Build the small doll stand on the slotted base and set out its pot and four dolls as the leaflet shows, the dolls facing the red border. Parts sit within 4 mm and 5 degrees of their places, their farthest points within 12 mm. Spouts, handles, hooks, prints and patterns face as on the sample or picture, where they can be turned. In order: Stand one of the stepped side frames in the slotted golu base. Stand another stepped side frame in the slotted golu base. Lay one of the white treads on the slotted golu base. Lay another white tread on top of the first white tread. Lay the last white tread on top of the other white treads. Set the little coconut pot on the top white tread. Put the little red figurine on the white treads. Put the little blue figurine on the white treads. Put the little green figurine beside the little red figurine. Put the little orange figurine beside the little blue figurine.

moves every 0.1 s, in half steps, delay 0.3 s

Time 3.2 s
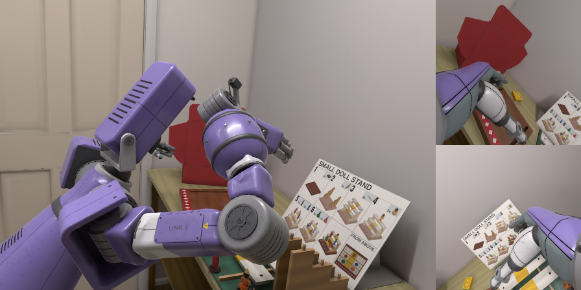C514 R537557478516547587593522471096t515488623i521606624m504606625r487607622e520572384 L459599585590534475474498404096t515512623i521394624m504394625r487393622e378650553

hold
R500496500 L500496500
R497488499e506498508 L500488500e496486500
R497476499e509490513 L500476500e493474499
R500466500e508480512 L500466500e493464499
R500456500e506470513 L498456501e495456503
R500446500e504464513 L498448501e495450507
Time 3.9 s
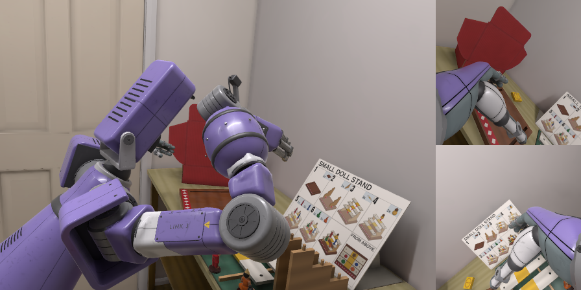C514 R536554478516547587593522471096t515488623i521606624m504606625r487607622e521571386 L459596585591534475474498404096t515512623i521394624m504394625r487393622e378646553

R500446500e502462513 L499448498500500500500e495450507
R498450501501500497500e500462509 L499450498e496452506
R500456500e497464504 L500456500e497458504
R499458498e497464504 L500458500501500497500e498460501
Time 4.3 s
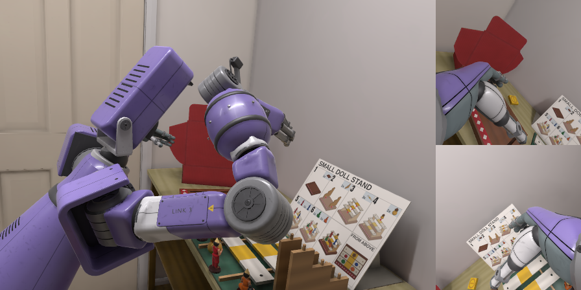C514 R536543478516547587593522471096t515488623i521606624m504606625r487607622e522563389 L458585585591534475474498404096t515512623i521394624m504394625r487393622e377635555

R499460498e497464504 L500460500e498462501
R498462501e497466504 L500462500e500462500
R498462501e497464504 L500462500e501460502
R500458500e496462502 L500458500e499458503
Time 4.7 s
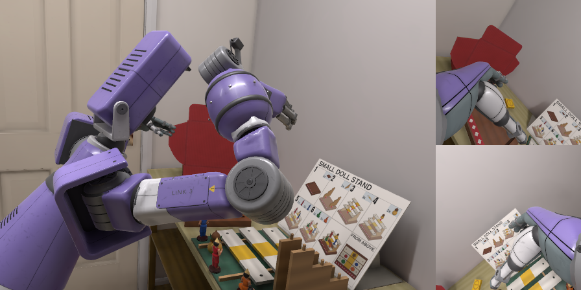C514 R536533478517546587594521471096t515488623i521606624m504606625r487607622e522555390 L458575585591533475474499404096t515512623i521394624m504394625r487393622e376626556

R500458500e496462500 L500458500e499458503
R500464500e495464498 L500464500e499464498
R499460498e493462499 L500460500e499460498
R499460498e493462499 L500460500e499460498
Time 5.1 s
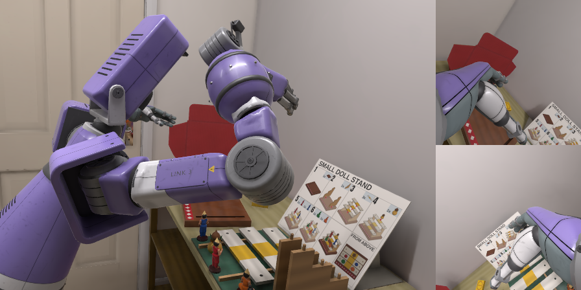C514 R536524478517546587593521471096t515488623i521606624m504606625r487607622e521547390 L458567585591533475474499404096t515512623i521394624m504394625r487393622e376617556

R500460500e492462497 L500462500e499460498
R501462502e490464498 L500462500e498460496
R501468502e489466496 L500466500e498462492
R504480503e487472493 L500478500499500503500e497468486
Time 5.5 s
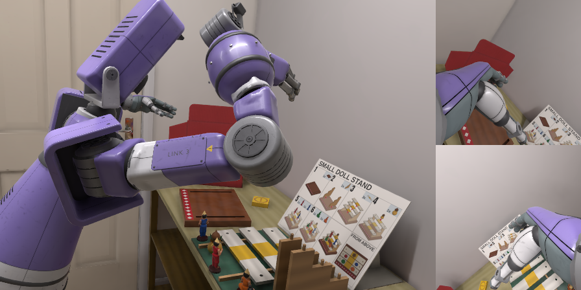C514 R535515478517546587594521471096t515488623i521606624m504606625r487607622e519538390 L458558585591533475474499404096t515512623i521394624m504394625r487393622e376609556

R505492502499500503500 L503490501e499480489
R505502502 L503500501
hold
hold
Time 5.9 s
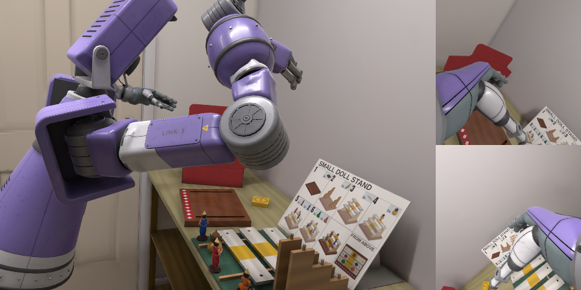C514 R536510478516546587593521471096t515488623i521606624m504606625r487607622e517532388 L459552585591534475474499404096t515512623i521394624m504394625r487393622e375602553

R497494499
hold
hold
B500502500
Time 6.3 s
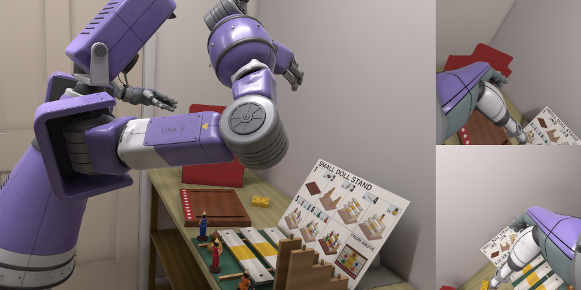C514 R537511478516547587593522471096t515488623i521606624m504606625r487607622e517532389 L459553585591534475474498404096t515512623i521394624m504394625r487393622e375602553

B501505499
R498498501 B502509499
B503513499
B503516499
B504518498
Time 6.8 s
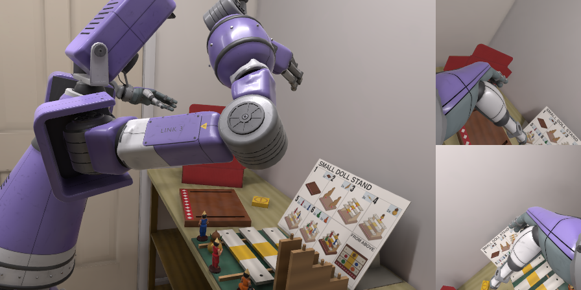C514 R536511480516547587593522471096t515488623i521606624m504606625r487607622e516532390 L458553586591534475473498404096t515512623i521394624m504394625r487393622e375602555

B504521497
B505524497
B505527497
B506529497
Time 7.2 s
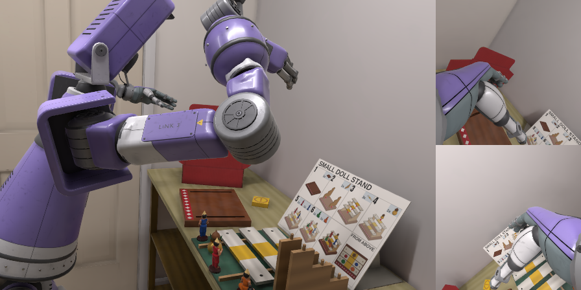C514 R534511487517547587593522470096t515488623i521606624m504606625r487607622e514532398 L457553594590534474473498404096t515512623i521394624m504394625r487393622e374602564

B506531497
B507533497
B507534497
B507536496
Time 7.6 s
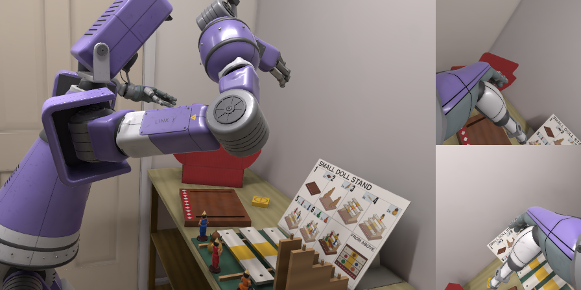C514 R532511499517547587593522470096t515488623i521606624m504606625r487607622e511532409 L456553607590534473472498404096t515512623i521394624m504394625r487393622e372602577

B507537496
B508538496
B508537496
B507538496
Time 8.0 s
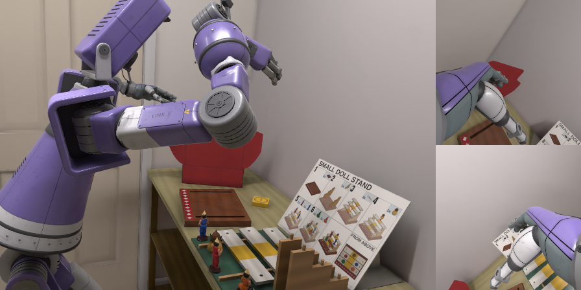C514 R528511513518547587592522469096t515488623i521606624m504606625r487607622e506532424 L454553622590534472471498404096t515512623i521394624m504394625r487393622e369602593

B507538496
B508537496
B508536496
B507537496
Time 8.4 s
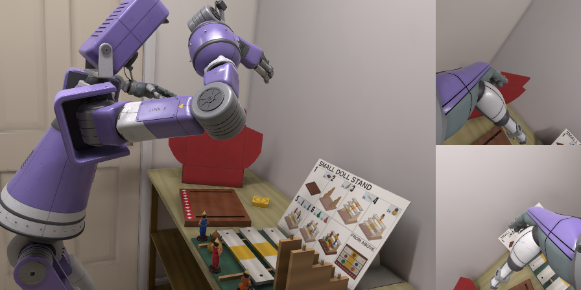C514 R525511529520547586592522467096t515488623i521606624m504606625r487607622e502532440 L452553638589534471470498405096t515512623i521394624m504394625r487393622e367602610

B507535497
B507533497
B506532497
B506530497
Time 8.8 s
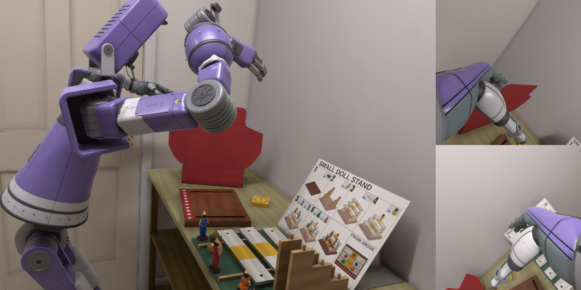C514 R522511544521547586592522466096t515488623i521606624m504606625r487607622e498532455 L450553654589534470469498405096t515512623i521394624m504394625r487393622e365602627

B505527497
B505525497
B505523497
B504519498
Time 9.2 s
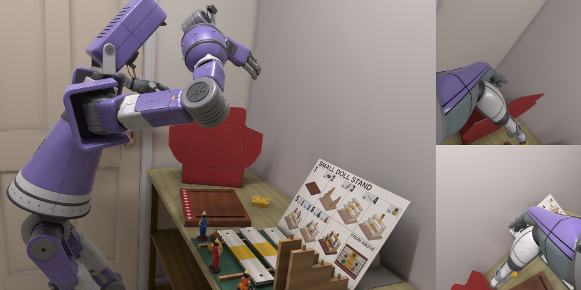C514 R520511556521547586591522465096t515488623i521606624m504606625r487607622e495532467 L449553667589534469468498405096t515512623i521394624m504394625r487393622e364602640

B503516499
B502513499
B502510499
B502507499
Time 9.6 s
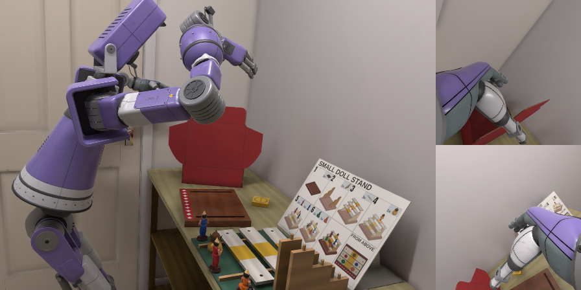C514 R519511564522547586591522465096t515488623i521606624m504606625r487607622e493532476 L448553676589534469467498406096t515512623i521394624m504394625r487393622e363602650

B501504499
L502500499
hold
hold
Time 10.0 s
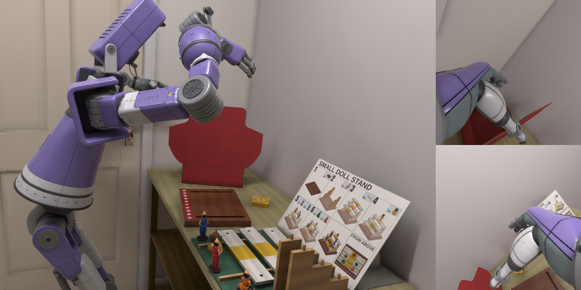C514 R518511567522547586591522465096t515488623i521606624m504606625r487607622e492532479 L448553679589534468467498406096t515512623i521394624m504394625r487393622e363602653

hold
hold
hold
R499502503502498504500
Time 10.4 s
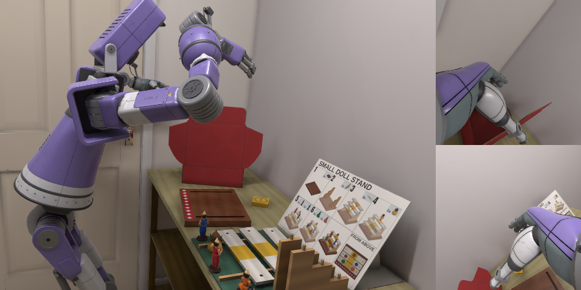C514 R518511567522547586591522465096t515488623i521606624m504606625r487607622e492532479 L448553679589534468467498406096t515512623i521394624m504394625r487393622e363602653

R498506505504496507500
R498512510506494513500
R498516514510492520500
R496518518514490524500e500512496
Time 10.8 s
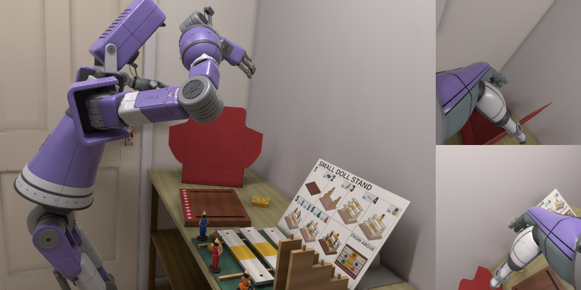C514 R518511567520546587591524466096t515488623i521606624m504606625r487607622e492533479 L448553679589534468467498406096t515512623i521394624m504394625r487393622e363602653

R492520520517488530500e498512492
R492520520521486537500e500520491
R491518522526486543500e502524495
R491512522529488548500e502526495
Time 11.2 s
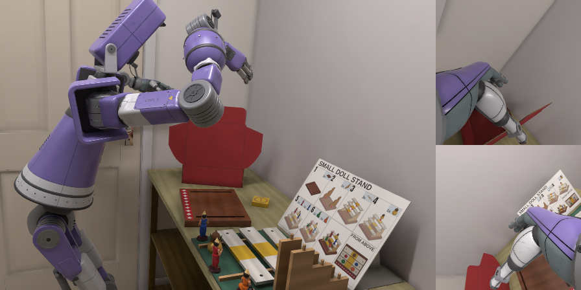C514 R516515571505539592587544476096t515488623i521606624m504606625r487607622e493536478 L448553679589534468467498406096t515512623i521394624m504394625r487393622e363602653

R490506521531488554500e501526497
R493500517537488560500e500530496
R500490513542490566500e498532492
R510482506546492573500e497536490
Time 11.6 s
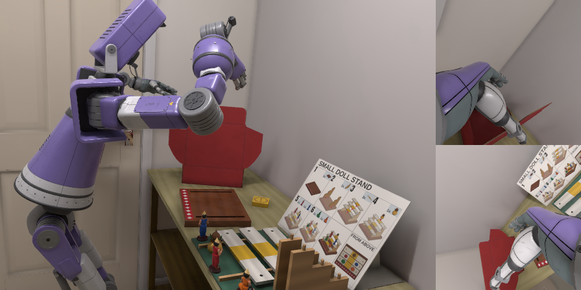C514 R513517577485517597566575497096t515488623i521606624m504606625r487607622e493541477 L448553679589534468467498406096t515512623i521394624m504394625r487393622e363602653

R521470496549496576500e496536488
R538466486552500581500e494538487
R561462474554502589500e492538488
R584462458555506593500e489538487
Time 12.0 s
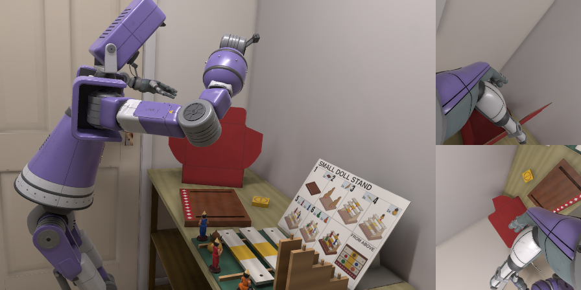C514 R515511578483472595517594530096t515488623i521606624m504606625r487607622e492549475 L448553679589534468467498406096t515512623i521394624m504394625r487393622e363602653

R606476443557510597500e488542486
R628490425562512601500e485542483
R648512406564516606500e483542484
R659538389564520606500e480540483
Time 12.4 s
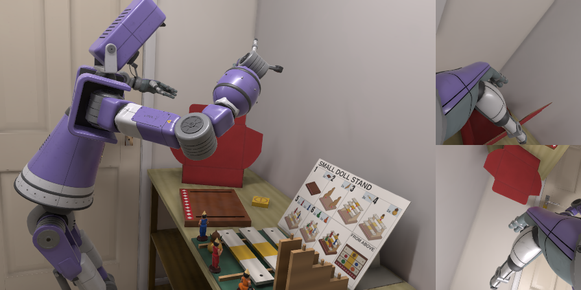C514 R534502568521436574460564566096t515488623i521606624m504606625r487607622e490557472 L448553679589534468467498406096t515512623i521394624m504394625r487393622e363602653

R665572373565522608500e479538481
R658608361566524610500e478538482
R646640349568528609500e475536481
R630672339571534612500e476532483
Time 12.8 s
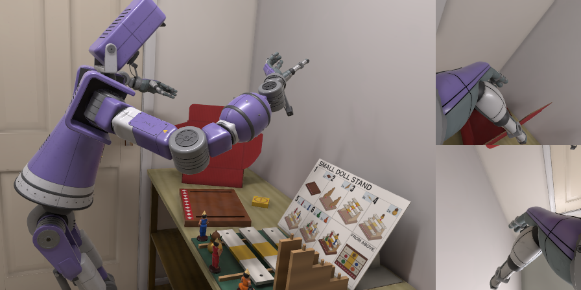C514 R571511543580452536451483585096t515488623i521606624m504606625r487607622e487565469 L448553679589534468467498406096t515512623i521394624m504394625r487393622e363602653

R602680355569538606500
R571648391560540593500
R543590438542538571500
R529536468529538553500e522488522
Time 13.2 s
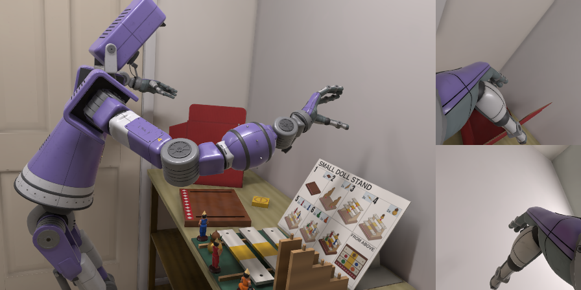C514 R600548508598520505512423563096t515488623i521606624m504606625r487607622e482572465 L448553679589534468467498406096t515512623i521394624m504394625r487393622e363602653

R518502482522538540500e527478527
R509482482521540530500e526476530
R501472479521542523500e526474530
R496470473521546521500e523474529
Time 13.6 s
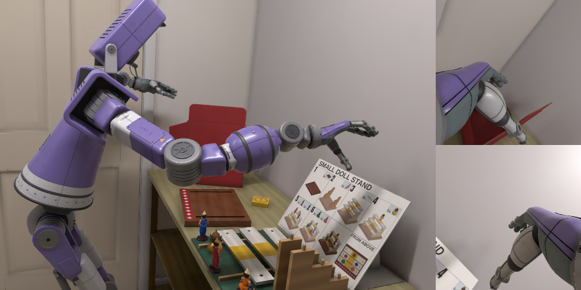C514 R606562498579561491560426531096t515488623i521606624m504606625r487607622e486570469 L448553679589534468467498406096t515512623i521394624m504394625r487393622e363602653

R487472466522548518500e521474525
R479480454524548517500e516474519
R474498439525548519500e512480514
R467516425529552521500e507484510
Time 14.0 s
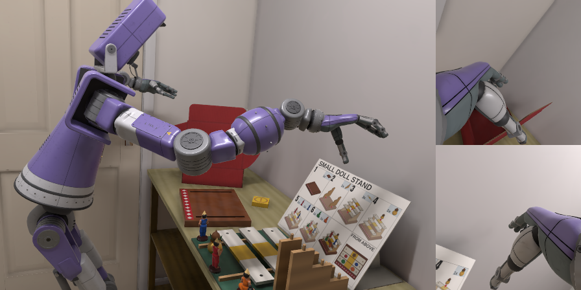C514 R604557491563575479576435495096t515488623i521606624m504606625r487607622e491564475 L448553679589534468467498406096t515512623i521394624m504394625r487393622e363602653

R461538421530550525500
R454548416529550528500
R447558421528546529500
R446558433527542527500
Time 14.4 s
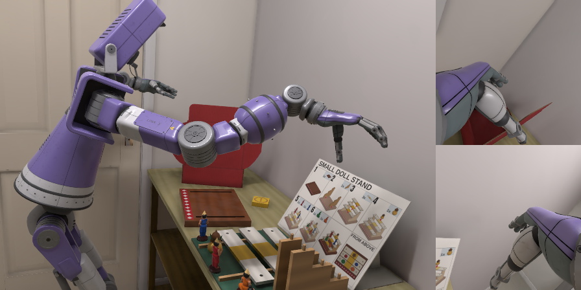C514 R597560476541588477575453453096t515488623i521606624m504606625r487607622e492561477 L448553679589534468467498406096t515512623i521394624m504394625r487393622e363602653

R446556442527538527500
R451548455523532524500
R456540466520528521500
R463532476515522517500
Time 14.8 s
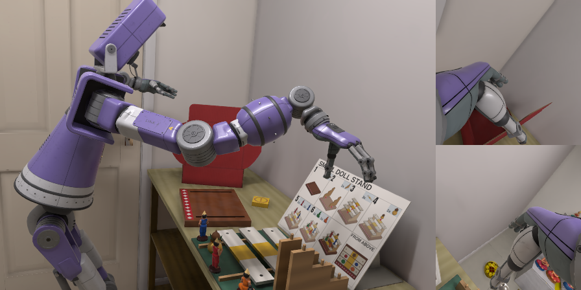C514 R584573461516598488561481424096t515488623i521606624m504606625r487607622e492560476 L448553679589534468467498406096t515512623i521394624m504394625r487393622e363602653

R471522483511516513500
R479514488506510508500
R488508495503506505500
hold
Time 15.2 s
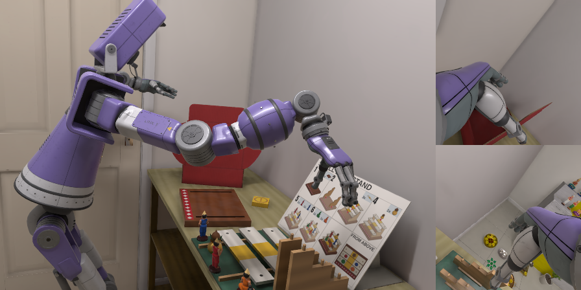C514 R575581456502600499548498413096t515488623i521606624m504606625r487607622e491560475 L448553679589534468467498406096t515512623i521394624m504394625r487393622e363602653

hold
R500496500
R500482500t500506501i500494501m500494500r500494500
R500476500t500511501i500489501m500488500r500488500
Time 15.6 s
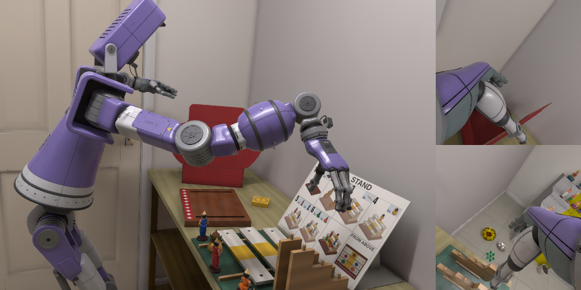C514 R573582455499600500546501411096t515488623i521606624m504606625r487607622e491560475 L448553679589534468467498406096t515512623i521394624m504394625r487393622e363602653

R500510500t500511501i500488501m500488500r500488500
R500556500t500512500i500488500m500488500r500488500
R502586499t500512500i500489500m500488500r500488500
R502602499t500512500i500489500m500488500r500488500
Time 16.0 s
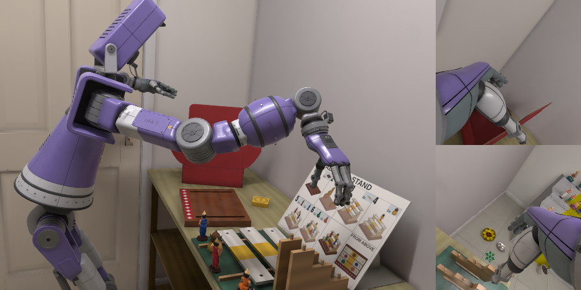C514 R573580455499600500546500411082t515498624i521595626m504596625r488596622e492560475 L448553679589534468467498406096t515512623i521394624m504394625r487393622e363602653

R500604500t500512500i500489500m500488500r500488500
R500602500t500511500i500489500m500488500r500488500
R500586500t500510500i500490500m500489500r500493500
R500574500t500507500i500494500m500495500r500495500
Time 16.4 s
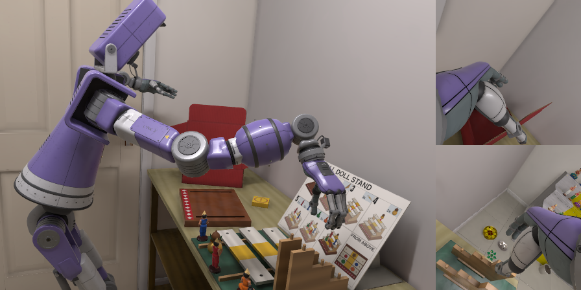C514 R574601455499600500546500411054t515512624i521581626m504581625r488581622e488570473 L448553679589534468467498406096t515512623i521394624m504394625r487393622e363602653

R500552500t500502500i500497500m500497500r500497500
R500532500t500499500i500498500
R500516500t500504499i500496499m500497499
Rt500502500i500499500m500499500
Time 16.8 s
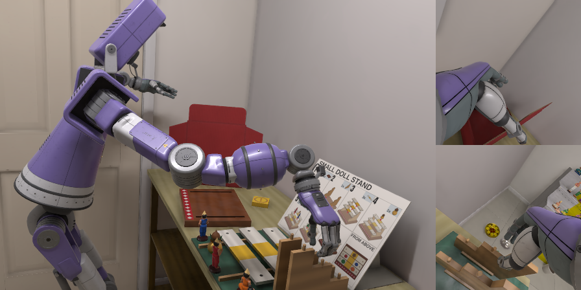C514 R574617455499600500546501411035t515522624i521571626m504571625r488572622e487576475 L448553679589534468467498406096t515512623i521394624m504394625r487393622e363602653

Ri500501500
Rm500501500
R500502500m500501500
R500516500500498500500
R502530499
R502544499
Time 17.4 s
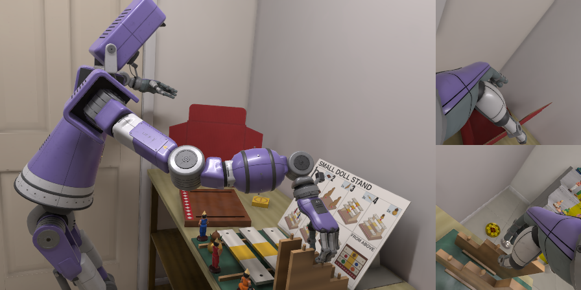C514 R574620455500600500546500411032t515523624i521570625m504570625r488571622e486577475 L448553679589534468467498406096t515512623i521394624m504394625r487393622e363602653

R504550498499500498500
R502542499
R500530500
R500516500
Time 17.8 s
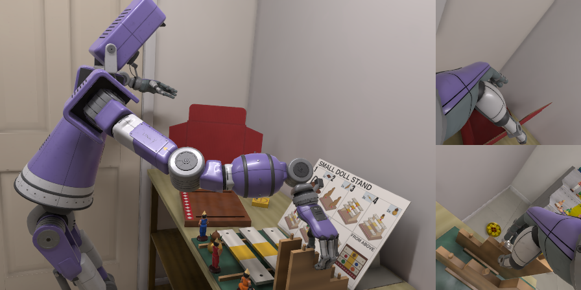C514 R574627455500600500547500412032t515523624i521570625m504570625r488571622e486580477 L448553679589534468467498406096t515512623i521394624m504394625r487393622e363602653

R500504500
hold
Rt500503500i500497500m500497500r500497500
Rt500505500i500495500m500495500r500495500
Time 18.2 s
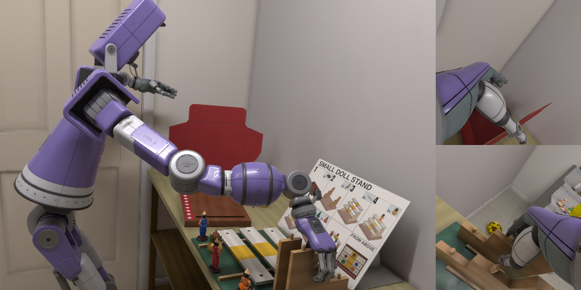C514 R574633455500600500547500412032t515523624i521570625m504570625r488571622e486581478 L448553679589534468467498406096t515512623i521394624m504394625r487393622e363602653

Rt500505500i500495500m500495500r500495500
Rt500505500i500495500m500495500r500495500
Rt500504500i500495500m500495500r500495500
Rt500504500i500495500m500495500r500495500
Rt500504500i500494500m500495500r500495500
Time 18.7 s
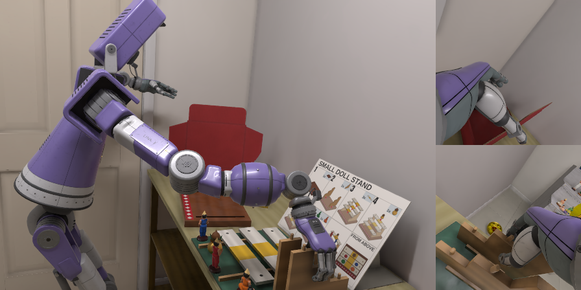C514 R574633455500600500547500412023t515528624i521565625m504565625r488566622e486581478 L448553679589534468467498406096t515512623i521394624m504394625r487393622e363602653

Rt500504500i500494500m500495500r500495500
Rt500505500i500494500m500495500r500495500
Rt499500500i500499500m500495500r500495500
Ri500500499m500495500r500494500
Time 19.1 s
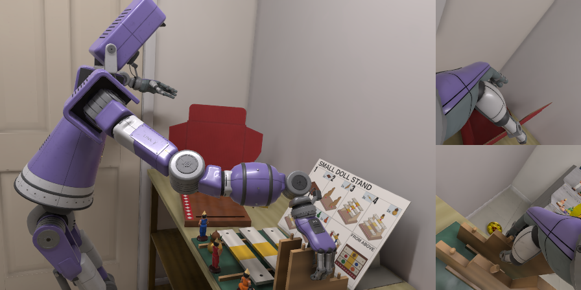C514 R574633455500600500547500412012t515533625i521559626m504559625r488560622e486581478 L448553679589534468467498406096t515512623i521394624m504394625r487393622e363602653

Rt500506498i500495498m500499499r500494500
Rt501512497i500492498
Rt501516495i499491497m500499498r500498499
Ri499492498r500497499
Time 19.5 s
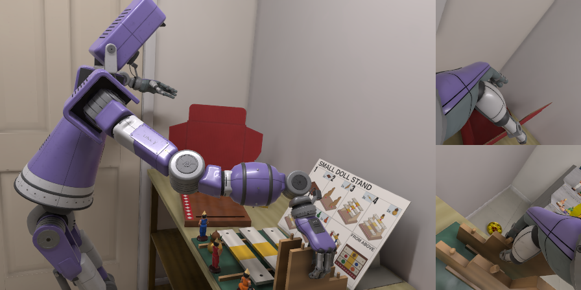C514 R574632455500600500547500412010t515531625i521558626m504555626r488553622e486581478 L448553679589534468467498406096t515512623i521394624m504394625r487393622e363602653

Ri499492497m500498499
Rt501514496
Ri500491497r501496498
hold
R500498500
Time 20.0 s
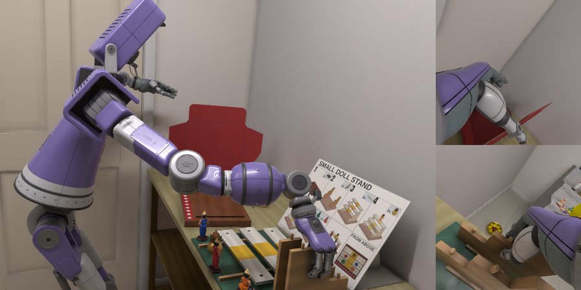C514 R574633455500600500547500412008t515533625i521557626m504556625r487552623e486581478 L448553679589534468467498406096t515512623i521394624m504394625r487393622e363602653

R500484500
R500466500
R500444500
R500426500e502472481
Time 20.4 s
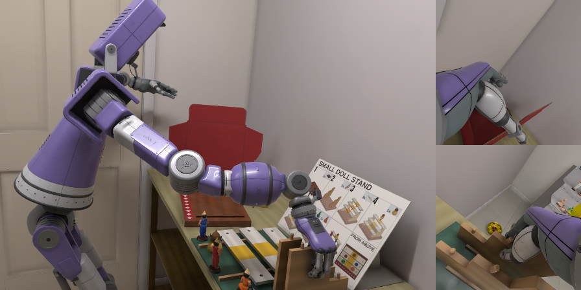C514 R574631455500600500547500412008t516533625i522556626m504555625r487552622e486581477 L448553679589534468467498406096t515512623i521394624m504394625r487393622e363602653

R500408500
R500396500
R500392500
R500390500
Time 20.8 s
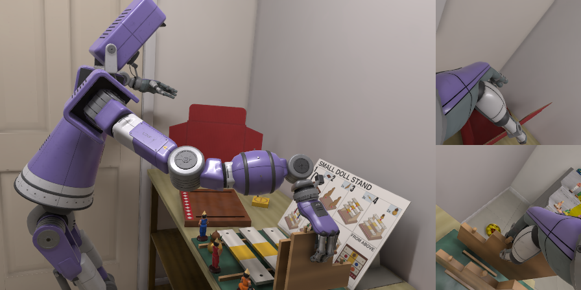C514 R574616455500600500547500412008t516533625i522557626m504555625r487552622e486575474 L448553679589534468467498406096t515512623i521394624m504394625r487393622e363602653

R500390500
R499394503500498500500
R494394514500494500500
R487402529500486500500
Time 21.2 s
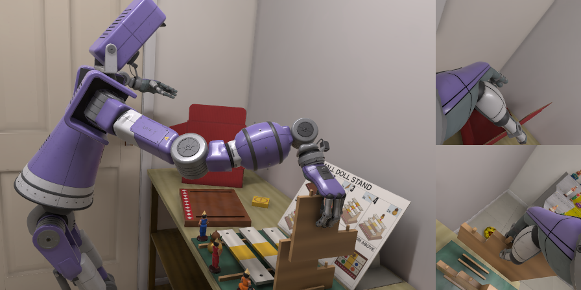C514 R574592455500600500547500412008t516533625i522557626m504555625r487552622e490566474 L448553679589534468467498406096t515512623i521394624m504394625r487393622e363602653

R482434549500476500500
R475466566501468502500t500514496i499490496m500499500e488508481
R470496575501464502500
R471510577500462500500
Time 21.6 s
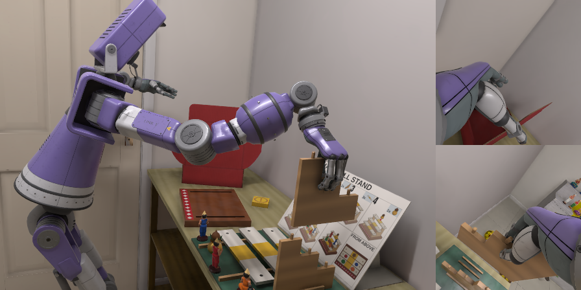C514 R572572461501600500556500417008t516533625i522557626m504555625r487552622e491559474 L448553679589534468467498406096t515512623i521394624m504394625r487393622e363602653

R471518577500462500500
R471524577501464502500
R470526578501464502500
R470524575503464501500
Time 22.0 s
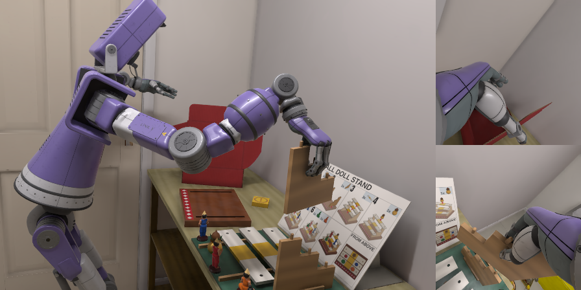C514 R565572477501600499577499436008t516533625i521556626m504555625r487552622e487566470 L448553679589534468467498406096t515512623i521394624m504394625r487393622e363602653

R470522578503462501500
R471522577501464502500
R473522576501464502500e494516501
R470522575501464502500
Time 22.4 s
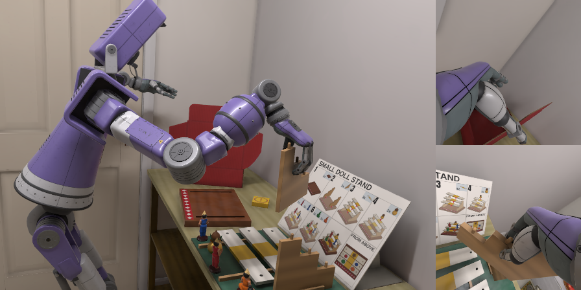C514 R559578494501600500592499460008t516533625i521556626m504555625r487552622e485572468 L448553679589534468467498406096t515512623i521394624m504394625r487393622e363602653

R470522575501464502500
R471522577503464501500
R470520575502464499500
R472520574500464500500
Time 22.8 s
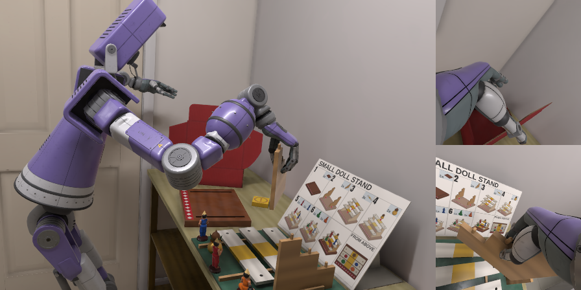C514 R552583511500600500599500487008t516533625i521556626m504555625r487552622e484576470 L448553679589534468467498406096t515512623i521394624m504394625r487393622e363602653

R470522575501464502500
R471522577501462502500
R470520575500462500500
R470520575500464500500
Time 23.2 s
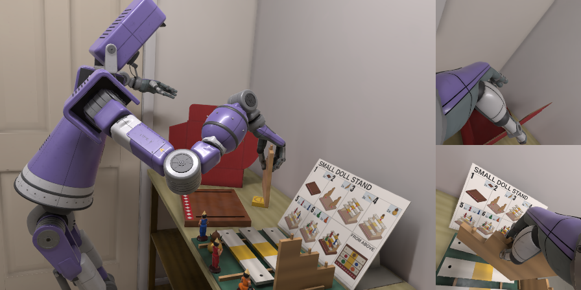C514 R546587528500600500599500514008t516533625i521556626m504555625r487552622e484580473 L448553679589534468467498406096t515512623i521394624m504394625r487393622e363602653

R471522577500464500500
R471520577502464499500
R472518574502464499500t499514496m501500500
R470522575501464502500
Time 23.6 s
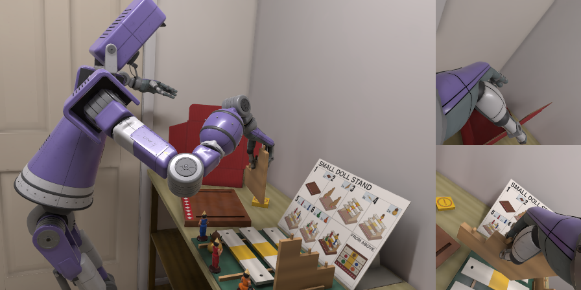C514 R539593545500600500591500542008t516533625i521556626m504555625r487552622e486584480 L448553679589534468467498406096t515512623i521394624m504394625r487393622e363602653

R470520575501464502500
R470520575500464500500
R470520575500464500500
R470522578500462500500
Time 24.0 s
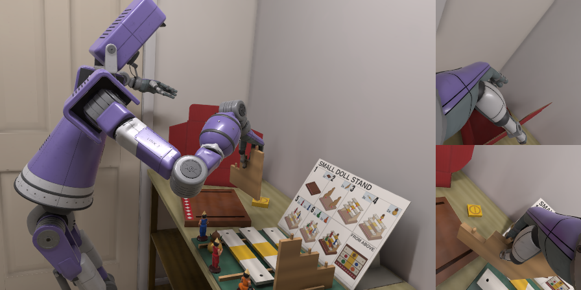C514 R533597562499600500576500565008t515533625i521556626m505555625r487552622e487587488 L448553679589534468467498406096t515512623i521394624m504394625r487393622e363602653

R472520574502464499500
R472520574502466499500
R470520575500464500500
R470520573500464500500
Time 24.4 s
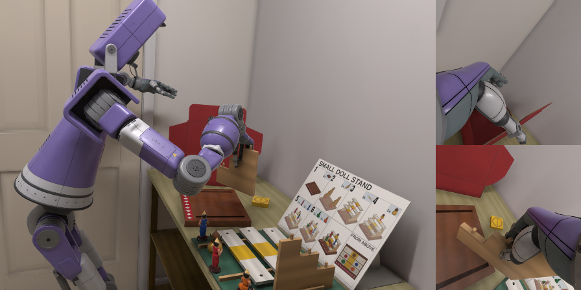C514 R527602579500600500555500584008t515533625i521556626m505556625r487552622e489590498 L448553679589534468467498406096t515512623i521394624m504394625r487393622e363602653

R472520574502464499500
R472520574501464502500
R470520575500464500500
R471520572502466499500
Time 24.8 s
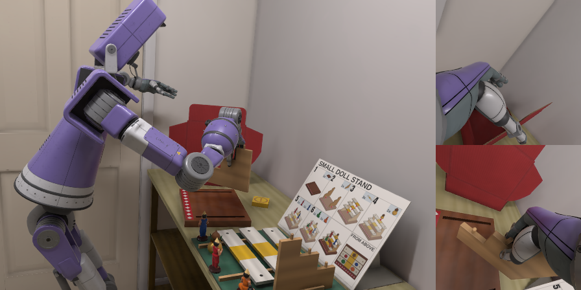C514 R520607595500600500530500596008t515533625i521556626m505556625r487552622e490590510 L448553679589534468467498406096t515512623i521394624m504394625r487393622e363602653

R470520575502464499500
R470520575500464500500
R470522575500464500500
R472526570500466500500
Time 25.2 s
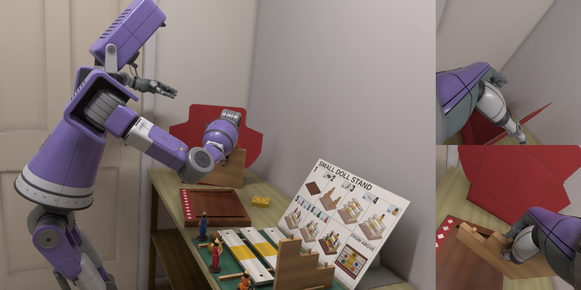C514 R514612612499600500502500600008t515533625i521556626m505556625r487552622e489589524 L448553679589534468467498406096t515512623i521394624m504394625r487393622e363602653

R477528561502472499500
R482526549502478499500
R487526531500484500500e492488533
R493522517500492500500e498490514
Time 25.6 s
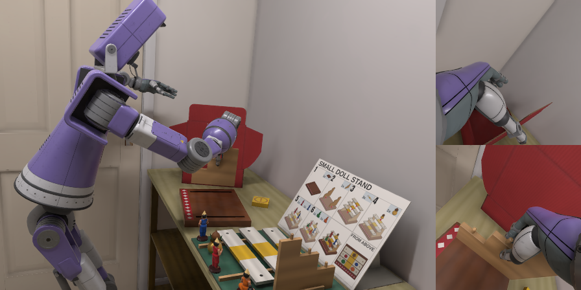C514 R508617627499600500477500597008t515533625i521556626m505556625r487552622e487585539 L448553679589534468467498406096t515512623i521394624m504394625r487393622e363602653

R499514507
hold
R499500498502500499500
Rt500514496m499500501r501496498
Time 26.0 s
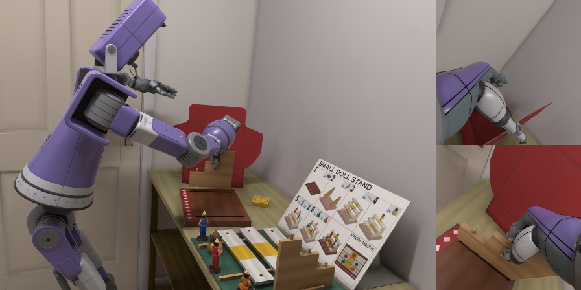C514 R506622632499600500470500595008t515533625i521556626m505556625r487552622e485583545 L448553679589534468467498406096t515512623i521394624m504394625r487393622e363602653

hold
Rm500497498
R501504502498500496500
R502510504496502493500e503492501
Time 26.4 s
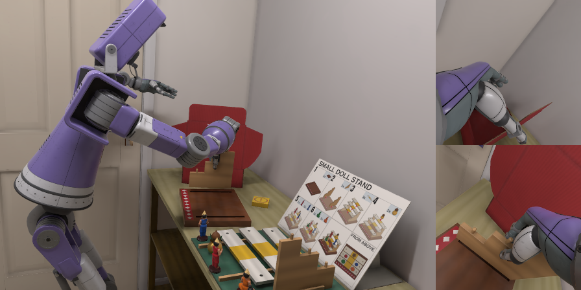C514 R506622632499600500469499595008t515533625i521556626m504556626r487552622e485584544 L448553679589534468467498406096t515512623i521394624m504394625r487393622e363602653

R502510504498502492500m500499500r501497499e505490497
R502510504498502492500e505494497
R501514502498502492500
R501514502499500494500
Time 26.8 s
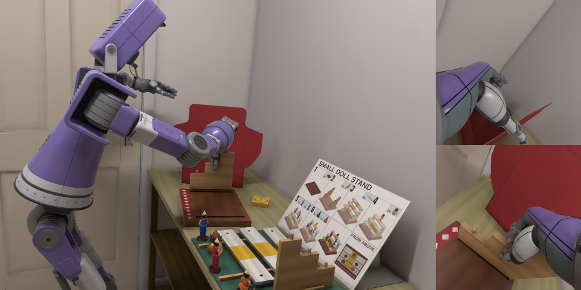C514 R507624632504600499470502595008t515533625i521556626m504555625r488551622e486583544 L448553679589534468467498406096t515512623i521394624m504394625r487393622e363602653

R499510503
R498504505
R498500505
R498500505e504492503
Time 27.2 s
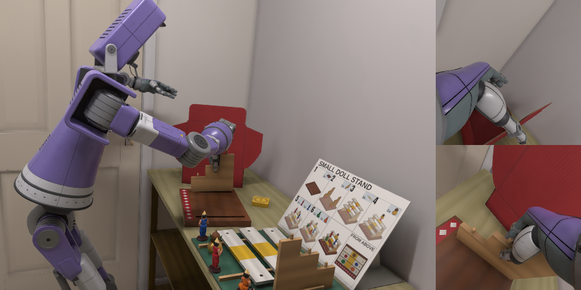C514 R507627633508600498471504596008t515533625i521556626m504555625r488552622e486583544 L448553679589534468467498406096t515512623i521394624m504394625r487393622e363602653

R497500504e506488499
R496500502e504490500
R495502498t501515495m500499499e503498496
R495504494499500503500
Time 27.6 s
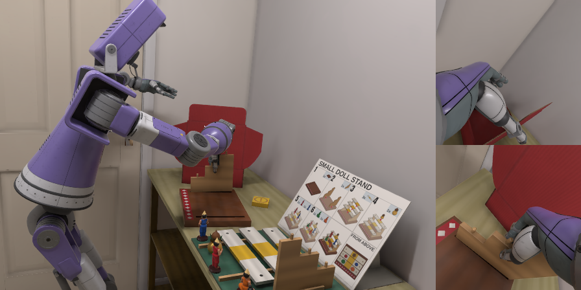C514 R506627634508600498471504596008t515533625i521556626m504555625r488552622e486582544 L448553679589534468467498406096t515512623i521394624m504394625r487393622e363602653

R497506495498500505500
R502508499499500507500
R504512500499500507500
R507516501497500508500e498492510
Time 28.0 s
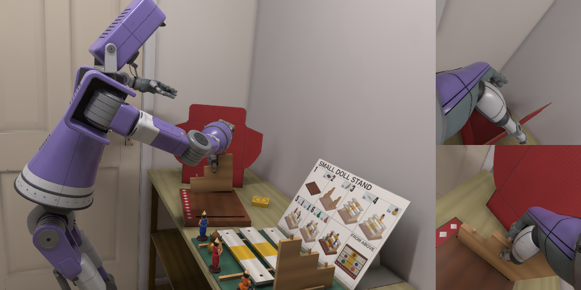C514 R505628633506600498471504596008t516533625i521556626m504555625r488551622e486581544 L448553679589534468467498406096t515512623i521394624m504394625r487393622e363602653

R509516500e502490508
R509512500m500500501e501494506
Re499498503
hold
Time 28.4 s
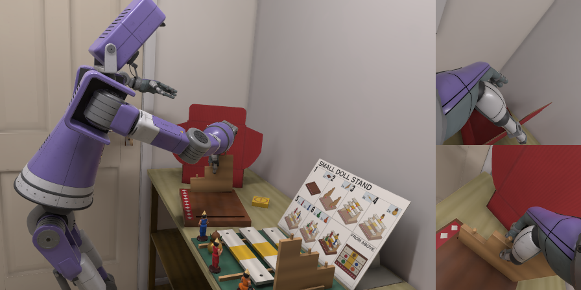C514 R507629634501600497471503596008t516533625i521556626m504555625r488551622e486580546 L448553679589534468467498406096t515512623i521394624m504394625r487393622e363602653

hold
R504500498
R504490498e507488496
R504482498e511482495
R503476501501500502500e509480496
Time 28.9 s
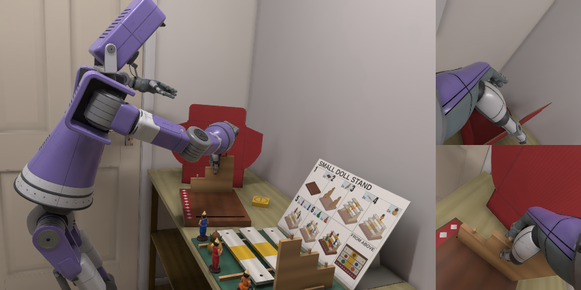C514 R507629634501600497470503595008t516533625i521556626m504555626r488552622e486579546 L448553679589534468467498406096t515512623i521394624m504394625r487393622e363602653

R498484501502500504500e506486499
R500492500501498506500e503490501
Re502494504
hold
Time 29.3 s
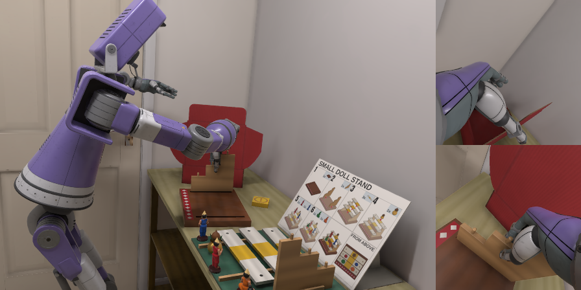C514 R507626634500600497471503596008t516533625i521556626m504555626r488552622e488576546 L448553679589534468467498406096t515512623i521394624m504394625r487393622e363602653

hold
hold
R499502498501500497500
R496502497503500492500
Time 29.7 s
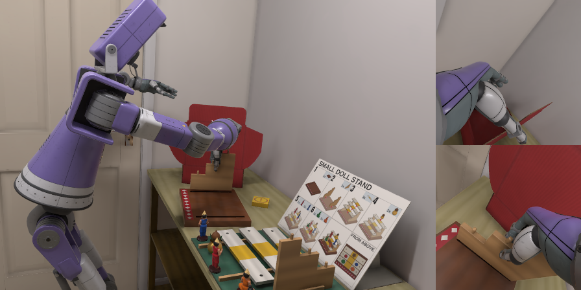C514 R507625634498600497470502595008t516533625i521556626m504555626r488552622e489575546 L448553679589534468467498406096t515512623i521394624m504394625r487393622e363602653

R498502496503500492500
R498502496503500492500
R496506497
R496510497502500495500
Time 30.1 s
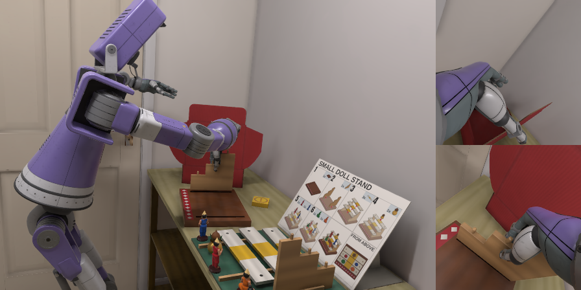C514 R507626633501600498470502595008t516533625i521556626m504555626r488552622e489576544 L448553679589534468467498406096t515512623i521394624m504394625r487393622e363602653

R498508501
R499502503
R498500505
R498500505
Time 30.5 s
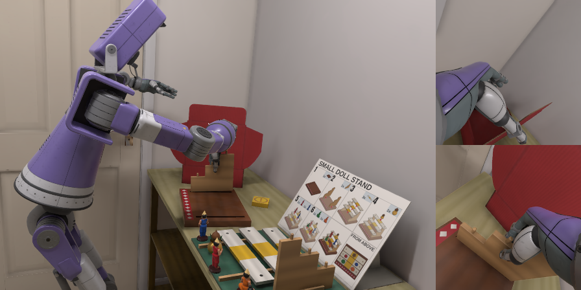C514 R507627633506600500470502595008t516533625i521556626m504555626r488552622e490577542 L448553679589534468467498406096t515512623i521394624m504394625r487393622e363602653

R497500504
R497500504
R495502498
R493506495499502503500
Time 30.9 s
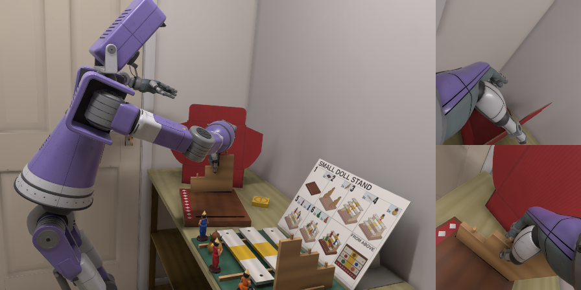C514 R506628634506600500470502595008t516533625i521556626m504555626r488552622e489577543 L448553679589534468467498406096t515512623i521394624m504394625r487393622e363602653

R497508495498502505500
R501510497499500507500
R506512499497500508500
R509516500497500508500
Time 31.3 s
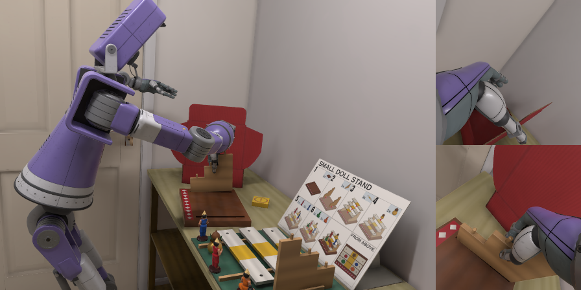C514 R505628634505600500470502596008t516533625i521556626m504555626r488551622e489578542 L448553679589534468467498406096t515512623i521394624m504394625r487393622e363602653

R509516500
R507514501499500503500
hold
hold
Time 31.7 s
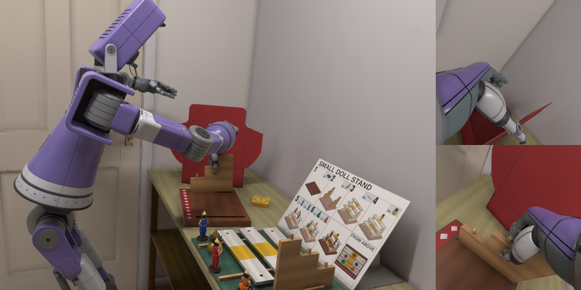C514 R507629634499600499470501595008t516533625i521556626m504555626r488551622e488578545 L448553679589534468467498406096t515512623i521394624m504394625r487393622e363602653

hold
R504500498
R504490498
R504482498
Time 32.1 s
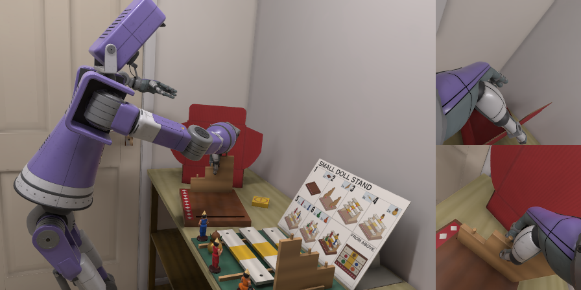C514 R507629634499600499470501595008t516533625i521556626m504555626r488552622e488577546 L448553679589534468467498406096t515512623i521394624m504394625r487393622e363602653

R503476501501500502500t500514496i499490496m500499499r500496498
R500482500502500504500
R499494498503500505500
hold
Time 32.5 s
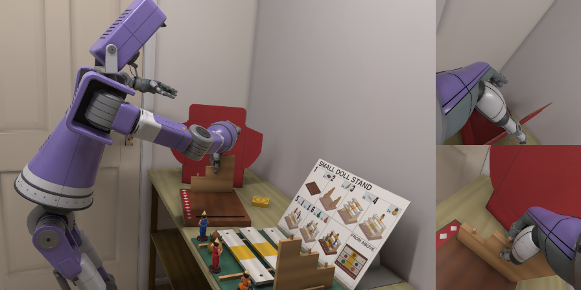C514 R508626634498600499470501595008t516533625i521556626m504555626r488552622e489576545 L448553679589534468467498406096t515512623i521394624m504394625r487393622e363602653

hold
hold
R498500501499500498500
R497500499499498494500
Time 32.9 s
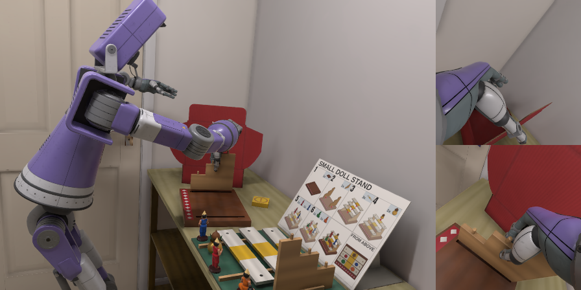C514 R507626634496600500470499595008t516533625i521556625m504555625r488551622e489576545 L448553679589534468467498406096t515512623i521394624m504394625r487393622e363602653

R498500496498498492500
R498502496499498494500
R497506499500498496500
R497508499500500496500
R498506501
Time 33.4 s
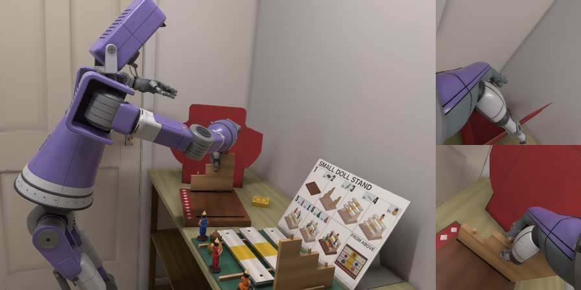C514 R507626633500600499469501595008t516533625i521556625m504555625r488551622e489577544 L448553679589534468467498406096t515512623i521394624m504394625r487393622e363602653

R497502504m500501500
R498502505
R498500505t500514496m500498499
R497500504
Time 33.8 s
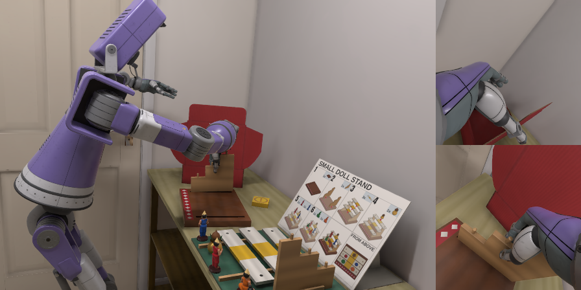C514 R507627633502600499469502595008t516533625i521556625m504555625r488551622e489577544 L448553679589534468467498406096t515512623i521394624m504394625r487393622e363602653

R497502504
R495502498
R493506495499500503500
R497508495498500505500
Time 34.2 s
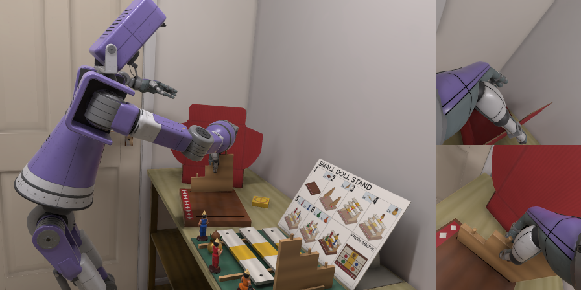C514 R506628634502600499469502595008t516533625i521556625m504555625r488551622e488577545 L448553679589534468467498406096t515512623i521394624m504394625r487393622e363602653

R502510499499500507500
R504514500499500507500e496492513
R507516501497500508500e496490515
R511516499e496492513
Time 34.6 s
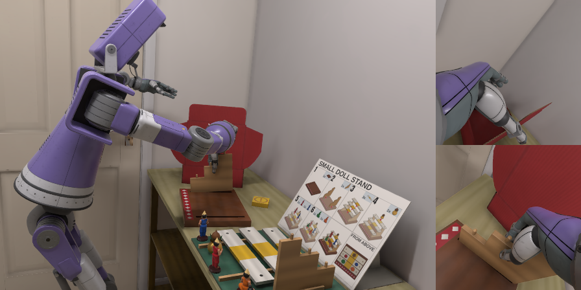C514 R506628634500600499469501595008t516533625i521556625m504554625r488551621e488578545 L448553679589534468467498406096t515512623i521394624m504394625r487393622e363602653

R506514499e497498508
R506508499e497496504
Re499500503
hold
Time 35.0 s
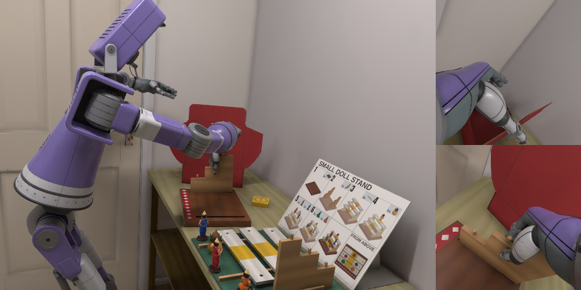C514 R507629634496600498469501595008t516532625i521555625m504554625r488551622e488575547 L448553679589534468467498406096t515512623i521394624m504394625r487393622e363602653

hold
R502498499
R501490497500500500500
R502482499e509484496
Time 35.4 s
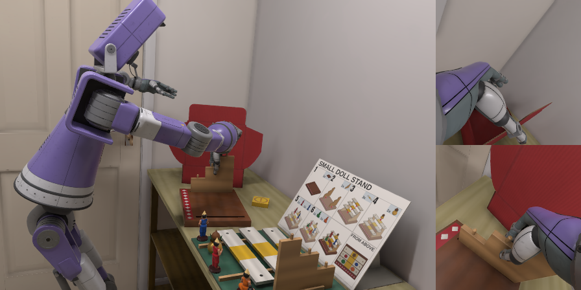C514 R507629634496600498469501595008t516532625i521555625m504554625r488551622e488575548 L448553679589534468467498406096t515512623i521394624m504394625r487393622e363602653

R503476501501500502500e508476498
R500480500500500504500e505482502
R498496501499500507500e500492504
Re498494505
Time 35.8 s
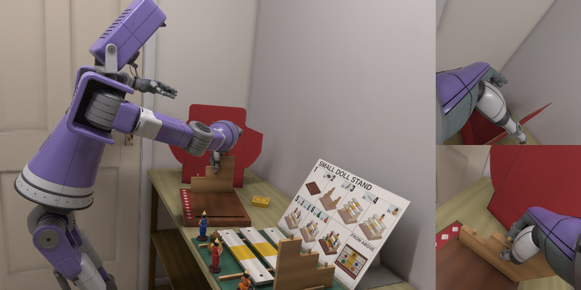C514 R508626634495600498469501595008t516532625i521555625m504554625r488551622e489572547 L448553679589534468467498406096t515512623i521394624m504394625r487393622e363602653

hold
hold
R499500498
hold
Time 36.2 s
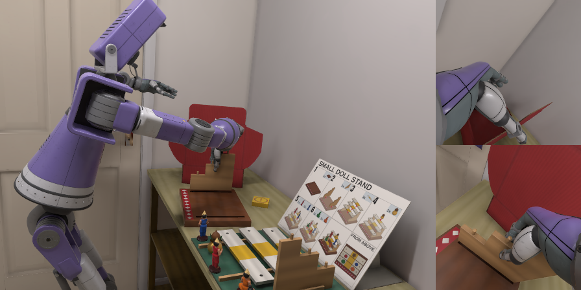C514 R507626634492600498469500595008t516532625i521555625m504554625r488551622e489571548 L448553679589534468467498406096t515512623i521394624m504394625r487393622e363602653

R501500497500502496500
R498500496501502493500
R498500496501500493500
R498502496501500493500
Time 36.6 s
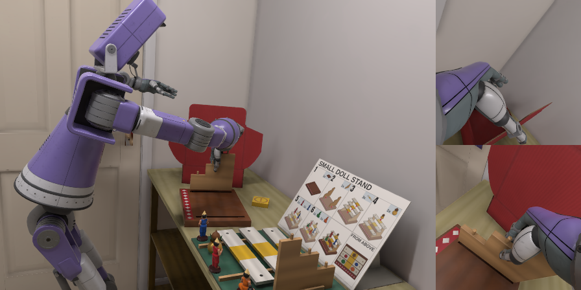C514 R507626634493600498469500595008t516532625i521555625m504554625r488551622e489571547 L448553679589534468467498406096t515512623i521394624m504394625r487393622e363602653

R498506496501500493500
R499508498500500496500t499515496i499491497
R500506500
R497504504
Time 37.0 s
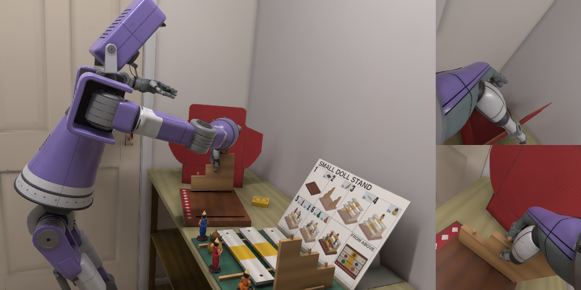C514 R507627633499600498470501595008t516532625i521555625m504554625r488551622e491572544 L448553679589534468467498406096t515512623i521394624m504394625r487393622e363602653

R498502505
R498500505
R497500504
R496500502
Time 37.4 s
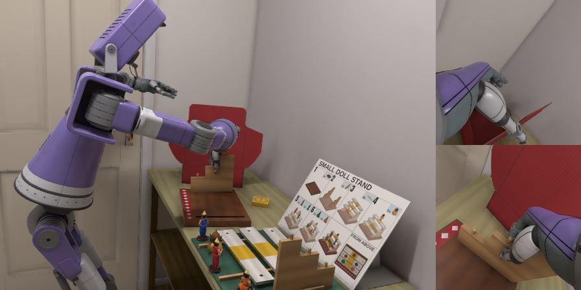C514 R507628634500600498470502595008t515532625i521556626m504555625r488551622e490572544 L448553679589534468467498406096t515512623i521394624m504394625r487393622e363602653

R493502499
R494504496501500502500
R498506496500500504500
R502506499499500507500
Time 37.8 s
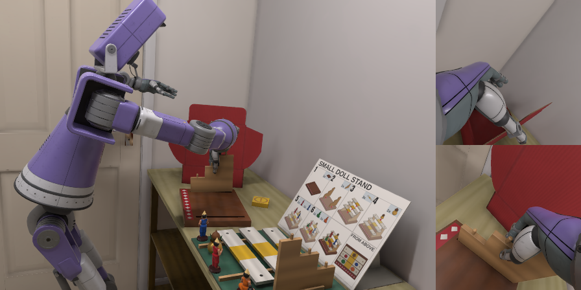C514 R506628634500600498470502595008t515532625i521556626m504555625r488551622e490572544 L448553679589534468467498406096t515512623i521394624m504394625r487393622e363602653

R504506500499500507500
R507508501499500507500
R507506501498500505500e495492516
R507504501e497488513
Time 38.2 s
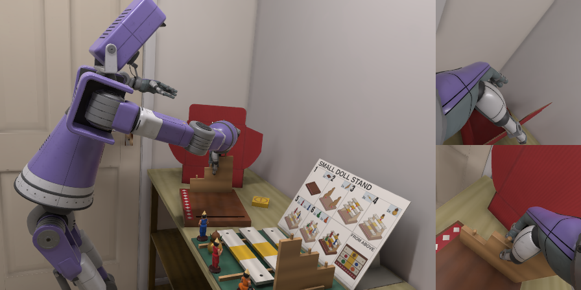C514 R506630634495600498470501595008t515532625i521556626m504555625r488551622e489573546 L448553679589534468467498406096t515512623i521394624m504394625r487393622e363602653

hold
hold
hold
R500506500t501525490i499485494m500496498
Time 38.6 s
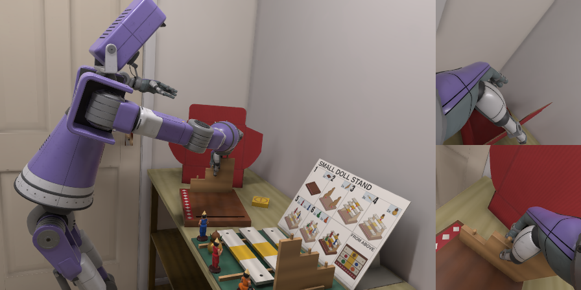C514 R507631634493600497469500595008t515532625i521556626m504555625r488551622e488572548 L448553679589534468467498406096t515512623i521394624m504394625r487393622e363602653

R500514500t503538481i499478489m500493496r501495497
R500516500t504543476i499475487m501491495r501494497
R500514500t504543477i499473487m501490496
R500510500m501490496
Rt504542477i499473486
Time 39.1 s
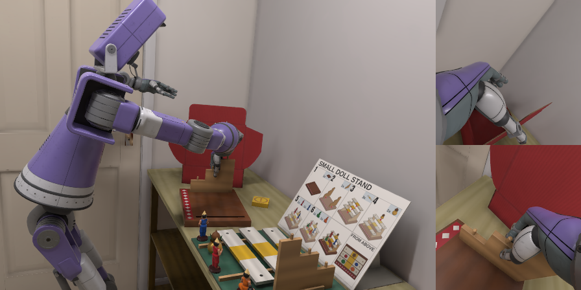C514 R507633634493600497470500595006t515534625i520556625m504554624r488551621e488573549 L448553679589534468467498406096t515512623i521394624m504394625r487393622e363602653

Rm500491495
hold
Rt502533485i499480490m500493496r501496498
R501506497t500512496i500493497m500498499r500499499
R501502497t500499500i500501500m500501500r500501500
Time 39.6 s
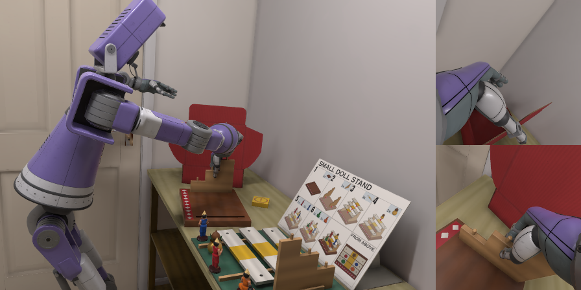C514 R507633634493600498470500595006t516534625i521555626m505553624r488551621e487573549 L448553679589534468467498406096t515512623i521394624m504394625r487393622e363602653

Rt500499500i500501500m500501500r500501500
Rt500499500i500502500m501502500r500502500
Rt500499499i500502500m501503500r500503500
R500500500t500496499i500506499m500506500r500507500
Rt499492499i500511499m499511500r500512500
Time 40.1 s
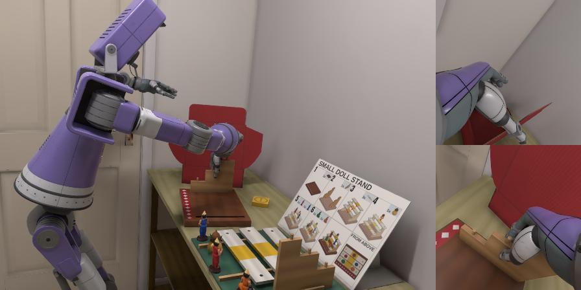C514 R507633634493600497470500595010t516531625i521557626m505555625r488552621e488573549 L448553679589534468467498406096t515512623i521394624m504394625r487393622e363602653

Rt499492500i500512500m499512501
Rt499495500i500508500r500511500
Rt500499500
hold
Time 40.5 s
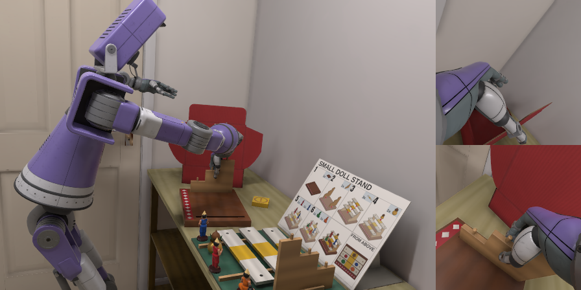C514 R507633634493600497470501595024t515526624i521565625m505564625r488562621e488573549 L448553679589534468467498406096t515512623i521394624m504394625r487393622e363602653

hold
Re494512501
Re491520500
Ri500499500
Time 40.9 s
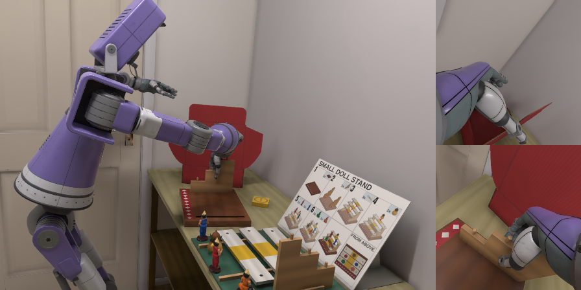C514 R507633634493600497470501595032t515523624i521571625m505570625r488570621e488573549 L448553679589534468467498406096t515512623i521394624m504394625r487393622e363602653

hold
hold
hold
R500484500
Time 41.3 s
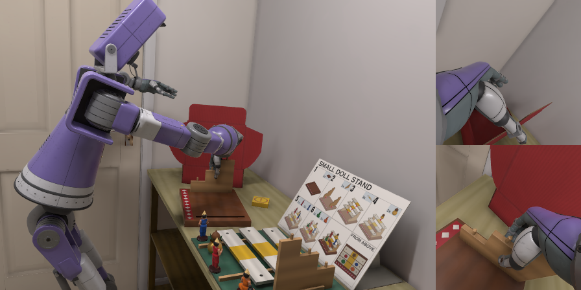C514 R507633634493600497470500595032t515523624i521570625m505570625r488570621e486576549 L448553679589534468467498406096t515512623i521394624m504394625r487393622e363602653

R500466500
R501444497
R502430495500502500500
R508416480503510501500
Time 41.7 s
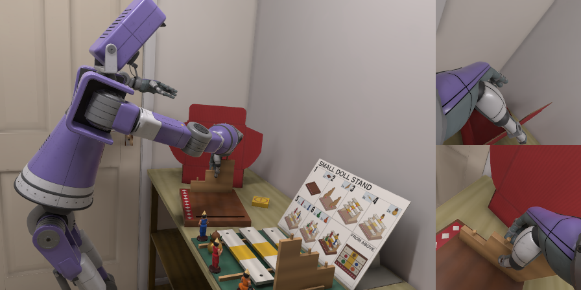C514 R507630634493600497470501595032t515523624i521570625m505570625r488570621e488574548 L448553679589534468467498406096t515512623i521394624m504394625r487393622e363602653

R513414462507520501500
R521432443509528500500e539484403
R525460434509532500500e530494398
R524480432512534501500e520504396
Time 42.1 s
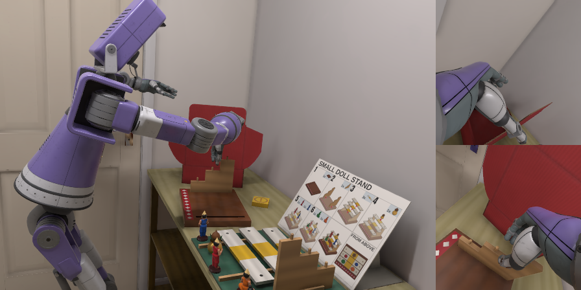C514 R509612630493600500477498597032t515523624i521570625m505570625r488570621e494569538 L448553679589534468467498406096t515512623i521394624m504394625r487393622e363602653

R523492430511536499500
R523494430511536499500
R522498431510534497500
R523498430510534497500
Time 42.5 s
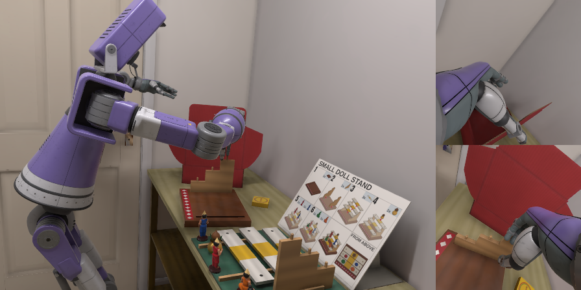C514 R515606615496599510503490599032t515523624i521570625m505570625r488570621e499569515 L448553679589534468467498406096t515512623i521394624m504394625r487393622e363602653

R523498430510534497500
R524496432509534496500
R523498430508536494500
R524498432508536494500
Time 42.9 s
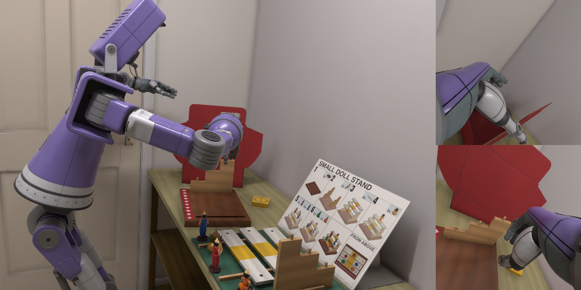C514 R520605600502598518529482594032t515523624i521570625m505570625r488570621e497571496 L448553679589534468467498406096t515512623i521394624m504394625r487393622e363602653

R524498432506536495500
R523496430504536494500
R524496432504536494500e475496450
R524498432503536496500
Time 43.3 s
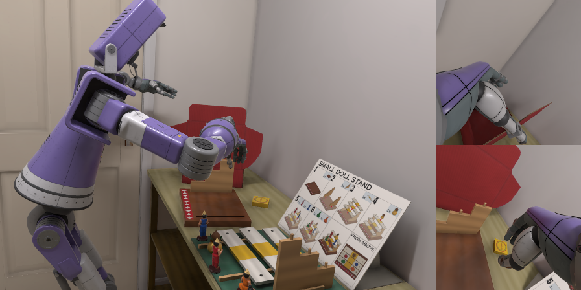C514 R526605584512597522552475581032t515523624i521570625m505570625r488570621e491573481 L448553679589534468467498406096t515512623i521394624m504394625r487393622e363602653

R525498429503536496500
R524498432500536496500
R525498429500538496500
R526498431501536497500
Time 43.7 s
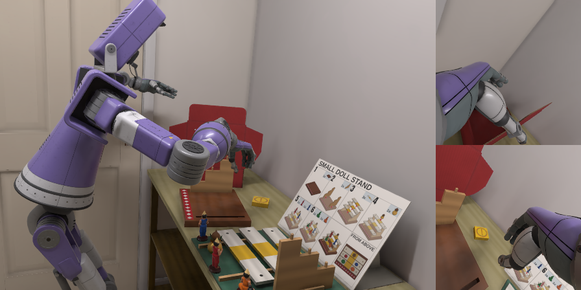C514 R531604569522595520571470564032t515523624i521570625m505570625r488570621e486572471 L448553679589534468467498406096t515512623i521394624m504394625r487393622e363602653

R526498431499536498500
R526496431497538499500
R526496431498536501500e492486484
R526498431498536501500e492486484
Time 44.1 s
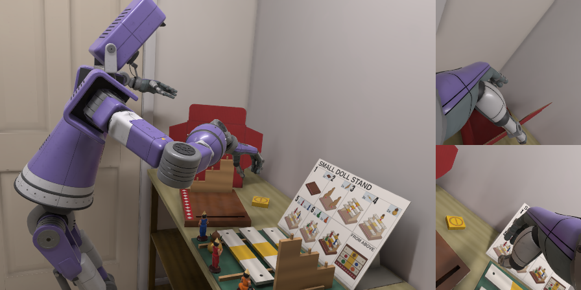C514 R537603553529595513586468541032t515523624i521570625m505570625r488570621e481572464 L448553679589534468467498406096t515512623i521394624m504394625r487393622e363602653

R528496430498538501500e494490487
R527496433499536503500
R527496433498536505500
R527496433498536505500
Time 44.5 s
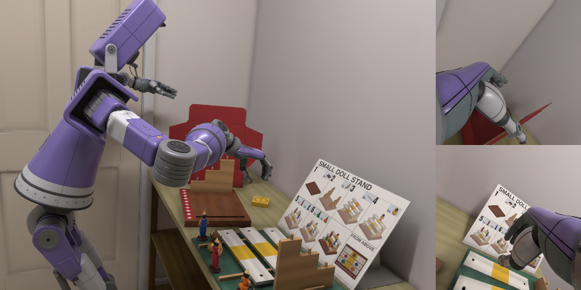C514 R543602538531595504594469515032t515523624i521570625m505570625r488570621e479569460 L448553679589534468467498406096t515512623i521394624m504394625r487393622e363602653

R529496432498536505500
R528496430501536506500
R527496433502536508500
R527496433502536508500
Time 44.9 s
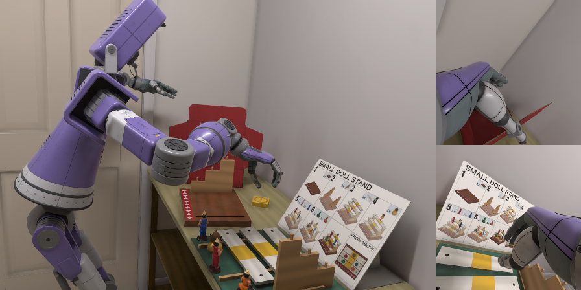C514 R549601522527596495596473489032t515523624i521570625m505570625r488570621e478568459 L448553679589534468467498406096t515512623i521394624m504394625r487393622e363602653

R528498435502534508500e505490502
R528496435504534507500e505488502
R529496432504536509500
R527496433504534509500
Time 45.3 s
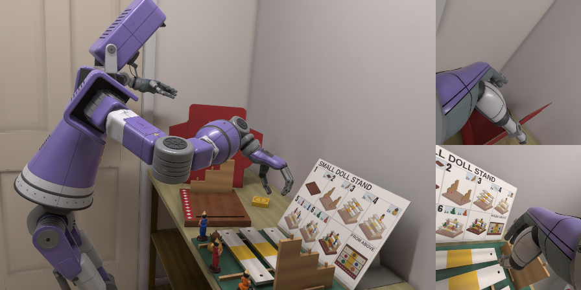C514 R555601507519598491591479463032t515523624i521570625m505570625r488570621e479566459 L448553679589534468467498406096t515512623i521394624m504394625r487393622e363602653

R528496430506534508500
R528496430506536508500
R527498433507534505500
R526504431507534505500
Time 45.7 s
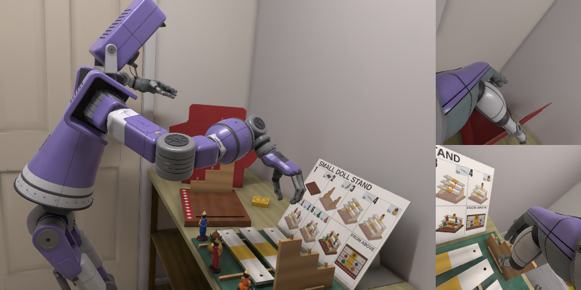C514 R561600491510599492578488439032t515523624i521570625m505570625r488570621e480565460 L448553679589534468467498406096t515512623i521394624m504394625r487393622e363602653

R527516433507534505500
R527540437507532505500
R521562445506528504500
R513570464503518501500e505514515
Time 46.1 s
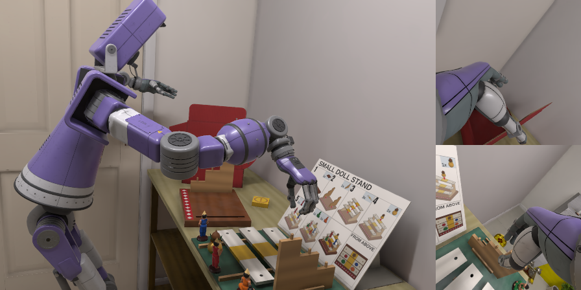C514 R566601477503600497560496420032t515523624i521570625m505570625r488570621e483565464 L448553679589534468467498406096t515512623i521394624m504394625r487393622e363602653

R506566481500510500500
R503550492
R501534497
R500518500
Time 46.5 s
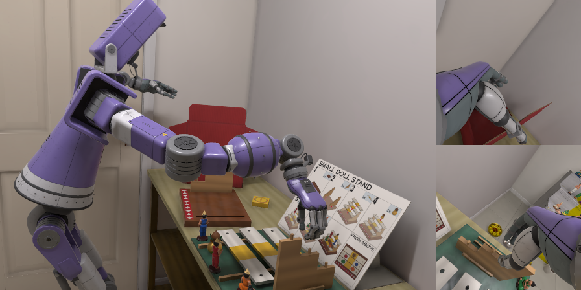C514 R569615468500600500547500412032t515523624i521570625m505570625r488570621e485569468 L448553679589534468467499406096t515512623i521394624m504394625r487393622e363602653

hold
hold
hold
R500514500
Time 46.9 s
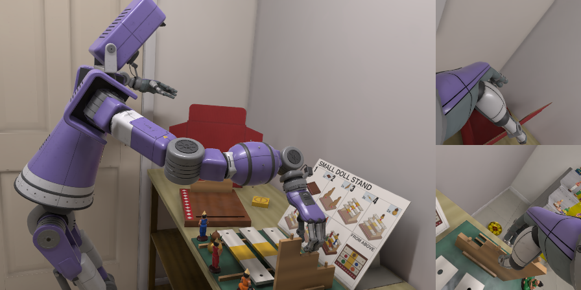C514 R570620468500600500547499412032t515523624i521570625m505570625r488570621e485570468 L448553679589534468467498406096t515512623i521394624m504394625r487393622e363602653

R501530502500502500500
R503542501
R503546501
R501540502501500502500
R500528500
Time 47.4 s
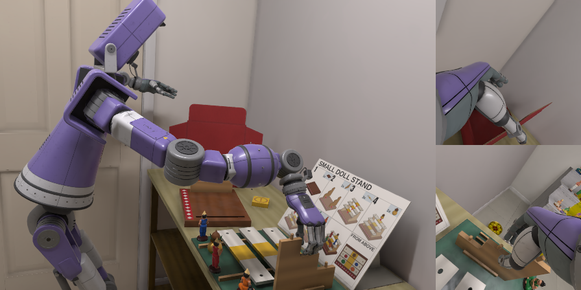C514 R570624468500600500546499411032t515523624i521570625m505570625r488570621e485573470 L448553679589534468467498406096t515512623i521394624m504394625r487393622e363602653

R500516500
hold
hold
Rt500502500i500499500m499497500r500498500
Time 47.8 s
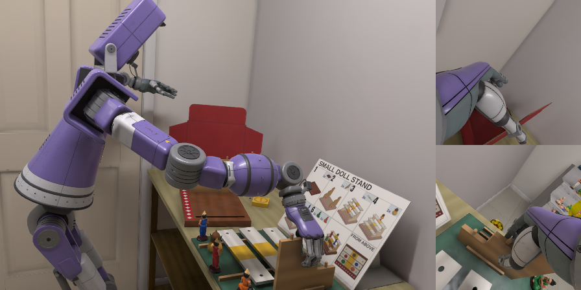C514 R570632468499600500546500411032t515523624i521570625m505570625r488570621e485575472 L448553679589534468467498406096t515512623i521394624m504394625r487393622e363602653

Rt500504501i500497501m499495500r500496500
Rm500495500
Rt500505500i500496500m500495500r500496500
Rt500506500i500493500m500495500r500496500
Rt500506500m500495500r500496500
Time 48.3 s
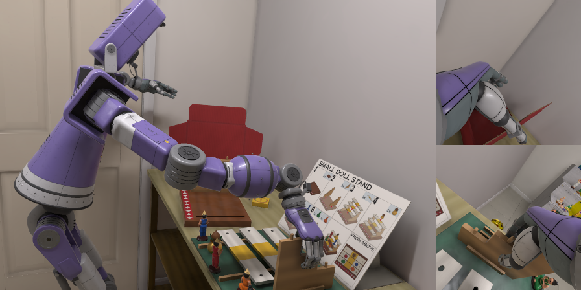C514 R570632468499600500546500411027t515526625i521568626m504566625r488568621e485575472 L448553679589534468467498406096t515512623i521394624m504394625r487393622e363602653

Rt500505500i500494500m500494500r500496500
Rt500506500i500493500m500494500r500496500
Rt500506500i500493500m500494500r500496500
Rt500503499i500498499m500499499r500495500
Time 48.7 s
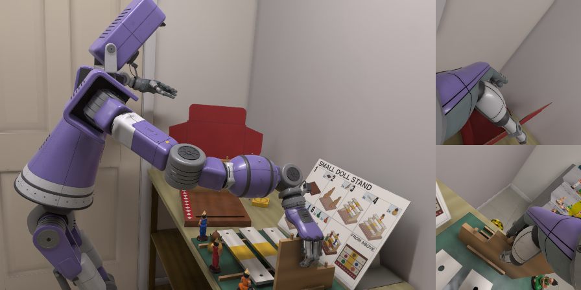C514 R570632468499600500546500411014t515532625i521562626m504560626r488563621e485575472 L448553679589534468467498406096t515512623i521394624m504394625r487393622e363602653

Rt500507497i500497498m500499498r500492500
Rt501512495i500495497m500498498
Rt501513495i500493497m500496498
Rr500498499
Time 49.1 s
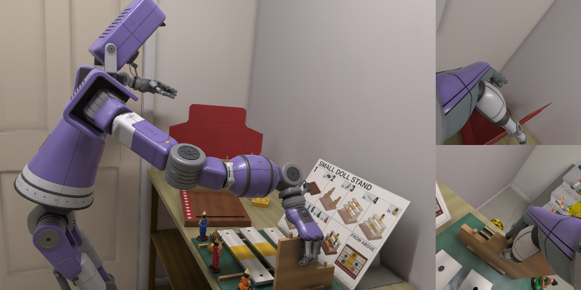C514 R570632468499600500546500411009t515533625i521558626m504557626r488557621e485575472 L448553679589534468467498406096t515512623i521394624m504394625r487393622e363602653

hold
Rt500512497
Rm501497499
R500496500
R500482500
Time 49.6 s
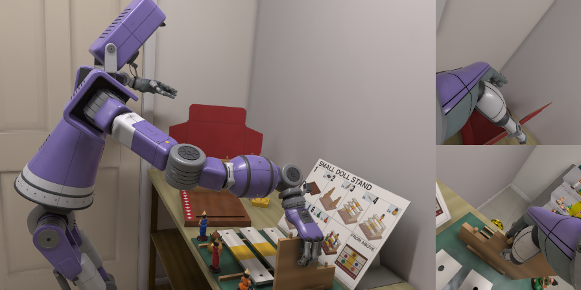C514 R570633468499600500546500411008t516535624i521558625m504556625r487554621e485575472 L448553679589534468467498406096t515512623i521394624m504394625r487393622e363602653

R500466500
R498452505500496500500
R497444513500490500500
R496454524500480500500
R496470536500472500500
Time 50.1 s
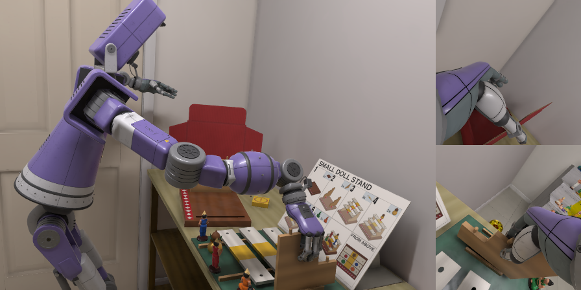C514 R570626468500600500547500412008t516535625i521558625m504557625r487554622e485573470 L448553679589534468467498406096t515512623i521394624m504394625r487393622e363602653

R496482542500466500500e489488479
R496492545500464500500
R494496546500462500500
R494498546501462502500
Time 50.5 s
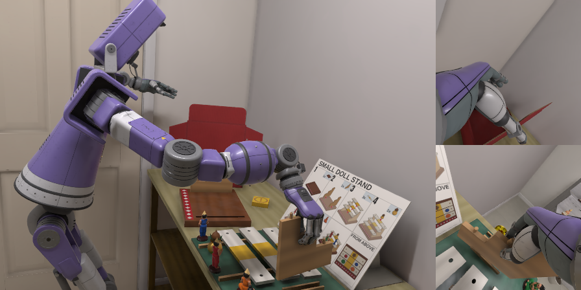C514 R569619475500600500564500423008t516535625i521558625m504557625r487554622e483570465 L448553679589534468467498406096t515512623i521394624m504394625r487393622e363602653

R493500544501464502500
R494500546502464499500
R496498545502464499500
R495498543500464500500
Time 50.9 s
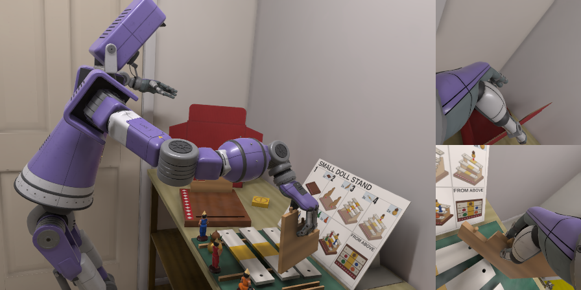C514 R568619486499600499583500444008t516535625i521558625m504557625r487554622e481570463 L448553679589534468467498406096t515512623i521394624m504394625r487393622e363602653

R493498544500464500500
R490498547501464502500
R489498546501464502500
R488498544502464499500
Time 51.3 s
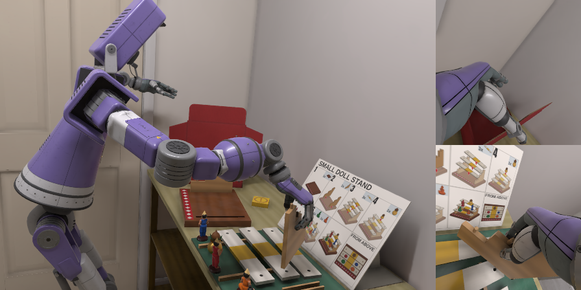C514 R566618495500600499595500469008t516535625i521558625m504557625r487554622e479570461 L448553679589534468467498406096t515512623i521394624m504394625r487393622e363602653

R486498543502462499500
R484498544500462500500
R484498544500464500500t500512496r501497499e502494499
R483500546500464500500e503494501
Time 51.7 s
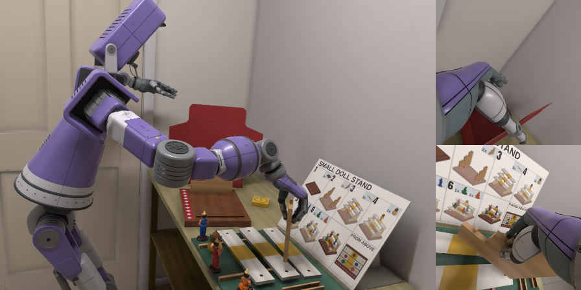C514 R564618506500600500600500497008t516535625i521558625m504557625r487554622e479570460 L448553679589534468467498406096t515512623i521394624m504394625r487393622e363602653

R483498542500464500500
R479498546501462502500
R478498545501464502500
R477498543500464500500
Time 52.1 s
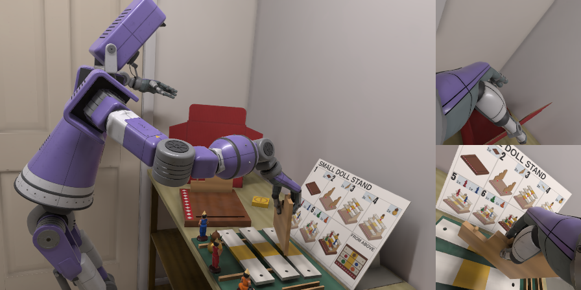C514 R560618515500600499597500525008t516535625i521558625m504557625r488554622e479569460 L448553679589534468467498406096t515512623i521394624m504394625r487393622e363602653

R475500544500464500500
R475500544500464500500
R473498545501464502500
R471498546501462502500
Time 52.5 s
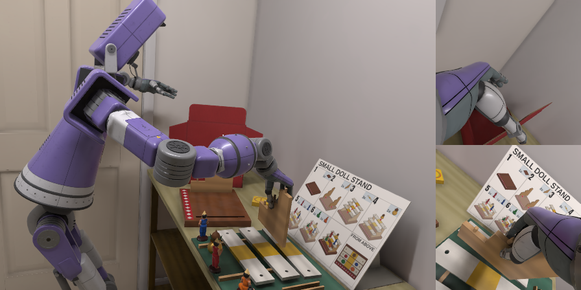C514 R555618525500600499586500551008t516535625i521558625m504556625r488554622e480570461 L448553679589534468467498406096t515512623i521394624m504394625r487393622e363602653

R470498544500462500500
R470498542500464500500
R466498544500464500500
R465498542500464500500
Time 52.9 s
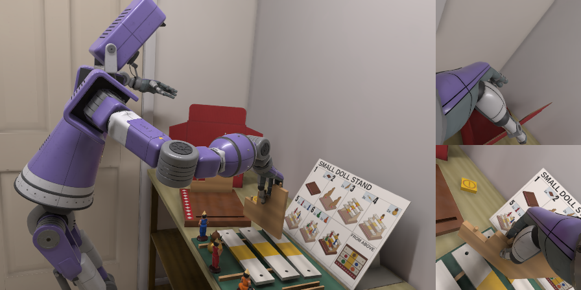C514 R549618535500600499568501573008t516535625i521558625m504556625r488554622e481571464 L448553679589534468467498406096t515512623i521394624m504394625r487393622e363602653

R463498543501464502500
R463498543501464502500e513502518
R463500543500464500500e513502518
R462500544500464500500
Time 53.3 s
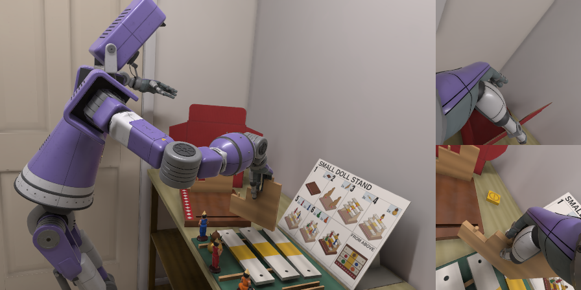C514 R541618545500600499545501589008t516535625i521558625m504556625r488554622e483573467 L448553679589534468467498406096t515512623i521394624m504394625r487393622e363602653

R459498543500464500500
R459498543500462500500
R461498542500462500500
R462500544500464500500
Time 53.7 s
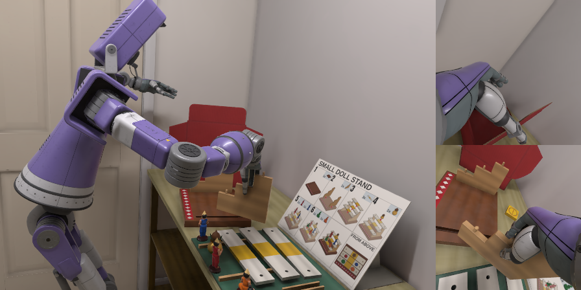C514 R532618554500600499519501598008t516535625i521558625m504556625r488554622e486574472 L448553679589534468467498406096t515512623i521394624m504394625r487393622e363602653

R462502544500464500500
R462504539501466502500
R466508535501470502500
R474512529500476500500
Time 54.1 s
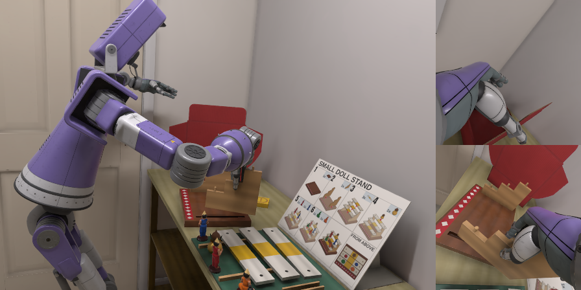C514 R524618564501600499490501600008t516535625i521558625m504556625r488554622e489576479 L448553679589534468467498406096t515512623i521394624m504394625r487393622e363602653

R483518520500484500500
R490520512500492500500
R496512504
hold
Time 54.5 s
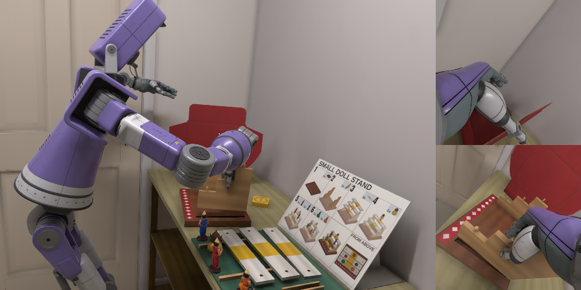C514 R518621570500600500472500596008t516535625i521558625m504556625r488553622e491579485 L448553679589534468467498406096t515512623i521394624m504394625r487393622e363602653

R500498500500500500500
hold
R500500500
R499502498498500496500
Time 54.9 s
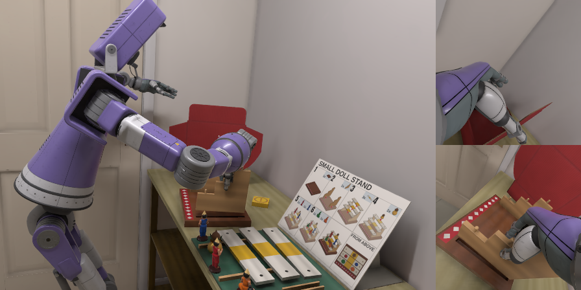C514 R517623571500600499470501596008t516535625i521558625m504556625r488553622e491580486 L448553679589534468467498406096t515512623i521394624m504394625r487393622e363602653

R498506496498498492500
R496506497500498491500
R496508497500498491500
R497508499498498492500
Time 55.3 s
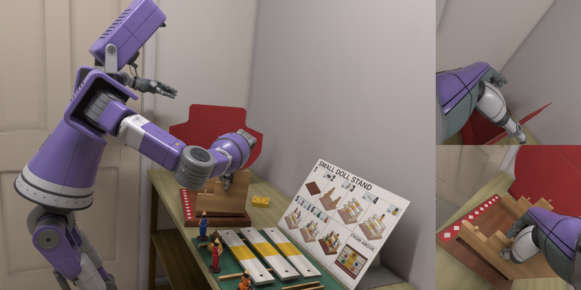C514 R517623570503600499470502595008t516535625i521558625m504556625r488553622e490580485 L448553679589534468467498406096t515512623i521394624m504394625r487393622e363602653

R497508499498500492500
R497510499499500494500
R497512499500498496500
R498508501
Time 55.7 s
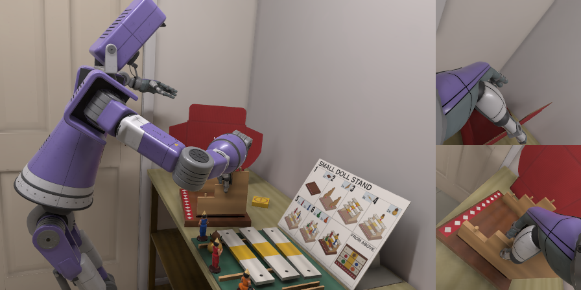C514 R517625570509600498469505595008t516535625i521558625m504556625r488553622e490580484 L448553679589534468467498406096t515512623i521394624m504394625r487393622e363602653

R497504504t498511496i499494498m500498499r500497498e502494499
hold
R497500504
R497500504
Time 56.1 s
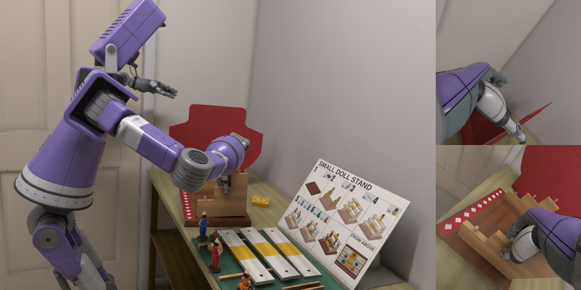C514 R516627570511599498468505595008t516535624i521558625m504557625r488553621e489580483 L448553679589534468467498406096t515512623i521394624m504394625r487393622e363602653

R496500504
R494500501
R493502499
R499506498500500504500
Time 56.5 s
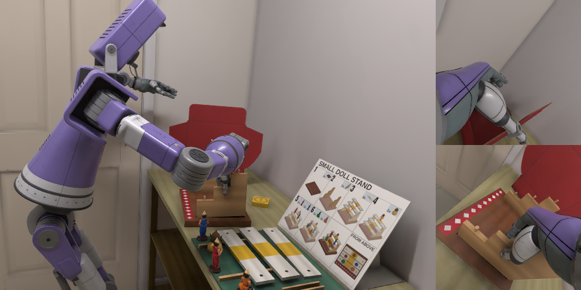C514 R516628571511599498468505595008t515535624i521558625m504557625r488553621e489580484 L448553679589534468467498406096t515512623i521394624m504394625r487393622e363602653

R504508500499500507500
R506510499497500508500
R504510496498500505500
R504510494
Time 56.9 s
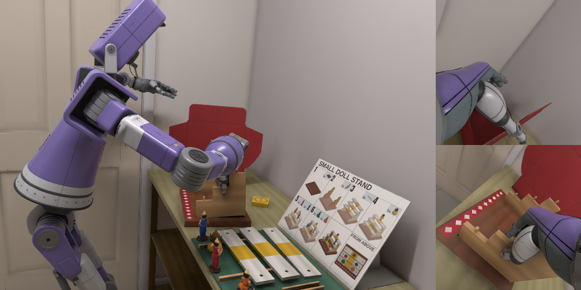C514 R515628571509600498468504595008t515535624i521558625m504556625r488553620e490580484 L448553679589534468467498406096t515512623i521394624m504394625r487393622e363602653

R502510495499500503500
R502510499
R504510503499500503500t500512497r501499500
R504510503
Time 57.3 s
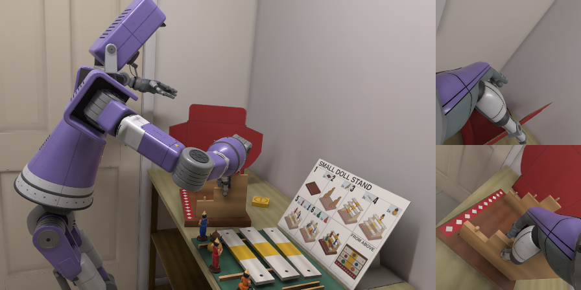C514 R516629570506600498468504595008t515535624i521558625m504556625r488553620e490581485 L448553679589534468467498406096t515512623i521394624m504394625r487393622e363602653

hold
hold
hold
R502498499
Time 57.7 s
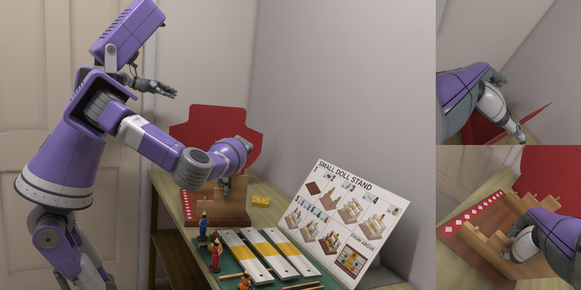C514 R516629571505600498468504595008t516535624i521558625m504556625r488553621e490581486 L448553679589534468467498406096t515512623i521394624m504394625r487393622e363602653

R501488497
R502482499
R501476502501500502500
R500482500
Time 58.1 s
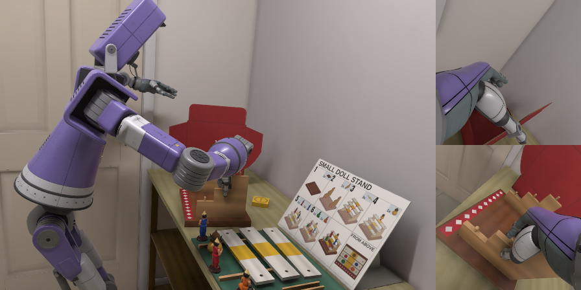C514 R517629571505600497468504595008t516535625i521559625m504557625r488554621e490581486 L448553679589534468467498406096t515512623i521394624m504394625r487393622e363602653

R502492499500498504500
hold
hold
hold
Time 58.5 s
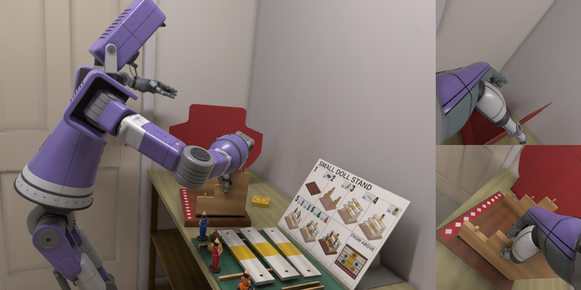C514 R517626571503600498468503595008t516535625i521559625m504557625r488554621e491580486 L448553679589534468467498406096t515512623i521394624m504394625r487393622e363602653

R497500499501500497500
R497500499503500492500
R496502497502500490500
R496502497502500490500
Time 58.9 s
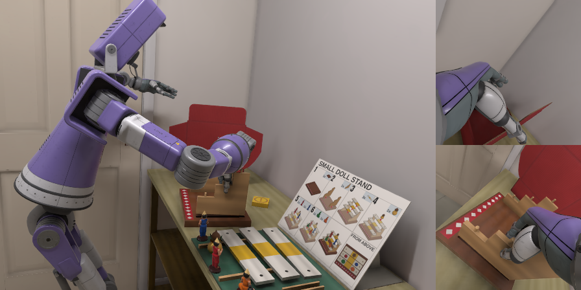C514 R517626571503600498467503594008t516535625i521559625m504557625r488554621e491580486 L448553679589534468467498406096t515512623i521394624m504394625r487393622e363602653

R496506497501500493500
R497508499502500495500
R498506501
R499504503
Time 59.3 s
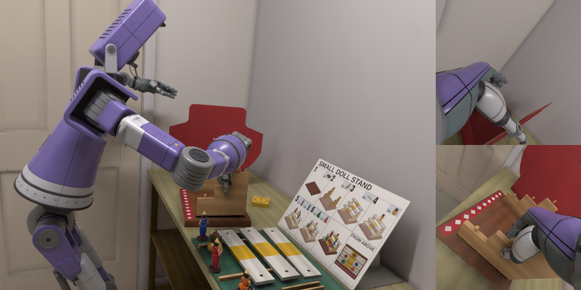C514 R516626570510599499468504595008t516535625i521559625m504557625r488554621e489580483 L448553679589534468467498406096t515512623i521394624m504394625r487393622e363602653

R497502504
R497500504
R496500504
R496502504
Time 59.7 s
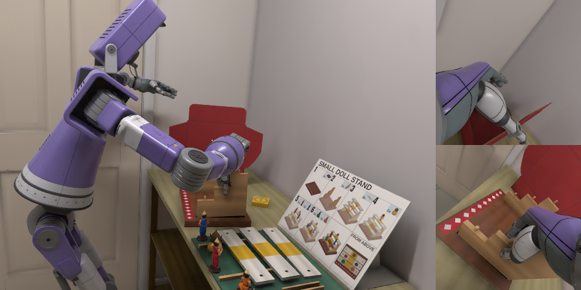C514 R516627571511599500468504595008t516535625i521559625m504557625r488554621e489581483 L448553679589534468467498406096t515512623i521394624m504394625r487393622e363602653

R494502501
R492504497
R498508496498500505500
R504510500498500510500
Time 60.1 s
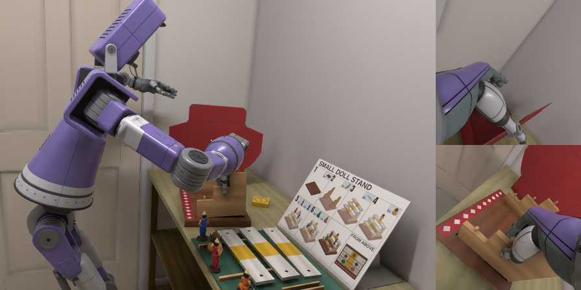C514 R515628571511599500468504595008t516535625i521559625m504557625r488554621e489581483 L448553679589534468467498406096t515512623i521394624m504394625r487393622e363602653

R506512499
R504512496498500505500
R504512494
R504510496
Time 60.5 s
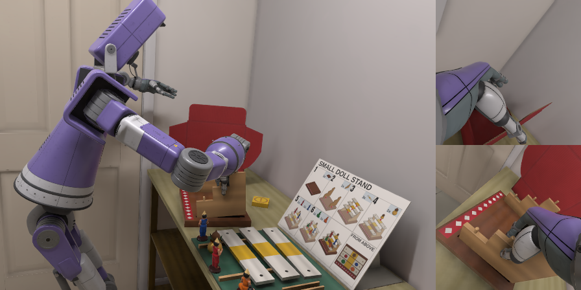C514 R515628571507600499467503595008t515535625i521559625m504557625r488554621e489581484 L448553679589534468467498406096t515512623i521394624m504394625r487393622e363602653

R504512498
R504514503499500503500
hold
hold
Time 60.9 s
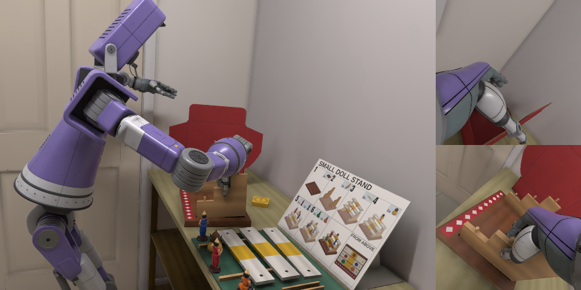C514 R516629570506600499468503595008t515535625i521559625m504557625r488554621e489581485 L448553679589534468467498406096t515512623i521394624m504394625r487393622e363602653

hold
R501498497
R501488497
R502480499501500502500
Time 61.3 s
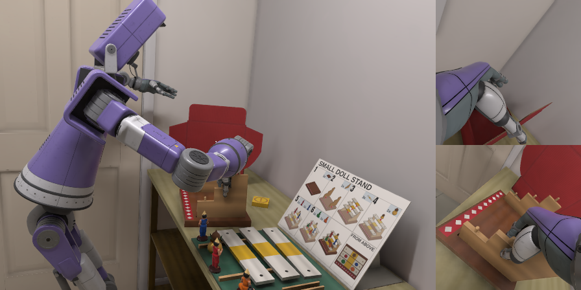C514 R516630571505600499468503595008t515535625i521559625m504557625r488554621e490582486 L448553679589534468467498406096t515512623i521394624m504394625r487393622e363602653

R501476502502500504500
R501482502503500505500
R503492501503500505500
R503494501
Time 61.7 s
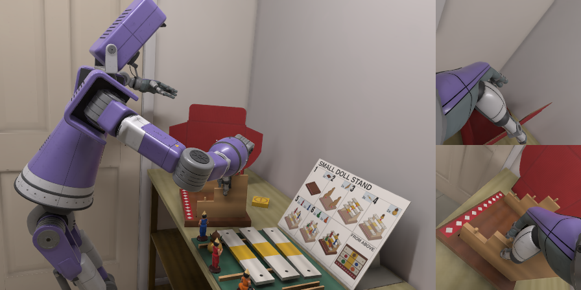C514 R516627571503600499467502595008t515535625i521559625m504557625r488554621e490581486 L448553679589534468467498406096t515512623i521394624m504394625r487393622e363602653

hold
hold
hold
R498490496501500497500
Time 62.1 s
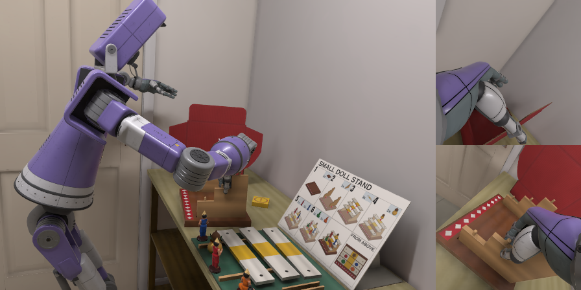C514 R517626571501600500467500595008t515535625i521559625m504557625r488554621e490581486 L448553679589534468467498406096t515512623i521394624m504394625r487393622e363602653

R496484493
R496490493501500497500
R496500497501500497500
R498504501
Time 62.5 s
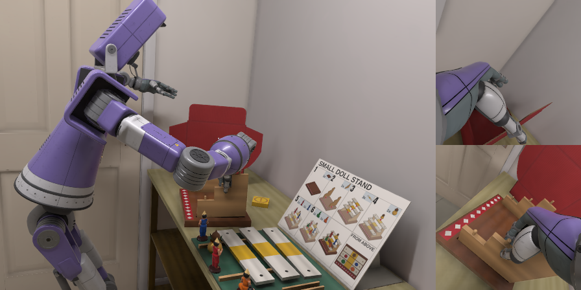C514 R517624570502600501467500595008t515535625i521559625m504557625r488554621e490580485 L448553679589534468467498406096t515512623i521394624m504394625r487393622e363602653

R499502503
R498502505
hold
R497500504
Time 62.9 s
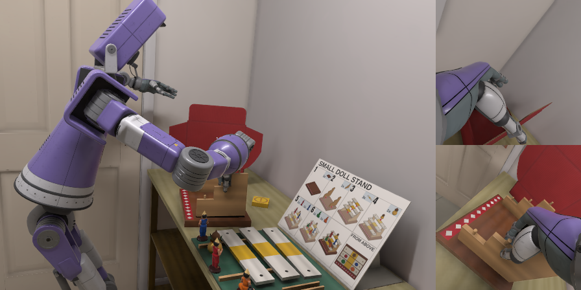C514 R516624570503600501467500595008t515535625i521559625m504557625r488554621e490580484 L448553679589534468467498406096t515512623i521394624m504394625r487393622e363602653

R496500504
R492502502
R492504497
R499508498500500504500
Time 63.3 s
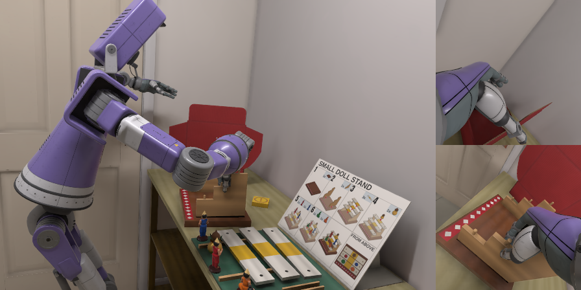C514 R516625571503600501468500595008t515535625i521559625m504557625r488554621e490581485 L448553679589534468467498406096t515512623i521394624m504394625r487393622e363602653

R506508499500500509500
R506506499499498507500
R505506497498500505500
R504504496
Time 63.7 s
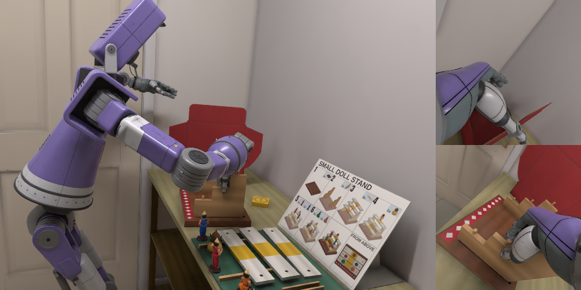C514 R515626571500600501467499595008t515535625i521559625m504557625r488554621e490581485 L448553679589534468467498406096t515512623i521394624m504394625r487393622e363602653

R504506496
R504508498
R504510503498500501500
hold
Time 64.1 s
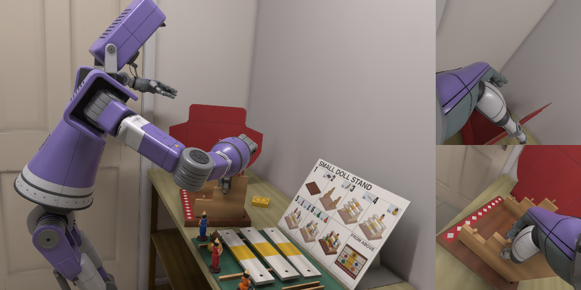C514 R516626570497600501467499595008t515535625i521559625m504557625r488554621e490581486 L448553679589534468467498406096t515512623i521394624m504394625r487393622e363602653

hold
Rt501512496i500494499m500499500r500498499
hold
R501506497
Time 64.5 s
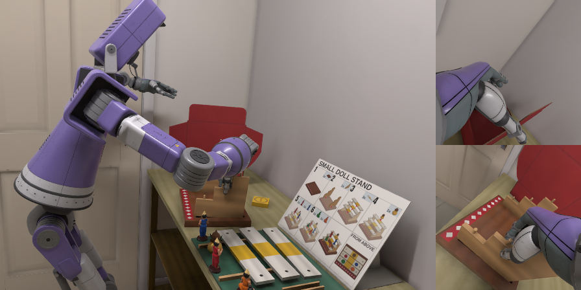C514 R517627571497600500467499595008t516535624i521559626m504557625r488554621e490581487 L448553679589534468467498406096t515512623i521394624m504394625r487393622e363602653

R499498498
R500490500
R500480500
R501474502502500499500e504484496
R500480500503500496500
R500488500501500493500
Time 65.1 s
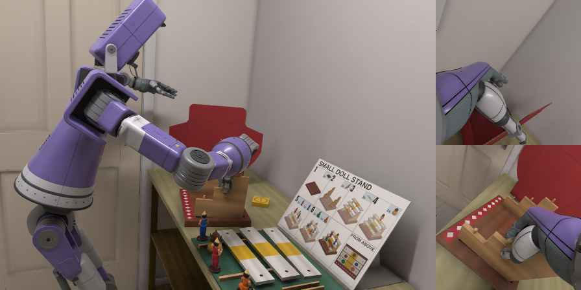C514 R517626570497600499467499595008t516536624i521560626m504557626r488554621e490581487 L448553679589534468467498406096t515512623i521394624m504394625r487393622e363602653

R500496500501500493500
R498502501501500493500t499507498i500493498m500496499
Rt500506498i500494498m500497499r499500500
Rt500507498i500494498m500497499
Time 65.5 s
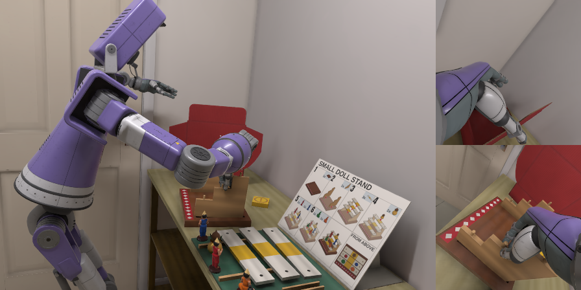C514 R517622571501600501467499594002t516540623i521557626m504556625r488553621e491579485 L448553679589534468467498406096t515512623i521394624m504394625r487393622e363602653

R499506498500500500500t500508497
Ri499494498m500498499r500499500
hold
R499506498501500497500r501498499
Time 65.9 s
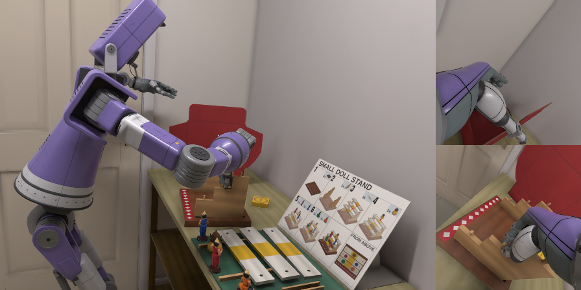C514 R517622571503600501468500595000t516540623i521556625m504553625r487554621e490579485 L448553679589534468467498406096t515512623i521394624m504394625r487393622e363602653

R498506496502500495500
R498506496501498493500
R498508496501498493500
R498508496501500493500
R497508495501500493500t500504499i500497499m500499500r499500500
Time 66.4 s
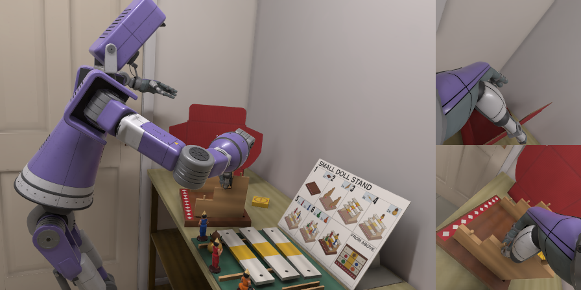C514 R517622570506600502468500595000t516540623i520556625m504553624r488553621e490579483 L448553679589534468467498406096t515512623i521394624m504394625r487393622e363602653

R497510495501498493500
R498510496499498494500
R498514496499500494500
R498518496500500496500
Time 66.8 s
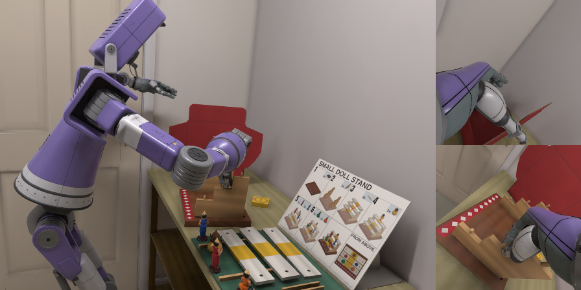C514 R517622570512599504467500594000t515540623i520556625m504553624r487553621e489579481 L448553679589534468467498406096t515512623i521394624m504394625r487393622e363602653

R497520499
R496520502
R495518503
hold
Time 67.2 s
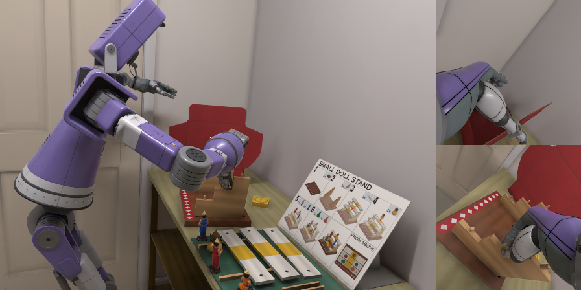C514 R517623570516599504467501594000t515540623i520555625m504552624r487553621e488579480 L448553679589534468467498406096t515512623i521394624m504394625r487393622e363602653

R494516501
R492516502
R491518500t503505499r501500500
R489520496497500504500
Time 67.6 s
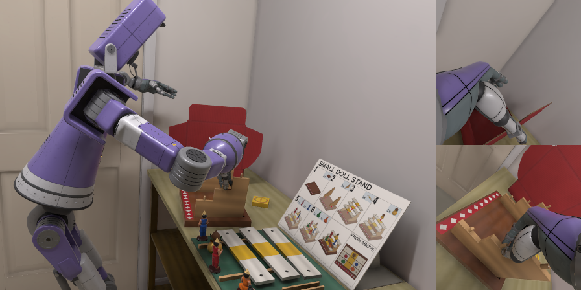C514 R516623571516599504467501594000t515540623i520555625m504552625r487553621e488579481 L448553679589534468467498406096t515512623i521394624m504394625r487393622e363602653

R496524496497500508500
R500526496496498511500
R500526496496498511500t503505499i500496499r500501500
R499526494
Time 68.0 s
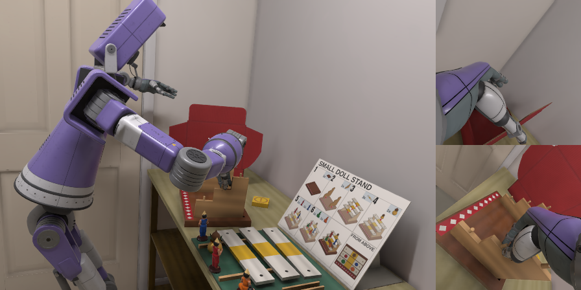C514 R516623571516599504467501595000t513539623i520556625m504552625r488553621e488580481 L448553679589534468467498406096t515512623i521394624m504394625r487393622e363602653

R496524493
R498526492497500504500
R500528496
R501530497496498506500
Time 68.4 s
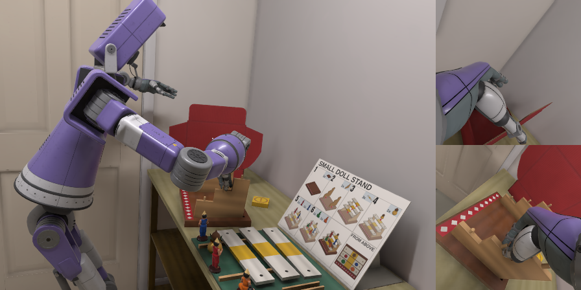C514 R517624571512599504467500594000t513540623i520556625m504553625r488554621e489580482 L448553679589534468467498406096t515512623i521394624m504394625r487393622e363602653

R501530497
hold
hold
R500520496
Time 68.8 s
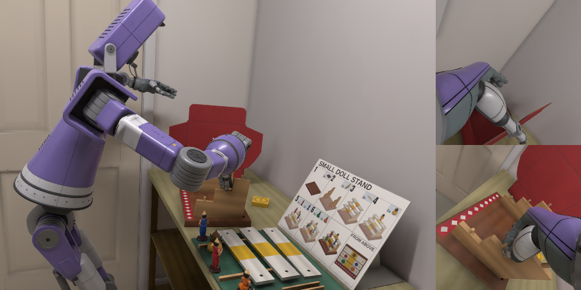C514 R517624571510599504467500594000t513540623i520556626m504553625r488554621e489580483 L447553679589534468467498406096t515512623i521394624m504394625r487393622e363602653

R500510496
R498500496
R498492496
R499482498500500500500
R498474501t502507498i500494498m500499500r500501500
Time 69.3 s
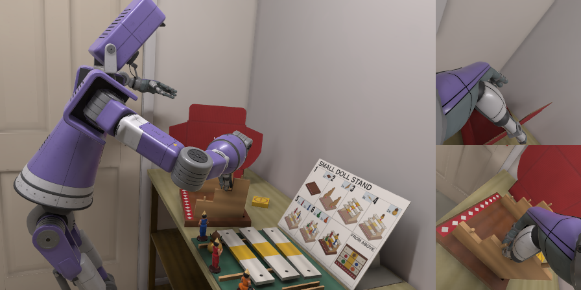C514 R517624571509600503467501594000t514540624i520556626m504553625r488554621e489580483 L448553679589534468467498406096t515512623i521394624m504394625r487393622e363602653

R498476501t502506498
R499480498t501506498i500495498m500498499
R500492500500500496500t501507498
R498502501503502492500
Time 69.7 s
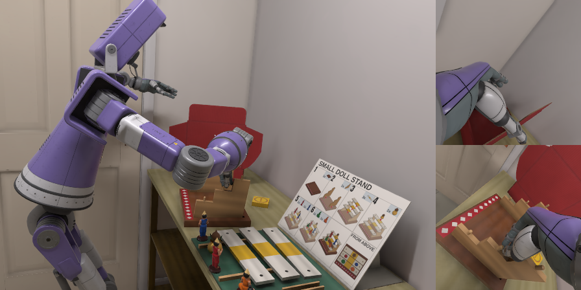C514 R517620570509600503467501594000t515543623i521553625m504552625r488555621e490578483 L448553679589534468467499406096t515512623i521394624m504394625r487393622e363602653

hold
Ri500495498
R500500500 L500500500
Rt501503498i500497499m500501500r500502500
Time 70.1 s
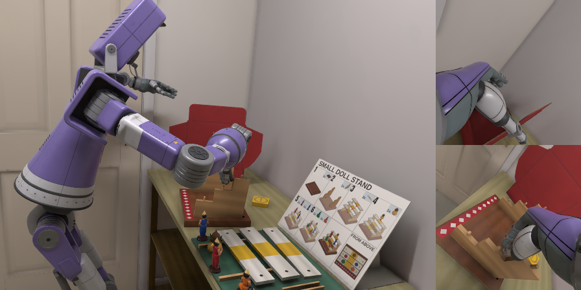C514 R517618570513599504467501595000t515544623i521553625m504552624r488555621e489578481 L448553679589534468467498406096t515512623i521394624m504394625r487393622e363602653

Rt501493501i500506501m500508501r500508501
Rt500484502i500513501m500513501r500510501
Rt500483502i500514501m500515501r500511500
hold
hold
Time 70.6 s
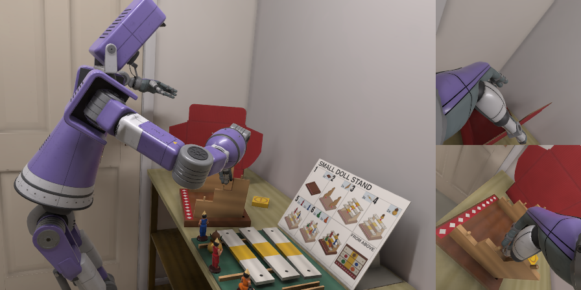C514 R517618570513599504467501595006t515538624i521558625m504559625r488562622e489578481 L448553679589534468467498406096t515512623i521394624m504394625r487393622e363602653

Rm500501500
hold
hold
hold
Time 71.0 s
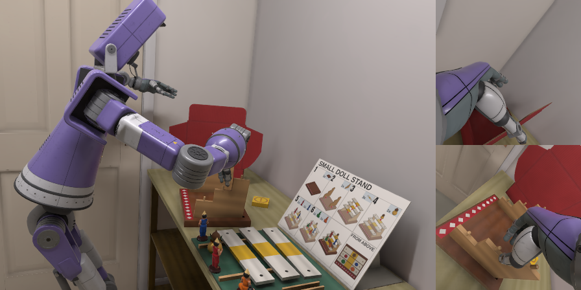C514 R517618570513599504467501595028t515526625i521568626m504569625r488569621e489578481 L448553679589534468467498406096t515512623i521394624m504394625r487393622e363602653

R500506500499500503500
R501512502497502508500
R503518501498502514500
R503520501497502517500
R503522501497502517500
R503522501497502517500
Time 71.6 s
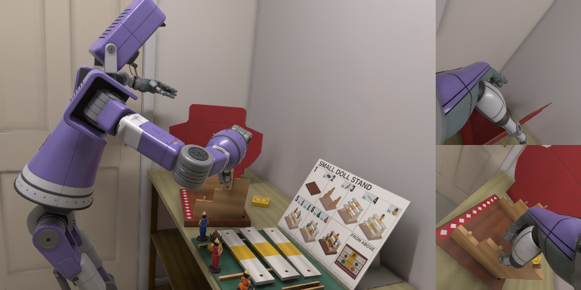C514 R517620570507600503468500595028t515526625i521568626m504569625r488569621e490579483 L448553679589534468467498406096t515512623i521394624m504394625r487393622e363602653

R502526499496502515500
R502530499496502513500
R498532501498502510500
R498530501
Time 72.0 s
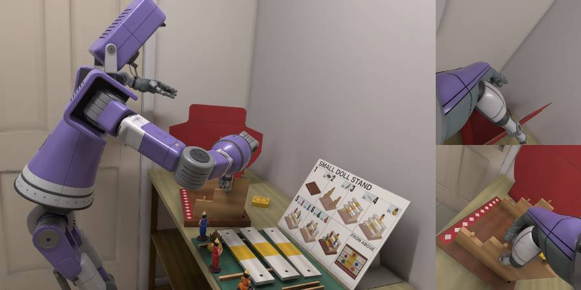C514 R517625570494600500470498595028t515526625i521568626m504569625r488569621e490581487 L448553679589534468467498406096t515512623i521394624m504394625r487393622e363602653

R498518501500500500500
hold
R500502500
Rt500505500i500494500m500496500r500497500
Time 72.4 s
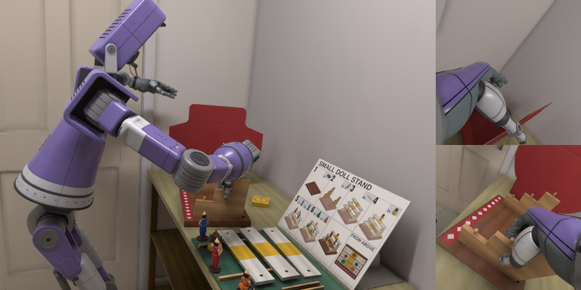C514 R516631571490599499471498596028t515526625i521568626m504569625r488569621e490583489 L448553679589534468467498406096t515512623i521394624m504394625r487393622e363602653

Rt500506500i500493500m500495500r500496500
Rt500506500i500493500m500495500
Rt500506500i500493500m500494500r500496500
Rt500505500i500493500m500494500r500496500
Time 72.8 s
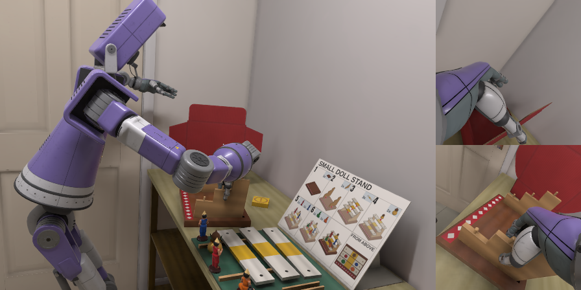C514 R516632570490599499471498596020t515529625i521563626m504565626r488566621e490584489 L448553679589534468467498406096t515512623i521394624m504394625r487393622e363602653

Rt500505500i500493500m500494500r500496500
Rt500500499i499498499m500494500r500496500
Rm500494499r500496500
Rm500494499r500496500
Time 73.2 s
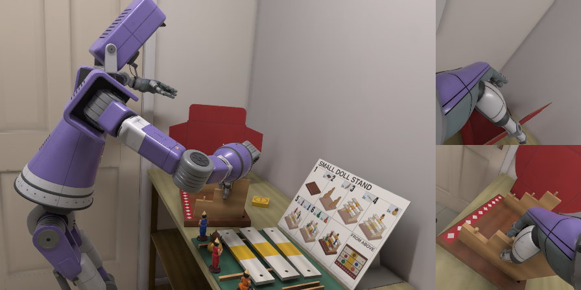C514 R516631571490599499471498596010t515533625i522558627m504558626r488562621e490584489 L448553679589534468467498406096t515512623i521394624m504394625r487393622e363602653

Rt501510498i500492498m500499499r500493500
Rt501519495i500488497m500498499r500491500
Rt502526491i499485495m501496497
Rm501494497r500495499
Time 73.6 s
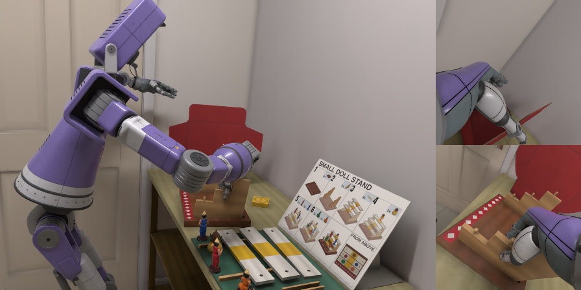C514 R516631571490599499471498596009t515531625i521557626m504554626r488556621e490584489 L448553679589534468467498406096t515512623i521394624m504394625r487393622e363602653

Ri499485494
hold
hold
R501496502497500499500
R502494504495498498500
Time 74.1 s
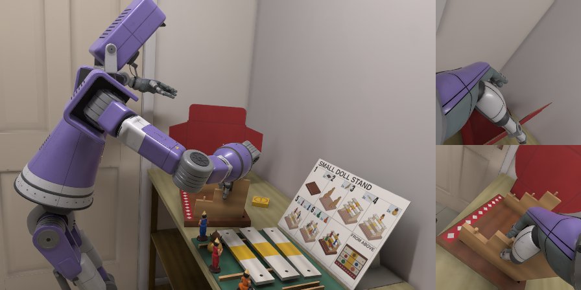C514 R516631571490599499471498596007t515533625i522556626m504554625r487552622e490584489 L448553679589534468467498406096t515512623i521394624m504394625r487393622e363602653

R504494504
R508494503499500498500
R510494502
R510494502501500497500
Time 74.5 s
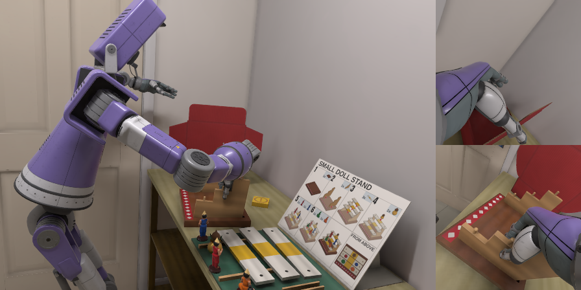C514 R517631571490599497470500595007t516533625i522556626m504554625r487552622e490583490 L448553679589534468467498406096t515512623i521394624m504394625r487393622e363602653

R505496502502500495500t500524491m500496498r501495498
R500498500
R497498499501500497500
hold
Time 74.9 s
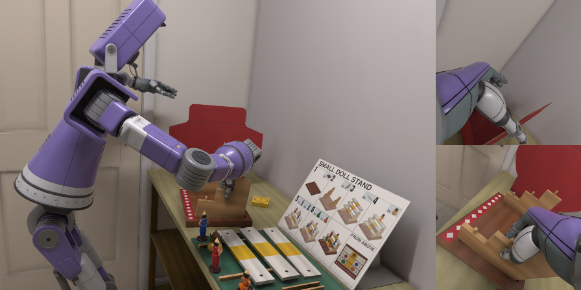C514 R518631571493600497470500595007t516533625i522556626m504554625r487552622e491583490 L448553679589534468467498406096t515512623i521394624m504394625r487393622e363602653

hold
L501500493501504502500t500498501i500502501m500503500r500503500
L504500485501510502500t500496501i500505501m500505500r500505500
Rr501494497 L504500478504516503500t500496501m500505500r500505500
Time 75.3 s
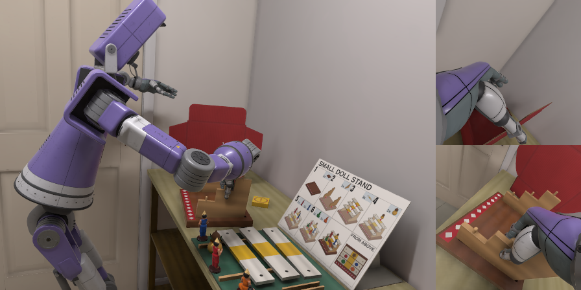C514 R518631571494600498470500595007t516533625i522556626m504554625r487552622e490583490 L448553679589534468467498406096t515512623i521394624m504394625r487393622e363602653

L506500472504522504500t500494501i500506500m500505500r500505500
L508498462507526505500t500494500i500505500m500505500r500505500
L510498457508530507500t500495500i500505500m500505500r500505500
L511498454508532507500t500496500i500505500m500505500r500505500
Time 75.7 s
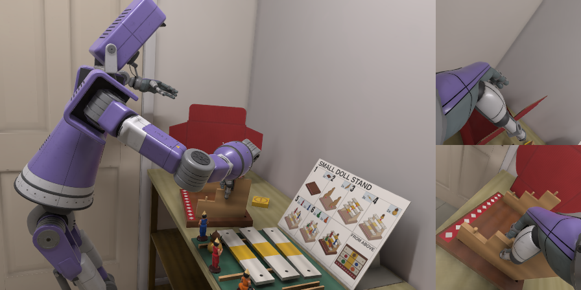C514 R518631571494600498470500595007t516533625i522556626m504554625r487551622e490583490 L449553674583537459456500410092t515507624i521401625m504400625r488399622e363601654

L511500454507532505500t500495500i500505500m500505500r500505500
L511500454509530504500t500495500i500505500m500505500r500505500
L513502453511532504500t500495500i500505500m500505500r500505500
L514504453511532504500t500495500i500505500m500505500r500505500
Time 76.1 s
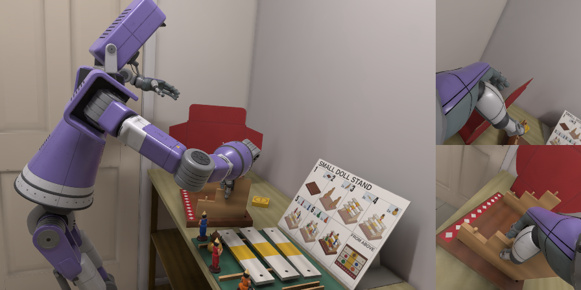C514 R518631571494600498470500595007t516533625i522556626m504554625r487551622e490583490 L451553663570544443436502423079t515500624i521408625m504406625r488406622e363597658

L516506452512530505500t500495500i500505500m500505500r500505500
Rt499524491r502493497 L519510453513530504500t500496500i500505500m500505500r500505500
L522514451515530504500t500496500i500505500m500505500r500505500
L524520450515528504500t500496500i500505500m500505500r500505500
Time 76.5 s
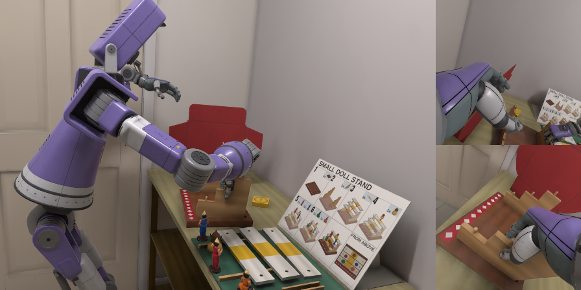C514 R518631571494600498470500595007t516533625i522556626m504554625r487551622e490583490 L453554652553551433420505440066t515494624i521414625m504412625r488412621e365593662

L526524449517528503500t500496500i500505500m500505500r500505500
L529528450518528500500t500496500i500505500m500505500r500505500
L530532452518526500500t500496500i500505500m500505500r500505500
L533536450521524501500t500496500i500505500m500505500r500505500
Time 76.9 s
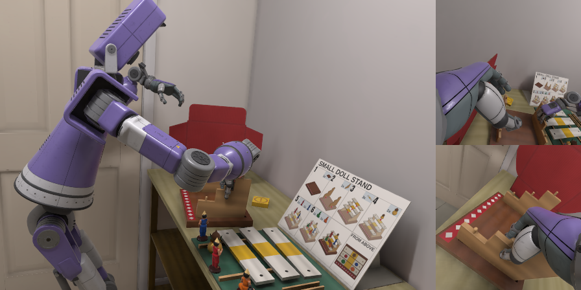C514 R518631571494600498470500595007t516533625i522556626m504554625r488551622e490583490 L458559641536561430408509461055t515489624i521420625m504419625r488418622e368588666

L536540451522522500500t500496500i500505500m500505500r500505500
L540548451525520496500t500496500i500505500m500505500r500505500
L542554450526520494500t500496500i500505500m500505500r500505500
L543558452526518494500t500495500i500505500m500505500r500505500e547492513
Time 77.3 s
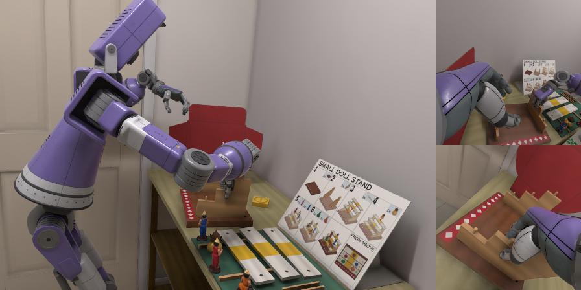C514 R518631571494600498470500595007t516533625i522556626m504554625r488551622e490583490 L465567630522572434403513481044t515485624i521427625m504425625r488425622e371581671

L544562454526516494500t500495500i500505500m500505500r500505500e563522500
L548568454528514493500t500495500i500505500m500505500r500505500e570544488
L551572454529512490500t500495500i500505500m500505500r500505500
L552576456529510490500t500495500i500505500m500505500r500505500
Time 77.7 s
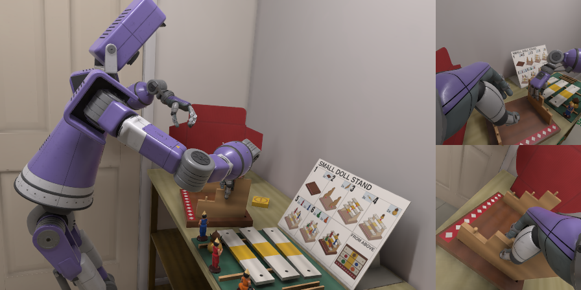C514 R518631571494600498470500595007t516533625i522556626m504554625r488551622e490583490 L474581620516583447402518499032t515479624i521433625m504431625r488431622e381579674

L555582457530508489500t499495500i500505500m500505500r500505500
Rm500497498r501492496 L555582462530506487500t499495500i500505500m500505500r500505500
L553586462530504487500t500495500i500505500m500505500r500505500
L551588468526504489500t500495500i500505500m500505500r500505500
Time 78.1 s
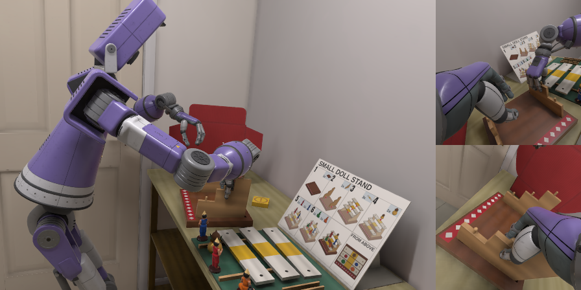C514 R518631571494600498470500595007t516533625i522556626m504554625r488551622e490583490 L486598611519592466404524512020t515473625i521439625m504438625r488437622e395591667

L548592471521504489500t500495500i500506500m500505500r500505500
L545596478518502491500t500495500i500506500m500505500r500505500
L542596481514500493500t500494500m500505500r500505500
L538594486511500495500t500494500m500504500r500504500
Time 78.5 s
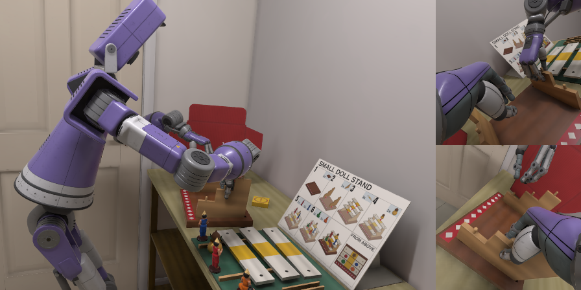C514 R518631571494600498470500595007t516533625i522556626m504554625r488551622e490583490 L497618604525595483406529521008t515467625i521445626m504444626r488444622e403602657

L533592490506500495500t500494500
L525574496503500496500
L517558498t501489496i500507497m500504498
L511540499502498499500t502480492i499512495m500506497
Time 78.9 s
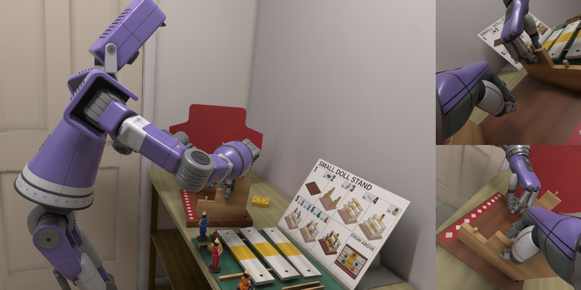C514 R518631571494600498470500595007t516533625i522556626m504554625r488551622e490583490 L506638601529595491408531524000t515461625i521449626m504449626r488449622e405610648

Rt498524491m500498499r501492495 L504528500t503476488i498515493m500507496
L503520501t503482492i498512495m500505498
L501516502t502492496i500507497m500502499
L500514500t501500499i502502499m500499500
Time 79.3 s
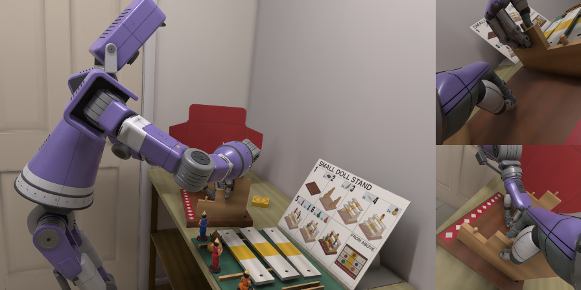C514 R518631571494600498470500595007t515533625i522556626m504554625r487551622e490583490 L509648601530595492408531524000t514456623i520449626m504451624r488449622e405613644

L500514500t501500499
L498510501t501493497i500505498m501501499
Lt503479490i499514494m501506497
L500508500t505467480i498522488m501511494
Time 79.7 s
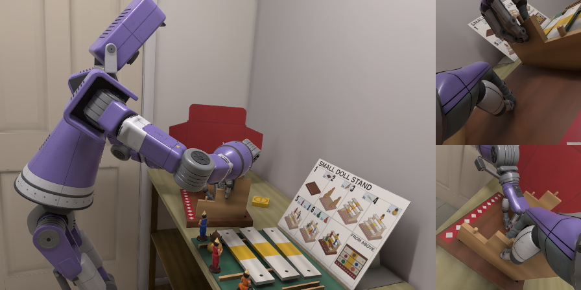C514 R518631571494600498470500595007t515533625i522556626m504555625r487551621e490583490 L509651601530595492408531524000t514457623i521448626m503450625r488449622e405613643

Lt505468480i497522488
Rt500528488i498483493m500496499 Li496520489
Rt502540479i497476488m501493497r502490494 L499508498i498521489
Rt503542478i496475488m501492497 L499512498t506470482i498522489
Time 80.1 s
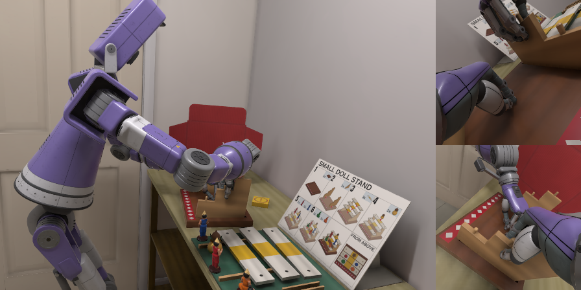C514 R518631571494600498470500595007t515533625i522556626m504555625r487551621e490583490 L509651601530595492408531524000t514452621i521450625m506451624r488449622e405613643

R502498499i496474487 L499514498i498523488
R502496499r503489494 L497518499
R502492499501500497500
R502492499 L498520501t505473483i498521489m499509496
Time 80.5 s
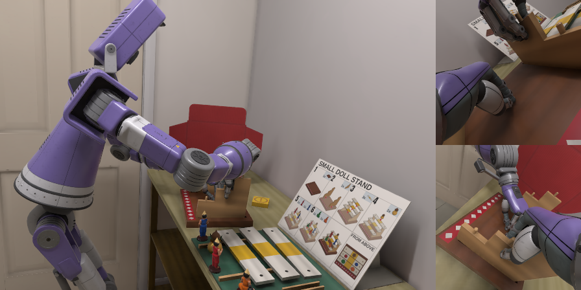C514 R518631571494600498470500595006t515534625i522555626m505554625r486551621e490583490 L509651601531595492408532524000t514452621i521449625m506451624r488449622e405613643

R503492501500500496500 Lt503480489i499516493m498506498
R505494502 L498520501t502488493i500511495m498503499
R505496502501502497500 Lt502497497i502506498m499501501
R505498502501502497500 Lt504484491i502515494m500504499
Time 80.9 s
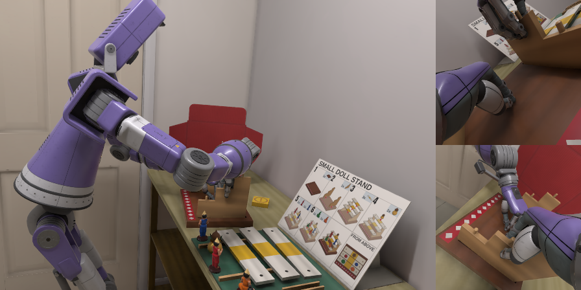C514 R518630571496600498469501595006t515534625i521555626m505554625r487551621e490582489 L509651600531595492409532524000t513452621i520449625m505451623r488449622e405614643

R505498502501500497500 Lt505471482i497522488m501508496
R505498502501500497500 Lt505471482i495520489m501508496
R505498502 Lt504480488
L496520506502500504500i498517491m502507497
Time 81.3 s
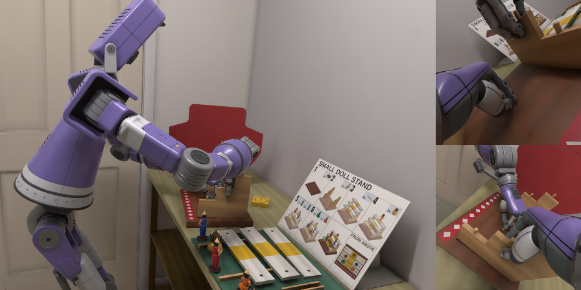C514 R519629571498600499470501595006t515534625i521555626m505554625r487551621e490582489 L510651600532595492409533524000t515445616i525453624m503453623r488449622e405614643

Li499517491
Lt506486492i499516491m502506497
R501500502 Lt504493498i500511494m502504499
R500502500499498498500 Lt503501502i501506496m501502500
R500502500500498496500 Lt502508505i503501498m501500501
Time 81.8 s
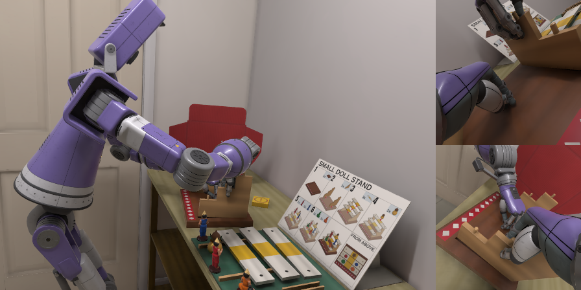C514 R519629571498600499470501595006t515534625i521555626m505554625r487551621e490582489 L509651600531595491409533524000t512441615i520454623m503453623r488449622e405614643

R500502500 Lt501516508i504496500m501498502
R499502498501500497500 Lt499517509i501495501
R499504498501498497500 Lt498516507
Li501497501
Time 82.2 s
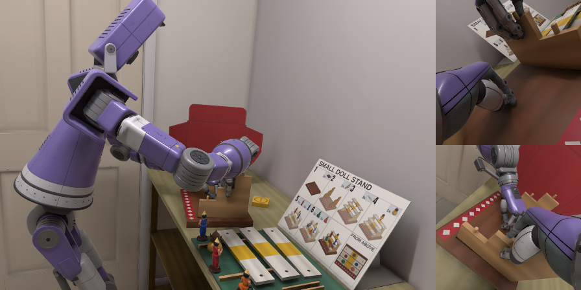C514 R519629571500600499469501595006t515534625i521555626m505554625r487551621e490582488 L509651600531595492409533525000t514442617i523454622m504453623r488449622e405614643

R500502500499500498500 Lt497516505
R500504500 Li501497501m499498503
Lt496516505i502497502
hold
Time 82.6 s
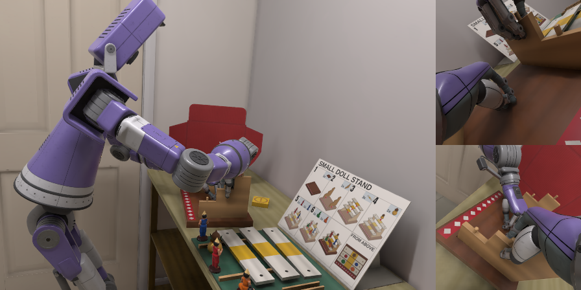C514 R519630571501600499468501595006t515534625i521555626m505554625r487550621e490583488 L509651600531595492409532525000t515442619i524452622m504452623r488449622e405614643

hold
R501506502 Lt496515504
R501512502 Li502497501
R503514501t502542477i498475487 Lt495514504
R503512501 Li502497502
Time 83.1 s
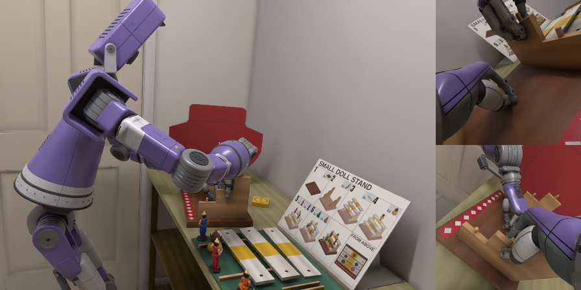C514 R518631571502600499468501595006t515534625i521555626m505554625r487550621e489583488 L509651600532595492409533525000t515445619i525451623m503453623r488449622e405614643

R501512502
R501514502t502541478
hold
hold
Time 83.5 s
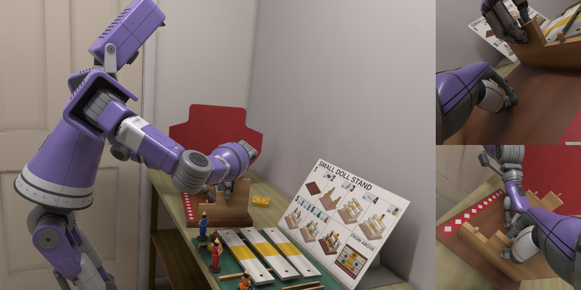C514 R518633571502600499468501595006t515534625i521555626m505554625r487551621e489584488 L509651600532595492409533525000t515447619i526450624m503453623r488449622e405614643

R504506498
R503502496
hold
Rt500532486i499481492m500494497r502492496
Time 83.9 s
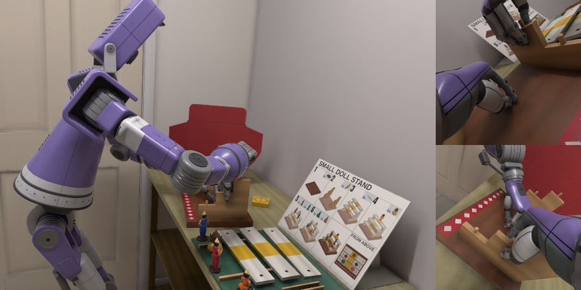C514 R518634571502600499468501595006t515534625i521555626m505554625r487550621e489584488 L509651600532595492409533525000t515448619i526450624m503453623r488449622e405614643

Rt499512497i500493498m500498499r501497499
Rt500499500i500501500m500501500r500501500
Rt500499500i501501500m500501500
Rt500499499i500502499m500502500r500502500
Rt500499500i500502500m500502500r500502500
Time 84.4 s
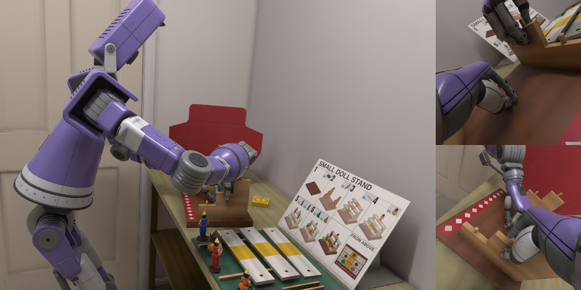C514 R518634571502600499468501595008t515532625i520556626m504554625r488551621e489584488 L509651600532595492409533525000t515448620i526450624m503453623r488449622e405614643

Rt500496500i500506500m500506500r499509500
Rt500492499i500511499m500511500r500512500
Rt500492499i500511499m500513500r500515500
Rt500495500
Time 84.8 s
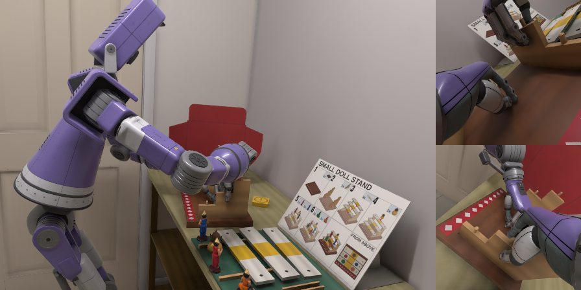C514 R518634570502600499468502595014t516530625i521560626m504558625r487555621e489584488 L509651600532595492409533525000t515448620i526450624m503453623r488449622e405614643

Ri500503500r500506500
hold
Rt500501500
Lt495511503
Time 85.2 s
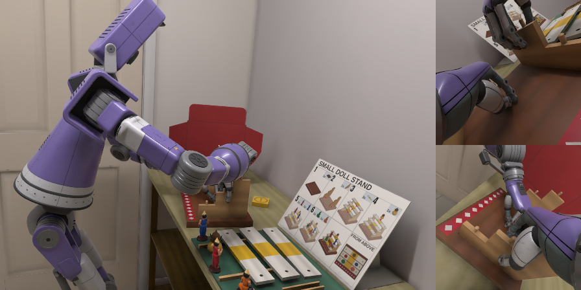C514 R518634570502600499468502595033t515522625i521571625m504570625r487570621e489584488 L509651600532595492409533525000t515448620i526450624m503453623r488449622e405614643

hold
hold
Lm499496503
hold
R504502503
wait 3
R501492502501500497500 L496510506
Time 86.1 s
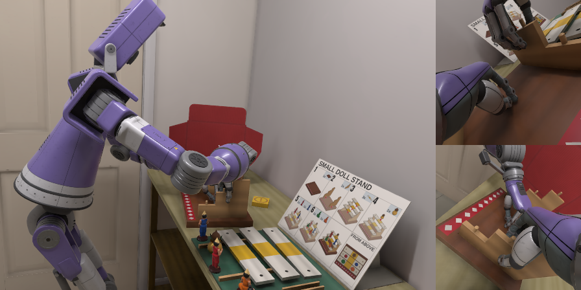C514 R519634571502600499468502595032t515523625i521571625m504571625r487571621e489584488 L509651600532595492409533525000t515449619i526449625m503453623r488449622e405614643

R504472503e486498507 L499490507501500502500i500499500e495484489
R505452502501500497500e472492521 L504466507502500499500e491468478
R504448503e466480526 L505450502e491456473
R497470499e467482528 L497468499e490458476
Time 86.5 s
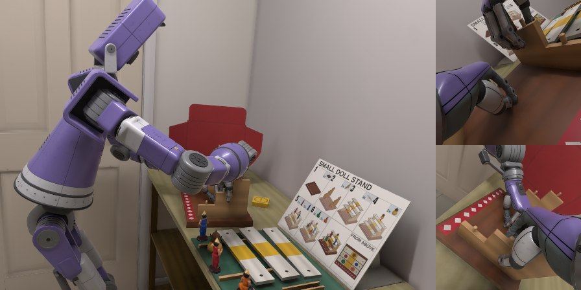C514 R519631571503600499468502595032t515523625i521571625m504571625r487571621e488584488 L509651601531595493408531525000t515450620i526449625m503453624r488449622e405613642

R495488498499500503500e469494527 L495488498499498503500e491472478
R495512498497500504500e479510520 L492510497498498505500e491494482
Re491514509 L494514496497500504500i500501500
R500504500
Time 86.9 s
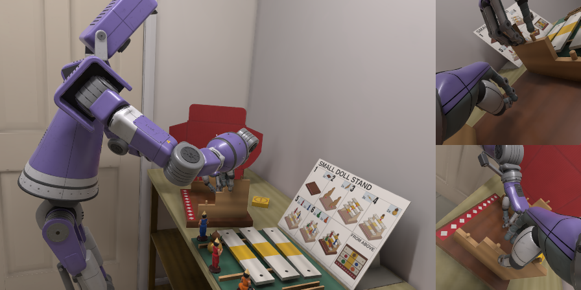C514 R519622571504600500468501595032t515523625i521571625m504571625r487571621e481580494 L510642601532595493409532525000t515451620i526448625m503453624r488449622e403604637

R500496500
Li499500499
R500494500t500496500i500504500m500504500r500504500 L498496501t496510503m499496502r500499500
R500480500t500490500i500509500m500509500r500510500 L494484501t495520505i501492502m498487504r499489501
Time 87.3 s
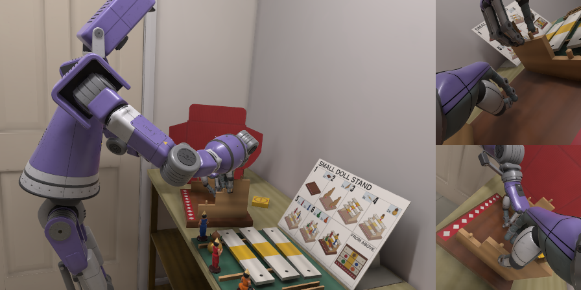C514 R519624571502600499468502595032t515523625i521571625m504571625r487571621e480582495 L509644600530595492408531524000t515451620i527449625m503453624r488449622e402605636

R500462500t500485500i500514500m500514500r500515500 L487468500t495535505i502476503m498472504r498473502
R500442500t500484500i500515500m500515500r500515500 L479450502498500501500t498535502i499468501m499471502r498473501
R500426496503502501500 L470434504495498503500t501524499i497477499m500477499r501483499
R499424485505510497500 L461420511491498504500t502511499i497487498m502487498r502490498
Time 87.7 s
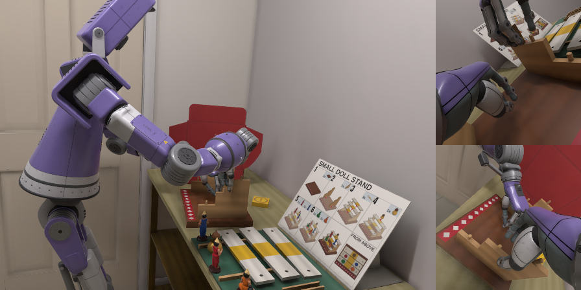C514 R519620571503600499468502595050t515515625i521579625m504580625r487580621e481581495 L507640601530595492408531524016t510470625i527440626m501439628r487437623e401604637

R496442470507518496500 L455416513486496507500t502503499i497496499m502494498r501494499
R495476458511526495500 L452412520482494509500t502500500
R495508449513530491500 L448412526478494509500i498500500
R496526446514532488500 L445414529476494510500t501499500
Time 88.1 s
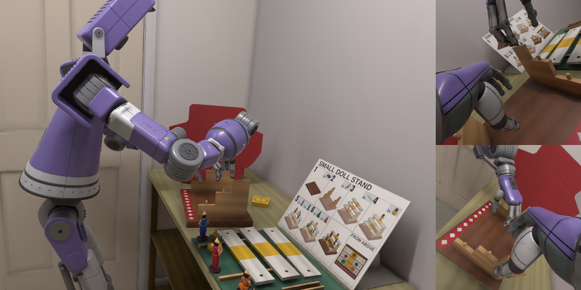C514 R519605568504600502475499597071t515504625i521590625m504590625r487590621e482577489 L499623603528595486407530520062t512492624i524415625m503416626r487417622e397601644

R498530447513532489500 L447418533474492511500t501499500i499500500
R501532448511534490500 L445418538471488510500t501499500
R505532448507536492500 L445420541469486509500
R508532449505536493500 L448422544470486508500t501499500i499500500m501500499
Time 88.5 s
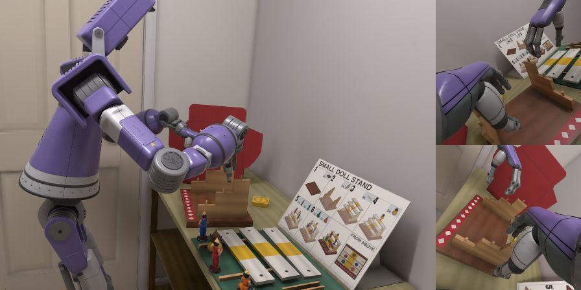C514 R518608556514599510499490599071t515503625i521590625m504590625r487590621e471581471 L487604608522593471404526510062t513492624i522415625m503415626r487416622e390594654

R513532449505536493500 L450424547472484507500
R519532448503536496500 L451428549472482507500
R522532451502536499500 L453434548473482504500e441466516
R528534453501536502500 L456438551475482504500e445478505
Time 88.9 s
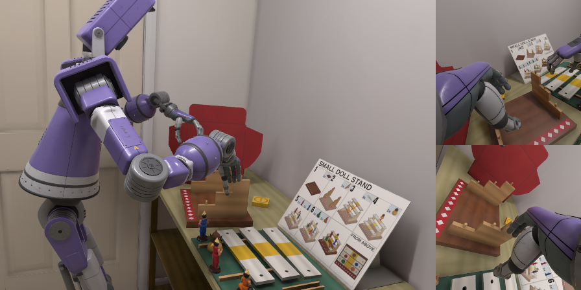C514 R520615545522597510525484595071t515503625i521590625m504590625r487590621e460581459 L475587617522586454402521494061t514491624i521415625m504415625r487416622e378584662

R531534455502536504500 L459442552475480504500
R537532457500536504500 L460446554477478503500
R541532457499536507500 L461450555479476502500
R544530458501536511500 L464452558478474500500
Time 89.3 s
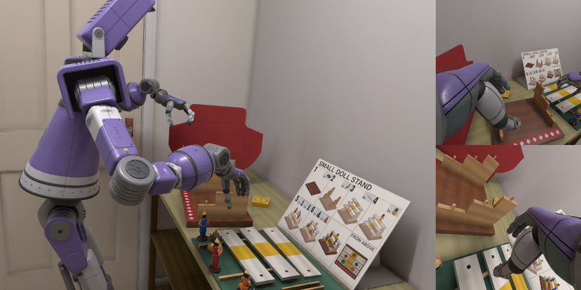C514 R526622534523597506550483585071t515503625i521590625m504590625r487590621e454582456 L466572627527577442404515476061t514491624i521415625m504415625r487416622e366579664

R547530461502534513500 L467456559479474499500
R550530462504534513500 L468460561481474498500
R553528462504532513500 L470462560481474498500
R552530465505530515500 L473466558483474497500
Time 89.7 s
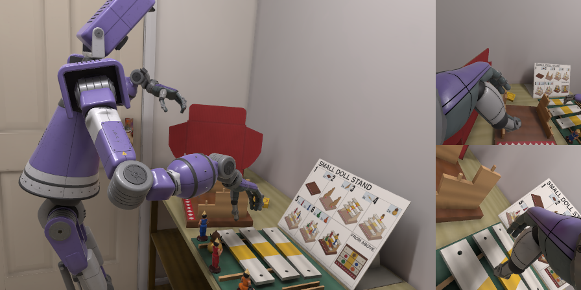C514 R535629525516599501572487568071t515503625i521590625m504590625r487590621e454586459 L458561639538567436410510457061t514491624i521415625m504415625r487416622e359581661

R551532468505530515500 L474470560483472497500
R543532474506526513500 L477474556486474498500
R534532479504518509500 L479478551487476497500
R521530485503512505500 L483482542490478498500
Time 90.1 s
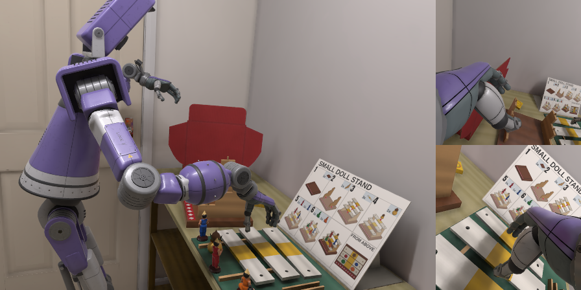C514 R547636517505600503588494548071t515503625i521590625m504590625r487590621e459588466 L452553652553557437422505438061t514491624i521415625m504415625r487416622e357583658

R510526493501506502500 L487488533495484498500
L492490524496488497500
L496494518496490497500
R500500500 L498496510
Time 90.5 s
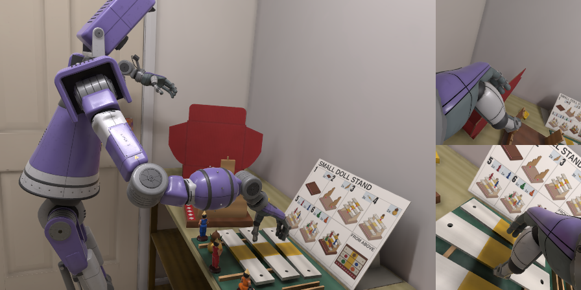C514 R552643513500600506592498539071t515503625i521590625m504590625r487590621e462590471 L448549662563552442432501426061t514491624i521415625m504415625r487416622e356584657

L499498503
hold
hold
hold
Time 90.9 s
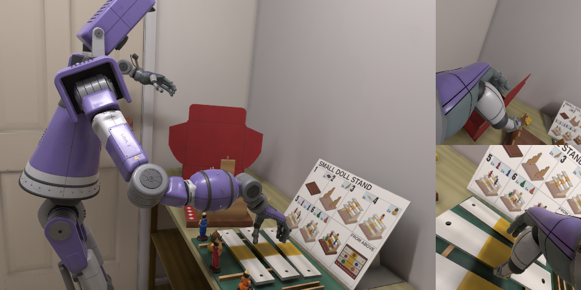C514 R552643513500600505592498539071t515503625i521590625m504590625r487590621e462590471 L448548664566550445436500423061t514491624i521415625m504415625r487416622e356584657

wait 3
R500510500
R500522500
R501532502
R501534502
R500530500
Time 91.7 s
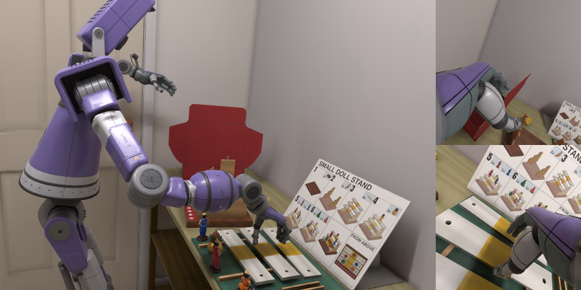C514 R552646514500600505592498539071t515503625i521590625m504590625r487590621e462591472 L448548664566550444436500423061t514491624i521415625m504415625r487416622e356584657

R500522500
R500510500
hold
hold
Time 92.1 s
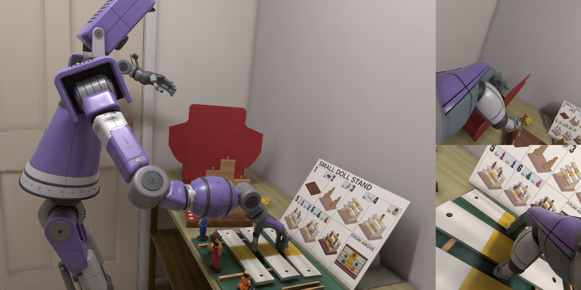C514 R552652514500600505592498539071t515503625i521590625m504590625r487590621e462592474 L448548664566550444436500423061t514491624i521415625m504415625r487416622e356584657

Rt500502500i500497500m500497500r500496500
Rt500508500i500491500m500492500r500491500
Rt500511500i500488500m500488500r500487500
Rt500511500i500490500m500489500r500495500
Rt500497500i501500500m500495500r500495500
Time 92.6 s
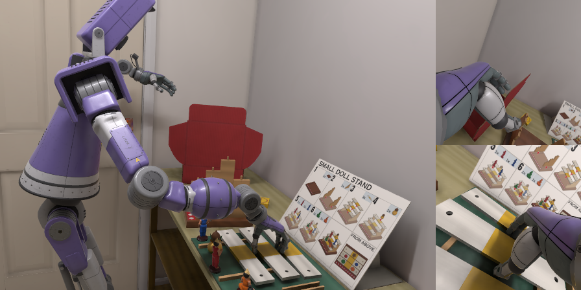C514 R552652514500600505592498539065t515506625i521586625m504586625r487586621e462592474 L448548664566550444436500424061t514491624i521415625m504415625r487416622e356584657

Rt500508500i500497500m500499500r500499500
Rt501526496i500488498m500495498r500497500
Rt503542490i499478496m500491497r501495500
Rt503543488i499476495m500489497r501494499
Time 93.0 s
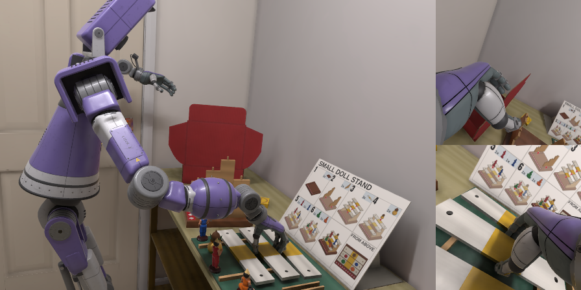C514 R552652514500600505592498539056t515508625i521580625m504579626r487578621e462592474 L448548664566550444436500424061t514491624i521415625m504415625r487416622e356584657

Rt503544487i499473494m500486497r501493499
Rt502543487
Rt501540489i500475495r500494499
Rt500536491i500478496m501488498
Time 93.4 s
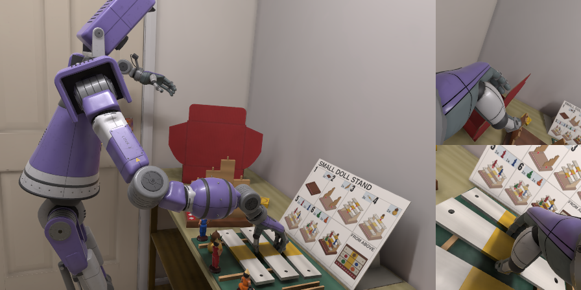C514 R552652514500600505592498539052t516512625i520580625m504579625r488578621e462592474 L448548664566550444436500424061t514491624i521415625m504415625r487416622e356584657

R500498500t499530494i501482497m501491498r500496499
R500484500t499526495i500484498m500492498
R502466499t499523496i500486498m500493498r501497500
R502448499t499522496
R500430500t499523496
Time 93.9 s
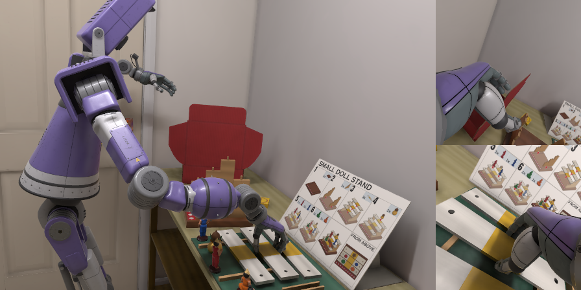C514 R552651514500600505592498539053t516512625i521580625m504579626r487578621e462592474 L448548664566550444436500424061t514491624i521415625m504415625r487416622e356584657

R500412500t500529494i500483497m500491498r500496499
R500398500t501534493i500480497m500490498r500495499
R500392500t501536492i500479496m500489498
R498392501
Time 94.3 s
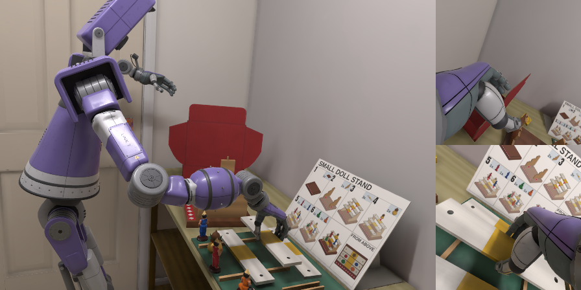C514 R552636514500600505592498539053t515511624i521579625m504579625r488579622e462588469 L448548664566550444436500424061t514491624i521415625m504415625r487416622e356584657

R494396505501502502500
R486400512t501535492i499481496
R462416528500502500500t501533493m500491498
R437444545500502500500t501532493i499482497
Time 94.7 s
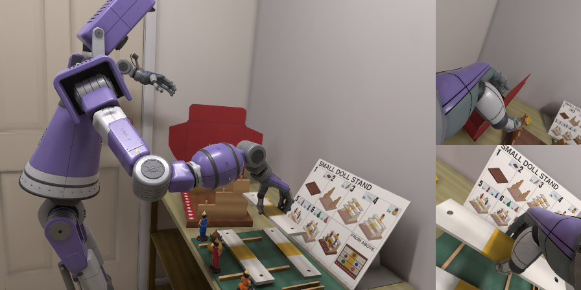C514 R551613514500600505592498538053t515511624i521579625m504579625r487578621e466581465 L448548664566550444436500424061t514491624i521415625m504415625r487416622e356584657

R423482556500504500500
R419508563501506502500t501531494i500483497r500496500
R422520568501504502500
R426520571500504500500t500530494
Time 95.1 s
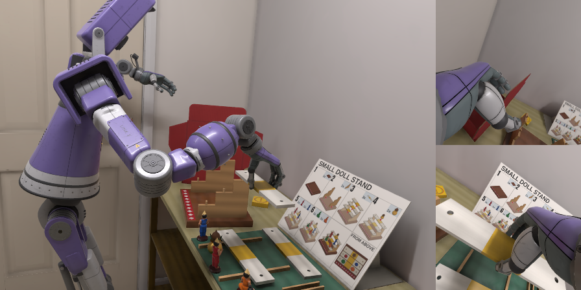C514 R539600523501600505593497536053t515511624i521579625m504579625r487578621e465579463 L448548664566550444436500424061t514491624i521415625m504415625r487416622e356584657

R424522576501504502500t500529494i500483497m501492498
R428522579501504502500
R434522582500506500500
R438520587500506500500
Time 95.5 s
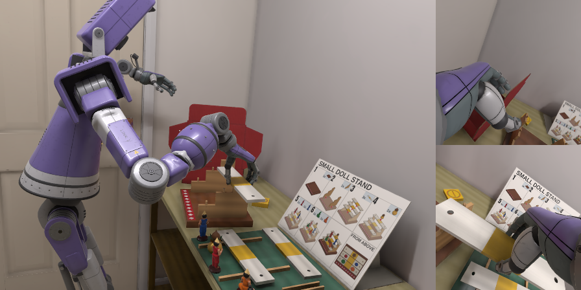C514 R522605539501600506595497532053t515511624i521579625m504579625r487578622e463587468 L448548664566550444436500423061t514491624i521415625m504415625r487416622e356584657

R445520588499504503500
R448522593499504503500
R453522595500504500500
R460522598500506500500e503522590
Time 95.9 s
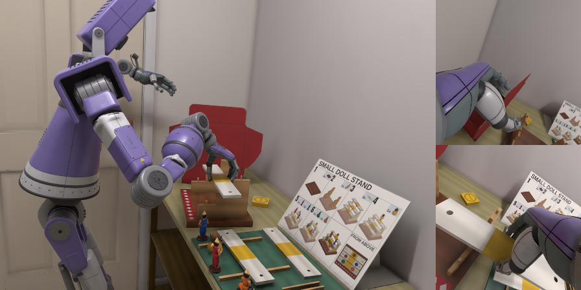C514 R508609557501600505596498528053t515511624i521579625m504579625r487578622e464595483 L448548664566550445436500423061t514491624i521415625m504415625r487416622e356584657

R468522601500506500500e502514593
R475522597500504500500e495510589
R476534595503504501500e487510582
R480544581503504501500e484508566 L500502500498500501500
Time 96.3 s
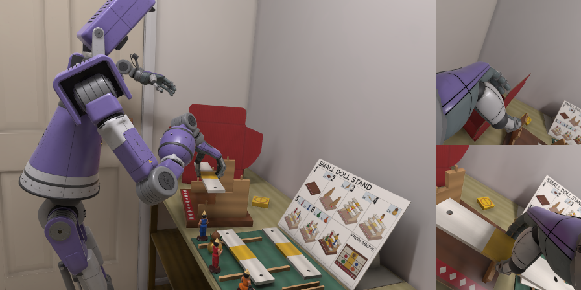C514 R500614578501600505597498524053t515511624i521579625m504579625r487578622e464600503 L448548664566550445436500423061t514491624i521415625m504415625r487416622e356584657

R487552558500502500500
R495554534
R498548514502502499500t502529495i499484497
R499532503
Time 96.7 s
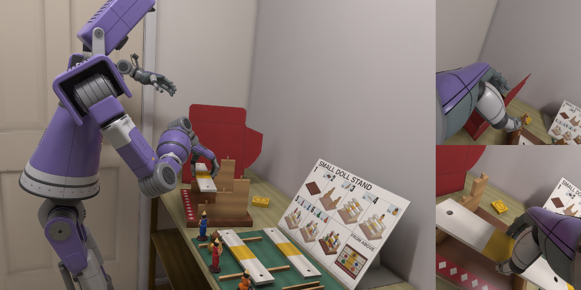C514 R495623596500600505598499521053t515511624i521579625m504579625r487578622e461602518 L448548664566550444436500423061t514491624i521415625m504415625r487416622e355584657

R500516500
hold
Rt501530494r500495499
hold
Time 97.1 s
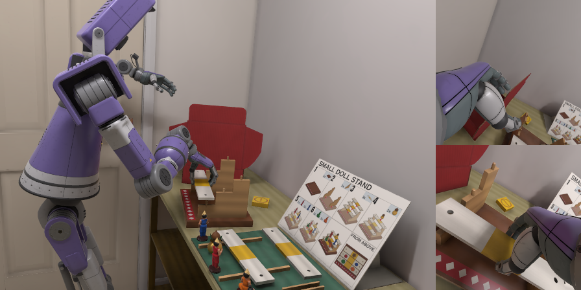C514 R495631598501600506598498520053t516511624i521579625m504579625r487578622e458604518 L448548664566550444436500423061t514491624i521415625m504415625r487416622e356584657

hold
R504510500497498499500t501531494i500483497m500491498
R507520501
R505522502498498501500
R500518500
R498516501
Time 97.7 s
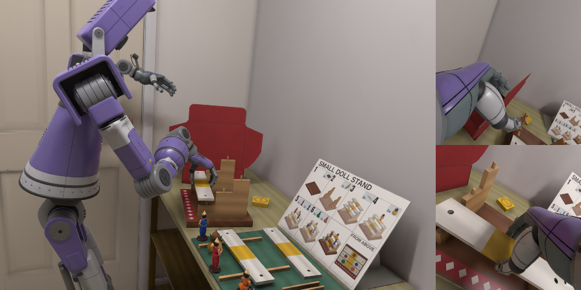C514 R496633598501600505598498521053t516511624i521579625m504579625r487578622e458604518 L448548664566550444436500423061t514491624i521415625m504415625r487416622e355584657

R500520500
R500520500
R500518500
R499514498
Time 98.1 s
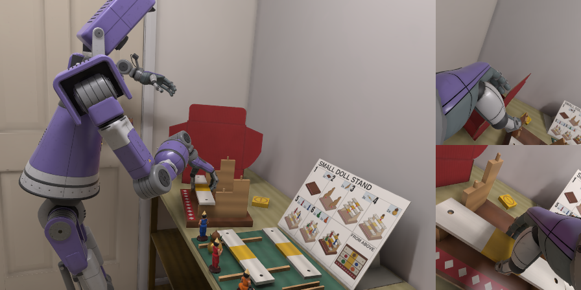C514 R496637599500600504598499522053t516511624i521579625m504579625r487578622e457605518 L448548664566550444436500423061t514491624i521415625m504415625r487416622e355584657

L501500502
hold
hold
R499506498t500524496i500487498m500494499r501497500
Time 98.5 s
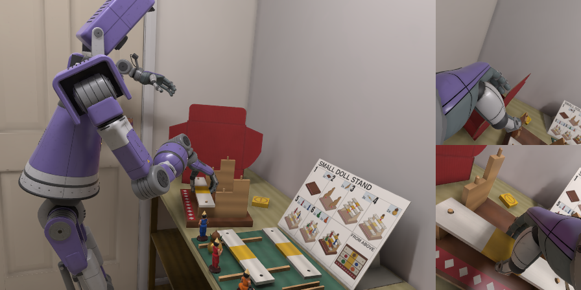C514 R496639599501600505598498522053t516511624i521579625m504578625r487577621e457605518 L448548664566550444436500423061t514491624i521415625m504415625r487416622e355584657

R499502498t500508500i500496500m500498500r500499500
R500502500t500499500i500501500m500501500r500501500
R500502500t500499500i500501500m500501500
Rt500499500i500502500m500502500r500502500
Rt500498500i500502500m500502500r500503500
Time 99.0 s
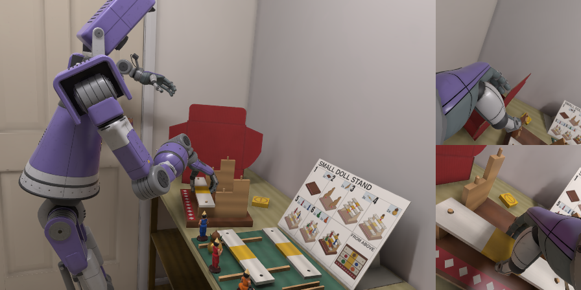C514 R496639599501600504598498522056t516509624i521580625m504579625r487579621e457605518 L448548664566550444436500423061t514491624i521415625m504415625r487416622e356584657

Rt500496500i500505500m500506500r500507500
Rt500494500i500508500m500509500r500510500
Rt499496500
Rt499499500
R500496500
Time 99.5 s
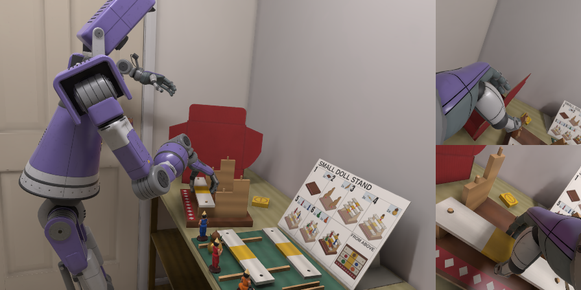C514 R496639599501600504598499522066t516505624i521586625m504586625r487586622e457605518 L448548664566550444436500423061t514491624i521415625m504415625r487416622e356584657

R500484500e511494499
R500466500r501500500
R500448500
R501430497499500498500
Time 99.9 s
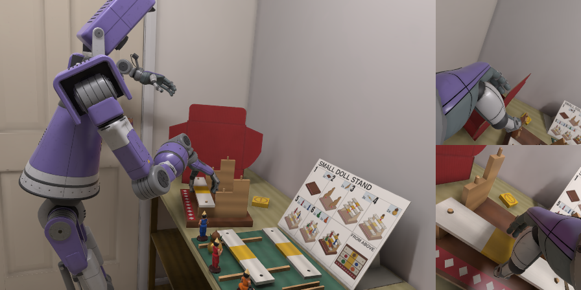C514 R496637599501600504598498522071t515503624i521589625m504590625r487590621e458605518 L448548664566550444436500423061t514491624i521415625m504415625r487416622e356584657

R505414484500500496500
R512414465501498493500
R521436438504496487500e524488445
R530466416506496481500e513494406
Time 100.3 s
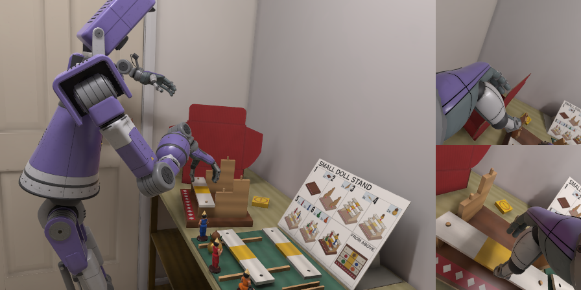C514 R496622597502600505598497522071t515503624i521589625m504590625r488590621e461602519 L448548664566550444436500423061t514491624i521415625m504415625r487416622e356584657

R536488402505496479500e501496386
R536498397504496480500e489490376
R535502400504494485500e482480375
R539502398504494489500e480466374
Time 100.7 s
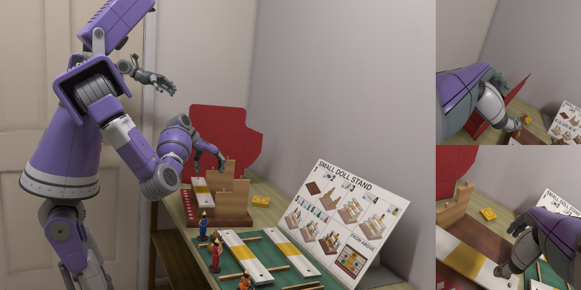C514 R503612580515598509595483524071t515503624i521589625m504590625r488590621e464600501 L448548664566550444436500424061t514491624i521415625m504415625r487416622e356584657

R539504395502494495500e479454381
R540502397501496497500e479442386
R539502400501496502500
R539502400498494505500
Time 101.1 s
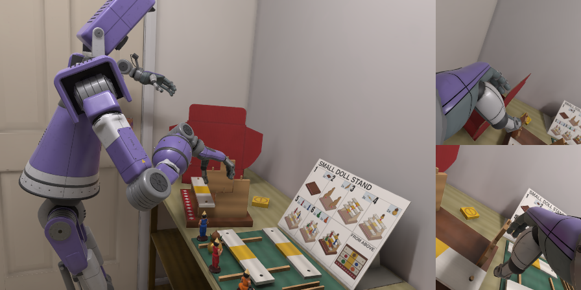C514 R512613558523597512592474528071t515503624i521589625m504590625r488590621e460593474 L448548664566550444436500424061t514491624i521415625m504415625r487416622e356584657

R542502396497494508500
R540502402497494513500
R542502401493494517500
R543504403492494520500
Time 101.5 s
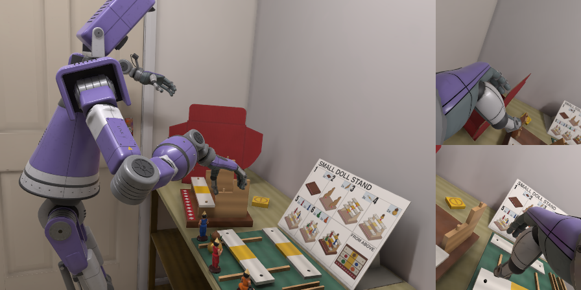C514 R520613535520597512592477532071t515503624i521589625m504590625r488590621e456576453 L448548664566550444436500423061t514491624i521415625m504415625r487416622e355584657

R538530414494496519500
R530562429495498516500
R519586453495498512500
R510594475
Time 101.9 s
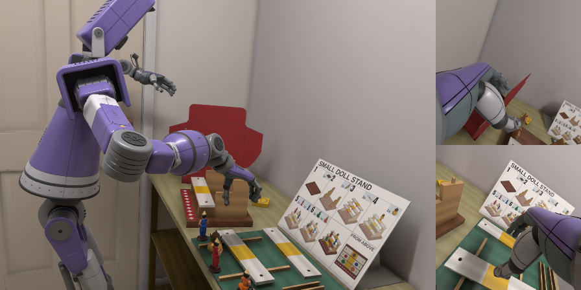C514 R529616515506599508592491537071t515503624i521589625m504590625r488590621e455561444 L448548664566550444436500423061t514491624i521415625m504415625r487416622e355584657

R504588489
R501570497498500501500
R498552501
R498534501
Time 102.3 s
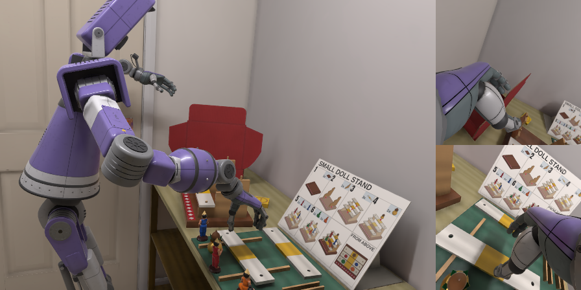C514 R531635507501600506592497538071t515503624i521589625m504590625r488590621e454568447 L448548664566550444436500423061t514491624i521415625m504415625r487416622e355584657

R498518501
hold
hold
hold
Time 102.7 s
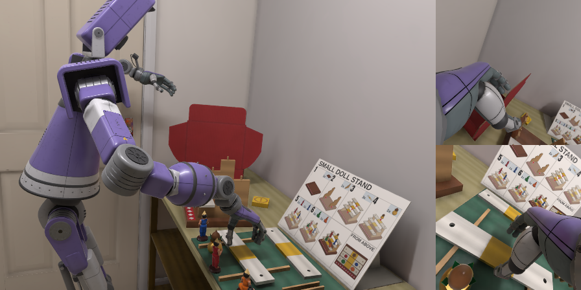C514 R531643507500600505592498538071t515503624i521589625m504590625r488590621e454573449 L448548664566550444436500423061t514491624i521415625m504415625r487416622e355584657

hold
R503510501
R503522501
R501530502
R502534499
R500530500
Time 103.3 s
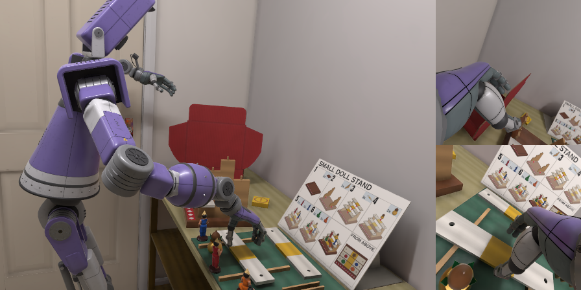C514 R531645507500600505592498538071t515503624i521589625m504590625r488590621e454574450 L448548664566550444436500423061t514491624i521415625m504415625r487416622e355584657

R500520500
hold
R500502500
Rt500503500i500497500m500497500r500497500
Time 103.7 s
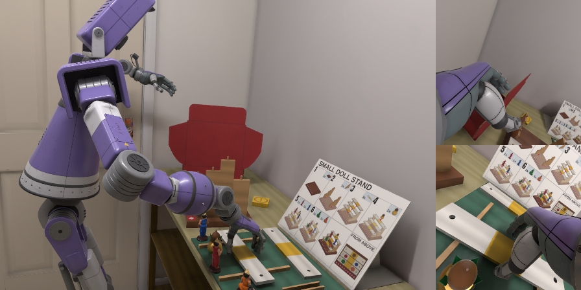C514 R532651508500600505592498538071t515503624i521589625m504590625r488590621e454578452 L448548664566550444436500423061t514491624i521415625m504415625r487416622e355584657

Rt500508500i500491500m500492500r500491500
Rt500512500i500488500m500488500r500488500
Rt500511500i500490500m500489500r500490500
Rt501510500i500495500m500499500r500497500
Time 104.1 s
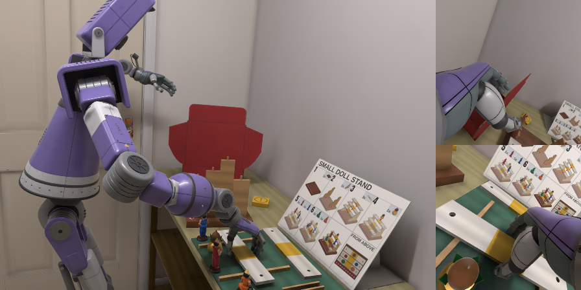C514 R532652507500600505592498538065t515507624i521586625m504586625r488586621e454578453 L448548664566550444436500423061t514491624i521415625m504415625r487416622e355584657

Rt502527496i500488499m500497499r500497500
Rt503542489i500479496m500492498r500495499
Rt503542488i500477495m500490497
Rt503543487i499473494m500486497
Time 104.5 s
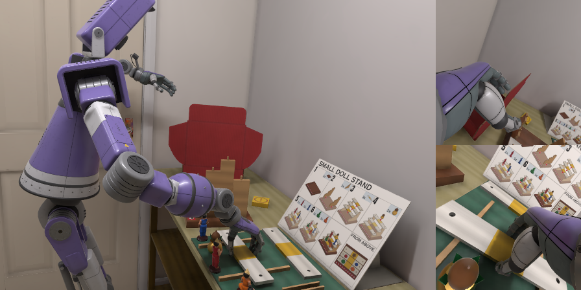C514 R531652507500600505592498538054t515512625i521580626m504581625r488580622e454578453 L448548664566550444436500423061t514491624i521415625m504415625r487416622e355584657

Rt502542487
Rt502540488i499474494m501487497
Rt501536490i500478495m501488497
Rt500532493i500480497m501490498r500495500
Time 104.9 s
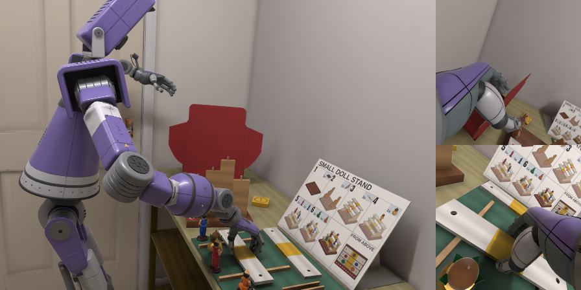C514 R532652507500600505592498538052t516513625i520581626m503580625r487580621e454578453 L448548664566550444436500423061t514491624i521415625m504415625r487416622e355584657

R500498500t499527494i500483497m501492498r500496500
R500484500t499526495i500484498
R500468500t499524496i500485498m500493499
R500448500t500525496
R500428500t500528495i500483498m500492499e506454477
R501410502t501531493i500482497m501491498r501496499
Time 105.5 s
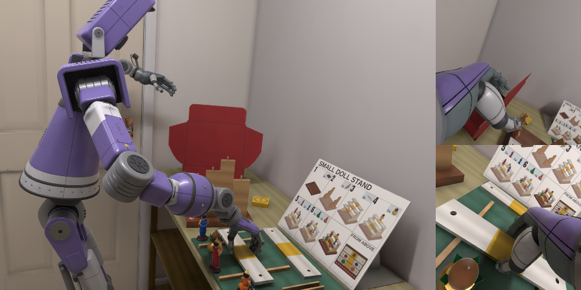C514 R532650507500600505592498538053t515512624i521580625m504580625r487579622e454576451 L448548664566550444436500423061t514491624i521415625m504415625r487416622e355584657

R497402504t501535492i500480497m501490498r501495499
R487400515i500480496
R476408532501502502500t501536491
R462430555500504500500m500490498
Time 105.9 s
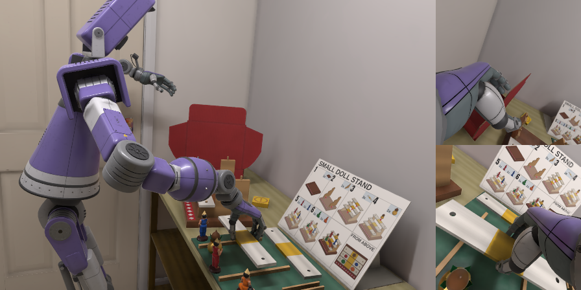C514 R532633508500600505592497538053t515512624i521580626m504580625r488579622e455565446 L448548664566550444436500423061t514491624i521415625m504415625r487416622e355584657

R447456573500506500500t502535492
R444478586501506502500t502534492m500491498
R447484591501506502500t502533493i499482497r500496500
R453488595500506500500t502531493i499483497
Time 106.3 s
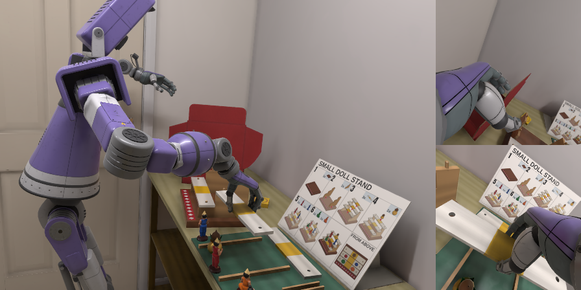C514 R525616517501600505593498536053t515512624i521579625m504580625r488579622e456563446 L448548664566550444436500423061t514491624i521415625m504415625r487416622e355584657

R458490599500504500500t501530494m500492498
R467490599500504500500
R475488602500506500500t501529494i500484497r500496499e544554601
R479488606500506500500e545544612
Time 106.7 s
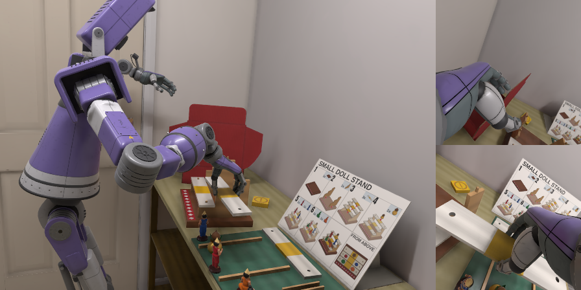C514 R514612537501600506595498532053t515512624i521580625m504580625r488579622e462578459 L448548664566550444436500423061t514491624i521415625m504415625r487416622e355584657

R484490606500506500500e539534615
R492490605500506500500t502530494i499483497
R497490606500504500500
R503488608500504500500t502531493
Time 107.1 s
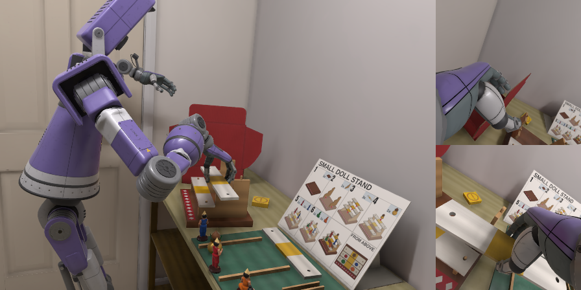C514 R508610560501600506596498527053t515512624i521580625m504580625r488579621e471588483 L448548664566550444436500423061t514491624i521415625m504415625r487416622e356584657

R508492606500506500500
R512502599
R512514590502504499500e503488581
R510534569t501531493i500482497m500491498
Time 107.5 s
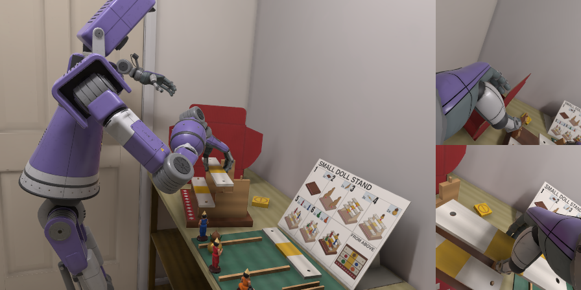C514 R508608584501600505597498523053t515512624i520580625m504580625r488579621e476589509 L448548664566550444436500423061t514491624i521415625m504415625r487416622e356584657

R507548541502502499500
R502546517
R502530504
R502516499
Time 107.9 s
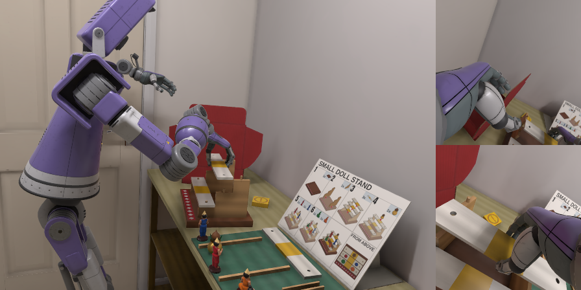C514 R510613601501600505598498521053t515512624i520580625m504580625r488579621e475589522 L448548664566550444436500423061t514491624i521415625m504415625r487416622e356584657

R499508498
hold
hold
R502510499
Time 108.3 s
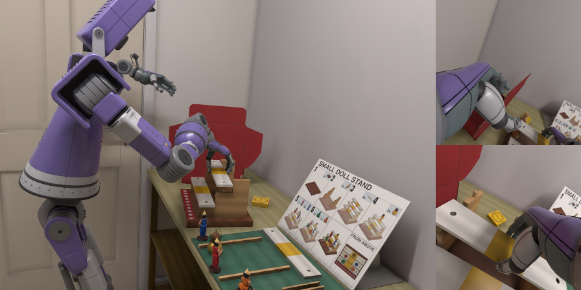C514 R511618602501600506598498520053t515512624i521580625m504580625r488579621e474590522 L448548664566550444436500423061t514491624i521415625m504415625r487416622e356584657

R503520501498498501500t500530493m501492498
R500522500
R500518500
R500518500
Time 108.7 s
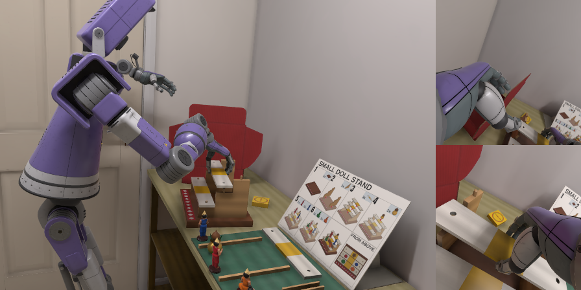C514 R511620602501600505598498520053t515512624i521580625m504580625r488579621e473591522 L448548664566550444436500423061t514491624i521415625m504415625r487416622e356584657

R500520500
R500520500
R500518500
R500514500
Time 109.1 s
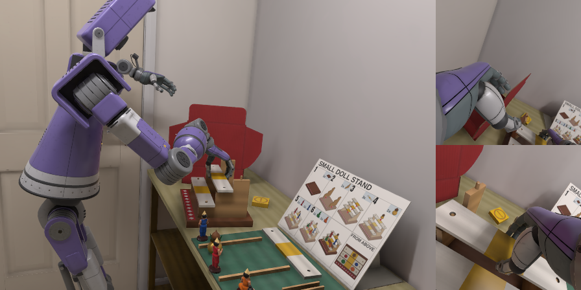C514 R511624602501600505598498521053t515512624i521580625m504580625r488579621e472592521 L448548664566550444436500423061t514491624i521415625m504415625r487416622e356584657

hold
hold
R499512498t501532494m500492499
Rt501525496i500487498m500494499r500497500
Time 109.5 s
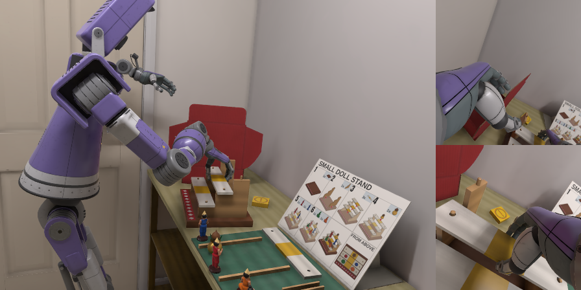C514 R511626603501600505598498521053t515512624i521579625m504579625r488579621e472593521 L447548664566550444436500423061t514491624i521415625m504415625r487416622e355584657

R499506498t500508500i500495500m500498500r500499500
R499502498t500499500i500501500m500501500r500501500
R500502500t500499500i500501500m500501500r500501500
Rt500499500i500502500m500502500r500502500
Rt500498500i500502500m500502500r500503500
Rt500494500i500505500m500505500r500506500
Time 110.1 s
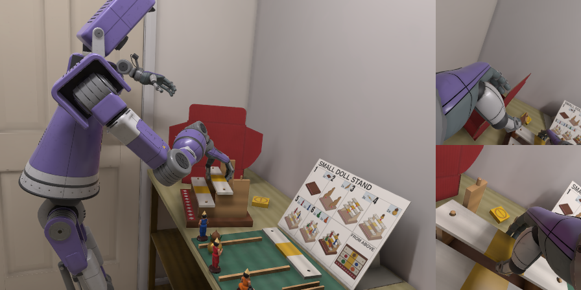C514 R511626603501600505598498521056t515510624i521581625m504581625r488580621e472593521 L448548664566550444436500423061t514491624i521415625m504415625r487416622e356584657

Rt500493500i500508500m500508500r500508500
Rt500496500i500506500m500506500
hold
R500496500
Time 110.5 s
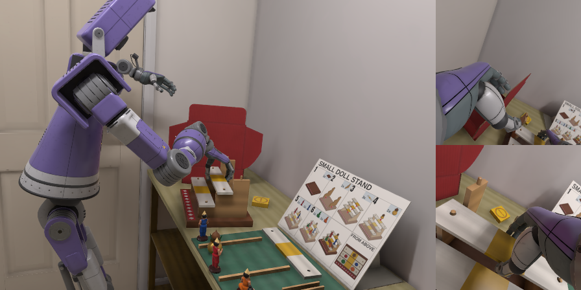C514 R511626603501600505598498521064t515506624i521585625m504585625r487585621e472593521 L448548664566550444436500423061t514491624i521415625m504415625r487416622e356584657

R500482500
R500466500e514486502
R500446500t500501500e518478504
R501432497e519476506
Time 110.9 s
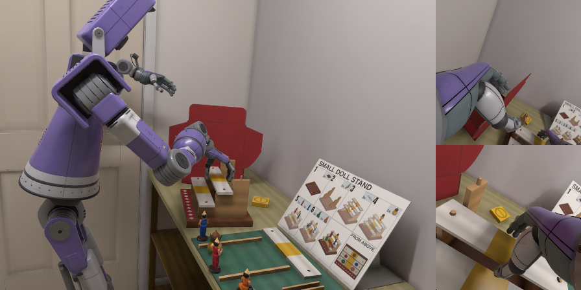C514 R511625603501600505598498521071t515503624i521590625m504589625r487590621e472592522 L448548664566550444436500423061t514491624i521415625m504415625r487416622e356584657

R509422487500500496500
R520422472502498490500
R538446447504498485500
R552478425505498479500
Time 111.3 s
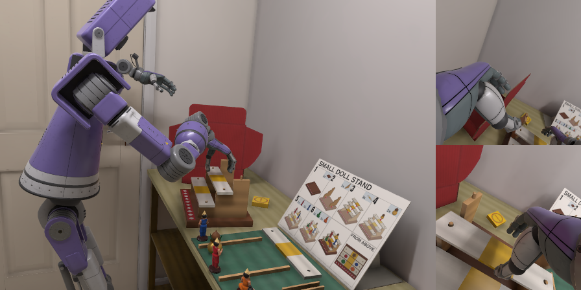C514 R511613602501600505598498521071t514504624i521590625m504589625r487590621e476587522 L448548664566550444436500423061t514491624i521415625m504415625r487416622e356584657

R558500415506496477500e501502399
R563504411507496479500e496496393
R563506411505498484500e490492400
R564506412503498487500e488488410
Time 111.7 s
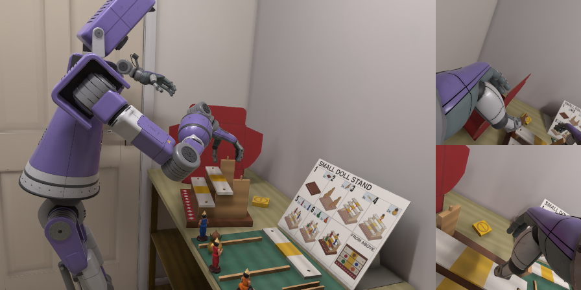C514 R521603589515599509596484523070t514504624i521590625m504589625r487590621e479586506 L448548664566550444436500423061t514491624i521415625m504415625r487416622e356584657

R564506414503496492500e488482417
R565506411502496495500e488476423
R567504411500496500500
R568506412498496505500
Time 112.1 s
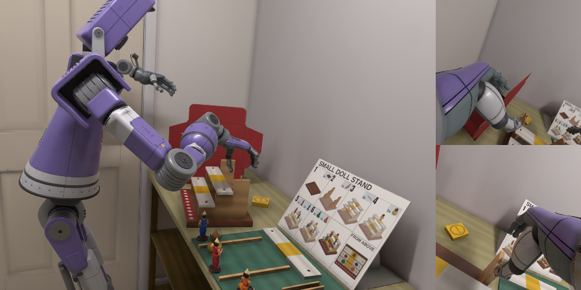C514 R535604570526596512593472524070t514504624i521590625m504589625r487590621e476583486 L448548664566550444436500423061t514491624i521415625m504415625r487416622e355584657

R567504415497496508500
R565504416497498513500
R569502414496498518500
R569508414492496520500
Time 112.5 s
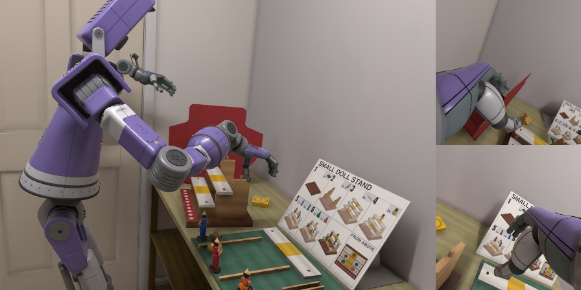C514 R550605551524596513592473528070t514504624i521590625m504589625r487590621e475576474 L448548664566550444436500423061t514491624i521415625m504415625r487416622e356584657

R564528421492496520500
R553554436492496520500
R536580455494498514500
R522598473496500506500
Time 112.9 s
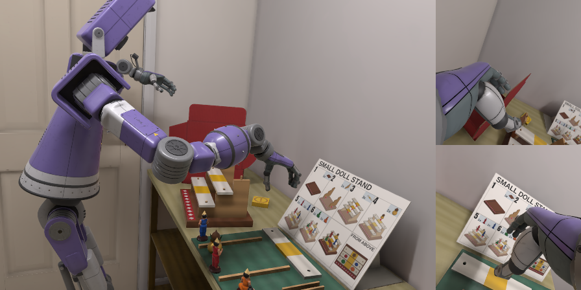C514 R564607532510599509594487531070t514504624i521590625m504589625r487590621e479570473 L448548664566550444436500423061t514491624i521415625m504415625r487416622e356584657

R509608487497500504500
R502604495
R502588499
R500576500
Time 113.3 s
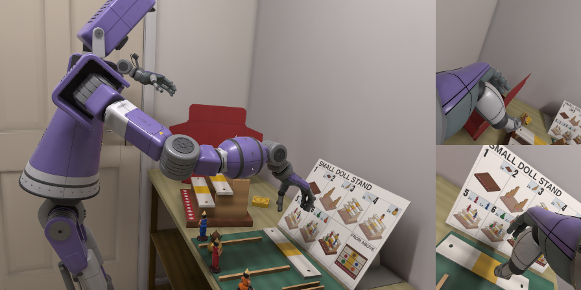C514 R571625523501600506595497532070t514504624i521590625m504589625r487590621e481574481 L448548664566550444436500423061t514491624i521415625m504415625r487416622e356584657

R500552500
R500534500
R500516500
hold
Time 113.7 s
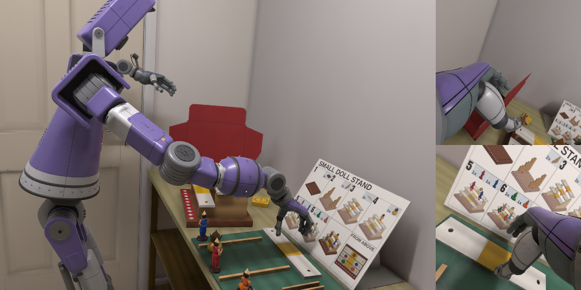C514 R571643523500600506595498533070t514504624i521590625m504589625r487590621e480579488 L448548664566550444436500423061t514491624i521415625m504415625r487416622e356584657

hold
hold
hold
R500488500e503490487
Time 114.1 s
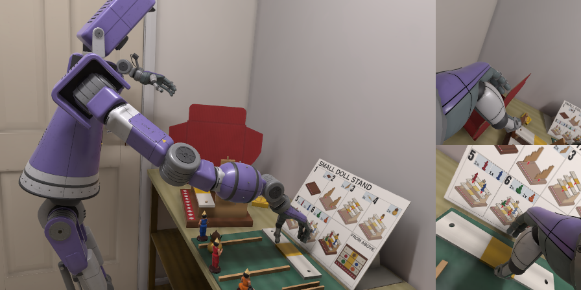C514 R571646523501600506595498532070t514504624i521590625m504589625r487590621e480579489 L448548664566550444436500423061t514491624i521415625m504415625r487416622e356584657

R499474498e501486479
R496464488
R492468479
R489500474
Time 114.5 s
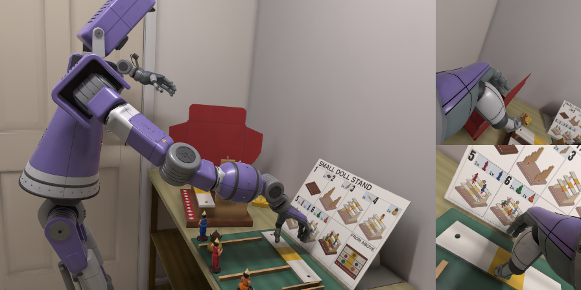C514 R571645523501600505595498533070t514504624i521590625m504589625r487590621e480578486 L448548664566550444436500423061t514491624i521415625m504415625r487416622e356584657

R490530476
R495536485
R499526494
R500514500
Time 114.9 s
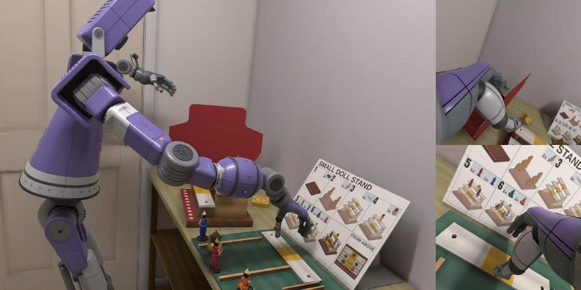C514 R569642518501600505595498532070t514504624i521590625m504589625r487590621e478578481 L448548664566550444436500423061t514491624i521415625m504415625r487416622e355584657

hold
R500500500
hold
R499502498
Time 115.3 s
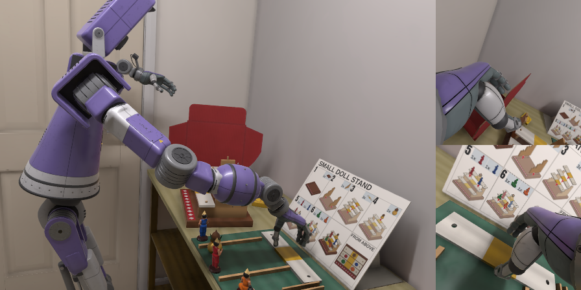C514 R569647517501600506595498532070t514504624i521590625m504589625r487590621e478579483 L448548664566550444436500423061t514491624i521415625m504415625r487416622e356584657

R500512500
R500522500
R501530502
R500534500498502501500
R500528500
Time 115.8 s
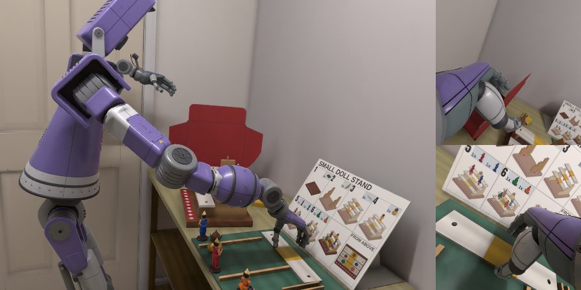C514 R569649517501600506595498532070t514504624i521590625m504589625r487590621e478580484 L448548664566550444436500423061t514491624i521415625m504415625r487416622e356584657

R500520500
R500510500
hold
hold
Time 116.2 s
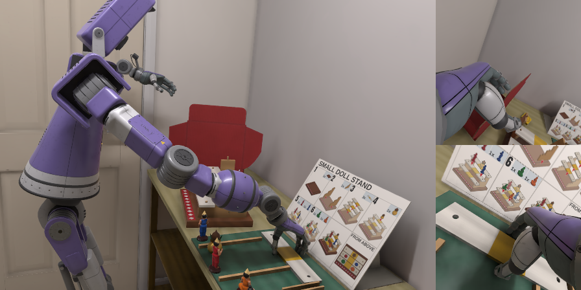C514 R569655517500600505595498532071t514504624i521590625m504589625r487590621e479581489 L448548664566550444436500423061t514491624i521415625m504415625r487416622e356584657

Rt501505500i500497500m500497500r500497500
Rt501510500i500491500m500492500r500491500
Rt501514500i500487500m500488500r500488500
Rt500508501i500493501m500492501r500494500
Rt501518499i500492500m500497500r500497500
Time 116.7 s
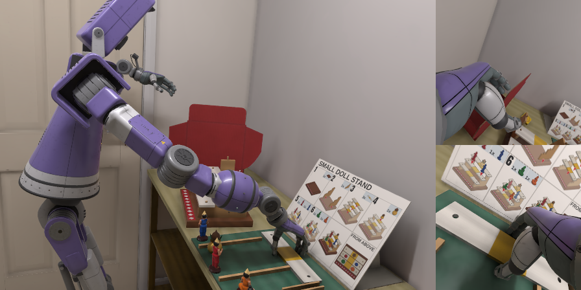C514 R569655517500600505595498532066t515505624i521586625m504587625r488586621e479581489 L448548664566550444436500423061t514491624i521415625m504415625r487416622e355584657

Rt502534494i500485498m500495499
Rt504546487i500478495m500491498r500498500
Rr500493499
Rt504545486i499474493m501487497
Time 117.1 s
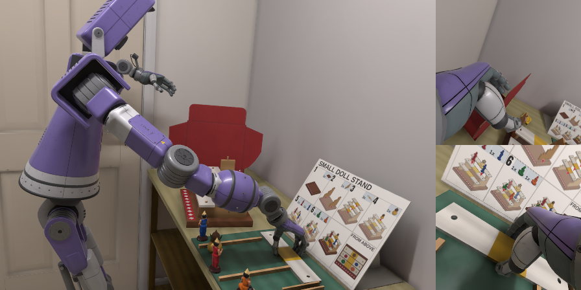C514 R569655517500600505595499532054t515511624i521580626m504580625r487580621e479581489 L447548664566550444436500423061t514491624i521415625m504415625r487416622e355584657

Rt503543487i499474494
R500506500t503539489i499477495m500488498r501494499
R500504500t502533492i500481496m500491498
R500492500t501530494i500483498m500492499r500495500
R500474500t501527495i500485498m500493499r500496500
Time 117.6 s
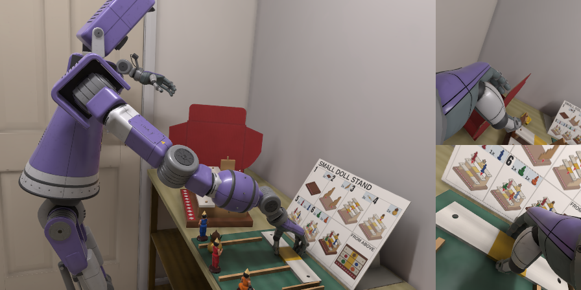C514 R569655517500600505595499532052t515512624i521580625m504580625r487579621e479581489 L448548664566550444436500423061t514491624i521415625m504415625r487416622e355584657

R501452502t500523496i500487498m500494499r500497500
R498438505t500521497
R497424517t500524496i500485498
R498416532t501530494i499483497m501492498r501495499
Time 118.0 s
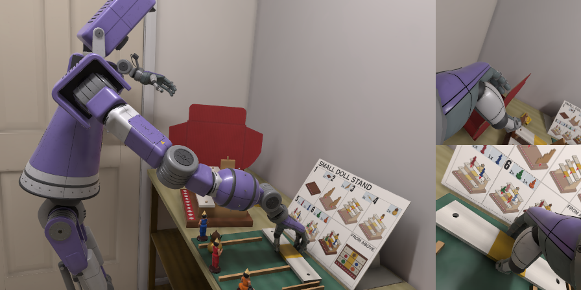C514 R569650517500600505595498532053t516512624i521580626m504580625r487580622e479580485 L448548664566550444436500423061t514491624i521415625m504415625r487416622e356584657

R498422555500502500500t501535492i499480496m501490498
R495434574t502538491i499478496r500494499e518482513
R491448589501502502500t502538490m500490498e520488530
R490460592501504502500e519494542
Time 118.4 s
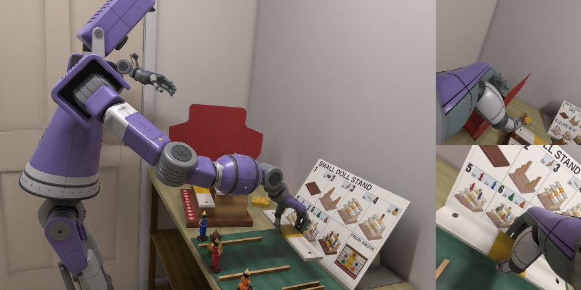C514 R569633524501600505595498531053t515512624i521580625m504580625r488579621e479576480 L448548664566550444436500423061t514491624i521415625m504415625r487416622e356584657

R486462597500504500500t501537491i500479496
R479460597t501536491i500479496
R472460597500502500500t501534492i500480496m501491498
R470462591500504500500t500532493i500481497r501495500
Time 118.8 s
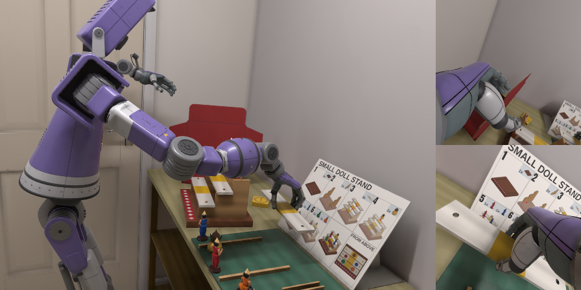C514 R566622544500600505596498528053t515512624i521580625m504580625r487579621e483574489 L448548664566550444436500423061t514491624i521415625m504415625r487416622e356584657

R462462590500504500500t500531493i500482497m500492498
R458460586t500530494i500483497
R453460586500502500500t500529494r500495499e510490547
R449462581501504502500i499484497
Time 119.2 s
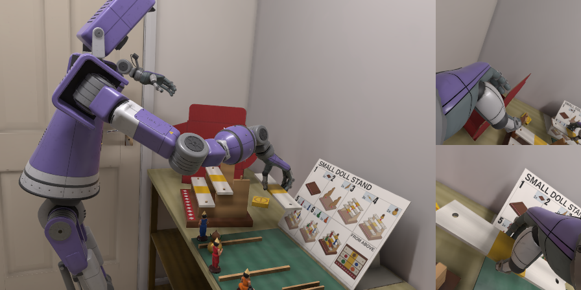C514 R559614565501600505597498526053t515512624i521580625m504580625r488580622e486574499 L448548664566550444436500423061t514491624i521415625m504415625r487416622e356584657

R445462579501504502500
R440462577
R436464572498502501500
R432466570498504501500
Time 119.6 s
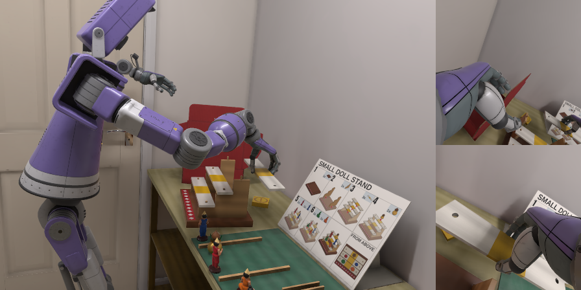C514 R548605583500600505597499523053t515512624i521580625m504580625r487579622e487572510 L448548664566550444436500423061t514491624i521415625m504415625r487416622e356584657

R432472570500504500500t500530493i500483497
R436488563e493496548
R448516548500502500500
R469536527t501532493i500482497
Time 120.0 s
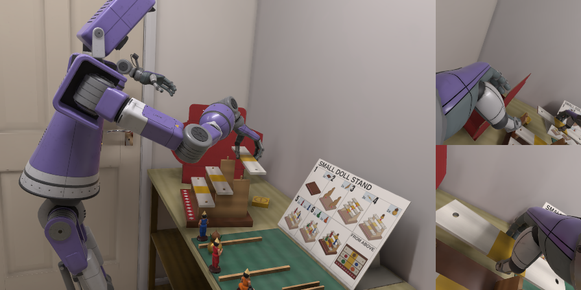C514 R534598599501600505598498521053t515512624i521580625m504580625r487579622e486571522 L448548664566550444436500423061t514491624i521415625m504415625r487416622e356584657

R482540513
R496530504
R500516500
hold
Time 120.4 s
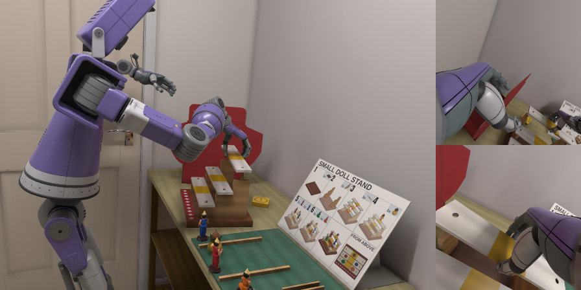C514 R525603606501600505598498520053t515512624i521580625m504580625r487579622e484574527 L448548664566550444436500423061t514491624i521415625m504415625r487416622e356584657

hold
R503506501496500502500
R504514503494502501500
R502516504493502499500
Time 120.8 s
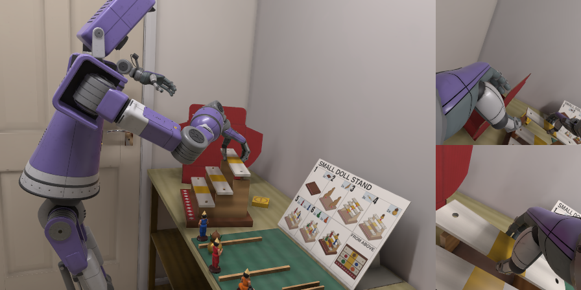C514 R525605606501600505598498520053t515512624i521580625m504580625r487579622e483575527 L448548664566550444436500423061t514491624i521415625m504415625r487416622e356584657

R501516502495500498500
R503514501
R502514499
R500516500
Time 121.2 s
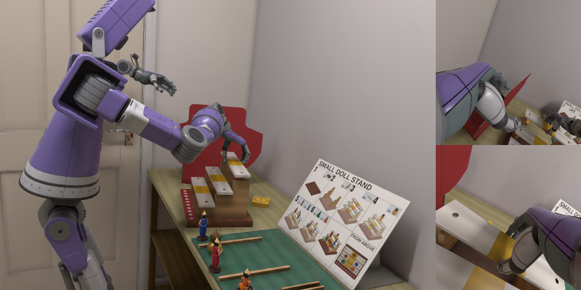C514 R526609607501600500598499519053t515512624i521580625m504580625r487579622e483575529 L448548664566550444436500423061t514491624i521415625m504415625r487416622e356584657

R500518500
R500518500
R500518500
R499514498
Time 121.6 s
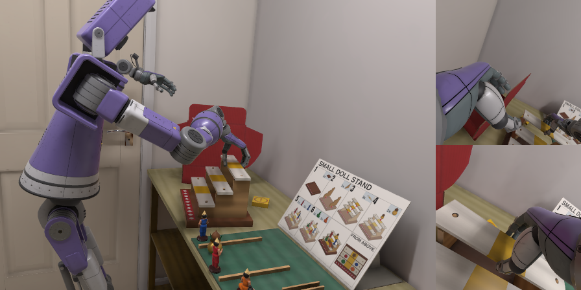C514 R526612607501600500598499519053t515512624i521580625m504580625r487579622e482576529 L448548664566550444436500423061t514491624i521415625m504415625r487416622e355584657

R499514498
hold
hold
R499508498t500525496i500486498m501493499r501496500
R499502498t500509500i500495500m500498500r500499500
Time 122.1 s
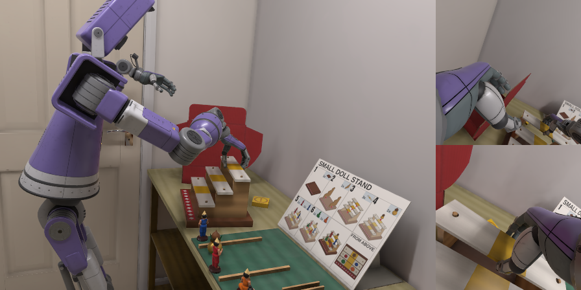C514 R526613607501600501598499519053t515512624i521580625m504580625r487579621e482577529 L448548664566550444436500423061t514491624i521415625m504415625r487416622e355584657

R499500498t500499500i500501500m500501500r500501500
Rt500499500i500501500r500501500
R500502500t500499500i500502500m500502500r500502500
Rt500498500i500502500m500502500r500503500
Rt500494500i500505500m500505500r500506500
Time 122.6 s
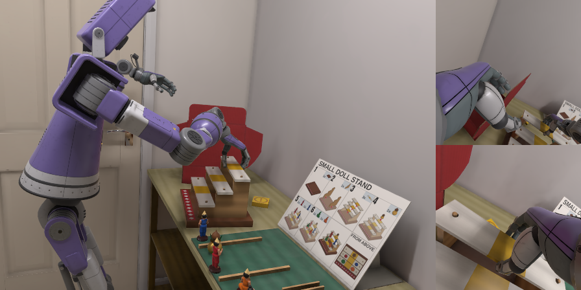C514 R526613607501600500598499519056t515510624i521581625m504581625r487580622e482577529 L448548664566550444436500423061t514491624i521415625m504415625r487416622e356584657

Rt500493500i500508500m500508500r500508500
Rt500495500i500506500m500506500
Rt500499500
hold
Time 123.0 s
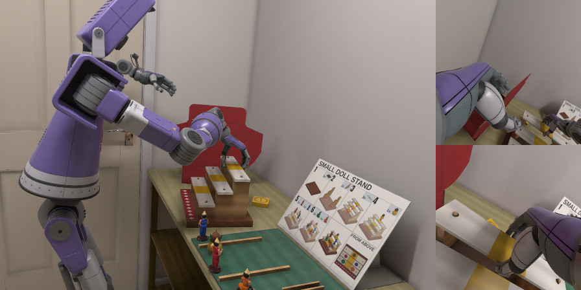C514 R526613607501600500598499519064t515506624i521585625m504585625r487585622e482577529 L448548664566550444436500423061t514491624i521415625m504415625r487416622e356584657

Re489514505
Re474532515
Re466540521
Re462540526
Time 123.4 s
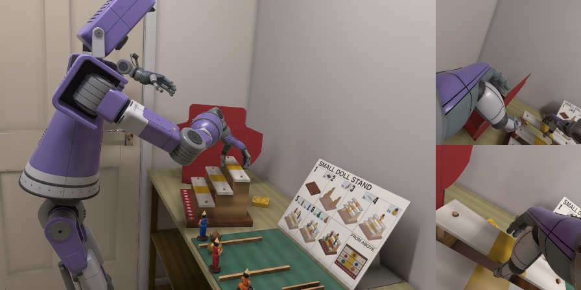C514 R526613607501600500598499519071t515503624i521590625m504589625r487590622e481578530 L448548664566550444436500423061t514491624i521415625m504415625r487416622e356584657

R500500500e461536529
Re459530529
Re467522523
hold
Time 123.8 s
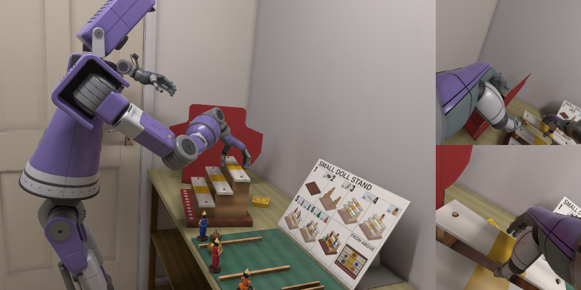C514 R526613607500600500598500519071t515503624i521590625m504589625r487590622e473586535 L448548664566550444436500423061t514491624i521415625m504415625r487416622e356584657

hold
hold
R500484500e512490496
R500468500e521480494
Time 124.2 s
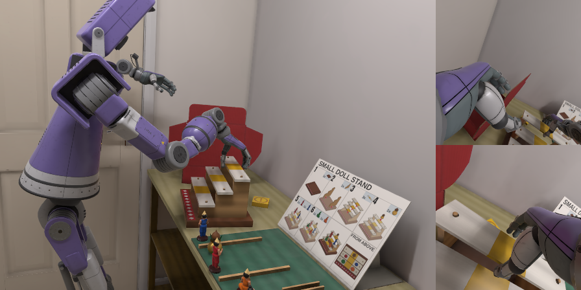C514 R526613607501600500598499519071t515503624i521590625m504589625r487590622e469589538 L448548664566550444436500423061t514491624i521415625m504415625r487416622e355584657

R500448500e528470497
R499432498e534462496
R496424487501500497500
R494430470504500494500
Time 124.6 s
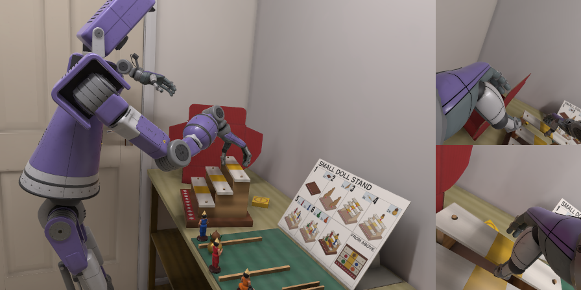C514 R526608607501600500598499519071t515503624i521590625m504589625r487590622e473585537 L448548664566550444436500423061t514491624i521415625m504415625r487416622e355584657

R485464443507498487500
R479504417509498482500
R477530404508498480500
R478536402506498481500
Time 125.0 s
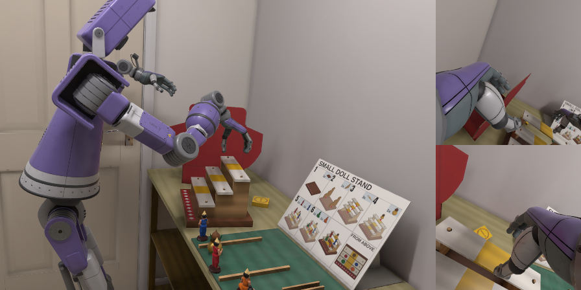C514 R525593602505600503598495519071t515503624i521590625m504589625r487590622e476584531 L448548664566550444436500423061t514491624i521415625m504415625r487416622e356584657

R475540401505498484500
R476540402505498484500
R475540401503498487500
R476538402500498491500
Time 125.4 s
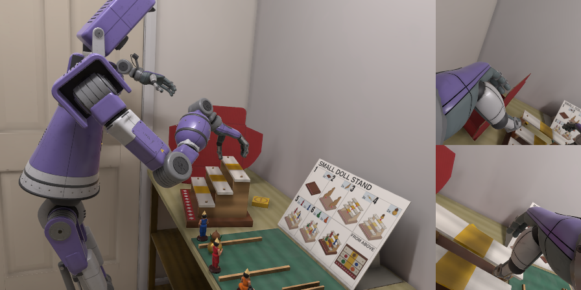C514 R521599582520598509596479520071t515503624i521590625m504589625r487590622e469597506 L448548664566550444436500424061t514491624i521415625m504415625r487416622e356584657

R478538406498498492500
R479538405496498493500
R479538403496498496500
R479538403493498499500e449450394
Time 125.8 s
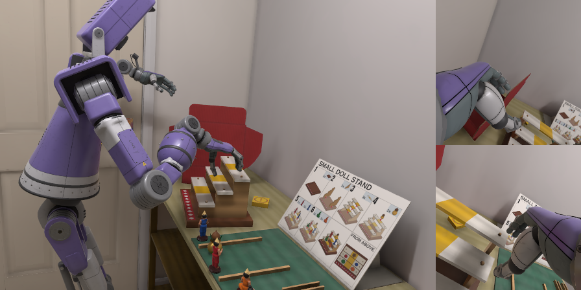C514 R515607560529595511593469521071t515503624i521590625m504589625r487590622e456599480 L448548664566550444436500424061t514491624i521415625m504415625r487416622e356584657

R479538405491500500500e457436401
R479538405490500503500
R479538408488500504500
R482536415487500504500
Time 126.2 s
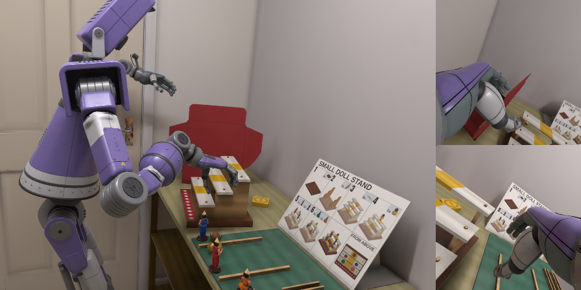C514 R511615539531595508591468524071t515503624i521590625m504589625r487590622e445589456 L448548664566550444436500424061t514491624i521415625m504415625r487416622e355584657

R488538430489500505500
R495538445491500504500
R499532467
R503526483
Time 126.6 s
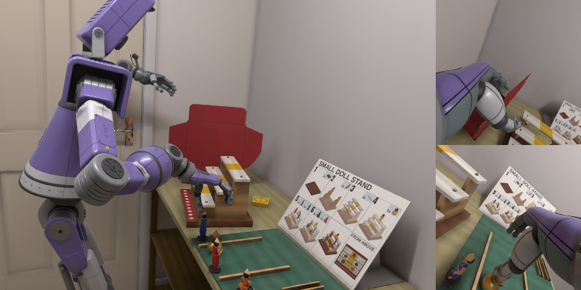C514 R506624519529596500592472527071t515503624i521590625m504589625r487590622e439573442 L448548664566550444436500424061t514491624i521415625m504415625r487416622e355584657

R502514495
R499504498498500501500
R500502500
hold
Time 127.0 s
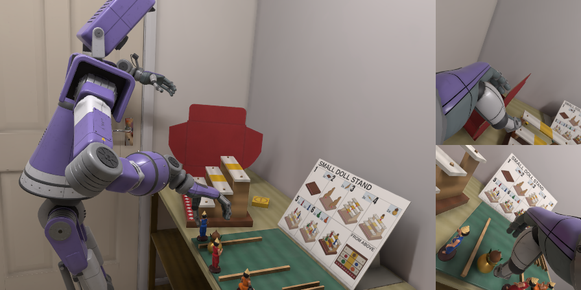C514 R506630512528596497592474528071t515503624i521590625m504589625r487590622e437571441 L448548664566550444436500423061t514491624i521415625m504415625r487416622e355584657

hold
Rt500499500i500502500m500501500r500499500
Rt500494501i501508501m501505501r500484496
Rt500488500i502512500m502511501r501459480
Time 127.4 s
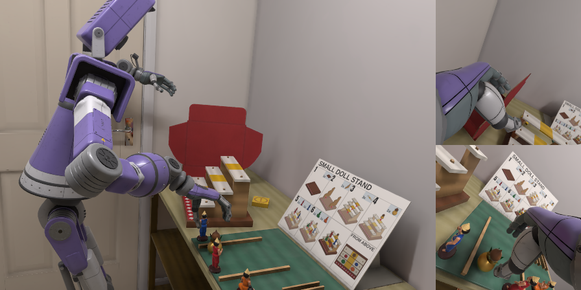C514 R506630512527596496593475528071t515503624i521590625m504590625r487590622e437571441 L448548664566550444436500423061t514491624i521415625m504415625r487416622e355584657

Rt500487498i502510499m502514500r502454456
Rt500491498i502508498m502511499r503471452
Rr502491471
Rr501499490
Rm500501500r500500495
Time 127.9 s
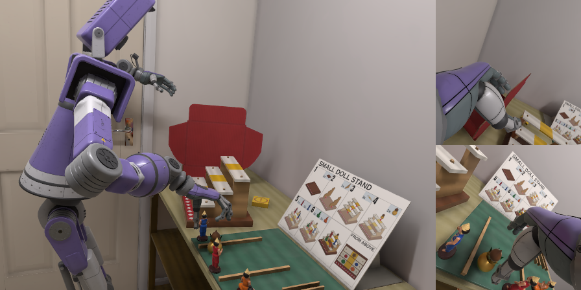C514 R506630512527596496593475528096t515490624i523602625m506602626r489543589e437571441 L448548664566550444436500423061t514491624i521415625m504415625r487416622e355584657

R500502500t500503501i500494501m500496500
R504514500499502498500t500508501i500488501m500491500
R512528501t500511501i500485501m500487500
R513538500t500512500i500488500m500487500
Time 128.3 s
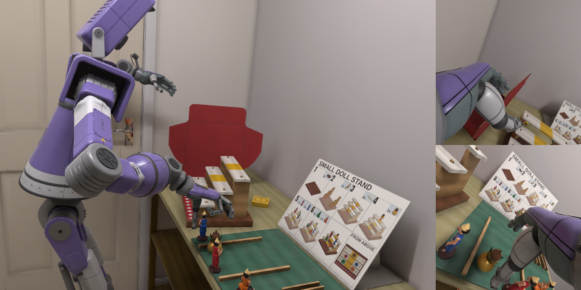C514 R506630512527596497593475528096t515488623i524606624m507606625r490540568e437571441 L448548664566550444436500423061t514491624i521415625m504415625r487416622e355584657

R513542498t500511500i500488500m500487500
R509534500t500512500i500488500m500488500
R506526499t500514500i500490500m500488500
R504514498t500511500i500495500m500495500
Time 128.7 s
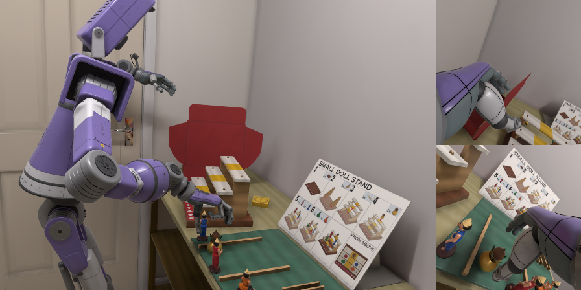C514 R509637512528596496593474528074t515501624i524589625m506591625r490540566e435578444 L448548664566550444436500423061t514491624i521415625m504415625r487416622e355584657

Rt500504500i500497500m500495500
Rt500503500
Ri500497500r500500499
Rt500501500r500500499
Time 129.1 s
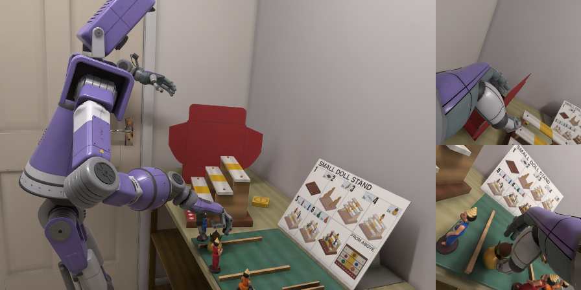C514 R510642512528596496593474528048t515516624i524578625m506579625r490540566e435580445 L448548664566550444436500423061t514491624i521415625m504415625r487416622e355584657

Rt500504500i500495500m500495500r500501500
Rt500504500i500495500r500500501
Rt500505500i500495500m500495500
Rt500504500i500495500m500495500
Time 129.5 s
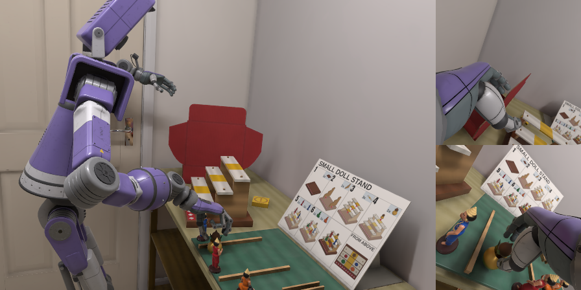C514 R510642512528596496593474528042t515518624i524574625m506575625r490540566e435580445 L448548664566550444436500423061t514491624i521415625m504415625r487416622e355584657

Rt500504500i500495500m500495500
Rt500504500i500495500m500495500
Rt500505500i500495500m500495500
Rt500505500i500495500m500495500
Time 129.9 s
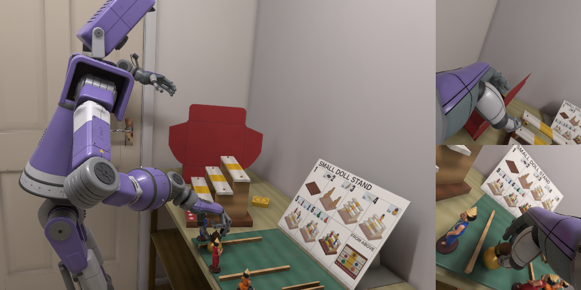C514 R510642512528596496593474528030t515523624i524567625m506568625r490540566e435580445 L448548664566550444436500423061t514491624i521415625m504415625r487416622e355584657

Rt500500499i500499500m500495500
Rt500503499i499498499m500499499
Rt501508498i499497499m500499499r500500498
Rt501510498i499496499m500499499r500500497
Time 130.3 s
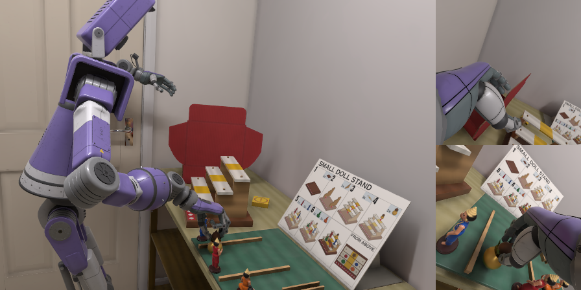C514 R510642512528596496593474528024t515525624i524563626m506563626r490540566e435580445 L448548664566550444436500423061t514491624i521415625m504415625r487416622e355584657

Rt500508499i500497499r500500497
Rt500506499r500500497
Rt500506499m500497499r500500497
Rt501507499i499496499r500500497
Rr500500497
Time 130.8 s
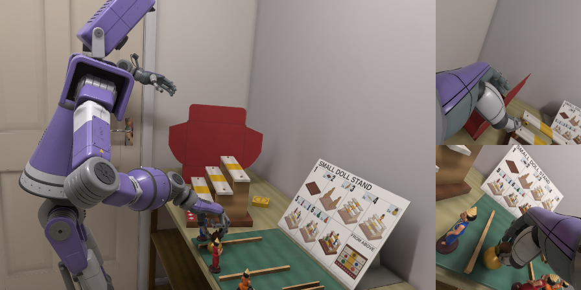C514 R510642512528596496593474528022t515527624i524563625m506564625r490540563e435580445 L448548664566550444436500423061t514491624i521415625m504415625r487416622e355584657

R501498502r500501498
R501484502r500501498e511486495
R500466500
R500444500t500508498r500501499
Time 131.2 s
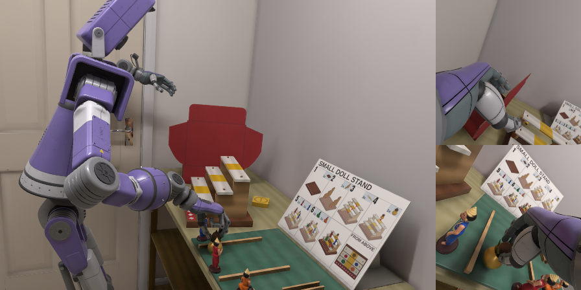C514 R510642512528596496593474528022t515527625i524563625m507564625r490540559e435580445 L448548664566550444436500423061t514491624i521415625m504415625r487416622e355584657

R500426504500498500500r500501499
R505414520500494500500t501509498i499495499m500496499r500501499
R507408537500490500500r500501498
R510414555500482500500
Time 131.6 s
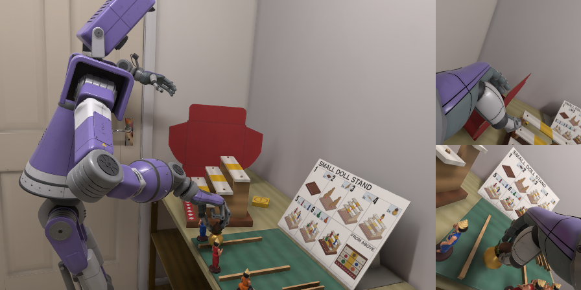C514 R510630512528596496592474528022t515527624i524563625m507564625r490542558e439572442 L448548664566550444436500423061t514491624i521415625m504415625r487416622e355584657

R513422572500476500500
R515434584500474500500
R517444592500472500500
R519450596500470500500
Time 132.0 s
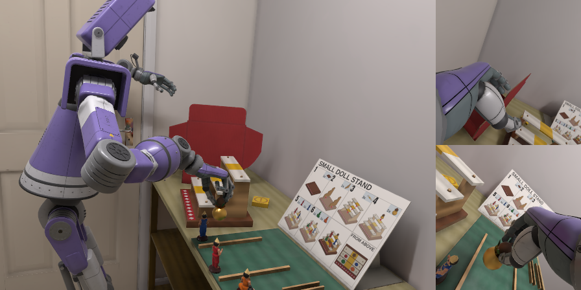C514 R512611524528596499588474540022t515527624i524563626m507564625r490543556e447570444 L448548664566550444436500423061t514491624i521415625m504415625r487416622e355584657

R520450598501470502500 L500500500
R518450598503470501500
R517452597502470499500
R517452597502470499500
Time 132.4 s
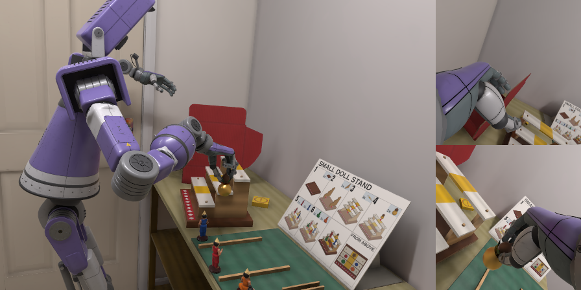C514 R516600545527596505578475558022t515527624i524563626m507564625r490543556e461579459 L448548664566550444436500423061t514491624i521415625m504415625r487416622e355584657

R519452596502470499500
R518454594500470500500
R517454597500470500500
R518456598502470499500
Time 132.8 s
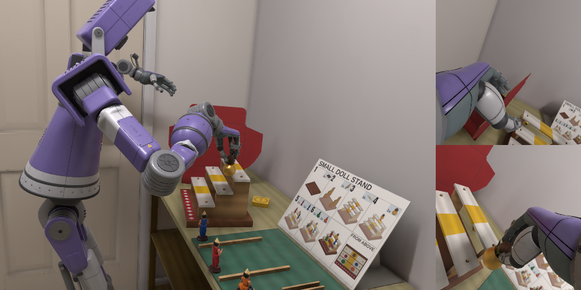C514 R520589567525596512562475574022t515527624i524563626m507564625r490543556e474580477 L448548664566550444436500423061t514491624i521415625m504415625r487416622e355584657

R520466598502470499500
R519492596502470499500
R515522584502474499500
R512546559503482501500
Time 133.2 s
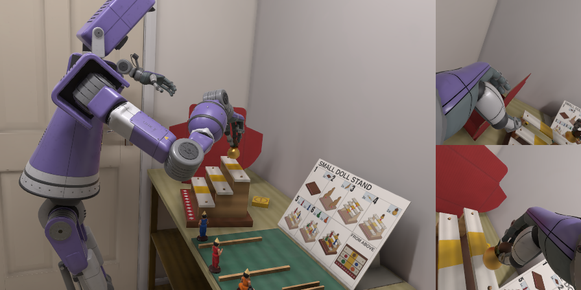C514 R524580589522596517543475587022t515527624i524563626m507564625r490543556e485575497 L448548664566550444436500423061t514491624i521415625m504415625r487416622e355584657

R508556530502490499500
R503552510
R501534502
R500520500
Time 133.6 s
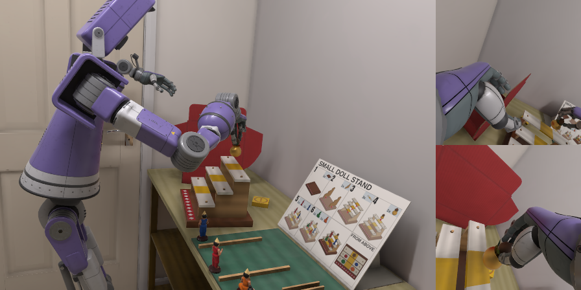C514 R526588603519596520529475592022t515527624i524563626m507564625r490543556e485576507 L448548664566550444436500423061t514491624i521415625m504415625r487416622e355584657

hold
hold
Rt500508498m499496498
hold
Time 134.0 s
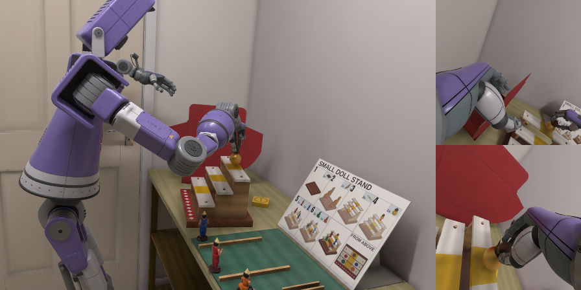C514 R526593603519596521529474592022t515527624i524563626m507564625r490543556e484579507 L448548664566550444436500423061t514491624i521415625m504415625r487416622e355584657

R499508498503500501500
R498516496506500499500
R498516496
R499512498
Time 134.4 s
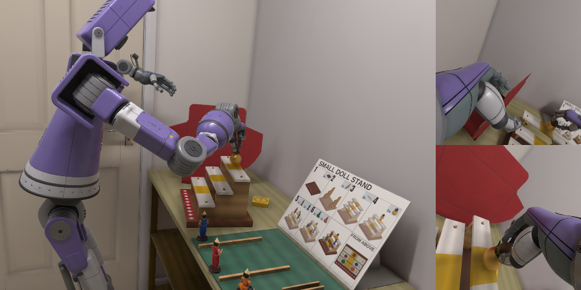C514 R526594603519596522529474592022t515527624i524563626m506563625r490543556e483579507 L448548664566550444436500423061t514491624i521415625m504415625r487416622e355584657

R500508500
hold
hold
R500500500t500507499i500497499m500497499
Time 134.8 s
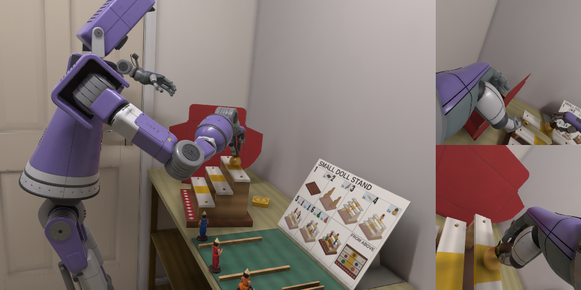C514 R526597603519595524529471591022t515527624i524563626m506563625r490543556e482581505 L448548664566550444436500423061t514491624i521415625m504415625r487416622e355584657

Rt500502500i500499500m500499500
Rt500499500i500501500m500501500
Rt500499500i500501500m500501500
Rt500498500i500502500m500502500
Rt500498500i500503500m500503500
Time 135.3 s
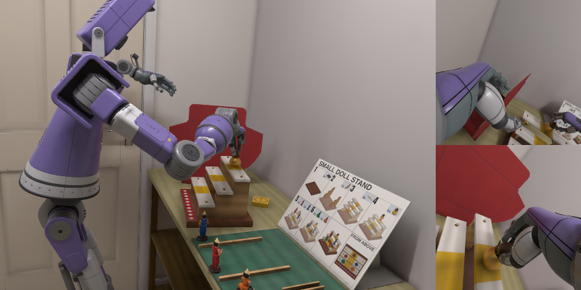C514 R526597603519595524529471591023t515526625i524563626m506564625r490543556e482581505 L448548664566550444436500423061t514491624i521415625m504415625r487416622e355584657

Rt500495500i500507500m500506500r500499502
Rt500491500i500511500m500510500r500499505
Rt501494500r500499505
Rr500499506
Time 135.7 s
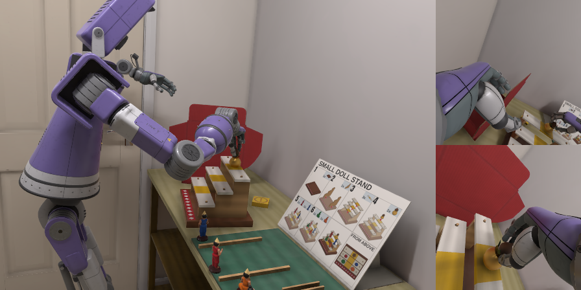C514 R526597603519595523529472591030t514523625i524567626m506568625r490543556e482581505 L448548664566550444436500423061t514491624i521415625m504415625r487416622e355584657

Rr500499505
Rr500499504
hold
R500498500
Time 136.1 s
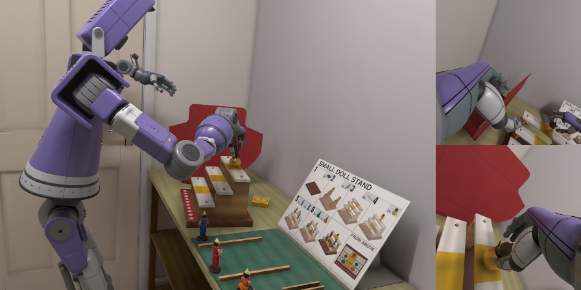C514 R526597603519595523529472591044t515517625i524576626m506576625r490541564e482581505 L448548664566550444436500423061t514491624i521415625m504415625r487416622e355584657

hold
R500496500
R500496500
R500494500
hold
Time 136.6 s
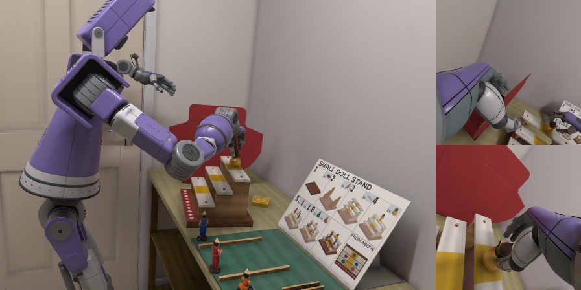C514 R526597603519595523529472591044t515517625i524576626m506576625r490540566e482581505 L448548664566550444436500423061t514491624i521415625m504415625r487416622e355584657

R500498500
hold
hold
R498484496t500506500i500494500m500495500
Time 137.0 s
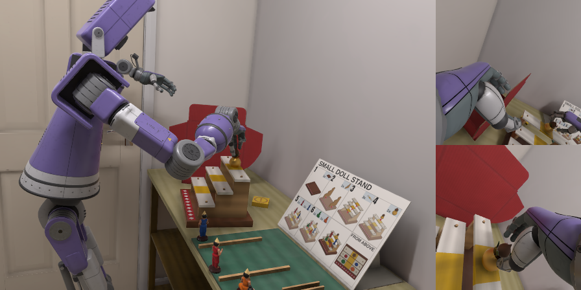C514 R526596603519595523529472591044t515517625i524576626m506576625r490540566e482581505 L448548664566550444436500423061t514491624i521415625m504415625r487416622e355584657

R495470489500502500500
R490466471503510501500t500505500m500495500
R488474453504520503500t500504499i500497499
R486490440505528502500t500508498i499495499m500496499r500500498
R488504435506532504500t500501500i500499500m501500500r500500501
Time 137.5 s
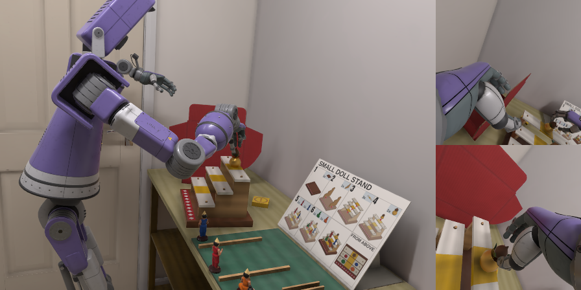C514 R525591601520595523530471591035t515522625i524571626m506572625r490540566e483580503 L448548664566550444436500423061t514491624i521415625m504415625r487416622e355584657

R488514432506534504500i500501500r500500501
R490520431505534502500
R489522429505534502500e466520445
R489520429505536502500e465518448
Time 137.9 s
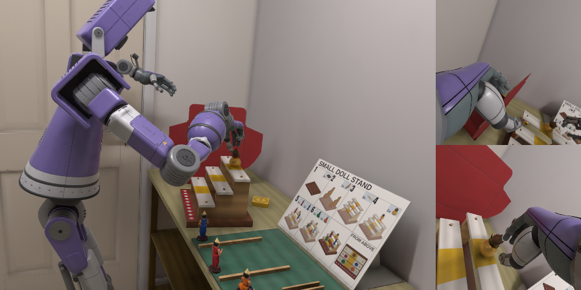C514 R522590588523595523550468581028t515526624i523568625m506569625r490540565e477585491 L448548664566550444436500424061t514491624i521415625m504415625r487416622e355584657

R488520432503536501500
R488520432503536501500
R488522432503536501500
R488524430503536501500
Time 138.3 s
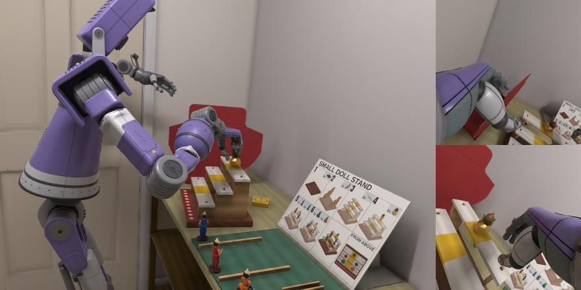C514 R520594572528594521570465563030t515524624i524569625m507570625r490540566e469589480 L448548664566550444436500423061t514491624i521415625m504415625r487416622e356584657

R489522429501536502500
R490522431499536503500
R489522434499536503500
R488522432499536503500
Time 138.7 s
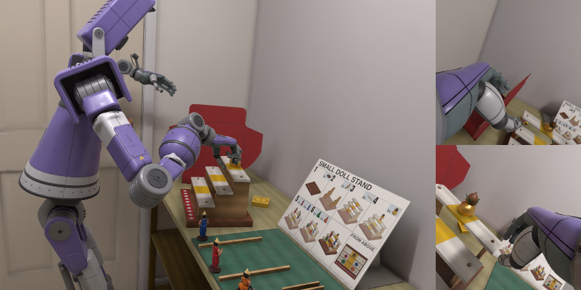C514 R518599557532594515584465541031t515524624i524569625m507570625r490540566e460592472 L448548664566550444436500424061t514491624i521415625m504415625r487416622e356584657

R490522431499538503500
R490522431499538503500e472502480
R491520433499536503500
R490520431498536505500
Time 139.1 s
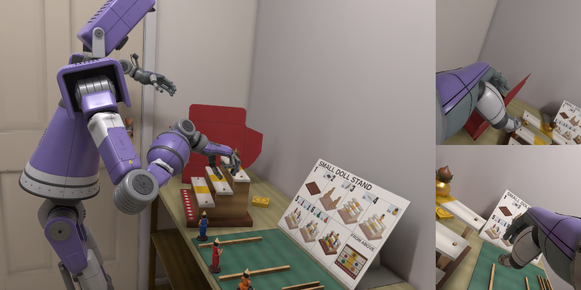C514 R515604541533594506593466516031t515524624i524569625m507570625r490540566e452594467 L448548664566550444436500423061t514491624i521415625m504415625r487416622e356584657

R490522431499536507500
R491520433499536507500
R492520435499536507500
R492520435499536507500
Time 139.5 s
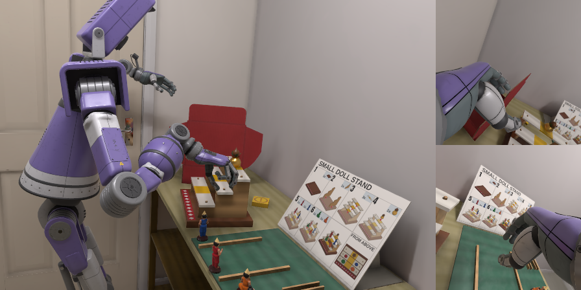C514 R513608525531595497595469489031t515524624i524569625m507570625r490540566e446594463 L448548664566550444436500423061t514491624i521415625m504415625r487416622e356584657

R492520430499536507500e483498488
R492522430500536509500e486496489
R492522435500536509500e485498492
R494522438500534509500e484502495
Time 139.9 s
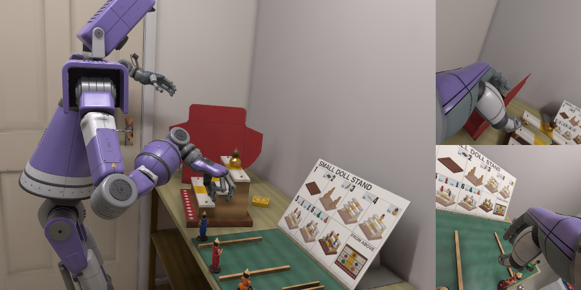C514 R511613510524597490589474464031t515524624i524569625m507570625r490540566e441595460 L448548664566550444436500423061t514491624i521415625m504415625r487416622e356584657

R495526445502528508500e484502495
R496530453501524506500
R497528468499516503500
R500524482501508502500
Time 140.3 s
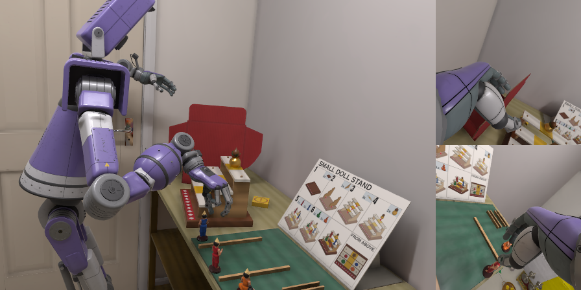C514 R509618496514598486579480441031t515524624i524569625m507570625r490540566e437595459 L448548664566550444436500423061t514491624i521415625m504415625r487416622e355584657

R501514493
hold
R500500500
hold
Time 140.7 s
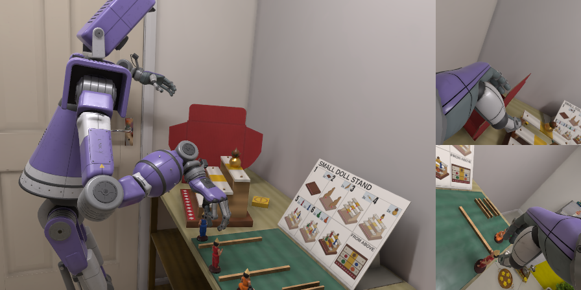C514 R508623490510598486572483433031t515524624i524569625m507570625r490540566e435595458 L448548664566550444436500423061t514491624i521415625m504415625r487416622e356584657

R502502499
R504516498
R505530497498500501500
R506538495
R506540495
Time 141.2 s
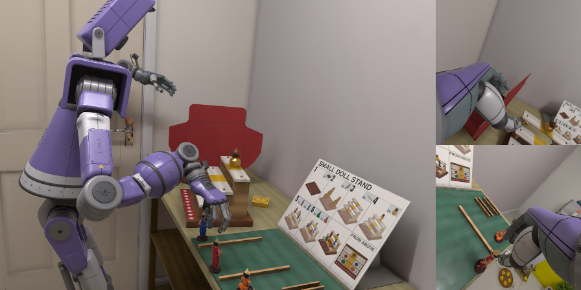C514 R509625489510598486573483434031t515524624i524569625m507570625r490540566e434596459 L448548664566550444436500423061t514491624i521415625m504415625r487416622e356584657

R504536496499500498500
R503528496
R501514497
hold
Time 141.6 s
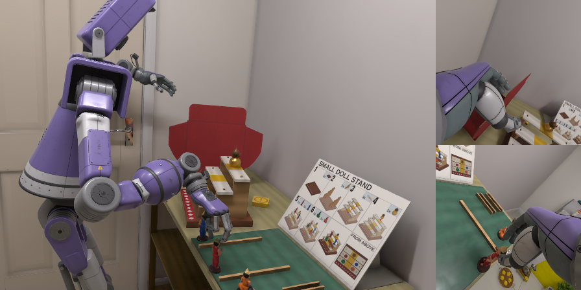C514 R510633488510598485573482434031t515524624i524569625m507570625r490540566e433597460 L448548664566550444436500423061t514491624i521415625m504415625r487416622e356584657

hold
R500500500t500503500i500498500m500497500
Rt500505500i500496500m500495500
Rm500495500
Rt500505500i500496500m500495500
Rt499504500i500496500m500495500
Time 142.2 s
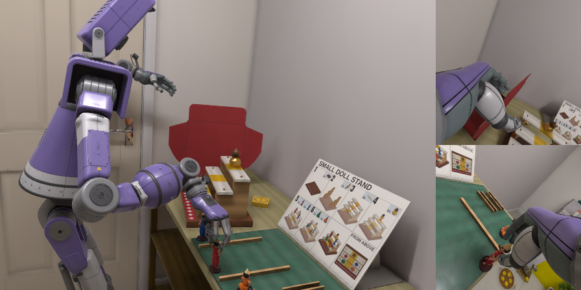C514 R510635488510598484573482434028t515526624i524568625m507569625r490540566e432597460 L448548664566550444436500423061t514491624i521415625m504415625r487416622e356584657

Rt499504500i500496500m500495500
Rt500504500i500496500m500495500
Rt500505500i500496500m500495500
Rt500499500i500496500m499500500
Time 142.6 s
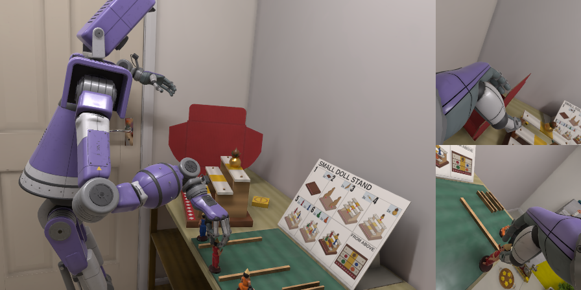C514 R510635488510598484573482434016t515531624i524563625m507562625r490540566e432597460 L448548664566550444436500423061t514491624i521415625m504415625r487416622e356584657

Rt500499499i500495500
Ri500495500
Ri500495500
Rt500503499i500500499m500498499
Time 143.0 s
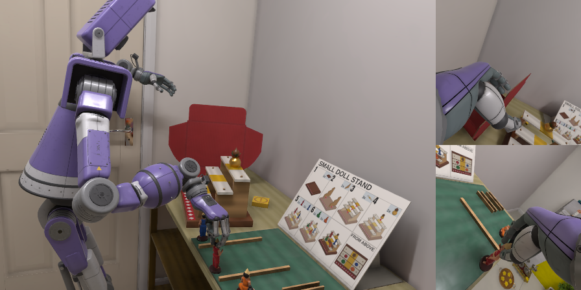C514 R510635488510598484573482434012t515532625i524558625m506560626r490540566e432597460 L448548664566550444436500423061t514491624i521415625m504415625r487416622e356584657

Rt501506499i499500499m500497499r500500498
Rr500500497
hold
Rt500503499i500498499r500500497
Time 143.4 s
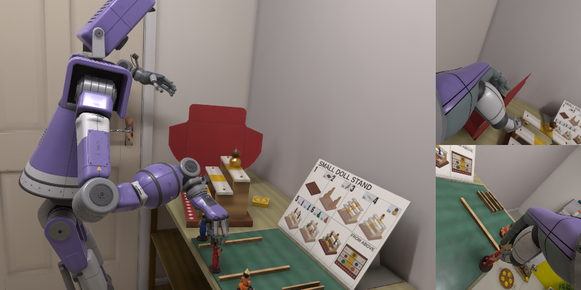C514 R510635488510598484573482434011t515532624i524556625m506560625r490540566e432597460 L448548664566550444436500423061t514491624i521415625m504415625r487416622e356584657

hold
Rr500501498
R500498500
R500484500e508492494
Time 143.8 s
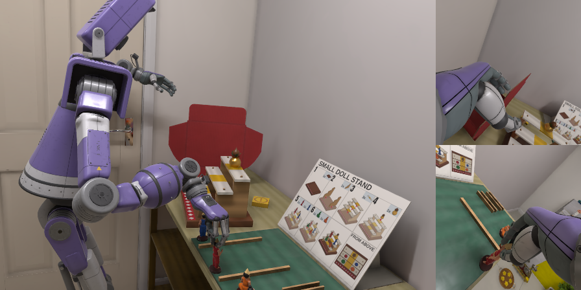C514 R510635488510598484573482434010t515533624i524557625m506560625r490540562e432597460 L448548664566550444436500423061t514491624i521415625m504415625r487416622e356584657

R500466500
R501446506500496500500
R500430513500492500500t500504499r500500499
R498422532500482500500t500505499m500497499
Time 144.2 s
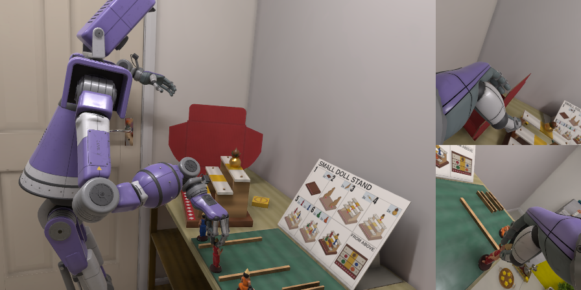C514 R510633488510598484573482434010t515533624i524556625m506559625r490541561e433596459 L448548664566550444436500423061t514491624i521415625m504415625r487416622e356584657

R497428548501472502500e533482495
R496446555501466502500r500500499
R495464558500464500500
R495476563500464500500
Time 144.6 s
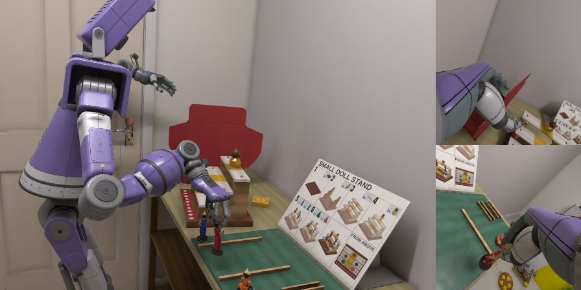C514 R510618493512598486579482441010t515533624i524556625m506559625r490541560e439593458 L448548664566550444436500423061t514491624i521415625m504415625r487416622e355584657

R495480563500464500500
R496484560500464500500
R497484562500462500500
R496484560501464502500
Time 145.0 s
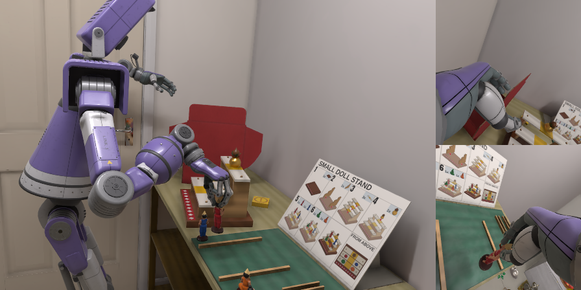C514 R509610506515598489592482465010t515533624i524556625m506559625r490541559e443592459 L448548664566550444436500423061t514491624i521415625m504415625r487416622e355584657

R495482561503464501500e524494508
R495482561502464499500
R497484562500464500500
R497482562500464500500
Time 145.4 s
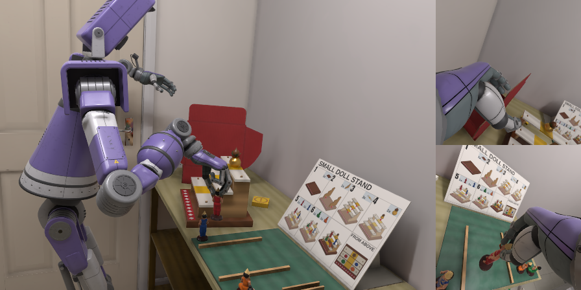C514 R508606520517598493598482491010t515533624i524556625m506559625r490541559e448591461 L448548664566550444436500423061t514491624i521415625m504415625r487416622e355584657

R496482560502464499500
R496484560503464501500
R496484560501464502500
R496482560500464500500
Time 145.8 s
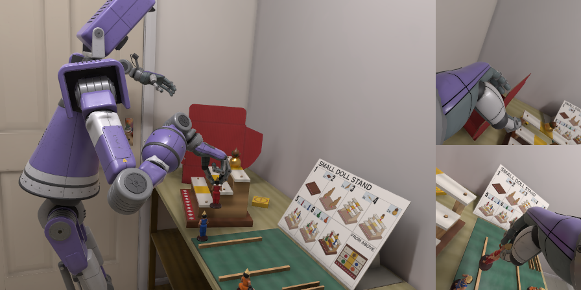C514 R508602534519598498597482519010t515533624i524556625m506559625r490541559e454591465 L448548664566550444436500423061t514491624i521415625m504415625r487416622e356584657

R497482562500462500500
R497484562500462500500
R495484561503464501500
R496482560503464501500
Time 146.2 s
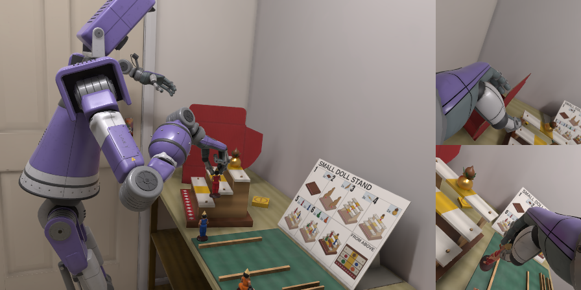C514 R507599548518598503588482545010t515533624i524556625m506559625r490541559e461591471 L448548664566550444436500423061t514491624i521415625m504415625r487416622e356584657

R498482559500464500500
R498482559500464500500
R497482562502464499500
R497482562502464499500
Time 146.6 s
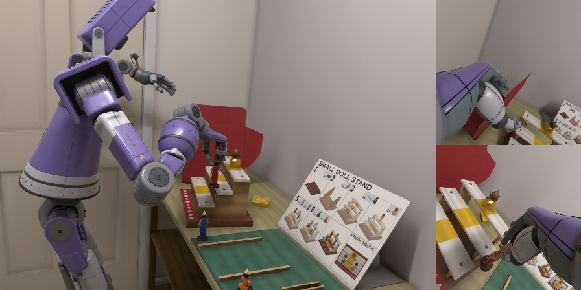C514 R506595561516598508572483568010t515533624i524556625m506559625r490541559e467590479 L448548664566550444436500423061t514491624i521415625m504415625r487416622e356584657

R496484560500464500500
R496484560500464500500
R497482562501464502500t499505499i500499500m500496498
R497482562503464501500
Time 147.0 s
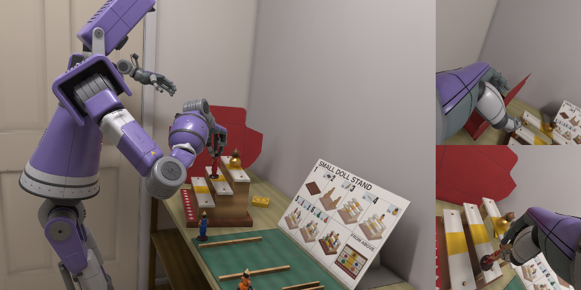C514 R505591575514598512550482585010t515533624i524556625m506559625r490541559e474587488 L448548664566550444436500423061t514491624i521415625m504415625r487416622e356584657

R496482560502464499500
R497482562500464500500
R499482561500464500500
R499484561500464500500
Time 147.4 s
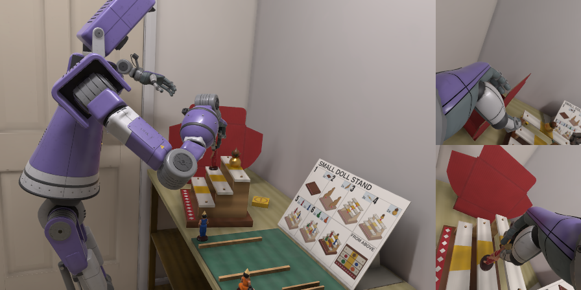C514 R504588589509598516525483595010t515533624i524556625m506559625r490541559e480583499 L448548664566550444436500423061t514491624i521415625m504415625r487416622e356584657

R497484562502464499500
R497488562502464499500
R502498562500464500500
R509524558500468500500
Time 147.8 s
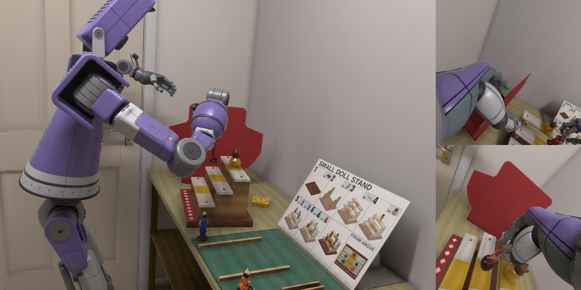C514 R504584602504598517498483598010t515533624i524556625m506559625r490541559e484578512 L448548664566550444436500423061t514491624i521415625m504415625r487416622e356584657

R513546554502470499500
R515558539502478499500
R514560520500490500500
R513550507
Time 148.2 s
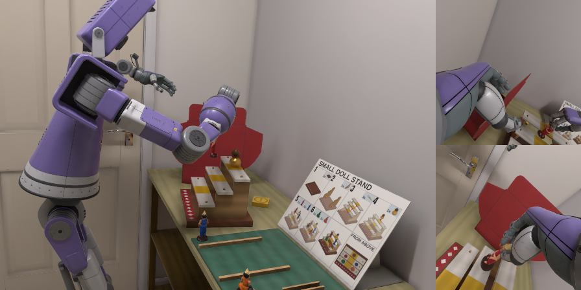C514 R505587616499598518472483594010t515533624i524556625m506559625r490541559e485573527 L448548664566550444436500423061t514491624i521415625m504415625r487416622e355584657

R508532503501500497500
R504516500
Rt499504499m500498499
R502500499500500500500r500500501
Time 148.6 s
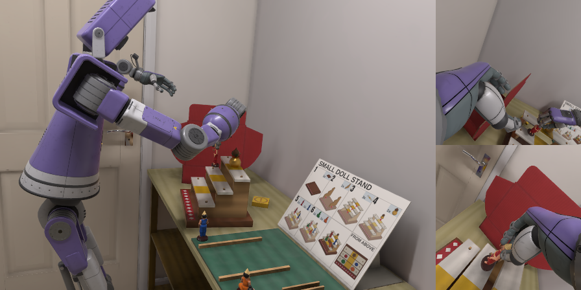C514 R507598620498598518465482592010t515533624i524556625m506559625r490541559e483574530 L448548664566550444436500423061t514491624i521415625m504415625r487416622e356584657

hold
hold
R500506500496502502500
R499512503495506503500
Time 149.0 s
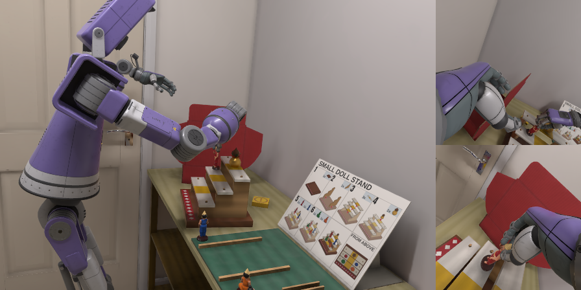C514 R508599620499598518464482592010t515533624i524556625m506560625r490541560e483575530 L448548664566550444436500423061t514491624i521415625m504415625r487416622e356584657

R499514503495506503500
R498514501
R498510501498500501500
Rt501504499
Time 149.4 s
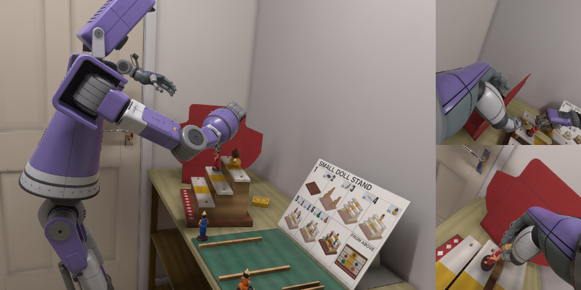C514 R508601620498599516467484593010t514533624i524556625m506560625r490541560e482575531 L448548664566550444436500423061t514491624i521415625m504415625r487416622e356584657

R500500500
hold
hold
R500502500
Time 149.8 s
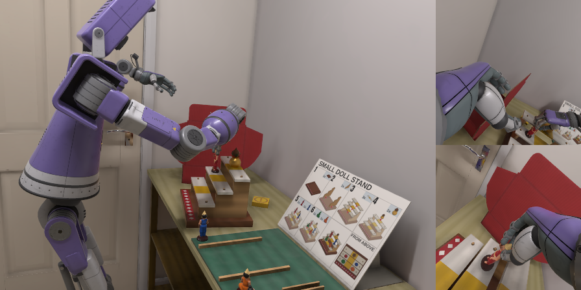C514 R508603620497599515467485593010t515533624i524556625m506560625r490541560e482575531 L448548664566550444436500423061t514491624i521415625m504415625r487416622e356584657

hold
R500502500
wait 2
Rt500502499m500498499
Rt500499500i500499500m500500501
R500500500i500501500m500501500
Rt500498500i500502500m500502500
Rt500498500i500503500m500503499
Rt500497500i500504500m500503500
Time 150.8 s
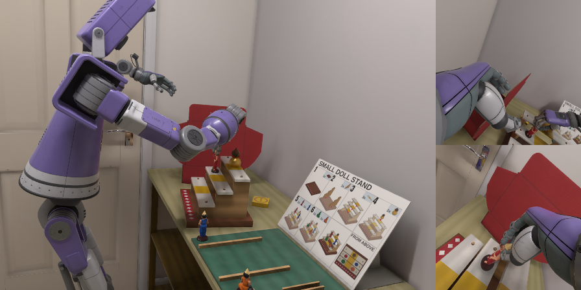C514 R508603620497599514467485593012t515532624i524557625m506560625r490541560e482575531 L448548664566550444436500423061t514491624i521415625m504415625r487416622e355584657

Rt500492500i500511500m500508500r500499502
Rt500494500r500499504
Rr500499504
Ri500503500r500500503
Rt500499500r500500502
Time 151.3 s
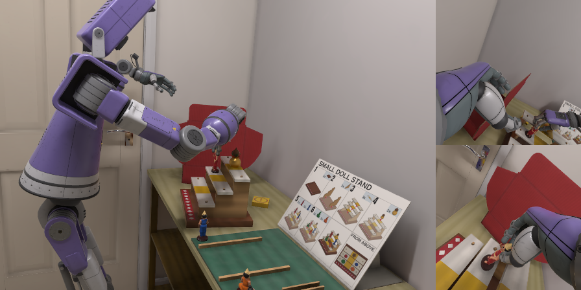C514 R508603620497599514467485593024t515526624i524565625m506566625r490541561e482575531 L448548664566550444436500423061t514491624i521415625m504415625r487416622e356584657

hold
Rr500500501
R500498500
hold
R500496500
hold
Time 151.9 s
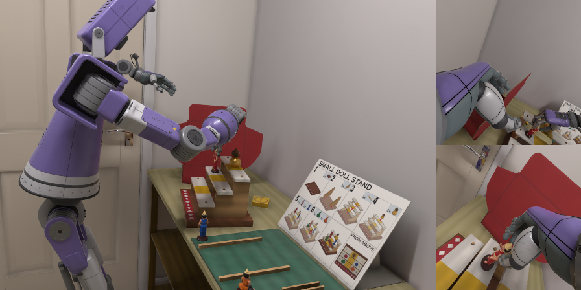C514 R508603620497599514467485593031t515524624i524570625m506569625r490540566e482575531 L448548664566550444436500423061t514491624i521415625m504415625r487416622e356584657

R500496500
hold
hold
hold
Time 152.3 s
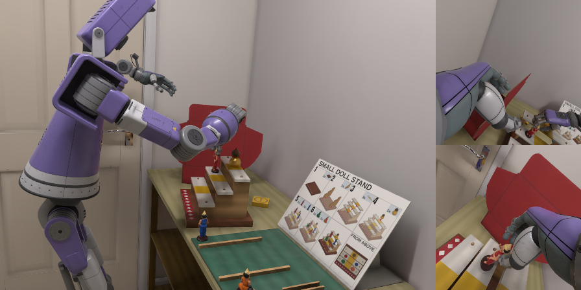C514 R508602620497599514467485593031t515524624i524570625m506569625r490540566e482575531 L448548664566550444436500423061t514491624i521415625m504415625r487416622e356584657

R501484497
R502466495
R499446489500502500500
R498438483502506499500
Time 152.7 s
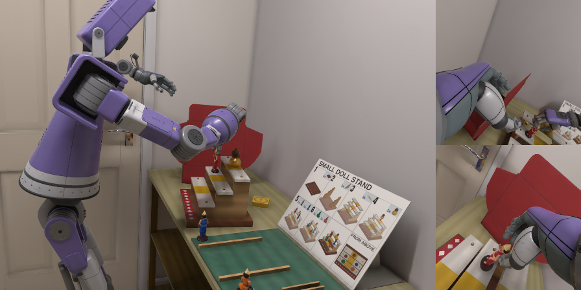C514 R508601620497599514467485593031t515524624i524570625m506569625r490540566e483574531 L448548664566550444436500423061t514491624i521415625m504415625r487416622e356584657

R496458462508518498500
R492484439512528496500
R488510428511532495500
R488520428510534493500
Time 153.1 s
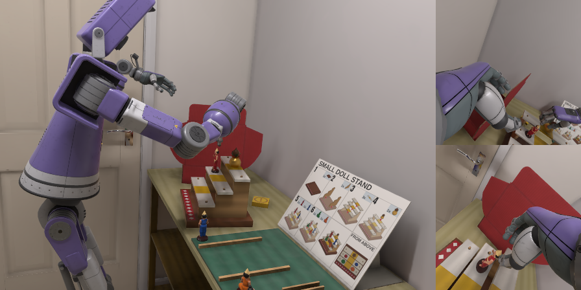C514 R507590616499598517474483595031t515524624i524570625m506569625r490540566e485574525 L448548665566550444436500423061t514491624i521415625m504415625r487416622e355584657

R488528430508534494500
R487528428508534494500
R487528428506534495500
R487528428504534496500
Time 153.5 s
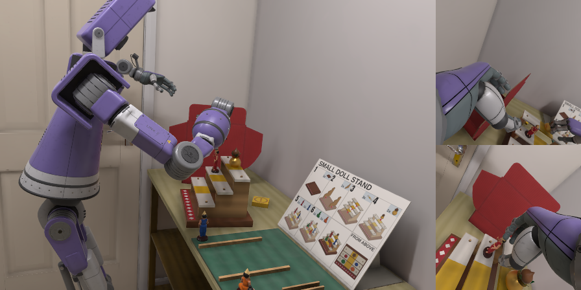C514 R505593600510597524498476597031t515524624i524570625m506569625r490540566e479585504 L448548664566550444436500424061t514491624i521415625m504415625r487416622e356584657

R487528428503534496500
R488528428500536496500
R489528429500536496500
R488530428499536498500
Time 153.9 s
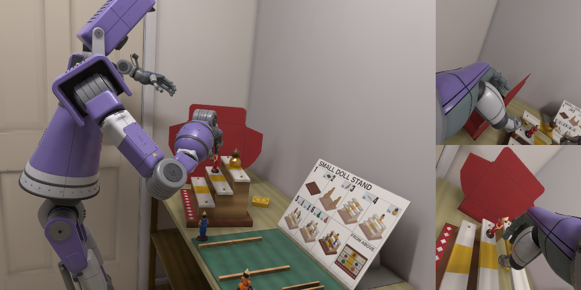C514 R503599584520595524523472593031t515524624i524570625m506569625r490540566e468593486 L448548664566550444436500424061t514491624i521415625m504415625r487416622e356584657

R488530428498536501500
R488528428496536502500
R490528427496536504500
R490530427496536504500
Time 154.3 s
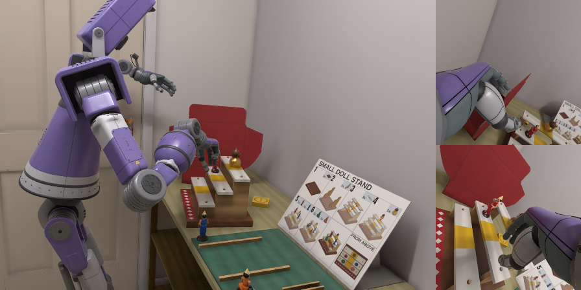C514 R501605567527595517547471583031t515524624i524570625m506569625r490540566e456596473 L448548664566550444436500424061t514491624i521415625m504415625r487416622e356584657

R490528431496534506500
R492526430497534508500
R493528432498534510500
R493530436496532511500
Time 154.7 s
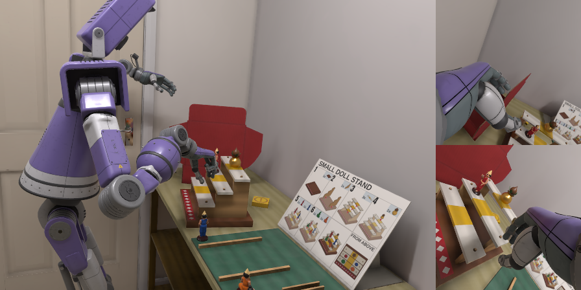C514 R498612551527596508569475568031t515524624i524570625m506569625r490540566e444597464 L448548664566550444436500424061t514491624i521415625m504415625r487416622e356584657

R495532445497528508500
R498532456499522507500
R501530470498514505500
R502528486499508503500
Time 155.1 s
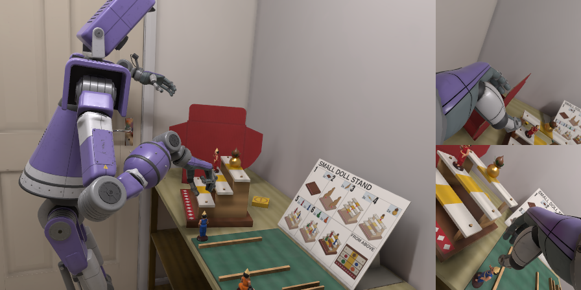C514 R497618537521598501585481550031t515524624i524570625m506569625r490540566e434596459 L448548664566550444436500423061t514491624i521415625m504415625r487416622e355584657

R502516495
hold
hold
hold
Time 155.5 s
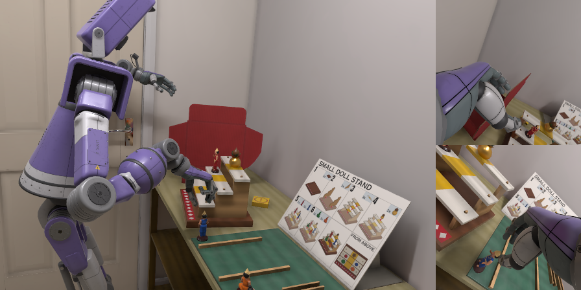C514 R497624532518598499589484543031t515524624i524570625m506569625r490540566e430596458 L448548664566550444436500423061t514491624i521415625m504415625r487416622e356584657

R505516502
R510532502
R510540502
R507540501
R506536499499500498500
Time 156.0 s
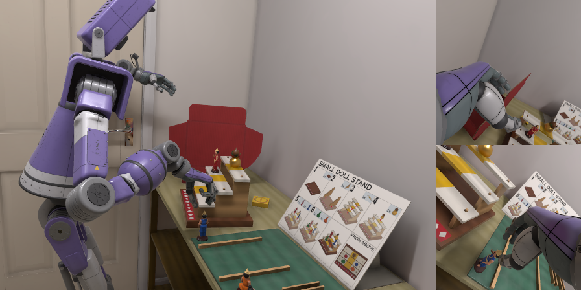C514 R498627533519598499589484544031t515524624i524570625m506569625r490540566e429597458 L448548664566550444436500423061t514491624i521415625m504415625r487416622e355584657

R504526500
R503514501
hold
hold
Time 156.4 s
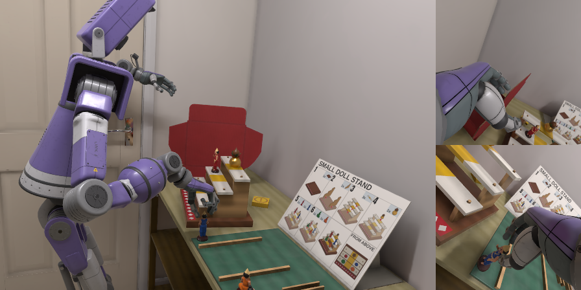C514 R499634533519598499588483544031t515524624i524570625m506569625r490540566e427598460 L448548664566550444436500423061t514491624i521415625m504415625r487416622e356584657

Rt500502500i500498500m500498500
Rt500505500i500496500m500495500
hold
Rt500504500i500496500m500495500
Rt500504500i500496500m500495500
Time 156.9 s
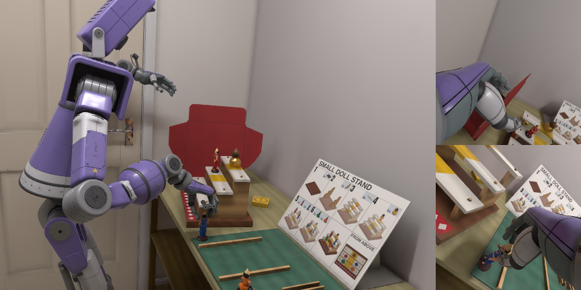C514 R499635533519598499588483544027t515526624i524568625m506567625r490540566e427599460 L448548664566550444436500423061t514491624i521415625m504415625r487416622e356584657

Rt500504500i500496500m500495500
Rt500504500i500496500m500495500
Rt500504500i500496500m500495500
Rt500499500i500496500m501500500
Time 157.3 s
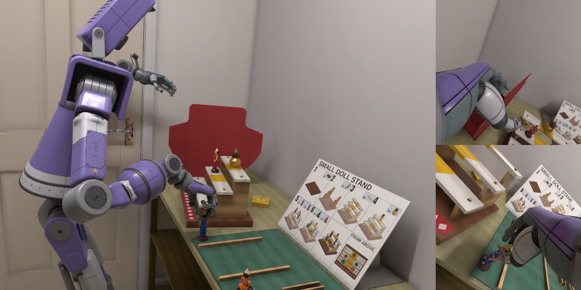C514 R499635533519598499588483544016t515531624i524563625m506561625r490540566e427598460 L448548664566550444436500423061t514491624i521415625m504415625r487416622e356584657

Ri499496500m500501499
Ri499496500
Ri500495500
Ri500495500
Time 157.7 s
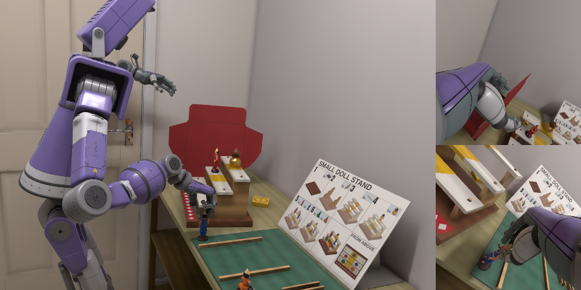C514 R499635533519598499588483544013t515531625i524558625m507560626r490540566e427598460 L448548664566550444436500423061t514491624i521415625m504415625r487416622e356584657

Rt500502500i500499500
Rt500506499i499499499m500499500r500500499
Rr500500497
Ri499498499m500498500
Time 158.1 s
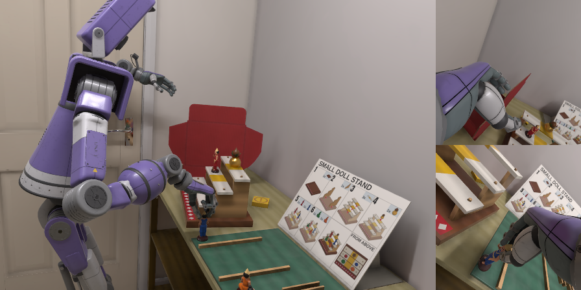C514 R499635533519598499588483544012t515530625i524554626m506560625r490540566e427598460 L448548664566550444436500423061t514491624i521415625m504415625r487416622e355584657

Rt501504499i500497499m500497499r500500497
Rr500501498
Rr500501498
hold
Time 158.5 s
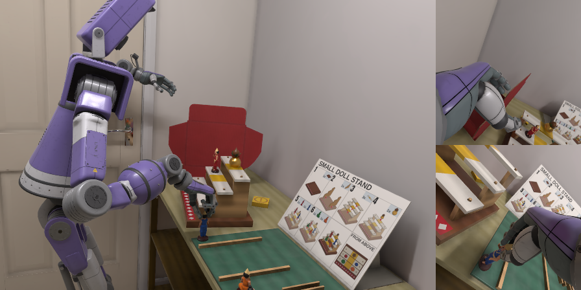C514 R499635533519598499588483544010t515532624i524555625m506560625r490540563e427598460 L448548664566550444436500423061t514491624i521415625m504415625r487416622e356584657

R500498500
R500486500
R500468500500498500500
R496450504500492500500
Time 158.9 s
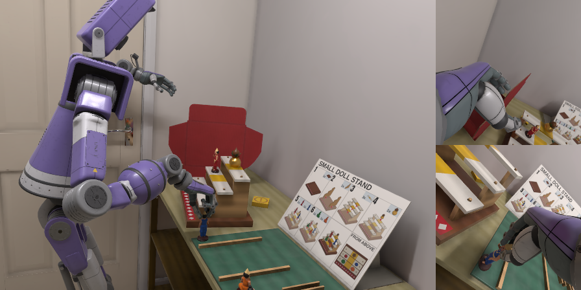C514 R499635533519598499588483544010t515532624i524555625m506560625r490541561e427598460 L448548664566550444436500423061t514491624i521415625m504415625r487416622e356584657

R490440512500484500500t500503499
R484446517500476500500t500502499
R481456521500470500500t499497501i500502501m500502501r500499502
R487476515500480500500t499501501i500498501m500497501r500499505
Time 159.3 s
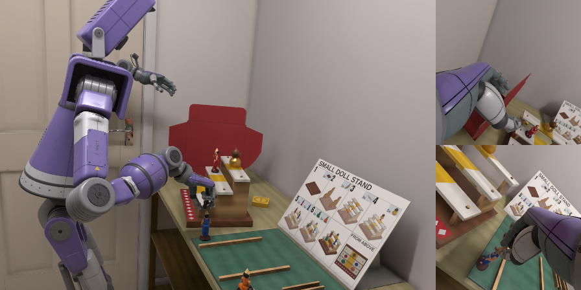C514 R498625534520598500586483549004t516536623i524552624m506558624r490541561e431595457 L448548664566550444436500423061t514491624i521415625m504415625r487416622e356584657

hold
R498500501t500504500m500495500
Rt500504500m500495500
Rt500501500i500502500m500501500
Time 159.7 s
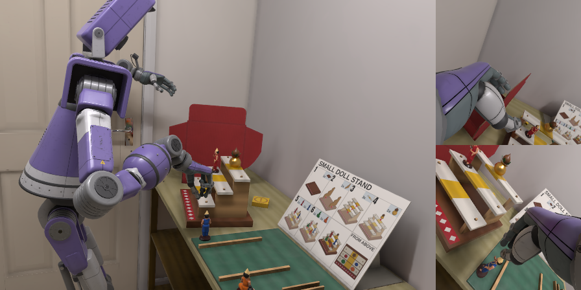C514 R496619537519598502578483561003t515536624i524552626m506556625r490540565e435591455 L448548664566550444436500423061t514491624i521415625m504415625r487416622e356584657

R502502499500504500500t500493500i501514501m500509500
R504504498500508500500t500487500i500516501m500515500
R504504498500512500500t500486500i500515499m500514500
R504504498502514499500i500508499
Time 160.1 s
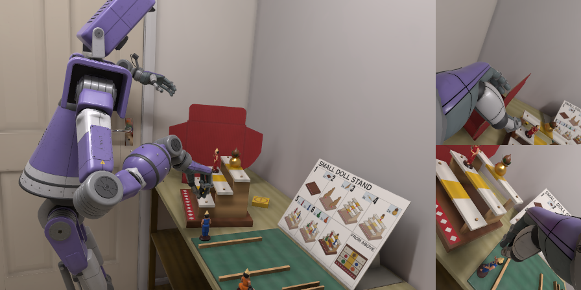C514 R496620537519598502578483560003t515538624i524554626m506556625r490540566e435592455 L448548664566550444436500423061t514491624i521415625m504415625r487416622e355584657

R503506496503516501500
R503506496501516502500i500502500
R503506496500516500500
R504506498500514500500
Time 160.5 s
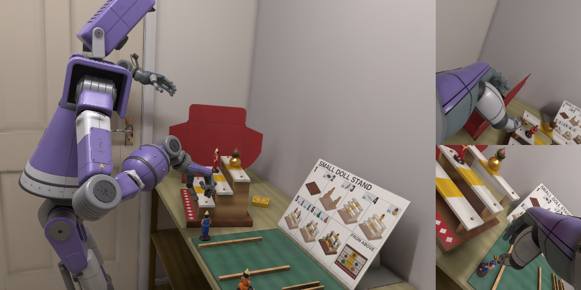C514 R496621536519598501584483551030t515524624i524569625m506570625r490540566e433595458 L448548664566550444436500423061t514491624i521415625m504415625r487416622e356584657

R504506498502514499500
R505504497502516499500
R503506496501516502500
R503506496500514500500
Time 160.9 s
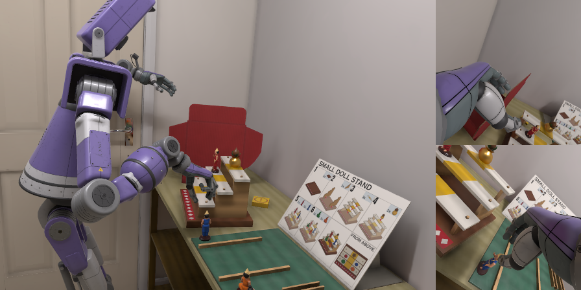C514 R497622536519598500589482541031t515524624i524570625m506570625r490540566e431599462 L448548664566550444436500423061t514491624i521415625m504415625r487416622e355584657

R504506498502514499500
R504506498502514499500
R504506496500516500500
R505506497500516500500
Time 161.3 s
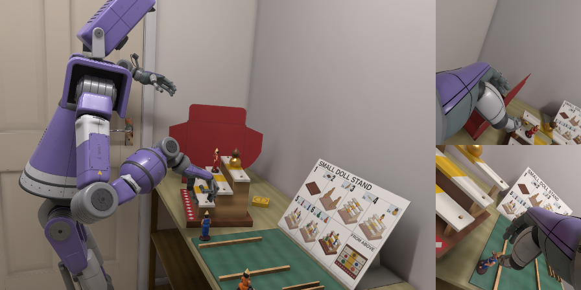C514 R498623535519598499594482530031t515524624i524570625m506570625r490540566e429602466 L448548664566550444436500423061t514491624i521415625m504415625r487416622e356584657

R504504498500514500500
R503504496502514499500
R503506496502514499500
R504504498500512500500
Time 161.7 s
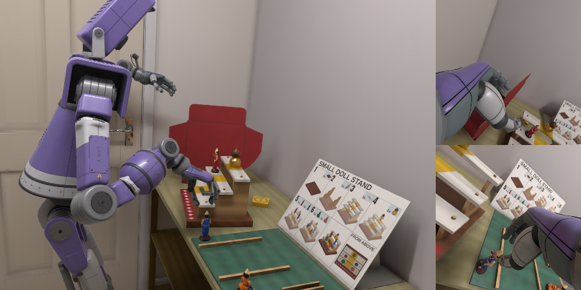C514 R499624534519598497597482519031t515524624i524570625m506570625r490540566e428605470 L448548664566550444436500423061t514491624i521415625m504415625r487416622e356584657

R502502499500506500500
R500502500
hold
hold
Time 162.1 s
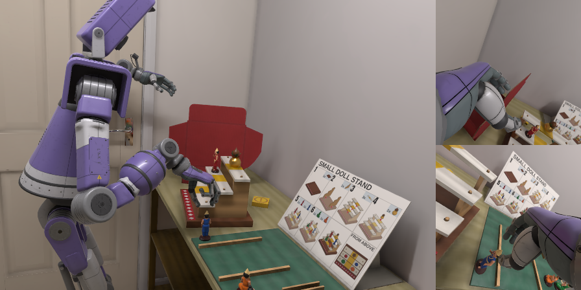C514 R499625534519598496598482511031t515524624i524570625m506570625r490540566e427607473 L448548664566550444436500423061t514491624i521415625m504415625r487416622e355584657

R504512498
R506526499
R508534498
R506536499
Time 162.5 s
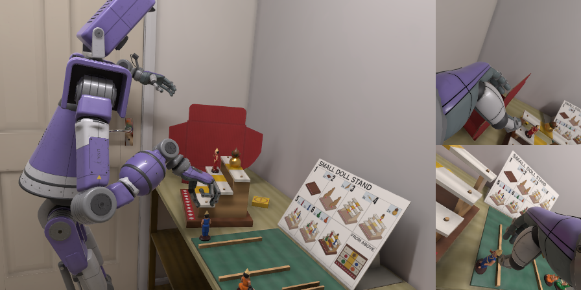C514 R500626534519598497598482511031t515524624i524570625m506570625r490540566e426607473 L448548664566550444436500423061t514491624i521415625m504415625r487416622e355584657

R504532500
R504524500
R502512499
hold
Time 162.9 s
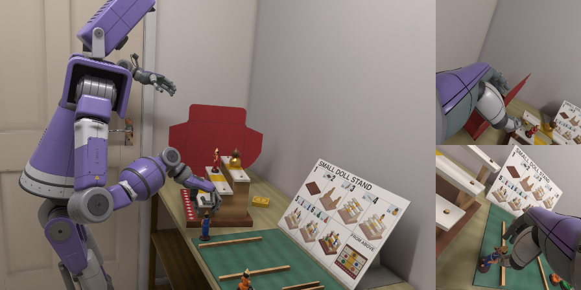C514 R501634533519598497598482511031t515524624i524570625m506570625r490540566e424607473 L448548664566550444436500423061t514491624i521415625m504415625r487416622e356584657

hold
Rt500503500i500498500m500497500
Rt500505500i500496500m500495500
Ri500496500
Rt500504500i500495500m500495500
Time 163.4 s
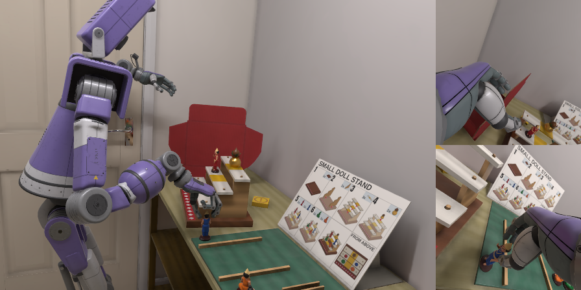C514 R501635533519598497598482511030t515524624i524570625m506569625r490540566e424607473 L448548664566550444436500423061t514491624i521415625m504415625r487416622e356584657

Rt500503500i500496500m500495500
Rt500503500i500495500m500495500
Rt500503500i500495500m500495500
Rt500503500i500495500m500495500
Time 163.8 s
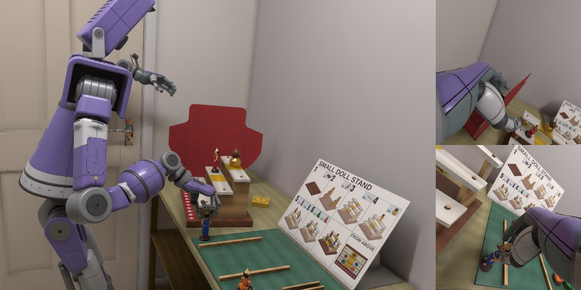C514 R501635533519598497598482511019t515529624i524564625m506563625r490540566e424607473 L448548664566550444436500423061t514491624i521415625m504415625r487416622e356584657

Rt500499500i500495500m500500499
Ri500495500m500501499
Ri500495500
Ri500495500
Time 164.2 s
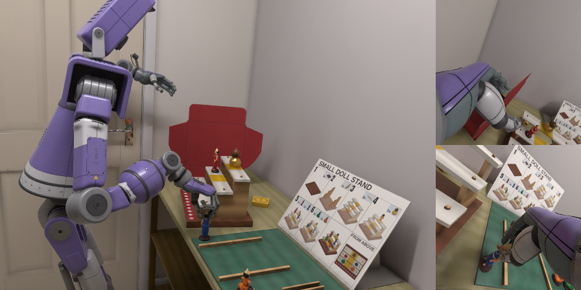C514 R501635533519598497598482511013t515531624i524558625m506559626r490540566e424607473 L448548664566550444436500423061t514491624i521415625m504415625r487416622e356584657

Rt500503500i499499500m500499500
Rt500505499i499499499m500498500r500500498
Rr500500497
Rt500505499i499497499m500497499
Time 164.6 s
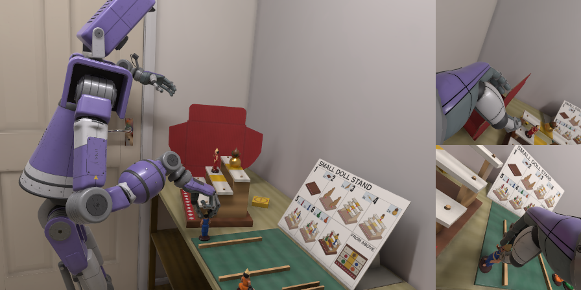C514 R501635533519598497598482511012t515530624i524553626m506560625r490540566e424607473 L448548664566550444436500423061t514491624i521415625m504415625r487416622e355584657

Rt500504499r500500497
Rr500501498
Rt500505499r500501498
R502498499
R502484499i500498499r500500499e513498498
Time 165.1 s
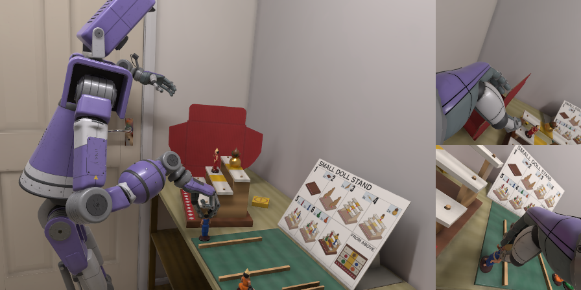C514 R501635533519598497598482511010t515532624i523554625m506560625r490540562e424607473 L448548664566550444436500423061t514491624i521415625m504415625r487416622e356584657

R501466502e520496499
R500446504500498500500
R500430509500494500500t500506499i500497499m500496499r500500499
R503420519501482502500r500501499
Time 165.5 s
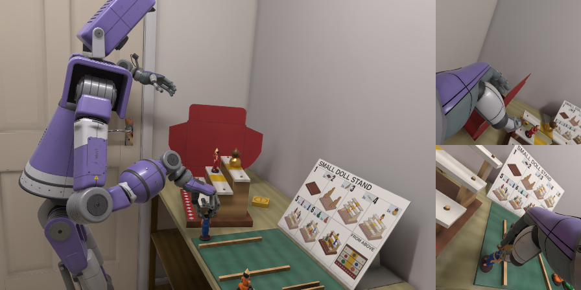C514 R502633533519598496598482511010t515532624i523553625m506559625r490541560e426607472 L448548664566550444436500423061t514491624i521415625m504415625r487416622e356584657

R506414530500472500500t501507498i499497499m500495498r500501498
R507426537500468500500t501508498
R506448539500466500500
R507458541500462500500t500508498
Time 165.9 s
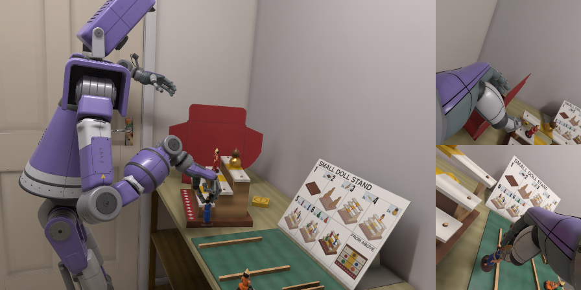C514 R502617537519598499596482520009t515532625i524552625m507559625r490542559e436605474 L448548664566550444436500423061t514491624i521415625m504415625r487416622e355584657

R507466541500464500500
R507468541500464500500
R507468541501464502500
R507468541501464502500
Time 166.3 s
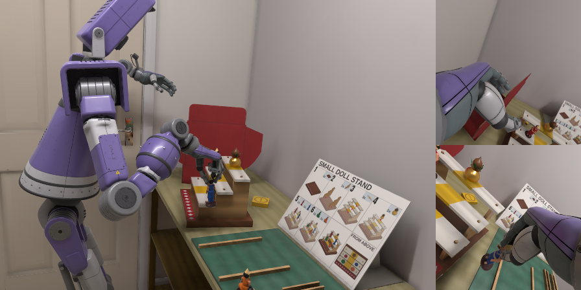C514 R504606545519598503587482545008t515532624i523553625m507559625r490542558e447602475 L448548664566550444436500423061t514491624i521415625m504415625r487416622e355584657

R509468540502464499500
R509468540502464499500
R507468541500464500500
R507468541500464500500
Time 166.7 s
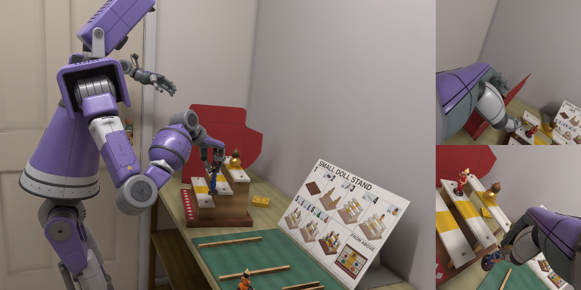C514 R505599555517598508572482567008t515533624i523553625m507559625r490542558e457598478 L448548664566550444436500423061t514491624i521415625m504415625r487416622e355584657

R507468541503464501500
R507466541503464501500
R507468541500464500500
R509474540500464500500
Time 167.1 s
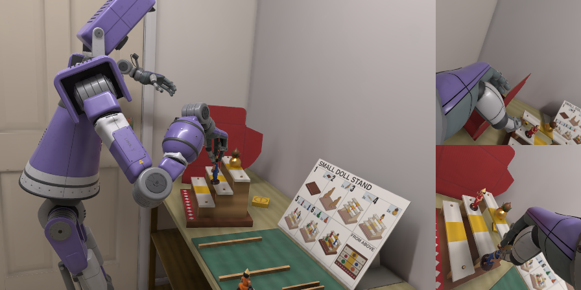C514 R507592564514598512551482584008t515533624i523553625m507559625r490542558e466593483 L448548664566550444436500423061t514491624i521415625m504415625r487416622e355584657

R512484541500464500500
R518506540502466499500
R523532538502470499500
R523550529500478500500
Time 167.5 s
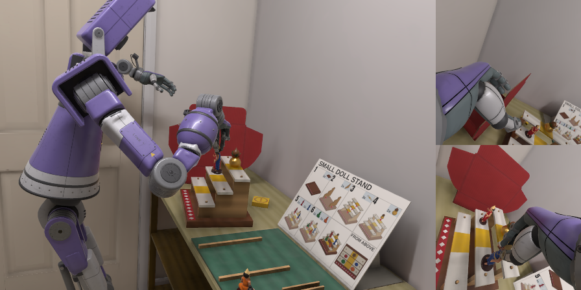C514 R508586573510598516526482595008t515533624i523553625m507559625r490542558e475588491 L448548664566550444436500423061t514491624i521415625m504415625r487416622e355584657

R519556515500490500500
R514548506500496500500
R507532501t499508498i500498500m499494498r500500499
R503514501
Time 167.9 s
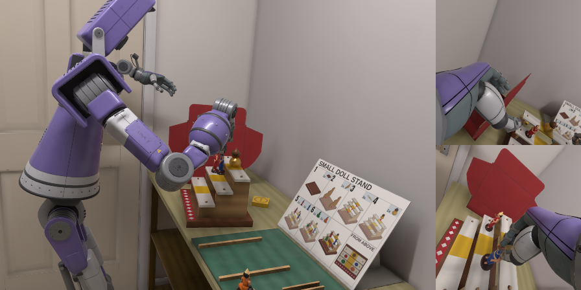C514 R513594581506598517506482598008t515533624i523553625m507559625r490542558e475589496 L448548664566550444436500423061t514491624i521415625m504415625r487416622e355584657

hold
hold
R500502500499498503500
R500504500497494504500
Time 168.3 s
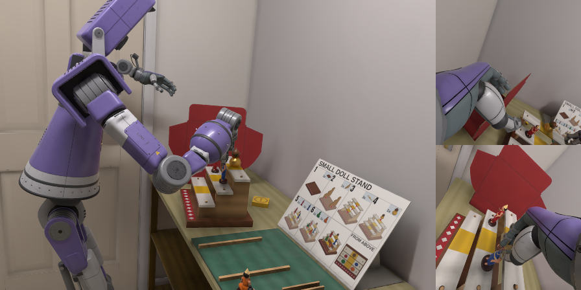C514 R514600581506598518505482598008t515533624i524552626m506559625r490542557e474590496 L448548664566550444436500423061t514491624i521415625m504415625r487416622e355584657

R498506501497492504500
R498506501497492504500
R501508502497494504500
R501510502
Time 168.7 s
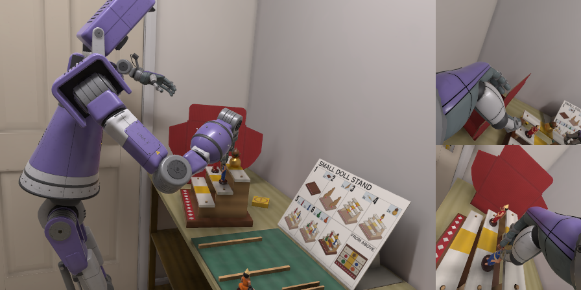C514 R514601581504599517503483599008t515533625i524552626m506558625r490542557e475589497 L448548664566550444436500423061t514491624i521415625m504415625r487416622e355584657

R500508500498500501500
hold
hold
R499502498496500502500
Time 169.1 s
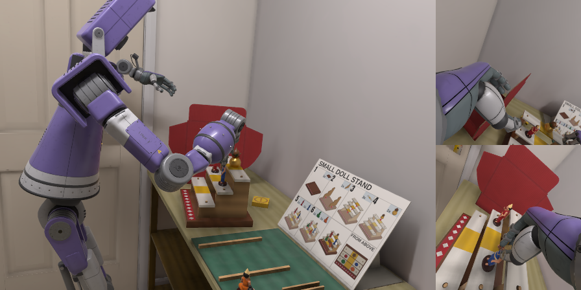C514 R514603581502599515500485599008t515533624i524552626m506559625r490542557e475589498 L448548664566550444436500423061t514491624i521415625m504415625r487416622e355584657

R499504498495500503500
hold
hold
hold
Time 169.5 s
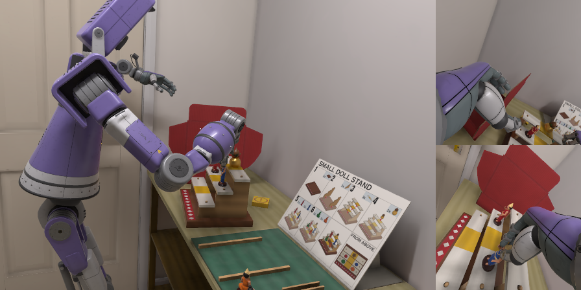C514 R514603581501599513500487599008t515533624i524552626m506559625r490542557e476588498 L448548664566550444436500423061t514491624i521415625m504415625r487416622e355584657

R500500500t499506498m500496498
Rt500502500i500499500m500499500
Rt500499500i500501500m500501500
Rt500499500i500502500m500501500
Rt500498500i500502500m500502500
Rt500497500i500503500m500502500
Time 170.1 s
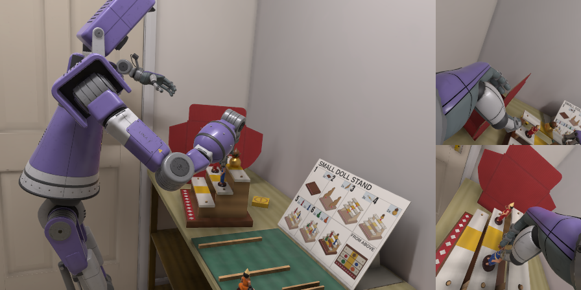C514 R514603581500599512500488599008t515533625i524552626m506559626r490542557e476588498 L448548664566550444436500423061t514491624i521415625m504415625r487416622e355584657

Rt500494500i500507500m500505500r500500501
Rt500491500i500516500m500509500r500499505
Rt500494500i500513500r500498506
Rt500498500r500499506
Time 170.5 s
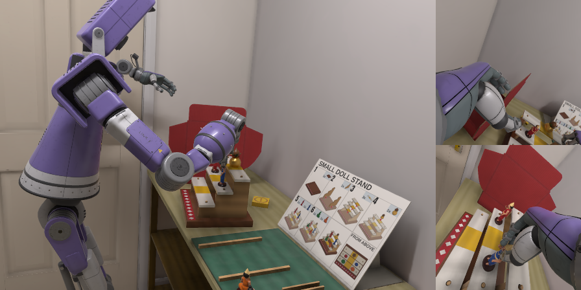C514 R514603581500599512500488599014t515530625i524555626m506562626r490542557e476588498 L448548664566550444436500423061t514491624i521415625m504415625r487416622e355584657

Rr500499504
hold
hold
Rr500500501
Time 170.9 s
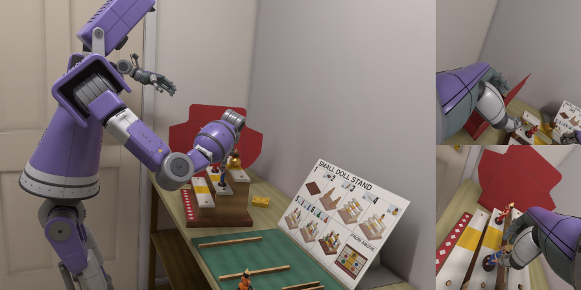C514 R514603581500599512500488599031t515523625i524569626m506570626r490540564e476588498 L448548664566550444436500423061t514491624i521415625m504415625r487416622e355584657

R500498500
hold
R500498500
R500498500
R500496500
hold
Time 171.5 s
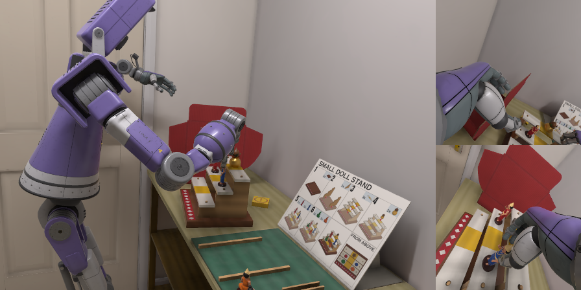C514 R514603581500599512500488599031t515524625i524569626m506570626r490540566e476588498 L448548664566550444436500423061t514491624i521415625m504415625r487416622e355584657

hold
hold
R500486496
R500470491500502500500
R501466479503510501500
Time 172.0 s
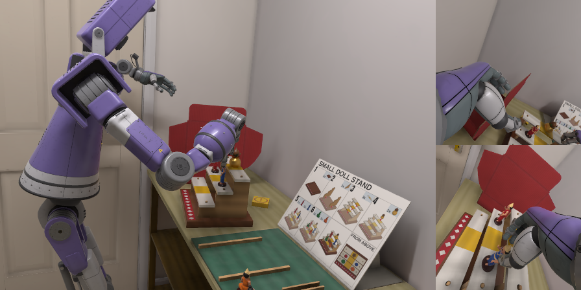C514 R514602581500599513500487599031t515524625i524569626m506570626r490540566e476588498 L448548664566550444436500423061t514491624i521415625m504415625r487416622e355584657

R504470464504518500500
R505484451506528499500
R505498444505532497500
R506508441505534497500
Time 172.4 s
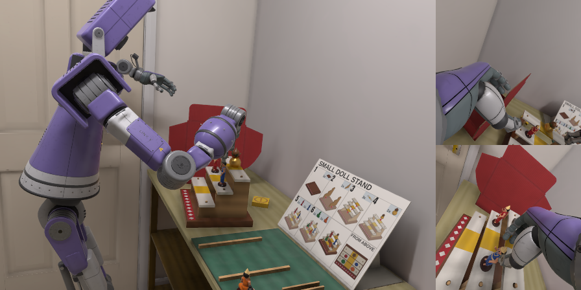C514 R514596578501599514505486599031t515524625i524569626m506570626r490540566e476587494 L448548664566550444436500423061t514491624i521415625m504415625r487416622e355584657

R506512441507536496500
R505516442507536496500
R506516441505534497500
R507514443504534496500e451518460
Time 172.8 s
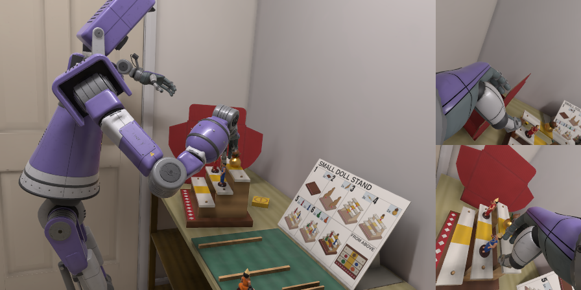C514 R516596566507598517529481594031t515524625i524569626m506570626r490540566e468590481 L448548664566550444436500424061t514491624i521415625m504415625r487416622e355584657

R507516443504536496500
R505516444504536496500
R505514442504534494500
R505516442502534495500
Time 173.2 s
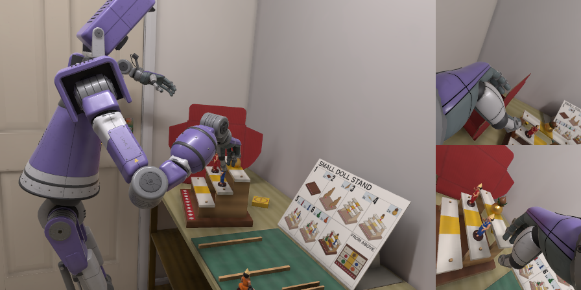C514 R517599553515597519552476582031t515524625i524569626m506570626r490540566e457594472 L448548664566550444436500423061t514491624i521415625m504415625r487416622e356584657

R505516444502536495500
R506516445502536495500
R507516443501536497500
R506516441501536497500
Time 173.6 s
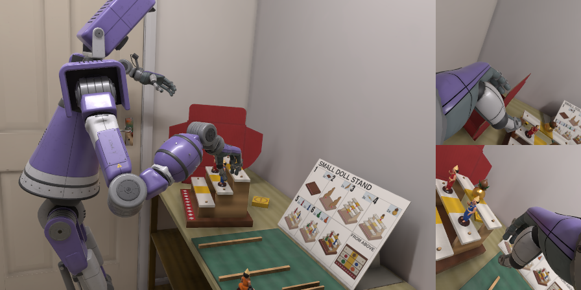C514 R519602540523596517571471564031t515524625i524569626m506570626r490540566e445597466 L448548664566550444436500423061t514491624i521415625m504415625r487416622e356584657

R506516441501536497500
R507516443499536498500
R508516445499536498500
R506516445499536498500
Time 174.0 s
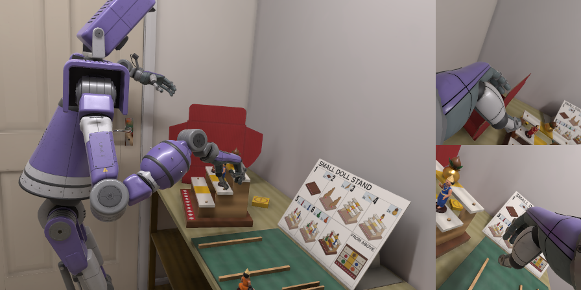C514 R521606527530595511585468542031t515524625i524569626m506570626r490540566e435601465 L448548664566550444436500423061t514491624i521415625m504415625r487416622e356584657

R507516443497536499500
R507516443498536501500
R508516445500536500500
R508514445500536500500
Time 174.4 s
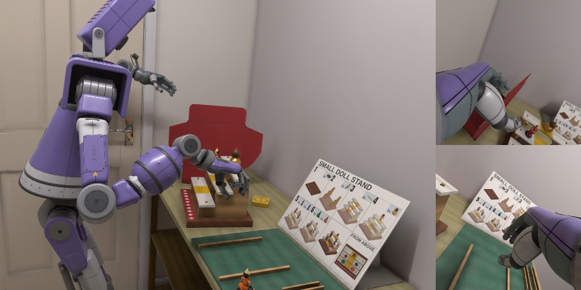C514 R522609514533594502593467518031t515524625i524569626m506570626r490540566e429604469 L448548664566550444436500423061t514491624i521415625m504415625r487416622e356584657

R507514443498536501500
R509516442499536503500
R510516444499536503500
R510514444499536503500
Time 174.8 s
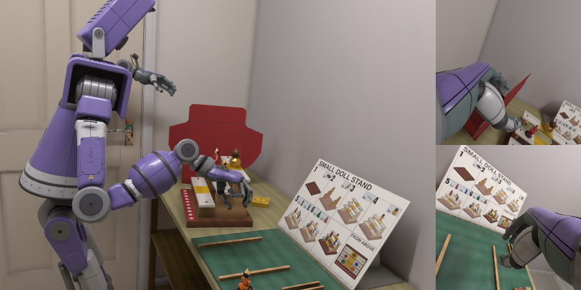C514 R524612501532595493594468492031t515524625i524569626m506570626r490540566e426608473 L448548664566550444436500423061t514491624i521415625m504415625r487416622e356584657

R508514445502536504500
R510514444502536504500
R510514444502534504500
R509514442502536504500
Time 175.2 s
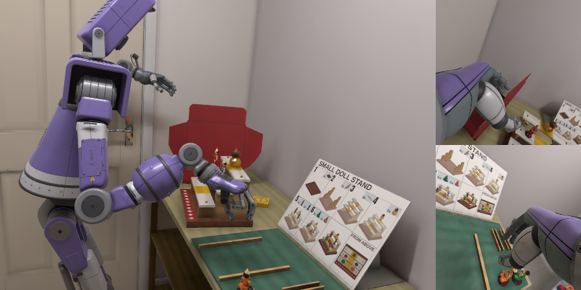C514 R526616488527595485589470466031t515524625i524569626m506570626r490540566e428610479 L448548664566550444436500423061t514491624i521415625m504415625r487416622e356584657

R509514442504536504500
R509516442504536504500
R509514442504534503500
R509514442504536503500
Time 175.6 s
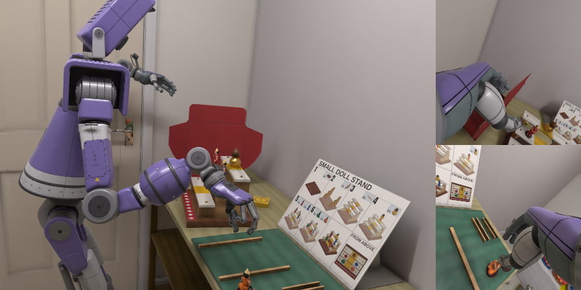C514 R527619475519596482577474442031t515524625i524569626m506570626r490540566e433610483 L448548664566550444436500423061t514491624i521415625m504415625r487416622e356584657

R511514441504536504500
R510518444504534504500
R509518446505532502500
R507522452504528500500e525488496
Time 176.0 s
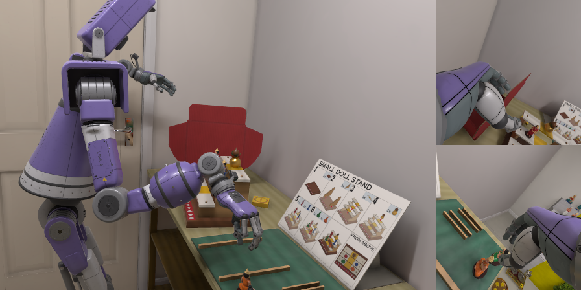C514 R529623462511598481559478423031t515524625i524569626m506570626r490540566e440609485 L448548664566550444436500423061t514491624i521415625m504415625r487416622e356584657

R504524460503522501500
R504524471501514502500
R503522483500508500500
R503512492
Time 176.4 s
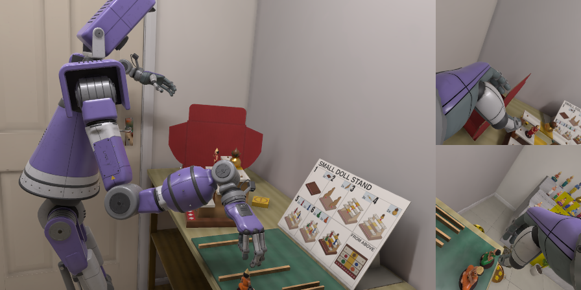C514 R531627451506598483541483410031t515524625i524569626m506570626r490540566e446607485 L448548664566550444436500423061t514491624i521415625m504415625r487416622e355584657

hold
hold
hold
R502514499
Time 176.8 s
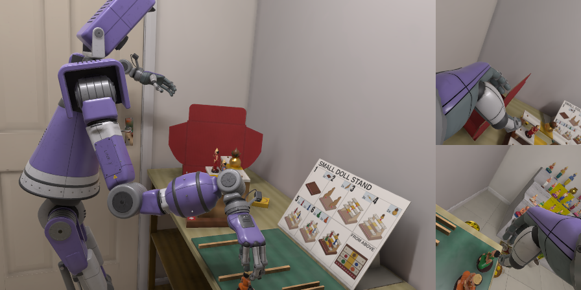C514 R531631447505599483536483408031t515524625i524569626m506570626r490540566e447607485 L448548664566550444436500423061t514491624i521415625m504415625r487416622e355584657

R504530496
R504540494
R503540492
R502534495
R501526497
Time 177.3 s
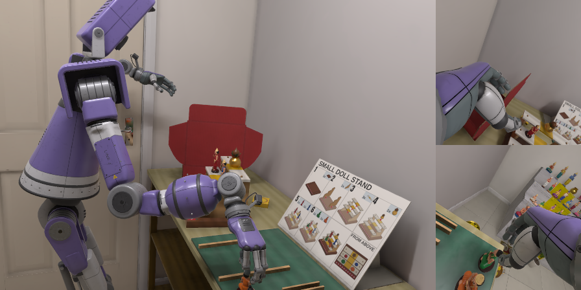C514 R532635447504599483536483408031t515524625i524569626m506570626r490540566e446607486 L448548664566550444436500423061t514491624i521415625m504415625r487416622e355584657

hold
R500504500
hold
Rt500506500i500494500m500494500
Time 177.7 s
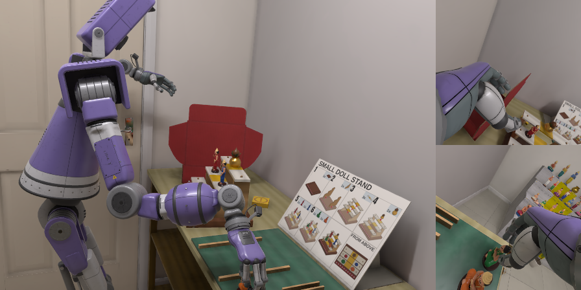C514 R532642446504598483536483408031t515524625i524569626m506570626r490540566e446607486 L448548664566550444436500423061t514491624i521415625m504415625r487416622e355584657

hold
Rt500506500i500494500m500494500
Rt500505500i500494500m500494500
Rt500505500i500494500m500494500
Rt500505500i500494500m500494500
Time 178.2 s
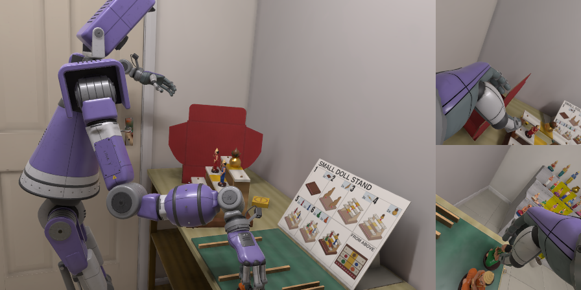C514 R532642446505598483536483408021t515529625i524564626m506565626r490540566e446607486 L448548664566550444436500423061t514491624i521415625m504415625r487416622e355584657

Rt500506499i500494499m500493499
Rt500500499i500495500m500499499
Rt500506498i499497499m500497498r500500499
Rt501509498m500496498r500500497
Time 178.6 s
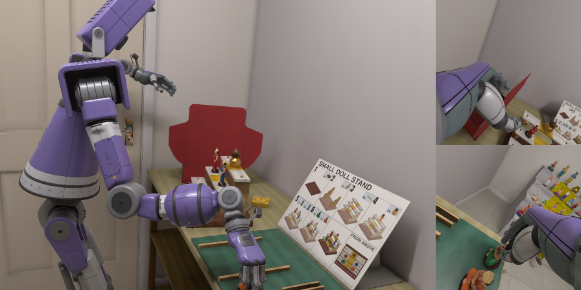C514 R532642446505598483536483408011t515533625i524558626m506560627r490540566e446607486 L448548664566550444436500423061t514491624i521415625m504415625r487416622e355584657

Rt501508498i499499499m500497499
Rt501506499r500500497
Rr500501498
Rr500501498
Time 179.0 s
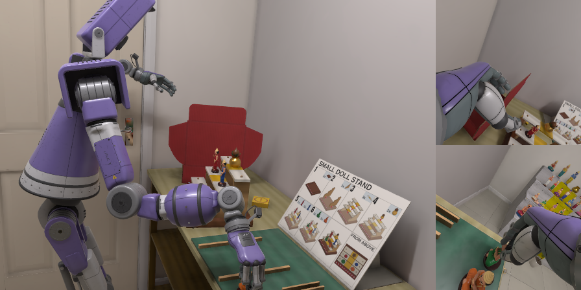C514 R532642446505598483536483408010t515533625i524557626m506559626r490540564e446607486 L448548664566550444436500423061t514491624i521415625m504415625r487416622e355584657

hold
R500490500
R500476500
R502454499
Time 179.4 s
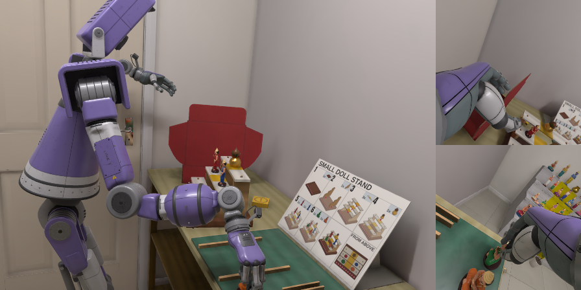C514 R532642446505598483536483408010t515533625i524557626m506559626r490541561e446607486 L448548664566550444436500423061t514491624i521415625m504415625r487416622e355584657

R500434500
R500414500
R500402500t500507498i499497499m500496498r500500499e525482483
R500392504500498500500e529478481
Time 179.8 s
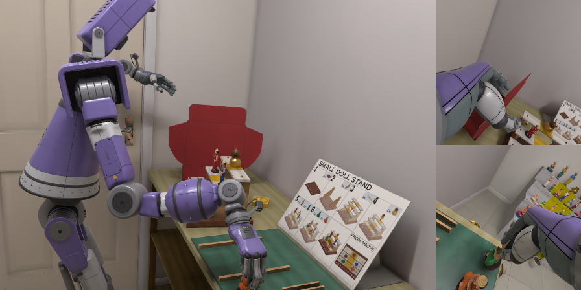C514 R532633446505598483536483408010t515533625i524557626m506559626r490541561e447606485 L448548664566550444436500423061t514491624i521415625m504415625r487416622e355584657

R496394513500492500500r500501498e528478484
R491408531501484502500e517486489
R486432552501472502500t499507498
R483458564500466500500
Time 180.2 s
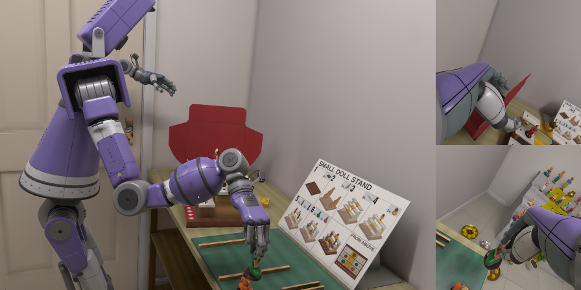C514 R532611447506598483538483409010t516534625i524557626m506559626r490541560e453602482 L448548664566550444436500423061t514491624i521415625m504415625r487416622e355584657

R481482565500464500500
R480496568501462502500
R480502568501462502500
R483504564500464500500
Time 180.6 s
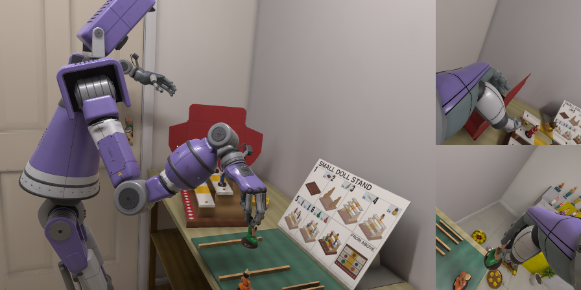C514 R528600460509598485558482421010t515534625i524557626m506559626r490542559e450604482 L448548664566550444436500423061t514491624i521415625m504415625r487416622e355584657

R482504567500464500500
R482502567500464500500e472510498
R482502567502464499500e474508497
R481504565503464501500
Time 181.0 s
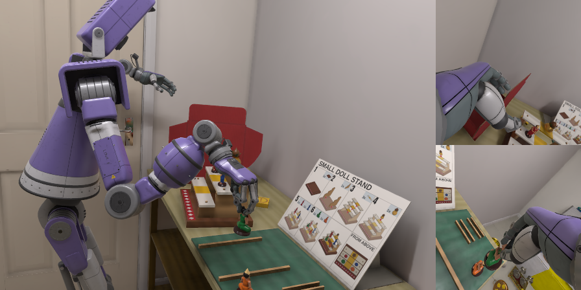C514 R524601475513598488578482440010t515534625i524557626m506559626r490542559e444607484 L448548664566550444436500423061t514491624i521415625m504415625r487416622e355584657

R481504565501464502500
R482502567500462500500
R483502564502464499500
R482502567502464499500
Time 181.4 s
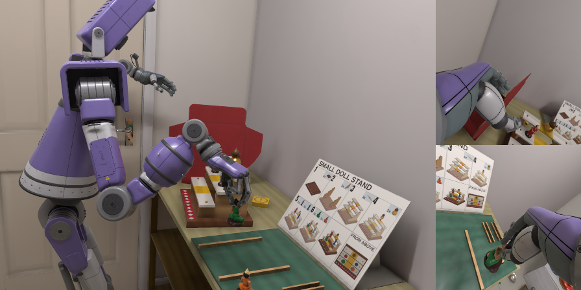C514 R520602490515598492592483464010t515534625i524557626m506559626r490542559e439609483 L448548664566550444436500423061t514491624i521415625m504415625r487416622e355584657

R482502567500464500500
R483504564501464502500
R483502564501462502500
R483502564502464499500
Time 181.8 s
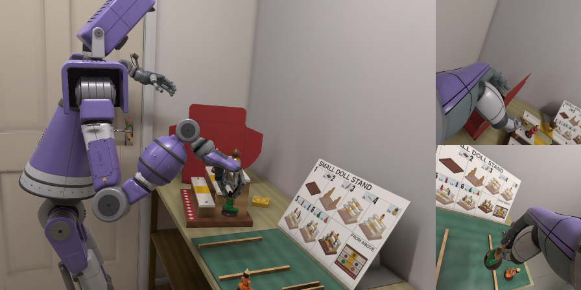C514 R517602504517598496598482491010t515534625i524557626m506559626r490542559e435610484 L448548664566550444436500423061t514491624i521415625m504415625r487416622e355584657

R483502564502464499500
R482502567500462500500
R483502564500464500500
R484502566501464502500
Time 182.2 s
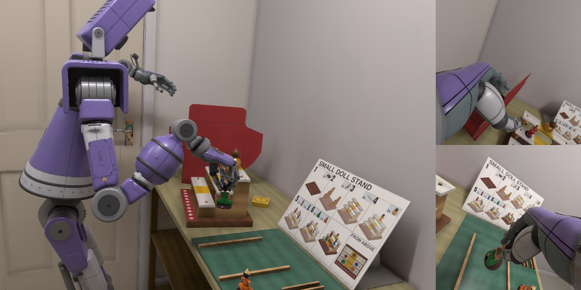C514 R513603519517598502597483519010t515534625i524557626m506559626r490542559e435610484 L448548664566550444436500423061t514491624i521415625m504415625r487416622e355584657

R484502566501464502500
R481502565502464499500
R482502567502462499500
R483502564501464502500
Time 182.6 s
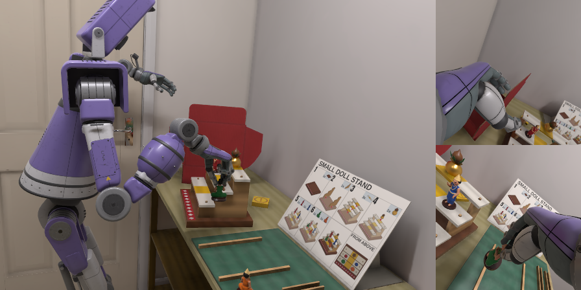C514 R509604534516599506588483545010t515534625i524557626m506559626r490542559e438610485 L448548664566550444436500423061t514491624i521415625m504415625r487416622e355584657

R483504564501464502500
R484502566502464499500
R484502566502464499500
R483502564500464500500
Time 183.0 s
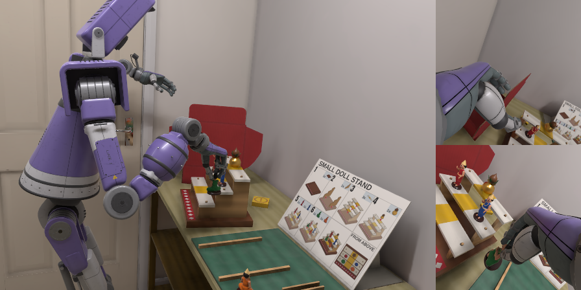C514 R505605549513599510572483567010t515534625i524557626m506559626r490542559e442609488 L448548664566550444436500423061t514491624i521415625m504415625r487416622e355584657

R484502566500464500500
R484502566503464501500e526496534
R483502564503464501500e525496537
R483502564500464500500e529492537
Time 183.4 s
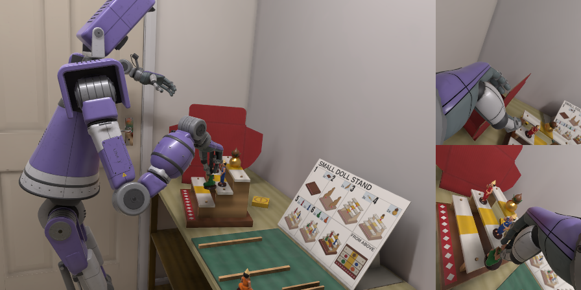C514 R501605564510599513550483585010t515534625i524557626m506559626r490542559e448608492 L448548664566550444436500423061t514491624i521415625m504415625r487416622e355584657

R484502566500464500500
R484502566500464500500
R483502564502464499500
R484500566503464501500
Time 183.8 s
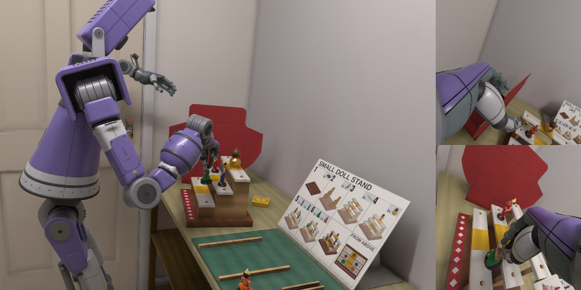C514 R498606579506599516525483595010t515534625i524557626m506559626r490542559e455606501 L448548664566550444436500423061t514491624i521415625m504415625r487416622e355584657

R484500566501464502500
R483502569500462500500e539472538
R484504566500464500500e547462528
R486508565500464500500e549456527
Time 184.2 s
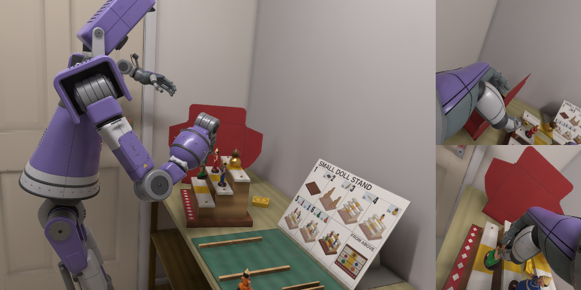C514 R494607593501599517497483599010t515534625i524557626m506559626r490542559e462603511 L448548664566550444436500423061t514491624i521415625m504415625r487416622e355584657

R490518565503466501500e546454533
R500530558503470501500e536460531
R510542547500476500500e520470535
R514542529500486500500
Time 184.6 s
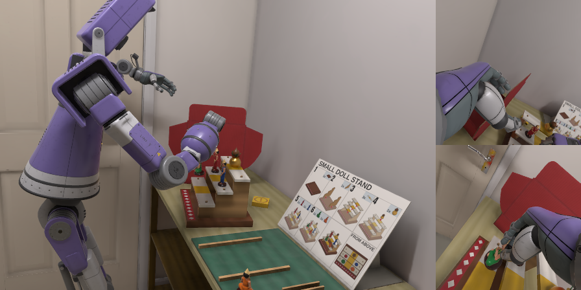C514 R490609608496599516470483594010t515534625i524557626m506559626r490542559e472593518 L448548664566550444436500423061t514491624i521415625m504415625r487416622e356584657

R512536514
R509522504
R504508500502500499500
hold
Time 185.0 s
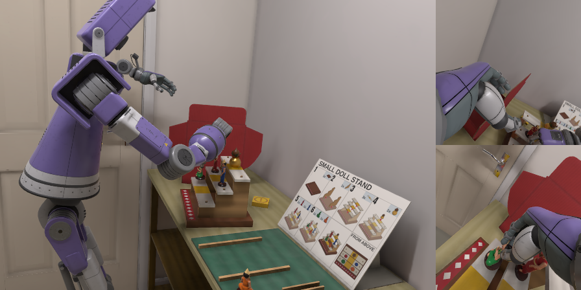C514 R493618616494599516459483590010t515534625i524557626m506559626r490542559e474589525 L448548664566550444436500423061t514491624i521415625m504415625r487416622e356584657

hold
hold
R498506501497500504500
R498512501495498507500
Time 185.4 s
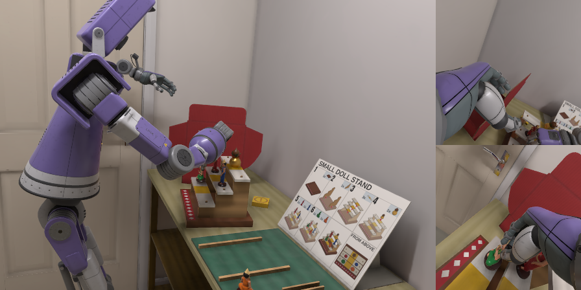C514 R493619616494598517459482589010t515534625i524557626m506559626r490542559e474589525 L448548664566550444436500423061t514491624i521415625m504415625r487416622e355584657

R498514501496498504500
R499514503497500504500
R498510501
R500502500
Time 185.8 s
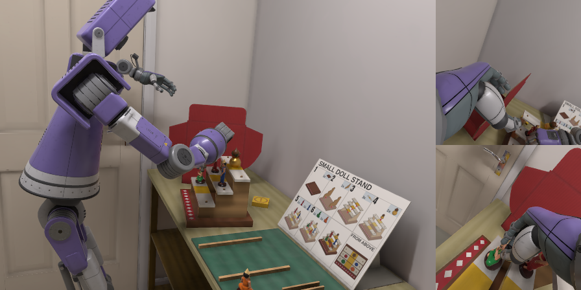C514 R493621616491599514459484590010t515534625i524557626m506559626r490542559e474589526 L448548664566550444436500423061t514491624i521415625m504415625r487416622e355584657

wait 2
R500502500t500505498m500497499
Rt500502500i500499500m500499500
Rt500499500i500501500m500501500
Rt500499500i500502500m500502500
Rt500498500i500502500m500502500
Rt500497500i500503500m500503500
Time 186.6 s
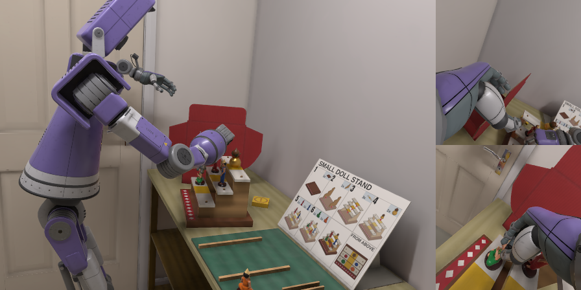C514 R493623616490599513459483590012t515532625i524558626m506560626r490542559e474589527 L448548664566550444436500423061t514491624i521415625m504415625r487416622e355584657

Rt500495500i500507500m500505500r500500501
Rt500492500i500511500m500509500r500499504
Ri500508500r500499505
Rm500504499r500499505
hold
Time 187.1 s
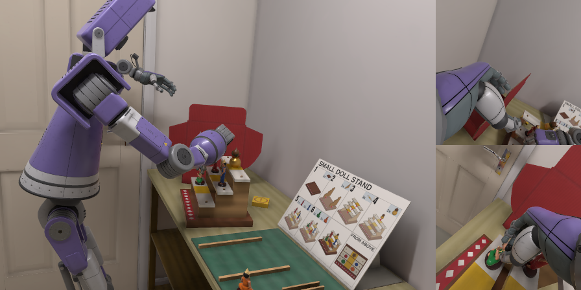C514 R493623616490599513459484590024t515527625i524566626m506566626r490542560e474589527 L448548664566550444436500423061t514491624i521415625m504415625r487416622e355584657

hold
Rt500500499r500500501
R500498500
hold
R500496500
hold
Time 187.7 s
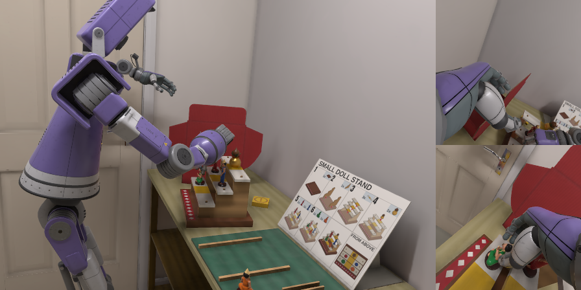C514 R493623616490599513459483590032t515523624i524570626m506570625r490541566e474589527 L448548664566550444436500423061t514491624i521415625m504415625r487416622e355584657

R500496500
hold
hold
hold
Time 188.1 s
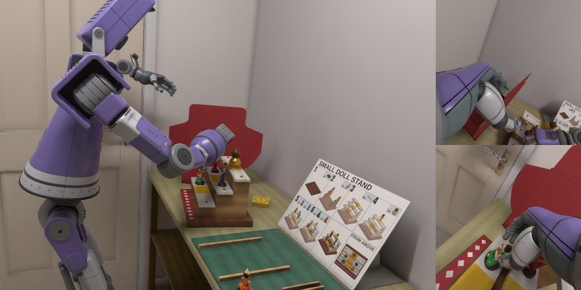C514 R493622616490599513459484590032t515523624i524570626m506570625r490541566e474589527 L448548664566550444436500423061t514491624i521415625m504415625r487416622e355584657

R503484496
R504468491500502500500
R502462472502512499500
R501466453502520499500
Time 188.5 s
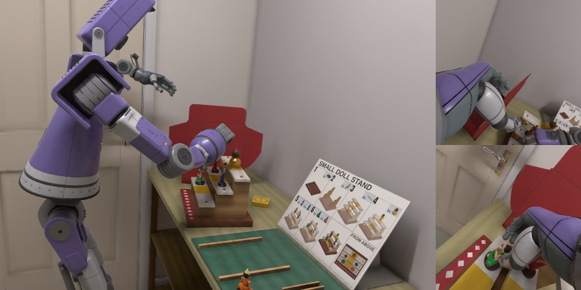C514 R493621616490599513459484590032t515523624i524570626m506570625r490541566e474589526 L448548664566550444436500423061t514491624i521415625m504415625r487416622e355584657

R499480436504528498500
R499490427506534499500
R497500423506536499500
R496504426505536497500
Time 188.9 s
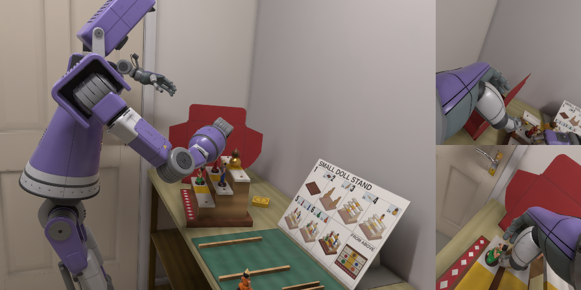C514 R493614606493598516472482594032t515523624i524570626m506570625r490541566e474592514 L448548664566550444436500424061t514491624i521415625m504415625r487416622e355584657

R496508426504536496500
R496508424504536496500
R496508424504536496500
R499506427504536496500
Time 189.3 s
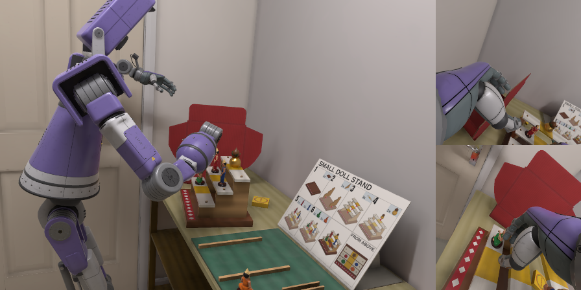C514 R493614590501598522499478598032t515523624i524570626m506570625r490541566e465598494 L448548664566550444436500424061t514491624i521415625m504415625r487416622e356584657

R501508426503536496500
R501508426503538496500
R502508428503538496500
R503508429501536497500
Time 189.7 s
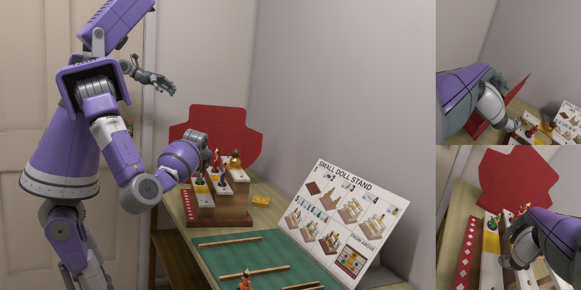C514 R493615573511597524525474593032t515523624i524570626m506570625r490541566e453600476 L448548664566550444436500424061t514491624i521415625m504415625r487416622e356584657

R505508426500536496500
R507506429500536496500e432502471
R509508428499538498500
R511508432499538498500
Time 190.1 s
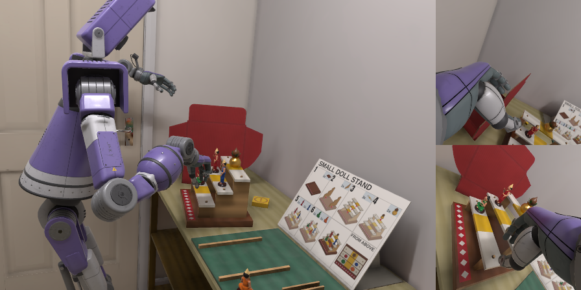C514 R494617557520596521550472582032t515523624i524570626m506570625r490541566e438599464 L448548664566550444436500424061t514491624i521415625m504415625r487416622e356584657

R513508431498538496500
R513508431497536499500
R514508430497538499500
R517508431497538499500
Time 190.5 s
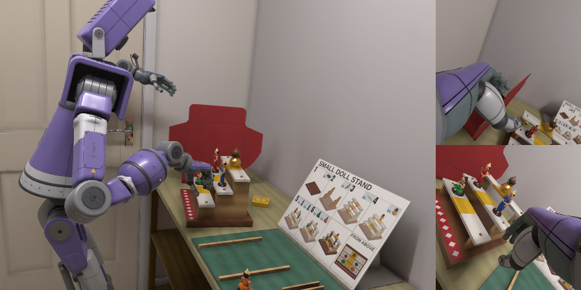C514 R497618541527595514570470565032t515523624i524570626m506570625r490541566e423600461 L448548664566550444436500423061t514491624i521415625m504415625r487416622e356584657

R519508435498536501500
R522508436498538501500
R522508433498538501500
R523508435499536503500
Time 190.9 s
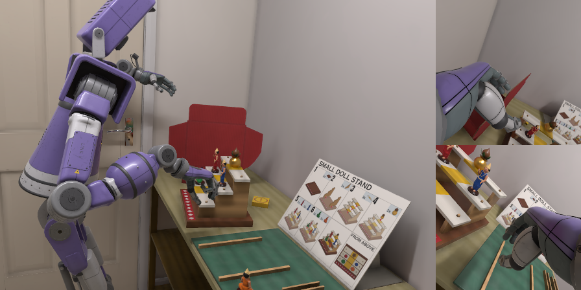C514 R500620525529595506586471543032t515523624i524570626m506570625r490541566e413601462 L448548664566550444436500423061t514491624i521415625m504415625r487416622e356584657

R525506434499538503500
R528506435499538503500
R529506437499536503500
R532506435499538503500
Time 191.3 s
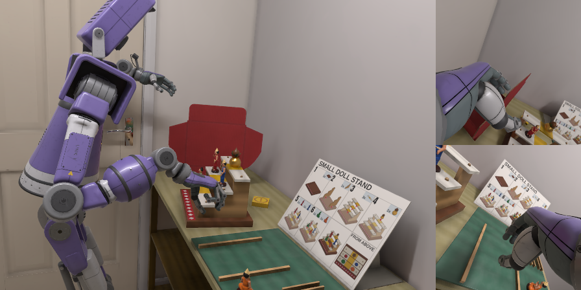C514 R505621510528596497595473517032t515523624i524570626m506570625r490541566e409604467 L448548664566550444436500423061t514491624i521415625m504415625r487416622e356584657

R533506437502538504500
R533506437502538504500
R534506438502536504500
R534506438502536504500
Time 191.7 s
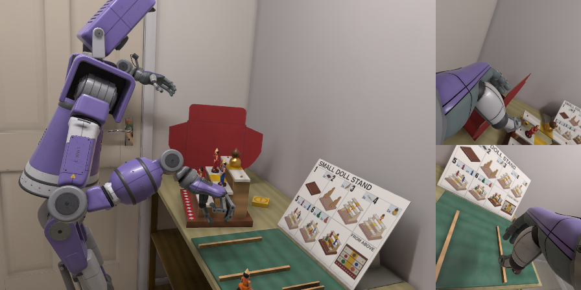C514 R512623496524597490596475489032t515523624i524570626m506570625r490541566e413607472 L448548664566550444436500423061t514491624i521415625m504415625r487416622e356584657

R536506437502536504500
R536506437502536504500
R536508437502536504500e546500511
R532512439504534503500
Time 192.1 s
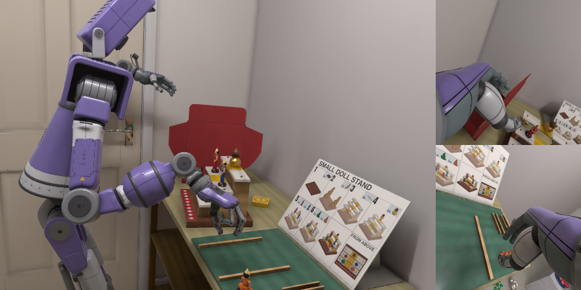C514 R519624481517598487590479462032t515523624i524570626m506570625r490541566e421610477 L448548664566550444436500423061t514491624i521415625m504415625r487416622e356584657

R530514445503530501500
R525518456501524502500
R518520469500516500500
R509520482500508500500
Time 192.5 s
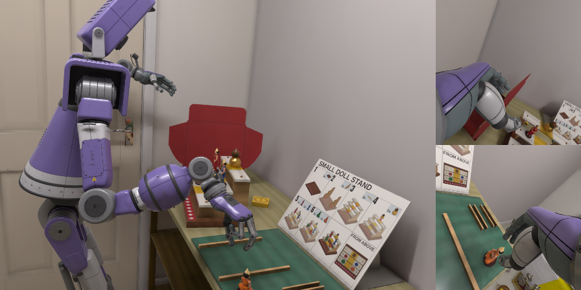C514 R526627468511598486578482440032t515523624i524570626m506570625r490541566e431609480 L448548664566550444436500423061t514491624i521415625m504415625r487416622e355584657

R503514492500504500500
hold
hold
hold
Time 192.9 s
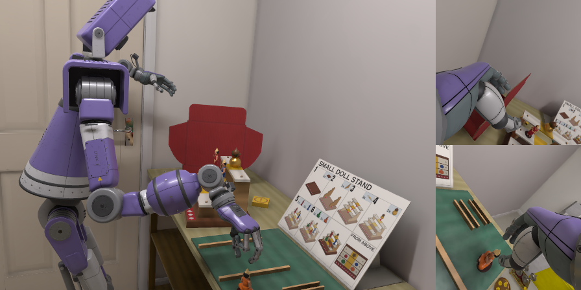C514 R529631463509598485573483434032t515523624i524570626m506570625r490541566e434609481 L448548664566550444436500423061t514491624i521415625m504415625r487416622e355584657

R504514500
R507528496
R506538495
R506540495
R504534496
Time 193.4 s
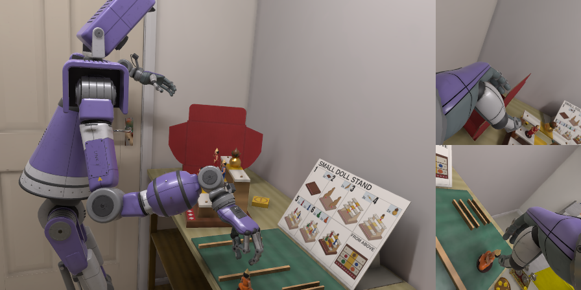C514 R529633463510598485573483434032t515523624i524570626m506570625r490541566e434610481 L448548664566550444436500423061t514491624i521415625m504415625r487416622e355584657

R503524496
R500514500
R500504500
hold
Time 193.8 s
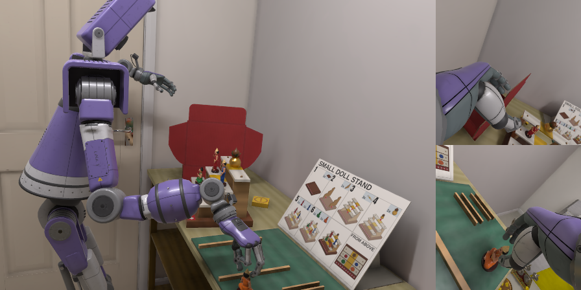C514 R531641462510598485573483434032t515523624i524570626m506570625r490541566e433610482 L448548664566550444436500423061t514491624i521415625m504415625r487416622e355584657

R500500500t500501500i500495499m500498500
Rt500504500i500493499m500496500
Rm500496500
Ri500495500m500496500
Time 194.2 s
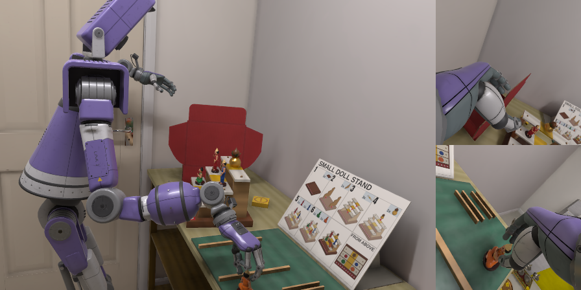C514 R531642462510598485573483434031t515524624i524569626m506570625r490541566e433610482 L448548664566550444436500423061t514491624i521415625m504415625r487416622e355584657

Rt500503500i500496500m500496500
Ri500496500m500496500
Rt500503500i500496500m500496500
Rt500503500i500496500m500496500
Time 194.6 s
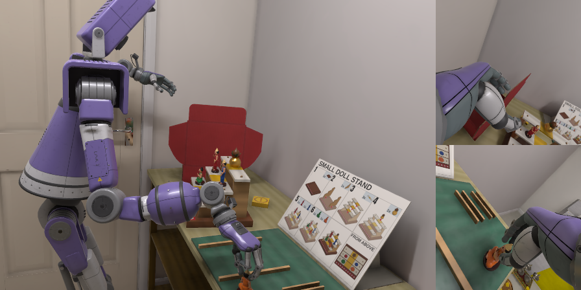C514 R531642462510598485573483434020t515527624i524561625m506565625r490541566e433610482 L448548664566550444436500423061t514491624i521415625m504415625r487416622e355584657

Rt500504500i500496500m500496500
Ri500495500m500495500
Rt500499500i500495500m501500500
Rt500501500m500499500
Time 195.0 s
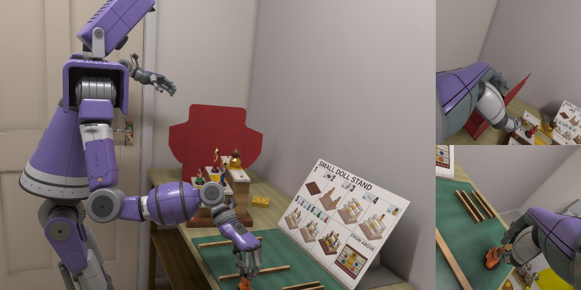C514 R531642462510598485573483434012t515531624i524556625m506560625r490541566e433610482 L448548664566550444436500423061t514491624i521415625m504415625r487416622e355584657

Rt501506499i499499499m500498499r500500499
Rr500500497
Rt501507499m500497499
Rt500505499i499498499r500500497
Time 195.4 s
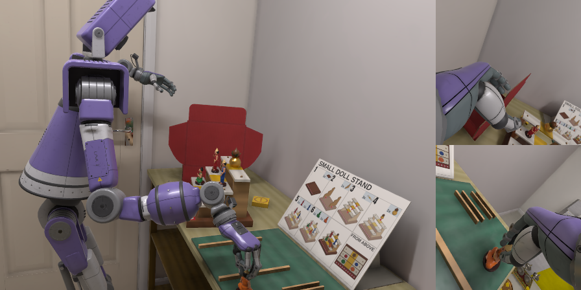C514 R531642462510598485573483434010t515531624i524553626m506559626r490541566e433610482 L448548664566550444436500423061t514491624i521415625m504415625r487416622e355584657

hold
Rr500501498
hold
R500498500
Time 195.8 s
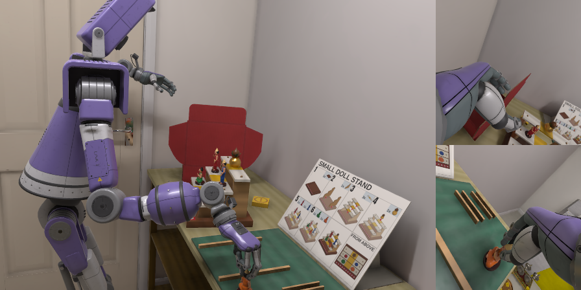C514 R531642462510598485573483434010t515532624i523555625m507559626r490541562e433610482 L448548664566550444436500423061t514491624i521415625m504415625r487416622e355584657

R500484500
R497468504500498500500
R490454516500488500500e488494481
R478452531500478500500e476496474
R468460543500470500500e463498476
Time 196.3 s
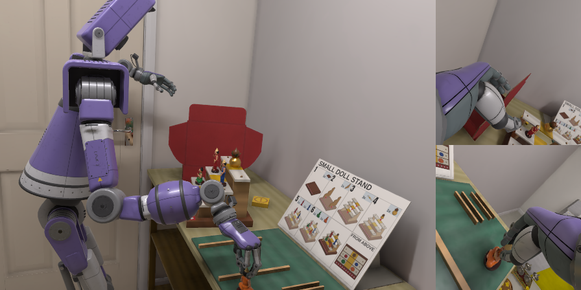C514 R530639462510598485573483434010t515532624i523554625m507559626r490542561e433610482 L448548664566550444436500423061t514491624i521415625m504415625r487416622e355584657

R462472550500466500500t500505499m500496499e455498478
R462478555500464500500t500506498m500496498r500500499e453494477
R461486555500464500500
R461488555502462499500r500500499
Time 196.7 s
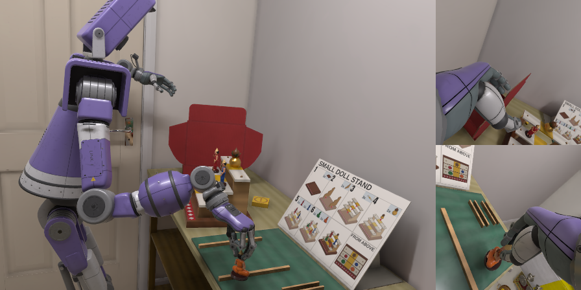C514 R524630471513598487585482451009t515532624i523554625m507559626r490542561e426609477 L448548664566550444436500423061t514491624i521415625m504415625r487416622e356584657

R462488555503462501500
R463488556501462502500
R465488555500464500500
R465488555500464500500
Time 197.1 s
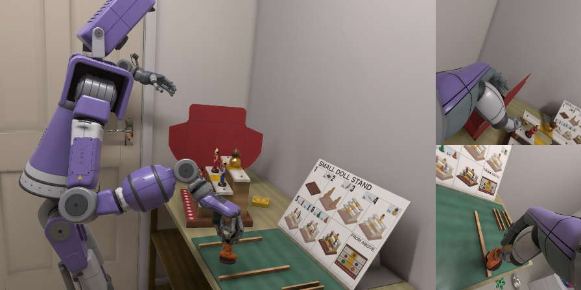C514 R516627484516598492596482477009t515532624i523554625m507559625r490542560e416607472 L448548664566550444436500423061t514491624i521415625m504415625r487416622e355584657

R468486556500462500500
R470488555501462502500
R472488556503464501500
R475486557502464499500
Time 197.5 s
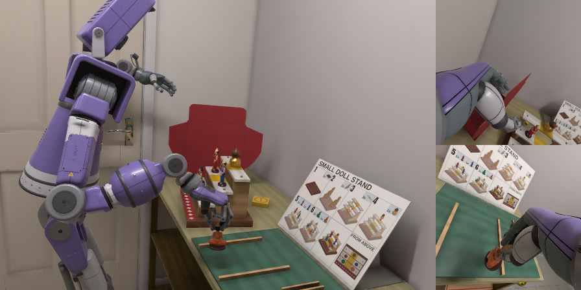C514 R508624496518598496598482504009t515532624i523554625m507559625r490542560e411604466 L448548664566550444436500423061t514491624i521415625m504415625r487416622e355584657

R476486555500464500500
R478488554501464502500
R479488555502462499500
R480488559500462500500
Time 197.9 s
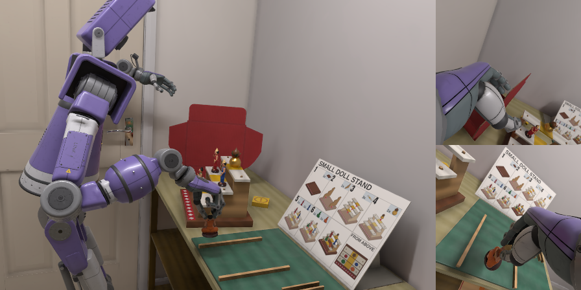C514 R502622509518598501593482532009t515532624i523554625m507558625r490542560e411600461 L448548664566550444436500423061t514491624i521415625m504415625r487416622e355584657

R482486558500462500500
R484486557502464499500
R484488557503464501500
R487488558501462502500
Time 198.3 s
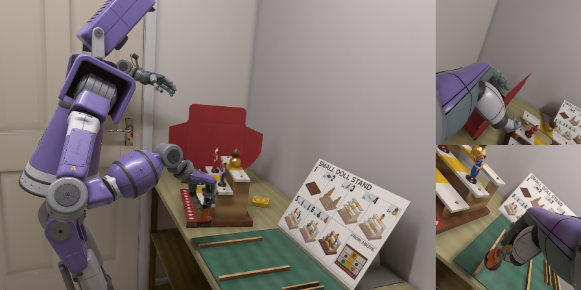C514 R498619522517598506581482557009t515532624i523554625m507558625r490542560e418596456 L448548664566550444436500423061t514491624i521415625m504415625r487416622e355584657

R490486556500462500500
R491486558500464500500t499506499i500498500r500500499
R492486560500464500500
R494486559503462501500
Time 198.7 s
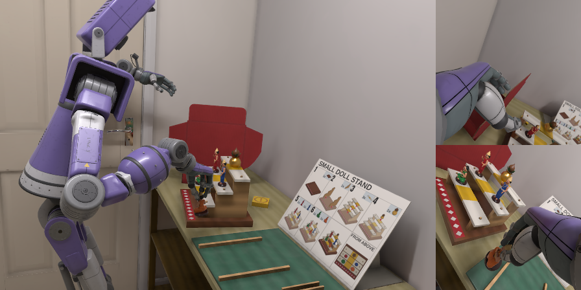C514 R495617535515598511561482577009t515532624i523554625m507558625r490542560e429593455 L448548664566550444436500423061t514491624i521415625m504415625r487416622e355584657

R497488557503464501500
R498486559502464499500
R498486559500462500500
R498486559500462500500
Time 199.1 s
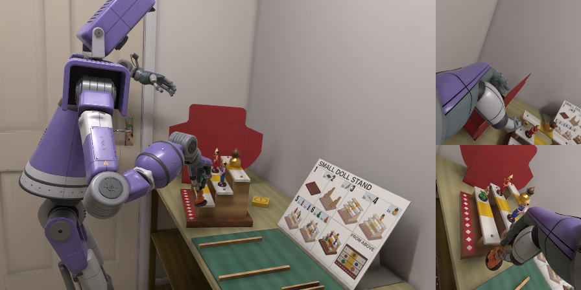C514 R493614548511598515538482591009t514532625i524554626m507559625r490542559e443592459 L448548664566550444436500423061t514491624i521415625m504415625r487416622e355584657

R501488560501464502500
R503488559501464502500
R504490561502464499500
R508496561502464499500
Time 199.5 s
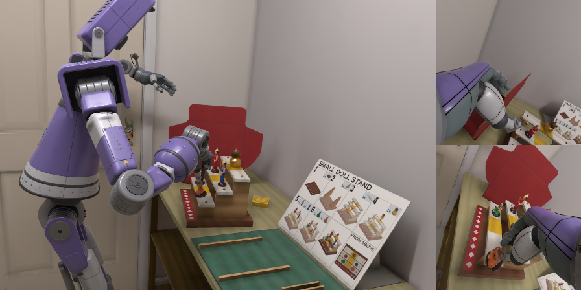C514 R493611561506598517510483598009t514532625i524554626m507559625r490542559e456593469 L448548664566550444436500423061t514491624i521415625m504415625r487416622e355584657

R511508557500466500500
R517524547500474500500
R521536538502480499500
R520536521502488499500
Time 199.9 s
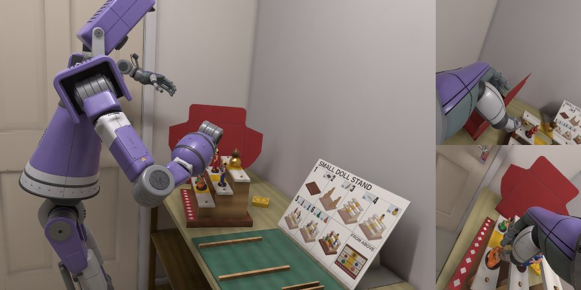C514 R495611574501598518483482597009t514532625i524554626m507559625r490542559e466593483 L448548664566550444436500423061t514491624i521415625m504415625r487416622e355584657

R513528507500496500500
R505514502
hold
hold
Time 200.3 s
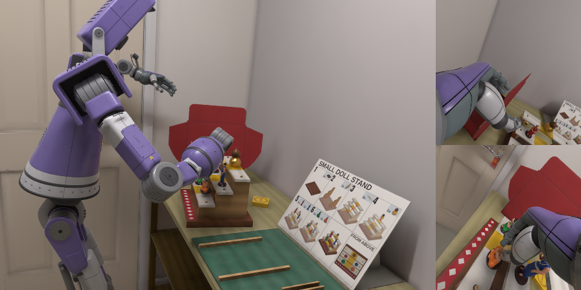C514 R498619580499598519473482595009t514533625i524554626m507559625r490542559e468594491 L448548664566550444436500423061t514491624i521415625m504415625r487416622e355584657

R500500500496502502500
R501502502493502504500
R501502502491502504500
R501504502491504504500
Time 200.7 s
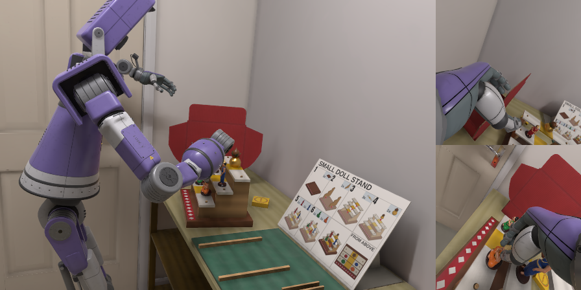C514 R499619580499598517474483595009t514533625i524553626m507559625r490542559e468594491 L448548664566550444436500423061t514491624i521415625m504415625r487416622e355584657

R499504503489504505500
R498504501489502505500
R500506500493502504500
R501510502496502502500
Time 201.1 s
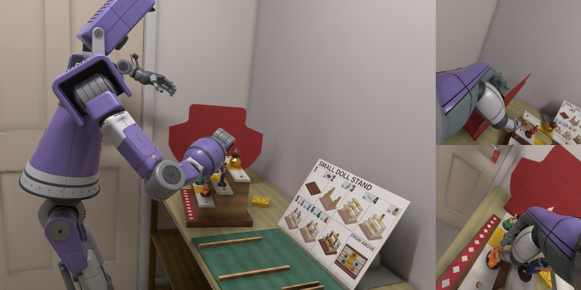C514 R499620580496599510477489597009t514533625i524553626m507559625r490542559e470593493 L448548664566550444436500423061t514491624i521415625m504415625r487416622e355584657

hold
hold
R499500498
hold
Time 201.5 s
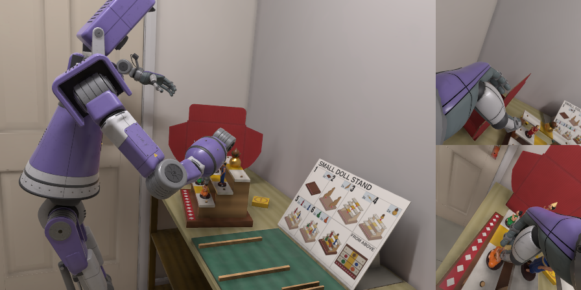C514 R498622580494600507478492597009t514533625i524553626m507559625r490542559e471593495 L448548664566550444436500423061t514491624i521415625m504415625r487416622e355584657

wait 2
Rt500503499i500499500m499498499
R500502500t500499500i500499500m500499500
Ri500501500m500501500
Rt500498500i500502500m501502500
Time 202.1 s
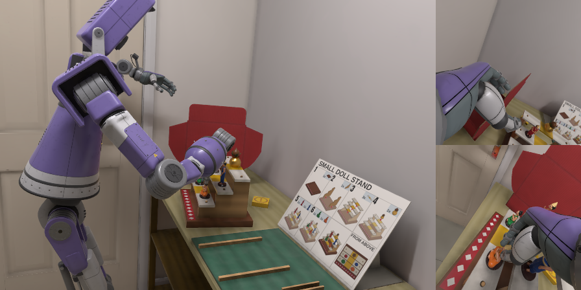C514 R498622580494600507478492597009t514533624i524554626m507559626r490542559e471593495 L448548664566550444436500423061t514491624i521415625m504415625r487416622e355584657

Rt500498500i500503500m500503500
Rt500497500i500504500m500503500
Rt500493500i500513500m500507500r500499503
Rt501493500i500514500m500508500r500499505
Rt501496500i500510500r500499505
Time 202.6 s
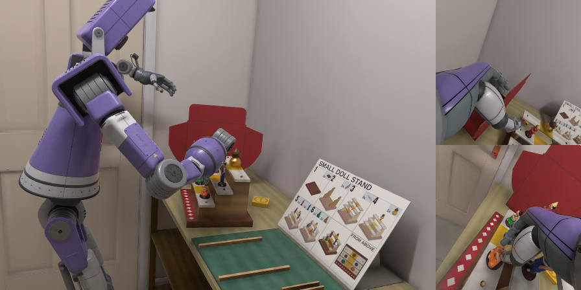C514 R498622580494600507478492597014t514530625i524556626m507562626r490542559e471593495 L448548664566550444436500423061t514491624i521415625m504415625r487416622e355584657

Rr500500504
hold
hold
hold
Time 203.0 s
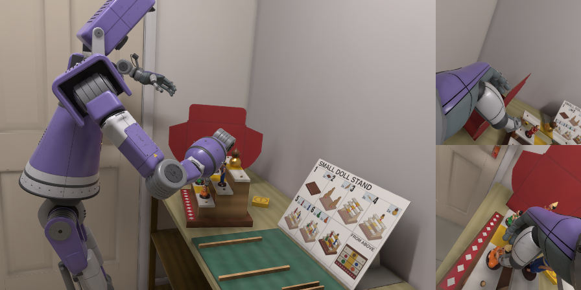C514 R498622580494600507478492597031t515524625i524569626m507570626r490540564e471593495 L448548664566550444436500423061t514491624i521415625m504415625r487416622e355584657

R500498500r500500501
hold
R500496500
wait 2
R500498500
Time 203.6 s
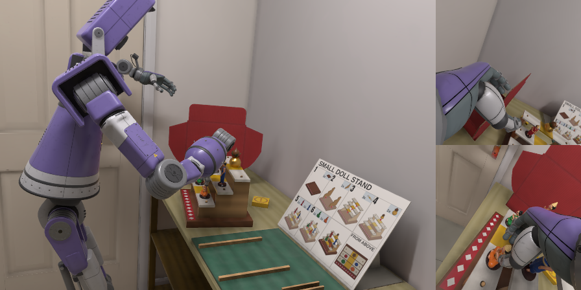C514 R498622580494600507478492597031t515524625i524570626m507570626r490541566e471593495 L448548664566550444436500423061t514491624i521415625m504415625r487416622e355584657

hold
hold
hold
R502484499
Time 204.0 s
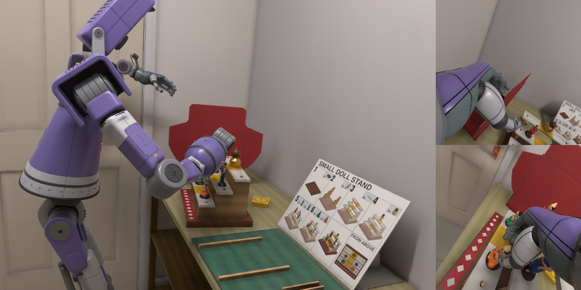C514 R498621580494600507478492597031t515524625i524570626m507570626r490541566e471593495 L448548664566550444436500423061t514491624i521415625m504415625r487416622e355584657

R503468496
R504454489500504500500
R504444480500512500500
R504446467500522500500
R506452454501530502500t500498500i500502500m499502500e490496458
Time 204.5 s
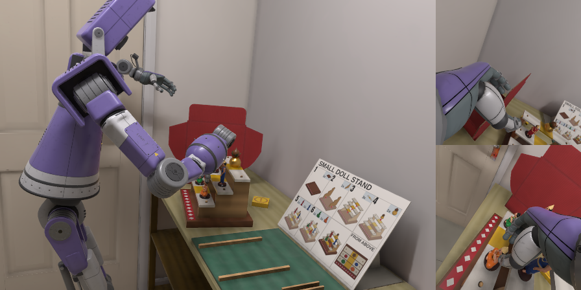C514 R499617580494600507478492597031t515524625i524570626m507570626r490541566e473591494 L448548664566550444436500423061t514491624i521415625m504415625r487416622e355584657

R504462449501532502500t500492500i500508500m499507500
R505468446498534501500t500487500i500513500m500512500
R505472446498536501500t500484500i500516500m500516500
R505474448500536500500t500485500i500515500m500515500
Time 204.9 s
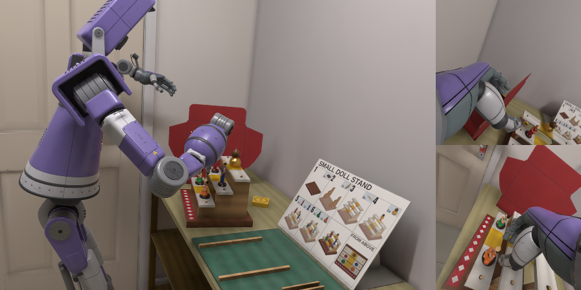C514 R500605572495600508497492600033t515523625i524571626m506571626r490541566e471589485 L448548664566550444436500424061t514491624i521415625m504415625r487416622e356584657

R505474448500534500500
R505476451500532500500
R504480458500528500500
R503484465500524500500
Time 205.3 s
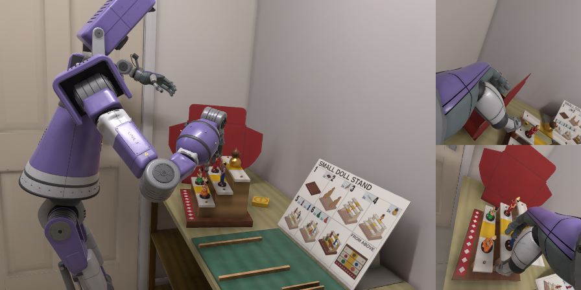C514 R501599560497600509524492597070t515505625i524590626m506589626r490541566e467587473 L448548664566550444436500424061t514491624i521415625m504415625r487416622e356584657

R502488477498516501500
R503492483498510501500
R503496492500506500500
hold
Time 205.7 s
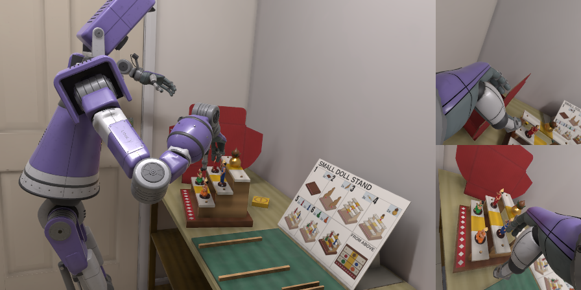C514 R501595551499600510543492590075t515502625i524592626m506592626r490541566e464584466 L448548664566550444436500423061t514491624i521415625m504415625r487416622e356584657

hold
hold
hold
hold
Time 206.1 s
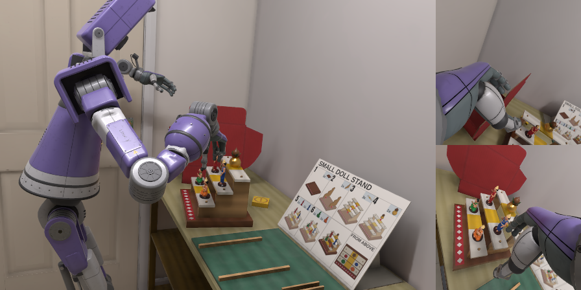C514 R502594550499600509546492588075t515502625i524592626m506592626r490541566e463584466 L448548664566550444436500423061t514491624i521415625m504415625r487416622e356584657

hold
hold
hold
hold
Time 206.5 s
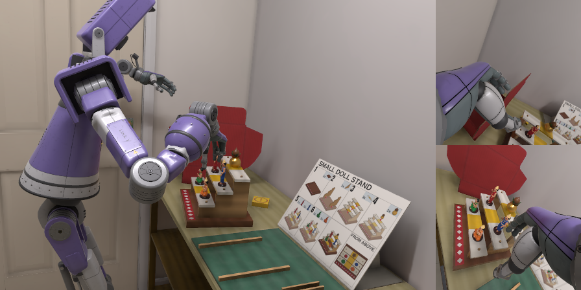C514 R502594550499600509546492588075t515502625i524592626m506592626r490541566e463584466 L448548664566550444436500423061t514491624i521415625m504415625r487416622e356584657

hold
hold
hold
hold
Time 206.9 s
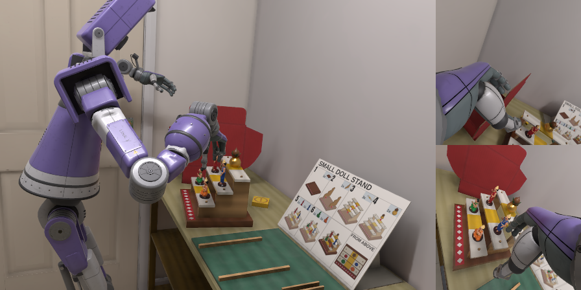C514 R502594550499600509546492588075t515502625i524592626m506592626r490541566e463584466 L448548664566550444436500423061t514491624i521415625m504415625r487416622e356584657

done
